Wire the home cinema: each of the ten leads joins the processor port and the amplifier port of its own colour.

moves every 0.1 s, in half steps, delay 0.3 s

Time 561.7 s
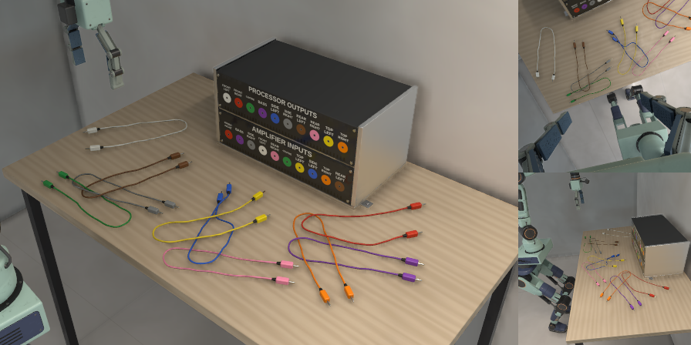C536 R414654548500600499568500427138e373591471

hold
B504499500
B515495500
B529490500
B541485500
B550482500
B554481500
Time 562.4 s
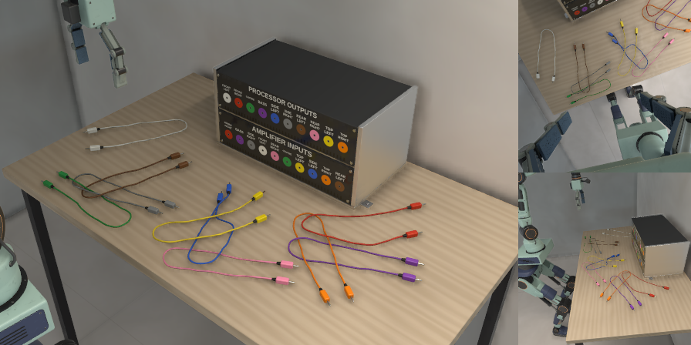C536 R417654550500600500568499427138e375591472

B555480500
B550482500
B542485500
B531489500
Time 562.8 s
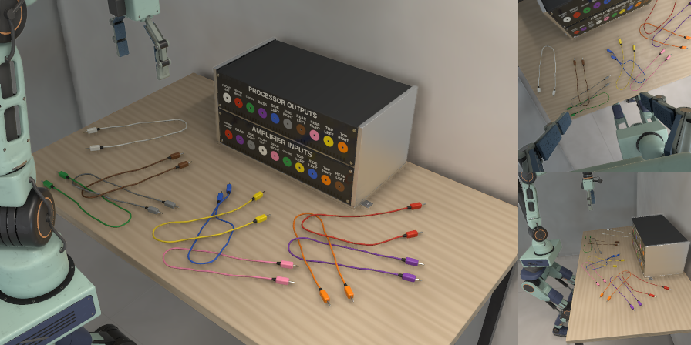C536 R442654560500600499568500427138e401591483

B517494500
hold
hold
hold
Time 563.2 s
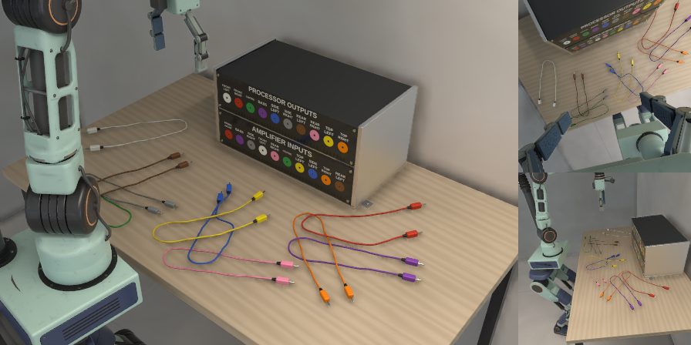C536 R456654566500600499568500427138e414591489

hold
hold
hold
R511520499504500495460
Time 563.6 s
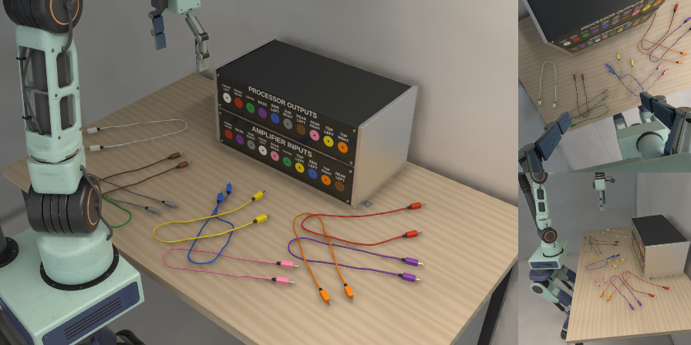C536 R456654566500600499568500427138e415591489

R524544496507498491460
R538568494512498489460
R548584495512498489460
R552594495512498489460
R554594497512498489460
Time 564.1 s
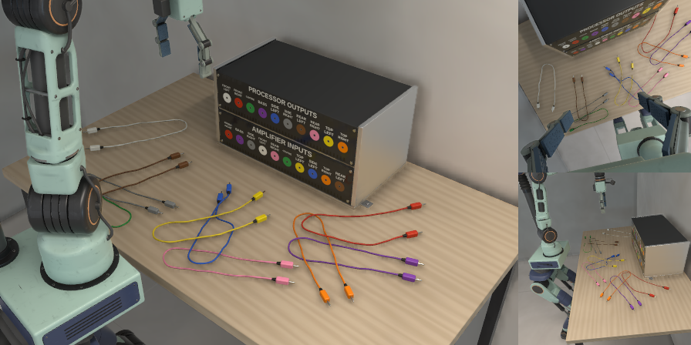C536 R458659566503600502568499427127e415590487

R552594495510498487460
R552594495511498486462
R552594495513498487500
R553596494513498487500
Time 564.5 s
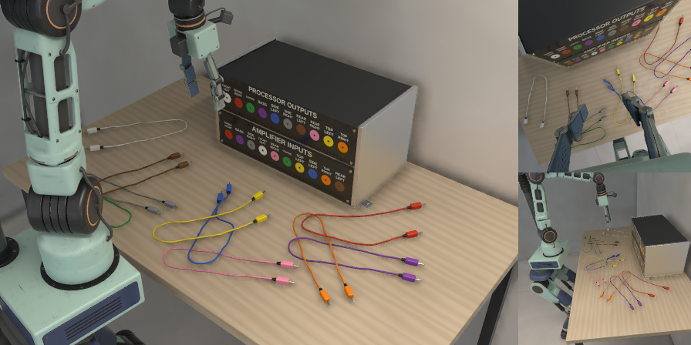C536 R469678565511599511569500428070e416590485

R553598494512498489500
R551598494512498489500
R549600496513498487500
R545596495513500487500
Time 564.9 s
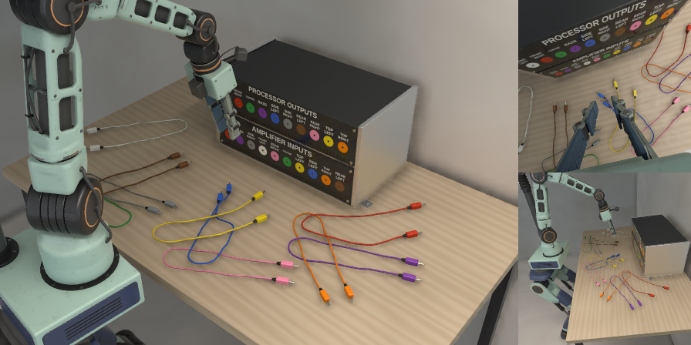C536 R480699564519596519571500429032e418591490

R535588495512500489500
R527576496512498489500
R517558495512498489500
R508538496509498492500
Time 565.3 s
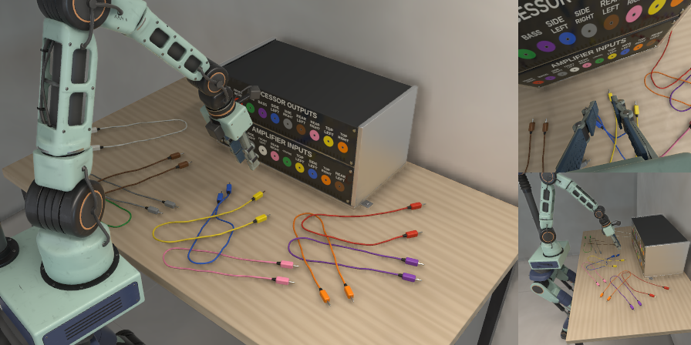C536 R490721563527592527571500430032e425595501

R501520498507500495500
hold
hold
hold
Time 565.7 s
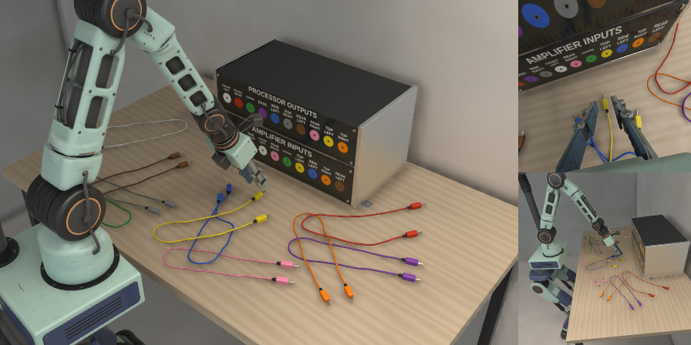C536 R494734561534588534572500431032e438599503

R499518504
R498536506
R499542504
R500534503
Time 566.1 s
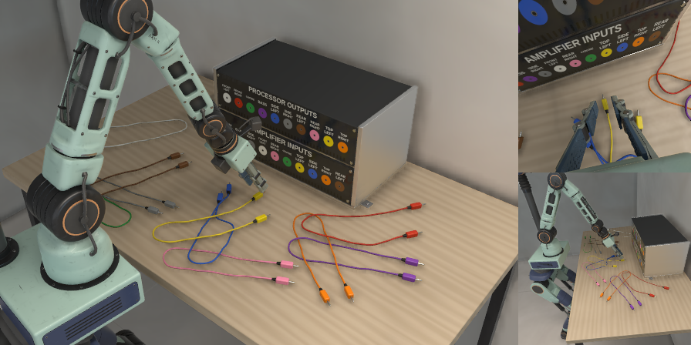C536 R494735561534587536572500431032e440599502

R500524500
R500516500
R498508499
hold
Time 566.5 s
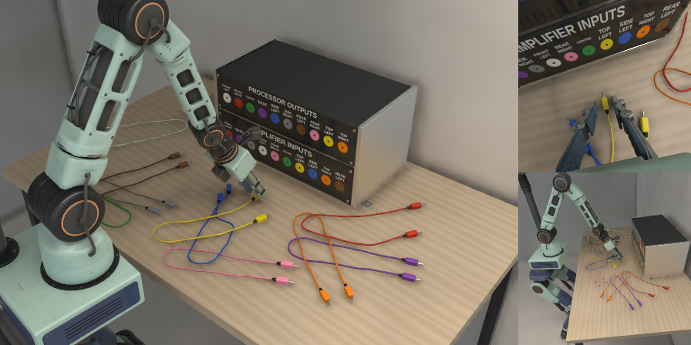C536 R494742562534587535572500431032e446603506

hold
R500506500499500502490
R500506500499500502490
R500506500500500500490
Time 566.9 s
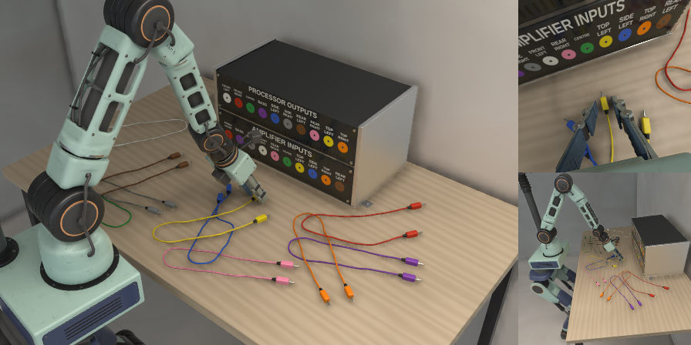C536 R494744562535587536572500431032e448604506

R497504500500500500474
R497504500
hold
hold
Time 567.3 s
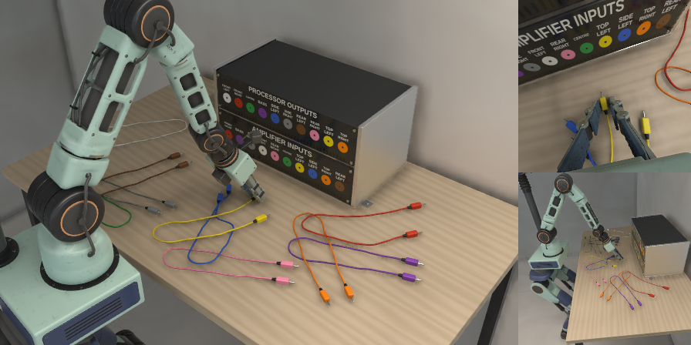C536 R494744562535587536572500430017e448604507

hold
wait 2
R500484500500498500500
R505460504500496500500
R518436509500496500500
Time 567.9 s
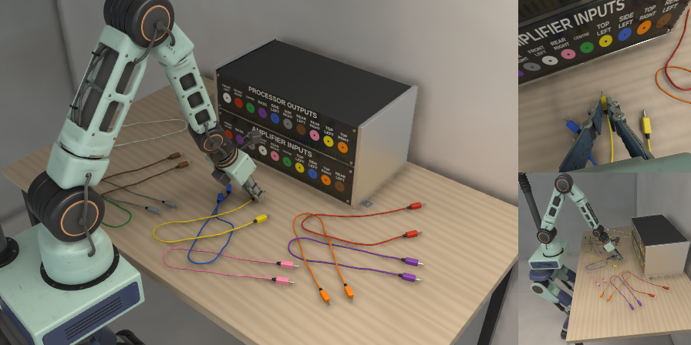C536 R494744562535587535572500430012e448604507

R535428517
R556440519500498500500
R572462516500496500500
R570496512500496500500
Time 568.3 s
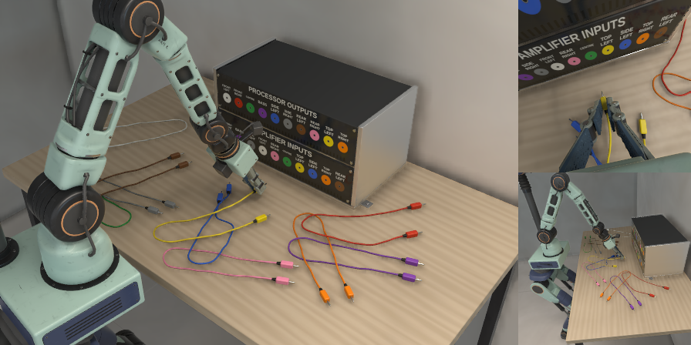C536 R496737563534587536573500432012e443601503

R554520509501496498500
R533526513
R519520515501498498500
R508512509500498500500
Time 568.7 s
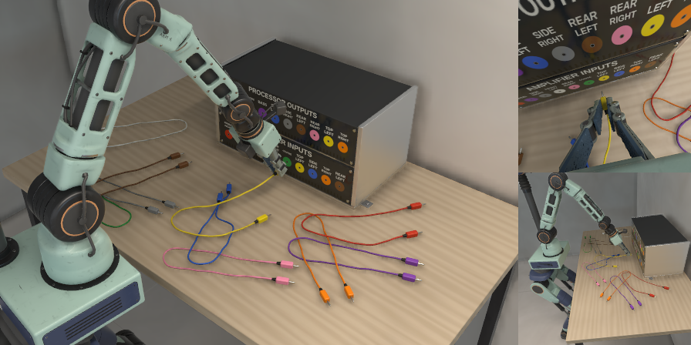C536 R509728566533587536575500434012e444601502

hold
hold
hold
hold
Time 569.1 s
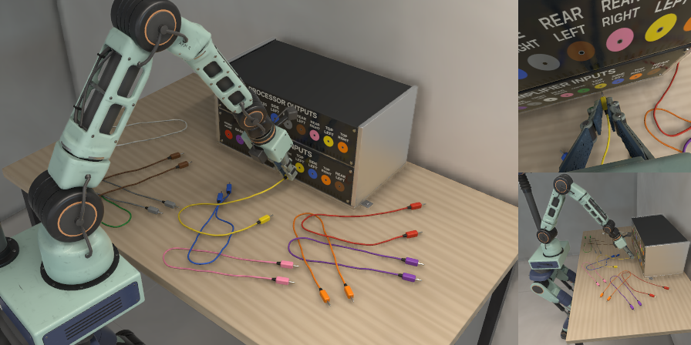C536 R514733569533587537576500435012e451605504

hold
R507498508
R512498514
R513500516
R512500514
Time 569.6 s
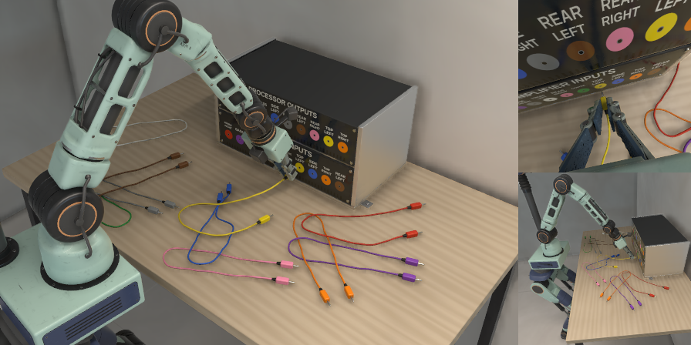C536 R514733569532587538576500435012e451605503

R511500512
R510498513
hold
hold
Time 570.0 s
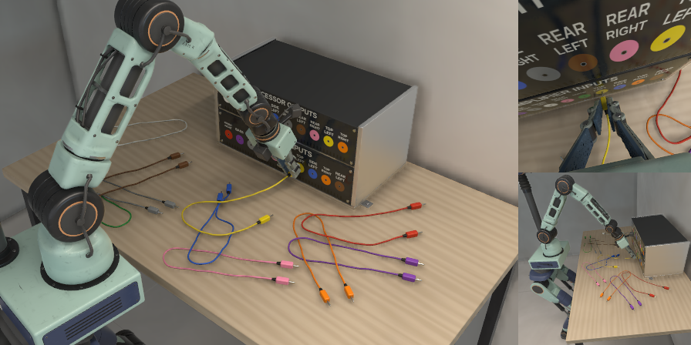C536 R517733572532587537576500435012e452606506

hold
R518500522504500495500
R529502534
R529502534
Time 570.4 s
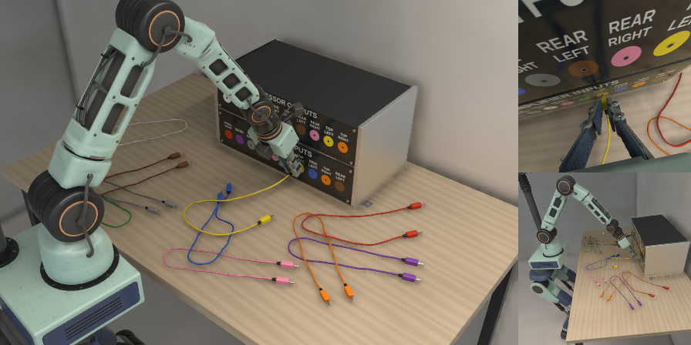C536 R517733573532587537576500435012e452607507

R523500529505500497500
hold
hold
hold
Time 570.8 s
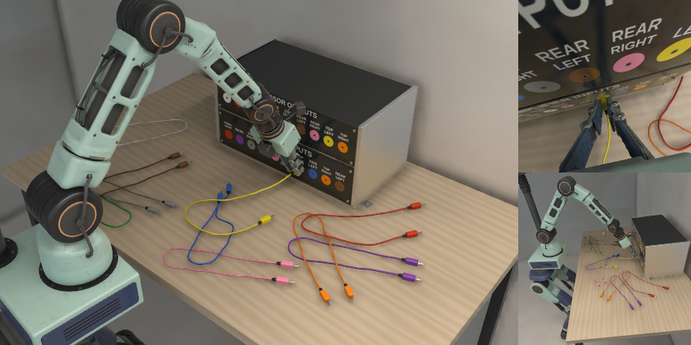C536 R519733574532588537576500435012e453608509

R512500514504500495500
R502500501
R498500499502500497500
hold
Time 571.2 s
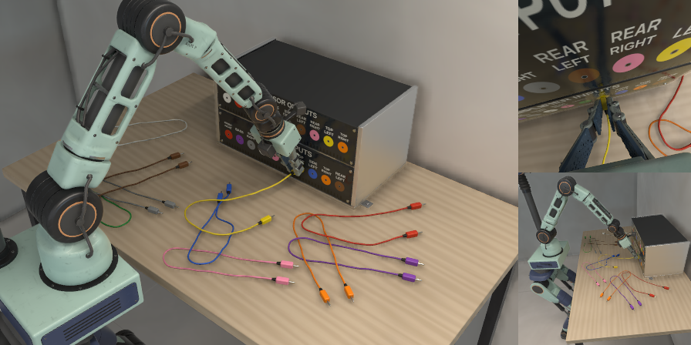C536 R519733574531588537576500435012e453608508

hold
R502498501500500500513
R502496501
R492480494501498498500
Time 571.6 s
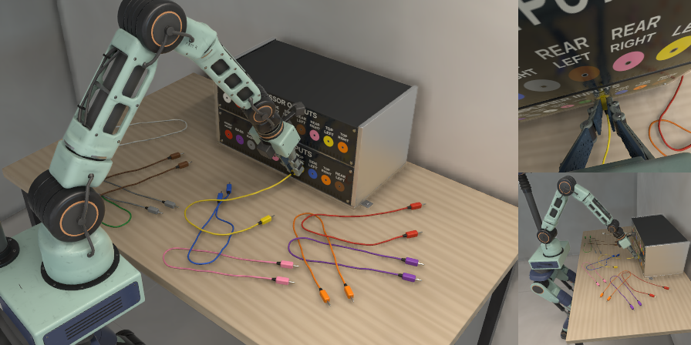C536 R519733574532587537576500435012e453607508

R476464486501494498500
R447454481500488500500
R420458482499482502507
R403476487499478502500
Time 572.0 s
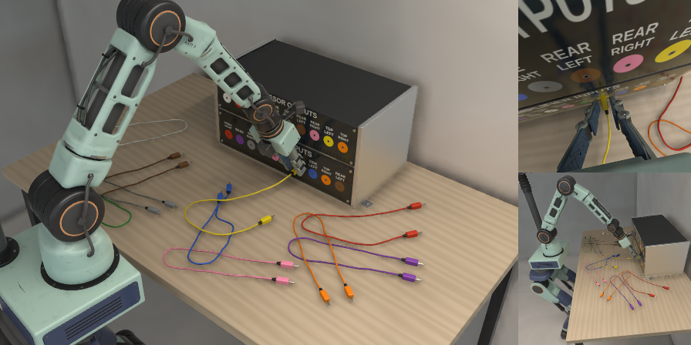C536 R518731574532587538576500435025e452606507

R397496495500476500500
R394510498500474500500
R396518499499474502500
R416530500500476503500
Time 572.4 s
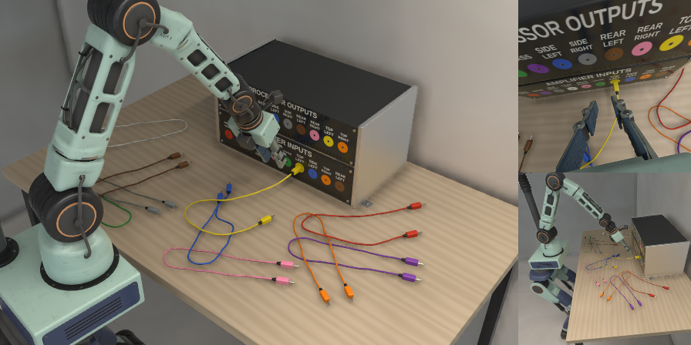C536 R502723570528587541584499445032e443598497

R439540500500476503500
R464540500500480503500
R486532502499484502500
R497518500
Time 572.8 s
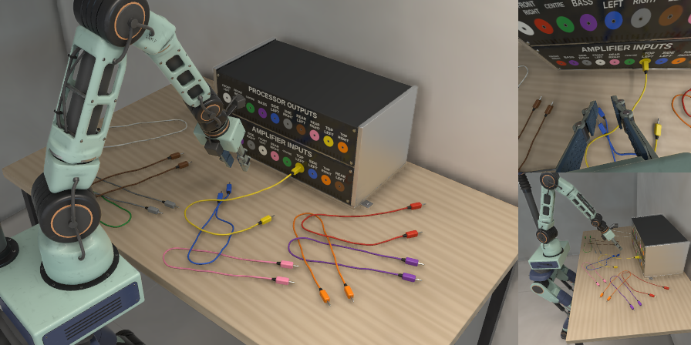C536 R481727570520587546592499462032e441596491

hold
R500500500
hold
R500502503500498500486
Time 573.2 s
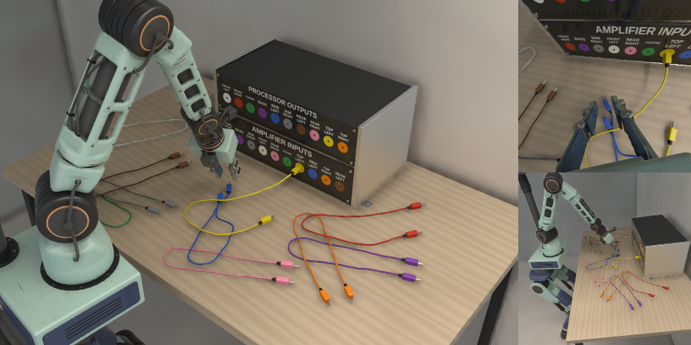C536 R476734570514587547596500473032e450600490

R503510510500488500500
R504518518500478500500
R505526519500474500500
R503528515500474500500
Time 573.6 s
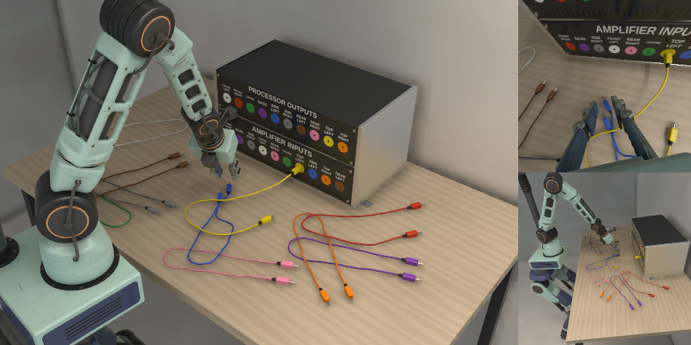C536 R476734570513587547596500473031e450600490

R502530507502480501500
R502528504503488500500
R502520501501494498500
R501512498
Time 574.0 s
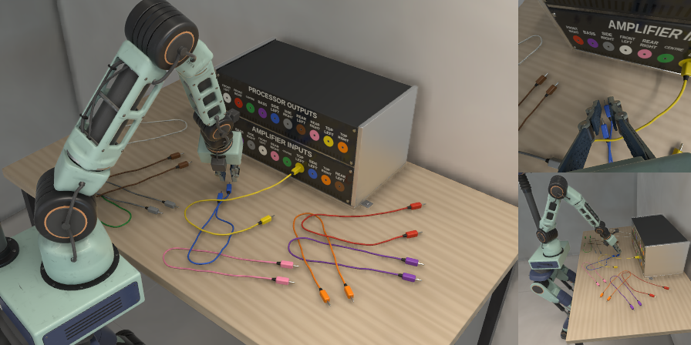C536 R477739574504587549600500491018e461606490

R500508487
R499504476
R499500476
R499500482
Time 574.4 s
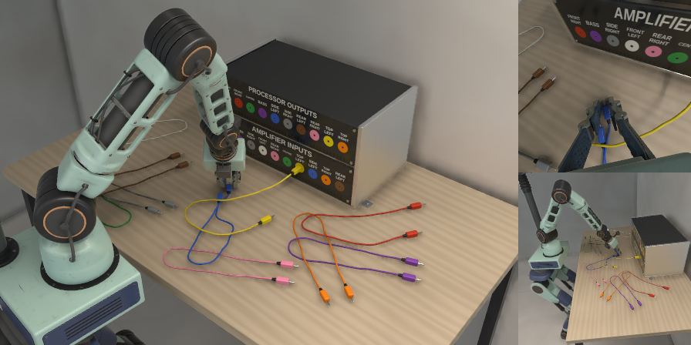C536 R477743574502587550600500497018e466610490

hold
R500500497
hold
R501500498499498502482
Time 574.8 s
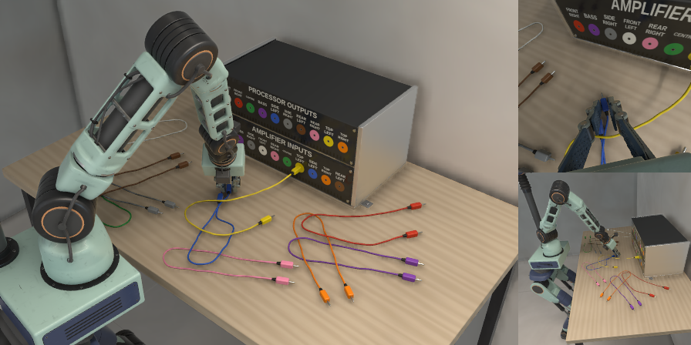C536 R477744569502587550600500497018e467610486

hold
R502500501500500500500
hold
hold
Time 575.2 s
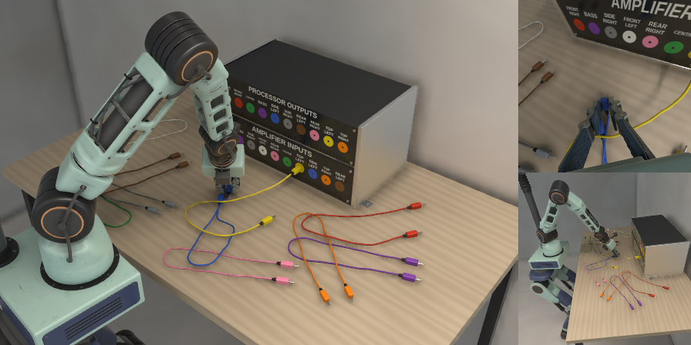C536 R477744569501587549600500498013e467610486

hold
hold
hold
R501480498
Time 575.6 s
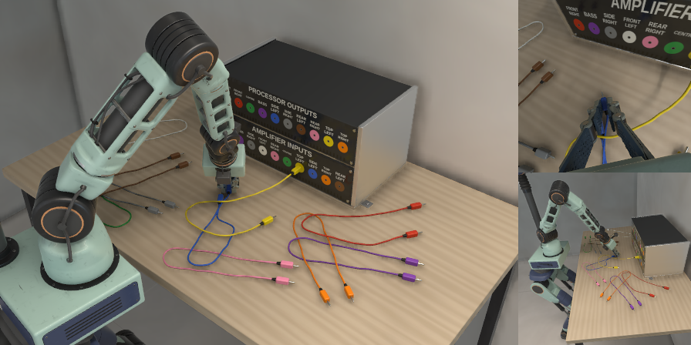C536 R477744569501587549600500497012e467610486

R504456498500504500500
R514432501500512500500
R529420502500518500500e424450493
R547422502500524500500e427458498
R564434500500526500500e446472503
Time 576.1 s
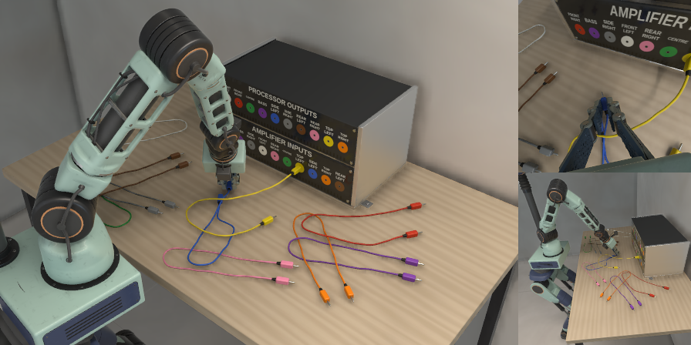C536 R478739569502587549600500496012e464607484

R579454494500528500500
R586470489500528500500
R587488477500528500500
R586504469500528500500
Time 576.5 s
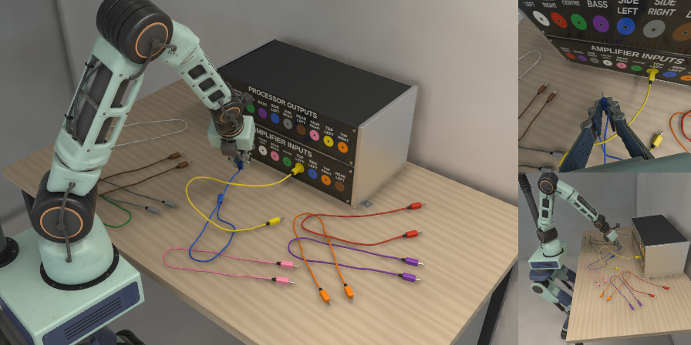C536 R487723569510587548598500479012e449599484

R581522465501528498500
R575536467500528497500
R562548483498528499500
R544548502498528499500
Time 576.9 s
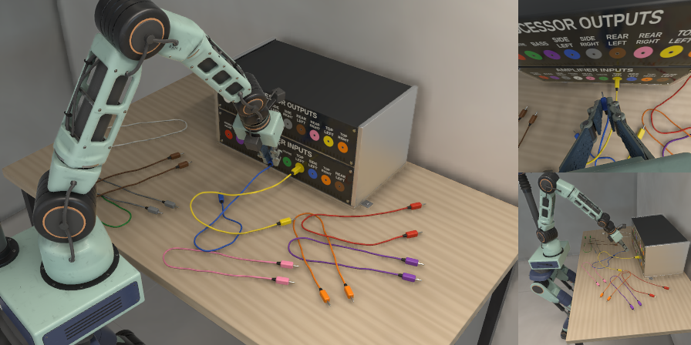C536 R506720564519587545591501459012e450599485

R528540512498522499500
R517526514500516497500
R507512508
hold
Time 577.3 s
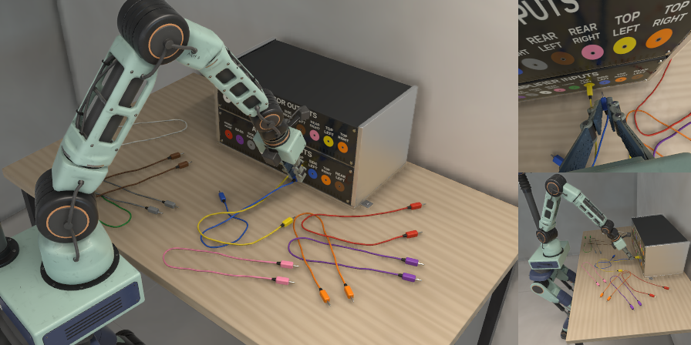C536 R520729561528587540581500441012e456604492

hold
hold
hold
hold
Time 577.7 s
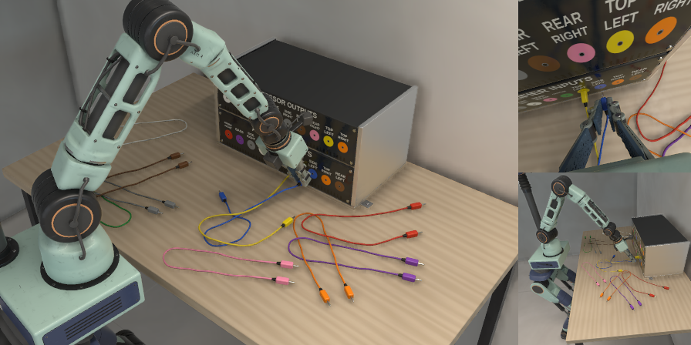C536 R522732562532587537576499435012e456606498

hold
R498502499
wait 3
R507498508
R512498514
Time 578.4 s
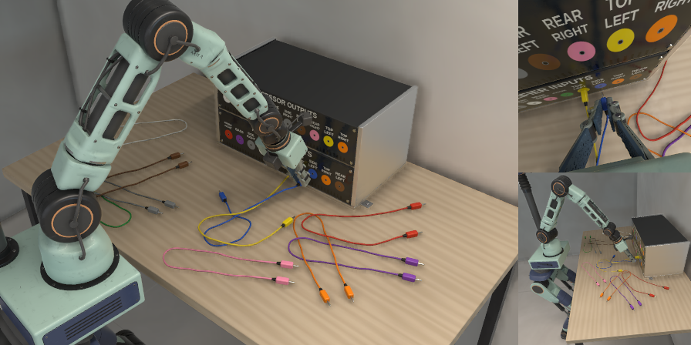C536 R522733562532587537577499436012e457606497

R512500517
R513498516500502500500
R513498513
R508500512
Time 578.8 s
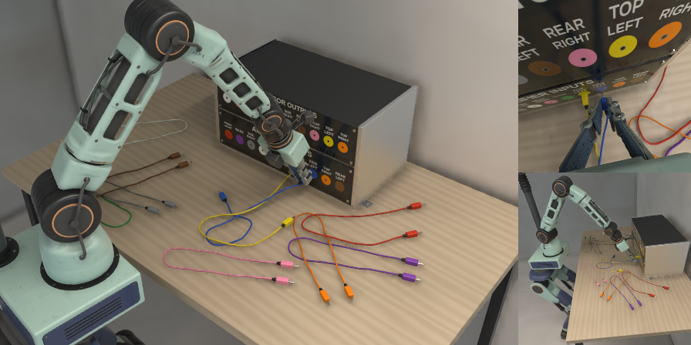C536 R523733564532587537577499436012e457606499

hold
R507500508
hold
hold
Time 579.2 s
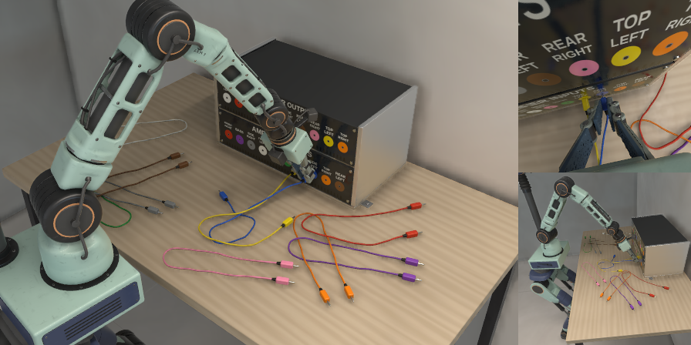C536 R525733566532588536576499435012e457607501

R503500505
R503502505
R515502520504500498500
R527502534505500497500
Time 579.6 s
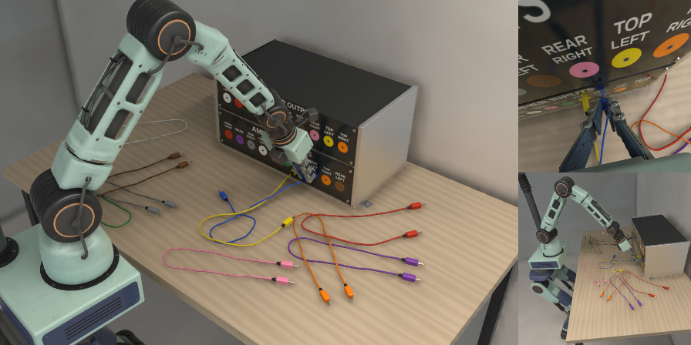C536 R525732566532587536576499435012e457607501

R527502534
R522502527
hold
hold
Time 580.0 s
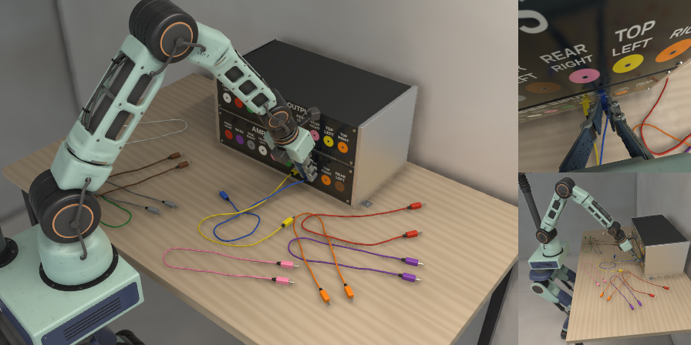C536 R527733568531588537576500435012e459609503

hold
R508500512502500497500
R499500502
R497500498
R497500500501498498500
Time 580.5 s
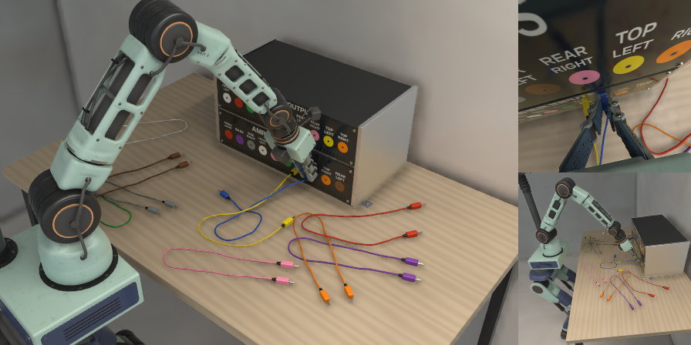C536 R527733568531588537576500435012e459609503

hold
hold
R499500502500500500513
R500498500
R495486493500502500500
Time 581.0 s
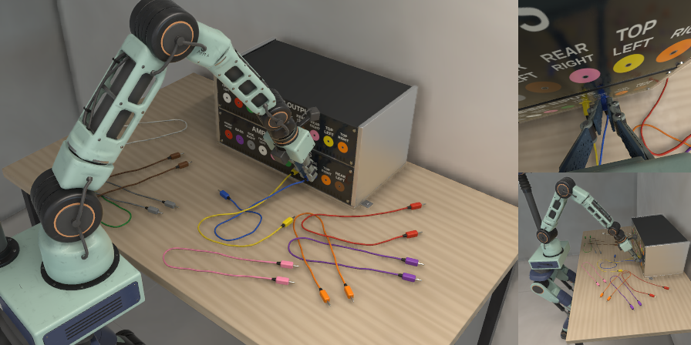C536 R527733568532587537576500435012e458608502

R489472481500504500500
R480462461500514500500
R476460443500524500500
R475470432500532500500
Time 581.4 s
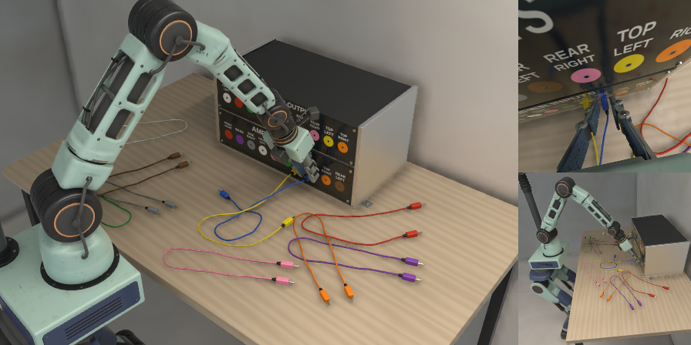C536 R526732567533587537576500434025e457607502

R477482426500536500500
R478492424499536502500
R481498421499536502500
R483502422498536499500
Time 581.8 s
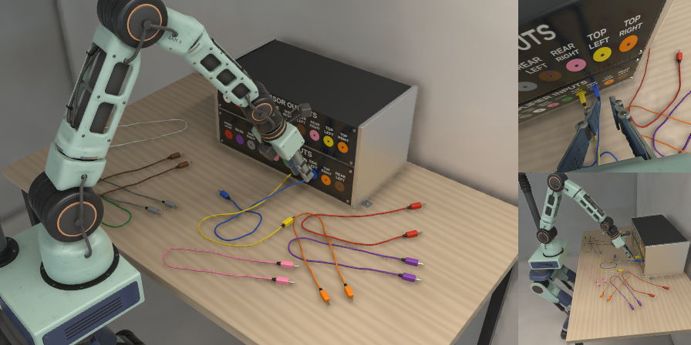C536 R521723554539587530561500421025e441598499

R484506421498536499500
R483504422499536502500
R484506421499536502500
R483508422497536500500
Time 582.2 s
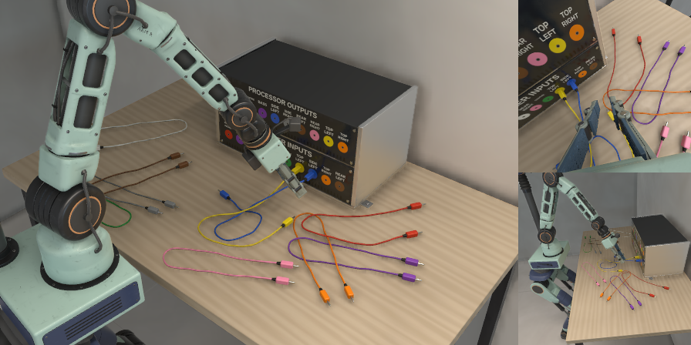C536 R517723539545587520541500409025e433596500

R483512422497536500500
R484516424498538499500
R487522426498538499500
R489530440497536500500
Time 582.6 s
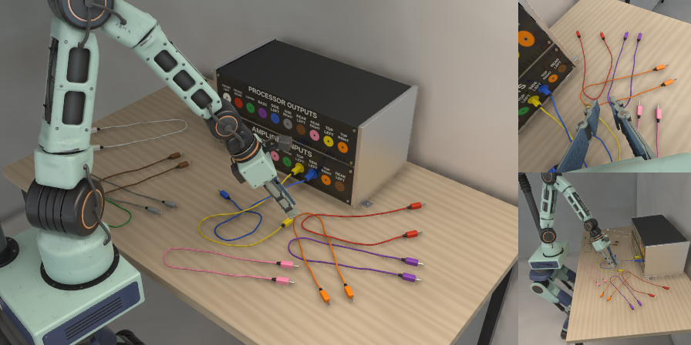C536 R512724520549587506512500401025e423595504

R492534455499534502500
R494532475500528500500
R496526489500520500500
R498516499499510502500
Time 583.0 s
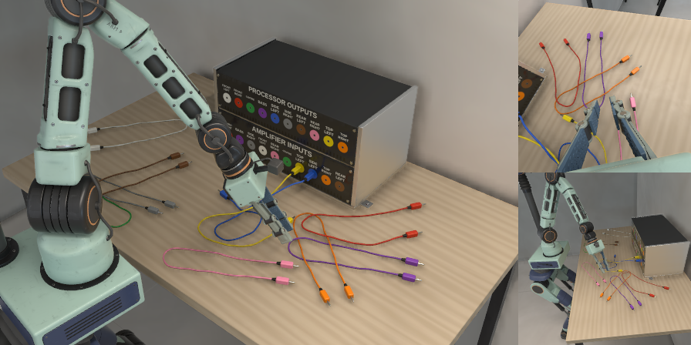C536 R509728507549587494488500401025e421598511

hold
hold
hold
hold
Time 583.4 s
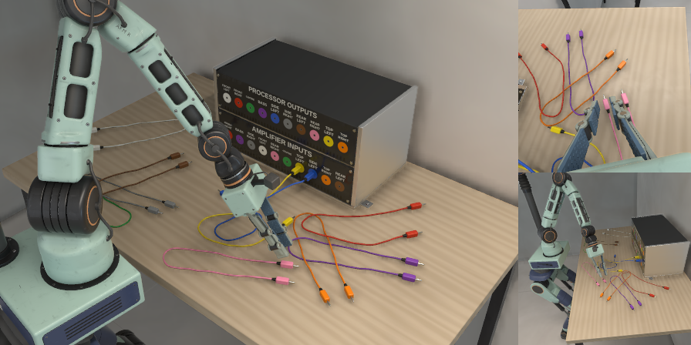C536 R509734504547587486473500404025e423603519

R501518498
R501536498
R501540498500498500500
R500534500
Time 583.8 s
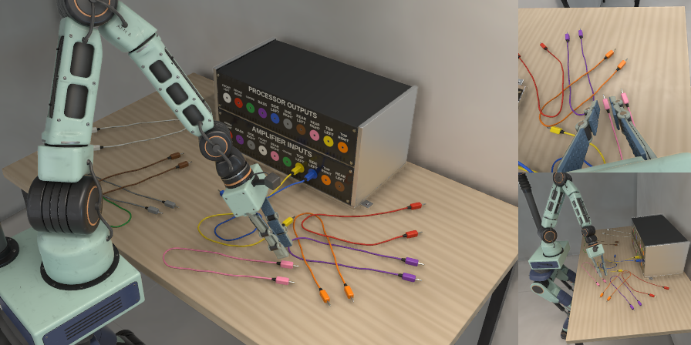C536 R509734504547587486473499404025e423603519

R500524500
R500516500
hold
hold
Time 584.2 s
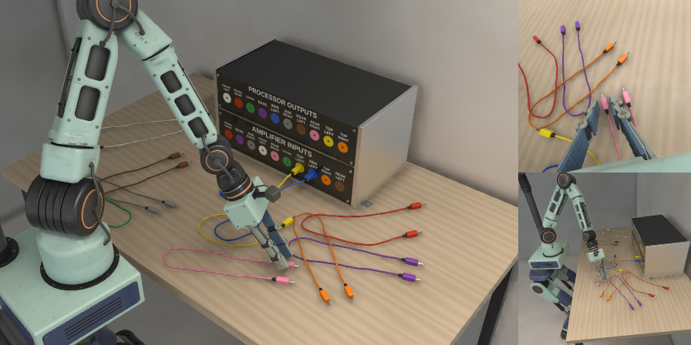C536 R509742503547587486474499404025e431605521

hold
R500500500500500500475
hold
hold
hold
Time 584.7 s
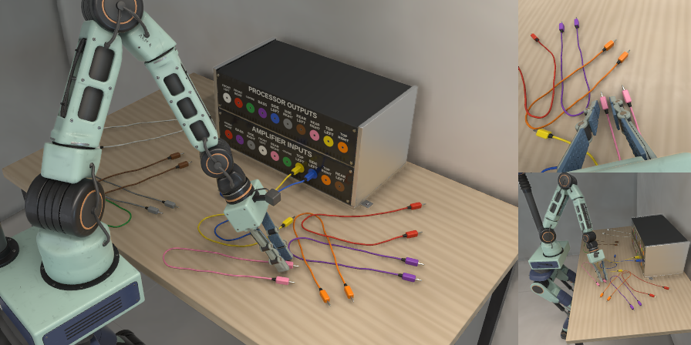C536 R509743504547587487474499404025e433606521

hold
hold
hold
hold
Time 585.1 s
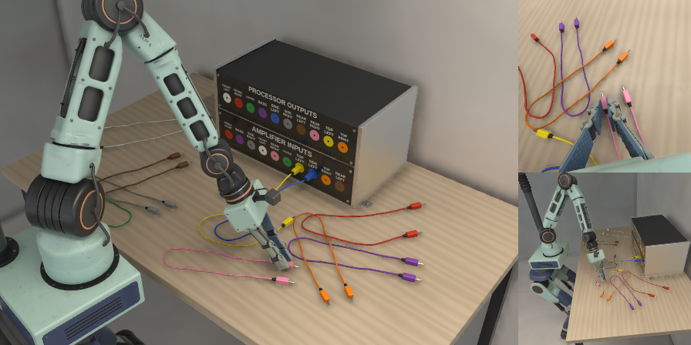C536 R509743504547587487474499404012e433606521

R500476503500498500500
R501450506498496499500
R498424519498488499500
R498408534500478500500
R497406549500472500500
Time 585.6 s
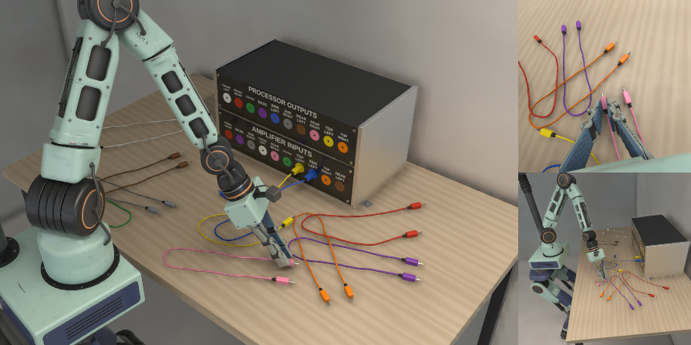C536 R509740504548587487475499403012e431605520

R497412564500470500500
R495424577498468499500
R494434585498468499500
R491446592500468500500
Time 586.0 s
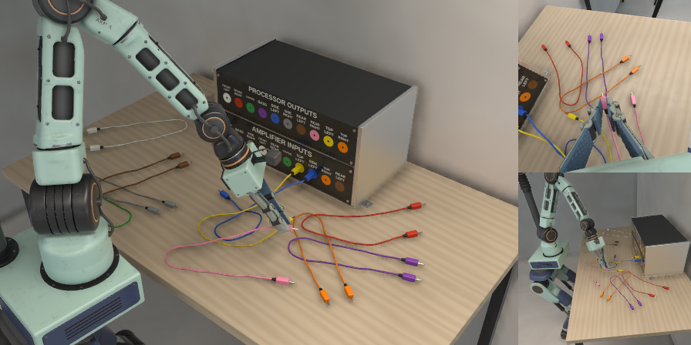C536 R508721512549587496491500400012e415598511

R488458598500468500500
R484472604501468498500
R479488603503468500500
R475506603502468501500
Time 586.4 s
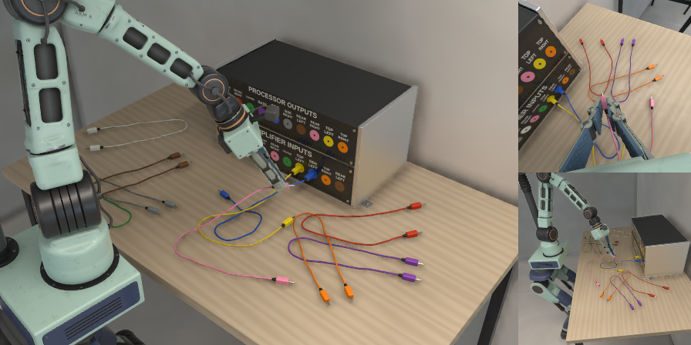C536 R507708531549587507515499401012e406594504

R473524598502468501500
R471542594500466500500
R473552588503466500500
R478566582502468501500
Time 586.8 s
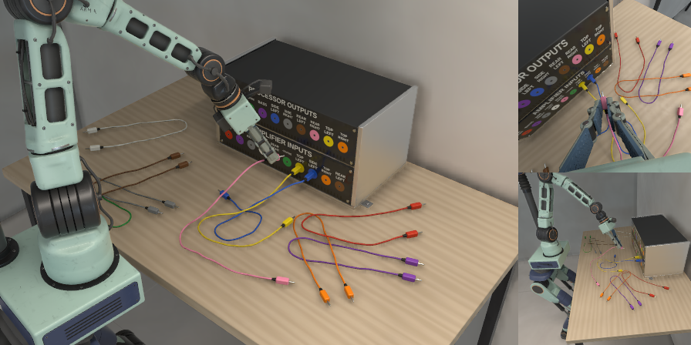C536 R501708556545587519541499409012e409595506

R486572573502468501500
R496572560502468501500
R504562547502468501500
R509544530502474501500
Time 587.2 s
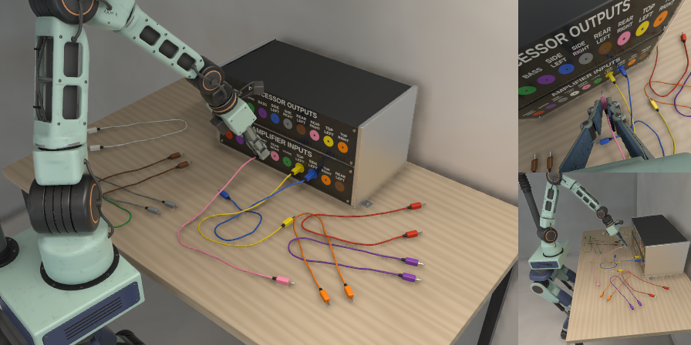C536 R497719572540587528559499419012e415598512

R511528519503482500500
R507514508
hold
hold
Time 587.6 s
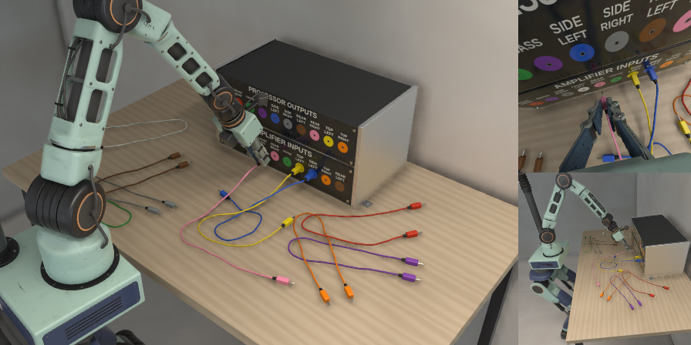C536 R498731582533587536575499433012e433603516

hold
R500502500
R502502501
R508500506
R513498513
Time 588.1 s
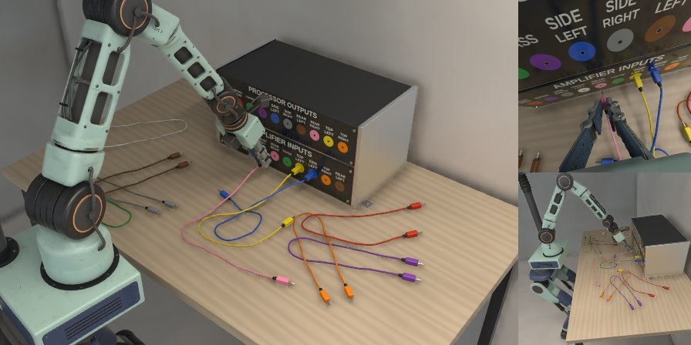C536 R498732582532587537576499435012e437604515

R513500516
R513500516
R516500518
R521500525501500498500
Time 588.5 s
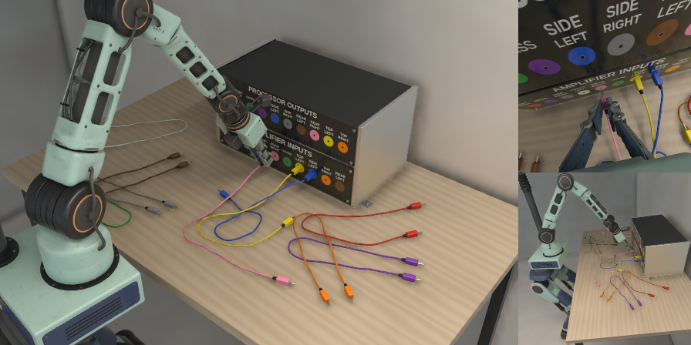C536 R500732583532587537576500435012e437605516

R525500530504500495500
R526500531
R523500529
R523500526505500497500
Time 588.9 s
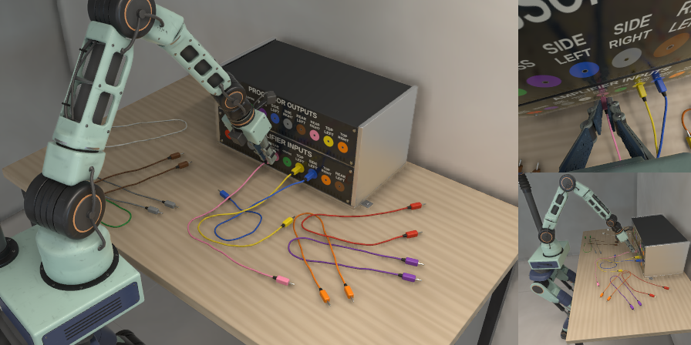C536 R502732587532588536576500435012e438607520

hold
hold
R510500513504500495500
R500498500
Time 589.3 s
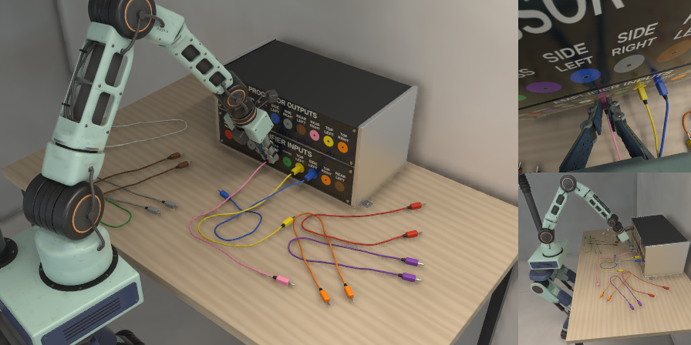C536 R503732587531588536576500435012e439608520

R498498499502500497500
R498498499
hold
hold
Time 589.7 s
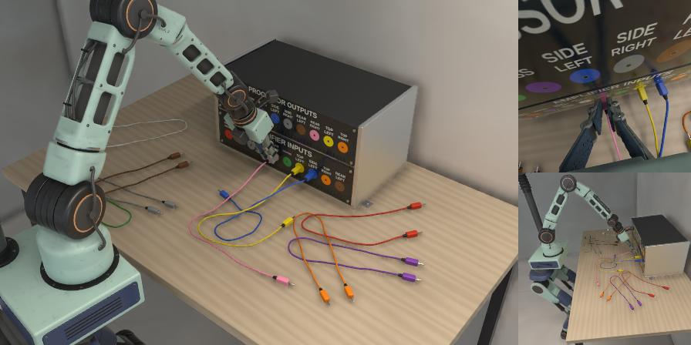C536 R503732587532588537576499435012e439607519

R500500500500500500513
R499498502
R492486497500502500500
R486474489500506500500
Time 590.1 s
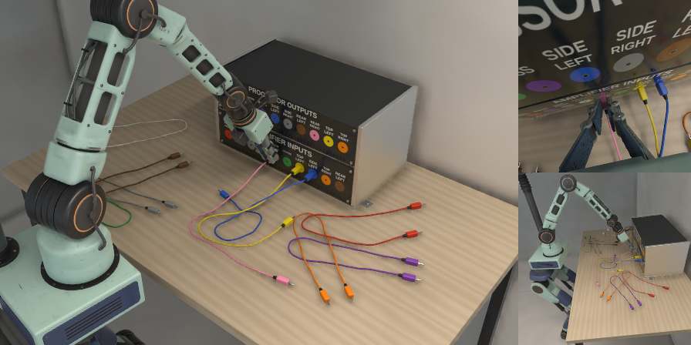C536 R503732587532587537576499435014e439607519

R467462481500516500500
R450462476500526500500
R439470477500532500500
R436482477500536500500e389496511
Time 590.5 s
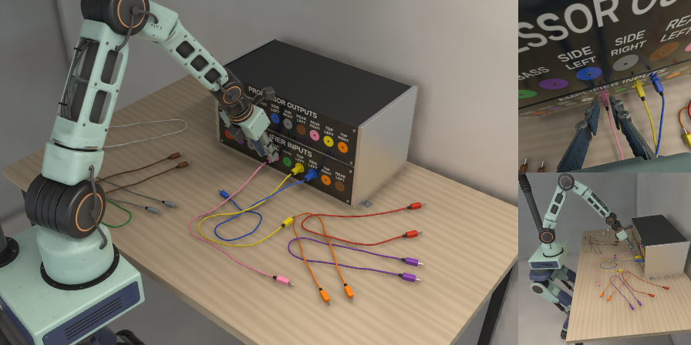C536 R501728586533587536574500432025e435605518

R433492478498538499500e390506513
R430500475498540499500e384516518
R429502474498538499500e382526516
R428504471498538499500
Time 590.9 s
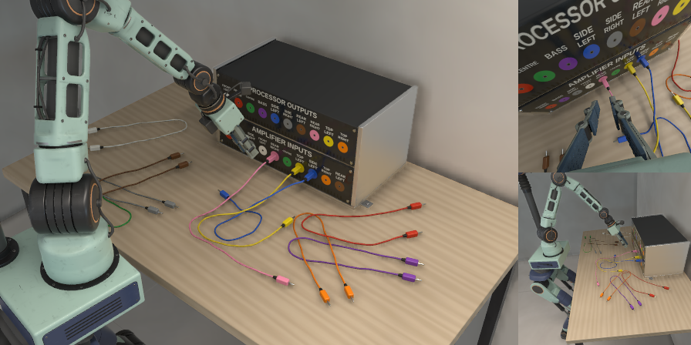C536 R486723580542587526552500415025e408602520

R431504471498538499500
R431506471500540500500
R431506471500540500500
R432506469500540500500
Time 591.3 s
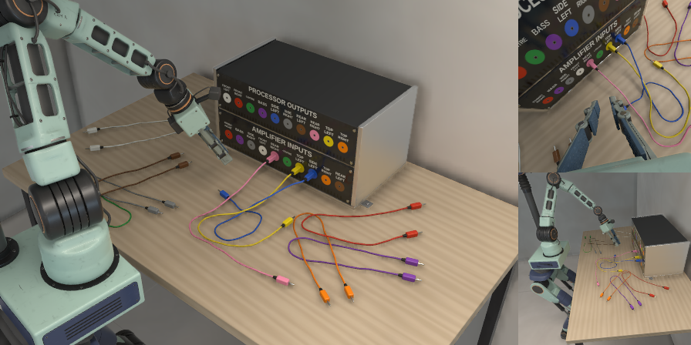C536 R472723574547587514529500404025e389606521

R434508468498538499500
R435512466497538500500
R436516467499538502500
R438520466499540502500
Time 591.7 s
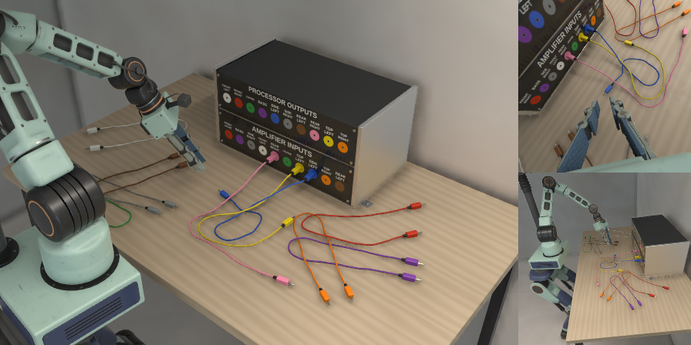C536 R458724568550587500499500400025e369614520

R448524469500540500500
R461530479500538500500
R474530487499532502500
R489526494499522502500
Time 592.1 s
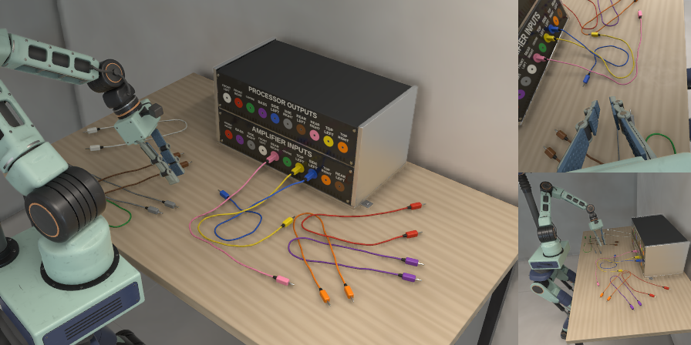C536 R444727561548587485471500404025e355623518

R497516498499512502500
hold
hold
hold
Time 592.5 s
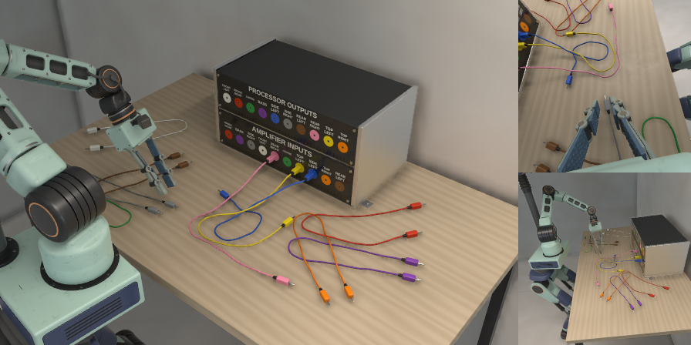C536 R439733558544586475452500413025e352631522

hold
hold
R502498501
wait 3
R501520498500504500500
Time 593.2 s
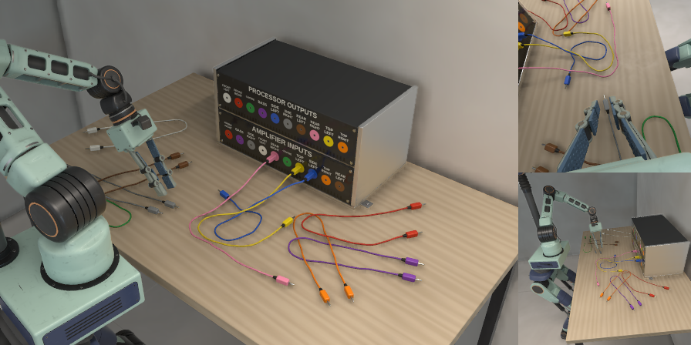C536 R439733558543587475451499413025e352632523

R501538498500506500500
R500542500500506500500
R500536500500506500500
R500526500
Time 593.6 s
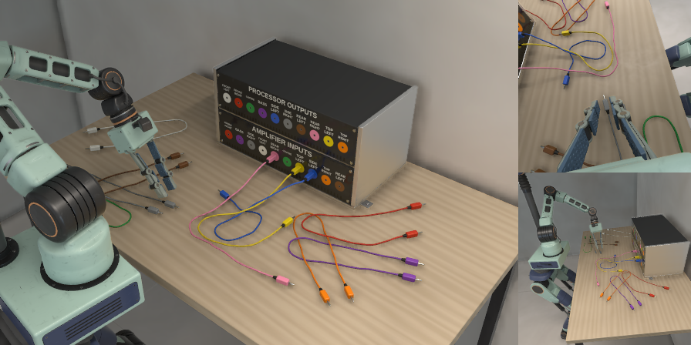C536 R440736558543587474449499414025e352632524

R500516500
R500506500
hold
hold
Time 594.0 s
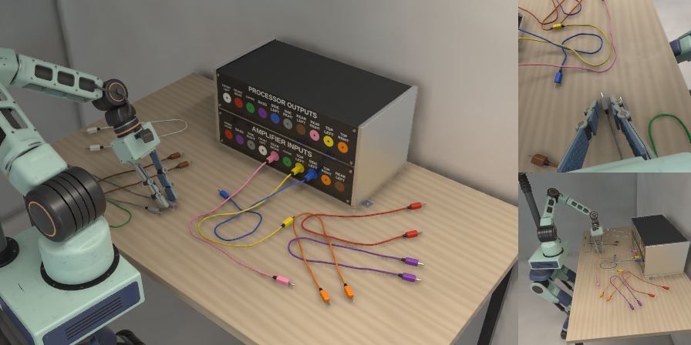C536 R440743558542586472447499416025e353637528

R500500500500500500475
hold
hold
hold
hold
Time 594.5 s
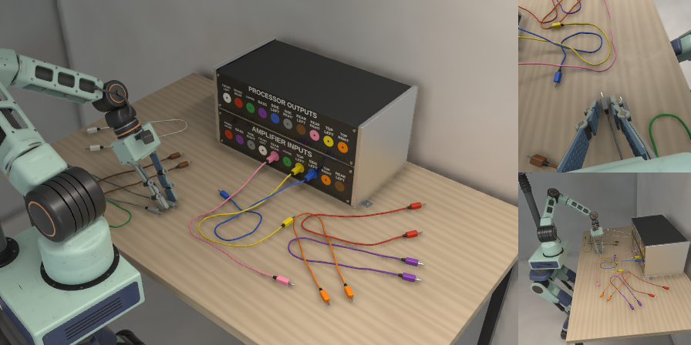C536 R440743558542586472447499416020e353637529

hold
hold
hold
R500484500
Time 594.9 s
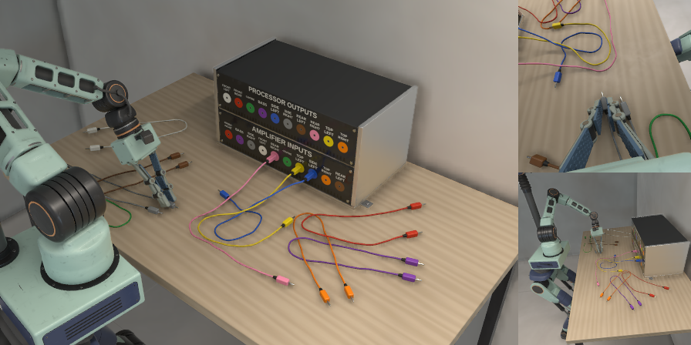C536 R440743558542586472447499416012e353637529

R502464501500496500500
R508446506500486500500
R514438511500476500500e500460464
R519436518500468500500
R524442521500464500500
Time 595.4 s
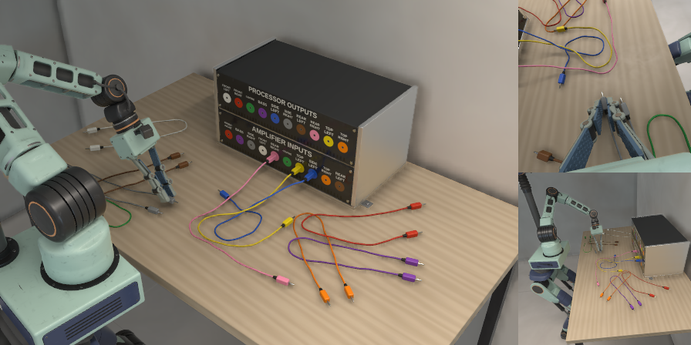C536 R440738558543587474449499414012e353635527

R532446528498464499500
R537450534500464497500
R541458538501464498500
R543464539500464500500
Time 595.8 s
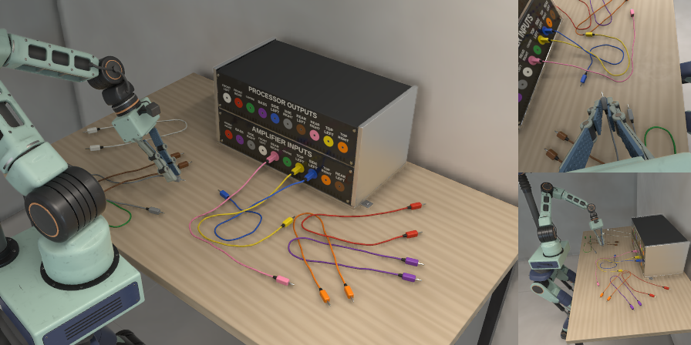C536 R445723563548587486474499403012e356623518

R546472542500464500500
R548478543501464498500
R552486544501464498500
R552494544500464500500
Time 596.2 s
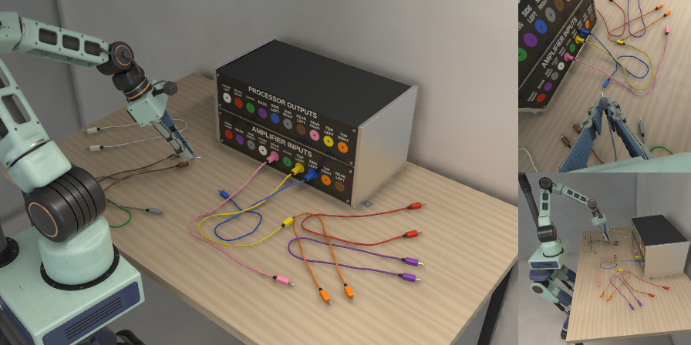C536 R455715572550587499501499400012e366614516

R552504544500462500500
R552516541503464500500
R550528537503464500500
R545538536502464501500
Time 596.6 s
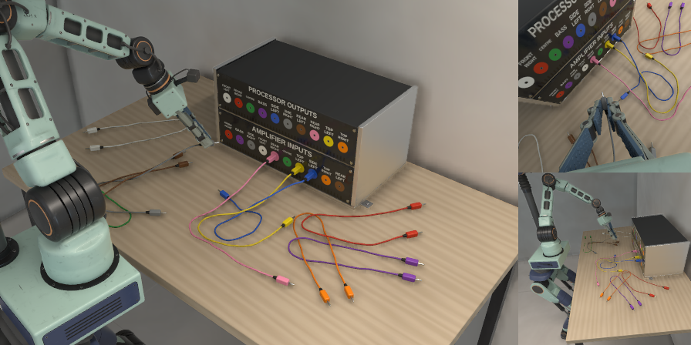C536 R465714580548587511525498403012e376609518

R542544534502462501500
R539548531502462501500
R533548526502464501500
R527544524502466501500
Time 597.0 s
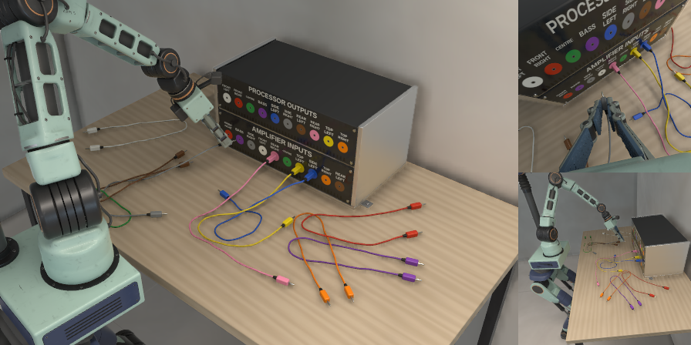C536 R475721588543587524551499414012e393606522

R519532518502472501500
R511520512502480501500
R503510505500490500500
R500504503500496500500
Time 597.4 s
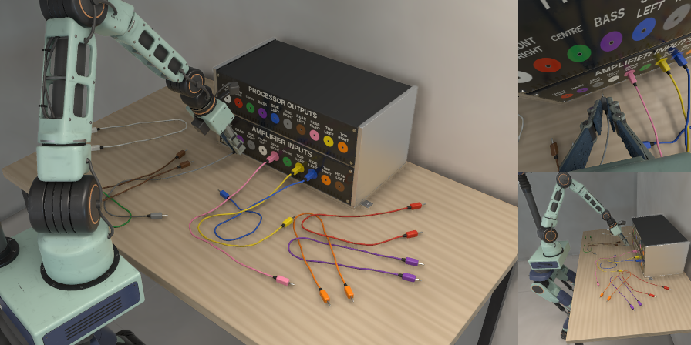C536 R483730594536587535571499430012e416605525

hold
hold
hold
hold
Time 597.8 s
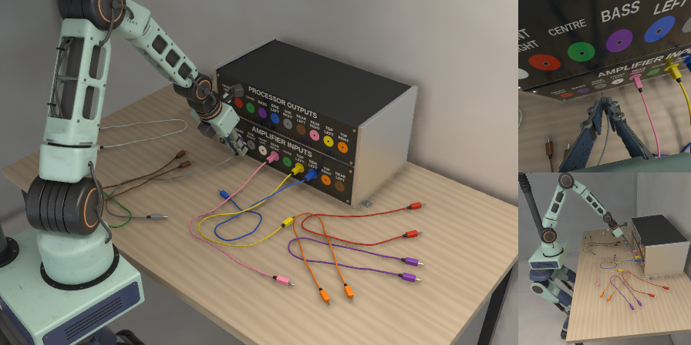C536 R483732595533587538576499435012e424606524

R500502497
hold
hold
hold
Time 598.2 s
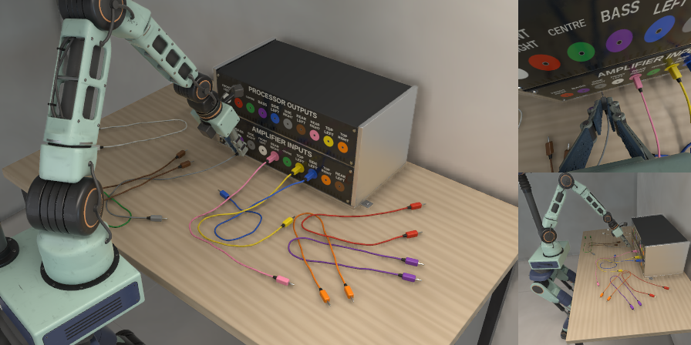C536 R483732595533587538576499435012e424606524

hold
hold
hold
R507500508
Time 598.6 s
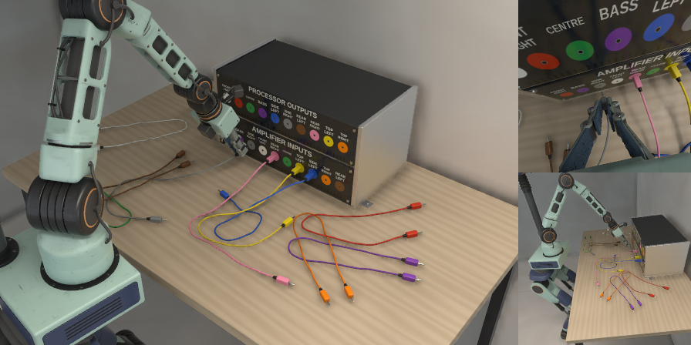C536 R483733595533587538576499435012e424606524

R512498514
R512498517
R513498516
R517500521
R521500525501500498500
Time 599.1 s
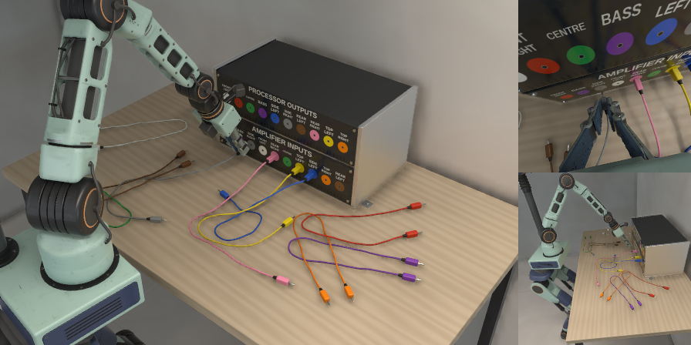C536 R485732597533587538576499435012e425606525

R523502529504500498500
R525502530505500497500
R523502529
R521500525
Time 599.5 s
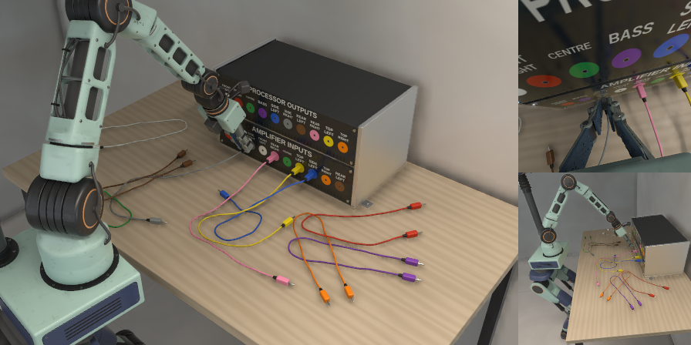C536 R487732600532587537576499435012e426608527

hold
hold
hold
hold
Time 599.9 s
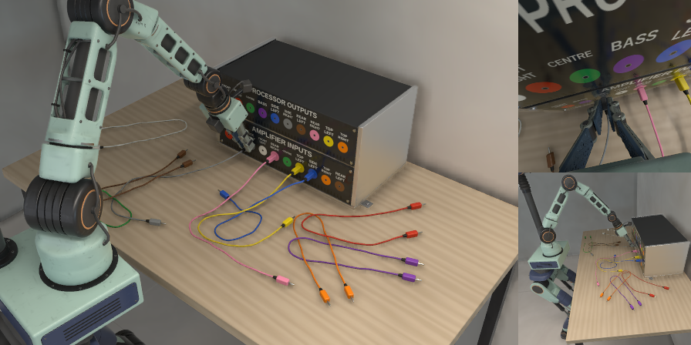C536 R488732601532587537576500435012e427609528

hold
hold
hold
hold
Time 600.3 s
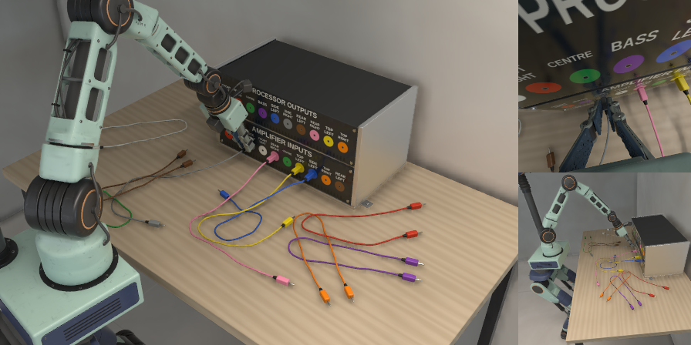C536 R488732601532588536576499435012e427609528

R511500512505500497500
R500500500502500497500
R498500499
hold
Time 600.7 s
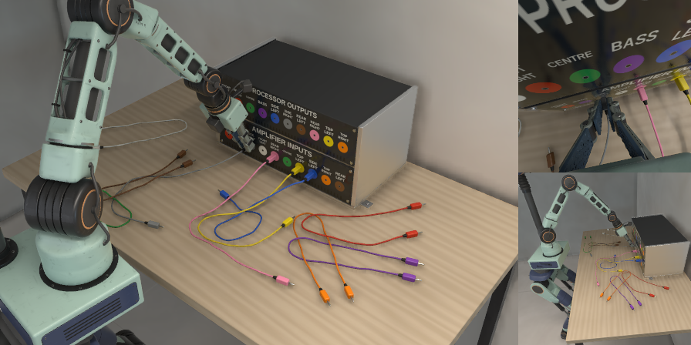C536 R488732601532588536576499435012e427609527

R500498497
hold
R498500499501500498513
R500500500
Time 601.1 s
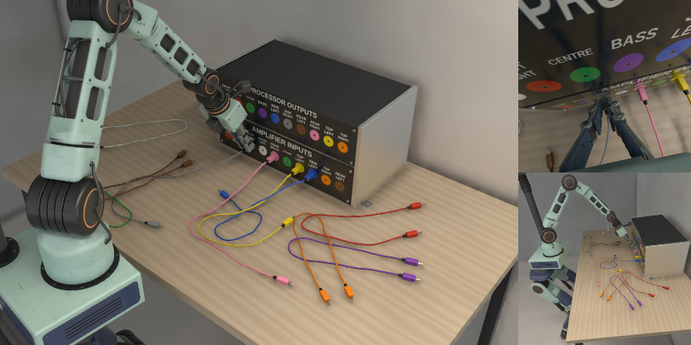C536 R488732601533587537576499435012e426609527

R500498500
R491486495500498500500
R475472490500494500500
R452462487500484500500
R429464487499474502500
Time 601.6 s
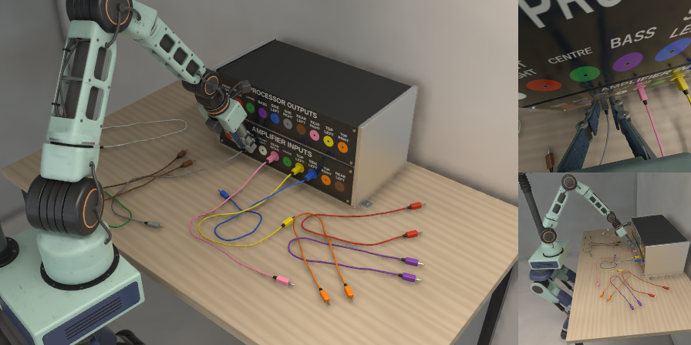C536 R488732601533587537576499435025e426608527

R416474490500468500500
R411484493500464500500
R411492496499462502500
R410494498499462502500
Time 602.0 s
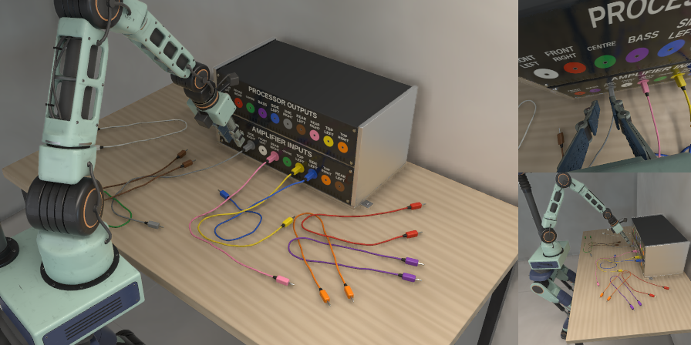C536 R478725598528587541583499444025e423602518

R408498496499462502500
R408500496499464502500
R410502495500464503500
R408502493502462501500
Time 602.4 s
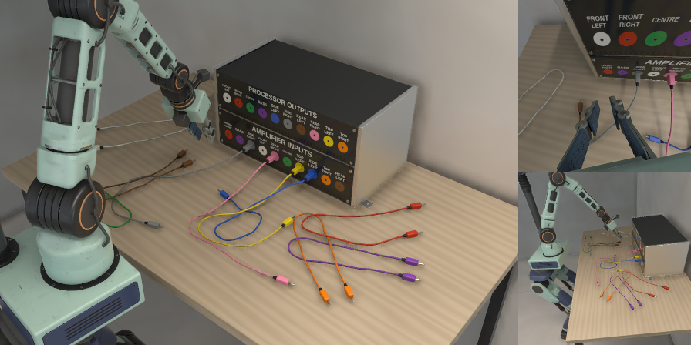C536 R459723597516587547595499469025e425598509

R411502493500462500500
R408504493499462502500
R409504492499462502500
R411504490500462503500
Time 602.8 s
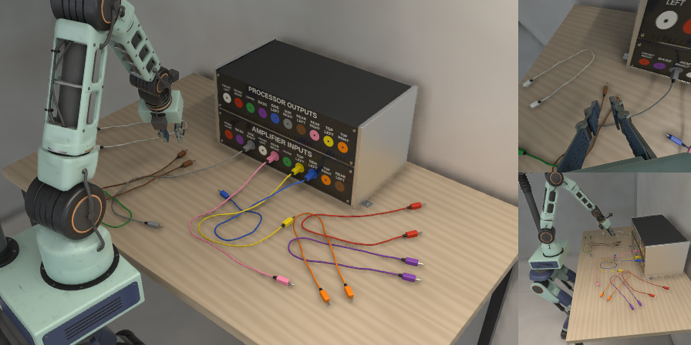C536 R439723596503587550600499496025e428596504

R409504489500464503500
R410506488499464502500
R410506488500462500500
R410506488500462500500
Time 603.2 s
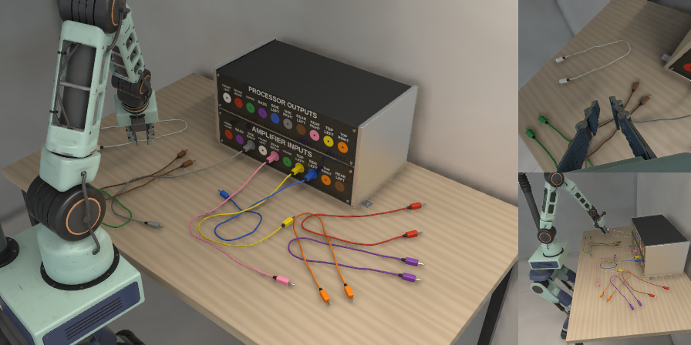C536 R419724594489587548597499524025e431597503

R410508488499462502500
R410510488499462502500
R412514486500462503500
R416518484502464501500
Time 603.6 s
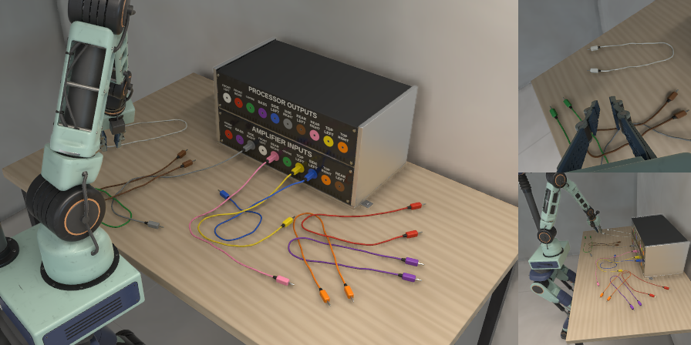C536 R400725591476587543587499550025e433598505

R426524487500464500500
R441526491500464500500
R465528495499472502500
R482524496499480502500
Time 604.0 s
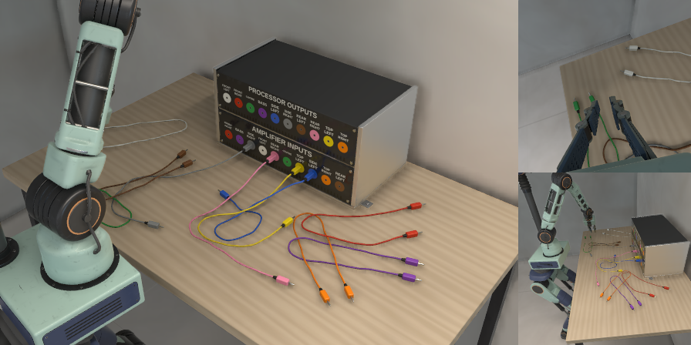C536 R380728588465587534569500572025e434602513

R494514498
hold
hold
hold
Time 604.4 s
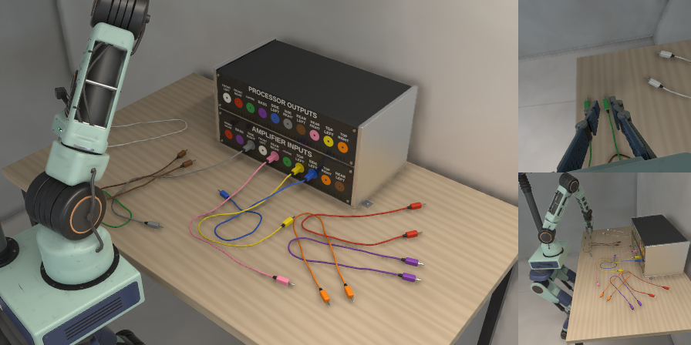C536 R371734586458587525552500586025e437608522

hold
hold
Re496498499
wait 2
R502500501500498500500
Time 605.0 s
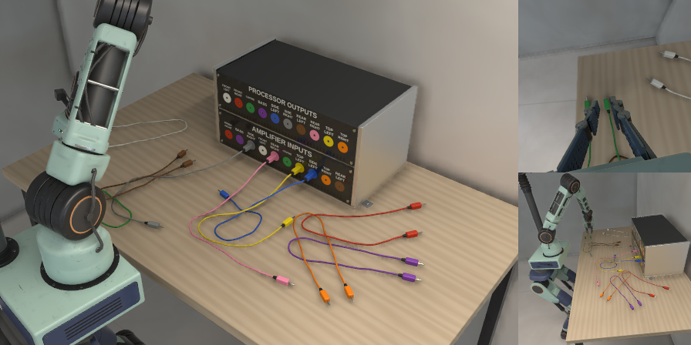C536 R371734586458587525551500586025e437608522

hold
R499510502
R499526502500502500500
R499538502
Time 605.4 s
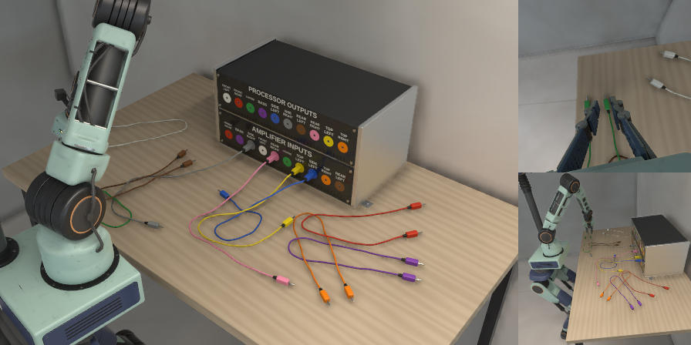C536 R371734586457587525551500586025e437608522

R500540500500502500500
R500530500
R500520500
R500510500
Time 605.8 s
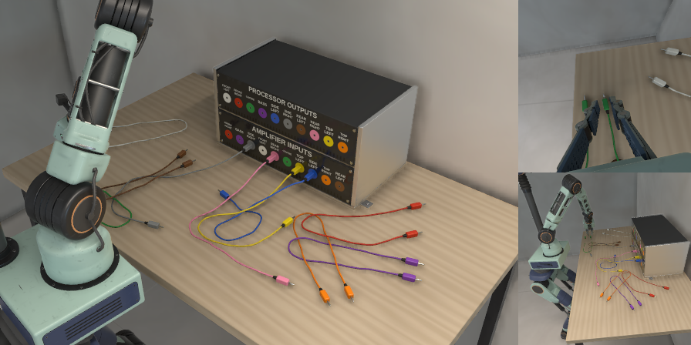C536 R371739587458587525551501586025e437611526

hold
hold
R500500500500500500475
hold
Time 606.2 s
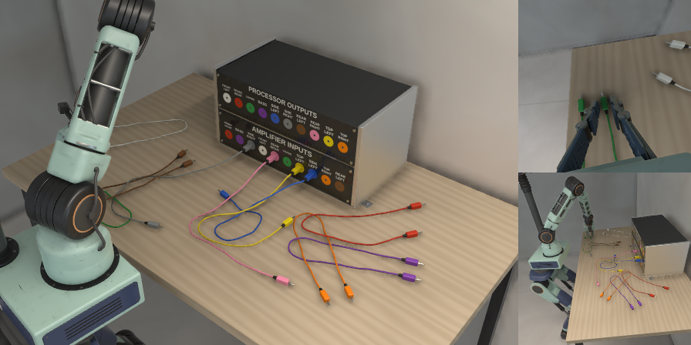C536 R371744587458587525551500586025e437614529

hold
hold
hold
hold
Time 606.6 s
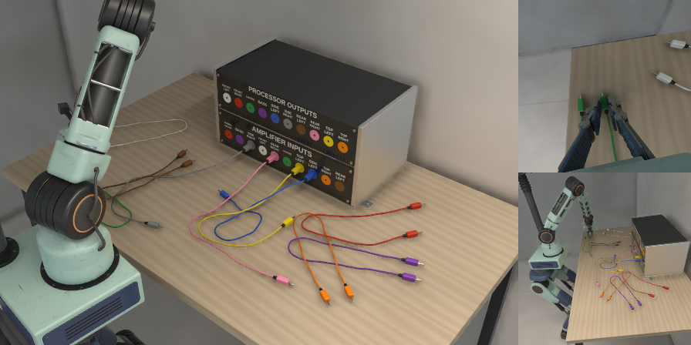C536 R371744587458587525551500586013e437614529

hold
hold
R501478498500502500500
R504452498500504497500
R513422500496510492500
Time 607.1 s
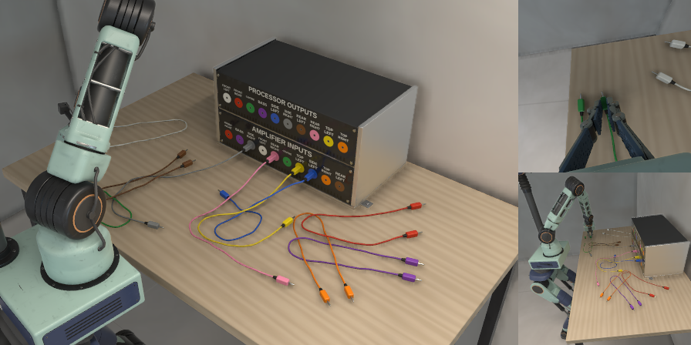C536 R371744587458587525551500586012e437614529

R523408500492518488500
R537402499490524487500
R550406499488526486500
R561416500487526487500
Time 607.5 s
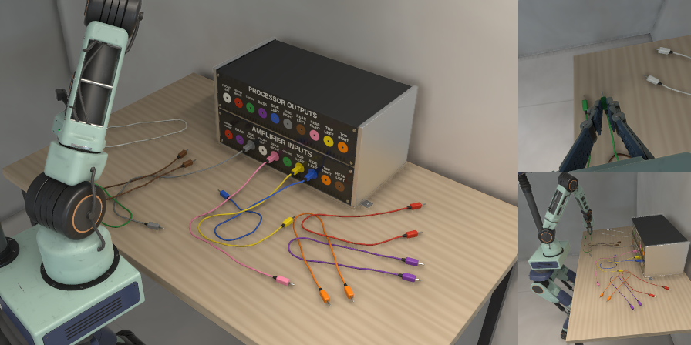C536 R373732587463589526556500583012e433606521

R570422502487528487500
R581432501486530489500
R588440498486530489500
R594450498486530489500
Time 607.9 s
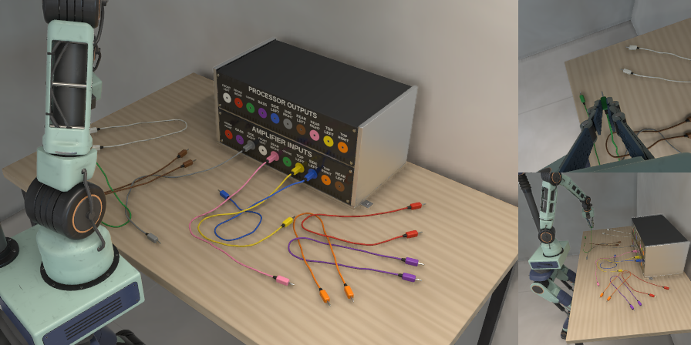C536 R385712587476594524571500570012e422595503

R597456497486530492500
R599466497488530493500
R603472495488530493500
R602478494491532495500
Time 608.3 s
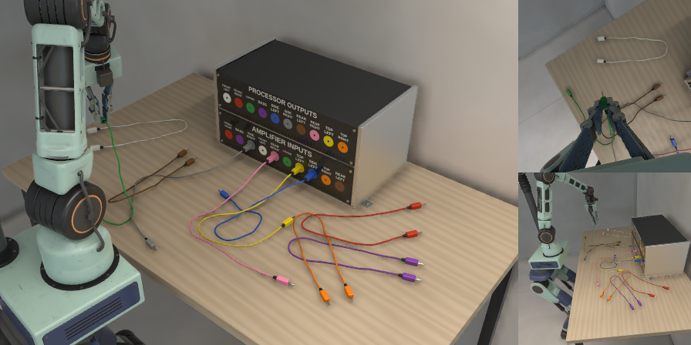C536 R404699586489598519585500552012e418592495

R603484492492532497500
R604492491494532498500
R606498489498534499500
R605506487501534498500
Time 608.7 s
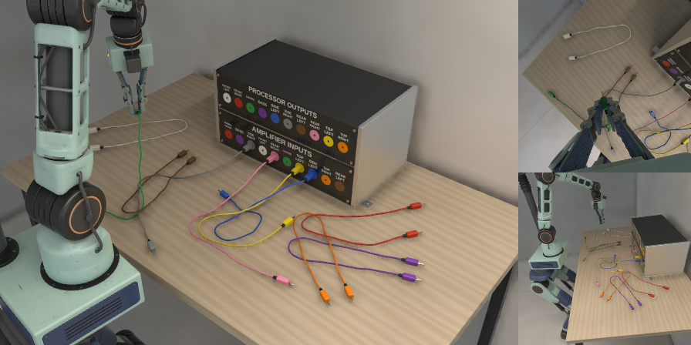C536 R426693585496599513595500531012e421592494

R604510485504532498500
R605518484506532499500
R602524481508532499500
R600532480510532497500
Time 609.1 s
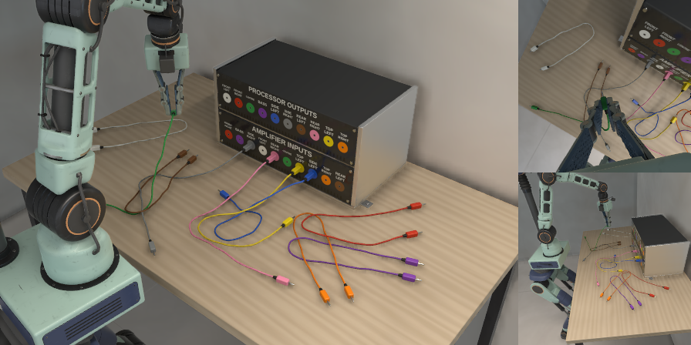C536 R449693582499599512600500506012e425593495

R597536480511530496500
R592542481514530496500
R591548482515530494500
R588554483516530492500
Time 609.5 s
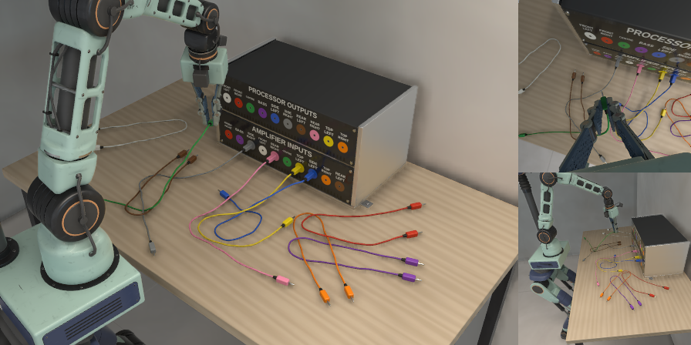C536 R471699578503598518598500482012e430594495

R584562488516528492500
R576568491516528492500
R569574496516528490500
R554574502517528488500
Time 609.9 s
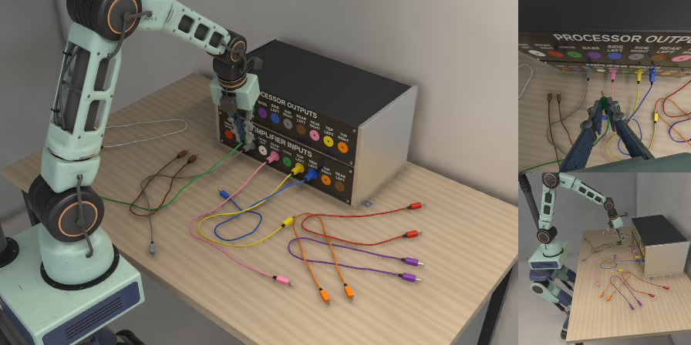C536 R491711574512595528592500460012e436596496

R538566510516526487500
R523550510513520490500
R510532510508514493500
R503516505504508495500
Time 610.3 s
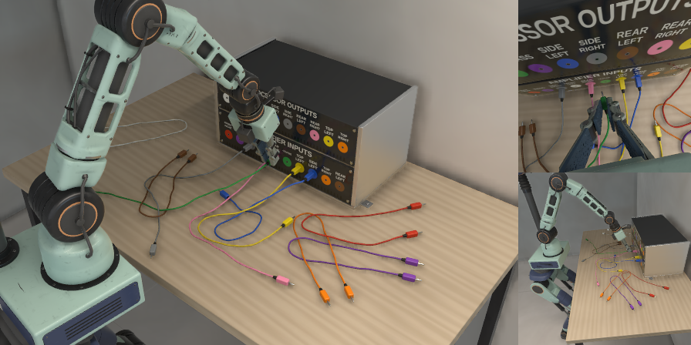C536 R504726574525590535582500442012e445601501

hold
hold
hold
R505498509
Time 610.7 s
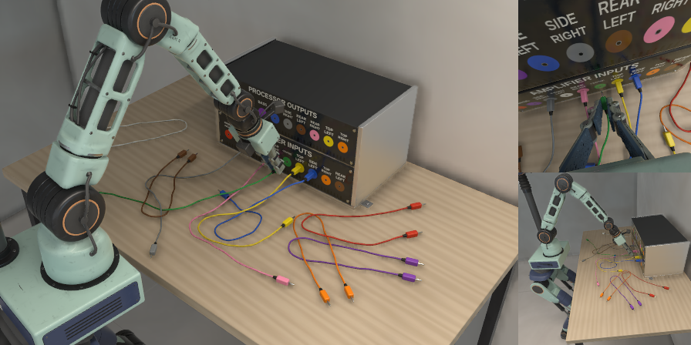C536 R507733575533587537576499435012e446604508

R510498516
R513500516
R513500516
R517500521
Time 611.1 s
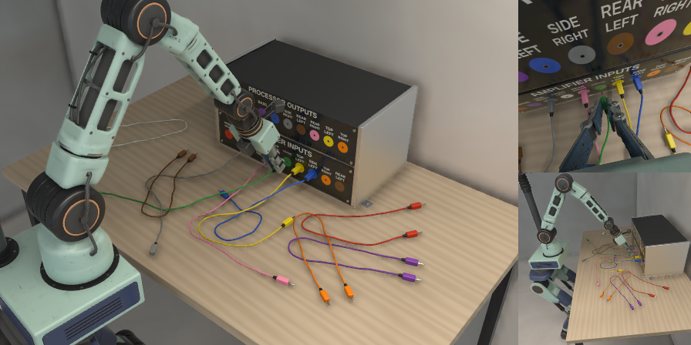C536 R507732577533587537576499435012e446604508

R522500527504500498500
R525500530
R528500532
R525500530
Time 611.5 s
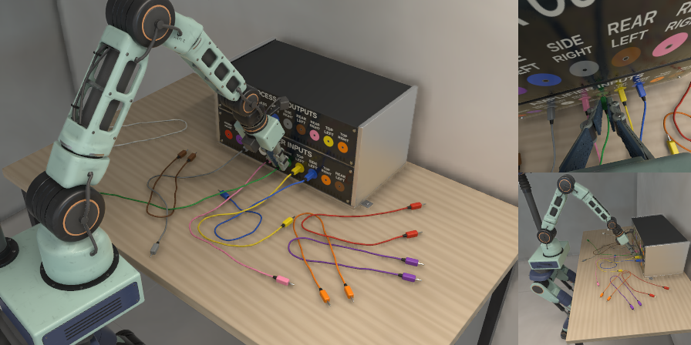C536 R510732580532588536576499435012e448606511

hold
hold
R510500513
R502498501504500495500
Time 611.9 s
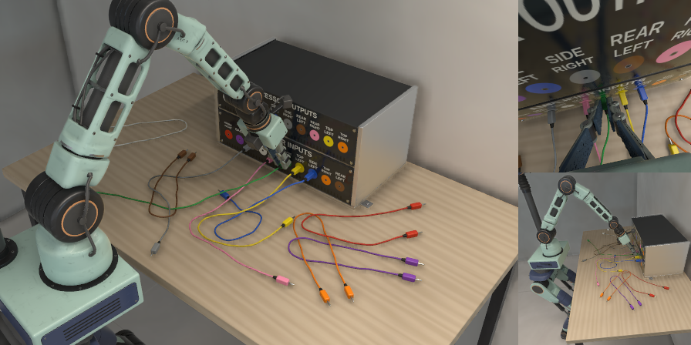C536 R511732581531588536576500435012e449607512

R498498499
hold
hold
R502500501500500500513
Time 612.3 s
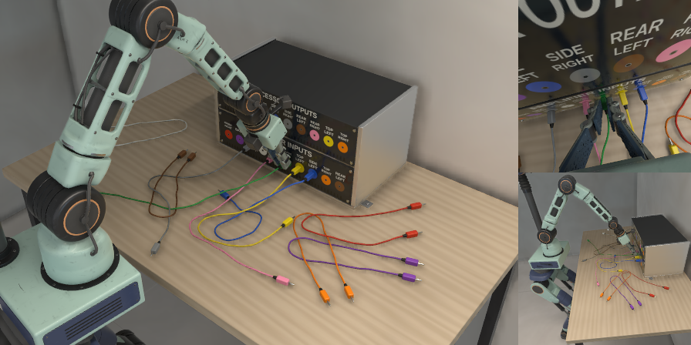C536 R511733581532588537576499435012e449607511

R500498503
R490482497
R474464494501498498500
R445456502501492498500
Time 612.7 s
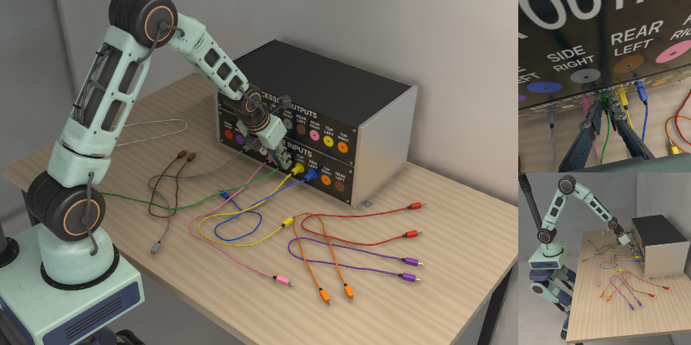C536 R511732581532587537576499435020e448607511

R419462515500490500500
R405476532499490502500
R402490540499488502500
R403500545500488500500
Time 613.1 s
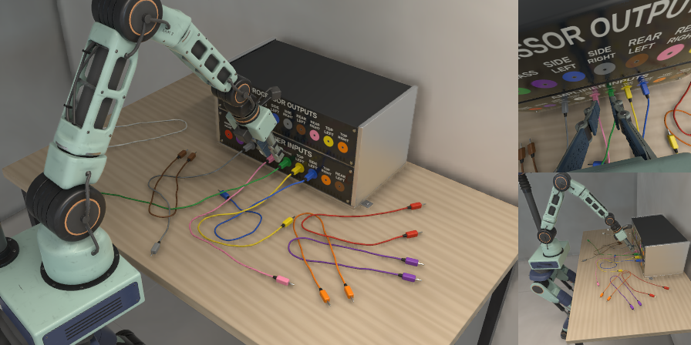C536 R500724582531587539579499439025e439601507

R406504548500490500500
R405506549500488500500
R406508548500488500500
R407512546500490500500
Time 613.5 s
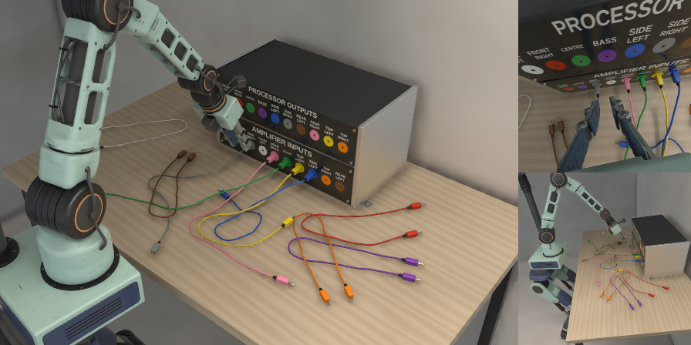C536 R482723590528587541583499445025e430599509

R407520546500490500500
R423528539500488500500
R441534530502488501500
R466536517500488503500
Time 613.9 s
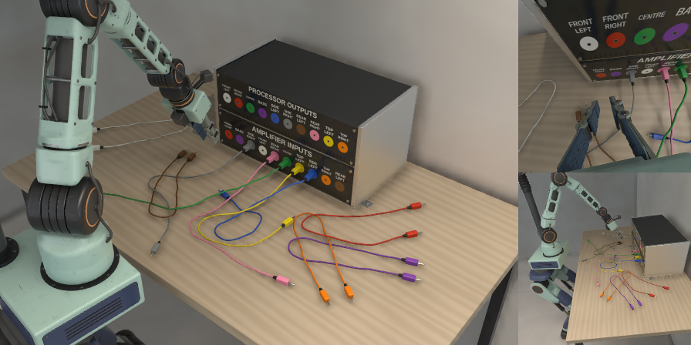C536 R461725600525587543588499452025e419600515

R484530508500490500500
R496516502500494500500
R497506500
hold
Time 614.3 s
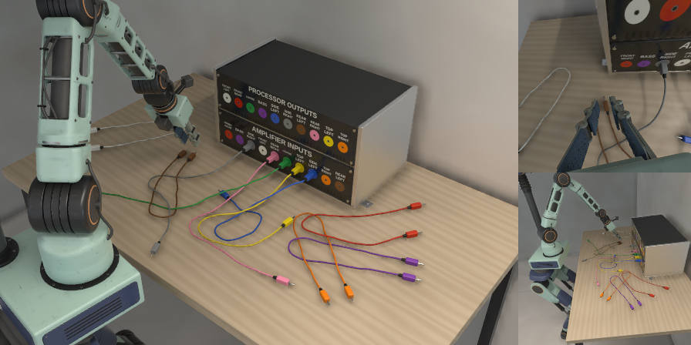C536 R450733606521587545592499460025e415604523

hold
R500518497500500500493
R500536497500502500500
R500544497500504500500
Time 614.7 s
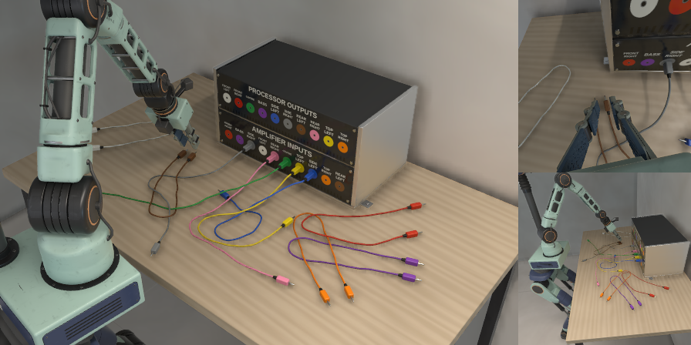C536 R450734606520587545592499461025e416604523

R498536499500504500500
R498524499
R500514500
R500508500
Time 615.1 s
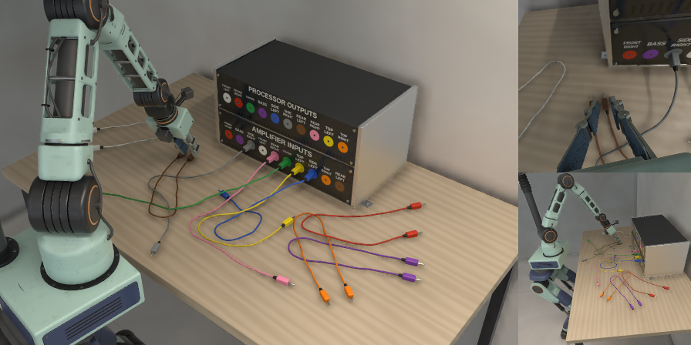C536 R450741606521587545591499459025e416607527

hold
hold
R500498500500500500482
hold
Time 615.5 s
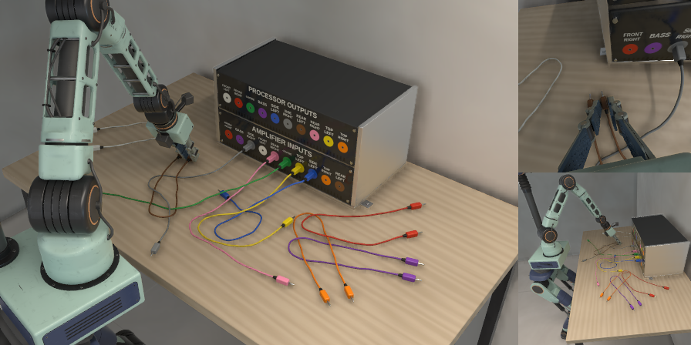C536 R450744606521587545591499459018e415609530

R500500500
hold
hold
hold
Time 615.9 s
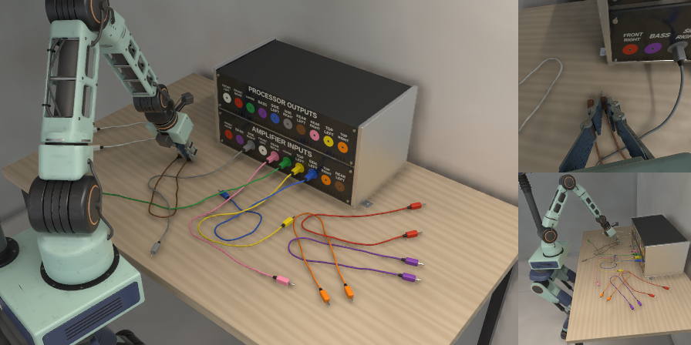C536 R450744606521587545591499459012e415609530

R501476498500502500500
R504448498
R509420495500504500500
R520402491500504500500
R532394485500506500500
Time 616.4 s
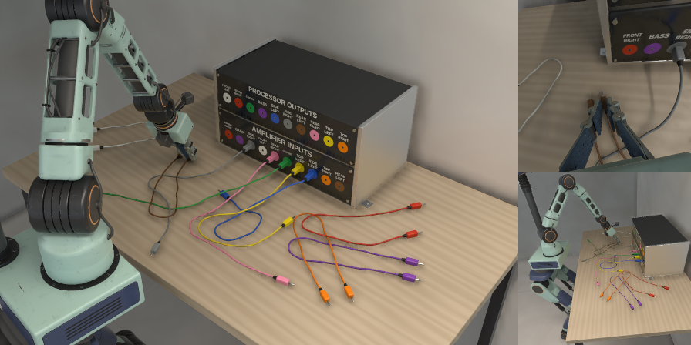C536 R450742606521587544591499458012e415608529

R545400479500506500500
R554410474500506500500
R565418467500506500500
R574428462500506500500
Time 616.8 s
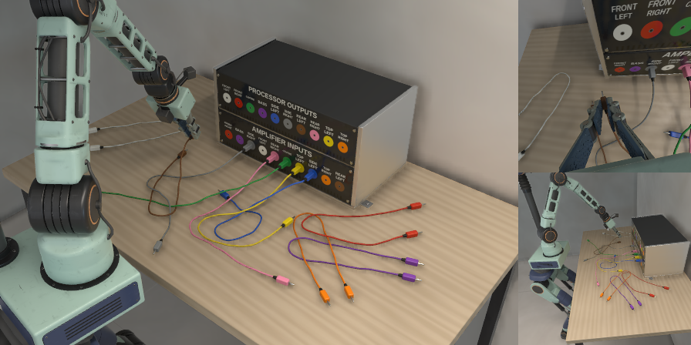C536 R454722603523587544589499455012e414599515

R580438457500504500500
R585450450500506500500
R588460447500506500500
R589474443498506499500
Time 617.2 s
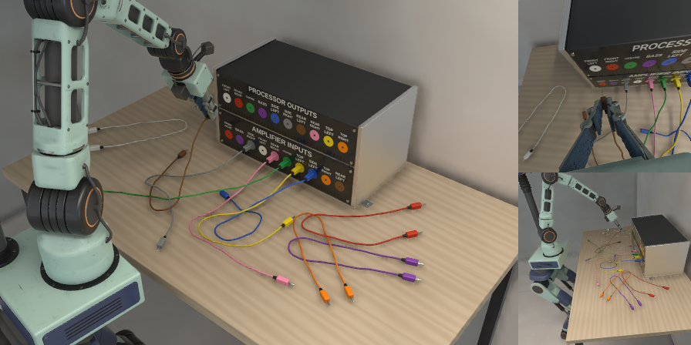C536 R467704596524587543587500451012e418594501

R593484438498506499500
R589496436500506500500
R588508432500506500500
R583522431498506499500
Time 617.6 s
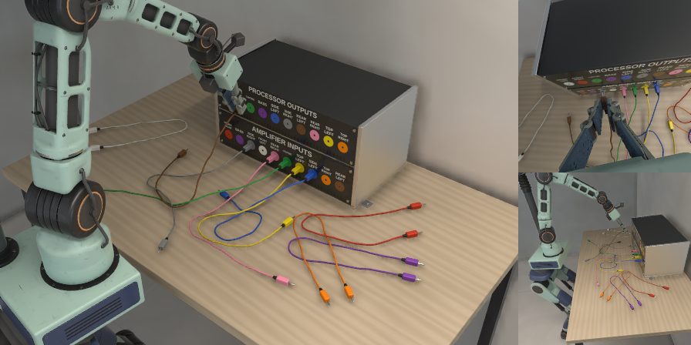C536 R486695585526587542585500448012e422592494

R580532431498506499500
R579542433498506499500
R576548433500506497500e544514512
R573558438500506497500e550518514
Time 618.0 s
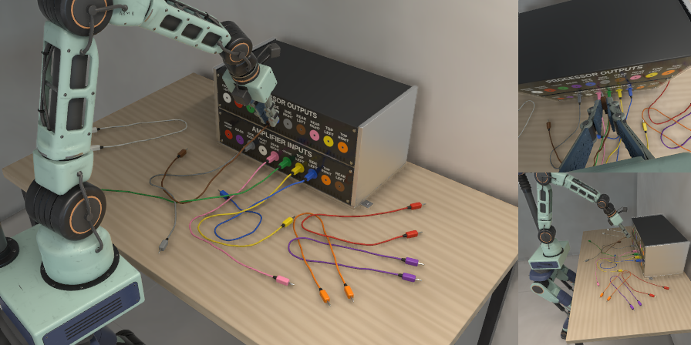C536 R505696570527587541583500445012e427593492

R566568445500506500500
R564578454500506500500
R560584463500506500500
R546578480500506497500
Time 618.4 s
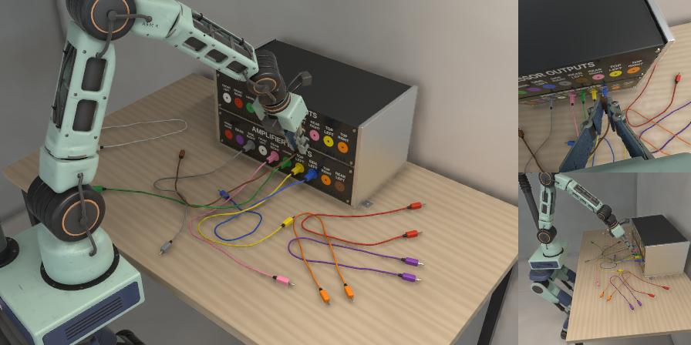C536 R521707556529587540581500441012e437596494

R534568496500506497500
R522554505500506500500
R512536507500504500500
R505516504
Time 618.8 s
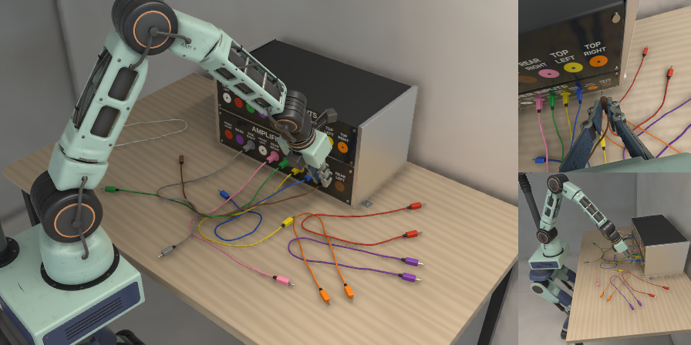C536 R534724548531587539578500438012e453603496

hold
hold
hold
R507500508
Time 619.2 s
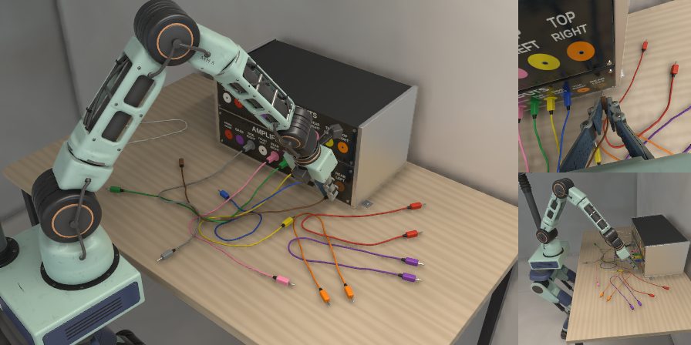C536 R537733549532587537576500435012e460608498

R512498514
R515500517
R513500516
R517500521
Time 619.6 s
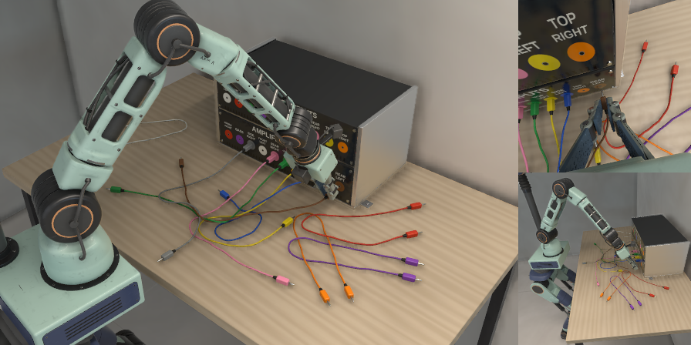C536 R538732549532587537576500435012e460608498

R520500526502500497500
R525500530
R526500531504500495500
R526500531
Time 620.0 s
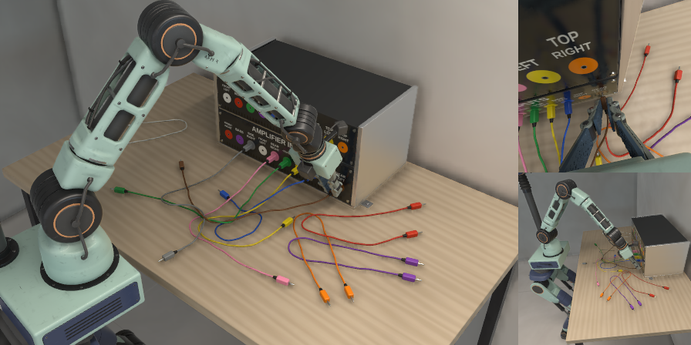C536 R540732553531587537576500436012e461610502

hold
hold
R510498513504500495500
R502498501502500497500
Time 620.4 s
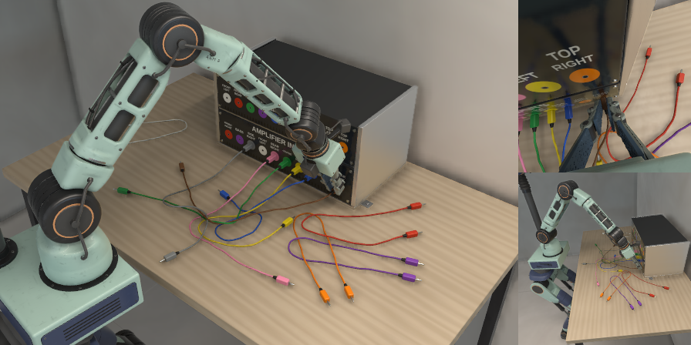C536 R542733554531588537576500435012e462612504

R498498499
hold
hold
R502500501500500500513
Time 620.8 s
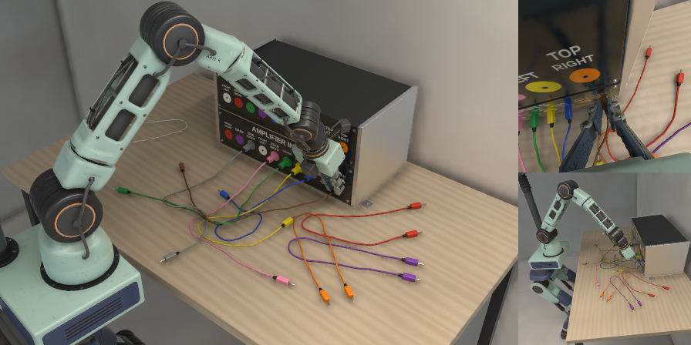C536 R542733554531588537576500435012e461611503

R500498503
R488486498501498498500
R471472498501494498500
R445464505500484500500
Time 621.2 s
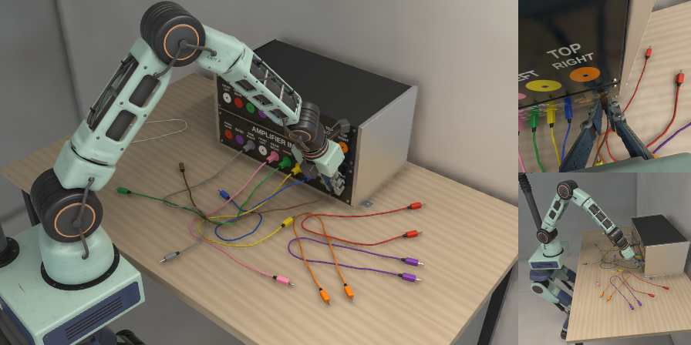C536 R542732554532587537576500435016e461611503

R421468516499474502500e458468482
R412476524500468500500e462472483
R410484530500462500500
R411492532499462502500
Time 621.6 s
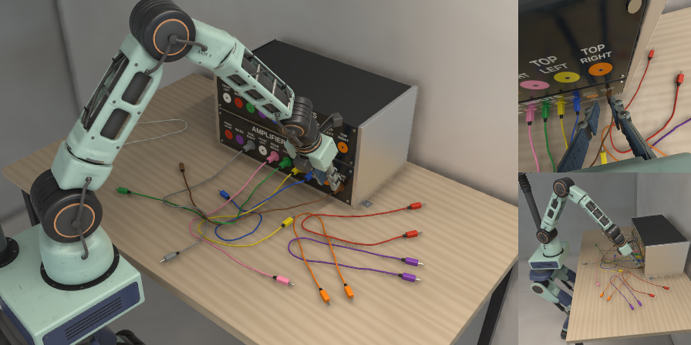C536 R535727555530587539580500440025e457606499

R410496533500462503500
R410496536502460501500
R412496537500460500500
R410498539499460502500
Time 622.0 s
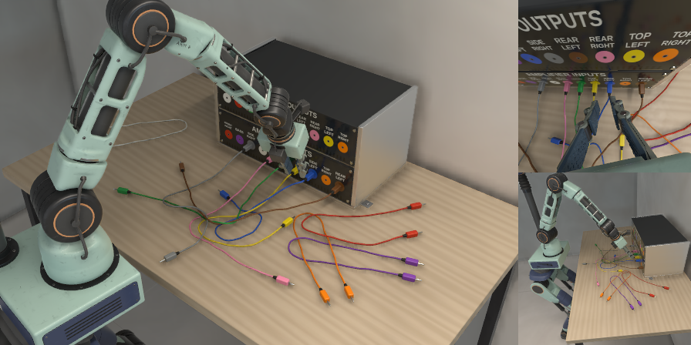C536 R516723561519587545593499463025e449601496

R410500539499462502500
R413502538502462501500
R413500538502462501500
R412500540499462502500
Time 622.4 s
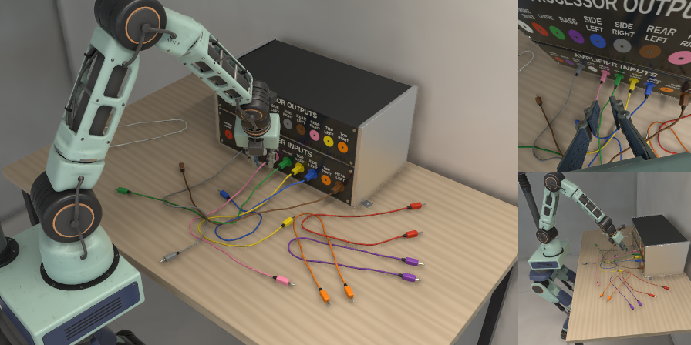C536 R496723569505587549600499492025e446599494

R411502542500462500500
R414502541502462501500
R415502540502462501500
R414502541500462500500
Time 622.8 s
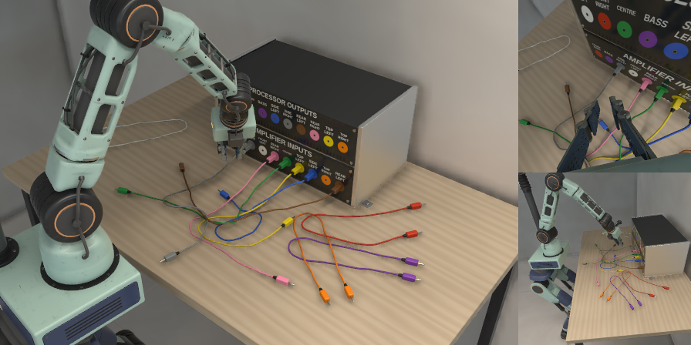C536 R477723577490587548598500521025e444599497

R411502542500462500500
R411502542499462502500
R412504540499462502500e493514541
R410502543502460501500e492516542
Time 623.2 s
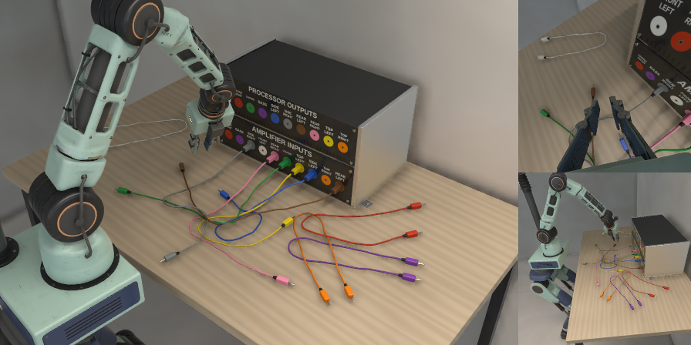C536 R458723586477587543588500548025e444600501

R411502542502462501500
R411502542502462501500
R411504542500462500500
R410506543500462500500
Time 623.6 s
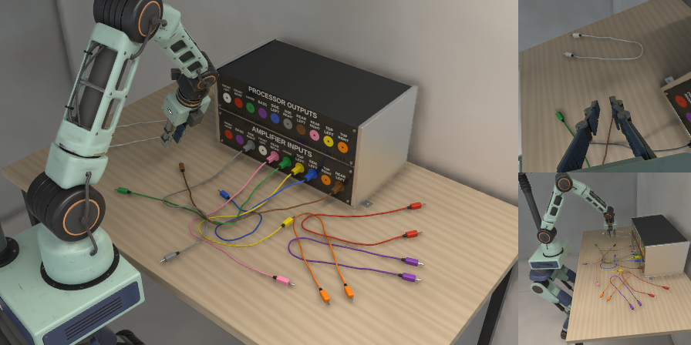C536 R439724595465587534570500571025e443603510

R410506543502462501500
R414508541502464501500
R412510543502464501500
R410512543500462500500
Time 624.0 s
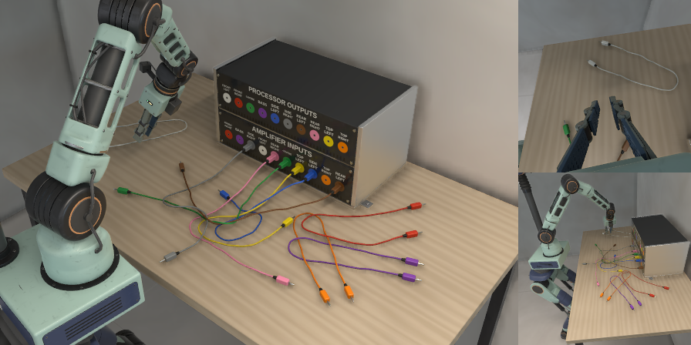C536 R419725604456587522546501589025e441609521

R412516540500462500500
R422522537502462501500
R438526530502464501500
R461526520502472501500
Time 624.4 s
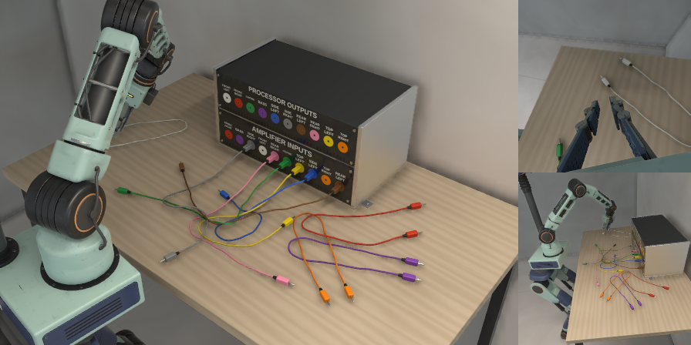C536 R400727614451587509519501598025e437618534

R478522511502480501500
R492514504
hold
R500498500501500498500
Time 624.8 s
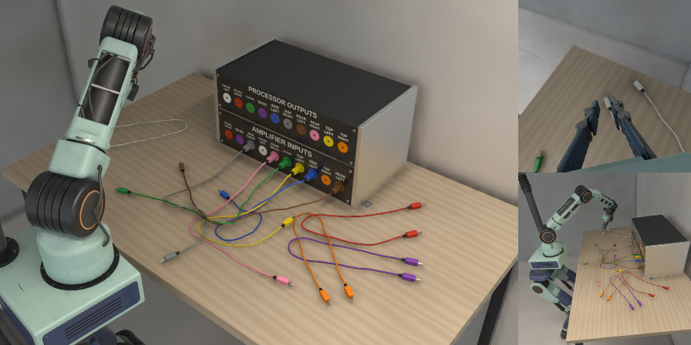C536 R386732620450587496493501600025e432630546

hold
hold
R502518501500498500500
R500536500500494500500e496522515
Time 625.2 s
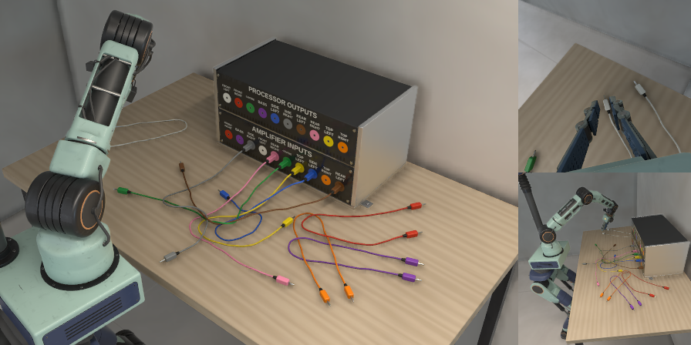C536 R385734621451587494488501599025e431633548

R500542500500492500500e495526516
R500536500500492500500
R500526500
R499516502
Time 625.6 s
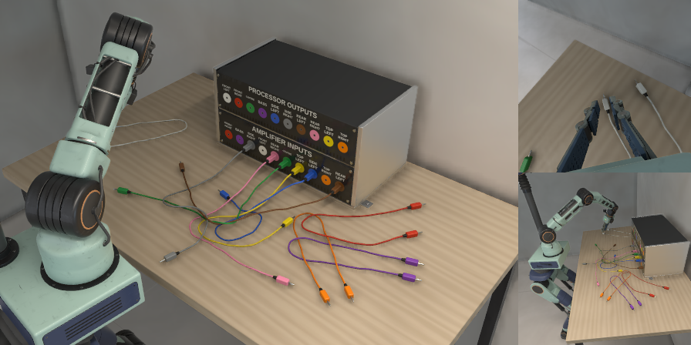C536 R385739621451587492485501599025e431637550

R500506500
hold
hold
R500500500500500500475
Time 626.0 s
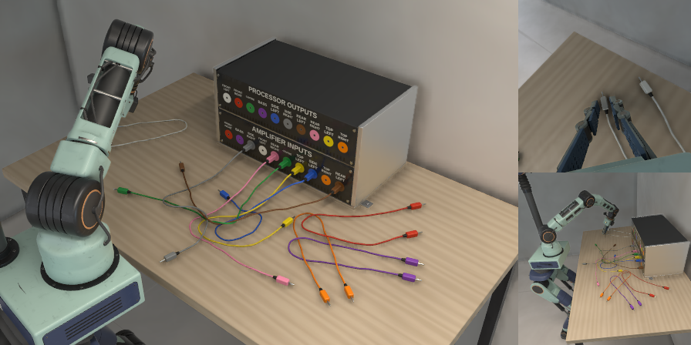C536 R385744621451587491482501598025e431640552

hold
hold
hold
hold
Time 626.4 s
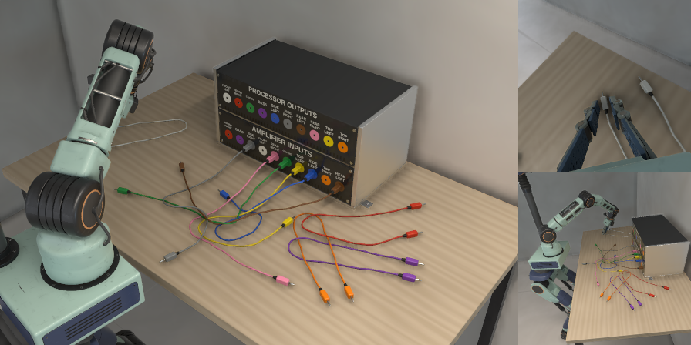C536 R385744621451587491482501598024e431640552

hold
hold
hold
R500482500
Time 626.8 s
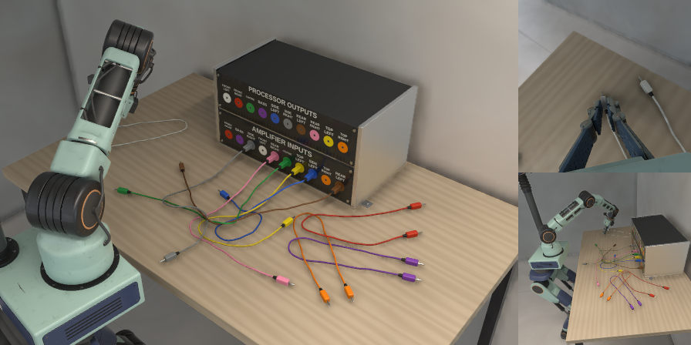C536 R385744621451587491482501598012e431640552

R503462500500504500500
R508440496500514500500
R514426496500526500500
R521418493500532500500
R527420491499534502500
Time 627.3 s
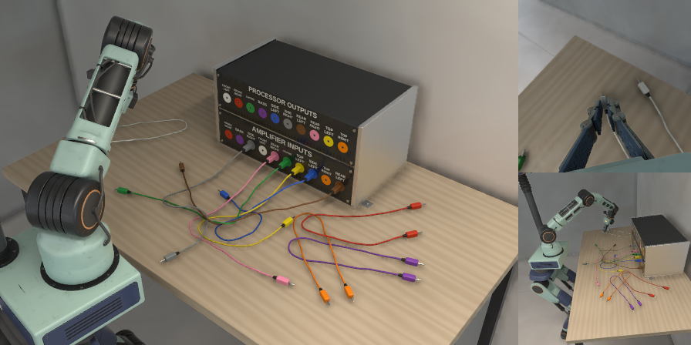C536 R386736621451587493487501599012e431634549

R536426490499536502500
R544430489500538500500
R550434486500536500500
R554438487500536500500
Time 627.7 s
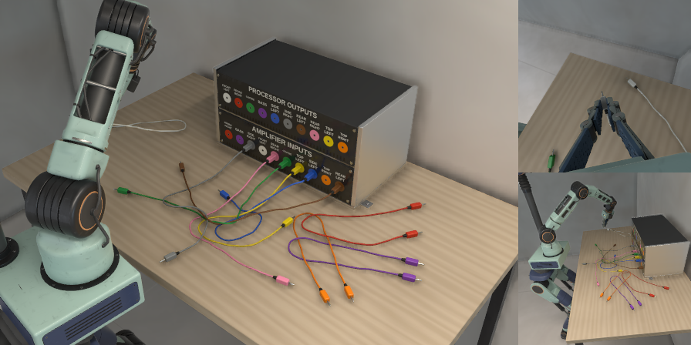C536 R390721619451587505510500600012e432622540

R560444486497536500500
R562450483497536500500
R568456482500536500500
R571460482500536500500
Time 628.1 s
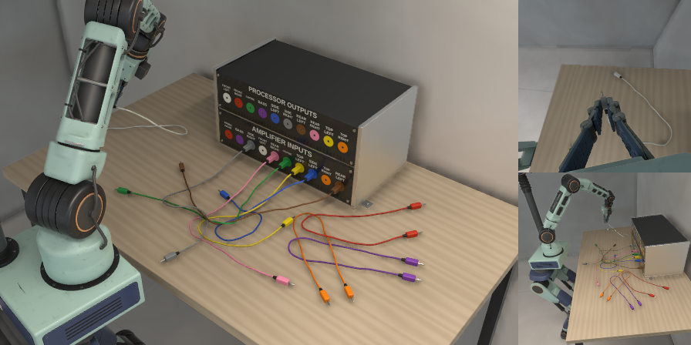C536 R402707616454587519538500593012e433609526

R572468480500536500500
R573474479498536499500
R577478477498538499500
R576484476500538500500
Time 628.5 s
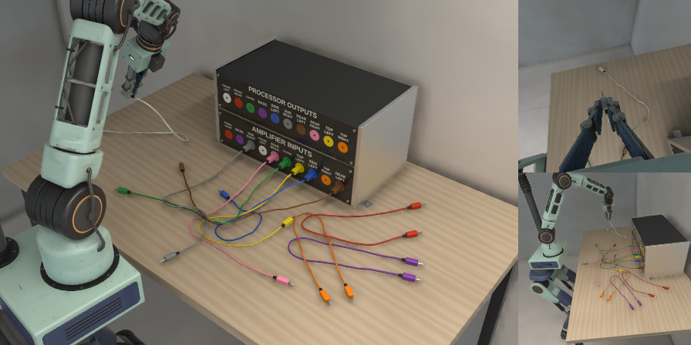C536 R416698612461587531561500579012e432601513

R576492476500536500500
R575496473498536499500
R576504471498536499500
R575508470498538499500
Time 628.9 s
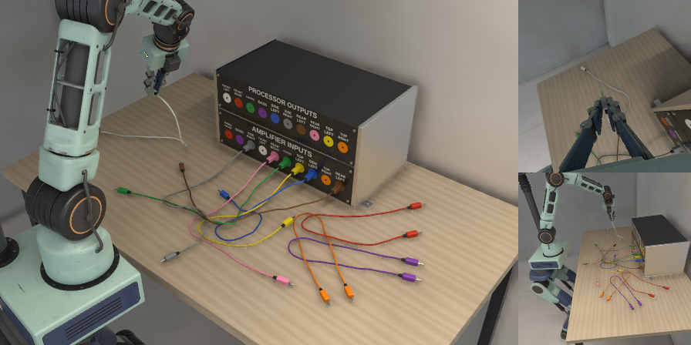C536 R433693607471587541581500558012e429597504

R573514469500538500500
R573520469500538500500
R570526469498538499500
R568530469498536499500
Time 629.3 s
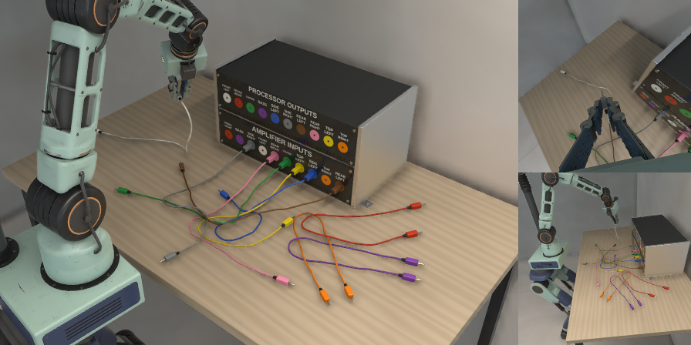C536 R451695600485587547595500530012e427594497

R565536470500536497500
R565540473501538498500
R561544474500538500500
R560550476498538499500
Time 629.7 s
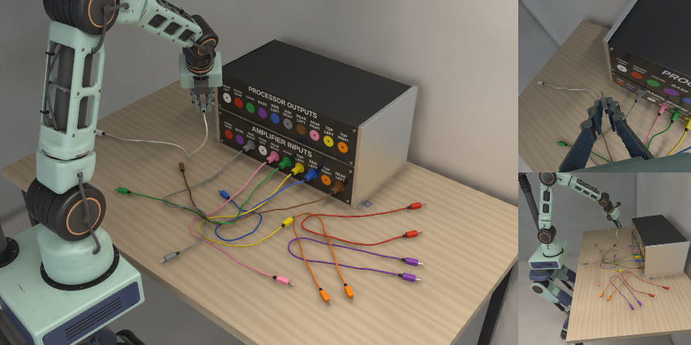C536 R464700594497587549600500506012e428594496

R556556481498536499500e511510532
R551558484500536500500e512514540
R549562490500538500500
R542566495500538500500
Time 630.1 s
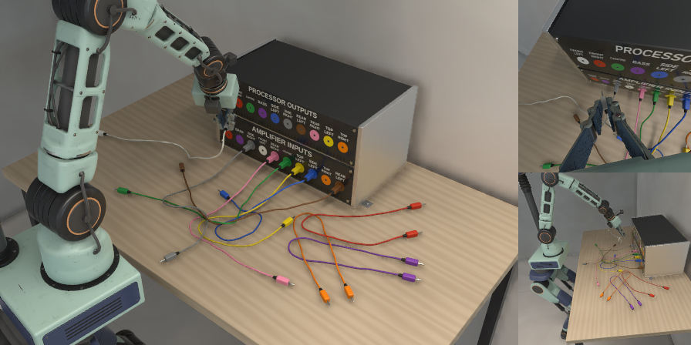C536 R478711589511587548597500478012e430595498

R533562503498536499500
R525554507500536497500
R515540510500528497500
R508528509500520500500
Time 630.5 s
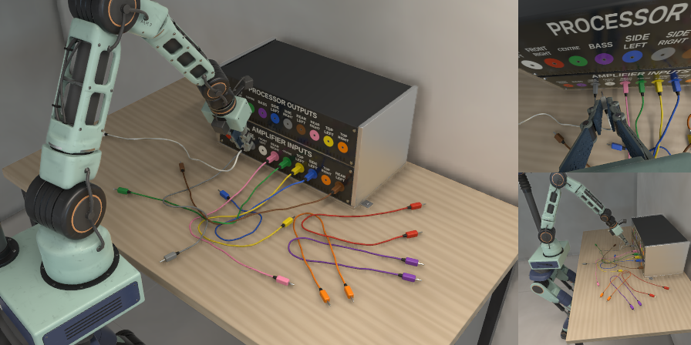C536 R488725587524587543587500451012e433599508

R503512505500510500500
R500502500500504500500
hold
hold
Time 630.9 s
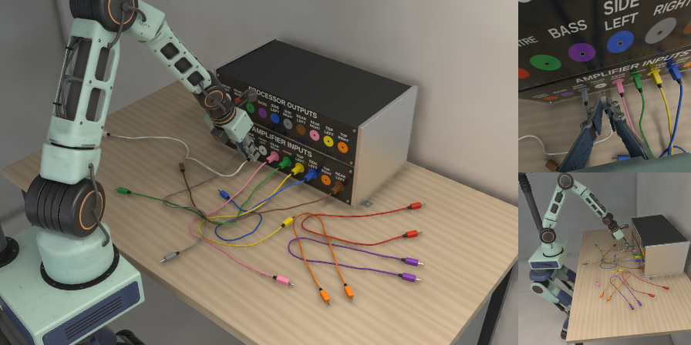C536 R491732589532587537577500436012e430605520

hold
hold
hold
hold
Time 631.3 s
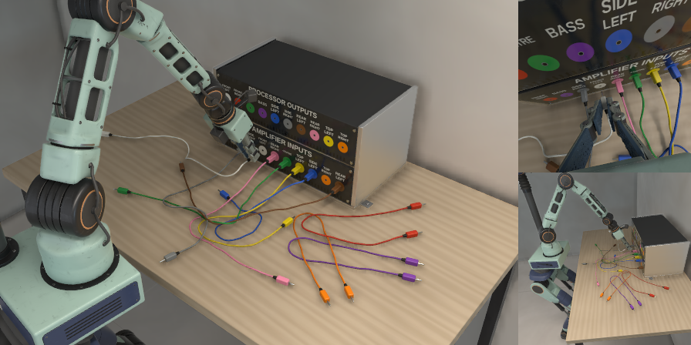C536 R491732589532587537576500435012e429605521

hold
R507500508
R512500514
R515500517
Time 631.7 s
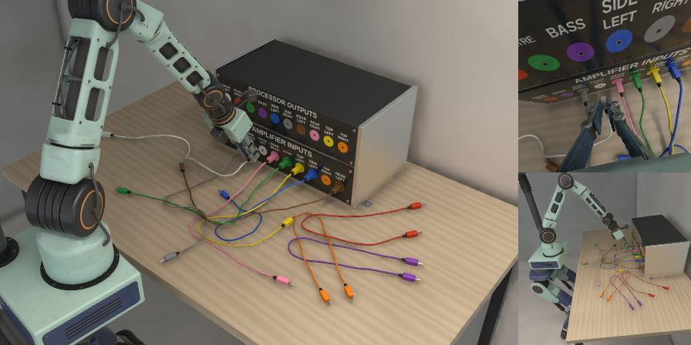C536 R491732589532587537576500435012e429605521

R513500516
R517500521501500498500
R521500525502500497500
R525500530504500495500
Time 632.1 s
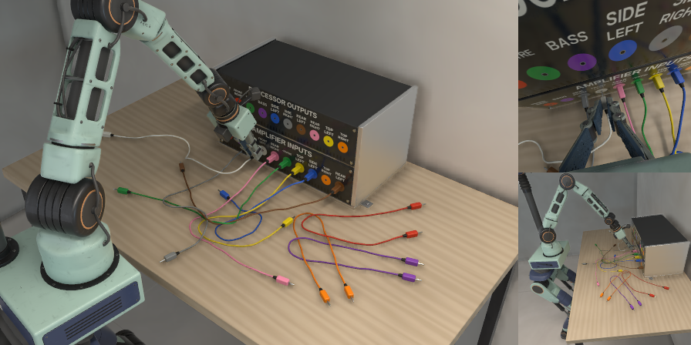C536 R493732591532587537576500435012e430606523

R528500532
R525500530505500497500
R524500527
hold
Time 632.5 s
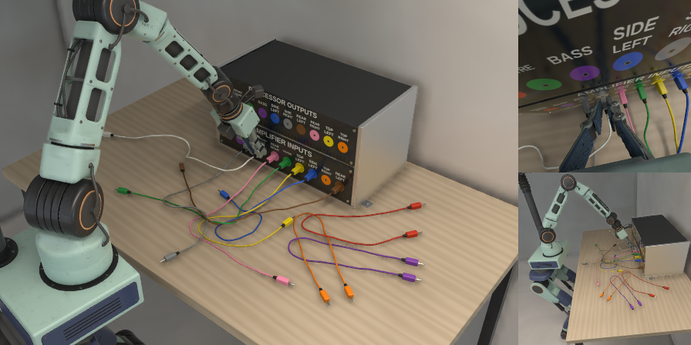C536 R495732594532588536576499435012e430608525

hold
R512498514504500495500
R502498501
R498498499
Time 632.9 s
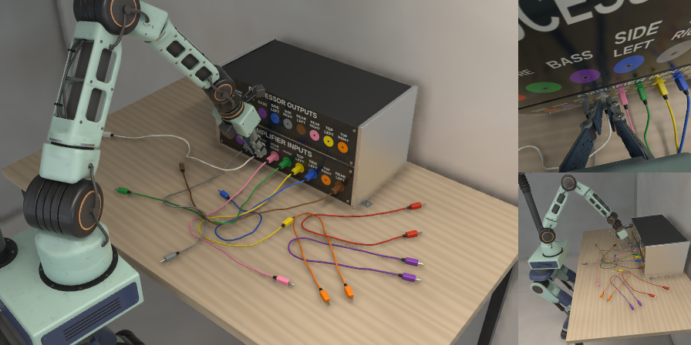C536 R495732594531588536576500435012e431609526

hold
hold
R502498501500500500513
hold
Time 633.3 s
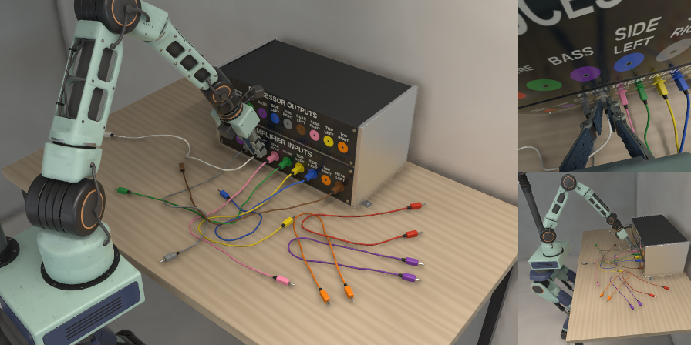C536 R495732594532587537576499435012e430608525

R498488496
R493476489502494501500
R490468484502484501500
R489468478500474500500
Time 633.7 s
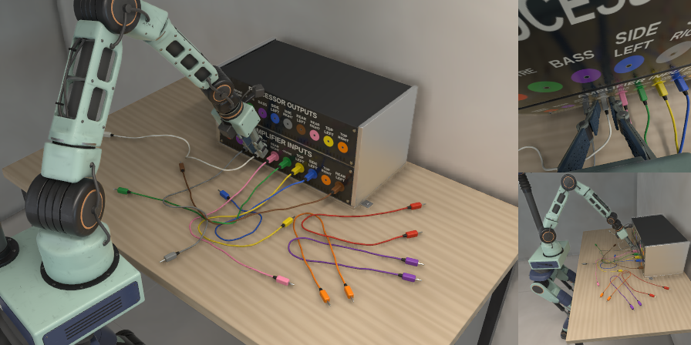C536 R495732594532587537576499435025e430608525

R486470476500466500500
R484476472500462500500
R485486468500460500500
R482496465500460500500
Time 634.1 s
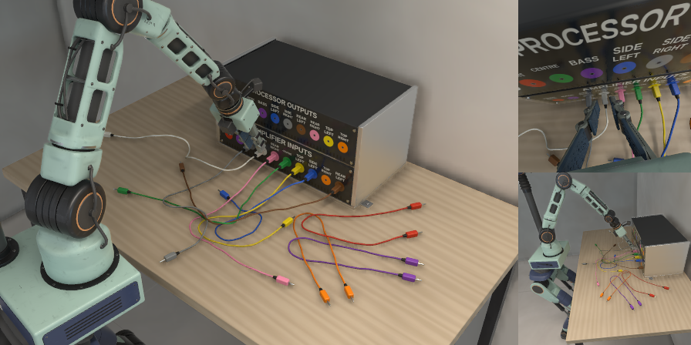C536 R493725590527587541585499447025e433603516

R480500464500460500500e535496449
R482502465500462503500e530500460
R481506467500460503500
R481508467500460500500
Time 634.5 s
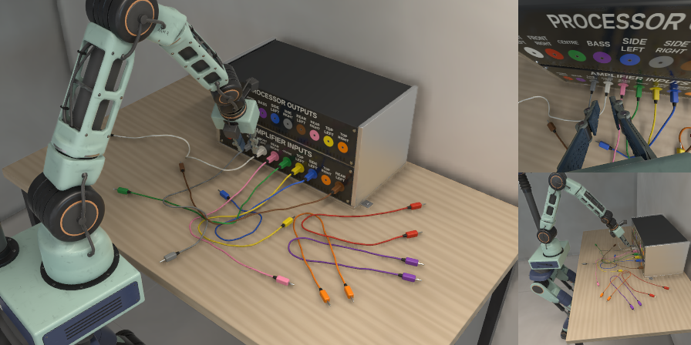C536 R489723583514587548597499474025e442600502

R481508467500462500500
R479508468500462500500
R481510467500460500500
R479512468499460502500
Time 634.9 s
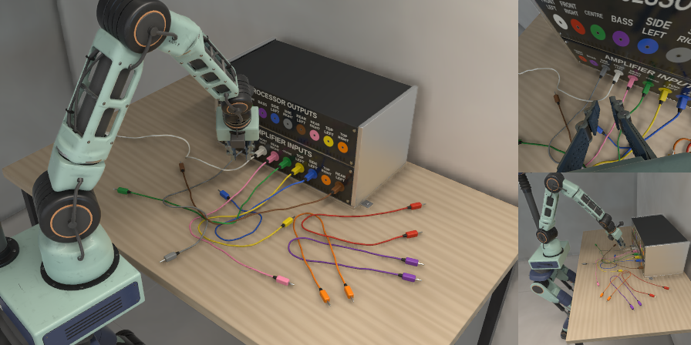C536 R485724576499587550600500503025e448600493

R478514470499462502500
R481520472500462500500
R486526476500462500500
R489530481500462500500
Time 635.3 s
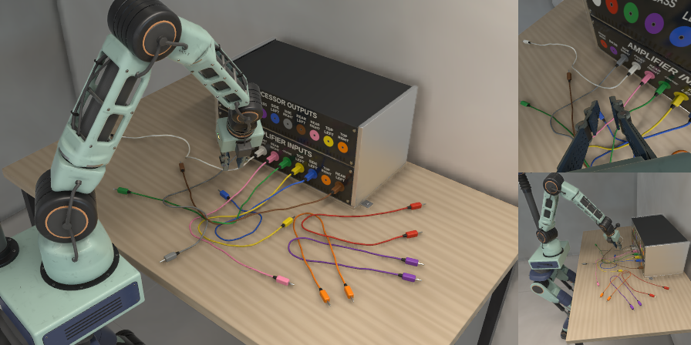C536 R480726569484587547595500532025e453601489

R493528489500470500500
R497522495500480500500
R498512499500490500500
hold
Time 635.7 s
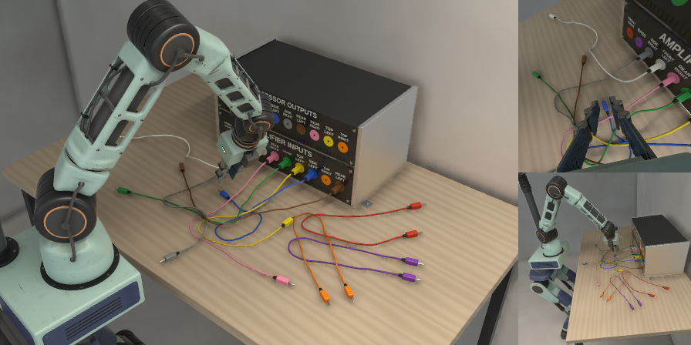C536 R477732564471587541582500557025e460605488

hold
hold
R487516513498498499500
R477530523500496500500
R481538521499494502500
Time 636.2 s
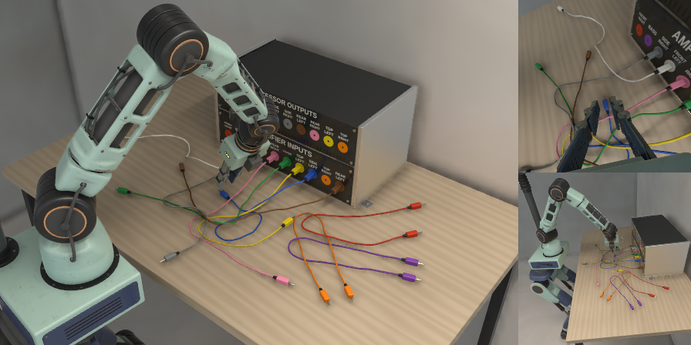C536 R477734564469587539578500563025e463608489

R493536509
R498528503500498500500
R501518498
R510508490
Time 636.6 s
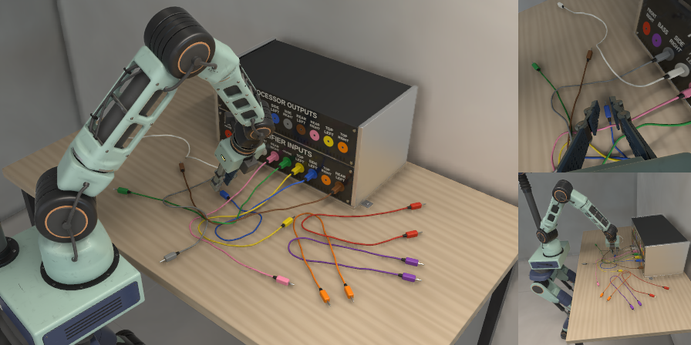C536 R473740567467587537576501565025e468612494

R515504481
R515502481
R511500486
R507500495
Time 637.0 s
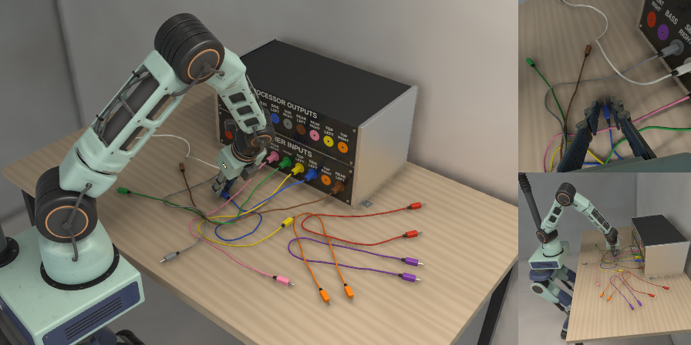C536 R475744566467587537575500566025e470614493

hold
R500500500
R500500500500500500475
hold
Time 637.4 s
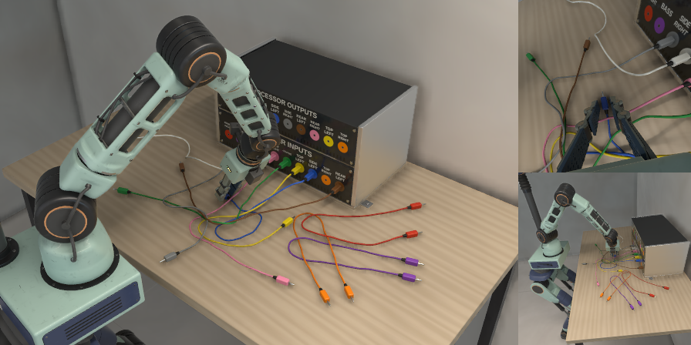C536 R476744564467587537575500566025e470614492

hold
hold
hold
hold
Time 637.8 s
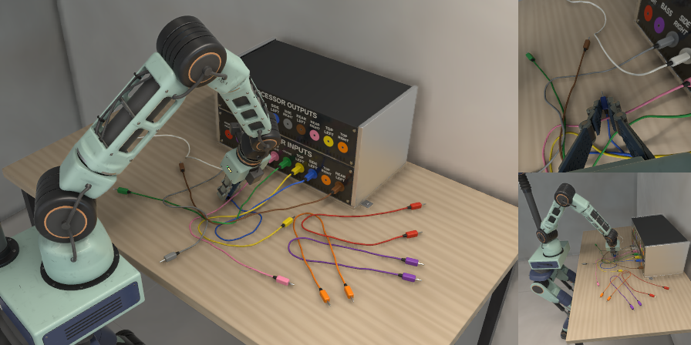C536 R477744564467587537575500566012e470614492

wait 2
R500484500
R502468501500504500500
R503460502500514500500
R506458505500524500500
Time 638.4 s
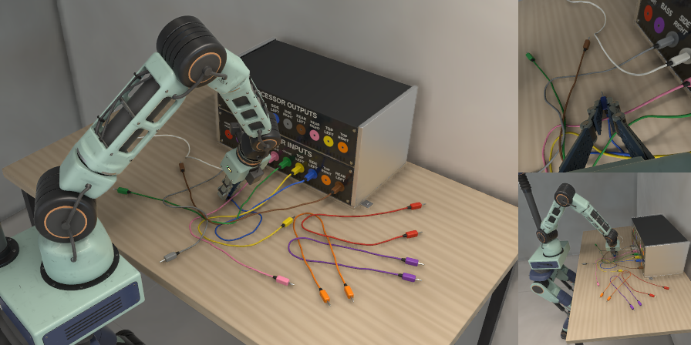C536 R477744564467587537575500566012e470614492

R511456506500532500500
R513456510500534500500
R513458513500534500500
R516460515500536500500
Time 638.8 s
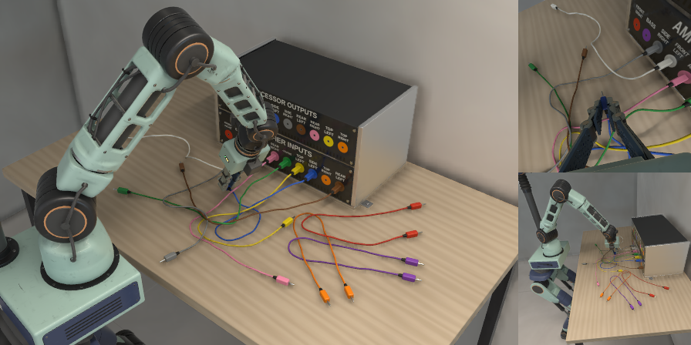C536 R477736564471587540582500558012e464609489

R517462514500536500500
R520462516500536500500
R519464518500536500500
R521466519500536500500
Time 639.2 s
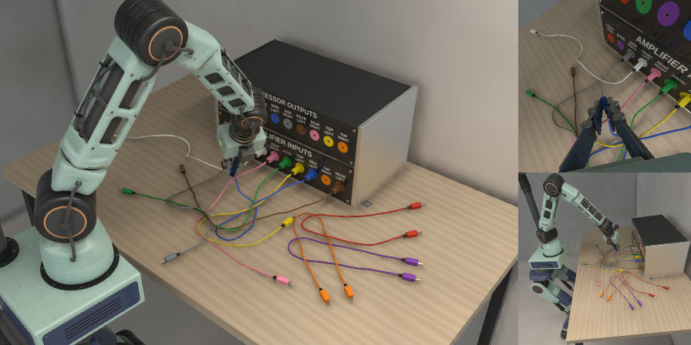C536 R480727567483587546594500534012e454602488

R522464520500536500500
R523464519500536500500
R520464516498536499500
R519462515498536499500
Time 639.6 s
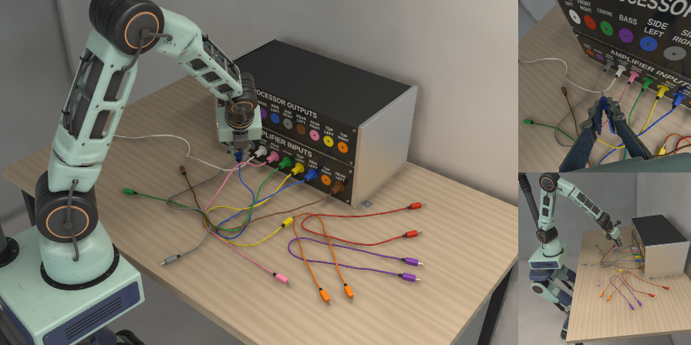C536 R485719571496587549600500507012e445597488

R518460512500536500500
R520460511500536500500
R518460512500536500500
R520466516500536500500
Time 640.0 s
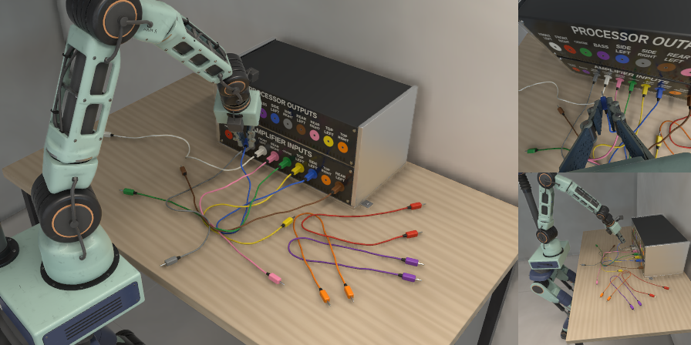C536 R489711574510587548598500480012e436595490

R527482521500536500500
R527500527500536500500
R521512525500530500500
R512512517501520498500
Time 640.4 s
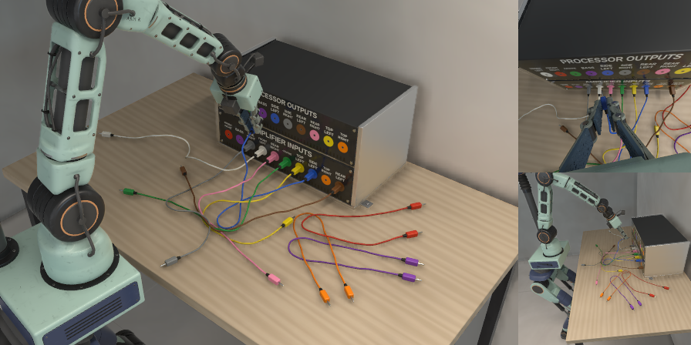C536 R494702577523587543589500454012e429593492

R505506507501510498500
R502502501
hold
hold
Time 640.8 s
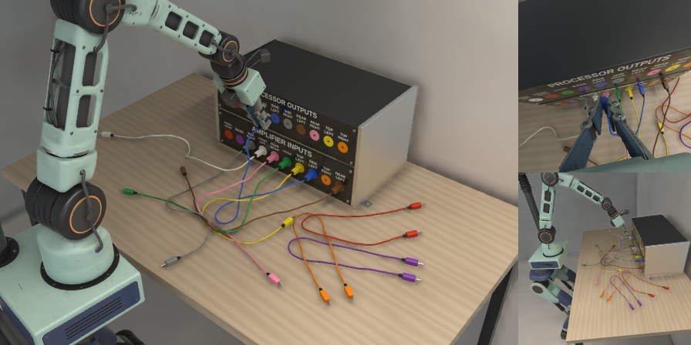C536 R499704582531587537577499437012e429595499

R500500500
hold
R503500505
R508498512
R513498516
R513498516
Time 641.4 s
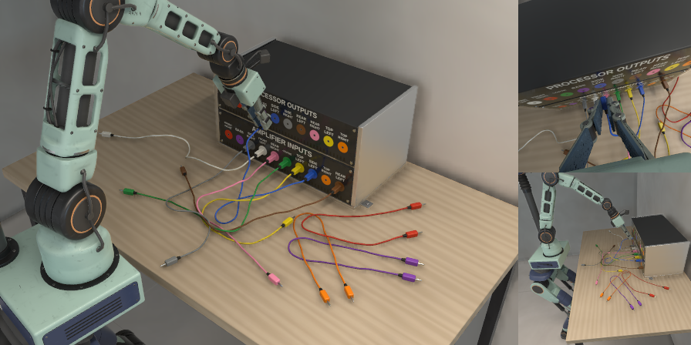C536 R499704582532587537576499436012e429595499

R513500513
R510500513
R508498512
hold
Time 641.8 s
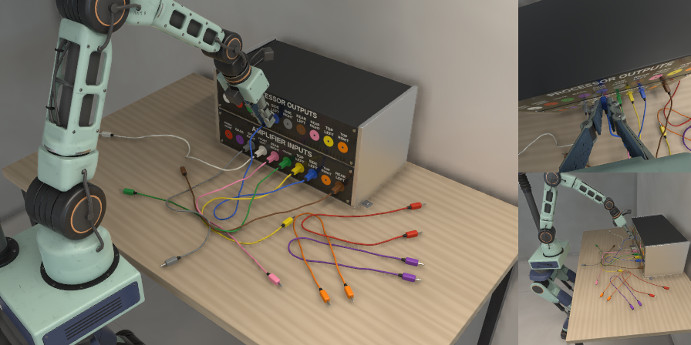C536 R501704585532587537576499435012e431596502

hold
hold
R517500521504500498500
R529502534505500497500
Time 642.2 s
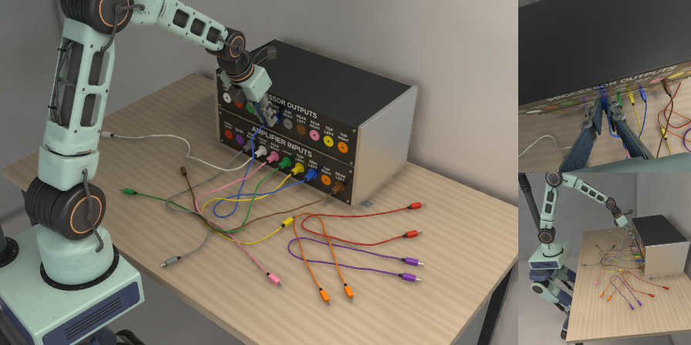C536 R502704586532588536576499435012e432597503

R528502532
R523500529
hold
hold
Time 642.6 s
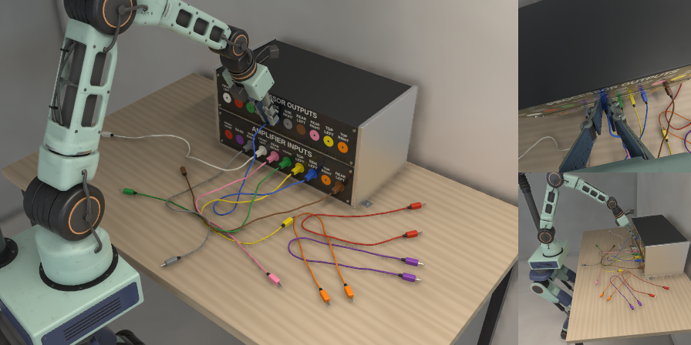C536 R503704587531588536576500435012e433598505

R511500512507500495500
R500500500505500497500
R498500499
hold
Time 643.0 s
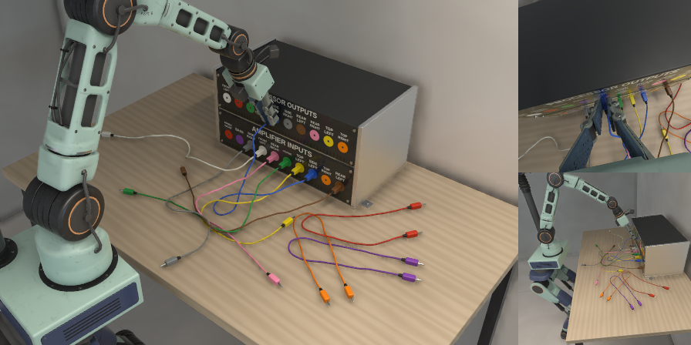C536 R503704587531588536576499435012e434598505

R500498500
hold
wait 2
R500498500500500500513
R500496500
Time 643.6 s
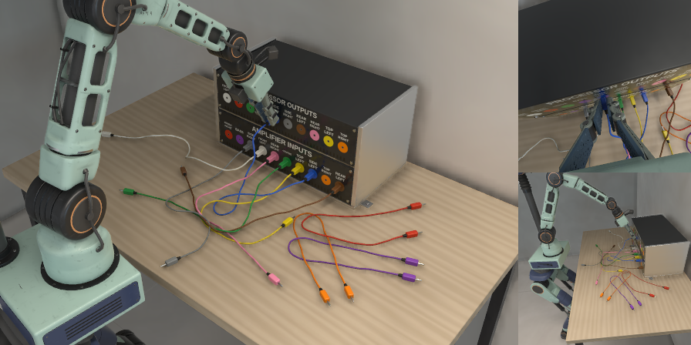C536 R503704587532587537576500435012e433597504

R492484497500498500500
R479472494500494500500
R453470498500484500500
R428482507500474500500
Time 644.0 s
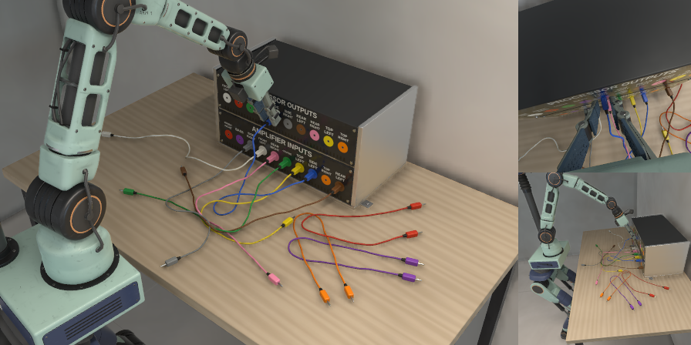C536 R503703587532587537576500435025e432597504

R418504514500468500500
R419526518500464500500
R421542516500462500500
R422546512500464500500
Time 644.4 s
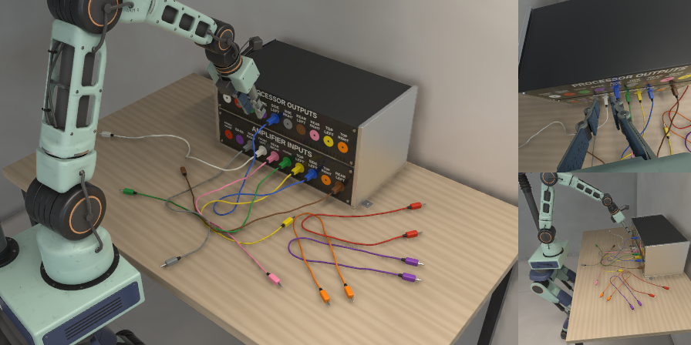C536 R491698588526587541585500447025e428594498

R424546506500464500500
R423550503500462500500
R427552498499462502500
R430554495500464503500
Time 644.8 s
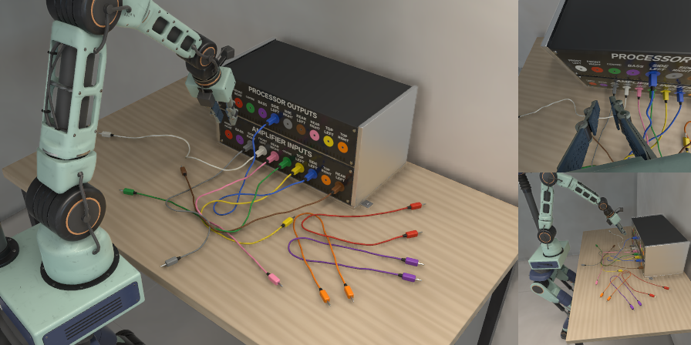C536 R472708591513587547597499475025e430594496

R433558495502464501500
R437560493500462500500
R447558493500462500500
R463554496502464501500
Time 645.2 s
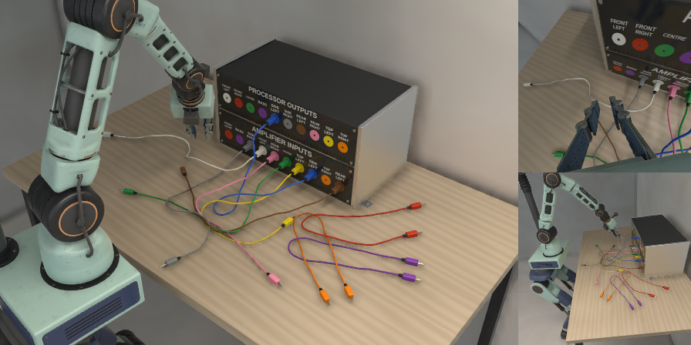C536 R458719590501587549600500499025e435596497

R481542498502472501500
R493528499499480502500
R496516499499488502500
R498506499500496500500
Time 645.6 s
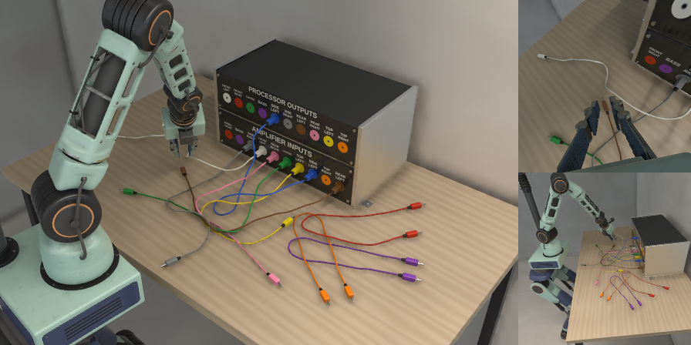C536 R448731589487587548597500526025e449602499

hold
hold
R500518500
R501538498
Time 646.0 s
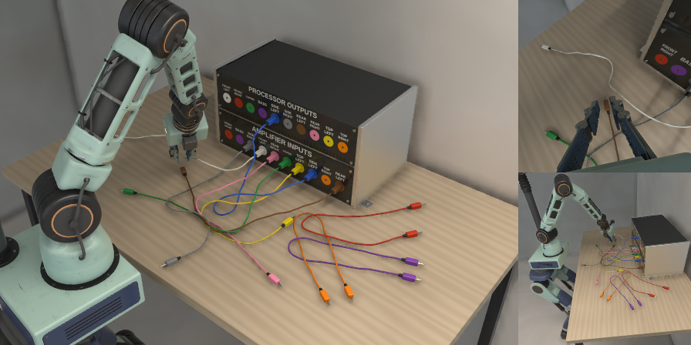C536 R447734589484587547594500533025e454605500

R501542498500502500500
R501536498
R500526500
R500516500
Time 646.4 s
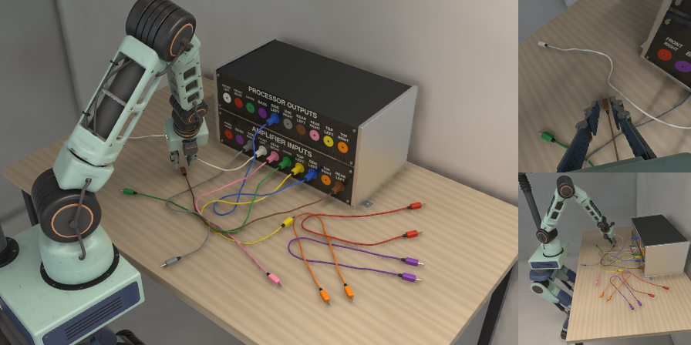C536 R447739589484587547594500533025e457608502

R500506500
hold
hold
R500500500500500500475
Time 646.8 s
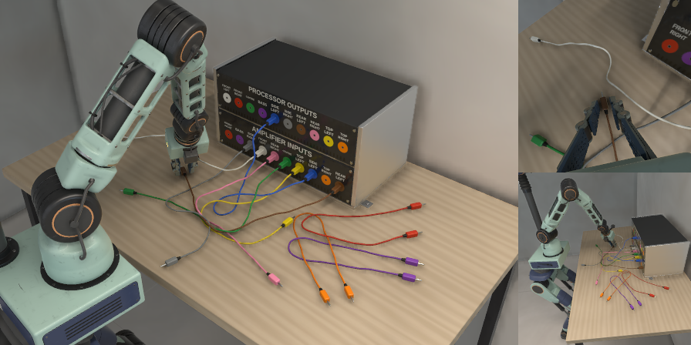C536 R447744589484587547595500532025e461612505

hold
hold
hold
hold
hold
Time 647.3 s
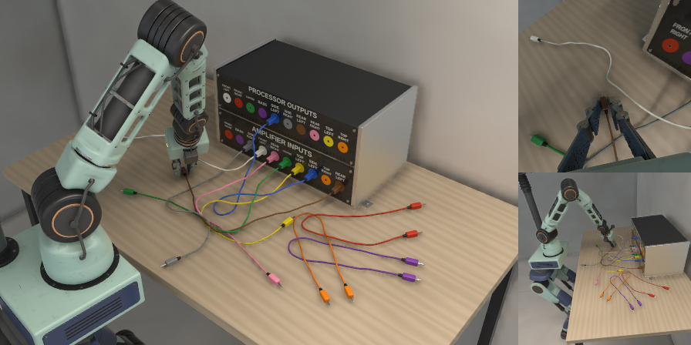C536 R447744589484587547595500532016e461612505

hold
hold
R503478500500502500500
R508450499500506500500
R522424495499514502500
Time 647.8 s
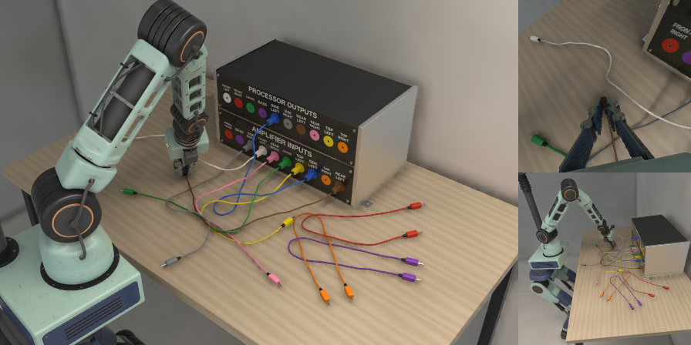C536 R447744589484587547595500532012e461612505

R536410493499522502500
R550406491500528500500e414446460
R557412489500530500500
R563414489500532500500
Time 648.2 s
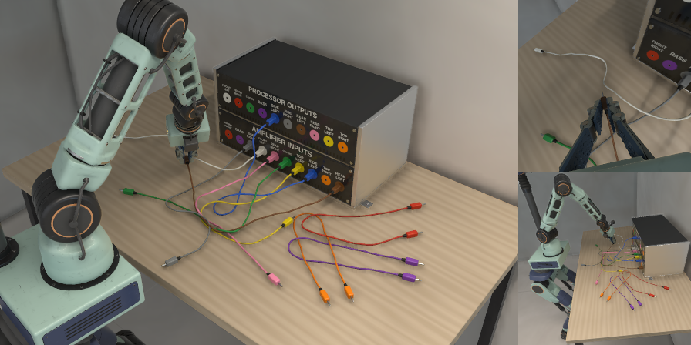C536 R451732588488587548597500525012e454605500

R571420485500532500500
R575428480500532500500
R580432477500532500500
R584440472498532499500
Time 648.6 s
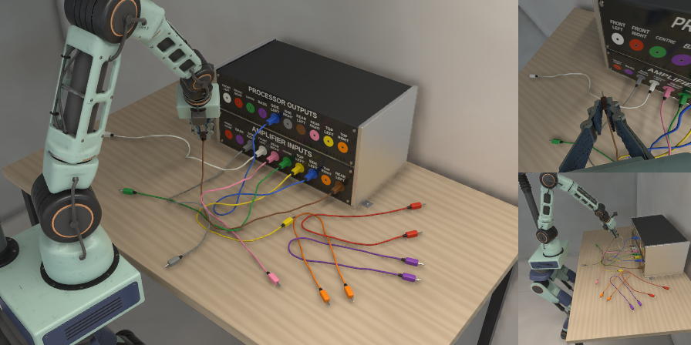C536 R464712586499587549600500502012e437595492

R589450466498532499500
R589466458500532500500
R591480453501532498500
R595500451500534497500
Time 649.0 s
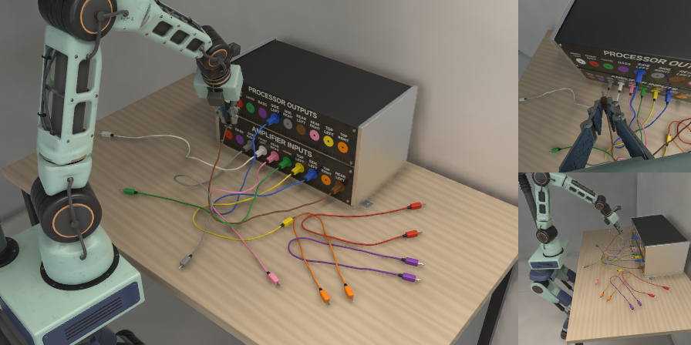C536 R481698580511587548597500478012e429592487

R592518455498534499500
R578532473500532500500
R561538490500532500500
R542534505500526497500
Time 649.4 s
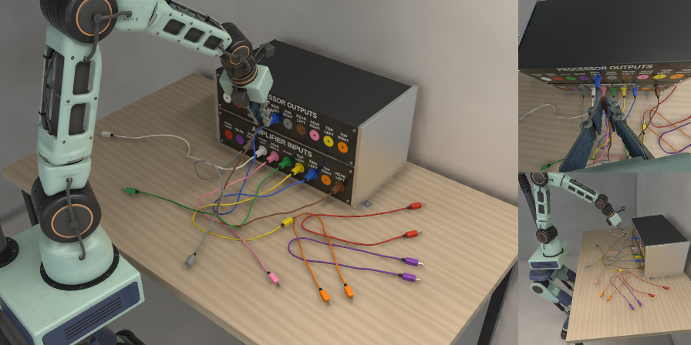C536 R504696569524587543588500452012e431592486

R524524511500518497500
R511512509
R502504504
hold
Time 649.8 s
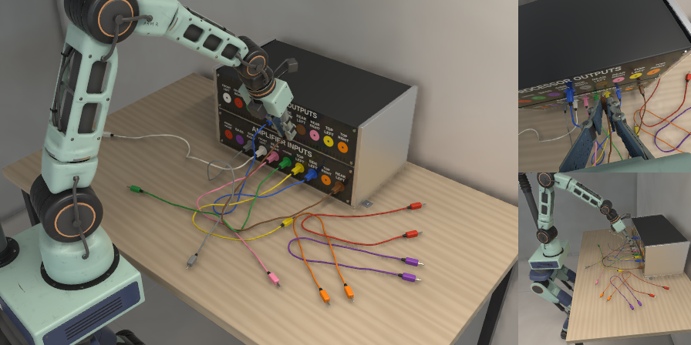C536 R513703568531587538578500437012e436595491

R497500500500500500500
hold
hold
hold
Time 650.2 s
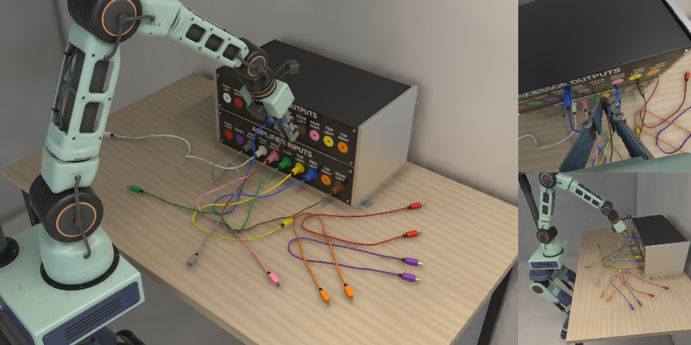C536 R514704569532587537576499435012e437595493

R507498508
R512498514
R513500516
R513500516
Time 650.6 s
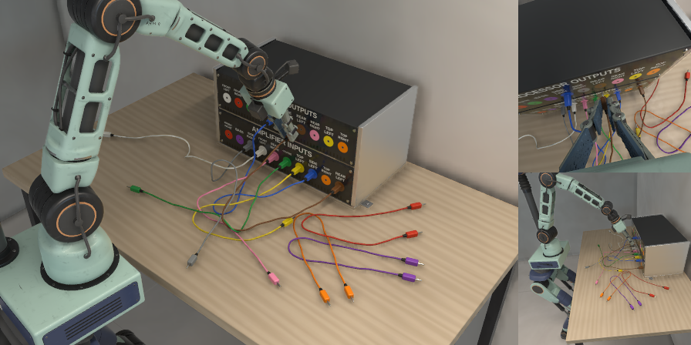C536 R514704569532587537576499435012e437595493

R518502519
R523500526502500497500
R523500529505500497500
R526500531
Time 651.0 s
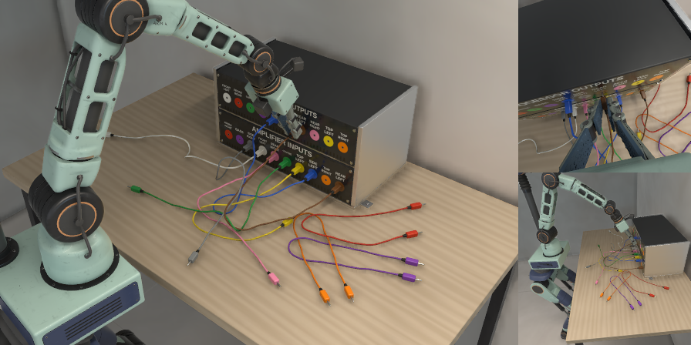C536 R517704572532587537576499435012e440597495

R523500529
R522500527
hold
hold
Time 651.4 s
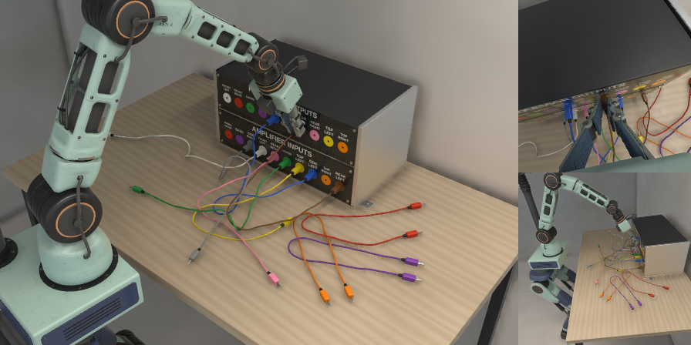C536 R519704574531588536576500435012e442598497

R510498513504500495500
R502498501
R498498499
hold
hold
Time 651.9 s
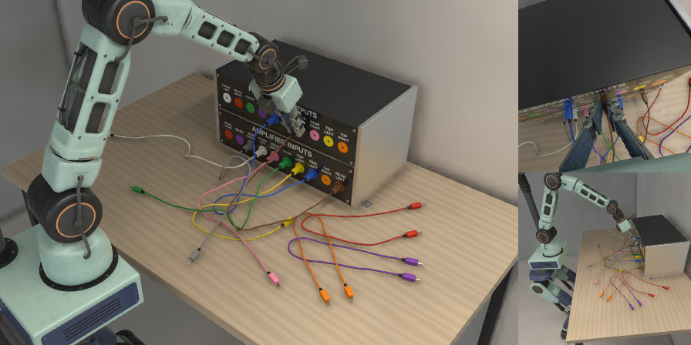C536 R519704574531588536576500435012e442598497

R502498501500500500513
R502496501
R499482489500502500500
R498468473500506500500
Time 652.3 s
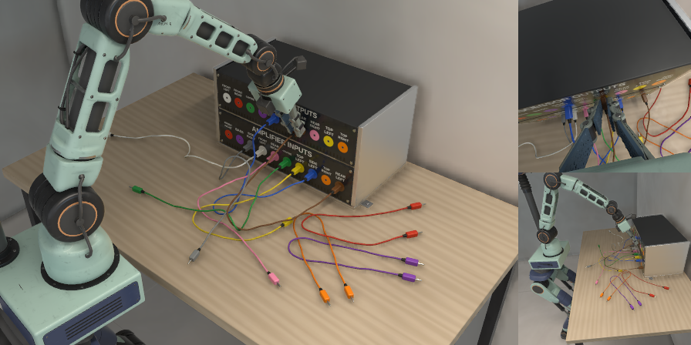C536 R519704574532587537576499435012e441598496

R516466444500516500500
R538476423500524500500
R556494417500530500500
R567510418500534500500
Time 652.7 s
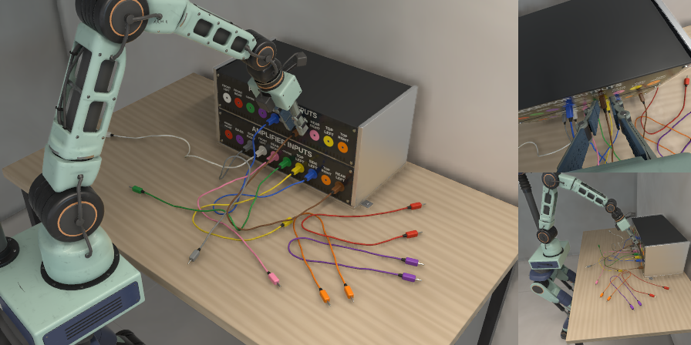C536 R519700572533587536575499434025e439596494

R574518423500536500500
R576516427500536500500
R578514431500536500500
R579514433498536499500
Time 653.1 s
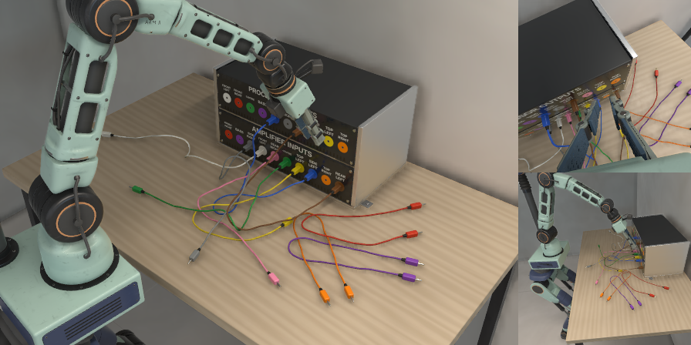C536 R529698555540587529559499419025e437595491

R580518431498536499500
R576522433498534499500
R575530432498534499500
R571538434500536500500
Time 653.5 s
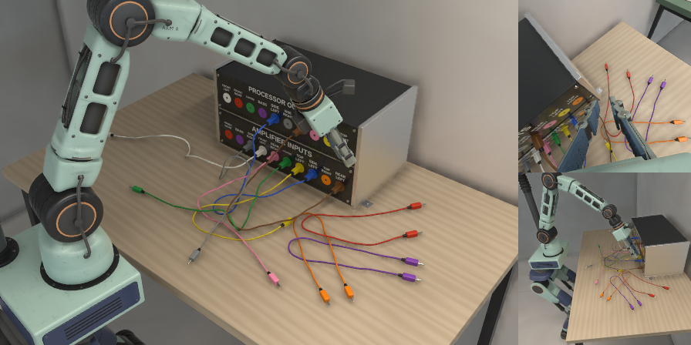C536 R549702537547587515532500405025e446600496

R565548434501536498500
R558556434500536497500
R553566437498536499500
R546570445498534499500
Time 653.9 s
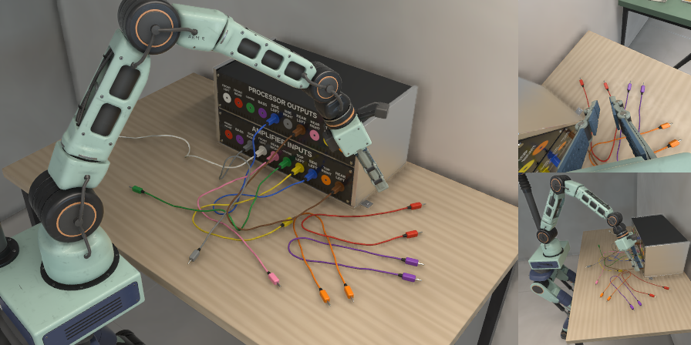C536 R563708524548587504509499400025e454605500

R537572453498534499500
R525566469500534497500
R512550484501528498500
R505536494500518500500
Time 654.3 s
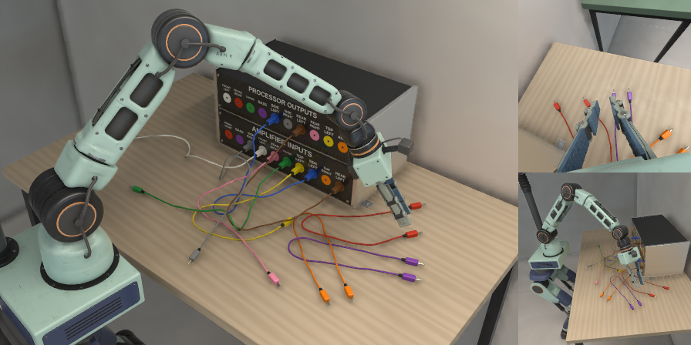C536 R574721510548587490482499402025e465616507

R501518496498510499500
R499506502
R499500502500500500500
hold
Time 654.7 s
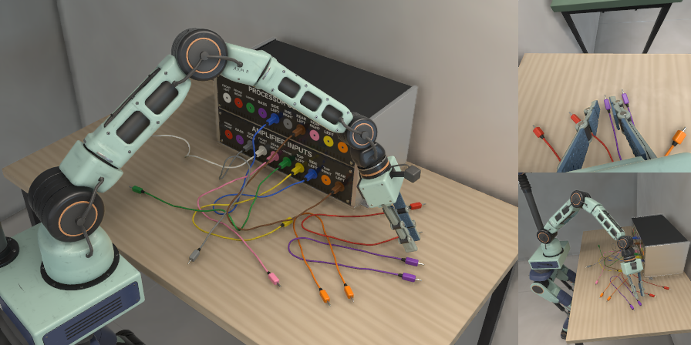C536 R578733505545587481463499407025e471626514

R501504498
R501518498
R500536497500498500500
R501542498
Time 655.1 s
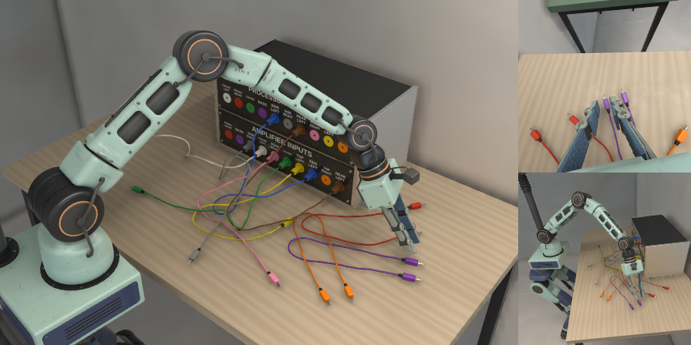C536 R578733506545587480461499408025e471627515

R500536500500498500500
R500524503
R500516500
hold
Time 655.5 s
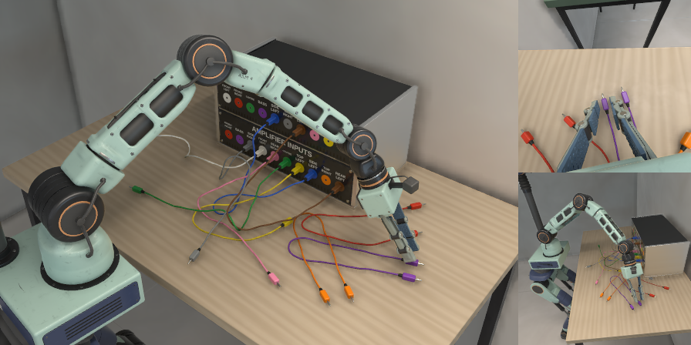C536 R578741505545587480462499407025e474631516

R500502500
hold
R500500500500500500475
R500500500
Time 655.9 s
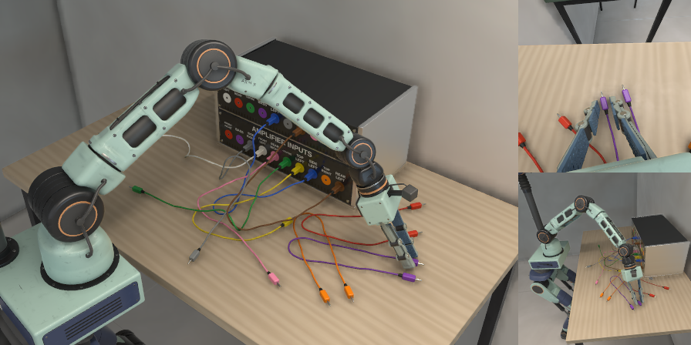C536 R578744505546587480463499407025e475632516

hold
hold
hold
hold
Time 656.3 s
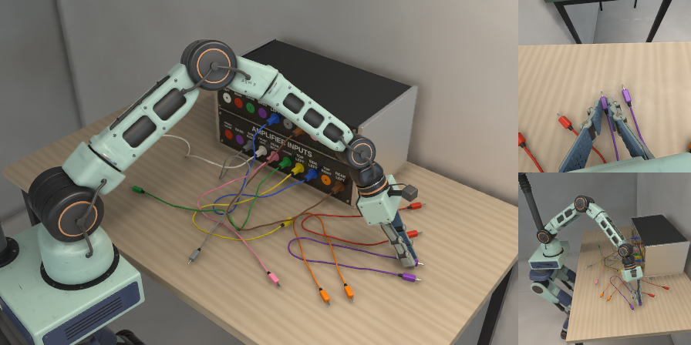C536 R578744505546587480463499407013e475632516

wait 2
R496476502500498500500
R492448504502496501500
R481420508502492507500
R468406511504486511500
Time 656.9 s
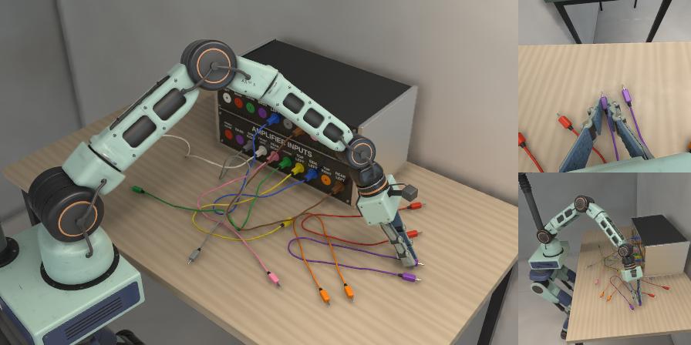C536 R578743505546587480463499407012e474631516

R452402515503484512500
R438408520503482512500
R428422527503482515500
R419434528503482515500
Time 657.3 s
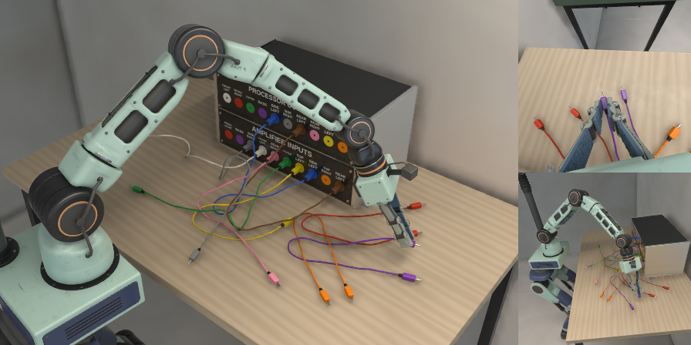C536 R574728507543589485469499405012e469621510

R410446533502482514500
R403454535500480513500
R400466536500480513500
R400474538500482513500
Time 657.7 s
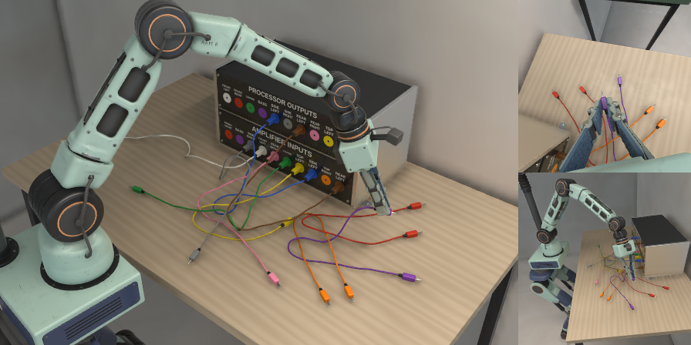C536 R559711512537593493482499402012e456607502

R400482543500480513500
R398488544498480512500
R397492546500478510500
R399496547499478507500
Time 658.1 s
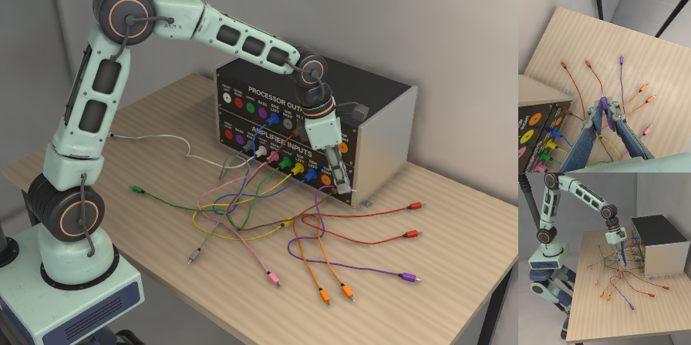C536 R538702520530595498496499400012e442598496

R402502550501478506500
R399506553501478506500
R402508555499478504500
R404512557499478502500
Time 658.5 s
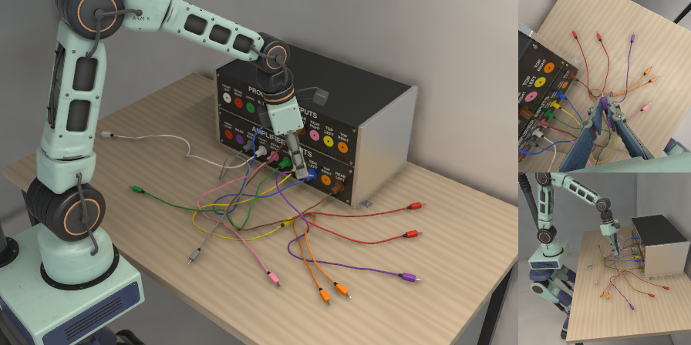C536 R516700530524597502512499401012e430593491

R407516559500480500500
R407518562502478497500
R412518566504478495500
R414522570504478495500
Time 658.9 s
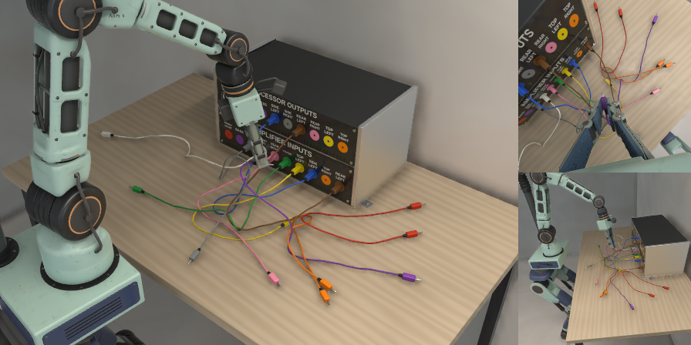C536 R495702542522597505529498404012e422591487

R419526573504480495500
R427528580505480494500
R439530587506480492500
R453536591508480493500
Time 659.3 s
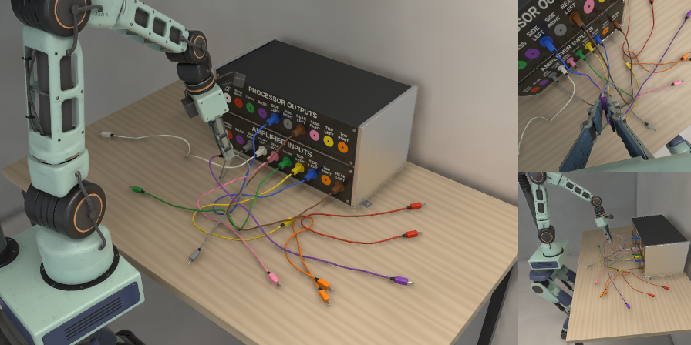C536 R476706556524596510544498410012e419591487

R478542595508480493500
R505546593509480492500
R532552589510482490500
R550552578510482490500
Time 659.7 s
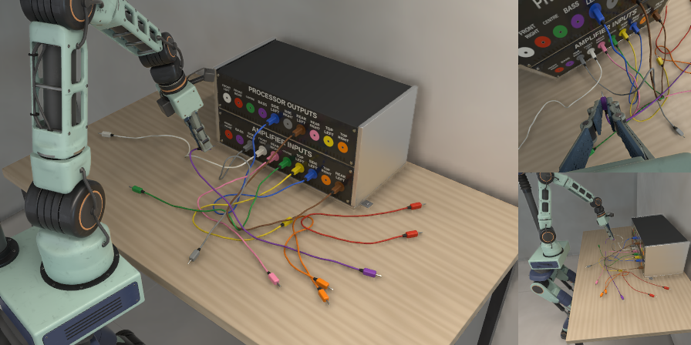C536 R462713574528594517557498418012e419593497

R557550563510482490500
R553544549512482489500
R539532534512486492500
R527522521508490493500
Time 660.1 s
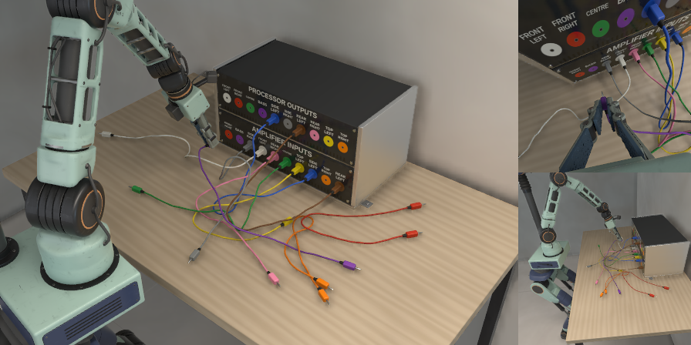C536 R467724593531591527568499426012e424600514

R515510510504494495500
R506502502501498498500
hold
hold
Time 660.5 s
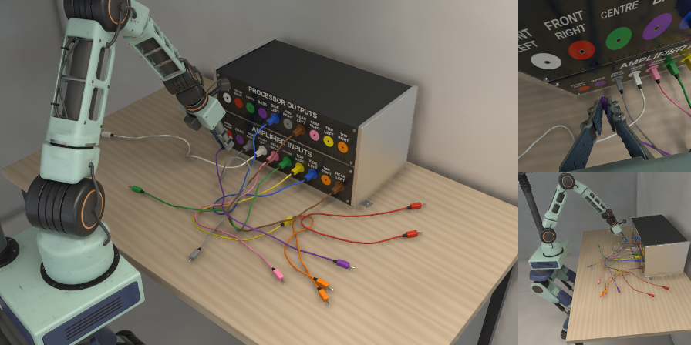C536 R475732602532587536575499434012e427606523

hold
hold
R508500506
R514498514
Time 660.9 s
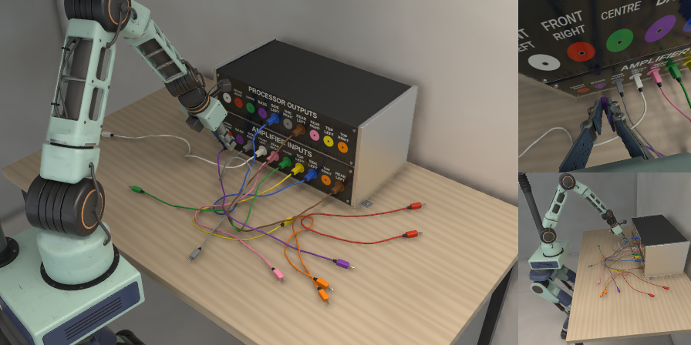C536 R476732602533587537576499435012e427606524

R515500517
R513500516
R517500521503500500500
R524500524502500497500
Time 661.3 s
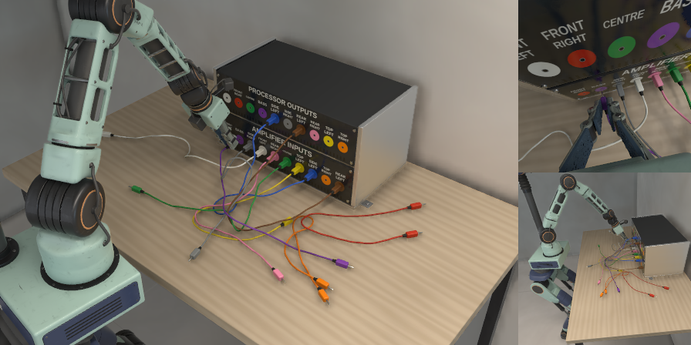C536 R478732604533587537576499435012e428607524

R526500528502500497500
R528500530505500497500
R526500528
hold
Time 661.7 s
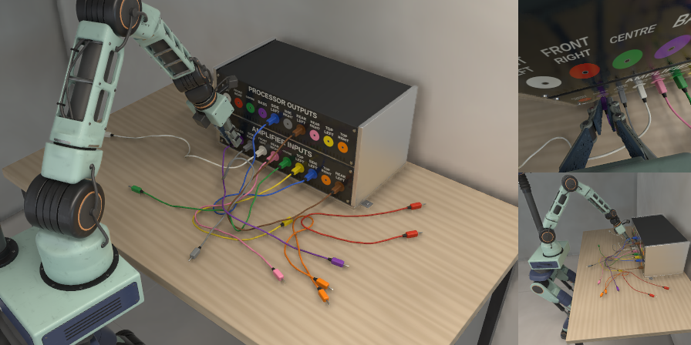C536 R480732607532587536576498435012e431609526

hold
hold
R511498512504500498500
R503498500
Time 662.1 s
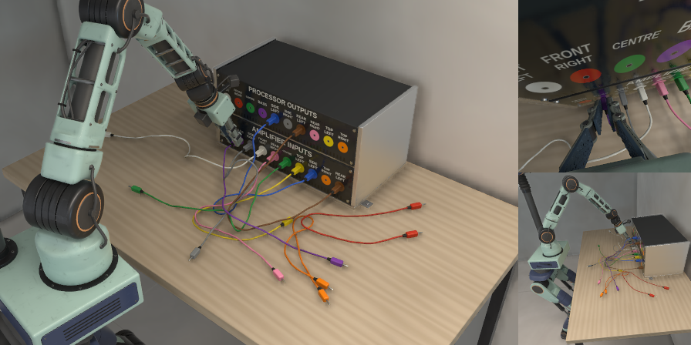C536 R480733607532588536576499435012e433610526

R500498497
R500496497501500498500
R501496498
hold
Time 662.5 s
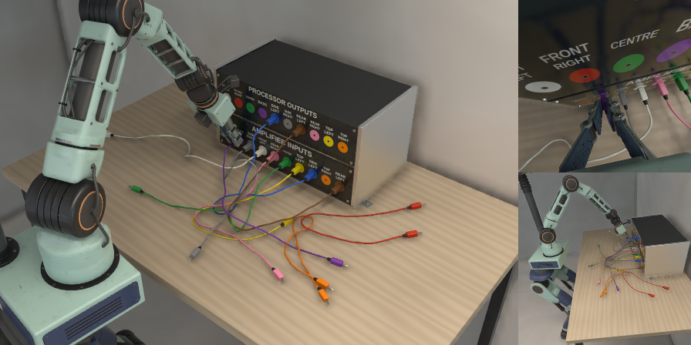C536 R480733607532587537576499435012e432609526

R501498498501500498513
hold
R500498500
R492482494499500502500
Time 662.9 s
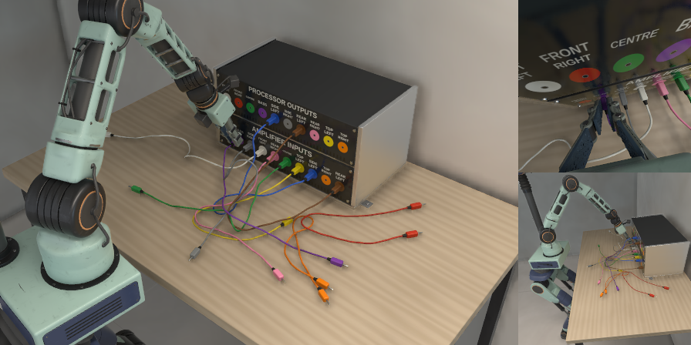C536 R480733607532587537576499435012e432609526

R482460481498502503500
R472438458493502505500
R463430440492502507505
R465434421491502508500
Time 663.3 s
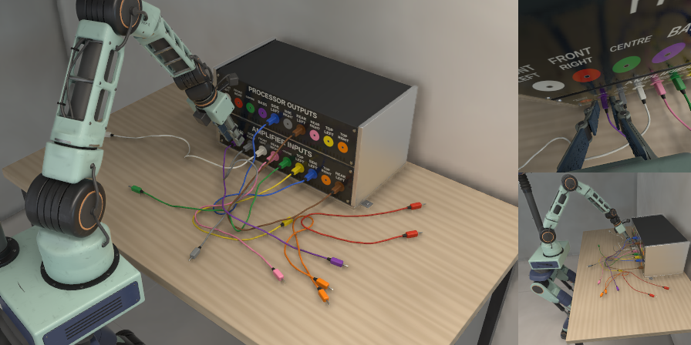C536 R479729606532587537576499435025e431608524

R471446411488502508500
R486456405488502508500
R500462398490502510500
R518470397488502511500
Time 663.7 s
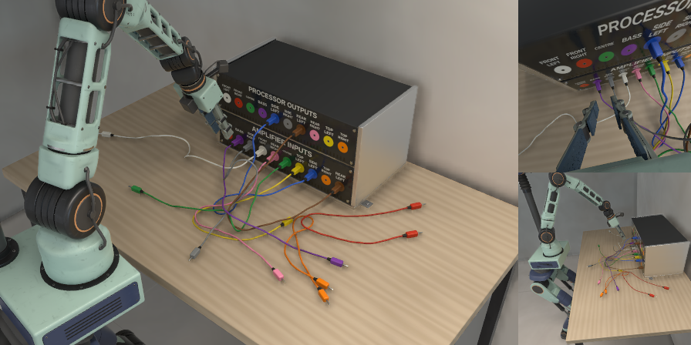C536 R472714589528591530575499434030e427596504

R537474399488502511500
R555480405490502510500
R568486411488504508500
R577492419488504508500
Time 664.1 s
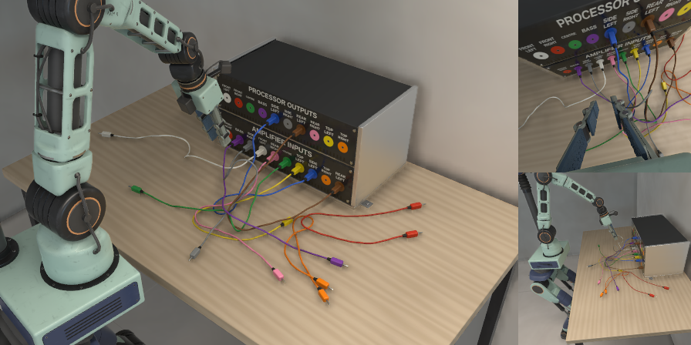C536 R473707570523594524574499433030e423592491

R584496426488504508500
R589498433490504510500
R595502435491504508500
R598504440489504507500
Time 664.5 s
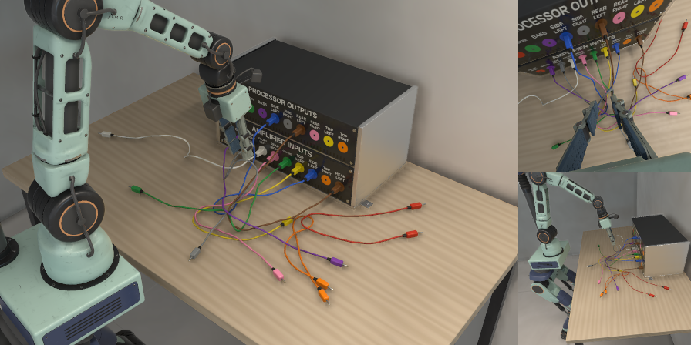C536 R488704552516597517573500431030e424591486

R599506446491506505500
R598510450496508502500
R600512452501508498500
R599514459505508494500
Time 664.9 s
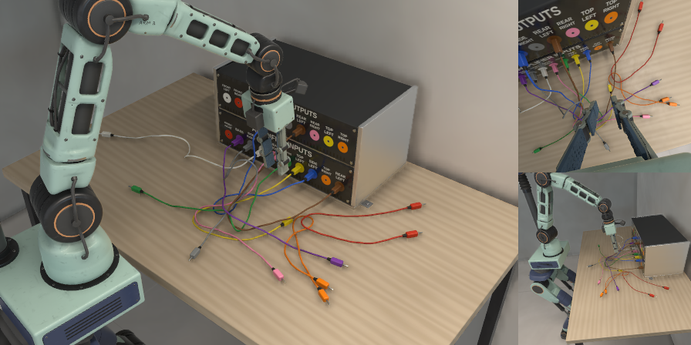C536 R509705538510599509571500429030e435594488

R604518465507506491500
R606522472507504488500
R606522482508504486500
R605524496510504487500
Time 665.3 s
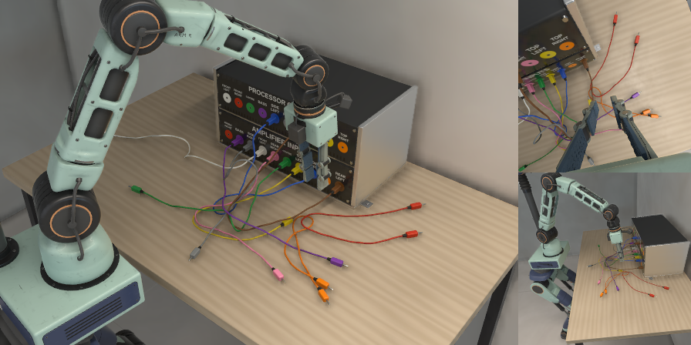C536 R531708528512599510566500425030e448599490

R605526509509504489500
R601528524509502489500
R597528539510502487500
R590530554510502487500
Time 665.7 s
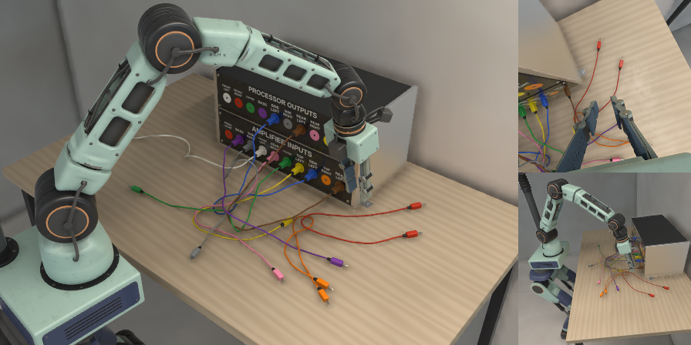C536 R557714525520597516564500423030e466610490

R583530566507502488500
R577534577508504486500
R568538575510504487500
R555542566510502487500
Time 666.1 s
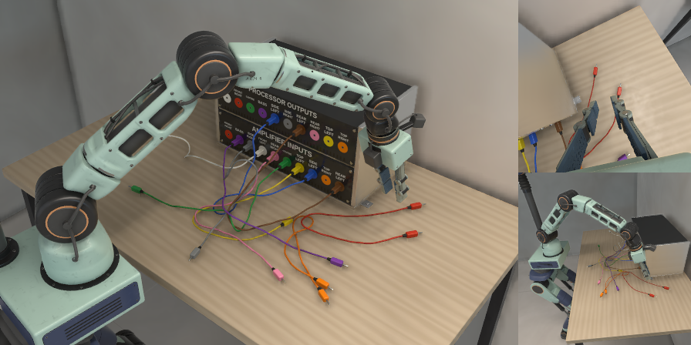C536 R574719534526594522563500423030e476621492

R540546555510502487500
R521540537509502489500
R508530522507502491500
R501516511
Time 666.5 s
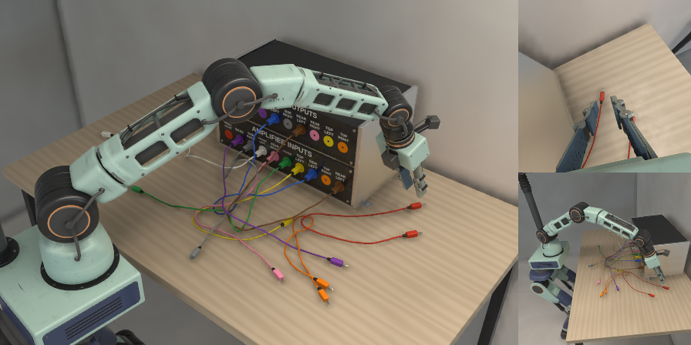C536 R589730549535590527562500421030e487639500

R499504504502500497500
hold
hold
R502518501
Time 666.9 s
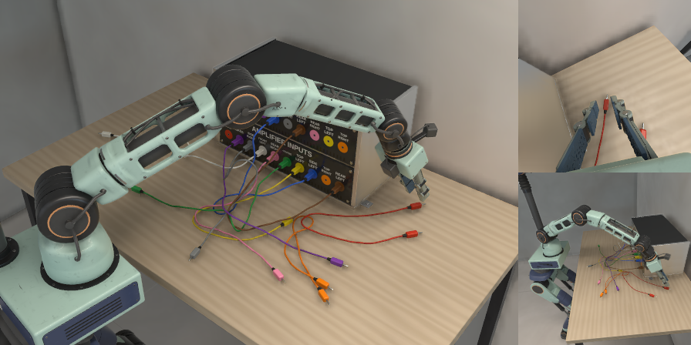C536 R591734551539587529561500421030e487641501

R502538501
R500544500
R499536502
R500524500
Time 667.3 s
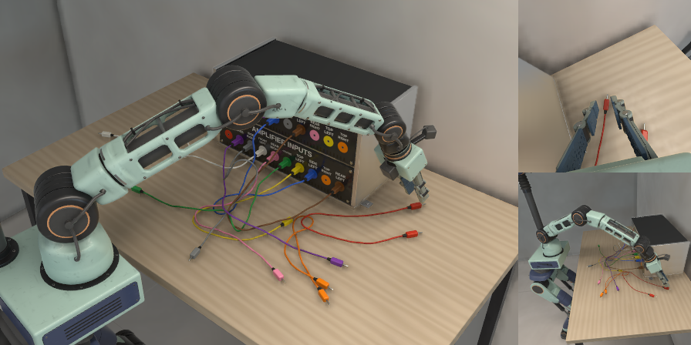C536 R590736551539587530561500421030e488641500

R500514500
R500506500
hold
R500500500500500500470
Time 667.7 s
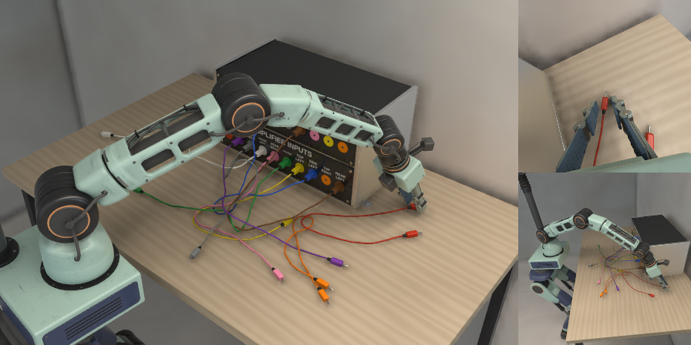C536 R591743552539587530561500421030e489645501

R500500500
hold
hold
hold
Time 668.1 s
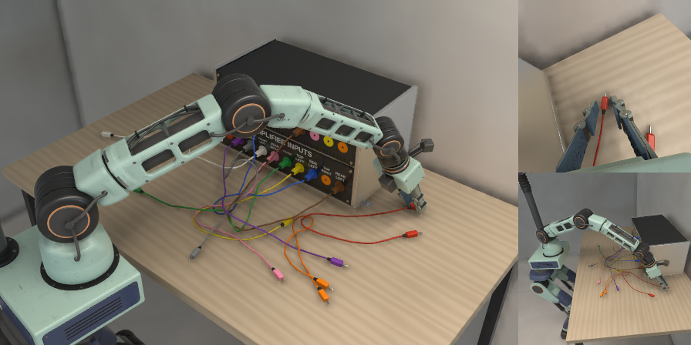C536 R590744552539587530561500421028e490645501

hold
hold
hold
hold
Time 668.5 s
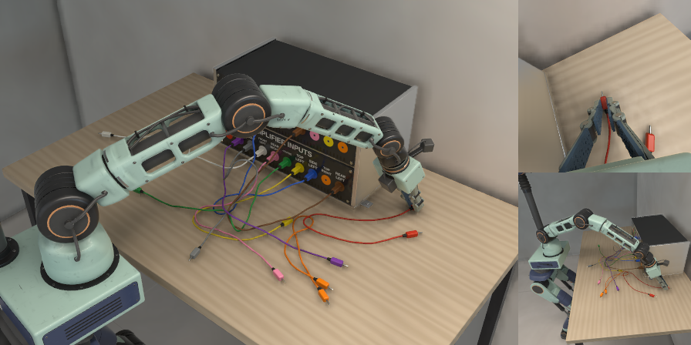C536 R590744552539587530561500421012e490645501

hold
hold
R500502500
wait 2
R495480493
R492456484499500502500
R485426470496500505500
R477414459494498508500
R466412450493498509500
R458416444493498509500
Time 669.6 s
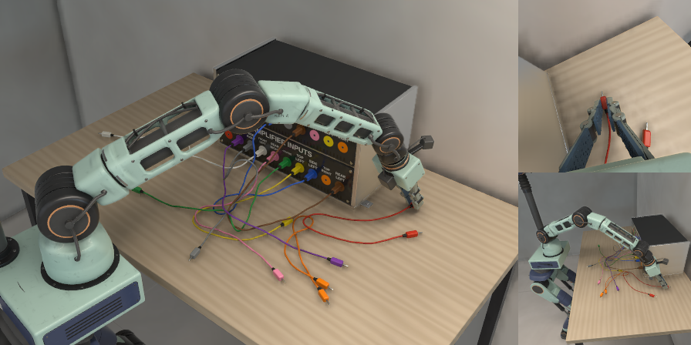C536 R590739550539587530561500421012e488641500

R449428442493498509500
R442436438493498509500
R433446437493498509500
R426452439493498509500
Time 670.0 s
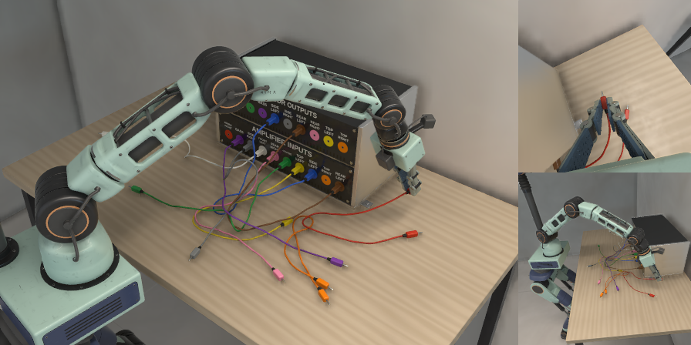C536 R583721540534590526562499422012e481627495

R418460445493498509500
R410468452493498509500
R404476460493498509500
R400484469491498511500
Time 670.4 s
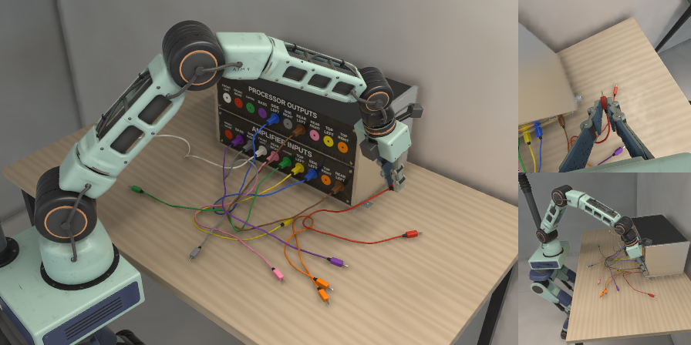C536 R568709526529593522563499422012e470613488

R397492485491498511500
R393498497493498509500
R394504505493498509500
R392510514493496509500
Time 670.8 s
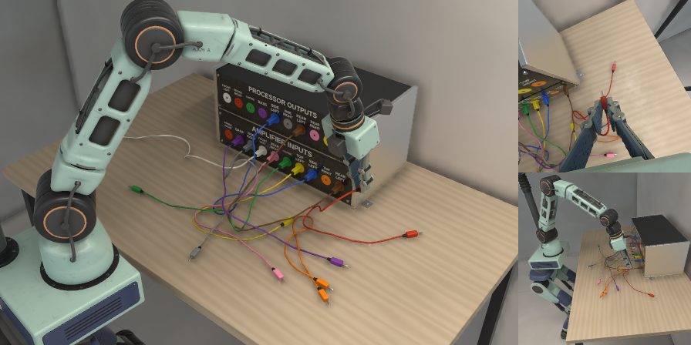C536 R548703518523596518564499423012e455601484

R395514523494496511500
R398516529494498511500
R400518533493496509500
R400520538494494508500
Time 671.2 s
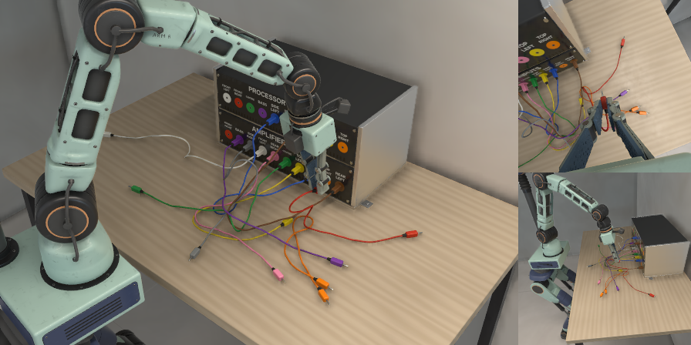C536 R522704519516598512566499425012e437594483

R404522541496494505500
R404524544500494503500
R405524549504494498500
R409522550507494495500
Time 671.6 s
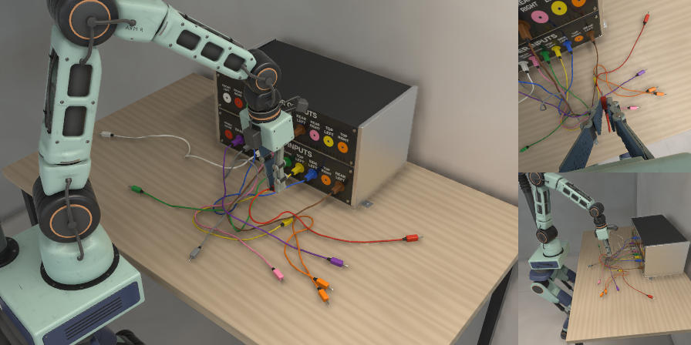C536 R503707526511599509568499427012e430592483

R410522556507496495500
R412522560508496496500
R416522564509496495500
R418522568509498495500
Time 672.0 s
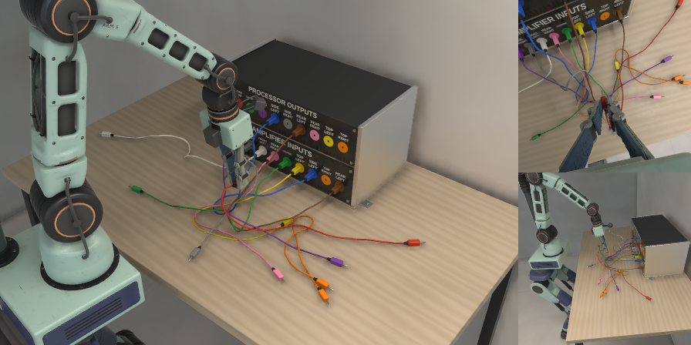C536 R483712536513599511571498430012e421590482

R425518576508498493500
R430516582507498495500
R439512590509498495500
R454512594509498495500
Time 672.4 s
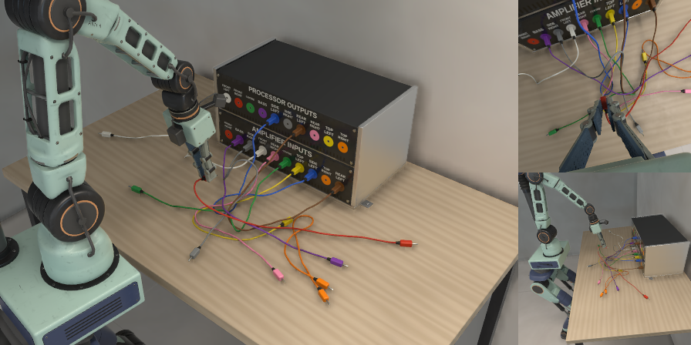C536 R464717549517597516573499431012e418590483

R470510602509498495500
R488510605509498495500
R514512601509498495500e531526568
R537514595511498493500e532530566
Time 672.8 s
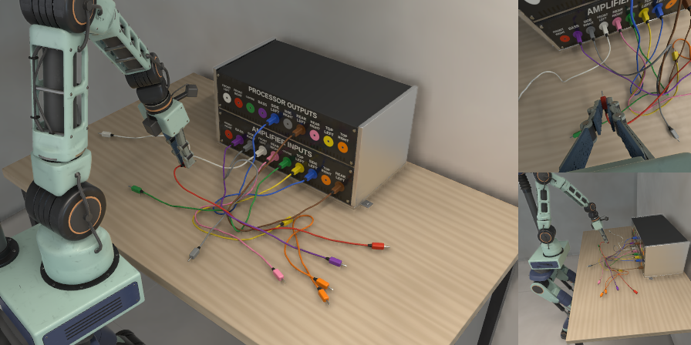C536 R451720568522595522574498432012e421592493

R554520589511498493500
R561526581511498493500
R559530567509498492500
R551532551509498492500
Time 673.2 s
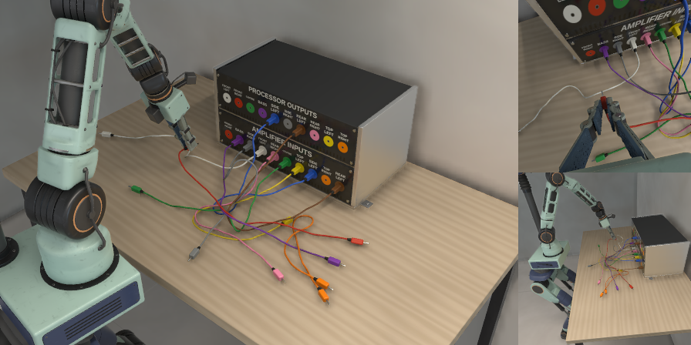C536 R453723591526593527575499434012e427598508

R538526535509500492500
R527520521509500492500
R514510508
hold
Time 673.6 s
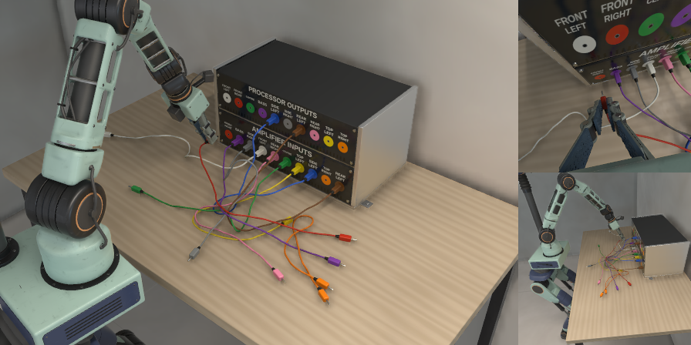C536 R464730606530589533576499435012e432605521

hold
hold
hold
hold
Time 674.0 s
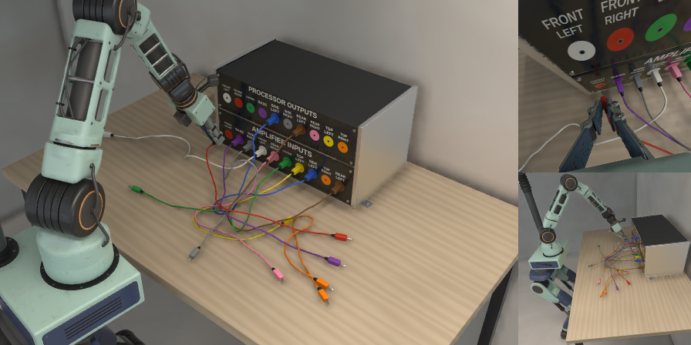C536 R468732609533587537576499435012e429608525

R507498508
R512498514
R516500515
R516500515
R515500520503500500500
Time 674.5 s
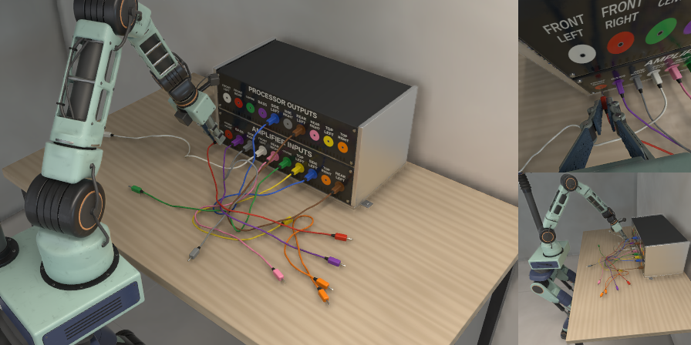C536 R469732610533587537576499435012e430608525

R523500526504500498500
R526500528
R528500532505500497500
R524500527
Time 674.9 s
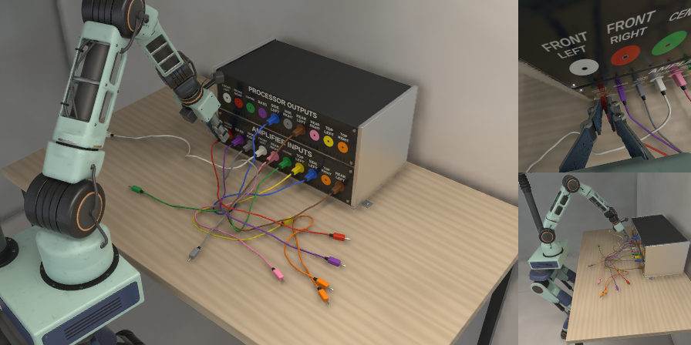C536 R471732613533587537576499435012e433610526

R524500527505500497500
hold
hold
R511500512507500498500
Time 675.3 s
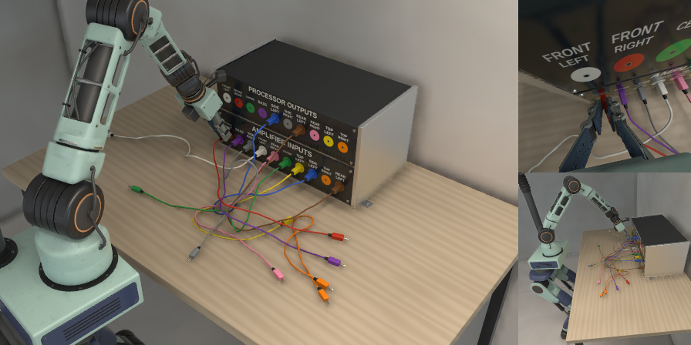C536 R472732614533587536576498435012e435611527

R500498500504500498500
R500498497
R500498497
hold
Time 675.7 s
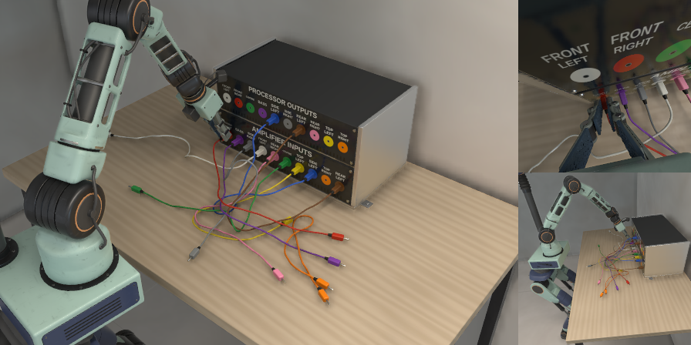C536 R472732614532587537576499435012e435611527

hold
R500500500500500500513
R500498500
R494488498500498500500
R484476495500494500500
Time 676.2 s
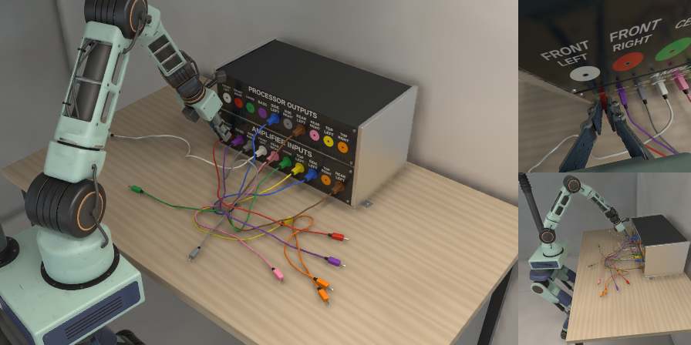C536 R472732614533587537576499435012e433610527

R471468492500484500500
R459468493500476500500
R452474503500468500500
R445480508500464500500
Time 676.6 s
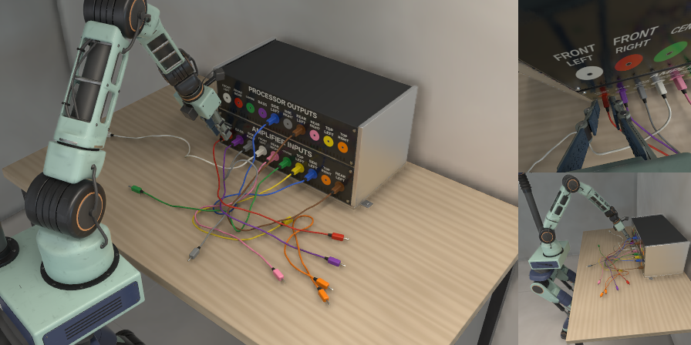C536 R470729613531587538578499438025e434607523

R447488509500464500500
R446492511500462500500
R445496515500462500500
R446498516500462503500
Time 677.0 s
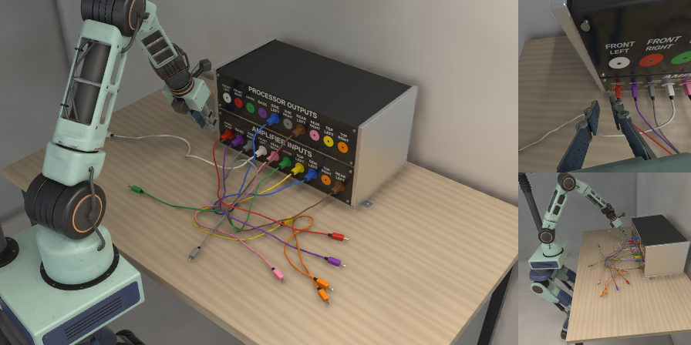C536 R459724613521587545591499459025e436604517

R446498516500462503500
R448500515500464500500e549522496
R445502518500464500500e550526501
R447502519502464501500e549530506
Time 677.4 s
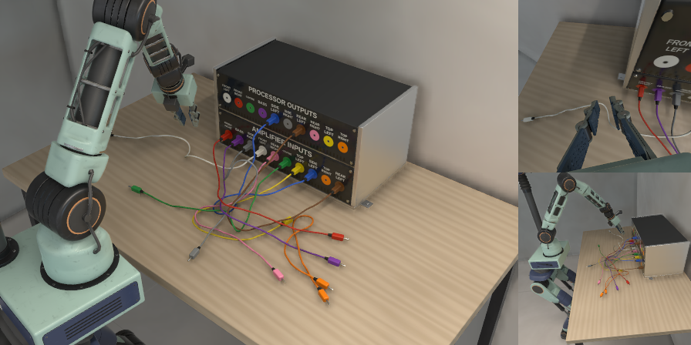C536 R448723616509587548599499483025e442605515

R448502517500462503500e547534509
R448502517499462502500e546540513
R447504519500464500500e545544518
R447504519502464501500e541546520
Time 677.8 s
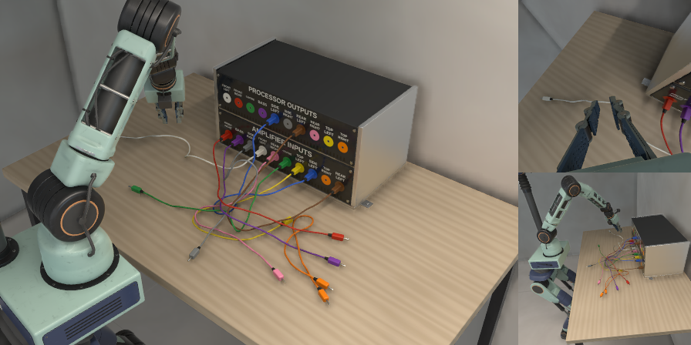C536 R436723620496587549599499511025e452611515

R447504519502462501500e535548523
R447504519500462500500e532552528
R444504519500462500500
R444504519500464500500
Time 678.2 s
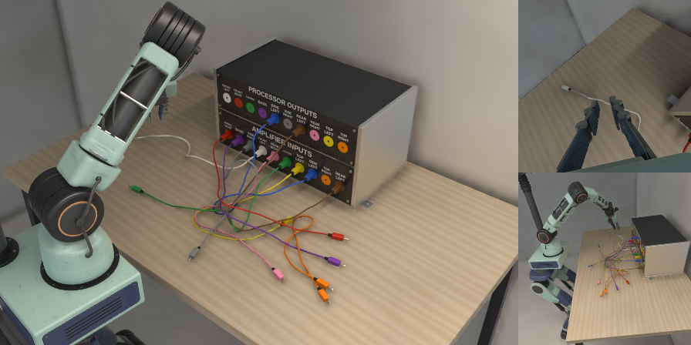C536 R425723624482587546593500538025e461620519

R445506520500464500500
R445506520500462500500
R447508519502462501500
R447510519502464501500
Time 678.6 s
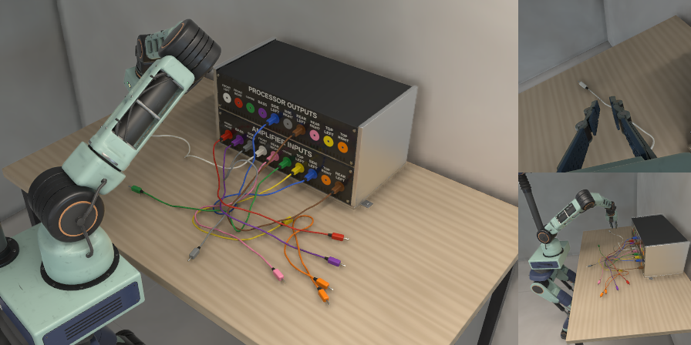C536 R413724628470587538578500562025e466631526

R445514520500464500500
R447518519500464500500
R452524518500462500500
R465530515500466500500
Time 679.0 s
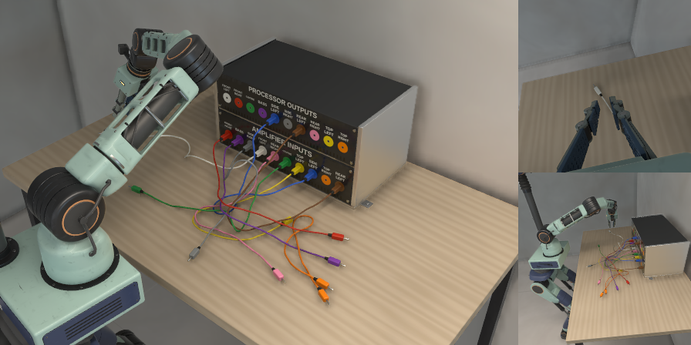C536 R401726632460587528557500582025e465643535

R476528511502472501500
R488522506502480501500
R499512502
R500504500501498498500
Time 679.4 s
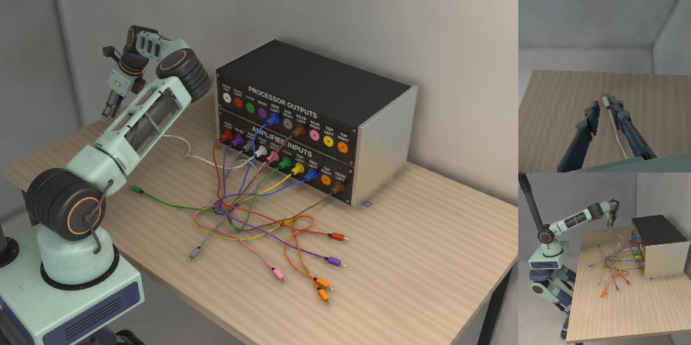C536 R391731636454587515532501595025e458655546

hold
R500500500500500500500
hold
R500504500
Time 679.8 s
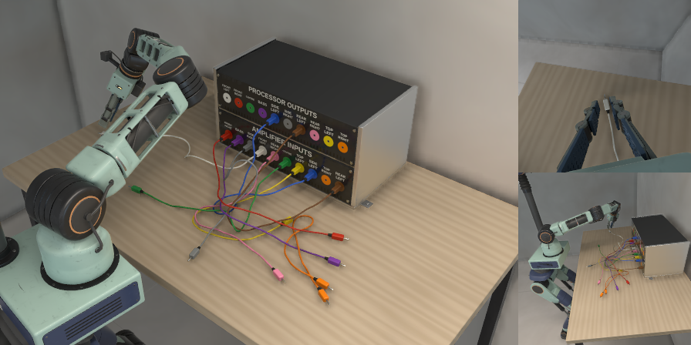C536 R389734637452587512523500597025e456659549

R498518499500502500500
R498534499
R499540502500502500500e503522502
R499536502500504500500e503520502
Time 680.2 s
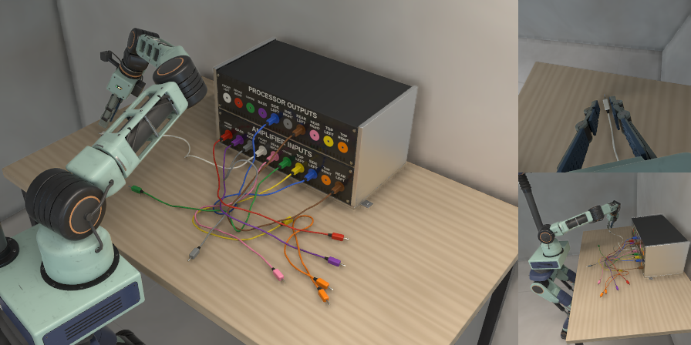C536 R389735637452587512523500597025e456660549

R500526500e504516501
R501514498
R502508501
hold
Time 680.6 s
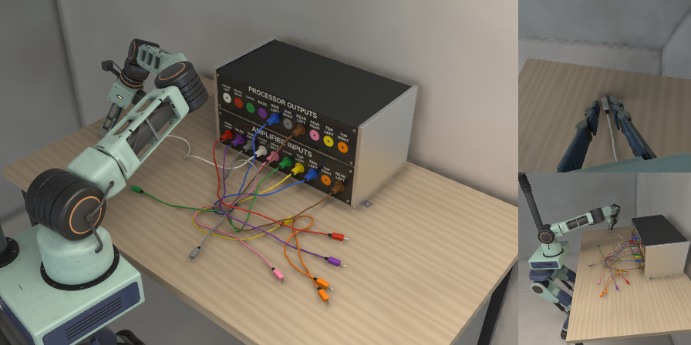C536 R389742637452587512525500597025e457663549

R500500500
R498498499500500500475
hold
R500500500
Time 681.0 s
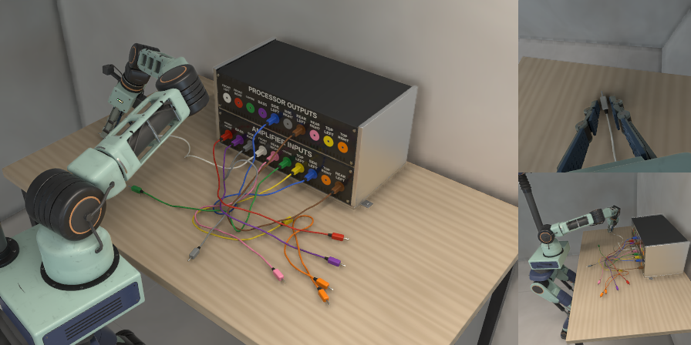C536 R389744637452587513526500597025e457664550

hold
hold
hold
hold
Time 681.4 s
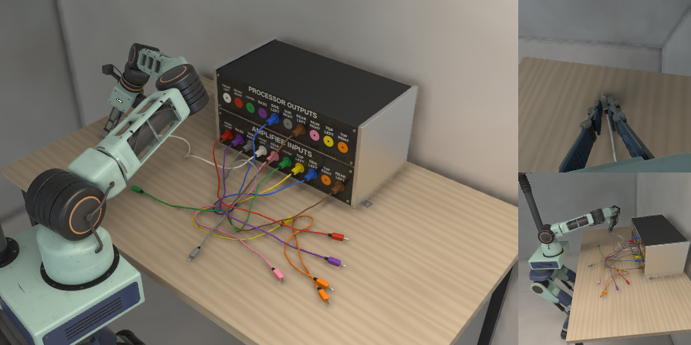C536 R389744637452587513526500597013e457664550

hold
R503484500500502500500
R507468498500504500500
R517452495500514500500
R526448493500524500500
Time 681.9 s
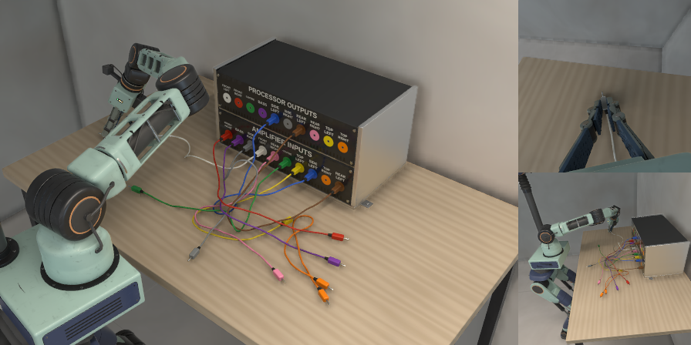C536 R389744637452587513526500597012e457664549

R539448490500532500500
R543454488499536502500
R547460486499536502500
R550464486500536500500
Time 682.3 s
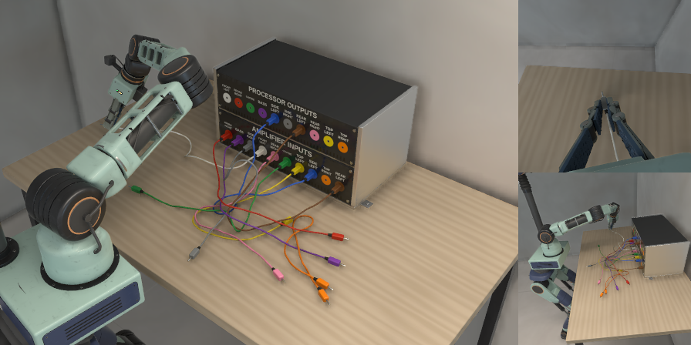C536 R393735636454587518536500593012e460656545

R552468485498536499500e515444453
R554470484498536499500
R554472484500536500500
R553474481500536500500
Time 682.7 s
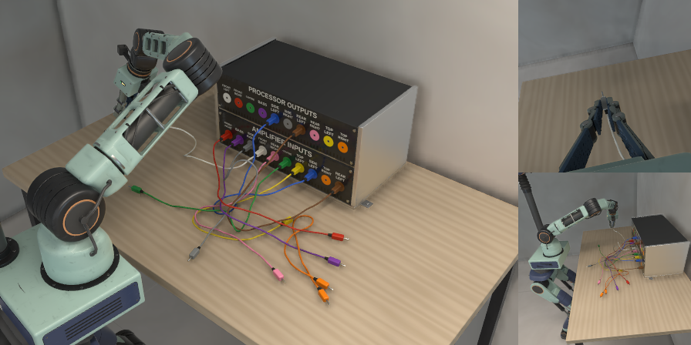C536 R403726633460587530560500580012e465642535

R553476481500536500500
R553476481498536499500
R553476478498536499500
R553476478500538500500
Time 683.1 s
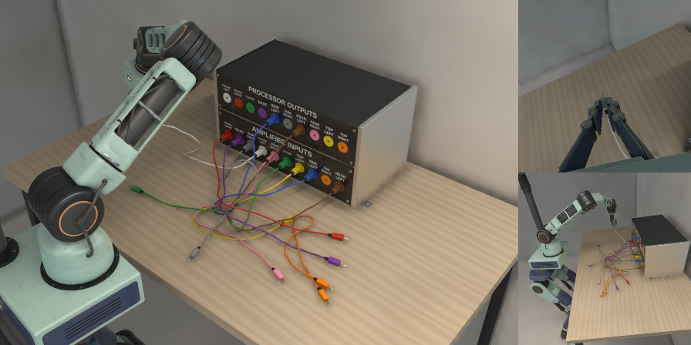C536 R415720629470587540580500560012e466629525

R553476475500538500500
R550478476498536499500
R550478476498536499500
R551476474500536500500
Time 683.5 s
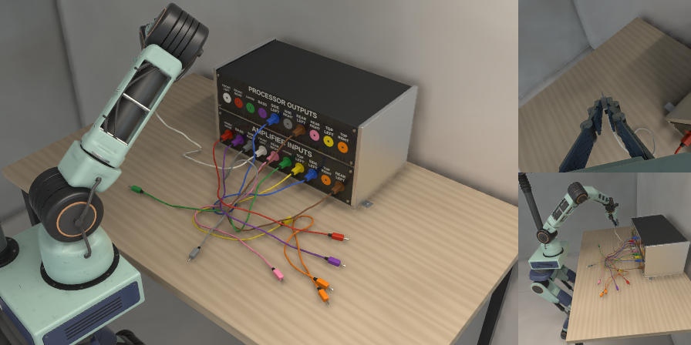C536 R426715625483587546593499536012e460617516

R551478471500536500500
R551478471498536499500e463468473
R550478473498538499500
R551480471498538499500
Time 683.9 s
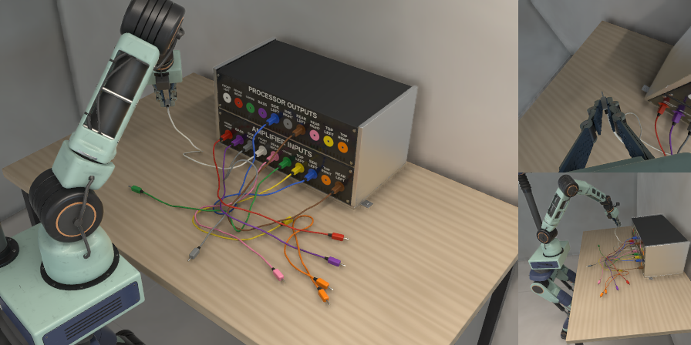C536 R438709619496587549600499509012e452607508

R548480472500536500500
R551482471500536500500
R554486474500538500500
R555490480498538499500
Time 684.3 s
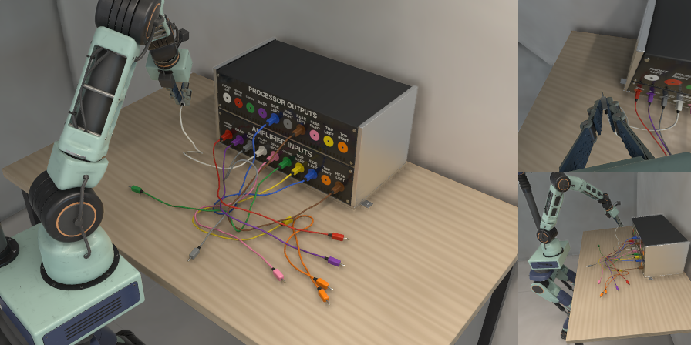C536 R449705613510587548598499480012e443600503

R553498491498536499500
R547508499500534500500
R532514508500528500500
R520512511500520497500
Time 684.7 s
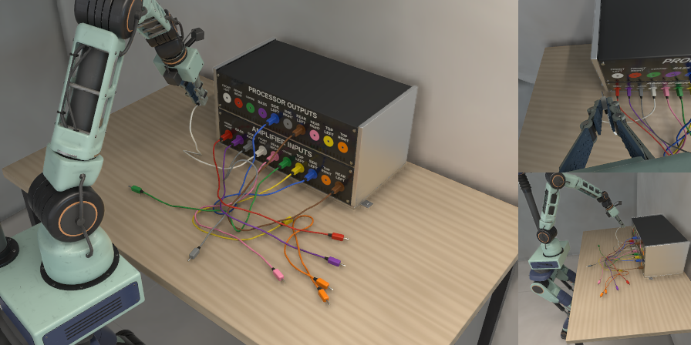C536 R460701608523587543589499454012e437597501

R508506509500510497500
R502502501500504500500
hold
R500500500
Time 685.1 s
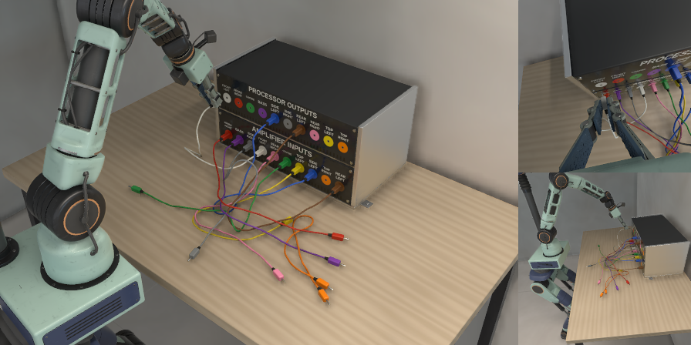C536 R468704609533587537576498435012e436600507

R500500503
R507500508
R510498513
R513500516
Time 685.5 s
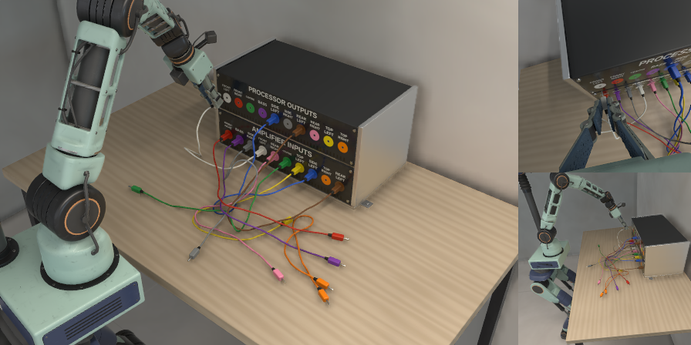C536 R468704609533587537576499435012e436600507

R513500516
R518500519503500500500
R521500525504500498500e518514512
R526500528
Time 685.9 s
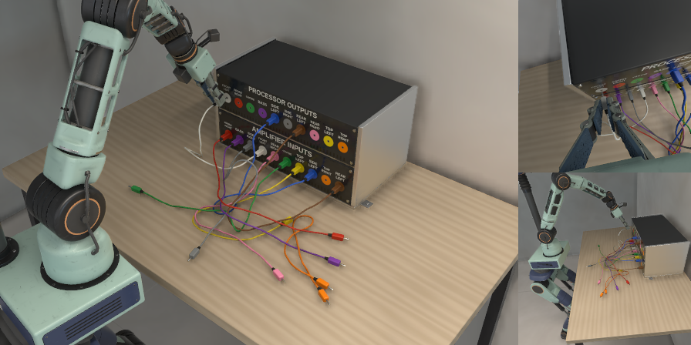C536 R470704612533587537576499435012e438601510

R528502532505500497500
R526502528
R524500527
hold
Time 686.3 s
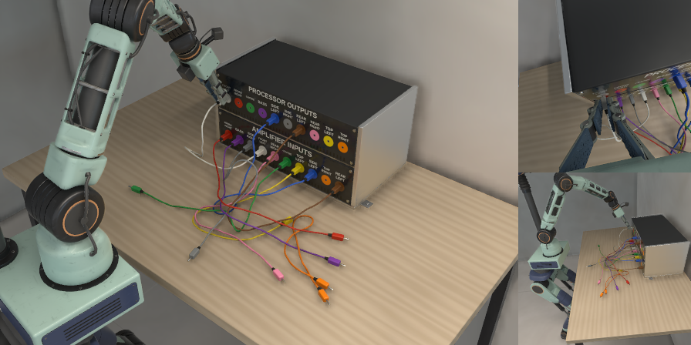C536 R472704614533587536576498435012e441603511

hold
R513500513505500497500
R502500501504500498500
R500500497
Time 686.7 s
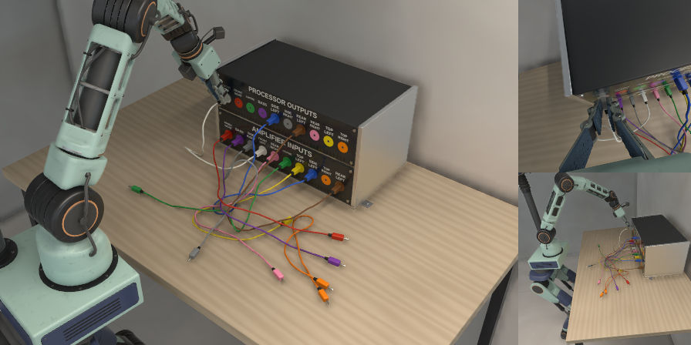C536 R472704614532588536576498435012e442604512

hold
hold
hold
hold
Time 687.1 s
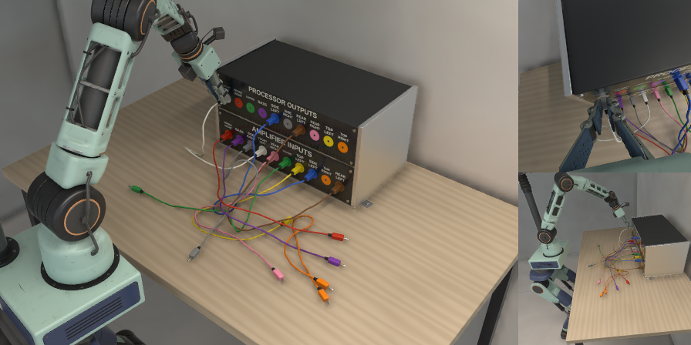C536 R472704614533587537576499435012e441603511

R501498498
R500496497
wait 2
R501498498500500500513
R501496498
R498482486500502500500
R496468469500504500500
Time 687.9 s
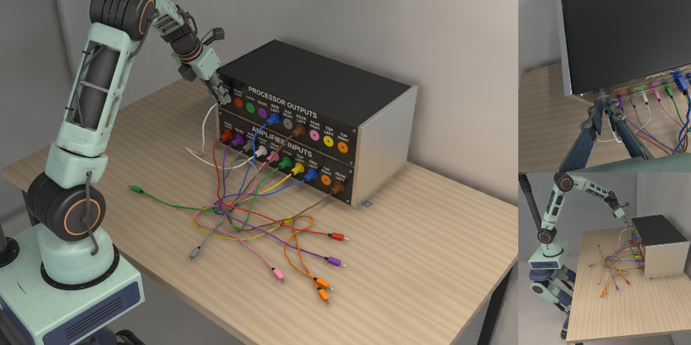C536 R472704614533587537576499435012e440603510

R507464439501512498500
R520470417501520498500
R532482408501524498500
R539494406500528500500
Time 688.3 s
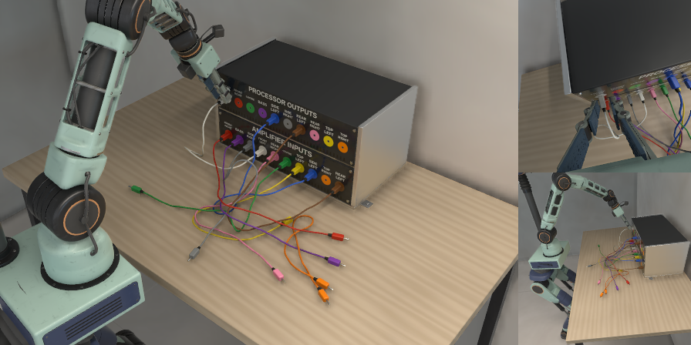C536 R472700611533587537575499434025e438600507

R545504408500528500500
R549506409500528497500
R552510411500528497500
R557514415498530499500
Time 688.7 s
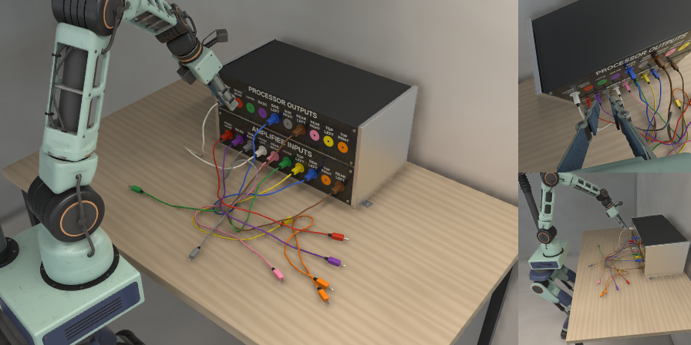C536 R478696591540586532562500422025e430594495

R560518418498530499500
R562518419500528497500
R563520420500528497500
R566522427500528497500
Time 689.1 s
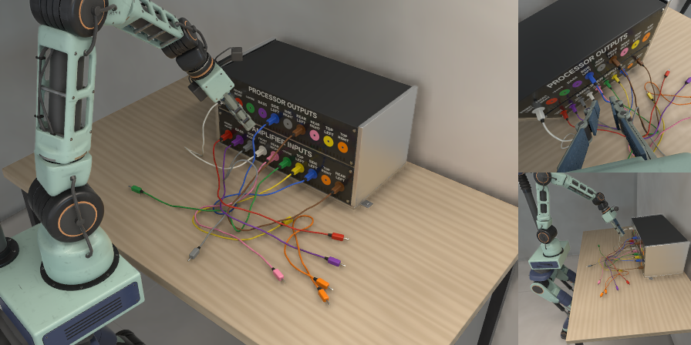C536 R490698572547585523544500410025e425592489

R570528428500528497500
R572530429500528497500
R572530435500528497500e544512509
R575534437500530497500
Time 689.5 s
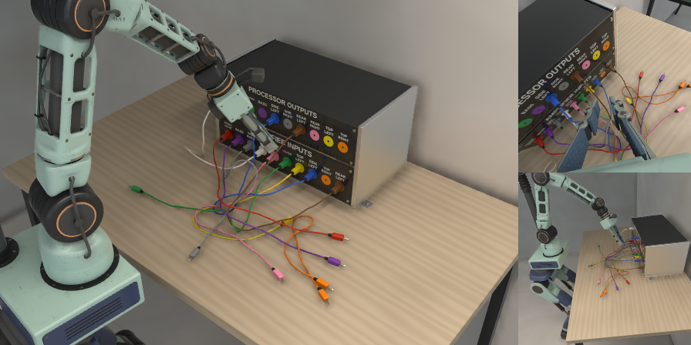C536 R503702555552584512524499403025e426592488

R574542439500530497500
R571548446500528497500
R570556451500528497500
R563562456500528497500
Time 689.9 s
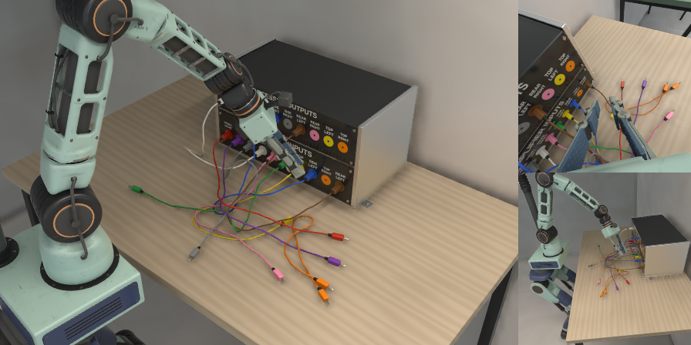C536 R521711538555584499500499400025e438596491

R548566469500528497500
R532564482500526497500
R515552494500520497500
R506536499500514497500
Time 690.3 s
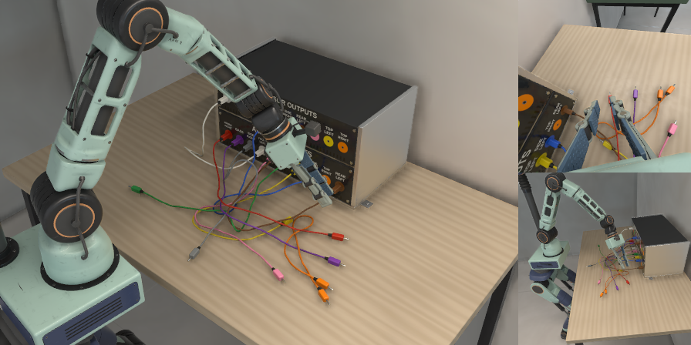C536 R534721529555583489481499402025e449601496

R502516501
R499506502500502500500
hold
hold
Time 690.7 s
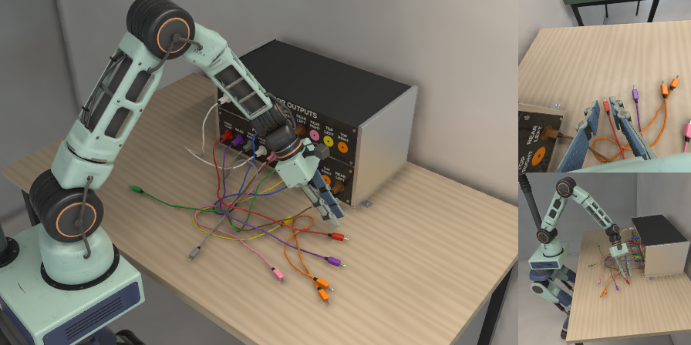C536 R539733526554582480466499406025e457609505

hold
hold
hold
R500500503
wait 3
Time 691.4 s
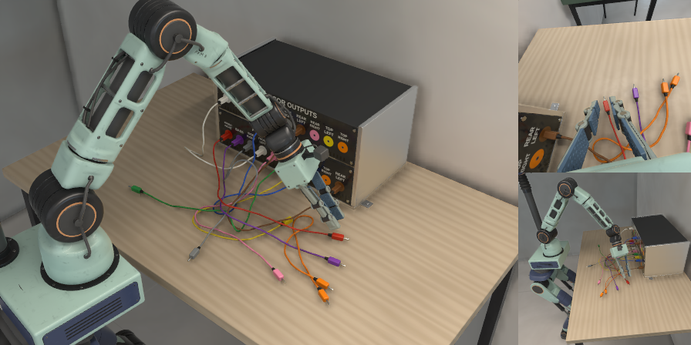C536 R539733526553582479465499406025e457609505

R501520498
R502538497500498500500
R501542498500496500500
R500534500
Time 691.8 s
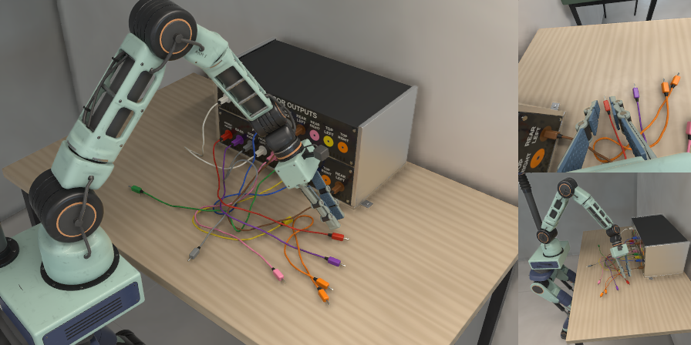C536 R539734526553582479465499406025e457609505

R500524500500498500500
R500516500e512508502
R500508500
hold
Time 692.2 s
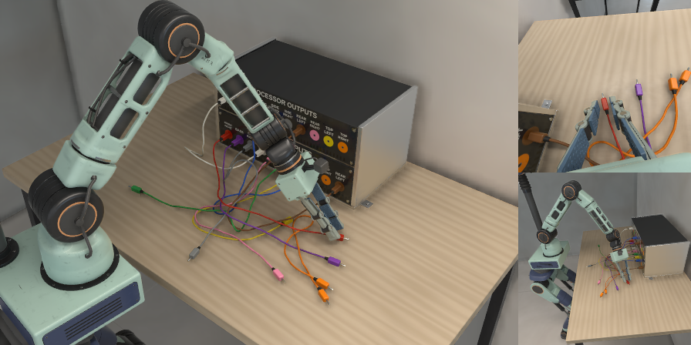C536 R539742526554582480467499406025e460613509

hold
R500498500500500500475
hold
hold
hold
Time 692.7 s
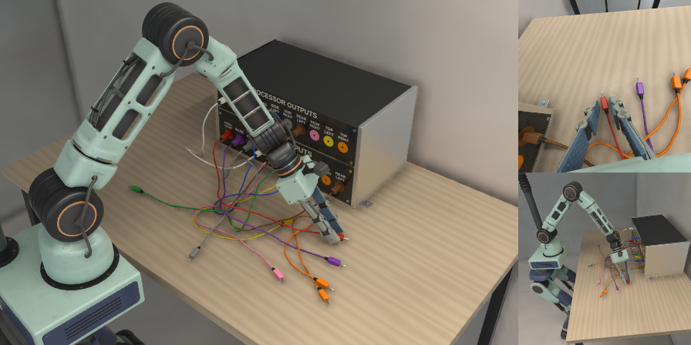C536 R539744526554582480467499406025e462614510

hold
hold
hold
hold
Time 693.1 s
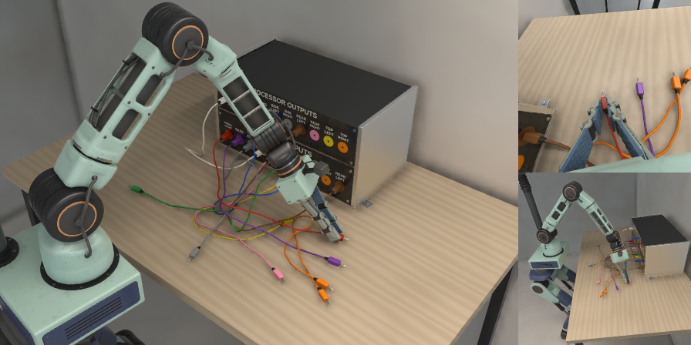C536 R539743526554582480467499406012e462614509

R496478502500498500500
R489450507500496500500
R476424517500488500500
R462412529500480500500
R450410537500474500500
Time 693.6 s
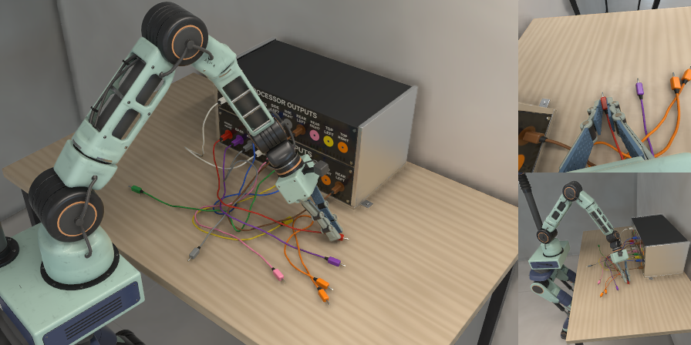C536 R539740526554582481468499405012e459611507

R442414544500470500500
R437424550499470502500
R434430555499470502500
R431436558500470500500
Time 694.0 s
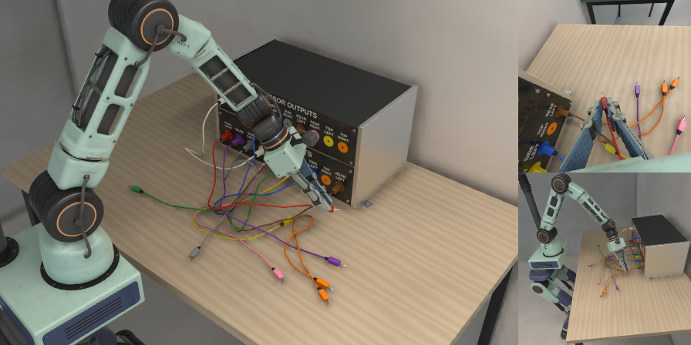C536 R531724532556582489481499402012e448602500

R430442559500470500500
R428448565499470502500
R427452570499470502500
R427462572500470500500
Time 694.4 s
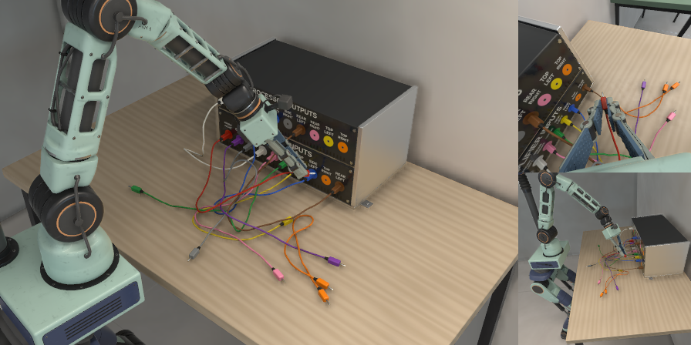C536 R517708543558582501504499400012e434594492

R427470572502470501500
R426478577502468501500
R428486581500468500500
R430494585500470500500
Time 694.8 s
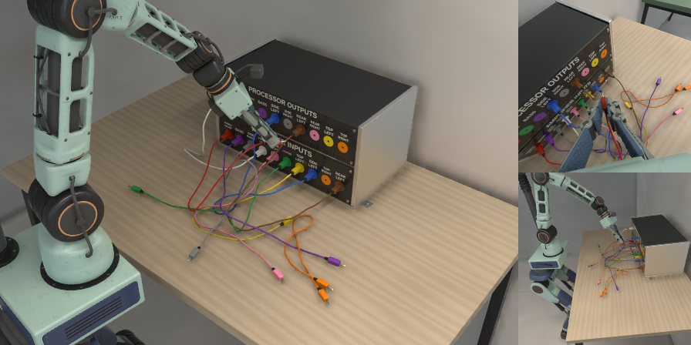C536 R501698558556582514526498403012e424591487

R436504584502470501500
R442514589502470501500
R449524590500468500500
R464530581500468500500e540518540
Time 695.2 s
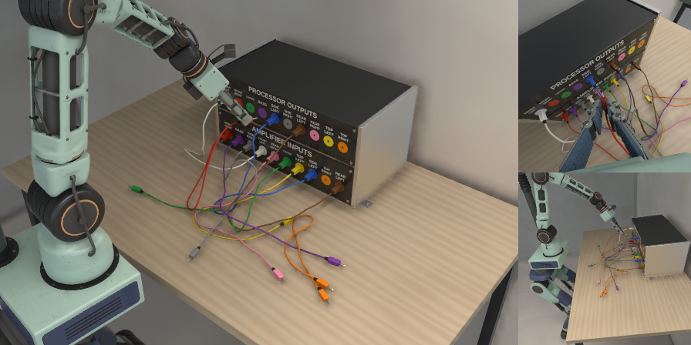C536 R486694575551582526548498412012e421591488

R482532568502470501500
R501528547502478501500
R508522529502484501500
R507512513
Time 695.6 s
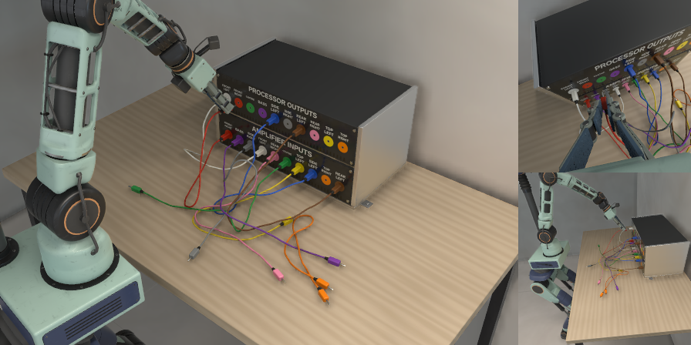C536 R474700596542582538569498427012e430595498

R503504502501496498500
R500500500
R501498498500500500500
hold
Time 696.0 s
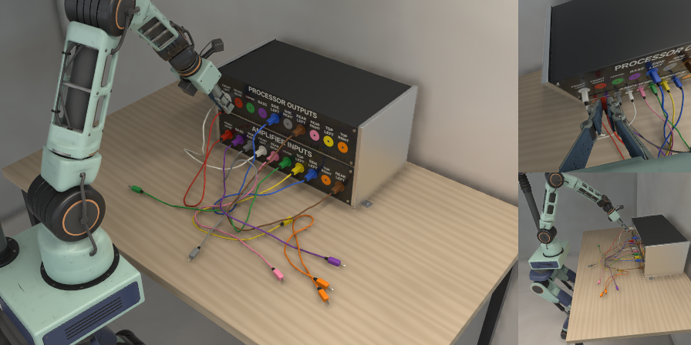C536 R475704602538582542575499434012e434597501

hold
R505500507
R512500514
R515500517
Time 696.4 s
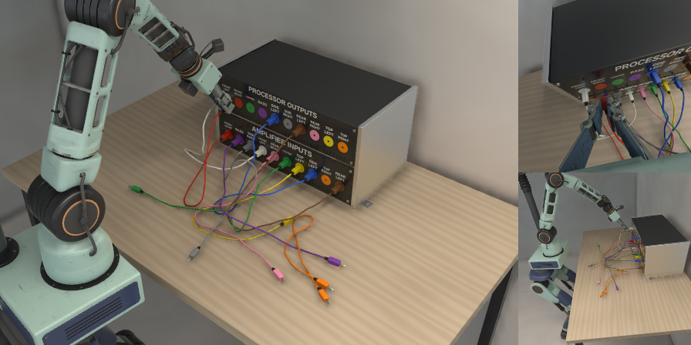C536 R475704602538582543576499435012e434597501

R513498516
R516500518
R521500525502500497500
R524500527
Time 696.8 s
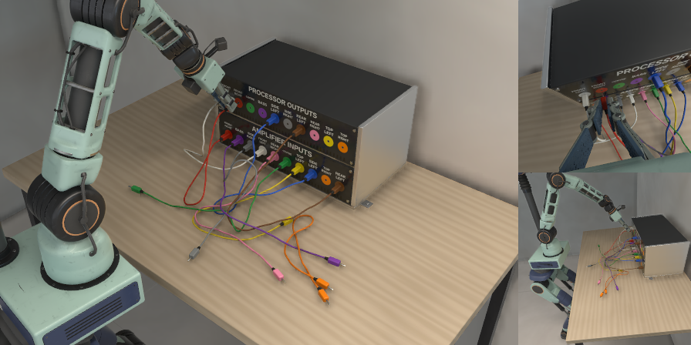C536 R477704604538582543576499435012e436598503

R526500531505500497500
R526500528
hold
R523500526506500499500
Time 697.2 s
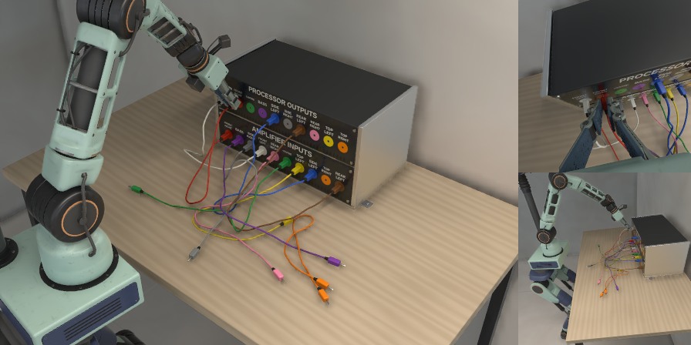C536 R479704607538582542576498435012e438600505

hold
R523500526505500497500
hold
hold
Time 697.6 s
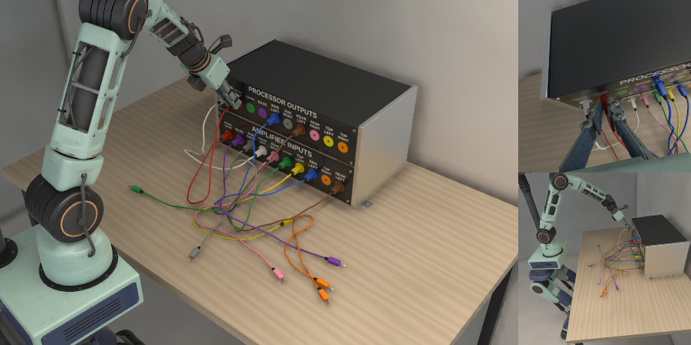C536 R480704607537583542576499435012e439600506

R511498512505500497500
R500498500504500498500
R500498497
hold
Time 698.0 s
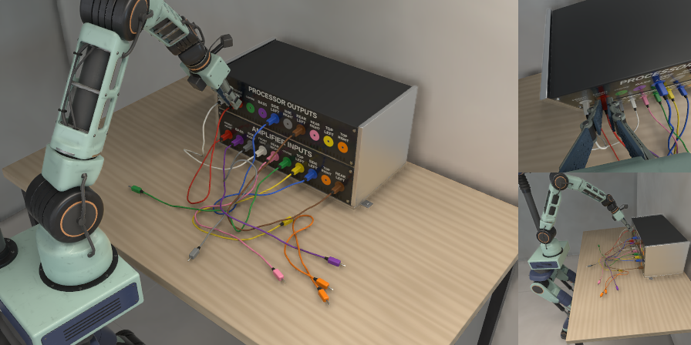C536 R480704607537583542576499435012e439600505

hold
R500498500500500500513
hold
R499484489500502500500
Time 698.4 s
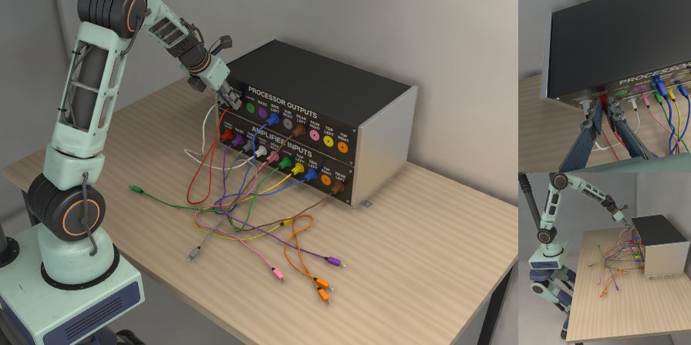C536 R480704607538582543576499435012e438599505

R501468470500506500500
R512460443500514500500
R526464419499524502500
R538476410499530502500
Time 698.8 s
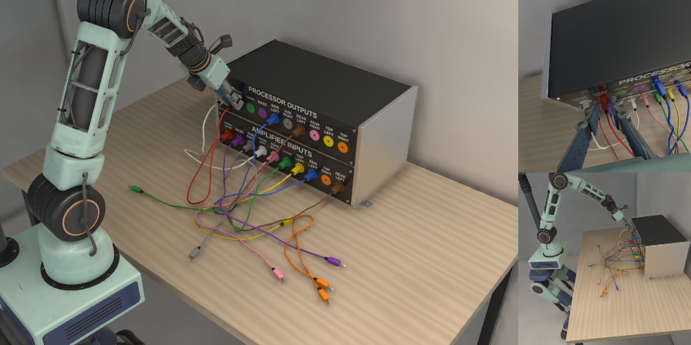C536 R480703606538582543576499435025e437599503

R545490408497532500500
R548500410496534502500
R551506410498534503500
R552512411499534502500
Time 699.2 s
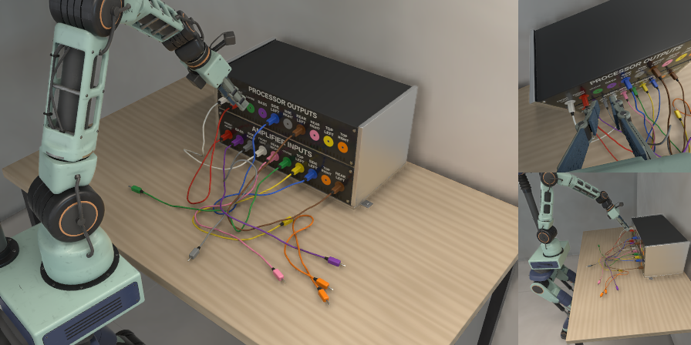C536 R485695590544582536564500424025e429593493

R554516413499534502500
R553520414499534502500
R553524414499534502500
R552528416498534503500
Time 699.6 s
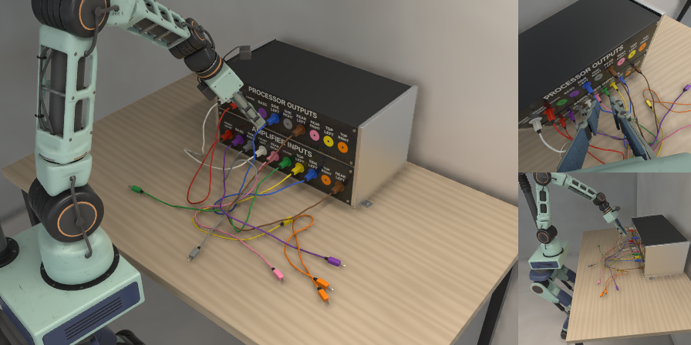C536 R497697569551583522541500409025e425592488

R550530417498534503500
R550532417499534502500
R552536419500532500500e534508502
R551540420499532502500
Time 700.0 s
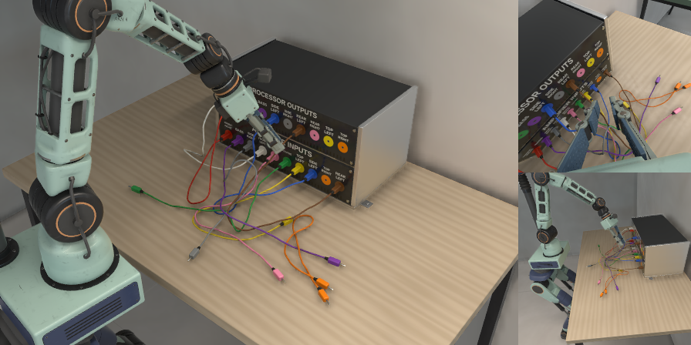C536 R507701552553584510519500402025e427592487

R551542420499534502500
R549546422499534502500
R548550423499532502500
R547554428502532501500
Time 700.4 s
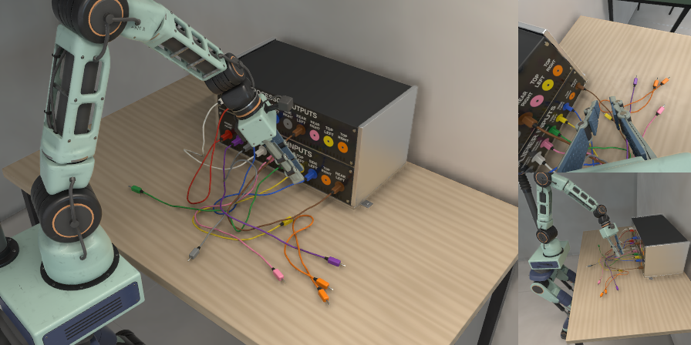C536 R518709534552585496494499400025e434594488

R543556432502534501500
R537556440500534500500
R529554454500532500500
R517544475500526500500
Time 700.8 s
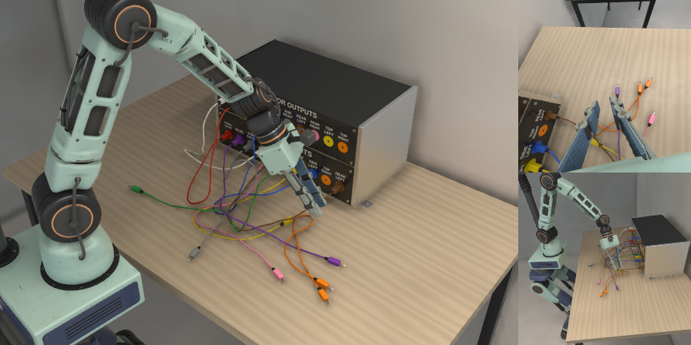C536 R529720517548586484469499405025e445598491

R509532489500518500500
R502516497500508500500
R501504498500502500500
hold
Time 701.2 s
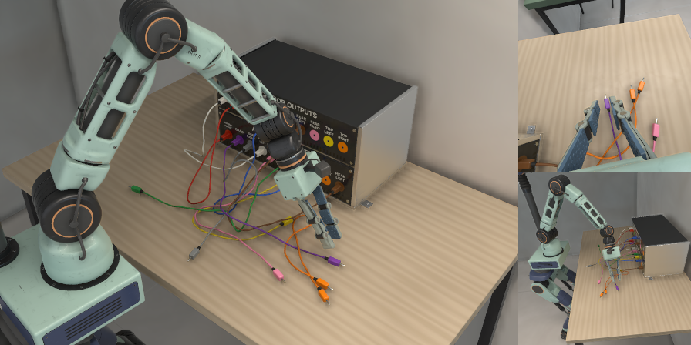C536 R535731507542586473448499415025e456605496

hold
R500518500500498500500
R500536500
R500542500500496500500e521518512
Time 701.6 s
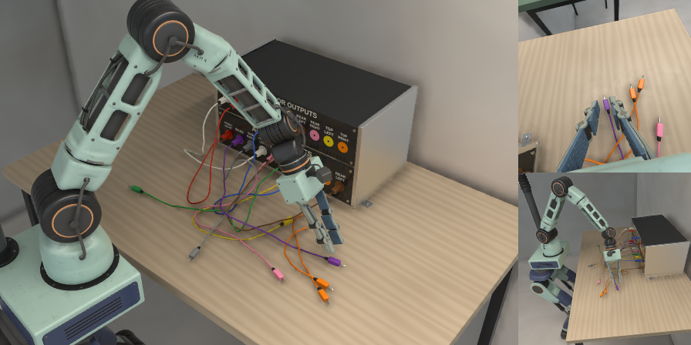C536 R536734506541586471444499417025e458606498

R498536499
R498526499
R499516502
R500506500
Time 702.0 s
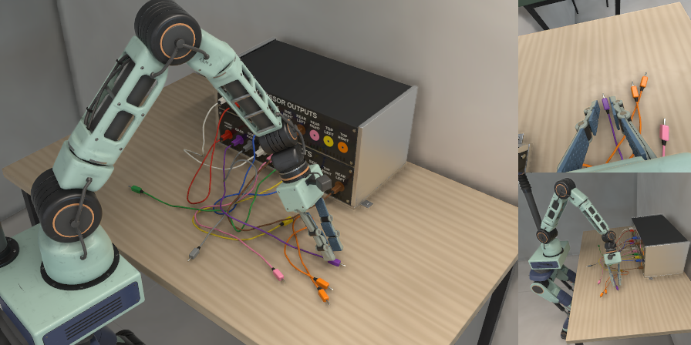C536 R536740507542586472446499416025e461609500

hold
hold
R500500500500498500475
hold
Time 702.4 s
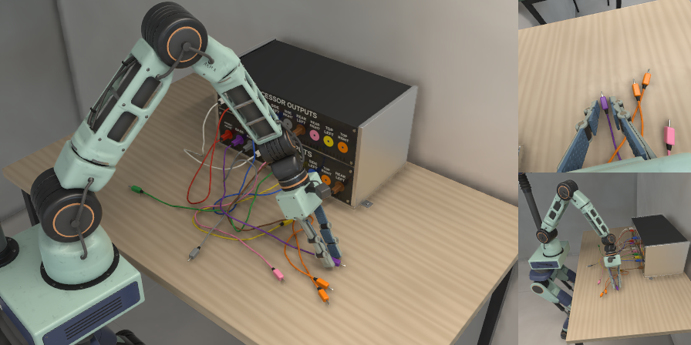C536 R536744506542586472446499416025e462611501

hold
hold
hold
hold
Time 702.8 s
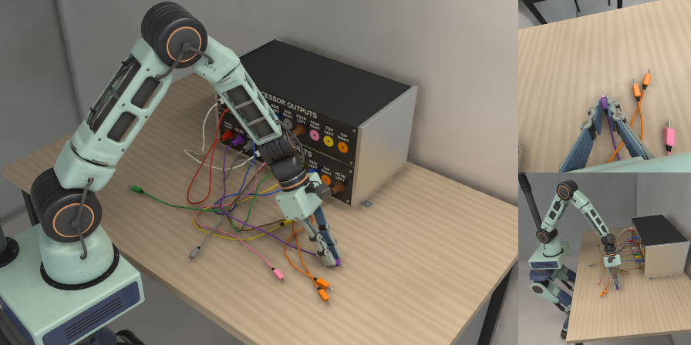C536 R536744506542586473447499415012e462611501

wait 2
R499476502
R500450503500496500500
R499422504500488500500
R499404507500480500500
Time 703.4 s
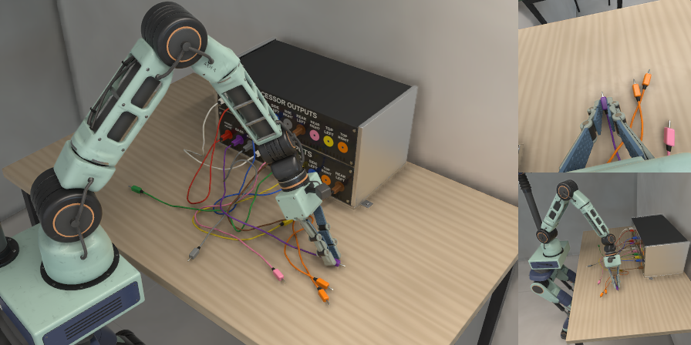C536 R536744506542586473447499415012e462611501

R498392516500474500500
R495394522499472502500
R494398533499470502500
R494400543500470500500
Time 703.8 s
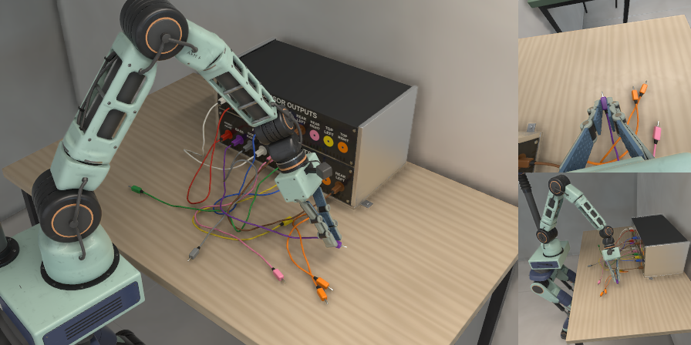C536 R536728508545586477454500411012e453603494

R490406551500470500500
R488416560500470500500
R484424572500468500500
R481432579500468500500
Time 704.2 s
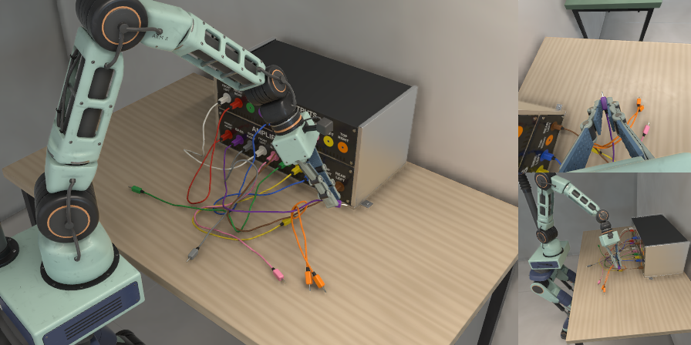C536 R534705515548587487475499403012e440595485

R476442585500470500500
R470456589500470500500
R464468594500470500500
R458478594500468500500
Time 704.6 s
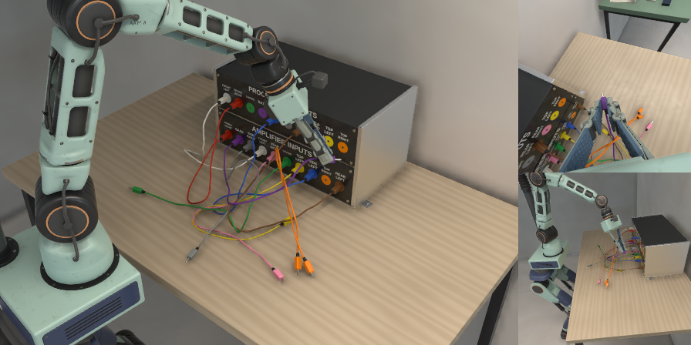C536 R531689529550587498498499400012e431592483

R451492591500470500500
R442504586500470500500
R435514581502470501500
R429524576502468501500e502502504
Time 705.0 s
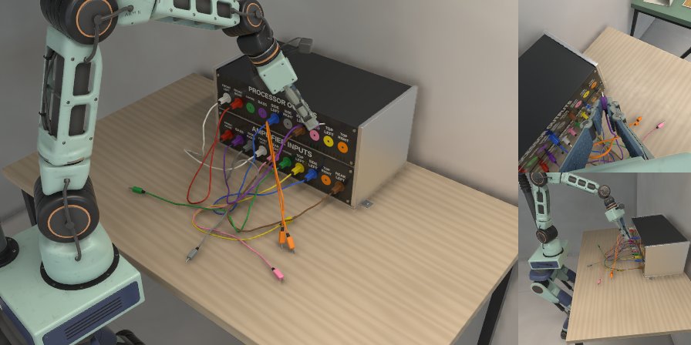C536 R523681549549587509521499402012e430592484

R427534570500468500500
R426542564502470501500
R429550561502470501500
R435556556502470501500
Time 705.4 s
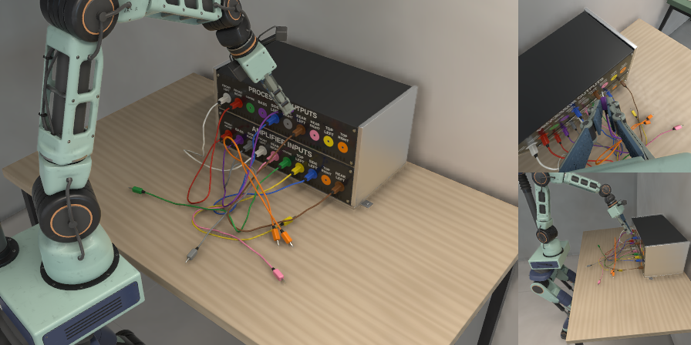C536 R509684567546587520543499410012e430592486

R453558550500470500500
R471556543500470500500
R491542534502476501500
R503528522502484501500
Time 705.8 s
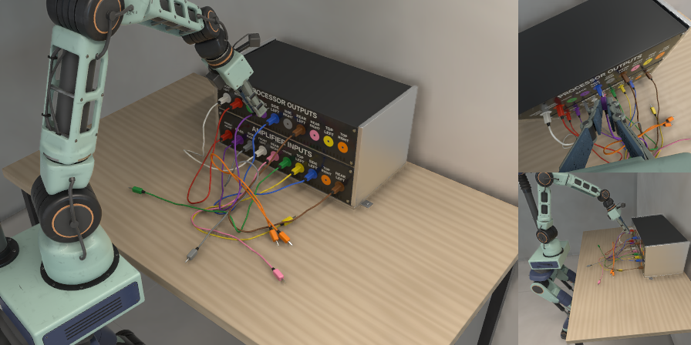C536 R494694581540587530562499421012e431593490

R506512512500492500500
R502504504500496500500
hold
hold
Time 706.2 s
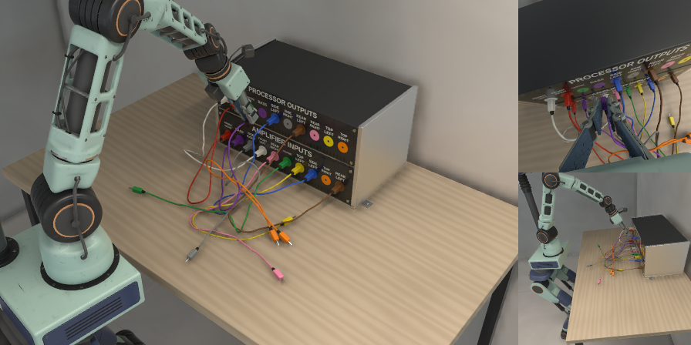C536 R491704588534587537575499434012e438596494

R507498508
R513498513
R513500516
R513500516
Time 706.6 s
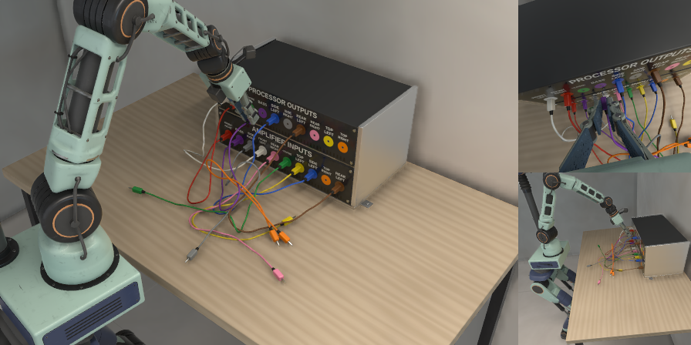C536 R491704589533587537576499435012e439596494

R518498519501500498500
R521500525
R526500528505500497500
R526500531
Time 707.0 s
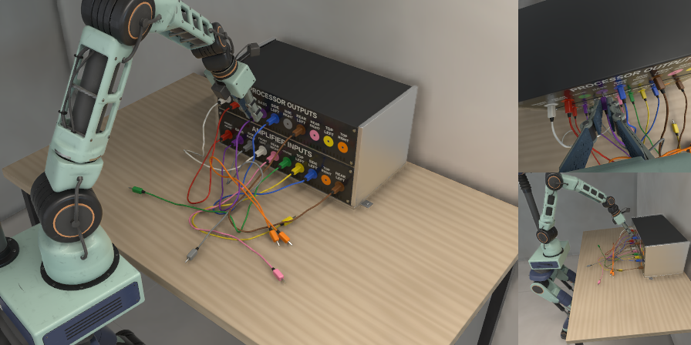C536 R494704592533587537576499435012e442598496

R526500528
R523500526505500497500
hold
hold
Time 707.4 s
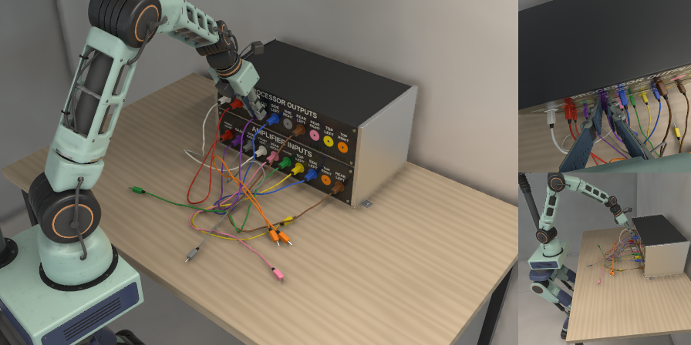C536 R496704594533587537576499435012e445600498

R511500512505500497500
R500498500504500498500e493494489
R498498499
R498498499
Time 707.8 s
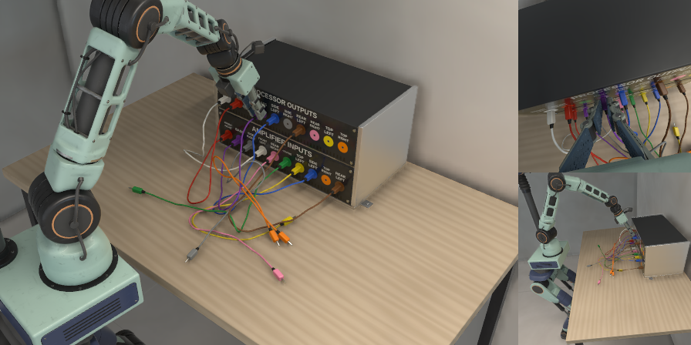C536 R496704594532588536576499435012e445600499

hold
hold
R500498500501500498513
hold
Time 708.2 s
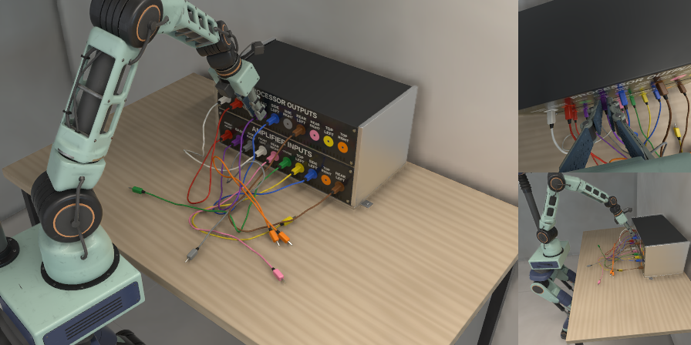C536 R496704594533587537576499435012e445599497

R494486495500498500500
R483476489500494500500
R468468482500484500500
R451472481500474500500
R441486481500468500500
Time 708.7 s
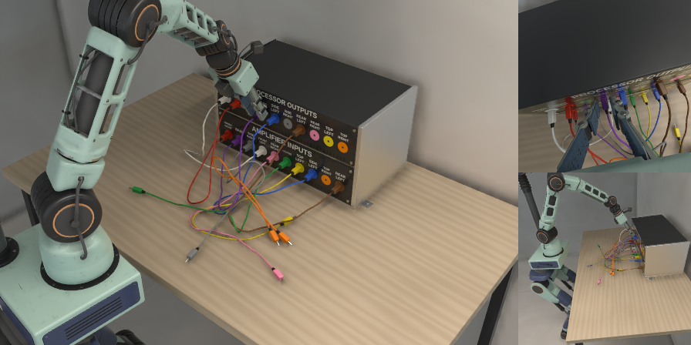C536 R495703594533587538576499436025e444599496

R437500483500464500500
R437510486500464500500
R439516487499464502500
R437520486499462502500
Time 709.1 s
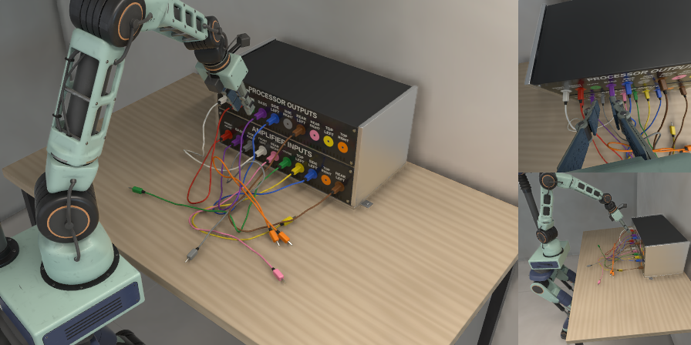C536 R485697590526587543586499450025e439595488

R440522486499462502500
R440524486499462502500
R440526486499462502500e548516472
R441528484502462501500e552520473
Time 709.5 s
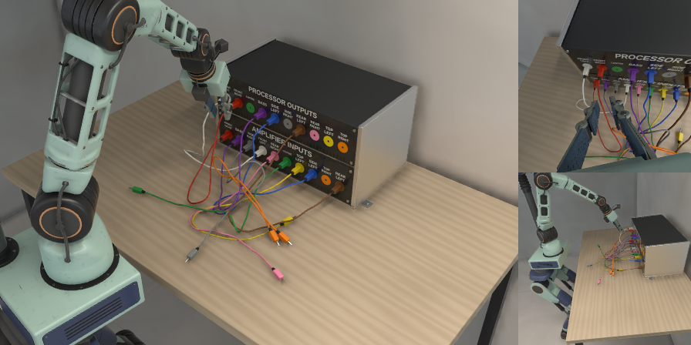C536 R470701586512587548598499478025e440594481

R445528482502462501500
R442528482499464502500
R444528481499464502500
R444530481500462500500
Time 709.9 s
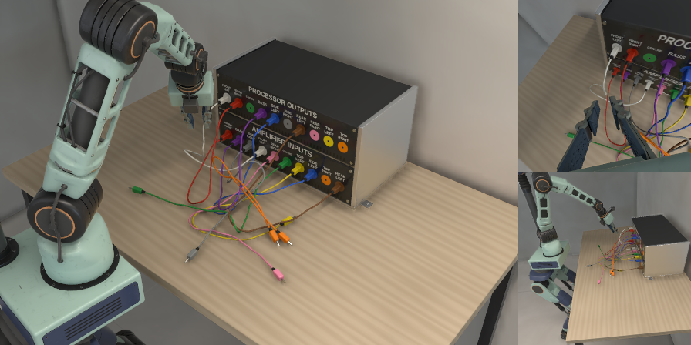C536 R458706583499587550600499503025e447597476

R447530481500462500500
R444532481499462502500
R444534481499464502500
R447534481500464500500
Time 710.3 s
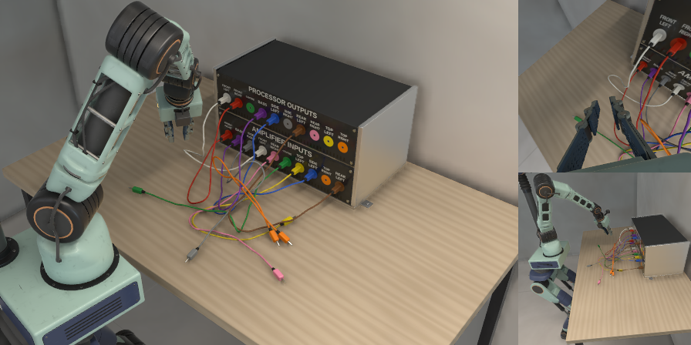C536 R446712579485587547595499531025e456602474

R448536479500462500500
R451538481500462500500
R452542483500464500500
R458542485500464500500
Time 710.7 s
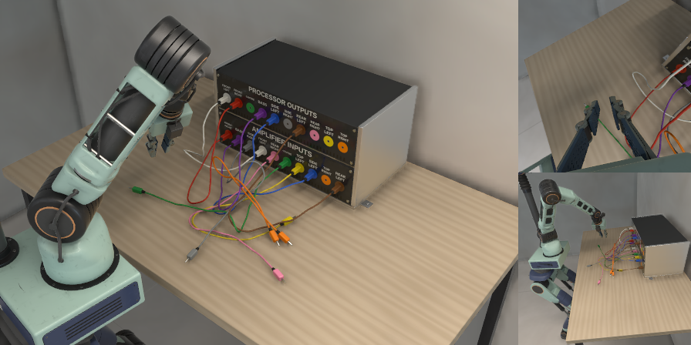C536 R434719575472587541583500556025e466608475

R469542488499464502500
R484534495497472500500
R493524499498480499500
R497512498
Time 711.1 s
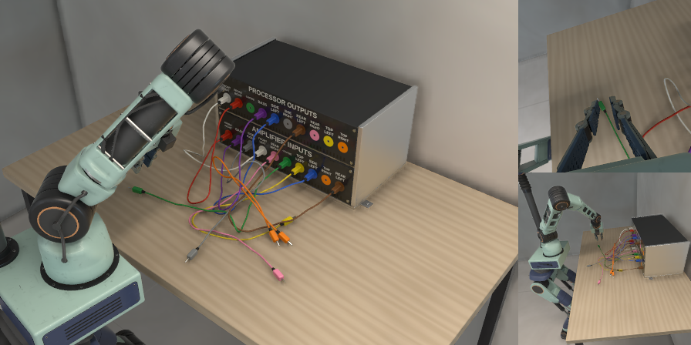C536 R424728571462587532564500577025e475617481

hold
R500500500500500500500
hold
R500502500
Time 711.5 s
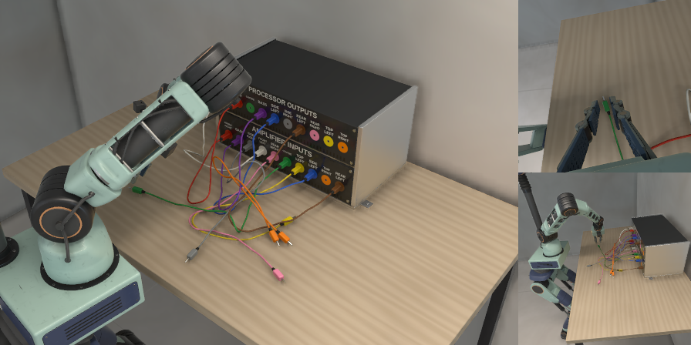C536 R421734570457587524550501586025e480624486

R501518498500494500500
R502536497500490500500
R503542500500488500500
R501536498500490500500
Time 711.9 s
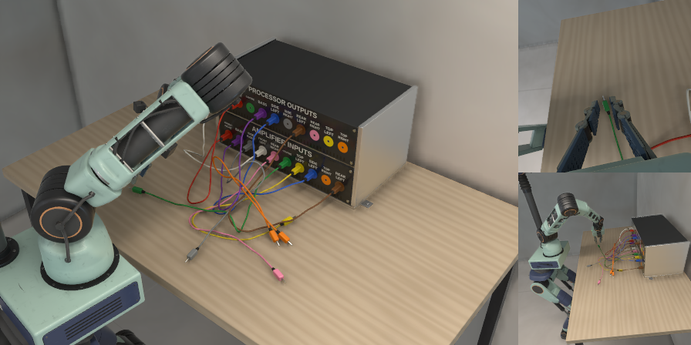C536 R421734570457587524550500587025e481625487

R500524500500494500500
R500514500
R500506500
hold
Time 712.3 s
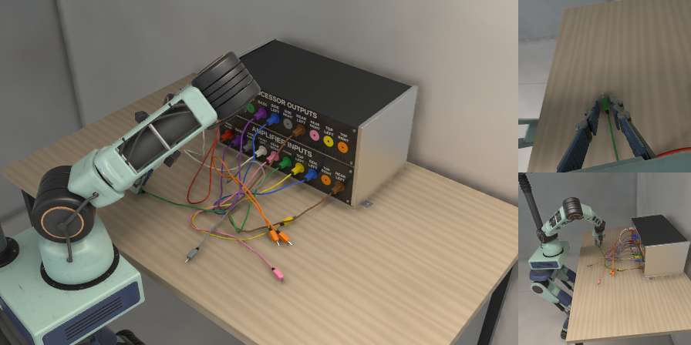C536 R421742570455587521543501590025e484630491

hold
R500500500501500498475
hold
R500500500500500500500
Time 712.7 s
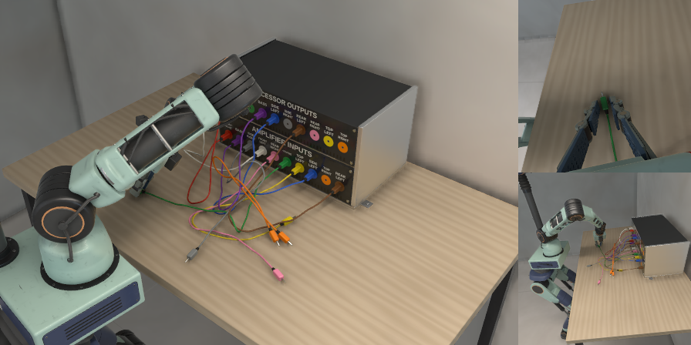C536 R422744570455587520542501591025e485631492

hold
hold
hold
hold
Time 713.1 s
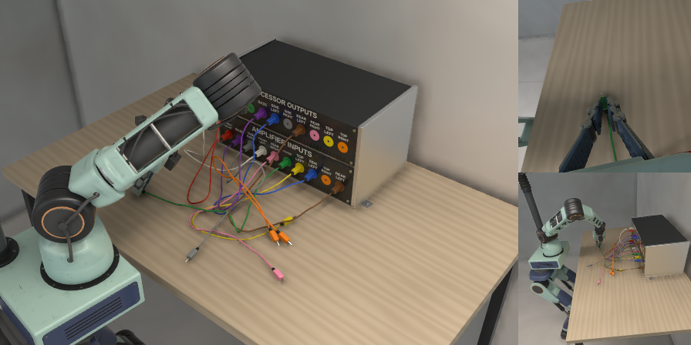C536 R422744570455587521542500591013e484631492

hold
R500484500500502500500
R502464501500506500500
R506444502500516500500
R512430504500526500500
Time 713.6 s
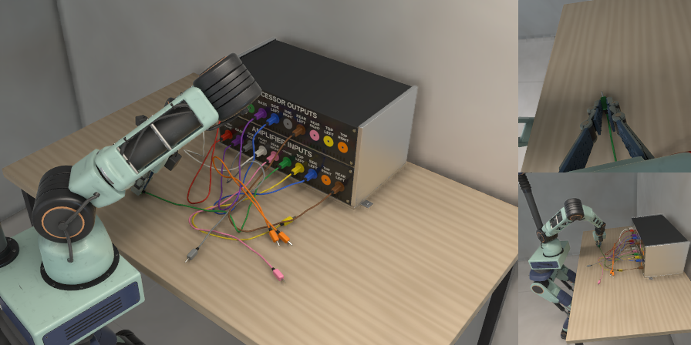C536 R422744570455587521542500591012e484631492

R515424507500534500500
R520426511499536502500e459448449
R526430516500538503500e458454454
R531432519502538501500e451454459
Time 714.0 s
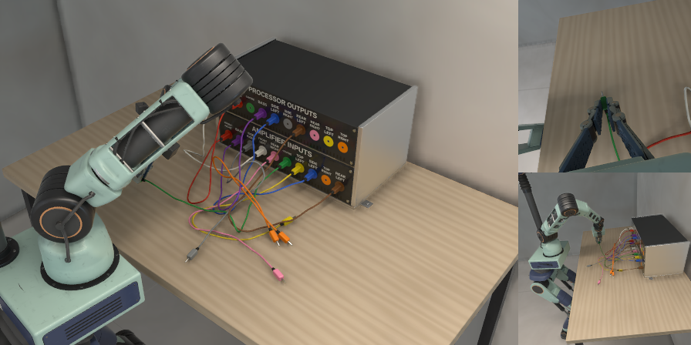C536 R423733571458587526553500585012e479622485

R534436522500540500500
R540440524500540500500
R543442526502538501500
R544446528502538501500
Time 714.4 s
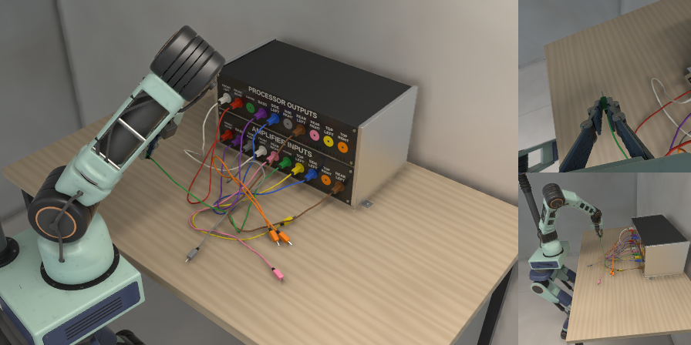C536 R428717574467587537575500567012e469610475

R547450527500538500500
R550454530500538500500
R555458531500538500500
R558462530500540500500
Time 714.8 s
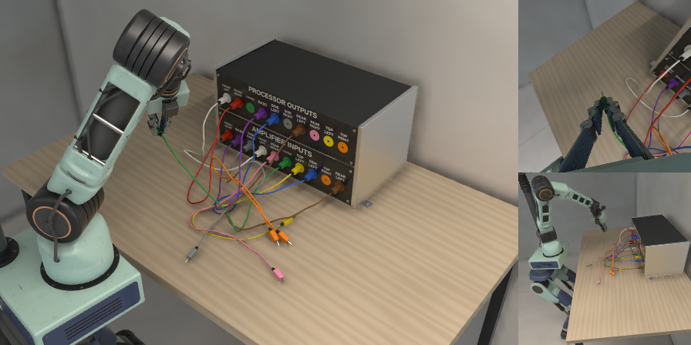C536 R438704579479587545591500542012e456602470

R559464529501540498500
R562468529501540498500
R565478524500538500500
R569486522500538500500
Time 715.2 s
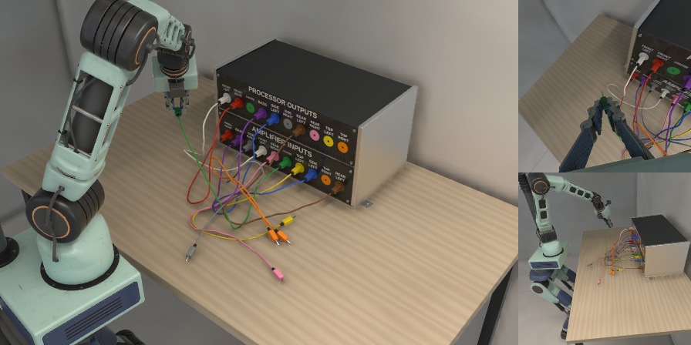C536 R450695586493587549599500513012e445596473

R570502515500538497500
R571516508500540497500
R564534503501540498500
R556546504500540500500
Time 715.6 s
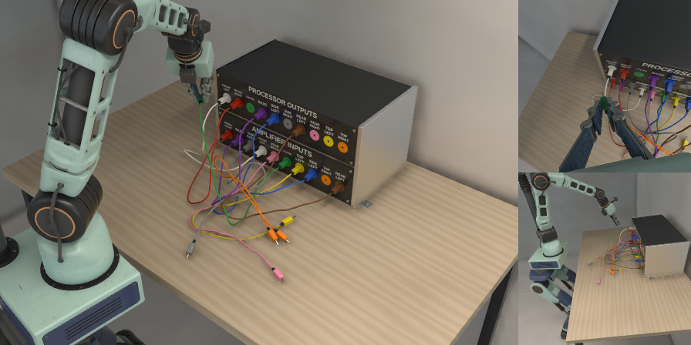C536 R464690591507587548599501484012e438594479

R544550509500540500500
R531544512500538497500
R520532513500530497500
R513522513500522500500
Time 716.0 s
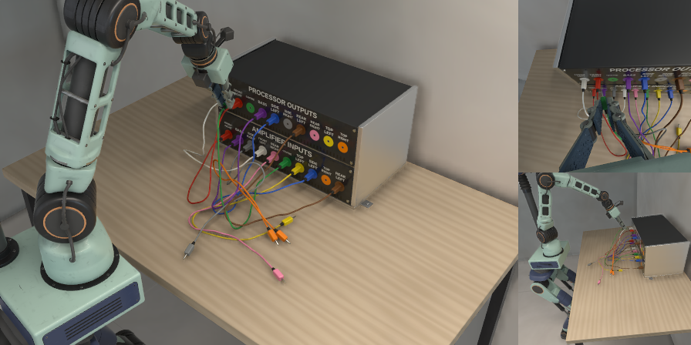C536 R478696592522587544590500455012e438595487

R505512507500512500500
hold
R498500499
hold
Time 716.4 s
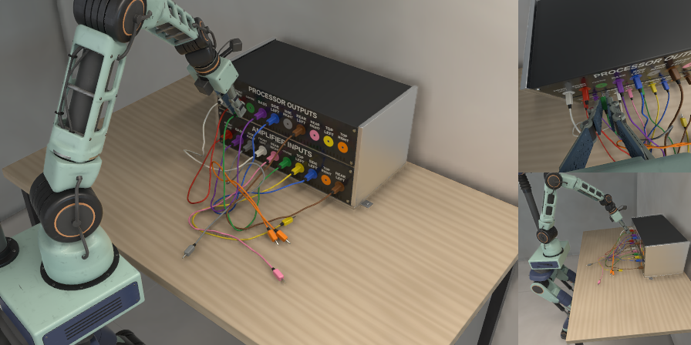C536 R483703595532587538577499436012e439597497

hold
R500500500
hold
R503500505
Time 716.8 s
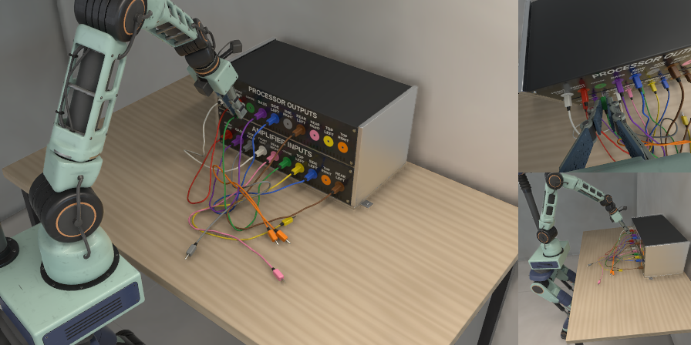C536 R483704595533587537576499435012e439597498

R510500510
R512500514
R512500514
R513498518
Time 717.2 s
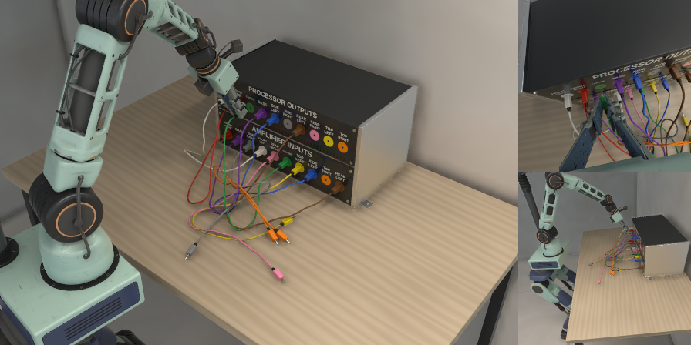C536 R484704596533587537576499435012e439597498

R520500523501500498500
R523500529e522514515
R525500530505500497500e521512512
R526500531e514510511
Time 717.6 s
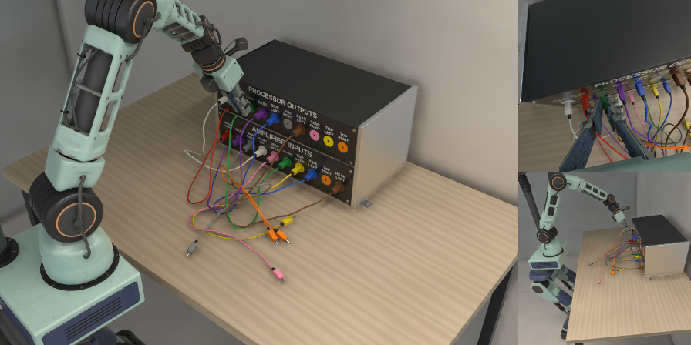C536 R487704599532587536576499435012e442599500

R523500526
R522498527
hold
hold
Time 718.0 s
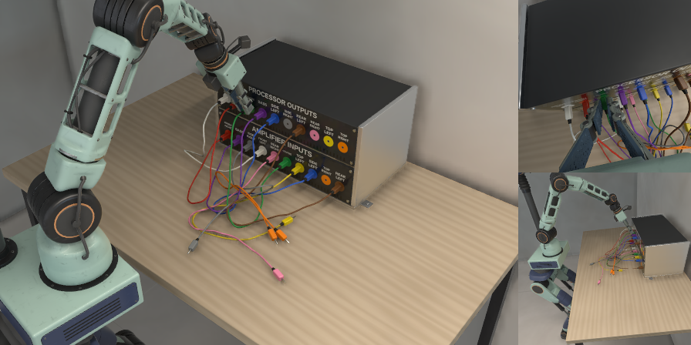C536 R488704601532588536576499435012e445601502

R510498513505498497500
R502498501504498498500
R498498499
R498498499
R500498500501500498500
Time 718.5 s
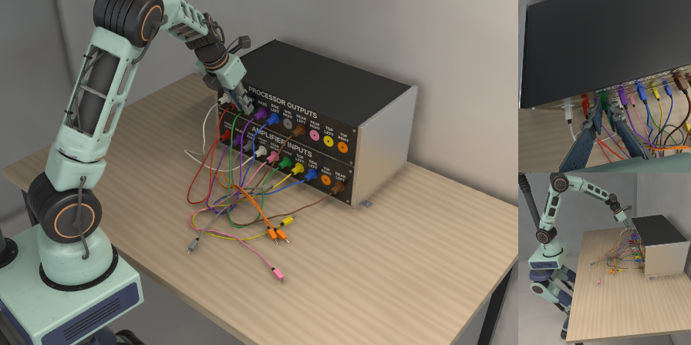C536 R488704601532588536576499435012e445601502

hold
R500498500500500500513
hold
R500498500
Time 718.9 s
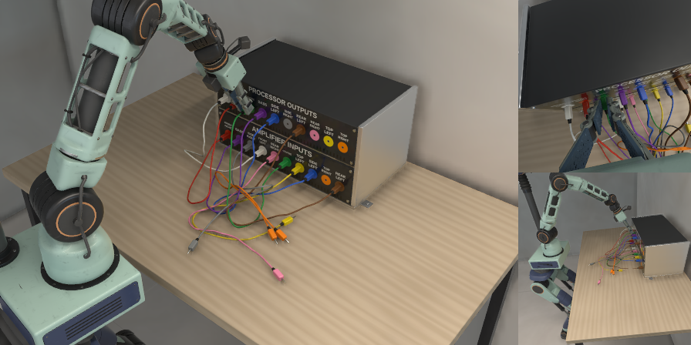C536 R488704601533587537576499435012e444600501

R497486495501502498500
R494474482500506500500
R491468460499516502500
R494474447499526502500
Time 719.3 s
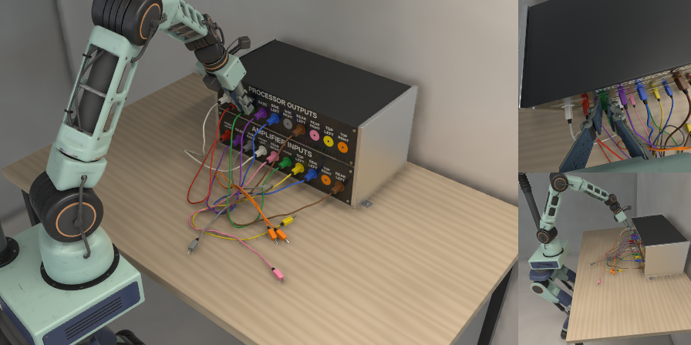C536 R488704601533587536576499435013e444600501

R499486438499534502500
R503496436498538503500
R509504433496540505500
R511510435498540503500
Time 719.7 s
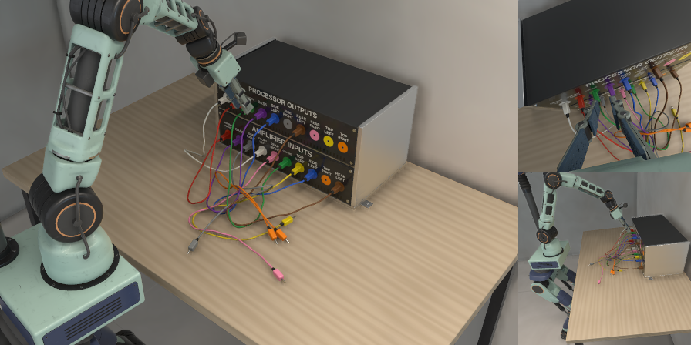C536 R486697590538587530563499422025e435595495

R513514436498538503500
R514518437498538503500
R516520438498540503500
R516522441499540504500
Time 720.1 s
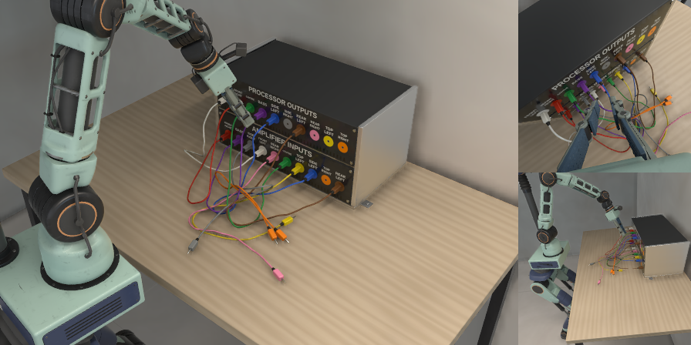C536 R488698577543589518541500409025e431594493

R518524442499538504500
R520526439499538504500
R522528443499538504500
R522530443499540504500
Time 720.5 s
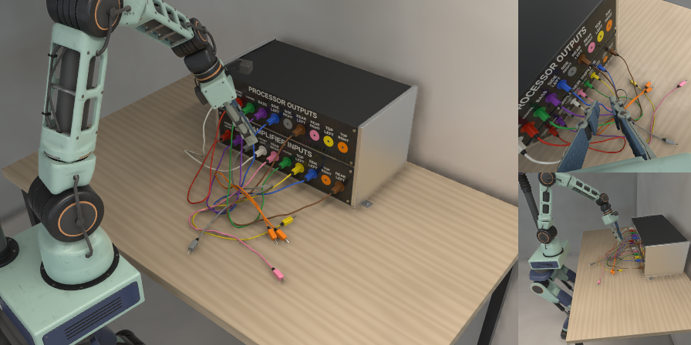C536 R491703564543590505512500401025e430593493

R522532446499540504500
R522532446500538503500
R525532446500538503500e529510505
R524534447500538503500
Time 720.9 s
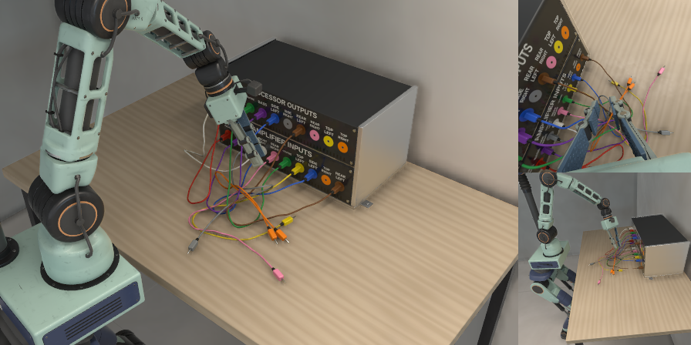C536 R497710550539591491479499402025e434595494

R524538450500538503500
R525542453500538503500
R526544454502538504500
R525546456503540502500
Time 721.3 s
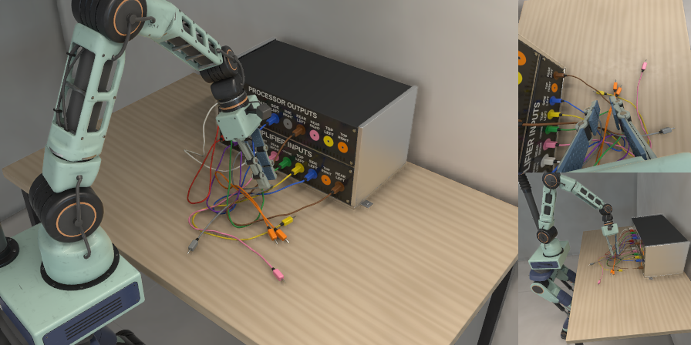C536 R501717540534592482455499411025e438596495

R520546465503540502500
R514546476502536501500
R510536485502530501500
R505526494502520501500
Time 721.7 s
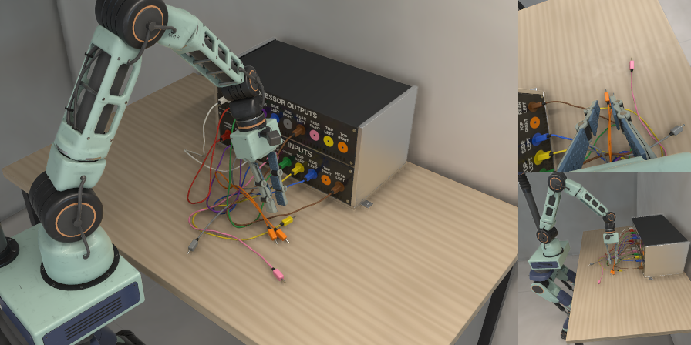C536 R506726530525593474431499428025e446600498

R502512497500510500500
R500504500
hold
hold
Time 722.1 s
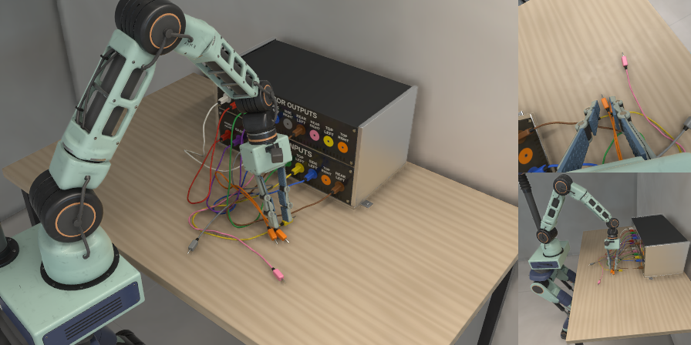C536 R508734527519594471418499443025e453605502

R509506492504492501493
R517512485508484503500
R516520482508480506500
R512526489508480506500
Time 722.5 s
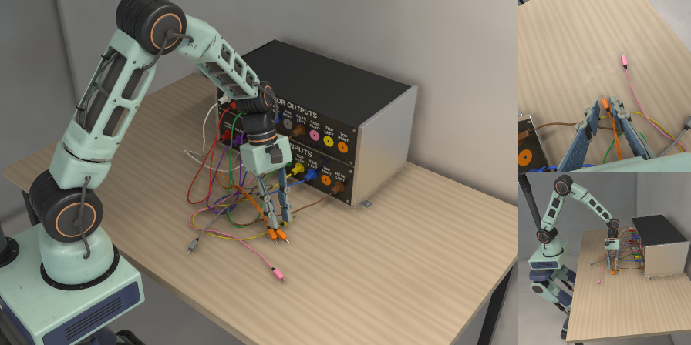C536 R508734527519594471418499443025e453605503

R505528494506484505500
R502526497505490504500
R501520498502494501500
R500512500
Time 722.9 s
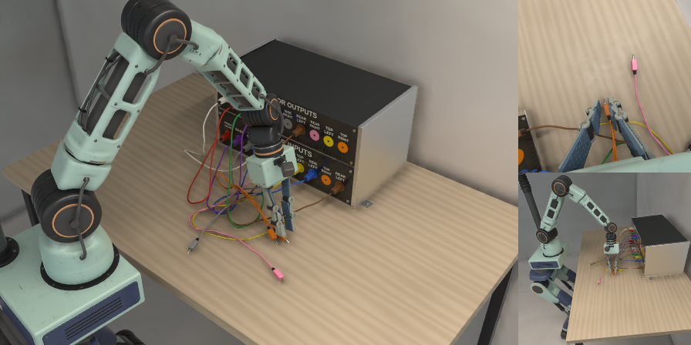C536 R511739524518596479427499432018e456605499

R491506508e506504499
R484504518e502502504
R482502516e497500508
R486502512e497500508
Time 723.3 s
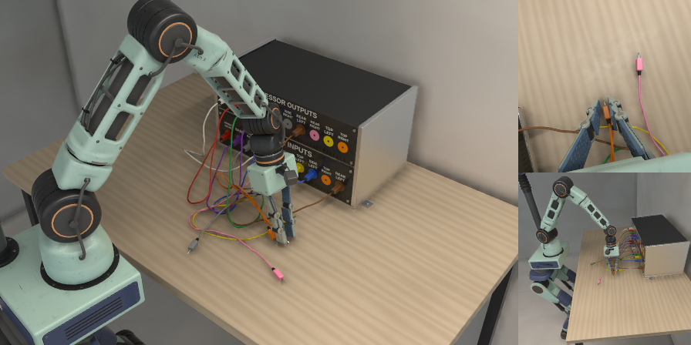C536 R511742524518596481430499429018e458607498

R492500507e498500503
Re500502500
hold
R503500500502500501482
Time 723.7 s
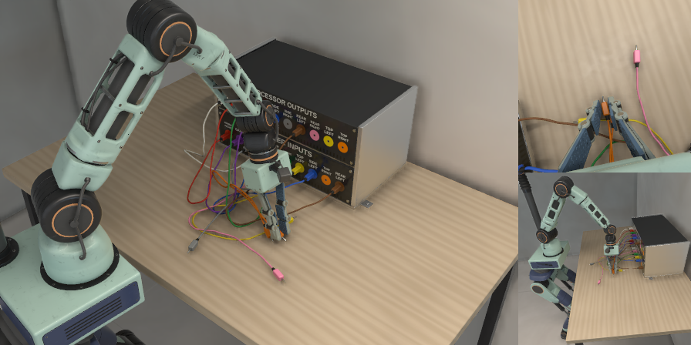C536 R508743527518596481430499429018e458607499

R502500501
hold
hold
hold
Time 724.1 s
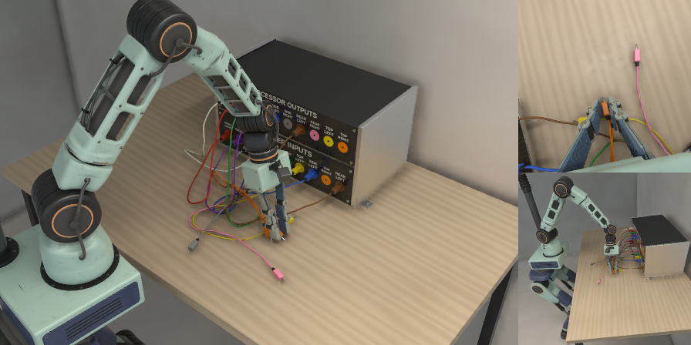C536 R508743527518597481430499429016e458607499

hold
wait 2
R516498492
R534496483
R546498478
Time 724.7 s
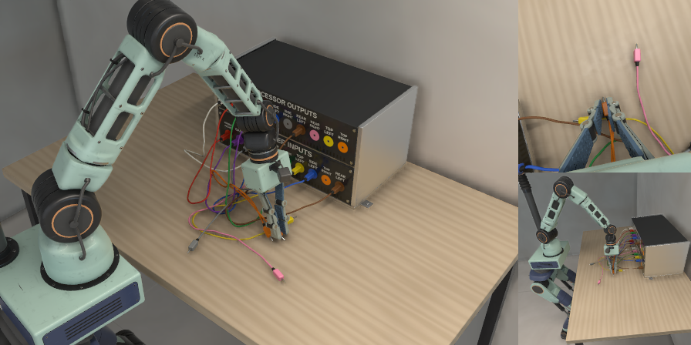C536 R508743527518597481430499429012e458607499

R547500479
R538502481498500499500
R526502487498500499513
R513502493
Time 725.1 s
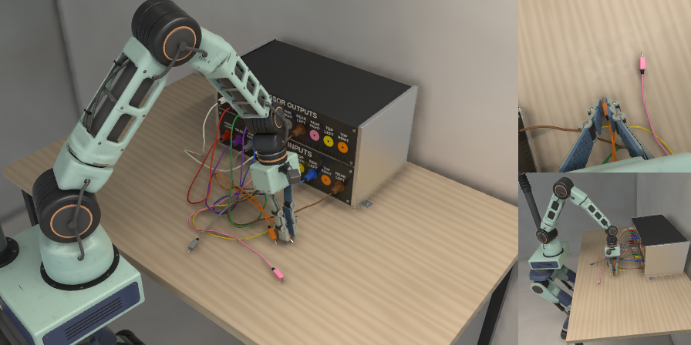C536 R514742524517597482430499429012e460608497

hold
hold
hold
hold
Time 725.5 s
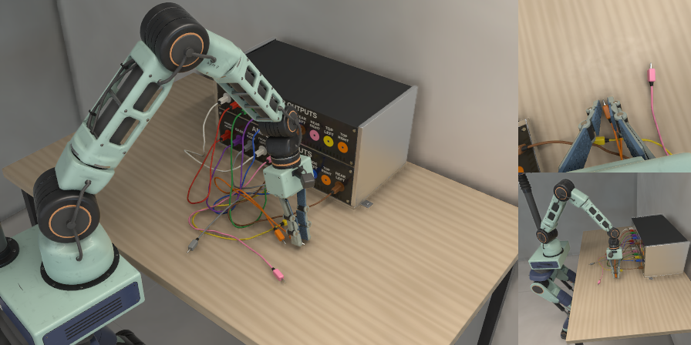C536 R520743521518597481429499429025e463610496

R487498510497494495500
R474496520492488491500
R470492522492486491500
R476492514494490495500
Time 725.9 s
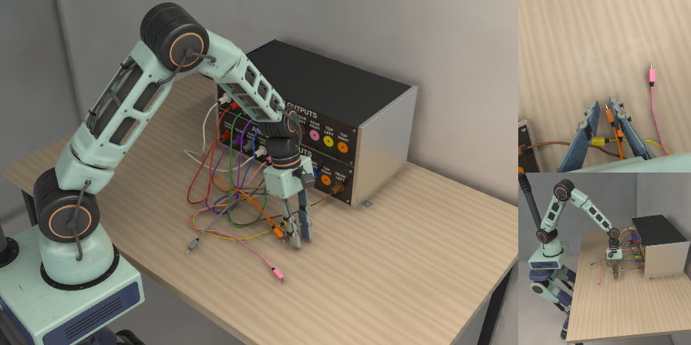C536 R520743521518597481429499429025e463610496

R485498509497496498500
R496506505
hold
R500502500
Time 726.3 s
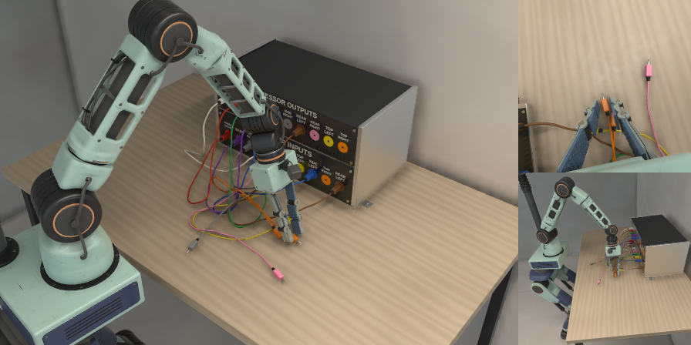C536 R515741525525594478436499423025e458608501

R500500500500500500475
R500500500
hold
hold
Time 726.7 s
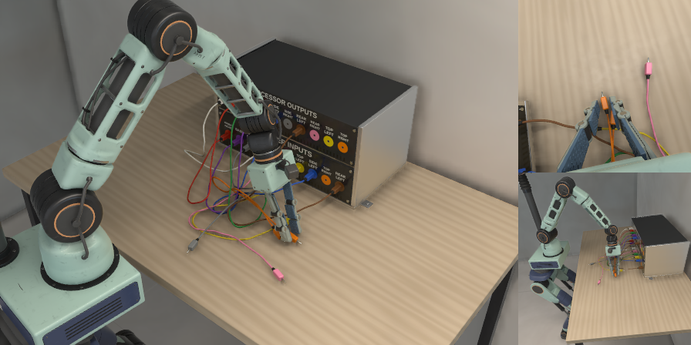C536 R514742526526594477436499423025e458608502

hold
hold
hold
hold
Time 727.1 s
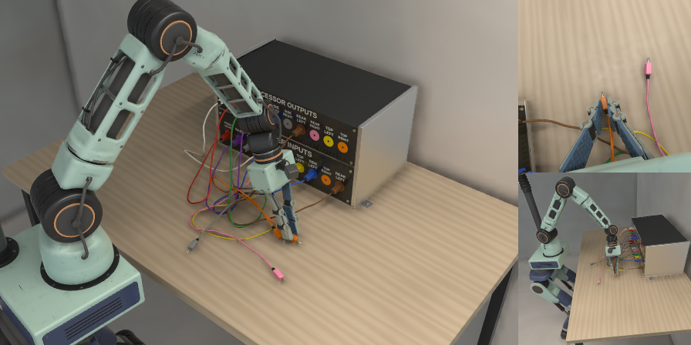C536 R514742526526594477436499423012e458608502

R500486500500498500500
R500470500498494499500
R502462501498486499500
R503460505500476497500
R505460509498468496500
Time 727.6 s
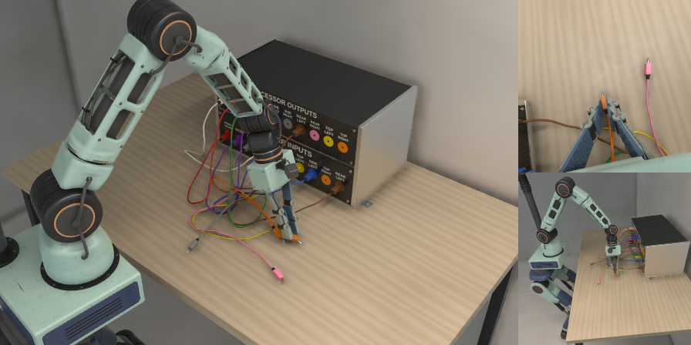C536 R514741526526594478436499423012e457607502

R507462513498466496500
R512466517497464498500
R514468521498464496500
R517472524499464494500
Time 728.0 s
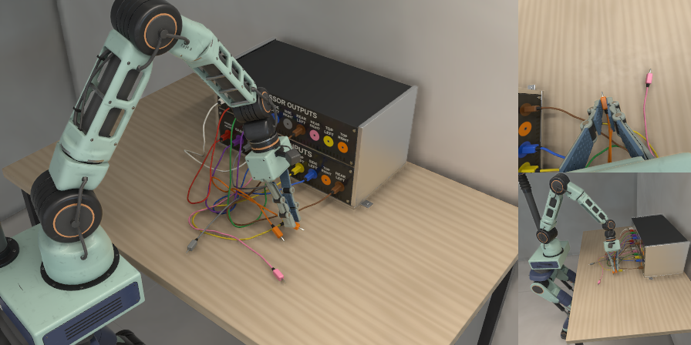C536 R515731527532593482453500412012e450602496

R517476526499464494500
R519482531498464496500
R522484530499466494500
R522486533501464496500
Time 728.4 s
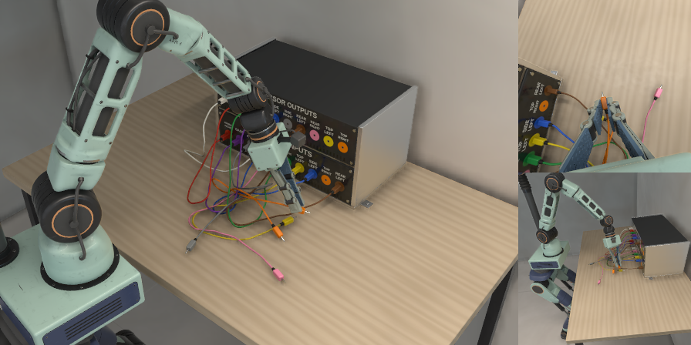C536 R518725531538592490475499403012e447600494

R521490532501464496500e511502483
R521494532501464496500e515504484
R519494533502464494500e516504487
R520496536502464494500
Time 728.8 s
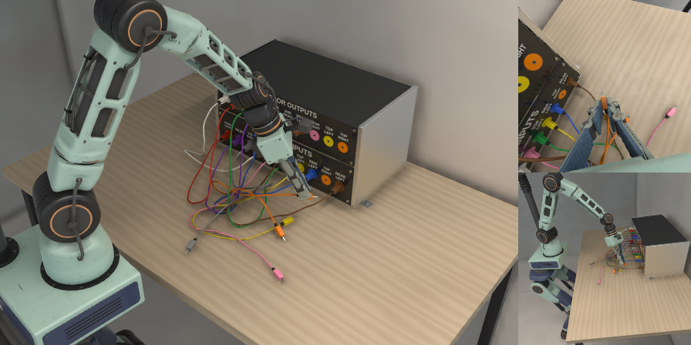C536 R522722538542591500502499400012e447599492

R518498535501464496500
R508504535502464497500
R499512530504466495500
R497524523504464495500
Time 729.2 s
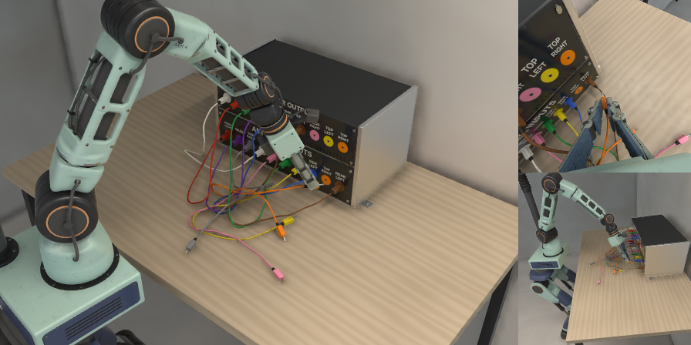C536 R527721545544589512529499404012e451600489

R496534515502464497500
R504540511502464497500
R509536515504466495500
R511528512502472497500
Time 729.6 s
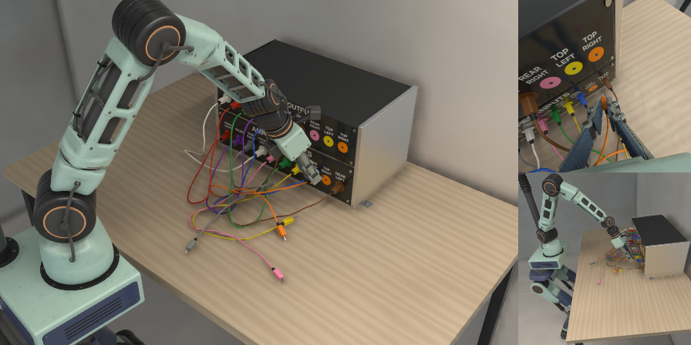C536 R527723552541587525554499416012e456602486

R511518509501480498500
R506508505503490500500
hold
hold
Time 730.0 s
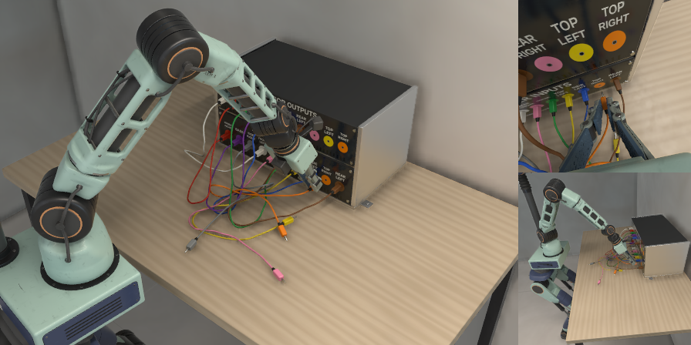C536 R529732555535586537574499433012e467609480

hold
R507500508
R512498514
R513500516
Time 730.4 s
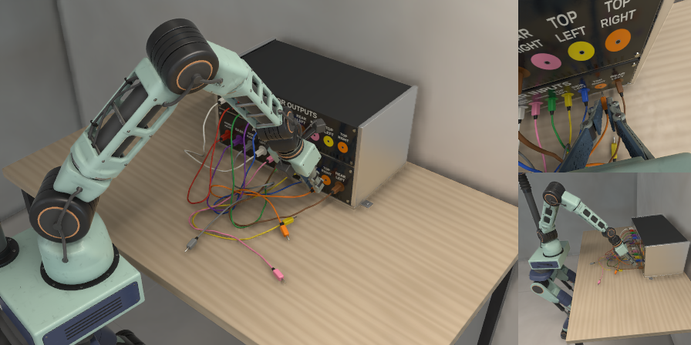C536 R529732555534586539576500435012e468610479

R513500513
R510500513
R510498513
hold
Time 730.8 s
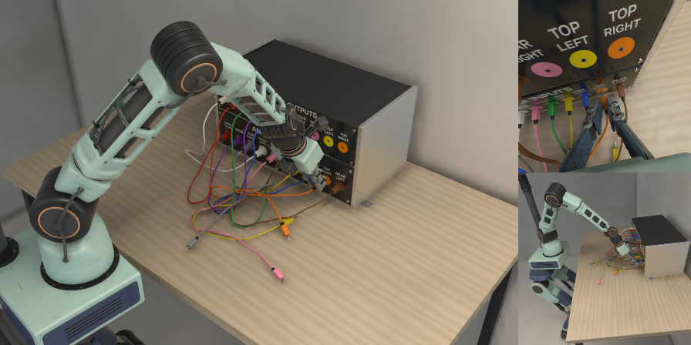C536 R531732558534586539576500435012e470612479

hold
hold
hold
R518500519502500497500
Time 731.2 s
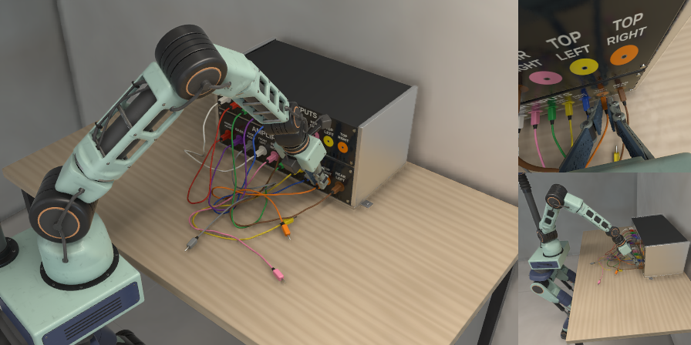C536 R533732559533586538576500435012e471613480

R529502534504500495500
R528502532
R523500526
hold
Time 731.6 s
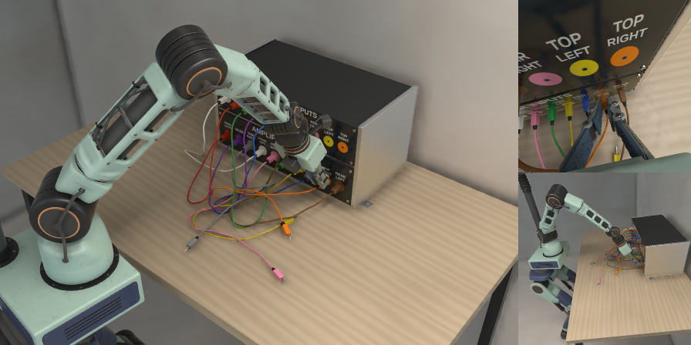C536 R533732560534586538576499435012e472614480

hold
R511500512505500497500
R502500501
R498500499
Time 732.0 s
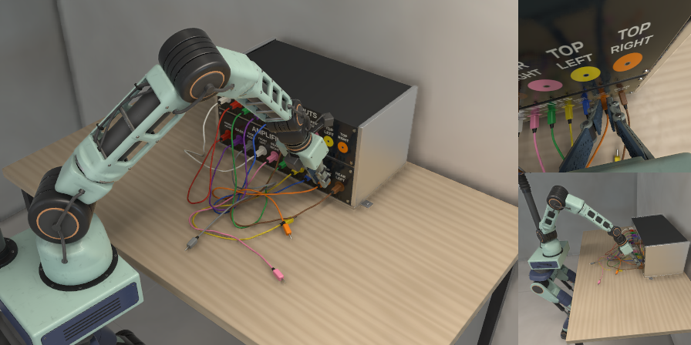C536 R534732561533587537576499435012e473615481

R498500499501500498500
R500498500
hold
R500498500500498500513
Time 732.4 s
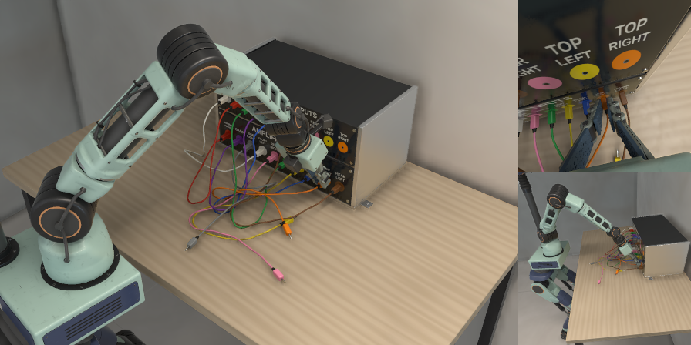C536 R534733561534586539576499435012e472613481

R500500500
R500498500500500500500
R497488498500502500500
R494472495500506500500
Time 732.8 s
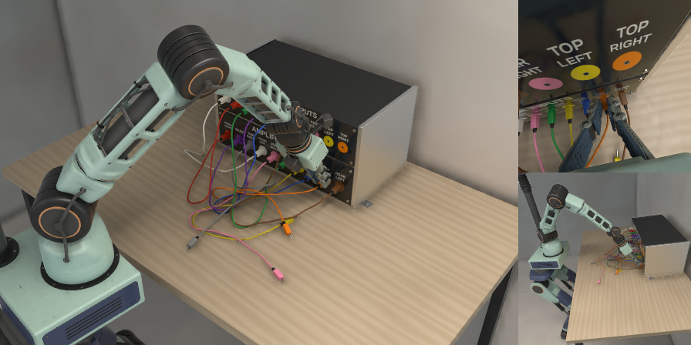C536 R534732561534586539576499435018e472614481

R491460493499516502500
R492456494496524505500e466472511
R496454499495530506500e466476517
R500454500495534506500e467480522
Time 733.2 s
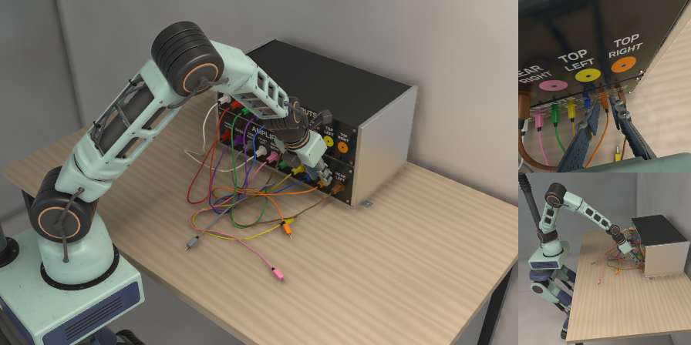C536 R533727559536586537572499431025e468610480

R498452499495536506500e469482524
R495454493495536506500e471484520
R491458485495536506500e470484515
R485466478498536506500
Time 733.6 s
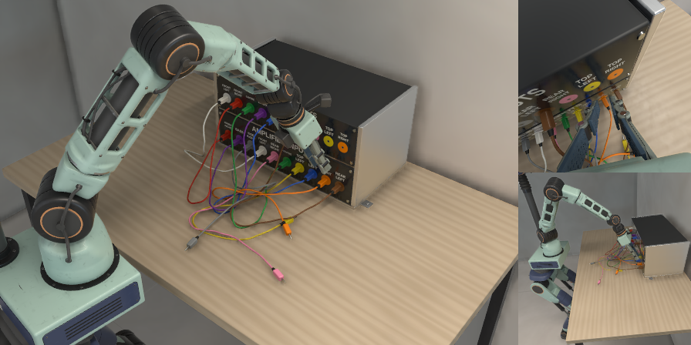C536 R532718559539588526556500417025e462606483

R478474473498536506500
R475484467497536508500
R473492466497536508500
R472496465498536509500
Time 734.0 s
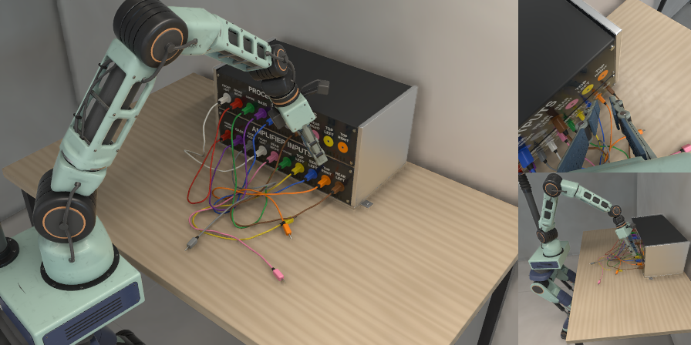C536 R530709555540591513531500405025e455602487

R472500465499536507500
R472504465499536507500
R473512466499536507500
R475516467501536508500
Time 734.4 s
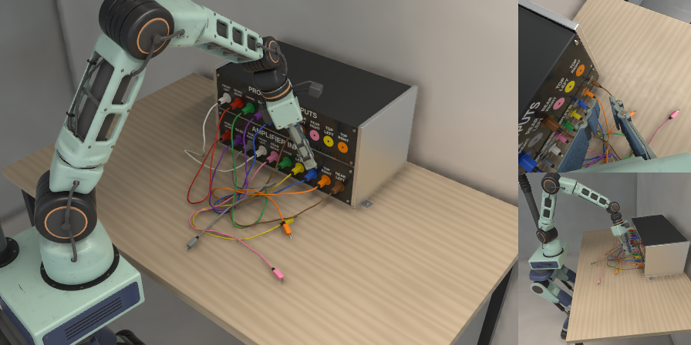C536 R524708548537593501504499400025e450600488

R476520469501536508500
R477526471501536508500
R480532474502536507500
R483536476502536507500e519508502
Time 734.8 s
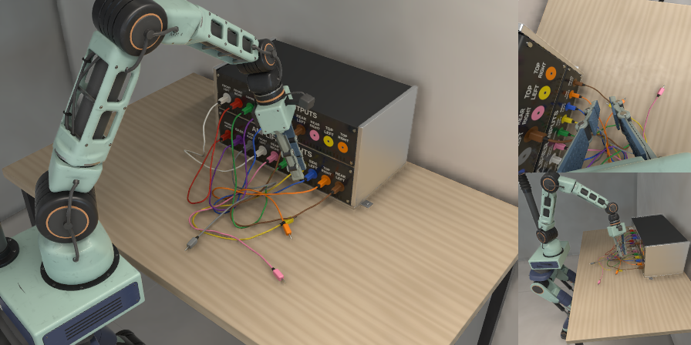C536 R518710541531595492477499403025e447599489

R486540479502536507500
R490542484504534508500
R490542490505534507500
R495544491505536504500
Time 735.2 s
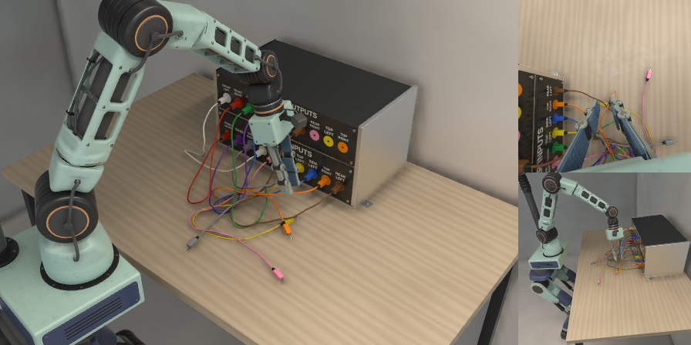C536 R514717535523596486451499413025e449600490

R496546492505536504500
R498546496505534507500
R500536497505528504500
R501524498503520502500
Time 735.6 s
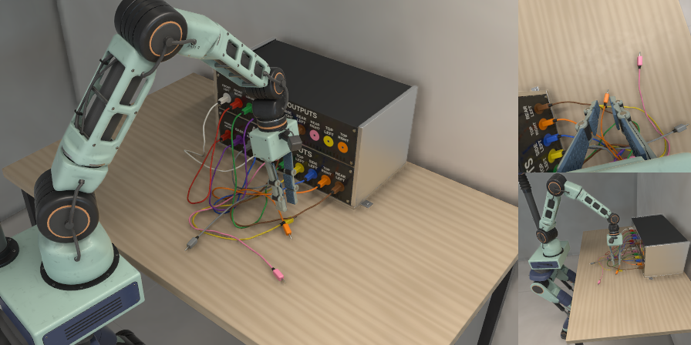C536 R512727532515598484430499429025e455603492

R498512499
R500504500
hold
hold
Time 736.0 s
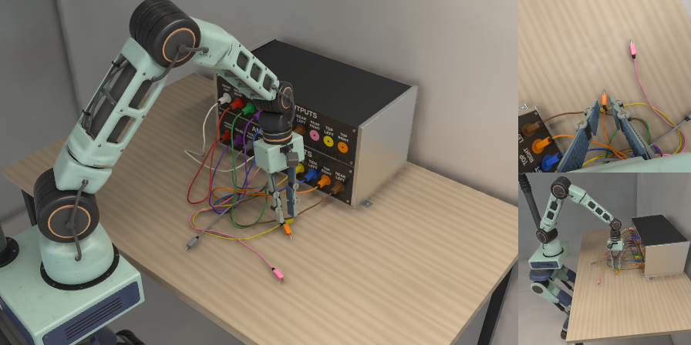C536 R512734532509598484418499443025e460607495

R502514501500504500500
R504528501500508500500
R504534501500508500500
R502532501501508498500
R499524502
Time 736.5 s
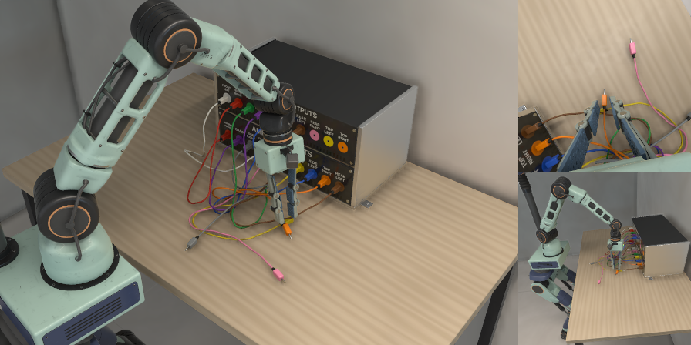C536 R512735532509598485417499444025e461608495

R500512500500502500500
R501506498
hold
hold
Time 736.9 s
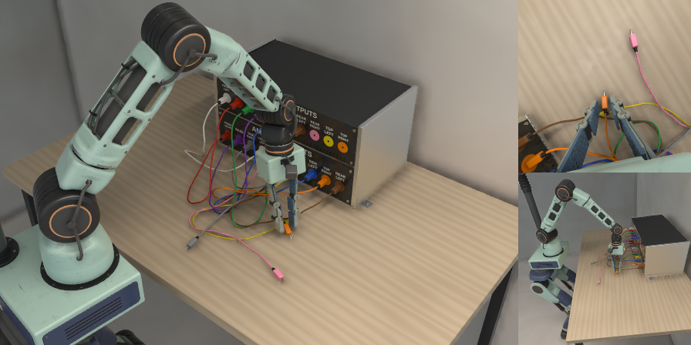C536 R512742532509598484414499449025e464611498

R500498500500500500475
hold
R500500500
hold
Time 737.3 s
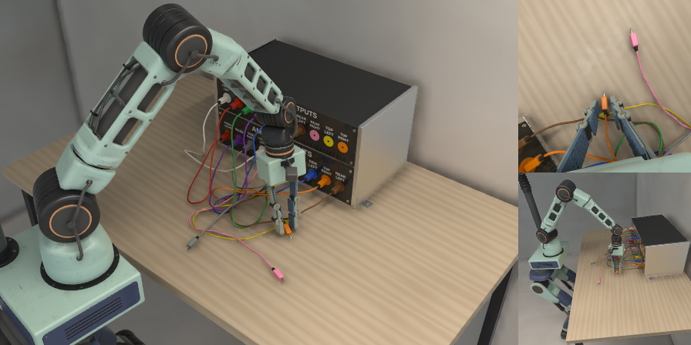C536 R512742532508598484414499449025e464611498

hold
hold
hold
hold
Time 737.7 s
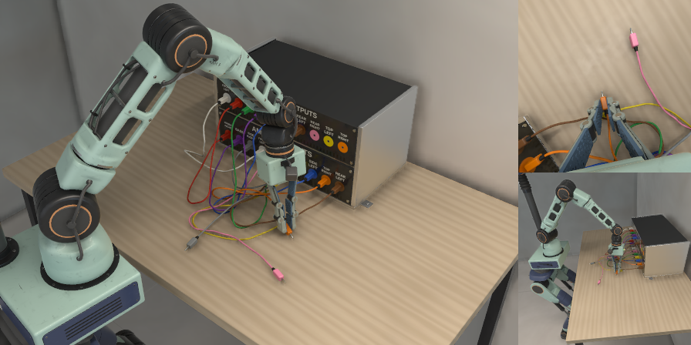C536 R512742532508598484414499449012e464611498

R497488495500498500500e497494488
R495474491500494500500
R496464489498486499500
R496462492497476498500
R500462497494468498500
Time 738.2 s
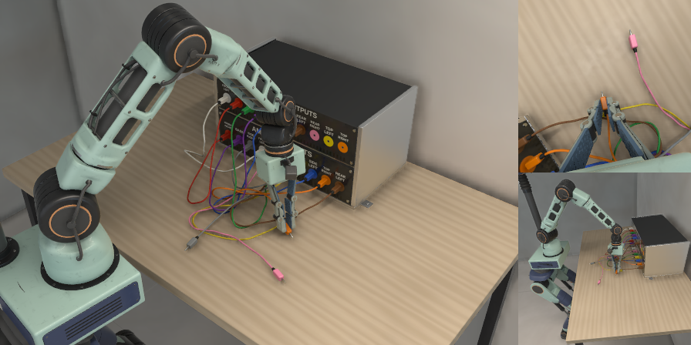C536 R512741531509598484415499448012e464610497

R503464500494464498500
R508466503495462496500
R508466506497462495500
R513464510497462495500
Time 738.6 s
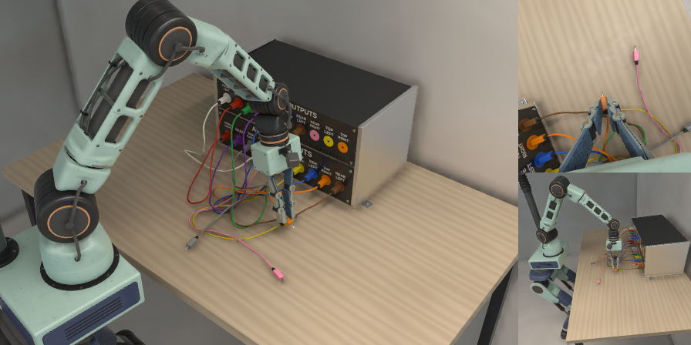C536 R512731530514598484429499430012e457605493

R516466512497464495500
R517472514497464495500
R519472515498462493500
R520472516498462493500
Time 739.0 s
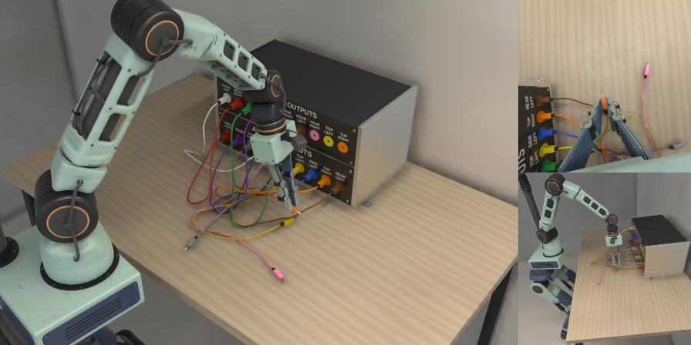C536 R514725532521597486449499414012e454602491

R520474516499464494500e496494482
R522474517499464494500
R520474516499462494500
R520474516499462494500
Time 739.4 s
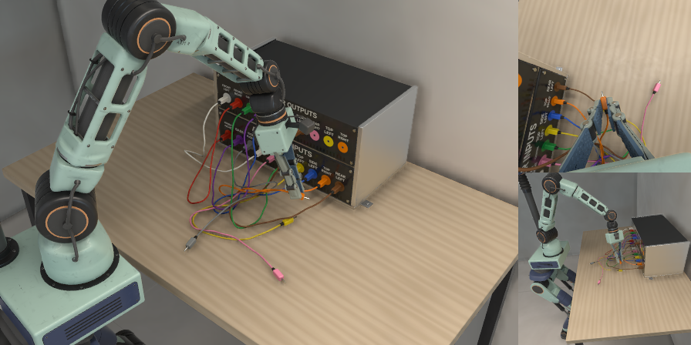C536 R518719535529595491475499403012e451600489

R520474516501462493500
R522474515501464493500
R520472513502464494500
R521470512502462494500
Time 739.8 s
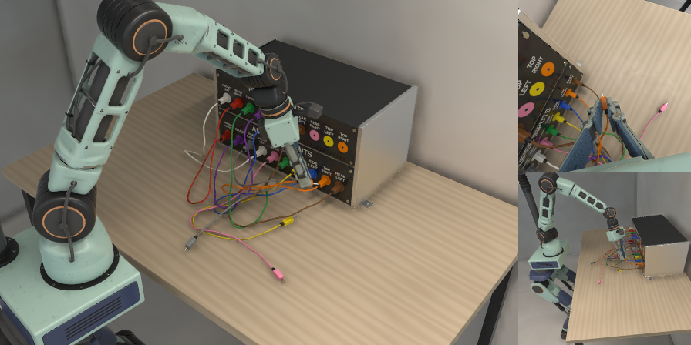C536 R523713539534594500503499400012e450599485

R520470511502462494500
R521472512502464494500
R521474512502462494500
R524478514504462495500
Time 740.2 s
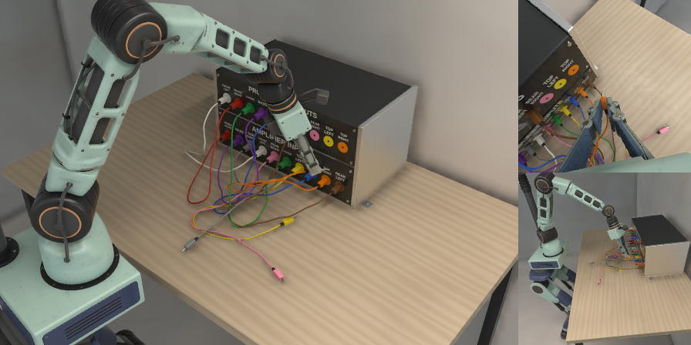C536 R527707542537592511531499405012e449598481

R528484517504462495500e533518462
R528498520504464495500e544524464
R527508521504464495500
R521512519504470495500
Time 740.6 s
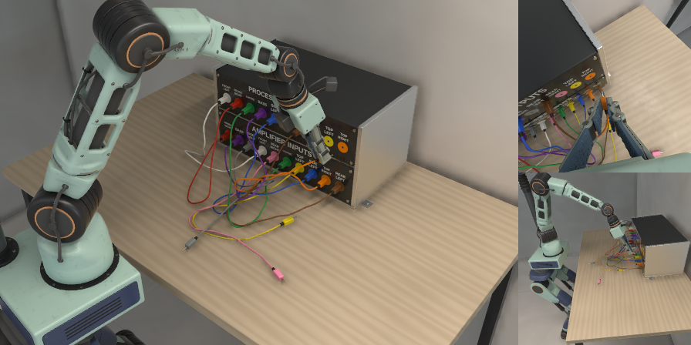C536 R532702545535591523556499417012e450598474

R513512513502480497500
R506506505
R502502501501498498500
hold
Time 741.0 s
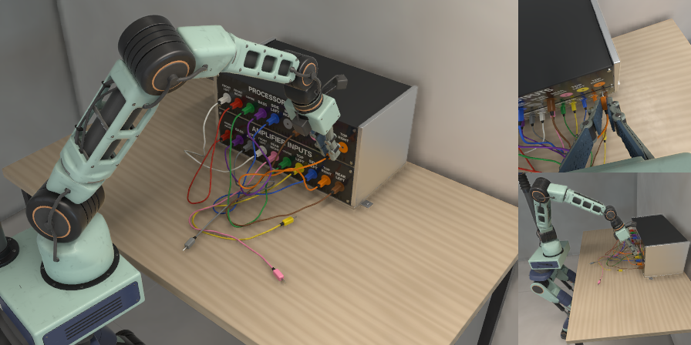C536 R537704549530589534575499434012e461605467

hold
R507500508
R513500516
R513500518
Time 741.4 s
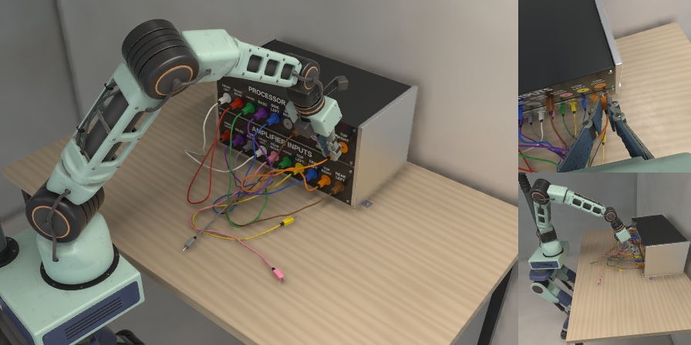C536 R538704549531589535576499435012e462605466

R512500514500500500500
R508500512
R511498512
hold
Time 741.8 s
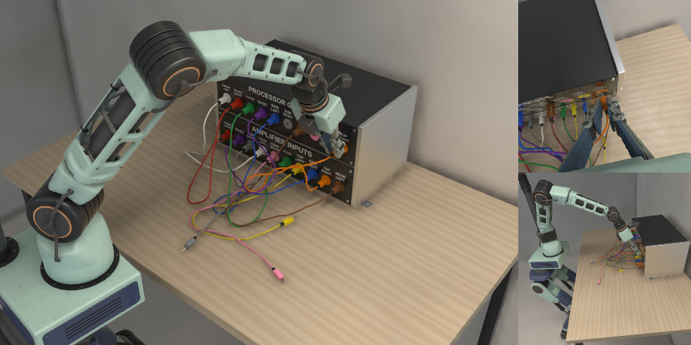C536 R540704552530589534576499435012e464607469

hold
hold
R518500522502500497500
R529502534504500495500
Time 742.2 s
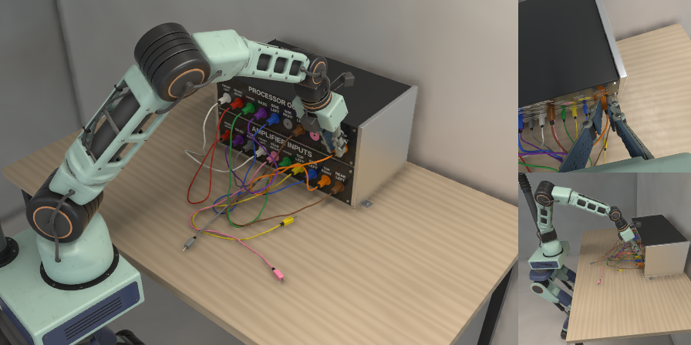C536 R541704553530589534576500435012e466608469

R529502534
hold
R523502526507500495500
hold
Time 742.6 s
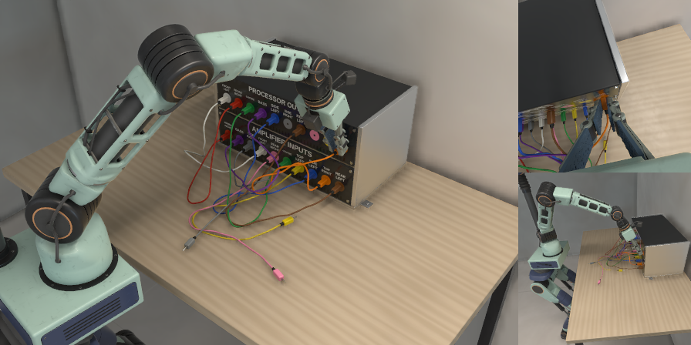C536 R542704554529590533576499435012e467609471

hold
R510500513
R500500503504500495500
R498500499502500497500
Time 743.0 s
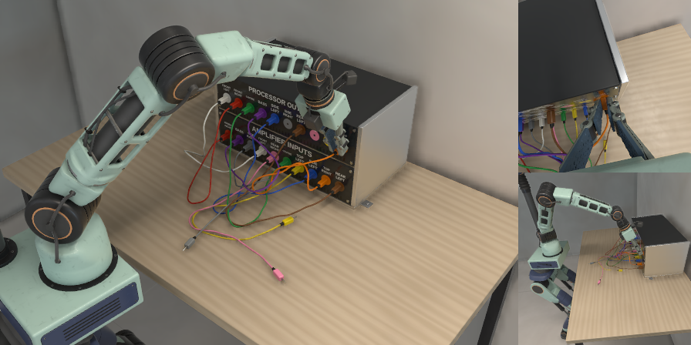C536 R542704554529590533576500435012e468610471

hold
hold
R500500503501500498513
R499496502
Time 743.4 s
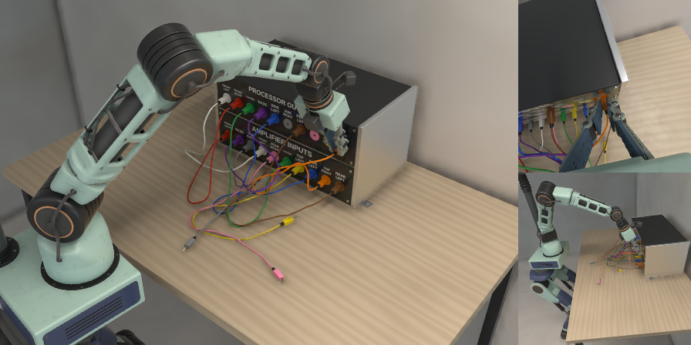C536 R542704554530589534576499435012e466608470

R495482491499500502500
R484468475496502505500
R466464453490504510500
R449472436483504515500e461476482
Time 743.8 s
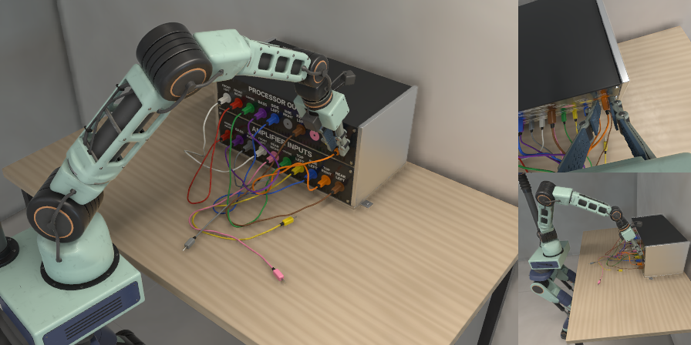C536 R541703554530589534576499435025e465608470

R438492430479504519500e467482487
R434514429474506523500e478488498
R432534438473508524500
R433550447477510523500
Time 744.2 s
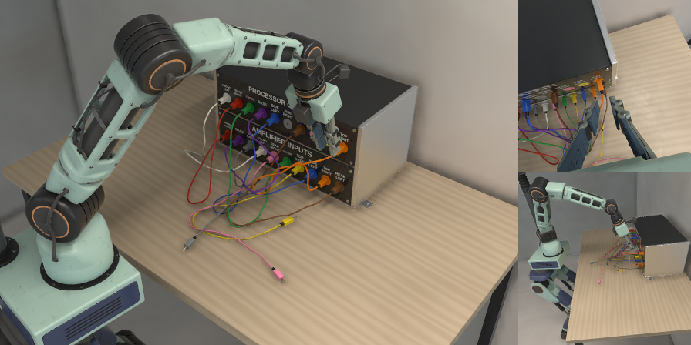C536 R532697541522595524574500433025e457603466

R432566457493512509500
R436574472509512492500
R440586486516510480500
R453588501519508477500
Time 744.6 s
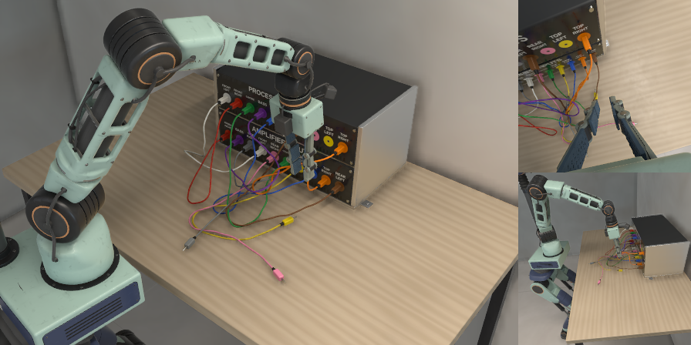C536 R519705531510599509570499429025e455601467

R472568513518504481500
R486542514514502486500
R494530513510502487500
R497530513509502489500
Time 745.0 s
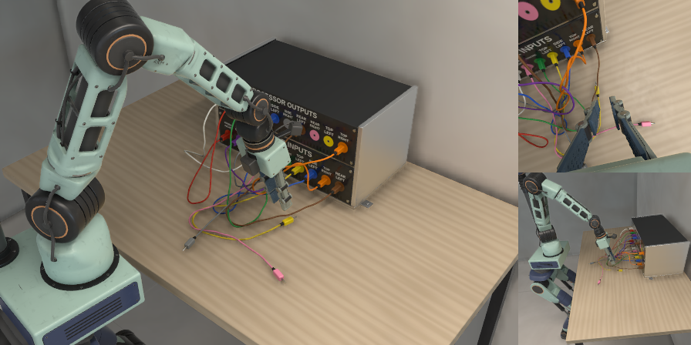C536 R507723529525595520565499424025e445596469

R494528513509502492500
R496520512508502493500
R498516509505502494500
R501512508503500492500
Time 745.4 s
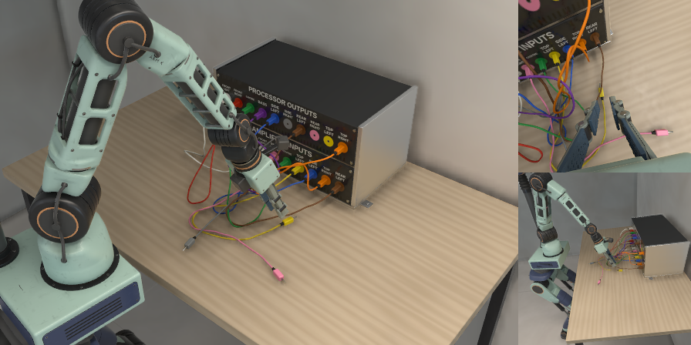C536 R506731532534590527564499423025e444596477

R503508505502500494500
hold
hold
hold
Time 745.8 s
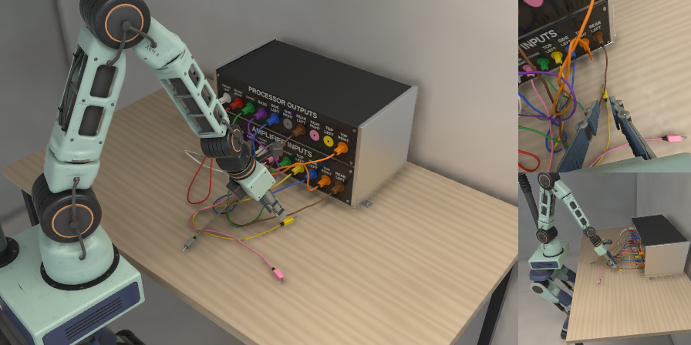C536 R505734534538587531563500423025e442596489

R483514489491506511487
R471528482484512520500
R478534485485510519500
R487538494492506514500
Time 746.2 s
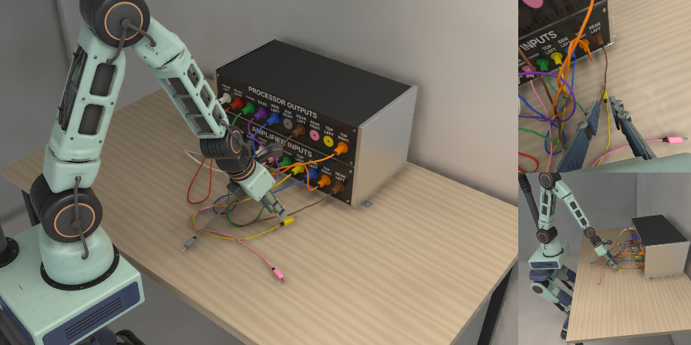C536 R505734533538588530563499422025e441596491

R496532499497504508500
R497520500498502503519
R502510501
R506504505
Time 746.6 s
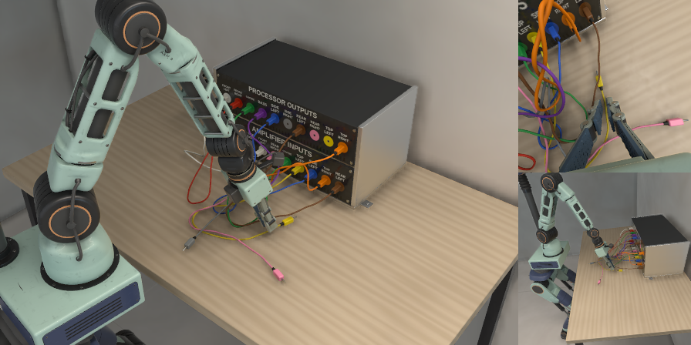C536 R501742531528594519557500418012e447599490

R518502512
R528500520e526512493
R534500525
R535498523
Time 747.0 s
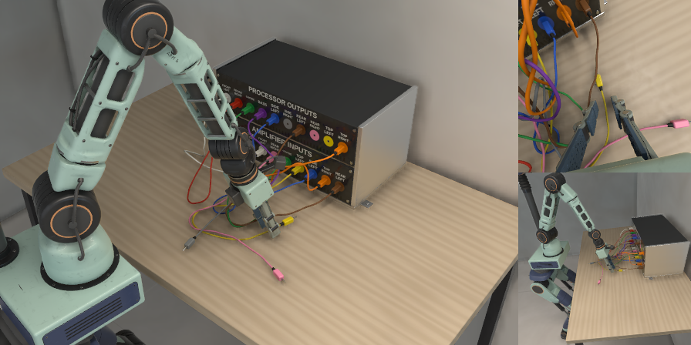C536 R502744532528594518557499418031e450600492

R528500520
R522500515
hold
hold
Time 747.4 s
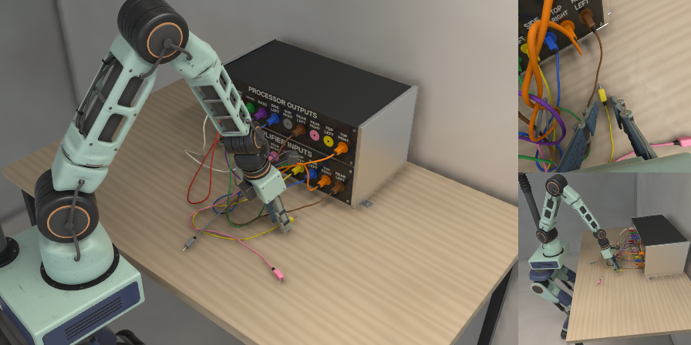C536 R510744537527594518557499418031e457604491

R500498500
R502500501501500498469
hold
R500500500500500500500
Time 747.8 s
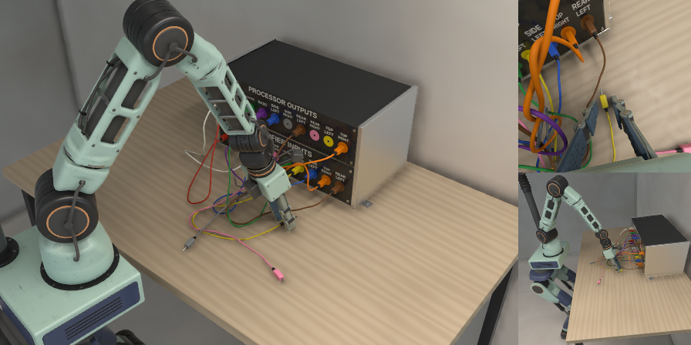C536 R511744538528594518557499418031e458604491

hold
hold
hold
hold
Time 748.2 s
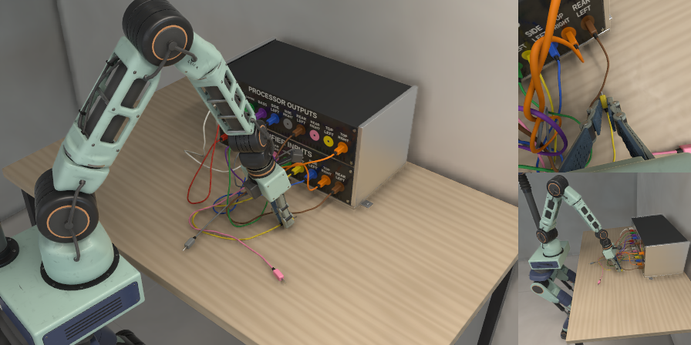C536 R511744538528594519557499418013e457604491

hold
R494490482
R490478464498500503500
R489456456493498509500
R492436458489496517500e481482424
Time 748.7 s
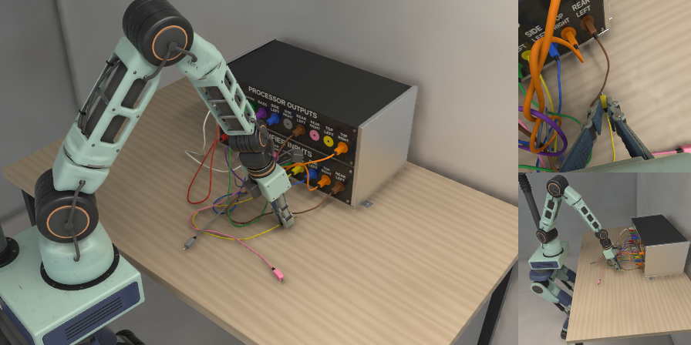C536 R511744538528594519557499418012e458604491

R498418470485494522500e480484441
R501408486483492525500
R508404499483492525500
R511402512483492525500
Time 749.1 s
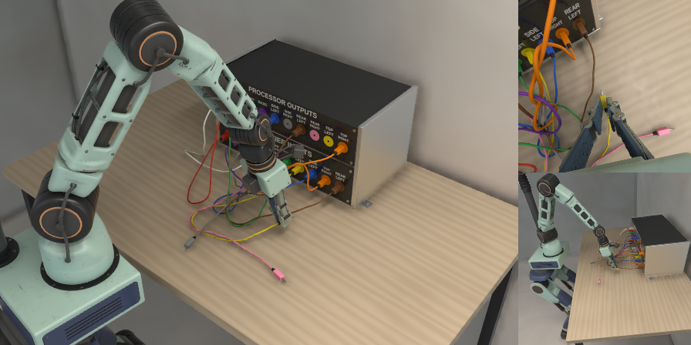C536 R509735530522596514558499418012e454601479

R517406524484488520500
R523412536486484514500
R530428549498484503500
R537446563512486489500
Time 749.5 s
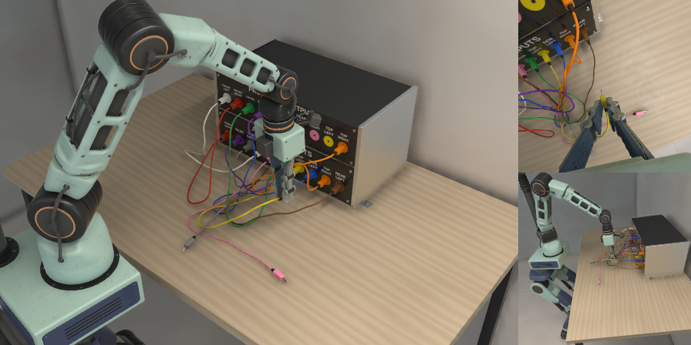C536 R511714529504600503563500422012e453600475

R545476569519490482500e509506502
R551498574522492479500e517510501
R550518565523492477500e516510500
R537528553525492479500
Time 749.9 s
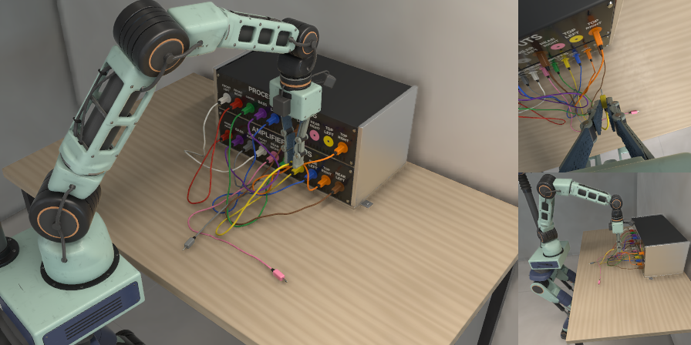C536 R517699539502600501571500429012e457602478

R527526537519494482500
R520522523516496487500
R510514510
R503506502
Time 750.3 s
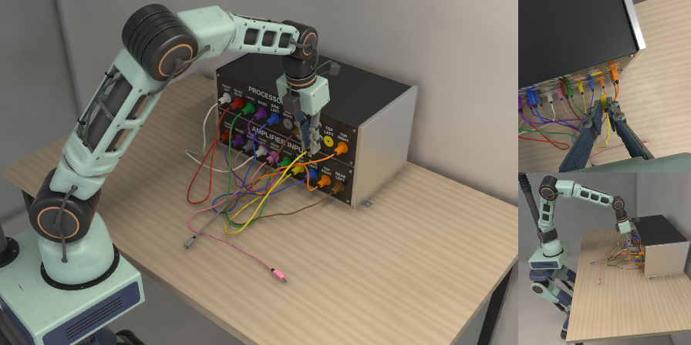C536 R527701552516597518575500434012e460604478

hold
hold
hold
R505498507
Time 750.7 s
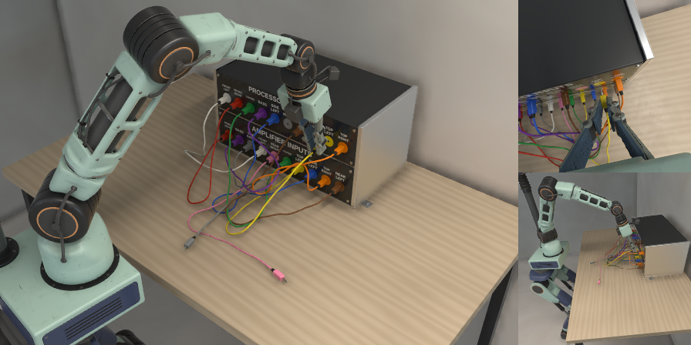C536 R530704556522594525576500435012e461604477

R512498514
R515500517
R514498514501500498500
R511498512
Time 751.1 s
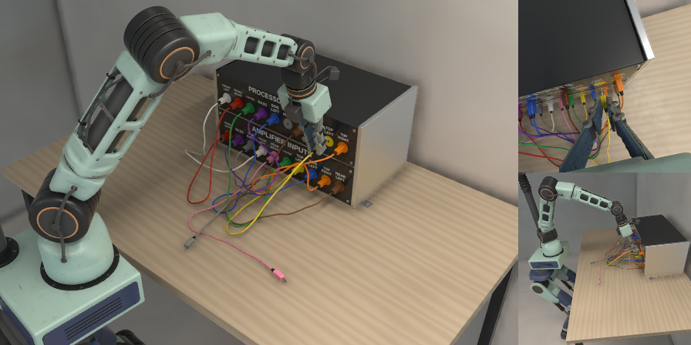C536 R530704557521594525576500435012e462605479

R510498510
R510500510
hold
hold
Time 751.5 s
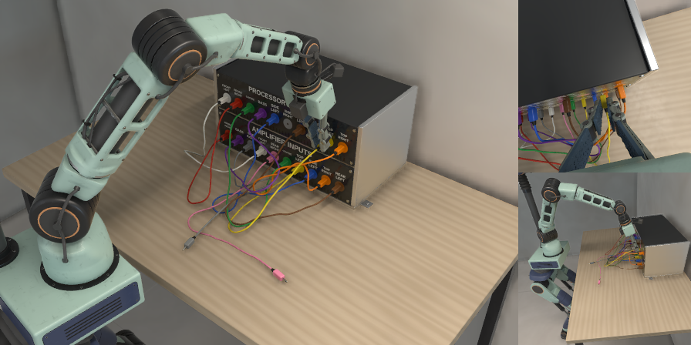C536 R532704559521595525576500435012e464607480

R517500521502500497500
R528502535505500497500
R528502535
hold
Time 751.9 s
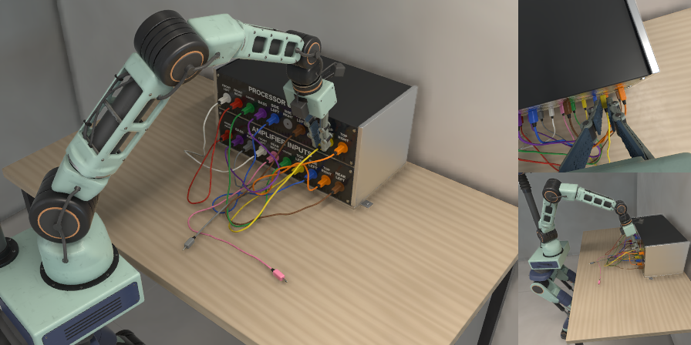C536 R533704559521595525576500435012e464607480

hold
R510500513505500494500
R500500500504500495500
R498500499
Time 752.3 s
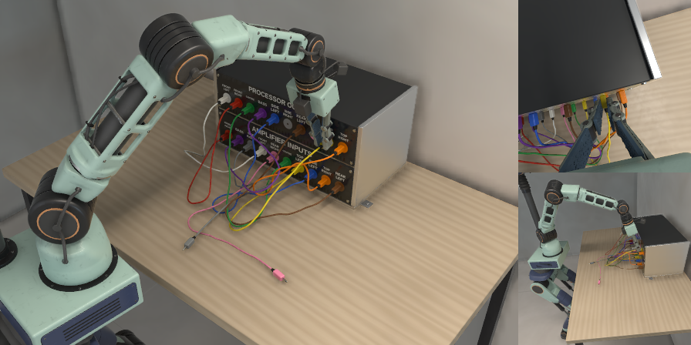C536 R534704561520595524576500435012e466609482

R498500499
hold
hold
hold
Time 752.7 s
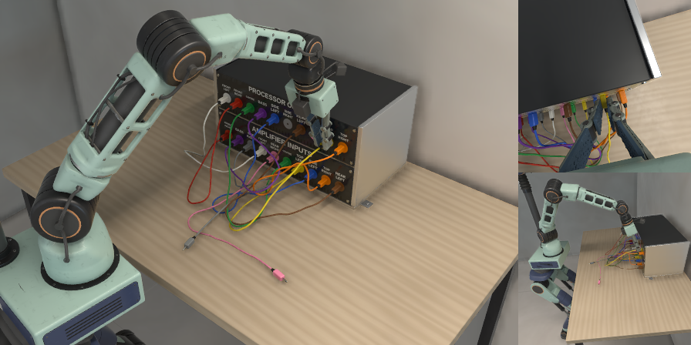C536 R534704561522594525576500435012e465608481

hold
R498498499
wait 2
R498498499500500500513
hold
R494488495500502500500
R487478490500506500500
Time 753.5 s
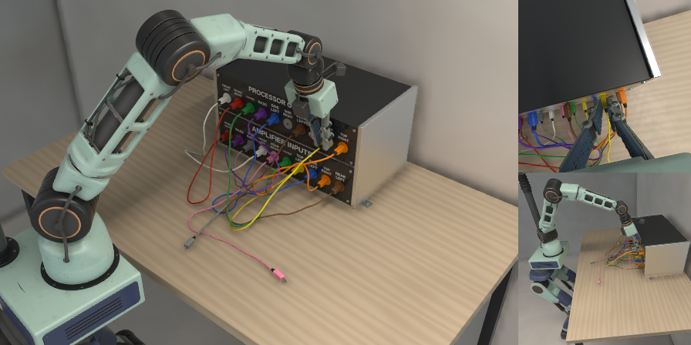C536 R534704561522594525576500435012e464607481

R478472485500516500500
R471474485500526500500
R466482485500532500500
R461488485500536500500
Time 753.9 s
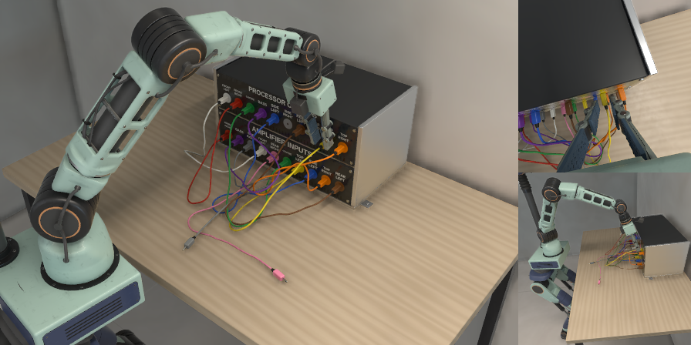C536 R533702559522594525575499434025e462606480

R460496483500538500500
R460500483499538502500
R458504485499536502500
R460508486500536500500
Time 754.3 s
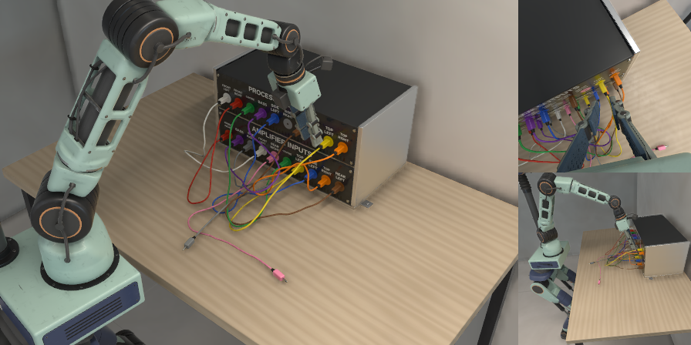C536 R525697556528594519558500419025e451599482

R460510486500538500500
R460510486499538502500
R461510485499538502500
R461514485500538500500
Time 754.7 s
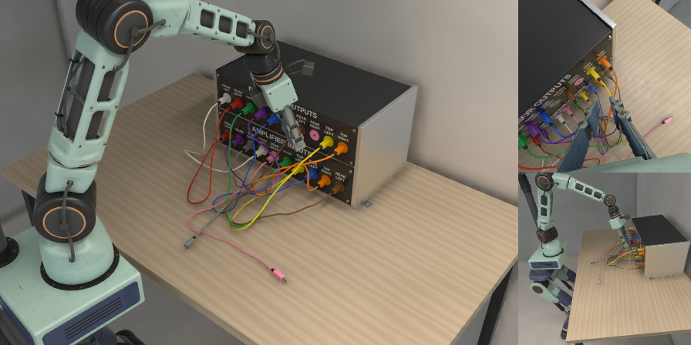C536 R515698552533594510530500404025e440595485

R463514486500536500500e491498505
R463514486499536502500
R464516484499538502500
R463516486500538500500
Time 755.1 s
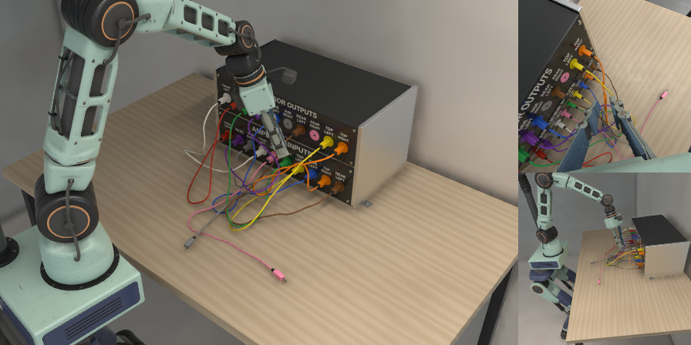C536 R507701549534594500501500400025e436594487

R463516486500538500500
R464516484500538500500
R466516485500538500500
R464516484499538502500
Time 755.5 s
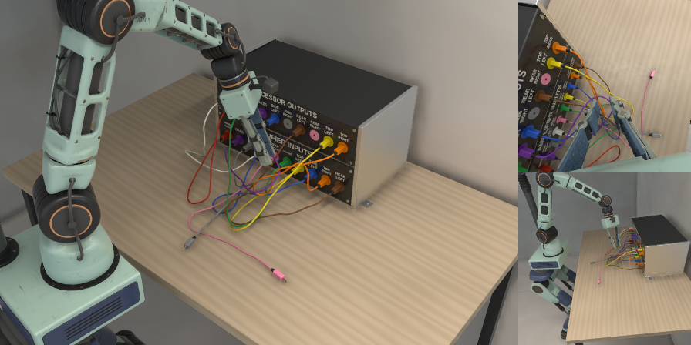C536 R500704546533594492477499403025e435594489

R465518483499538502500
R465518483500536500500
R465516483502536501500
R465516483502538501500
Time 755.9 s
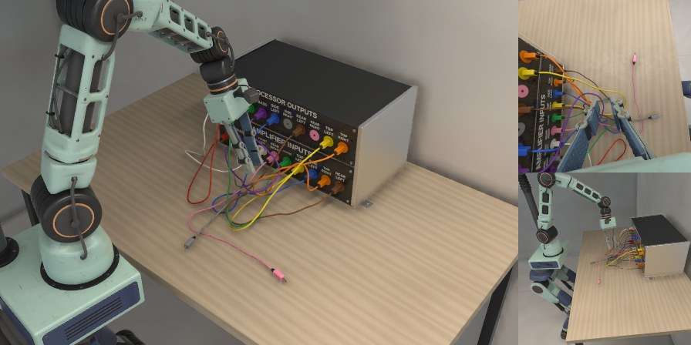C536 R492707543530594482450499413025e434594491

R467518481499538502500
R467518484499538502500
R467518484500536500500
R468518482500536500500
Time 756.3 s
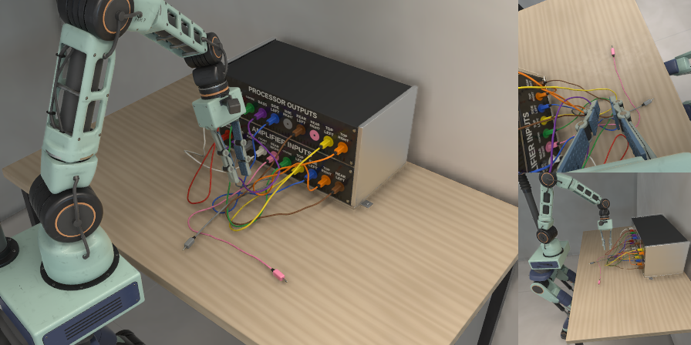C536 R484711539524594475428500431025e434594493

R469518481500538500500
R468520482500538500500
R468520482500536500500
R469520481499536502500e510504500
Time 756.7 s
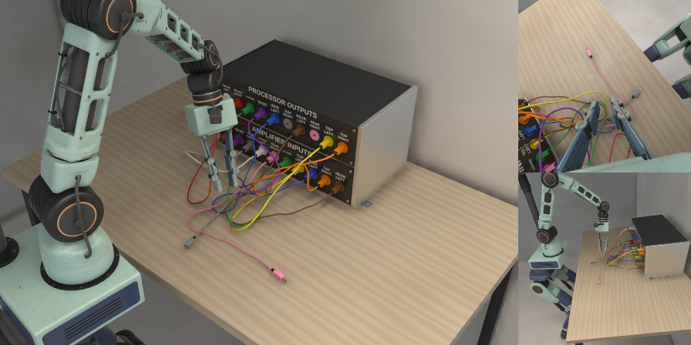C536 R477715535516594469411500454025e435595495

R469520481499536502500e511504499
R469522481500538500500e507502501
R471522482500538500500
R471524482502538501500
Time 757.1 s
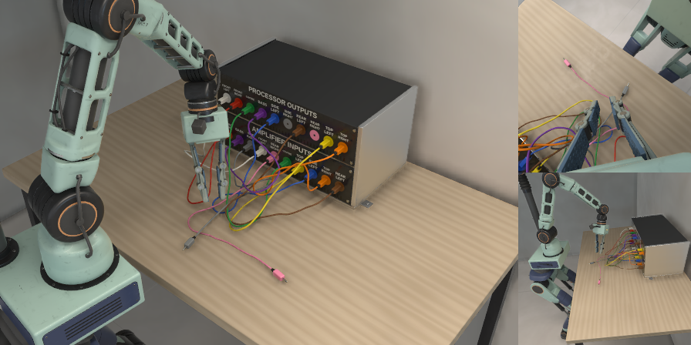C536 R470719531507594466402500480025e436596496

R472526483502536501500
R474528482500536500500
R477530484500538500500e504504514
R480532487500536500500e490504528
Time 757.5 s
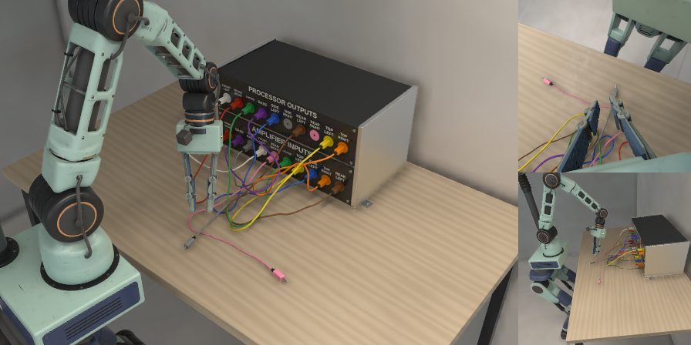C536 R463725526496594466401500512025e437596496

R486528492500528500500e485506532
R494520495500520500500e490506525
R500510497e494504513
hold
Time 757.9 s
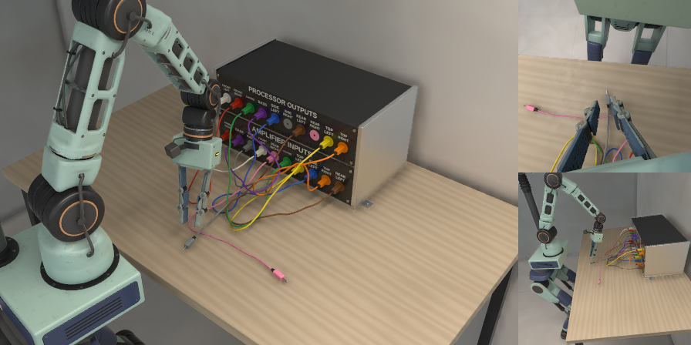C536 R459730523488594468407500536025e437597499

R500500500500500500500
hold
hold
hold
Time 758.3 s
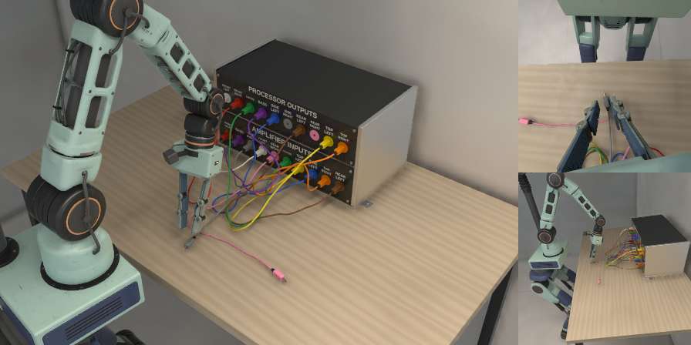C536 R458733523485594469410500544025e436598503

hold
R502500501
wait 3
R500520500500502500500
R499538502500504500500
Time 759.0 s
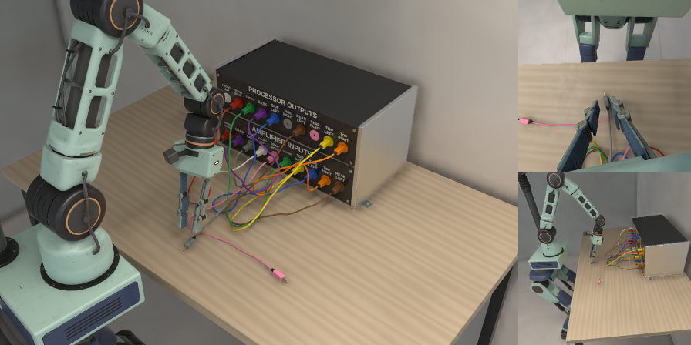C536 R458733523484594469410500544025e436598503

R499542502500504500500e515518532
R499536502500504500500e509516530
R498526499e505512522
R500516500e500506516
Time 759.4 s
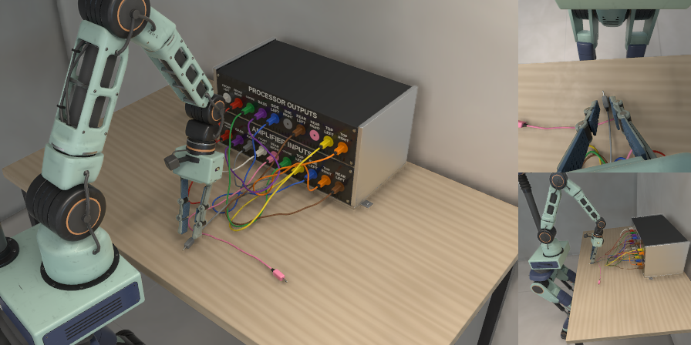C536 R458738523484594469411500546025e438600505

R500506500
hold
hold
R500500500500500500475
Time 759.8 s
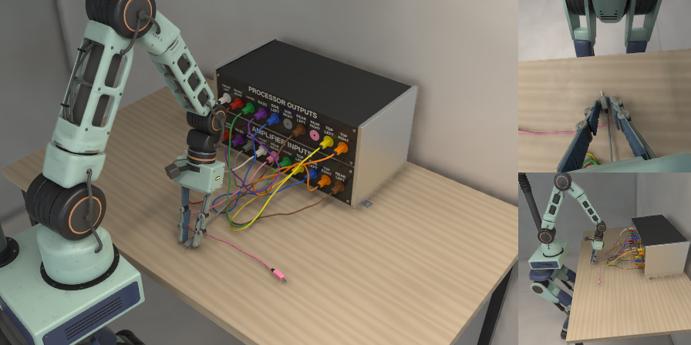C536 R458743523483594469412500547025e439602511

hold
hold
hold
hold
hold
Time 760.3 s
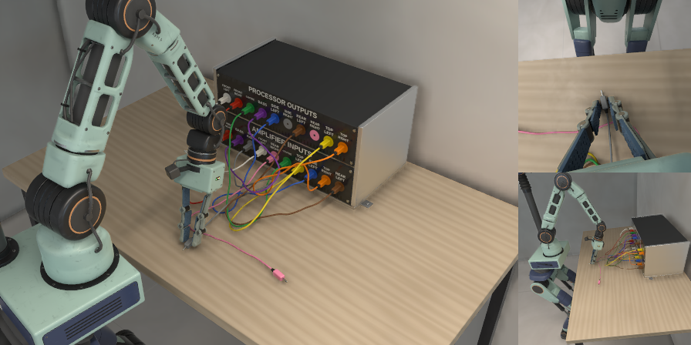C536 R458743523483594469412500547015e439602511

hold
hold
R500486500500498500500e484494495
R502470501500494500500e470486489
R502458504500486500500
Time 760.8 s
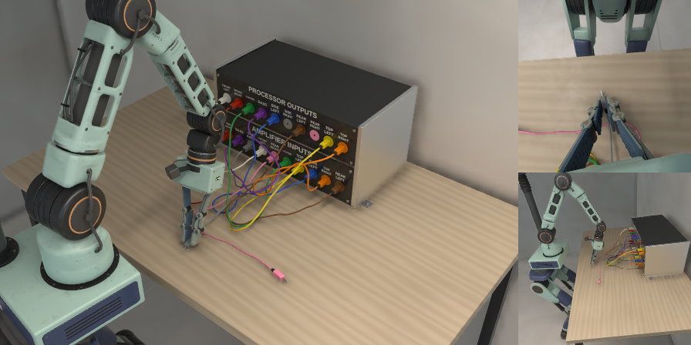C536 R458743523483594469412500547012e439602511

R502454507500474500500
R504454508500466500500
R505454509498464499500
R507458511498464499500
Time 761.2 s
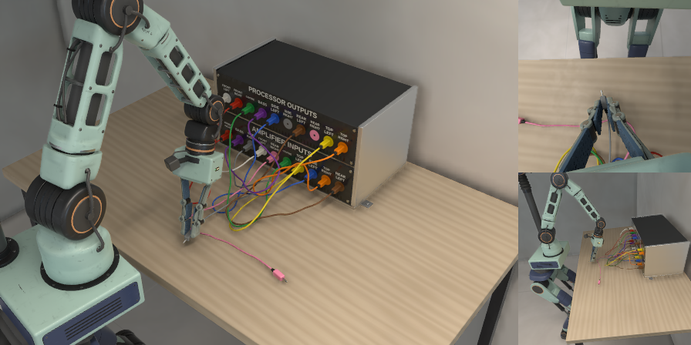C536 R458737524486594469408500540012e435600509

R509458515499462502500
R510458516499462502500
R513458516500462500500
R513462516500464500500
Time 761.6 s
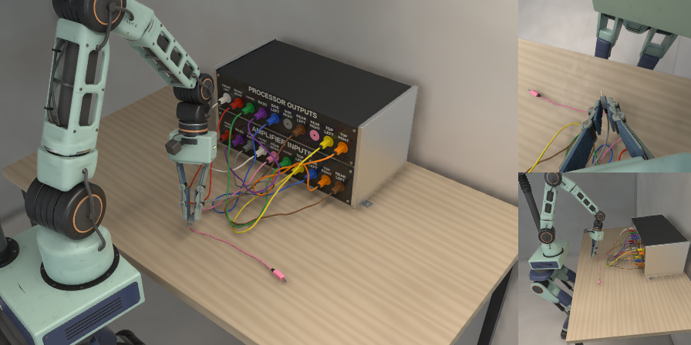C536 R460726526496594466400500510012e428596502

R515462520500464500500
R517464521500462500500
R517464521500462500500
R518464522500462500500
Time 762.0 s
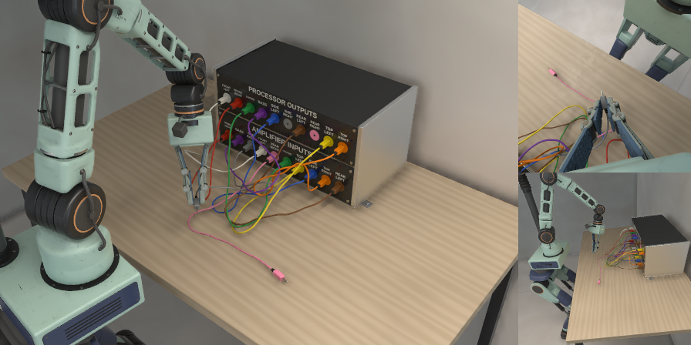C536 R463717530506594466402500482012e424594497

R520466523500462500500
R521468525498464499500
R522468527498462499500
R521470525500462500500
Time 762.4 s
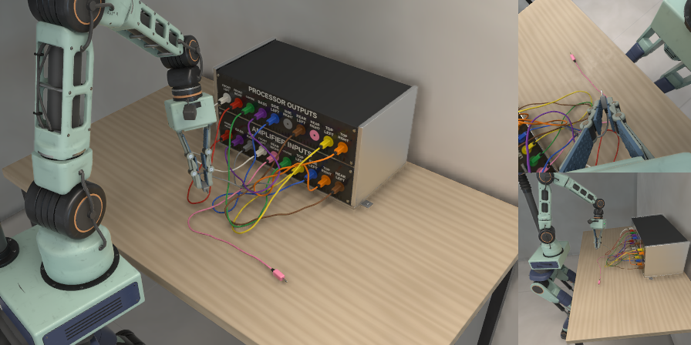C536 R466710534514594469410499457012e422593494

R523470526500462500500
R523472526500462500500
R524474527500464500500
R526474528501462498500
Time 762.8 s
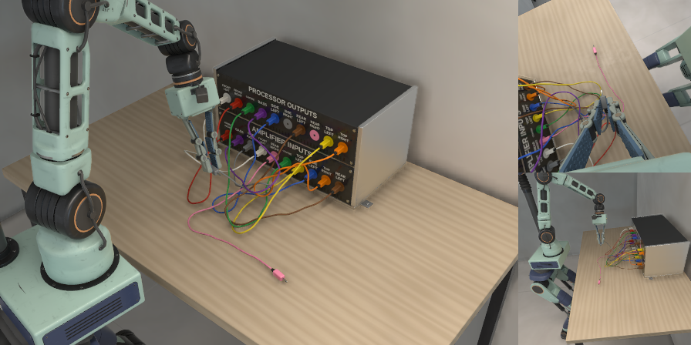C536 R471703540523594473425499433012e421592492

R526476528501462498500
R526478528500464500500
R526480528500464500500
R528482530500462500500
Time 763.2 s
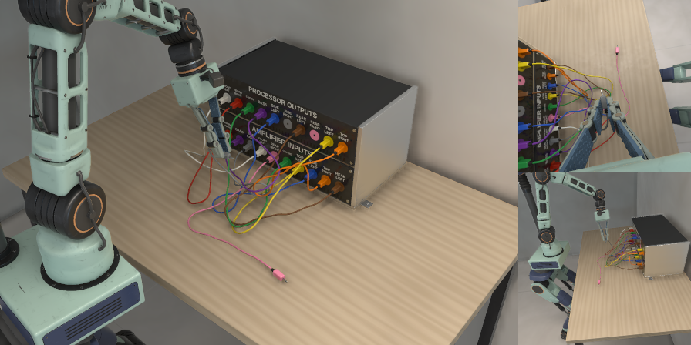C536 R476697546529594481448499415012e420591490

R528480530501462498500
R530482529501462498500
R530484529500462500500
R531488532500462500500
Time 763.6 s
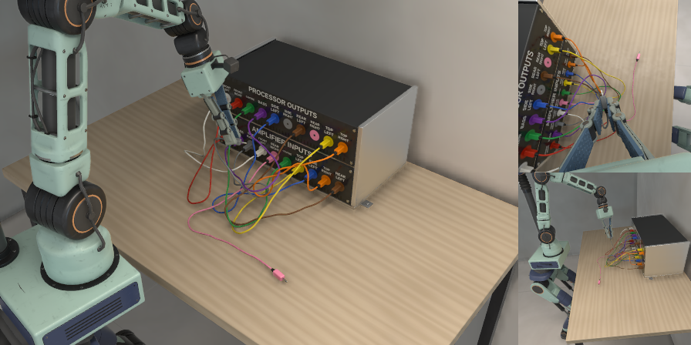C536 R482693552533594490473499404012e420591490

R531492532500462500500
R532496530501462498500
R532500530501462498500
R532506530500464500500
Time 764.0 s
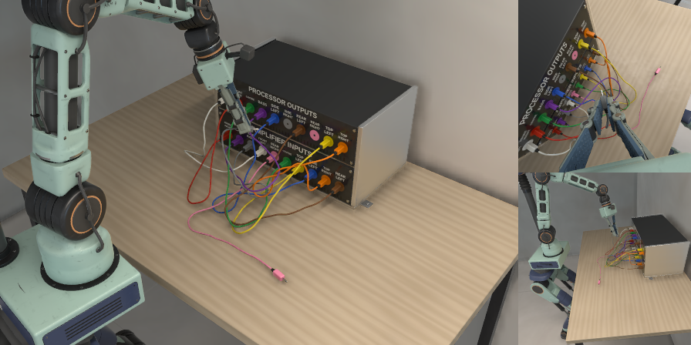C536 R490690560534594501506499400012e422592490

R532514530500464500500
R530522526501462498500
R527528524501462498500
R524532521500462500500
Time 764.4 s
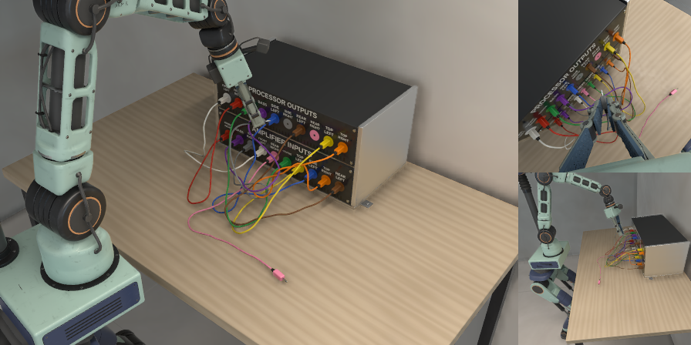C536 R497691567533594510533499406012e426593493

R524534521500462500500
R524534521503462500500
R522532520503464500500
R518526516500470500500
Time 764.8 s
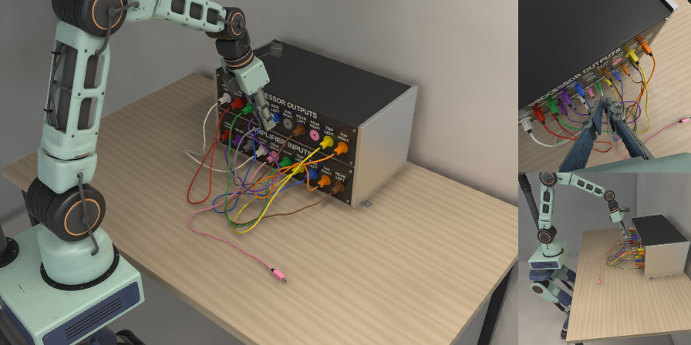C536 R503698572528594519559499419012e433595496

R511518512500478500500
R505508507
hold
hold
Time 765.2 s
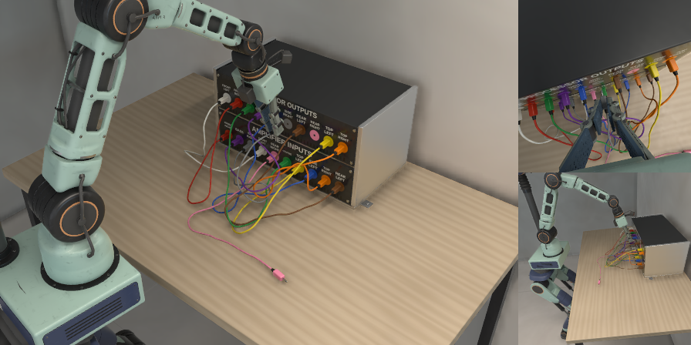C536 R506704575523594525574500433012e439597498

R500498500
R502498501
R507498508
R512500514
R513500516
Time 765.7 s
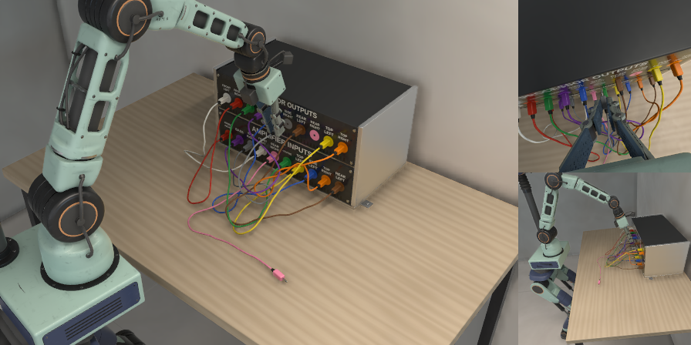C536 R507704576523594526576500435012e440598498

R512500514
R510500513
R510500510
R508500509
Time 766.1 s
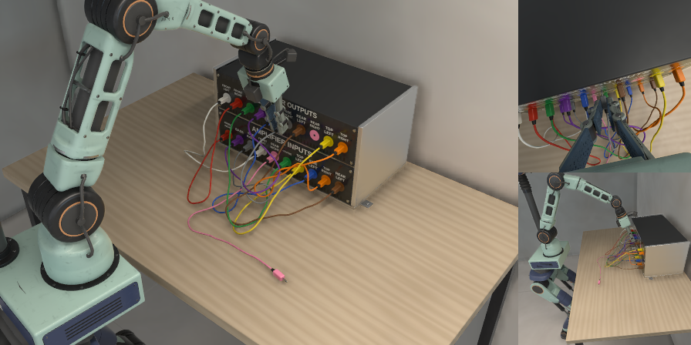C536 R509704578523594526576500435012e442599500

R508500509501498498500
hold
R505500504
R507500508
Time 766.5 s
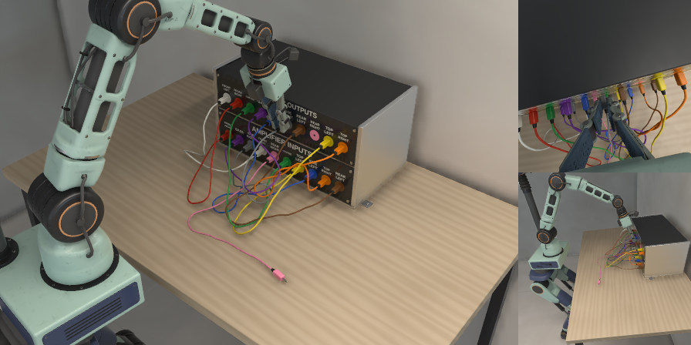C536 R510704580522594525576500435012e443600501

R517500521504500498500
R528502532505500497500
R528502532
R522502527
hold
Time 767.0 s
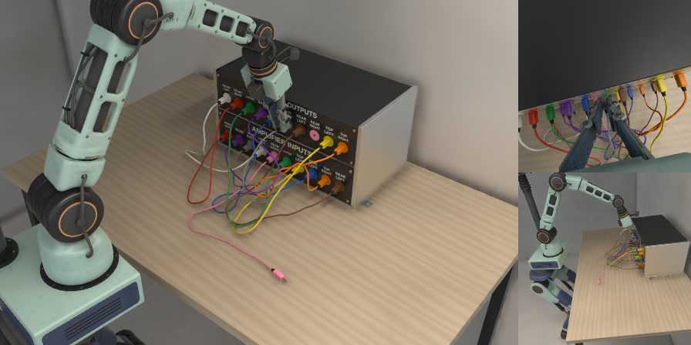C536 R510704580522594525576500435012e444601502

hold
R510500513504500495500
R502500501502500497500
R498500499
hold
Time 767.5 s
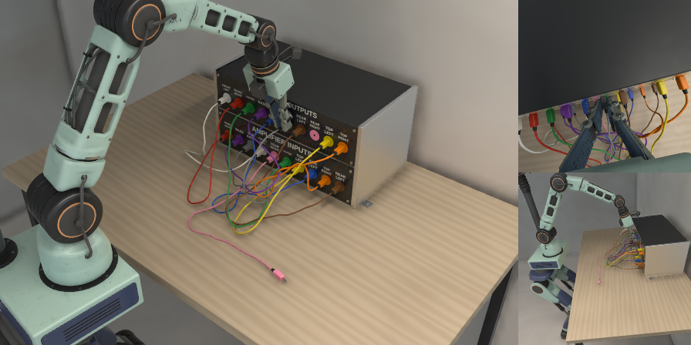C536 R511704581521594525576500435012e446602503

hold
R502500501500500500513
R502498501
R498486493500502500500
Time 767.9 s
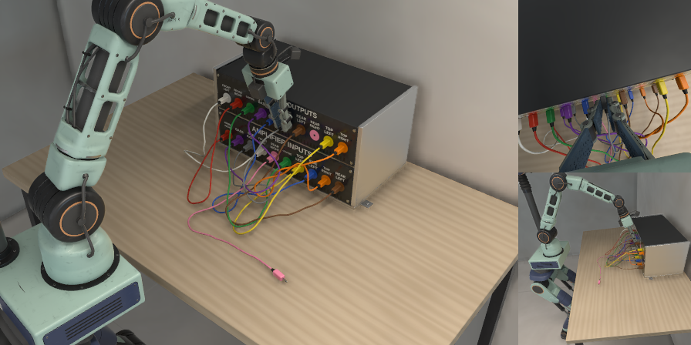C536 R511704581523594526576499435012e444601502

R491474480500506500500
R485470460501516498500
R484474444501526498500
R487484433502532497500
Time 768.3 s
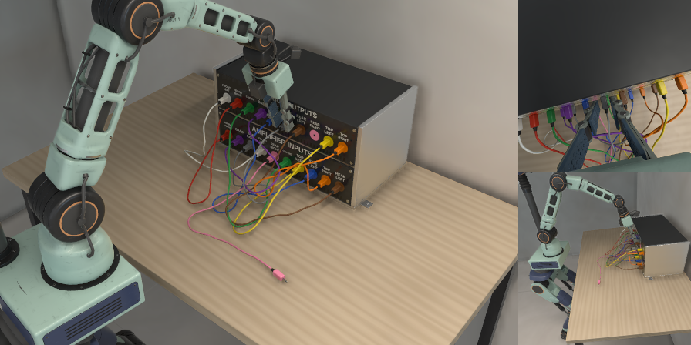C536 R511703581523594526576499435025e443600502

R490494429502536497500
R493504428501538498500
R495510429501538498500
R496516431500536497500
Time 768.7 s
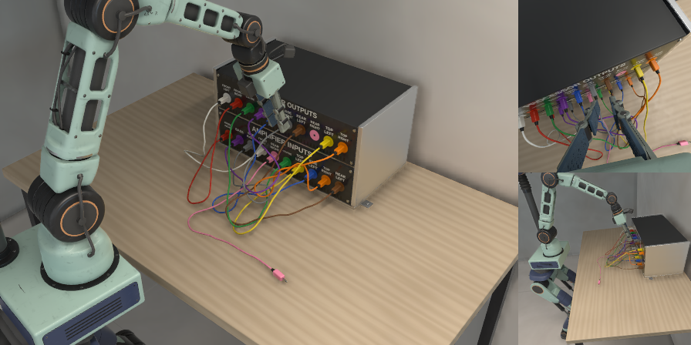C536 R508697567530593522561499421025e432594493

R495518432500536497500
R498520432500538497500
R498522432500538497500
R497526433500538497500
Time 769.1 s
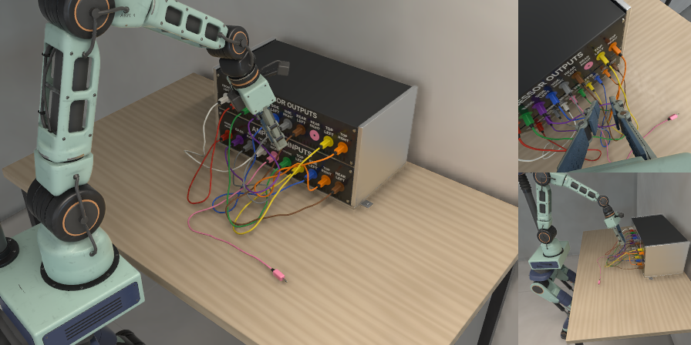C536 R506700552537592514536500407025e425592488

R497526433500538497500
R498528435500538497500
R499528438500536497500
R497530436498538496500
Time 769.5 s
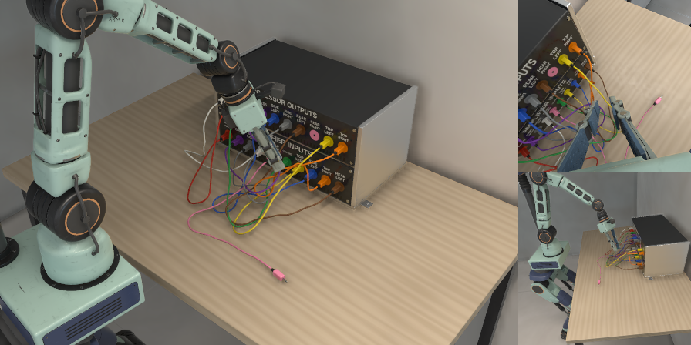C536 R506704539541591505512500401025e423591486

R498532435498538496500
R500534439498538496500
R500536439498538499500
R499536440498536499500
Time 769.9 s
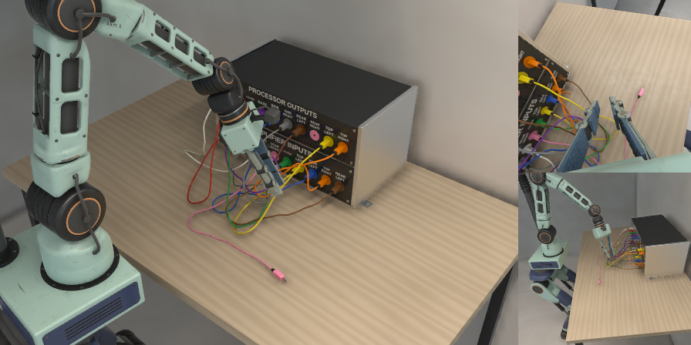C536 R505710525543590492484500401025e423591486

R499538440498538496500
R499542443498538496500
R501546447497538498500
R501546457497536498500
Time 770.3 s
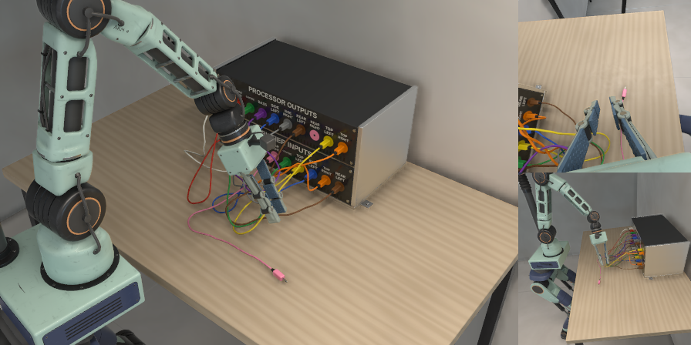C536 R505718511541589480457499410025e427592490

R501544470497534498500
R501536483497528498500e537522534
R501526493498520499500e529516525
R500514497500512500500e514508514
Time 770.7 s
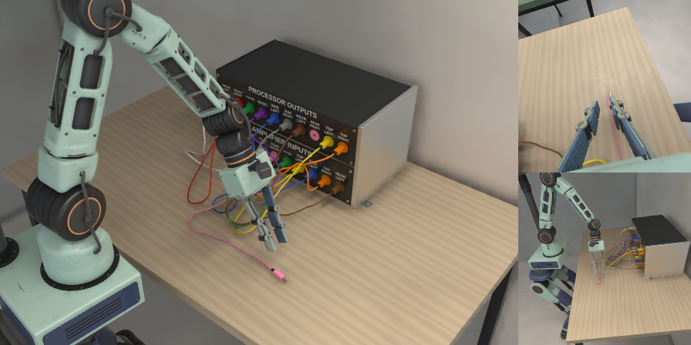C536 R505728500536587467433499426025e434596498

R500504500
hold
hold
R500518500
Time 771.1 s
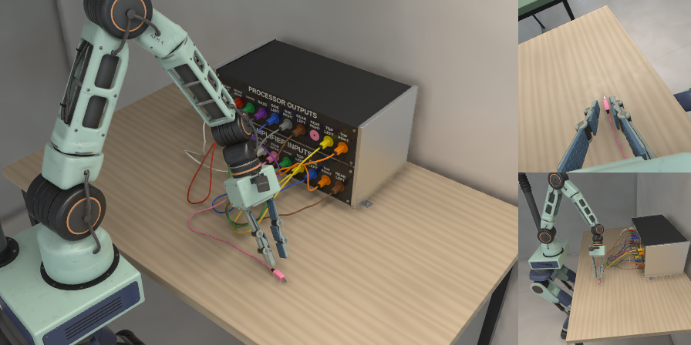C536 R505733497531587460422499437025e440600504

R501536498
R501542498
R500536500
R500526500
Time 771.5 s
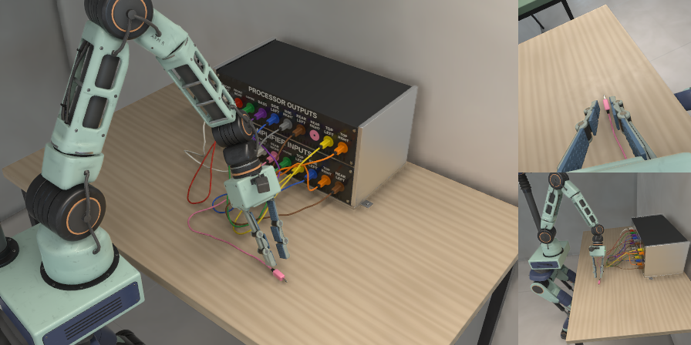C536 R505736497530587460422499438025e442602507

R500516500
hold
hold
R498500499500498500475
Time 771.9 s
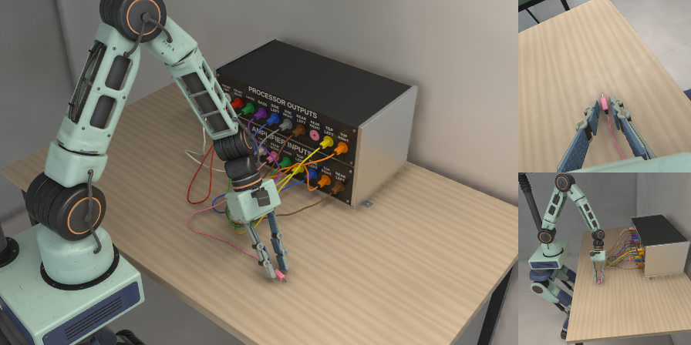C536 R505743497530587460422499438025e445605511

hold
R500500500
hold
hold
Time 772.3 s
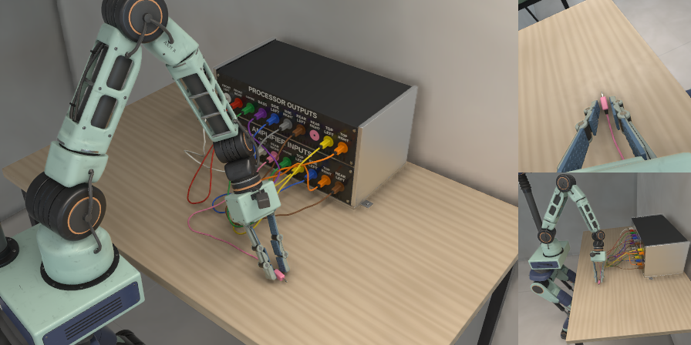C536 R505743497531587461422499437023e445605512

hold
hold
hold
R500482500
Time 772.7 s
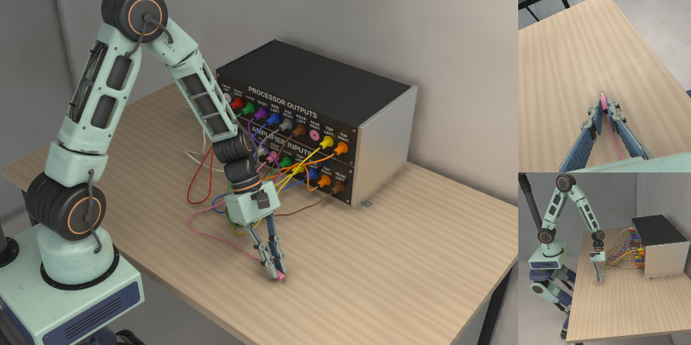C536 R505743497531587461422499437012e445605512

R502460501502496501500
R502438501508488506500
R504422501513480510500
R505414504514472514500
R507416508513470516500
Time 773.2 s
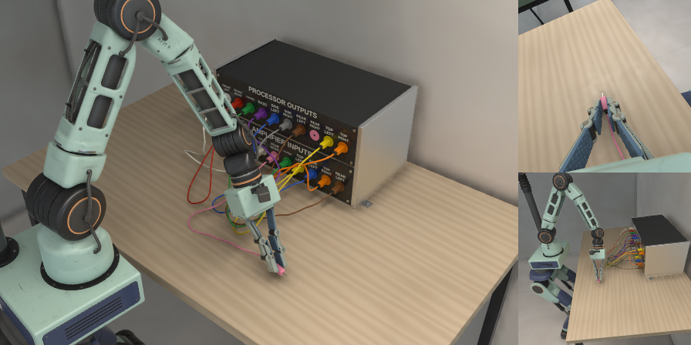C536 R505738497531587462424499435012e443602508

R510418513512468517500
R513420518511466519500
R515420522509466517500
R516424528508466516500
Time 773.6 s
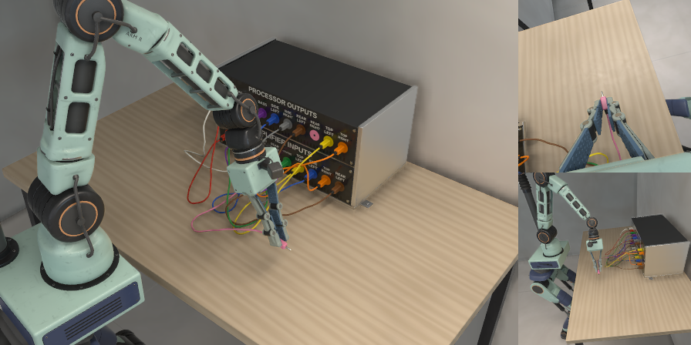C536 R506720498528594478439500421012e432593488

R517428536506464515500
R519432541504464514500
R522436546503462512500
R523442551503462510500
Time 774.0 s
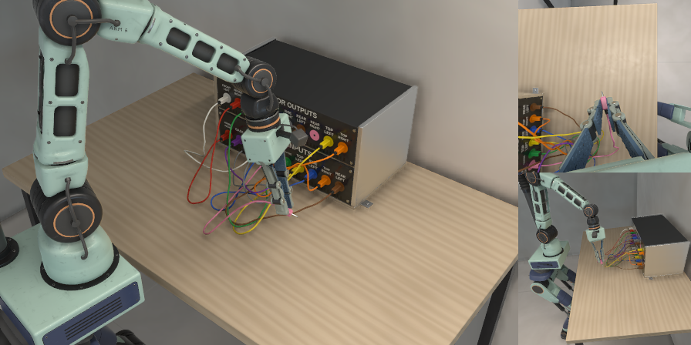C536 R510702504519598491461499408012e426591481

R524448560501462506500
R523454564500462503500
R522464569500462500500
R522470571501462496500
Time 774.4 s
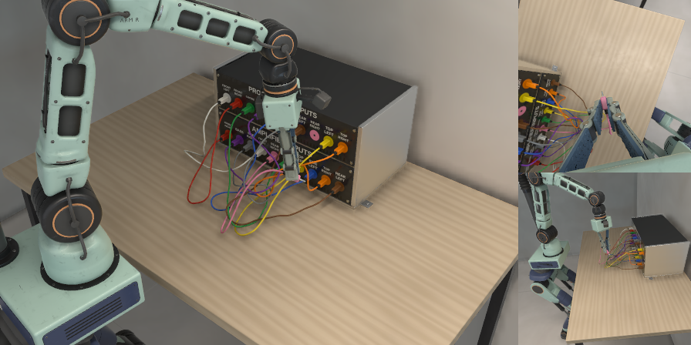C536 R515688515512599498488499401012e429591482

R520480575502462491500
R517490578503462490500
R511506580506464487500
R505522578507466485500
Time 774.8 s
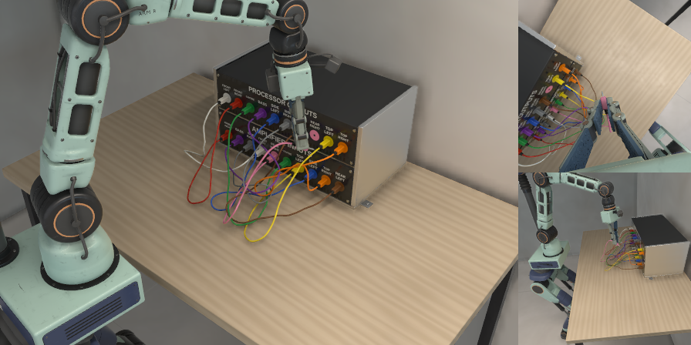C536 R520681532514599502521499402012e435594488

R496536569508466483500
R491550562511466483500
R489562553512466482500
R492566545514468483500
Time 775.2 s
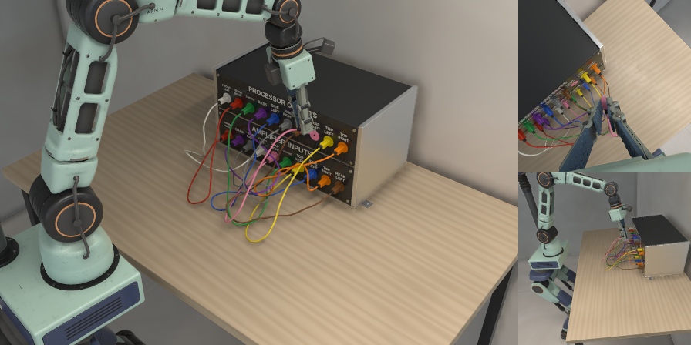C536 R521685548523597511546499411012e437595491

R500562536515468484500
R506552528515470484500
R509538520513476487500
R511522512509484492500
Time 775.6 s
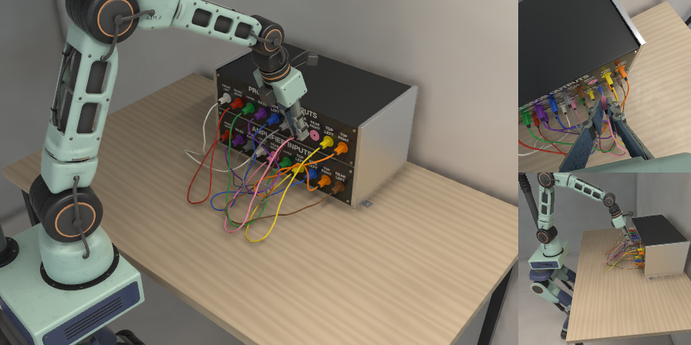C536 R520697558529592524564500423012e437595491

R506510505505492497500
hold
hold
R501500498
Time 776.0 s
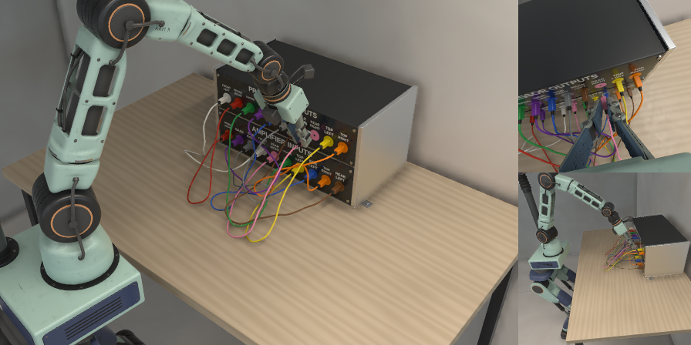C536 R522704562532587537576500435012e441596490

R503500500
R508500506
R513498513
R513498516
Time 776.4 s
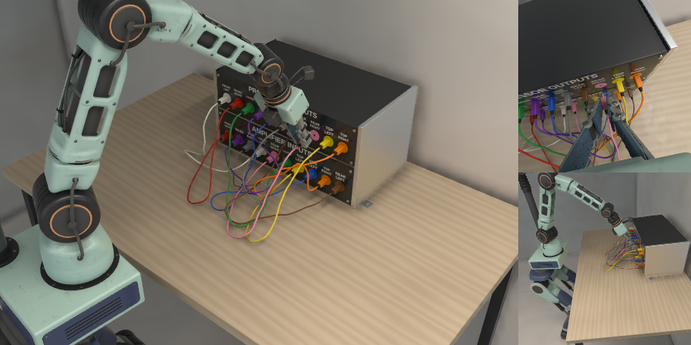C536 R522704562532587537576500435012e442596489

R513498516
R515502520501500498500
R521500525502500497500
R523500529
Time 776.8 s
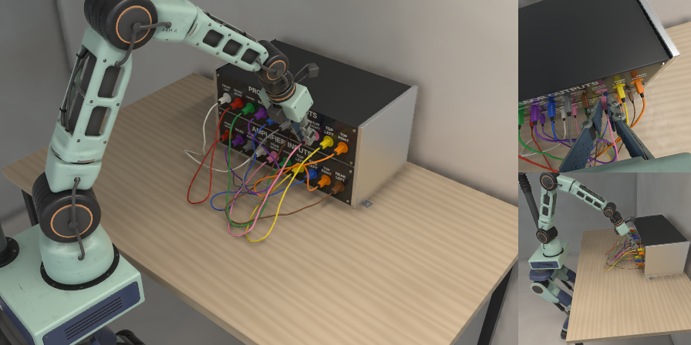C536 R524704565532587537576500435012e444597491

R526500531504500495500
R525500530
hold
hold
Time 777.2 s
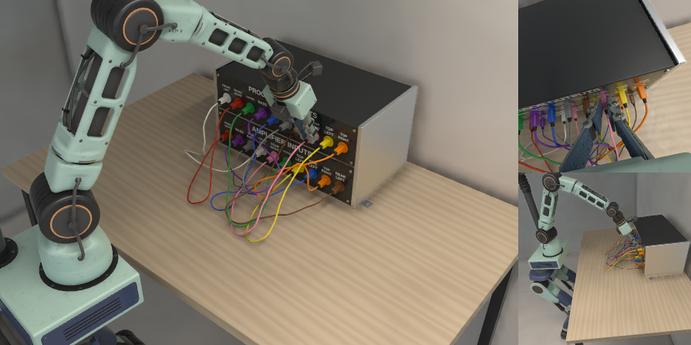C536 R526704567531588536576500435012e447599494

R510498513504500495500
R500498500502500497500
R498498499
R498498499
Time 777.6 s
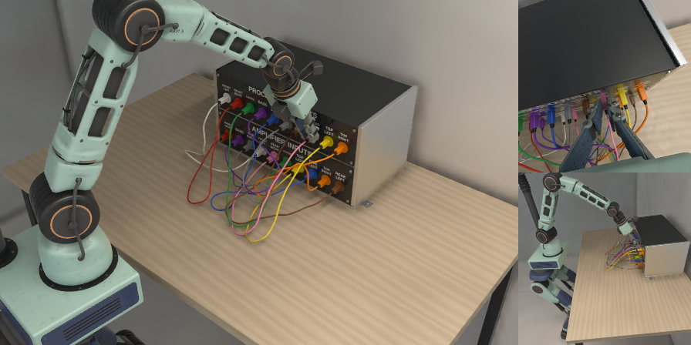C536 R526704567531588536576500435012e447599494

hold
hold
R500498500501500498513
R500496500
R494484495
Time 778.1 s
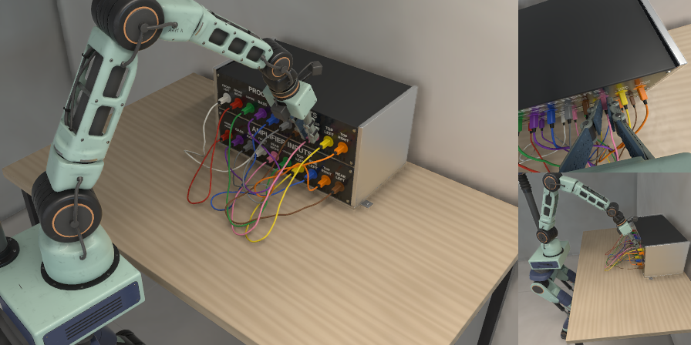C536 R526704567532587537576499435012e446599493

R487468484
R475448470
R465440460
R462446457
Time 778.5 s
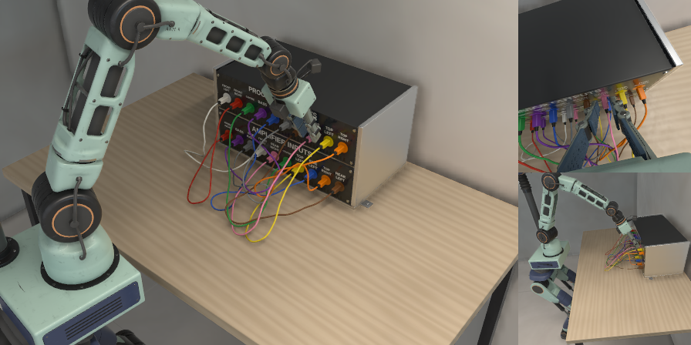C536 R526702567532587537576499435025e445598492

R465458460
R474472469
R482484478
R490494490
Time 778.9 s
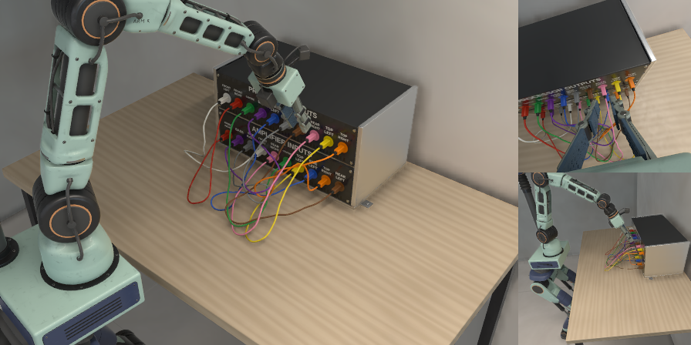C536 R518690558533587537576499435025e433593485

hold
hold
hold
hold
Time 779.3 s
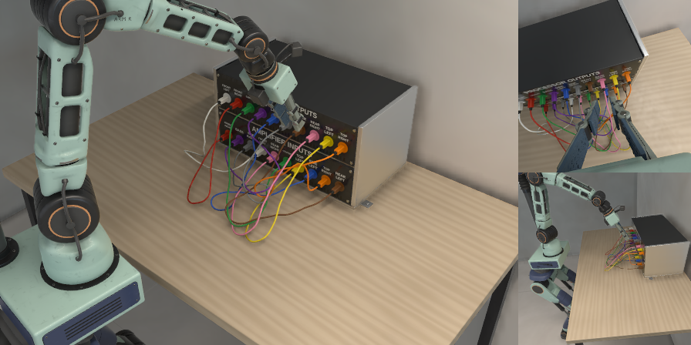C536 R515686554533587537576499435025e426591482

hold
hold
hold
hold
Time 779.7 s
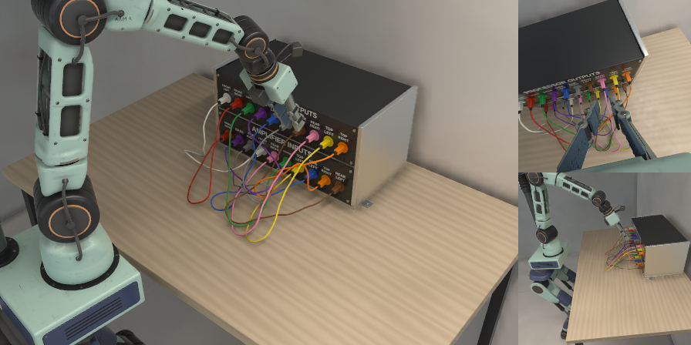C536 R515687554532587537576499435025e426591482

hold
hold
hold
hold
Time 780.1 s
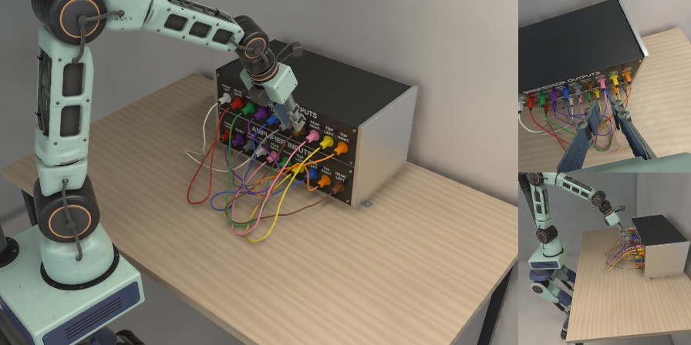C536 R515687554532587537576499435025e426591482

done
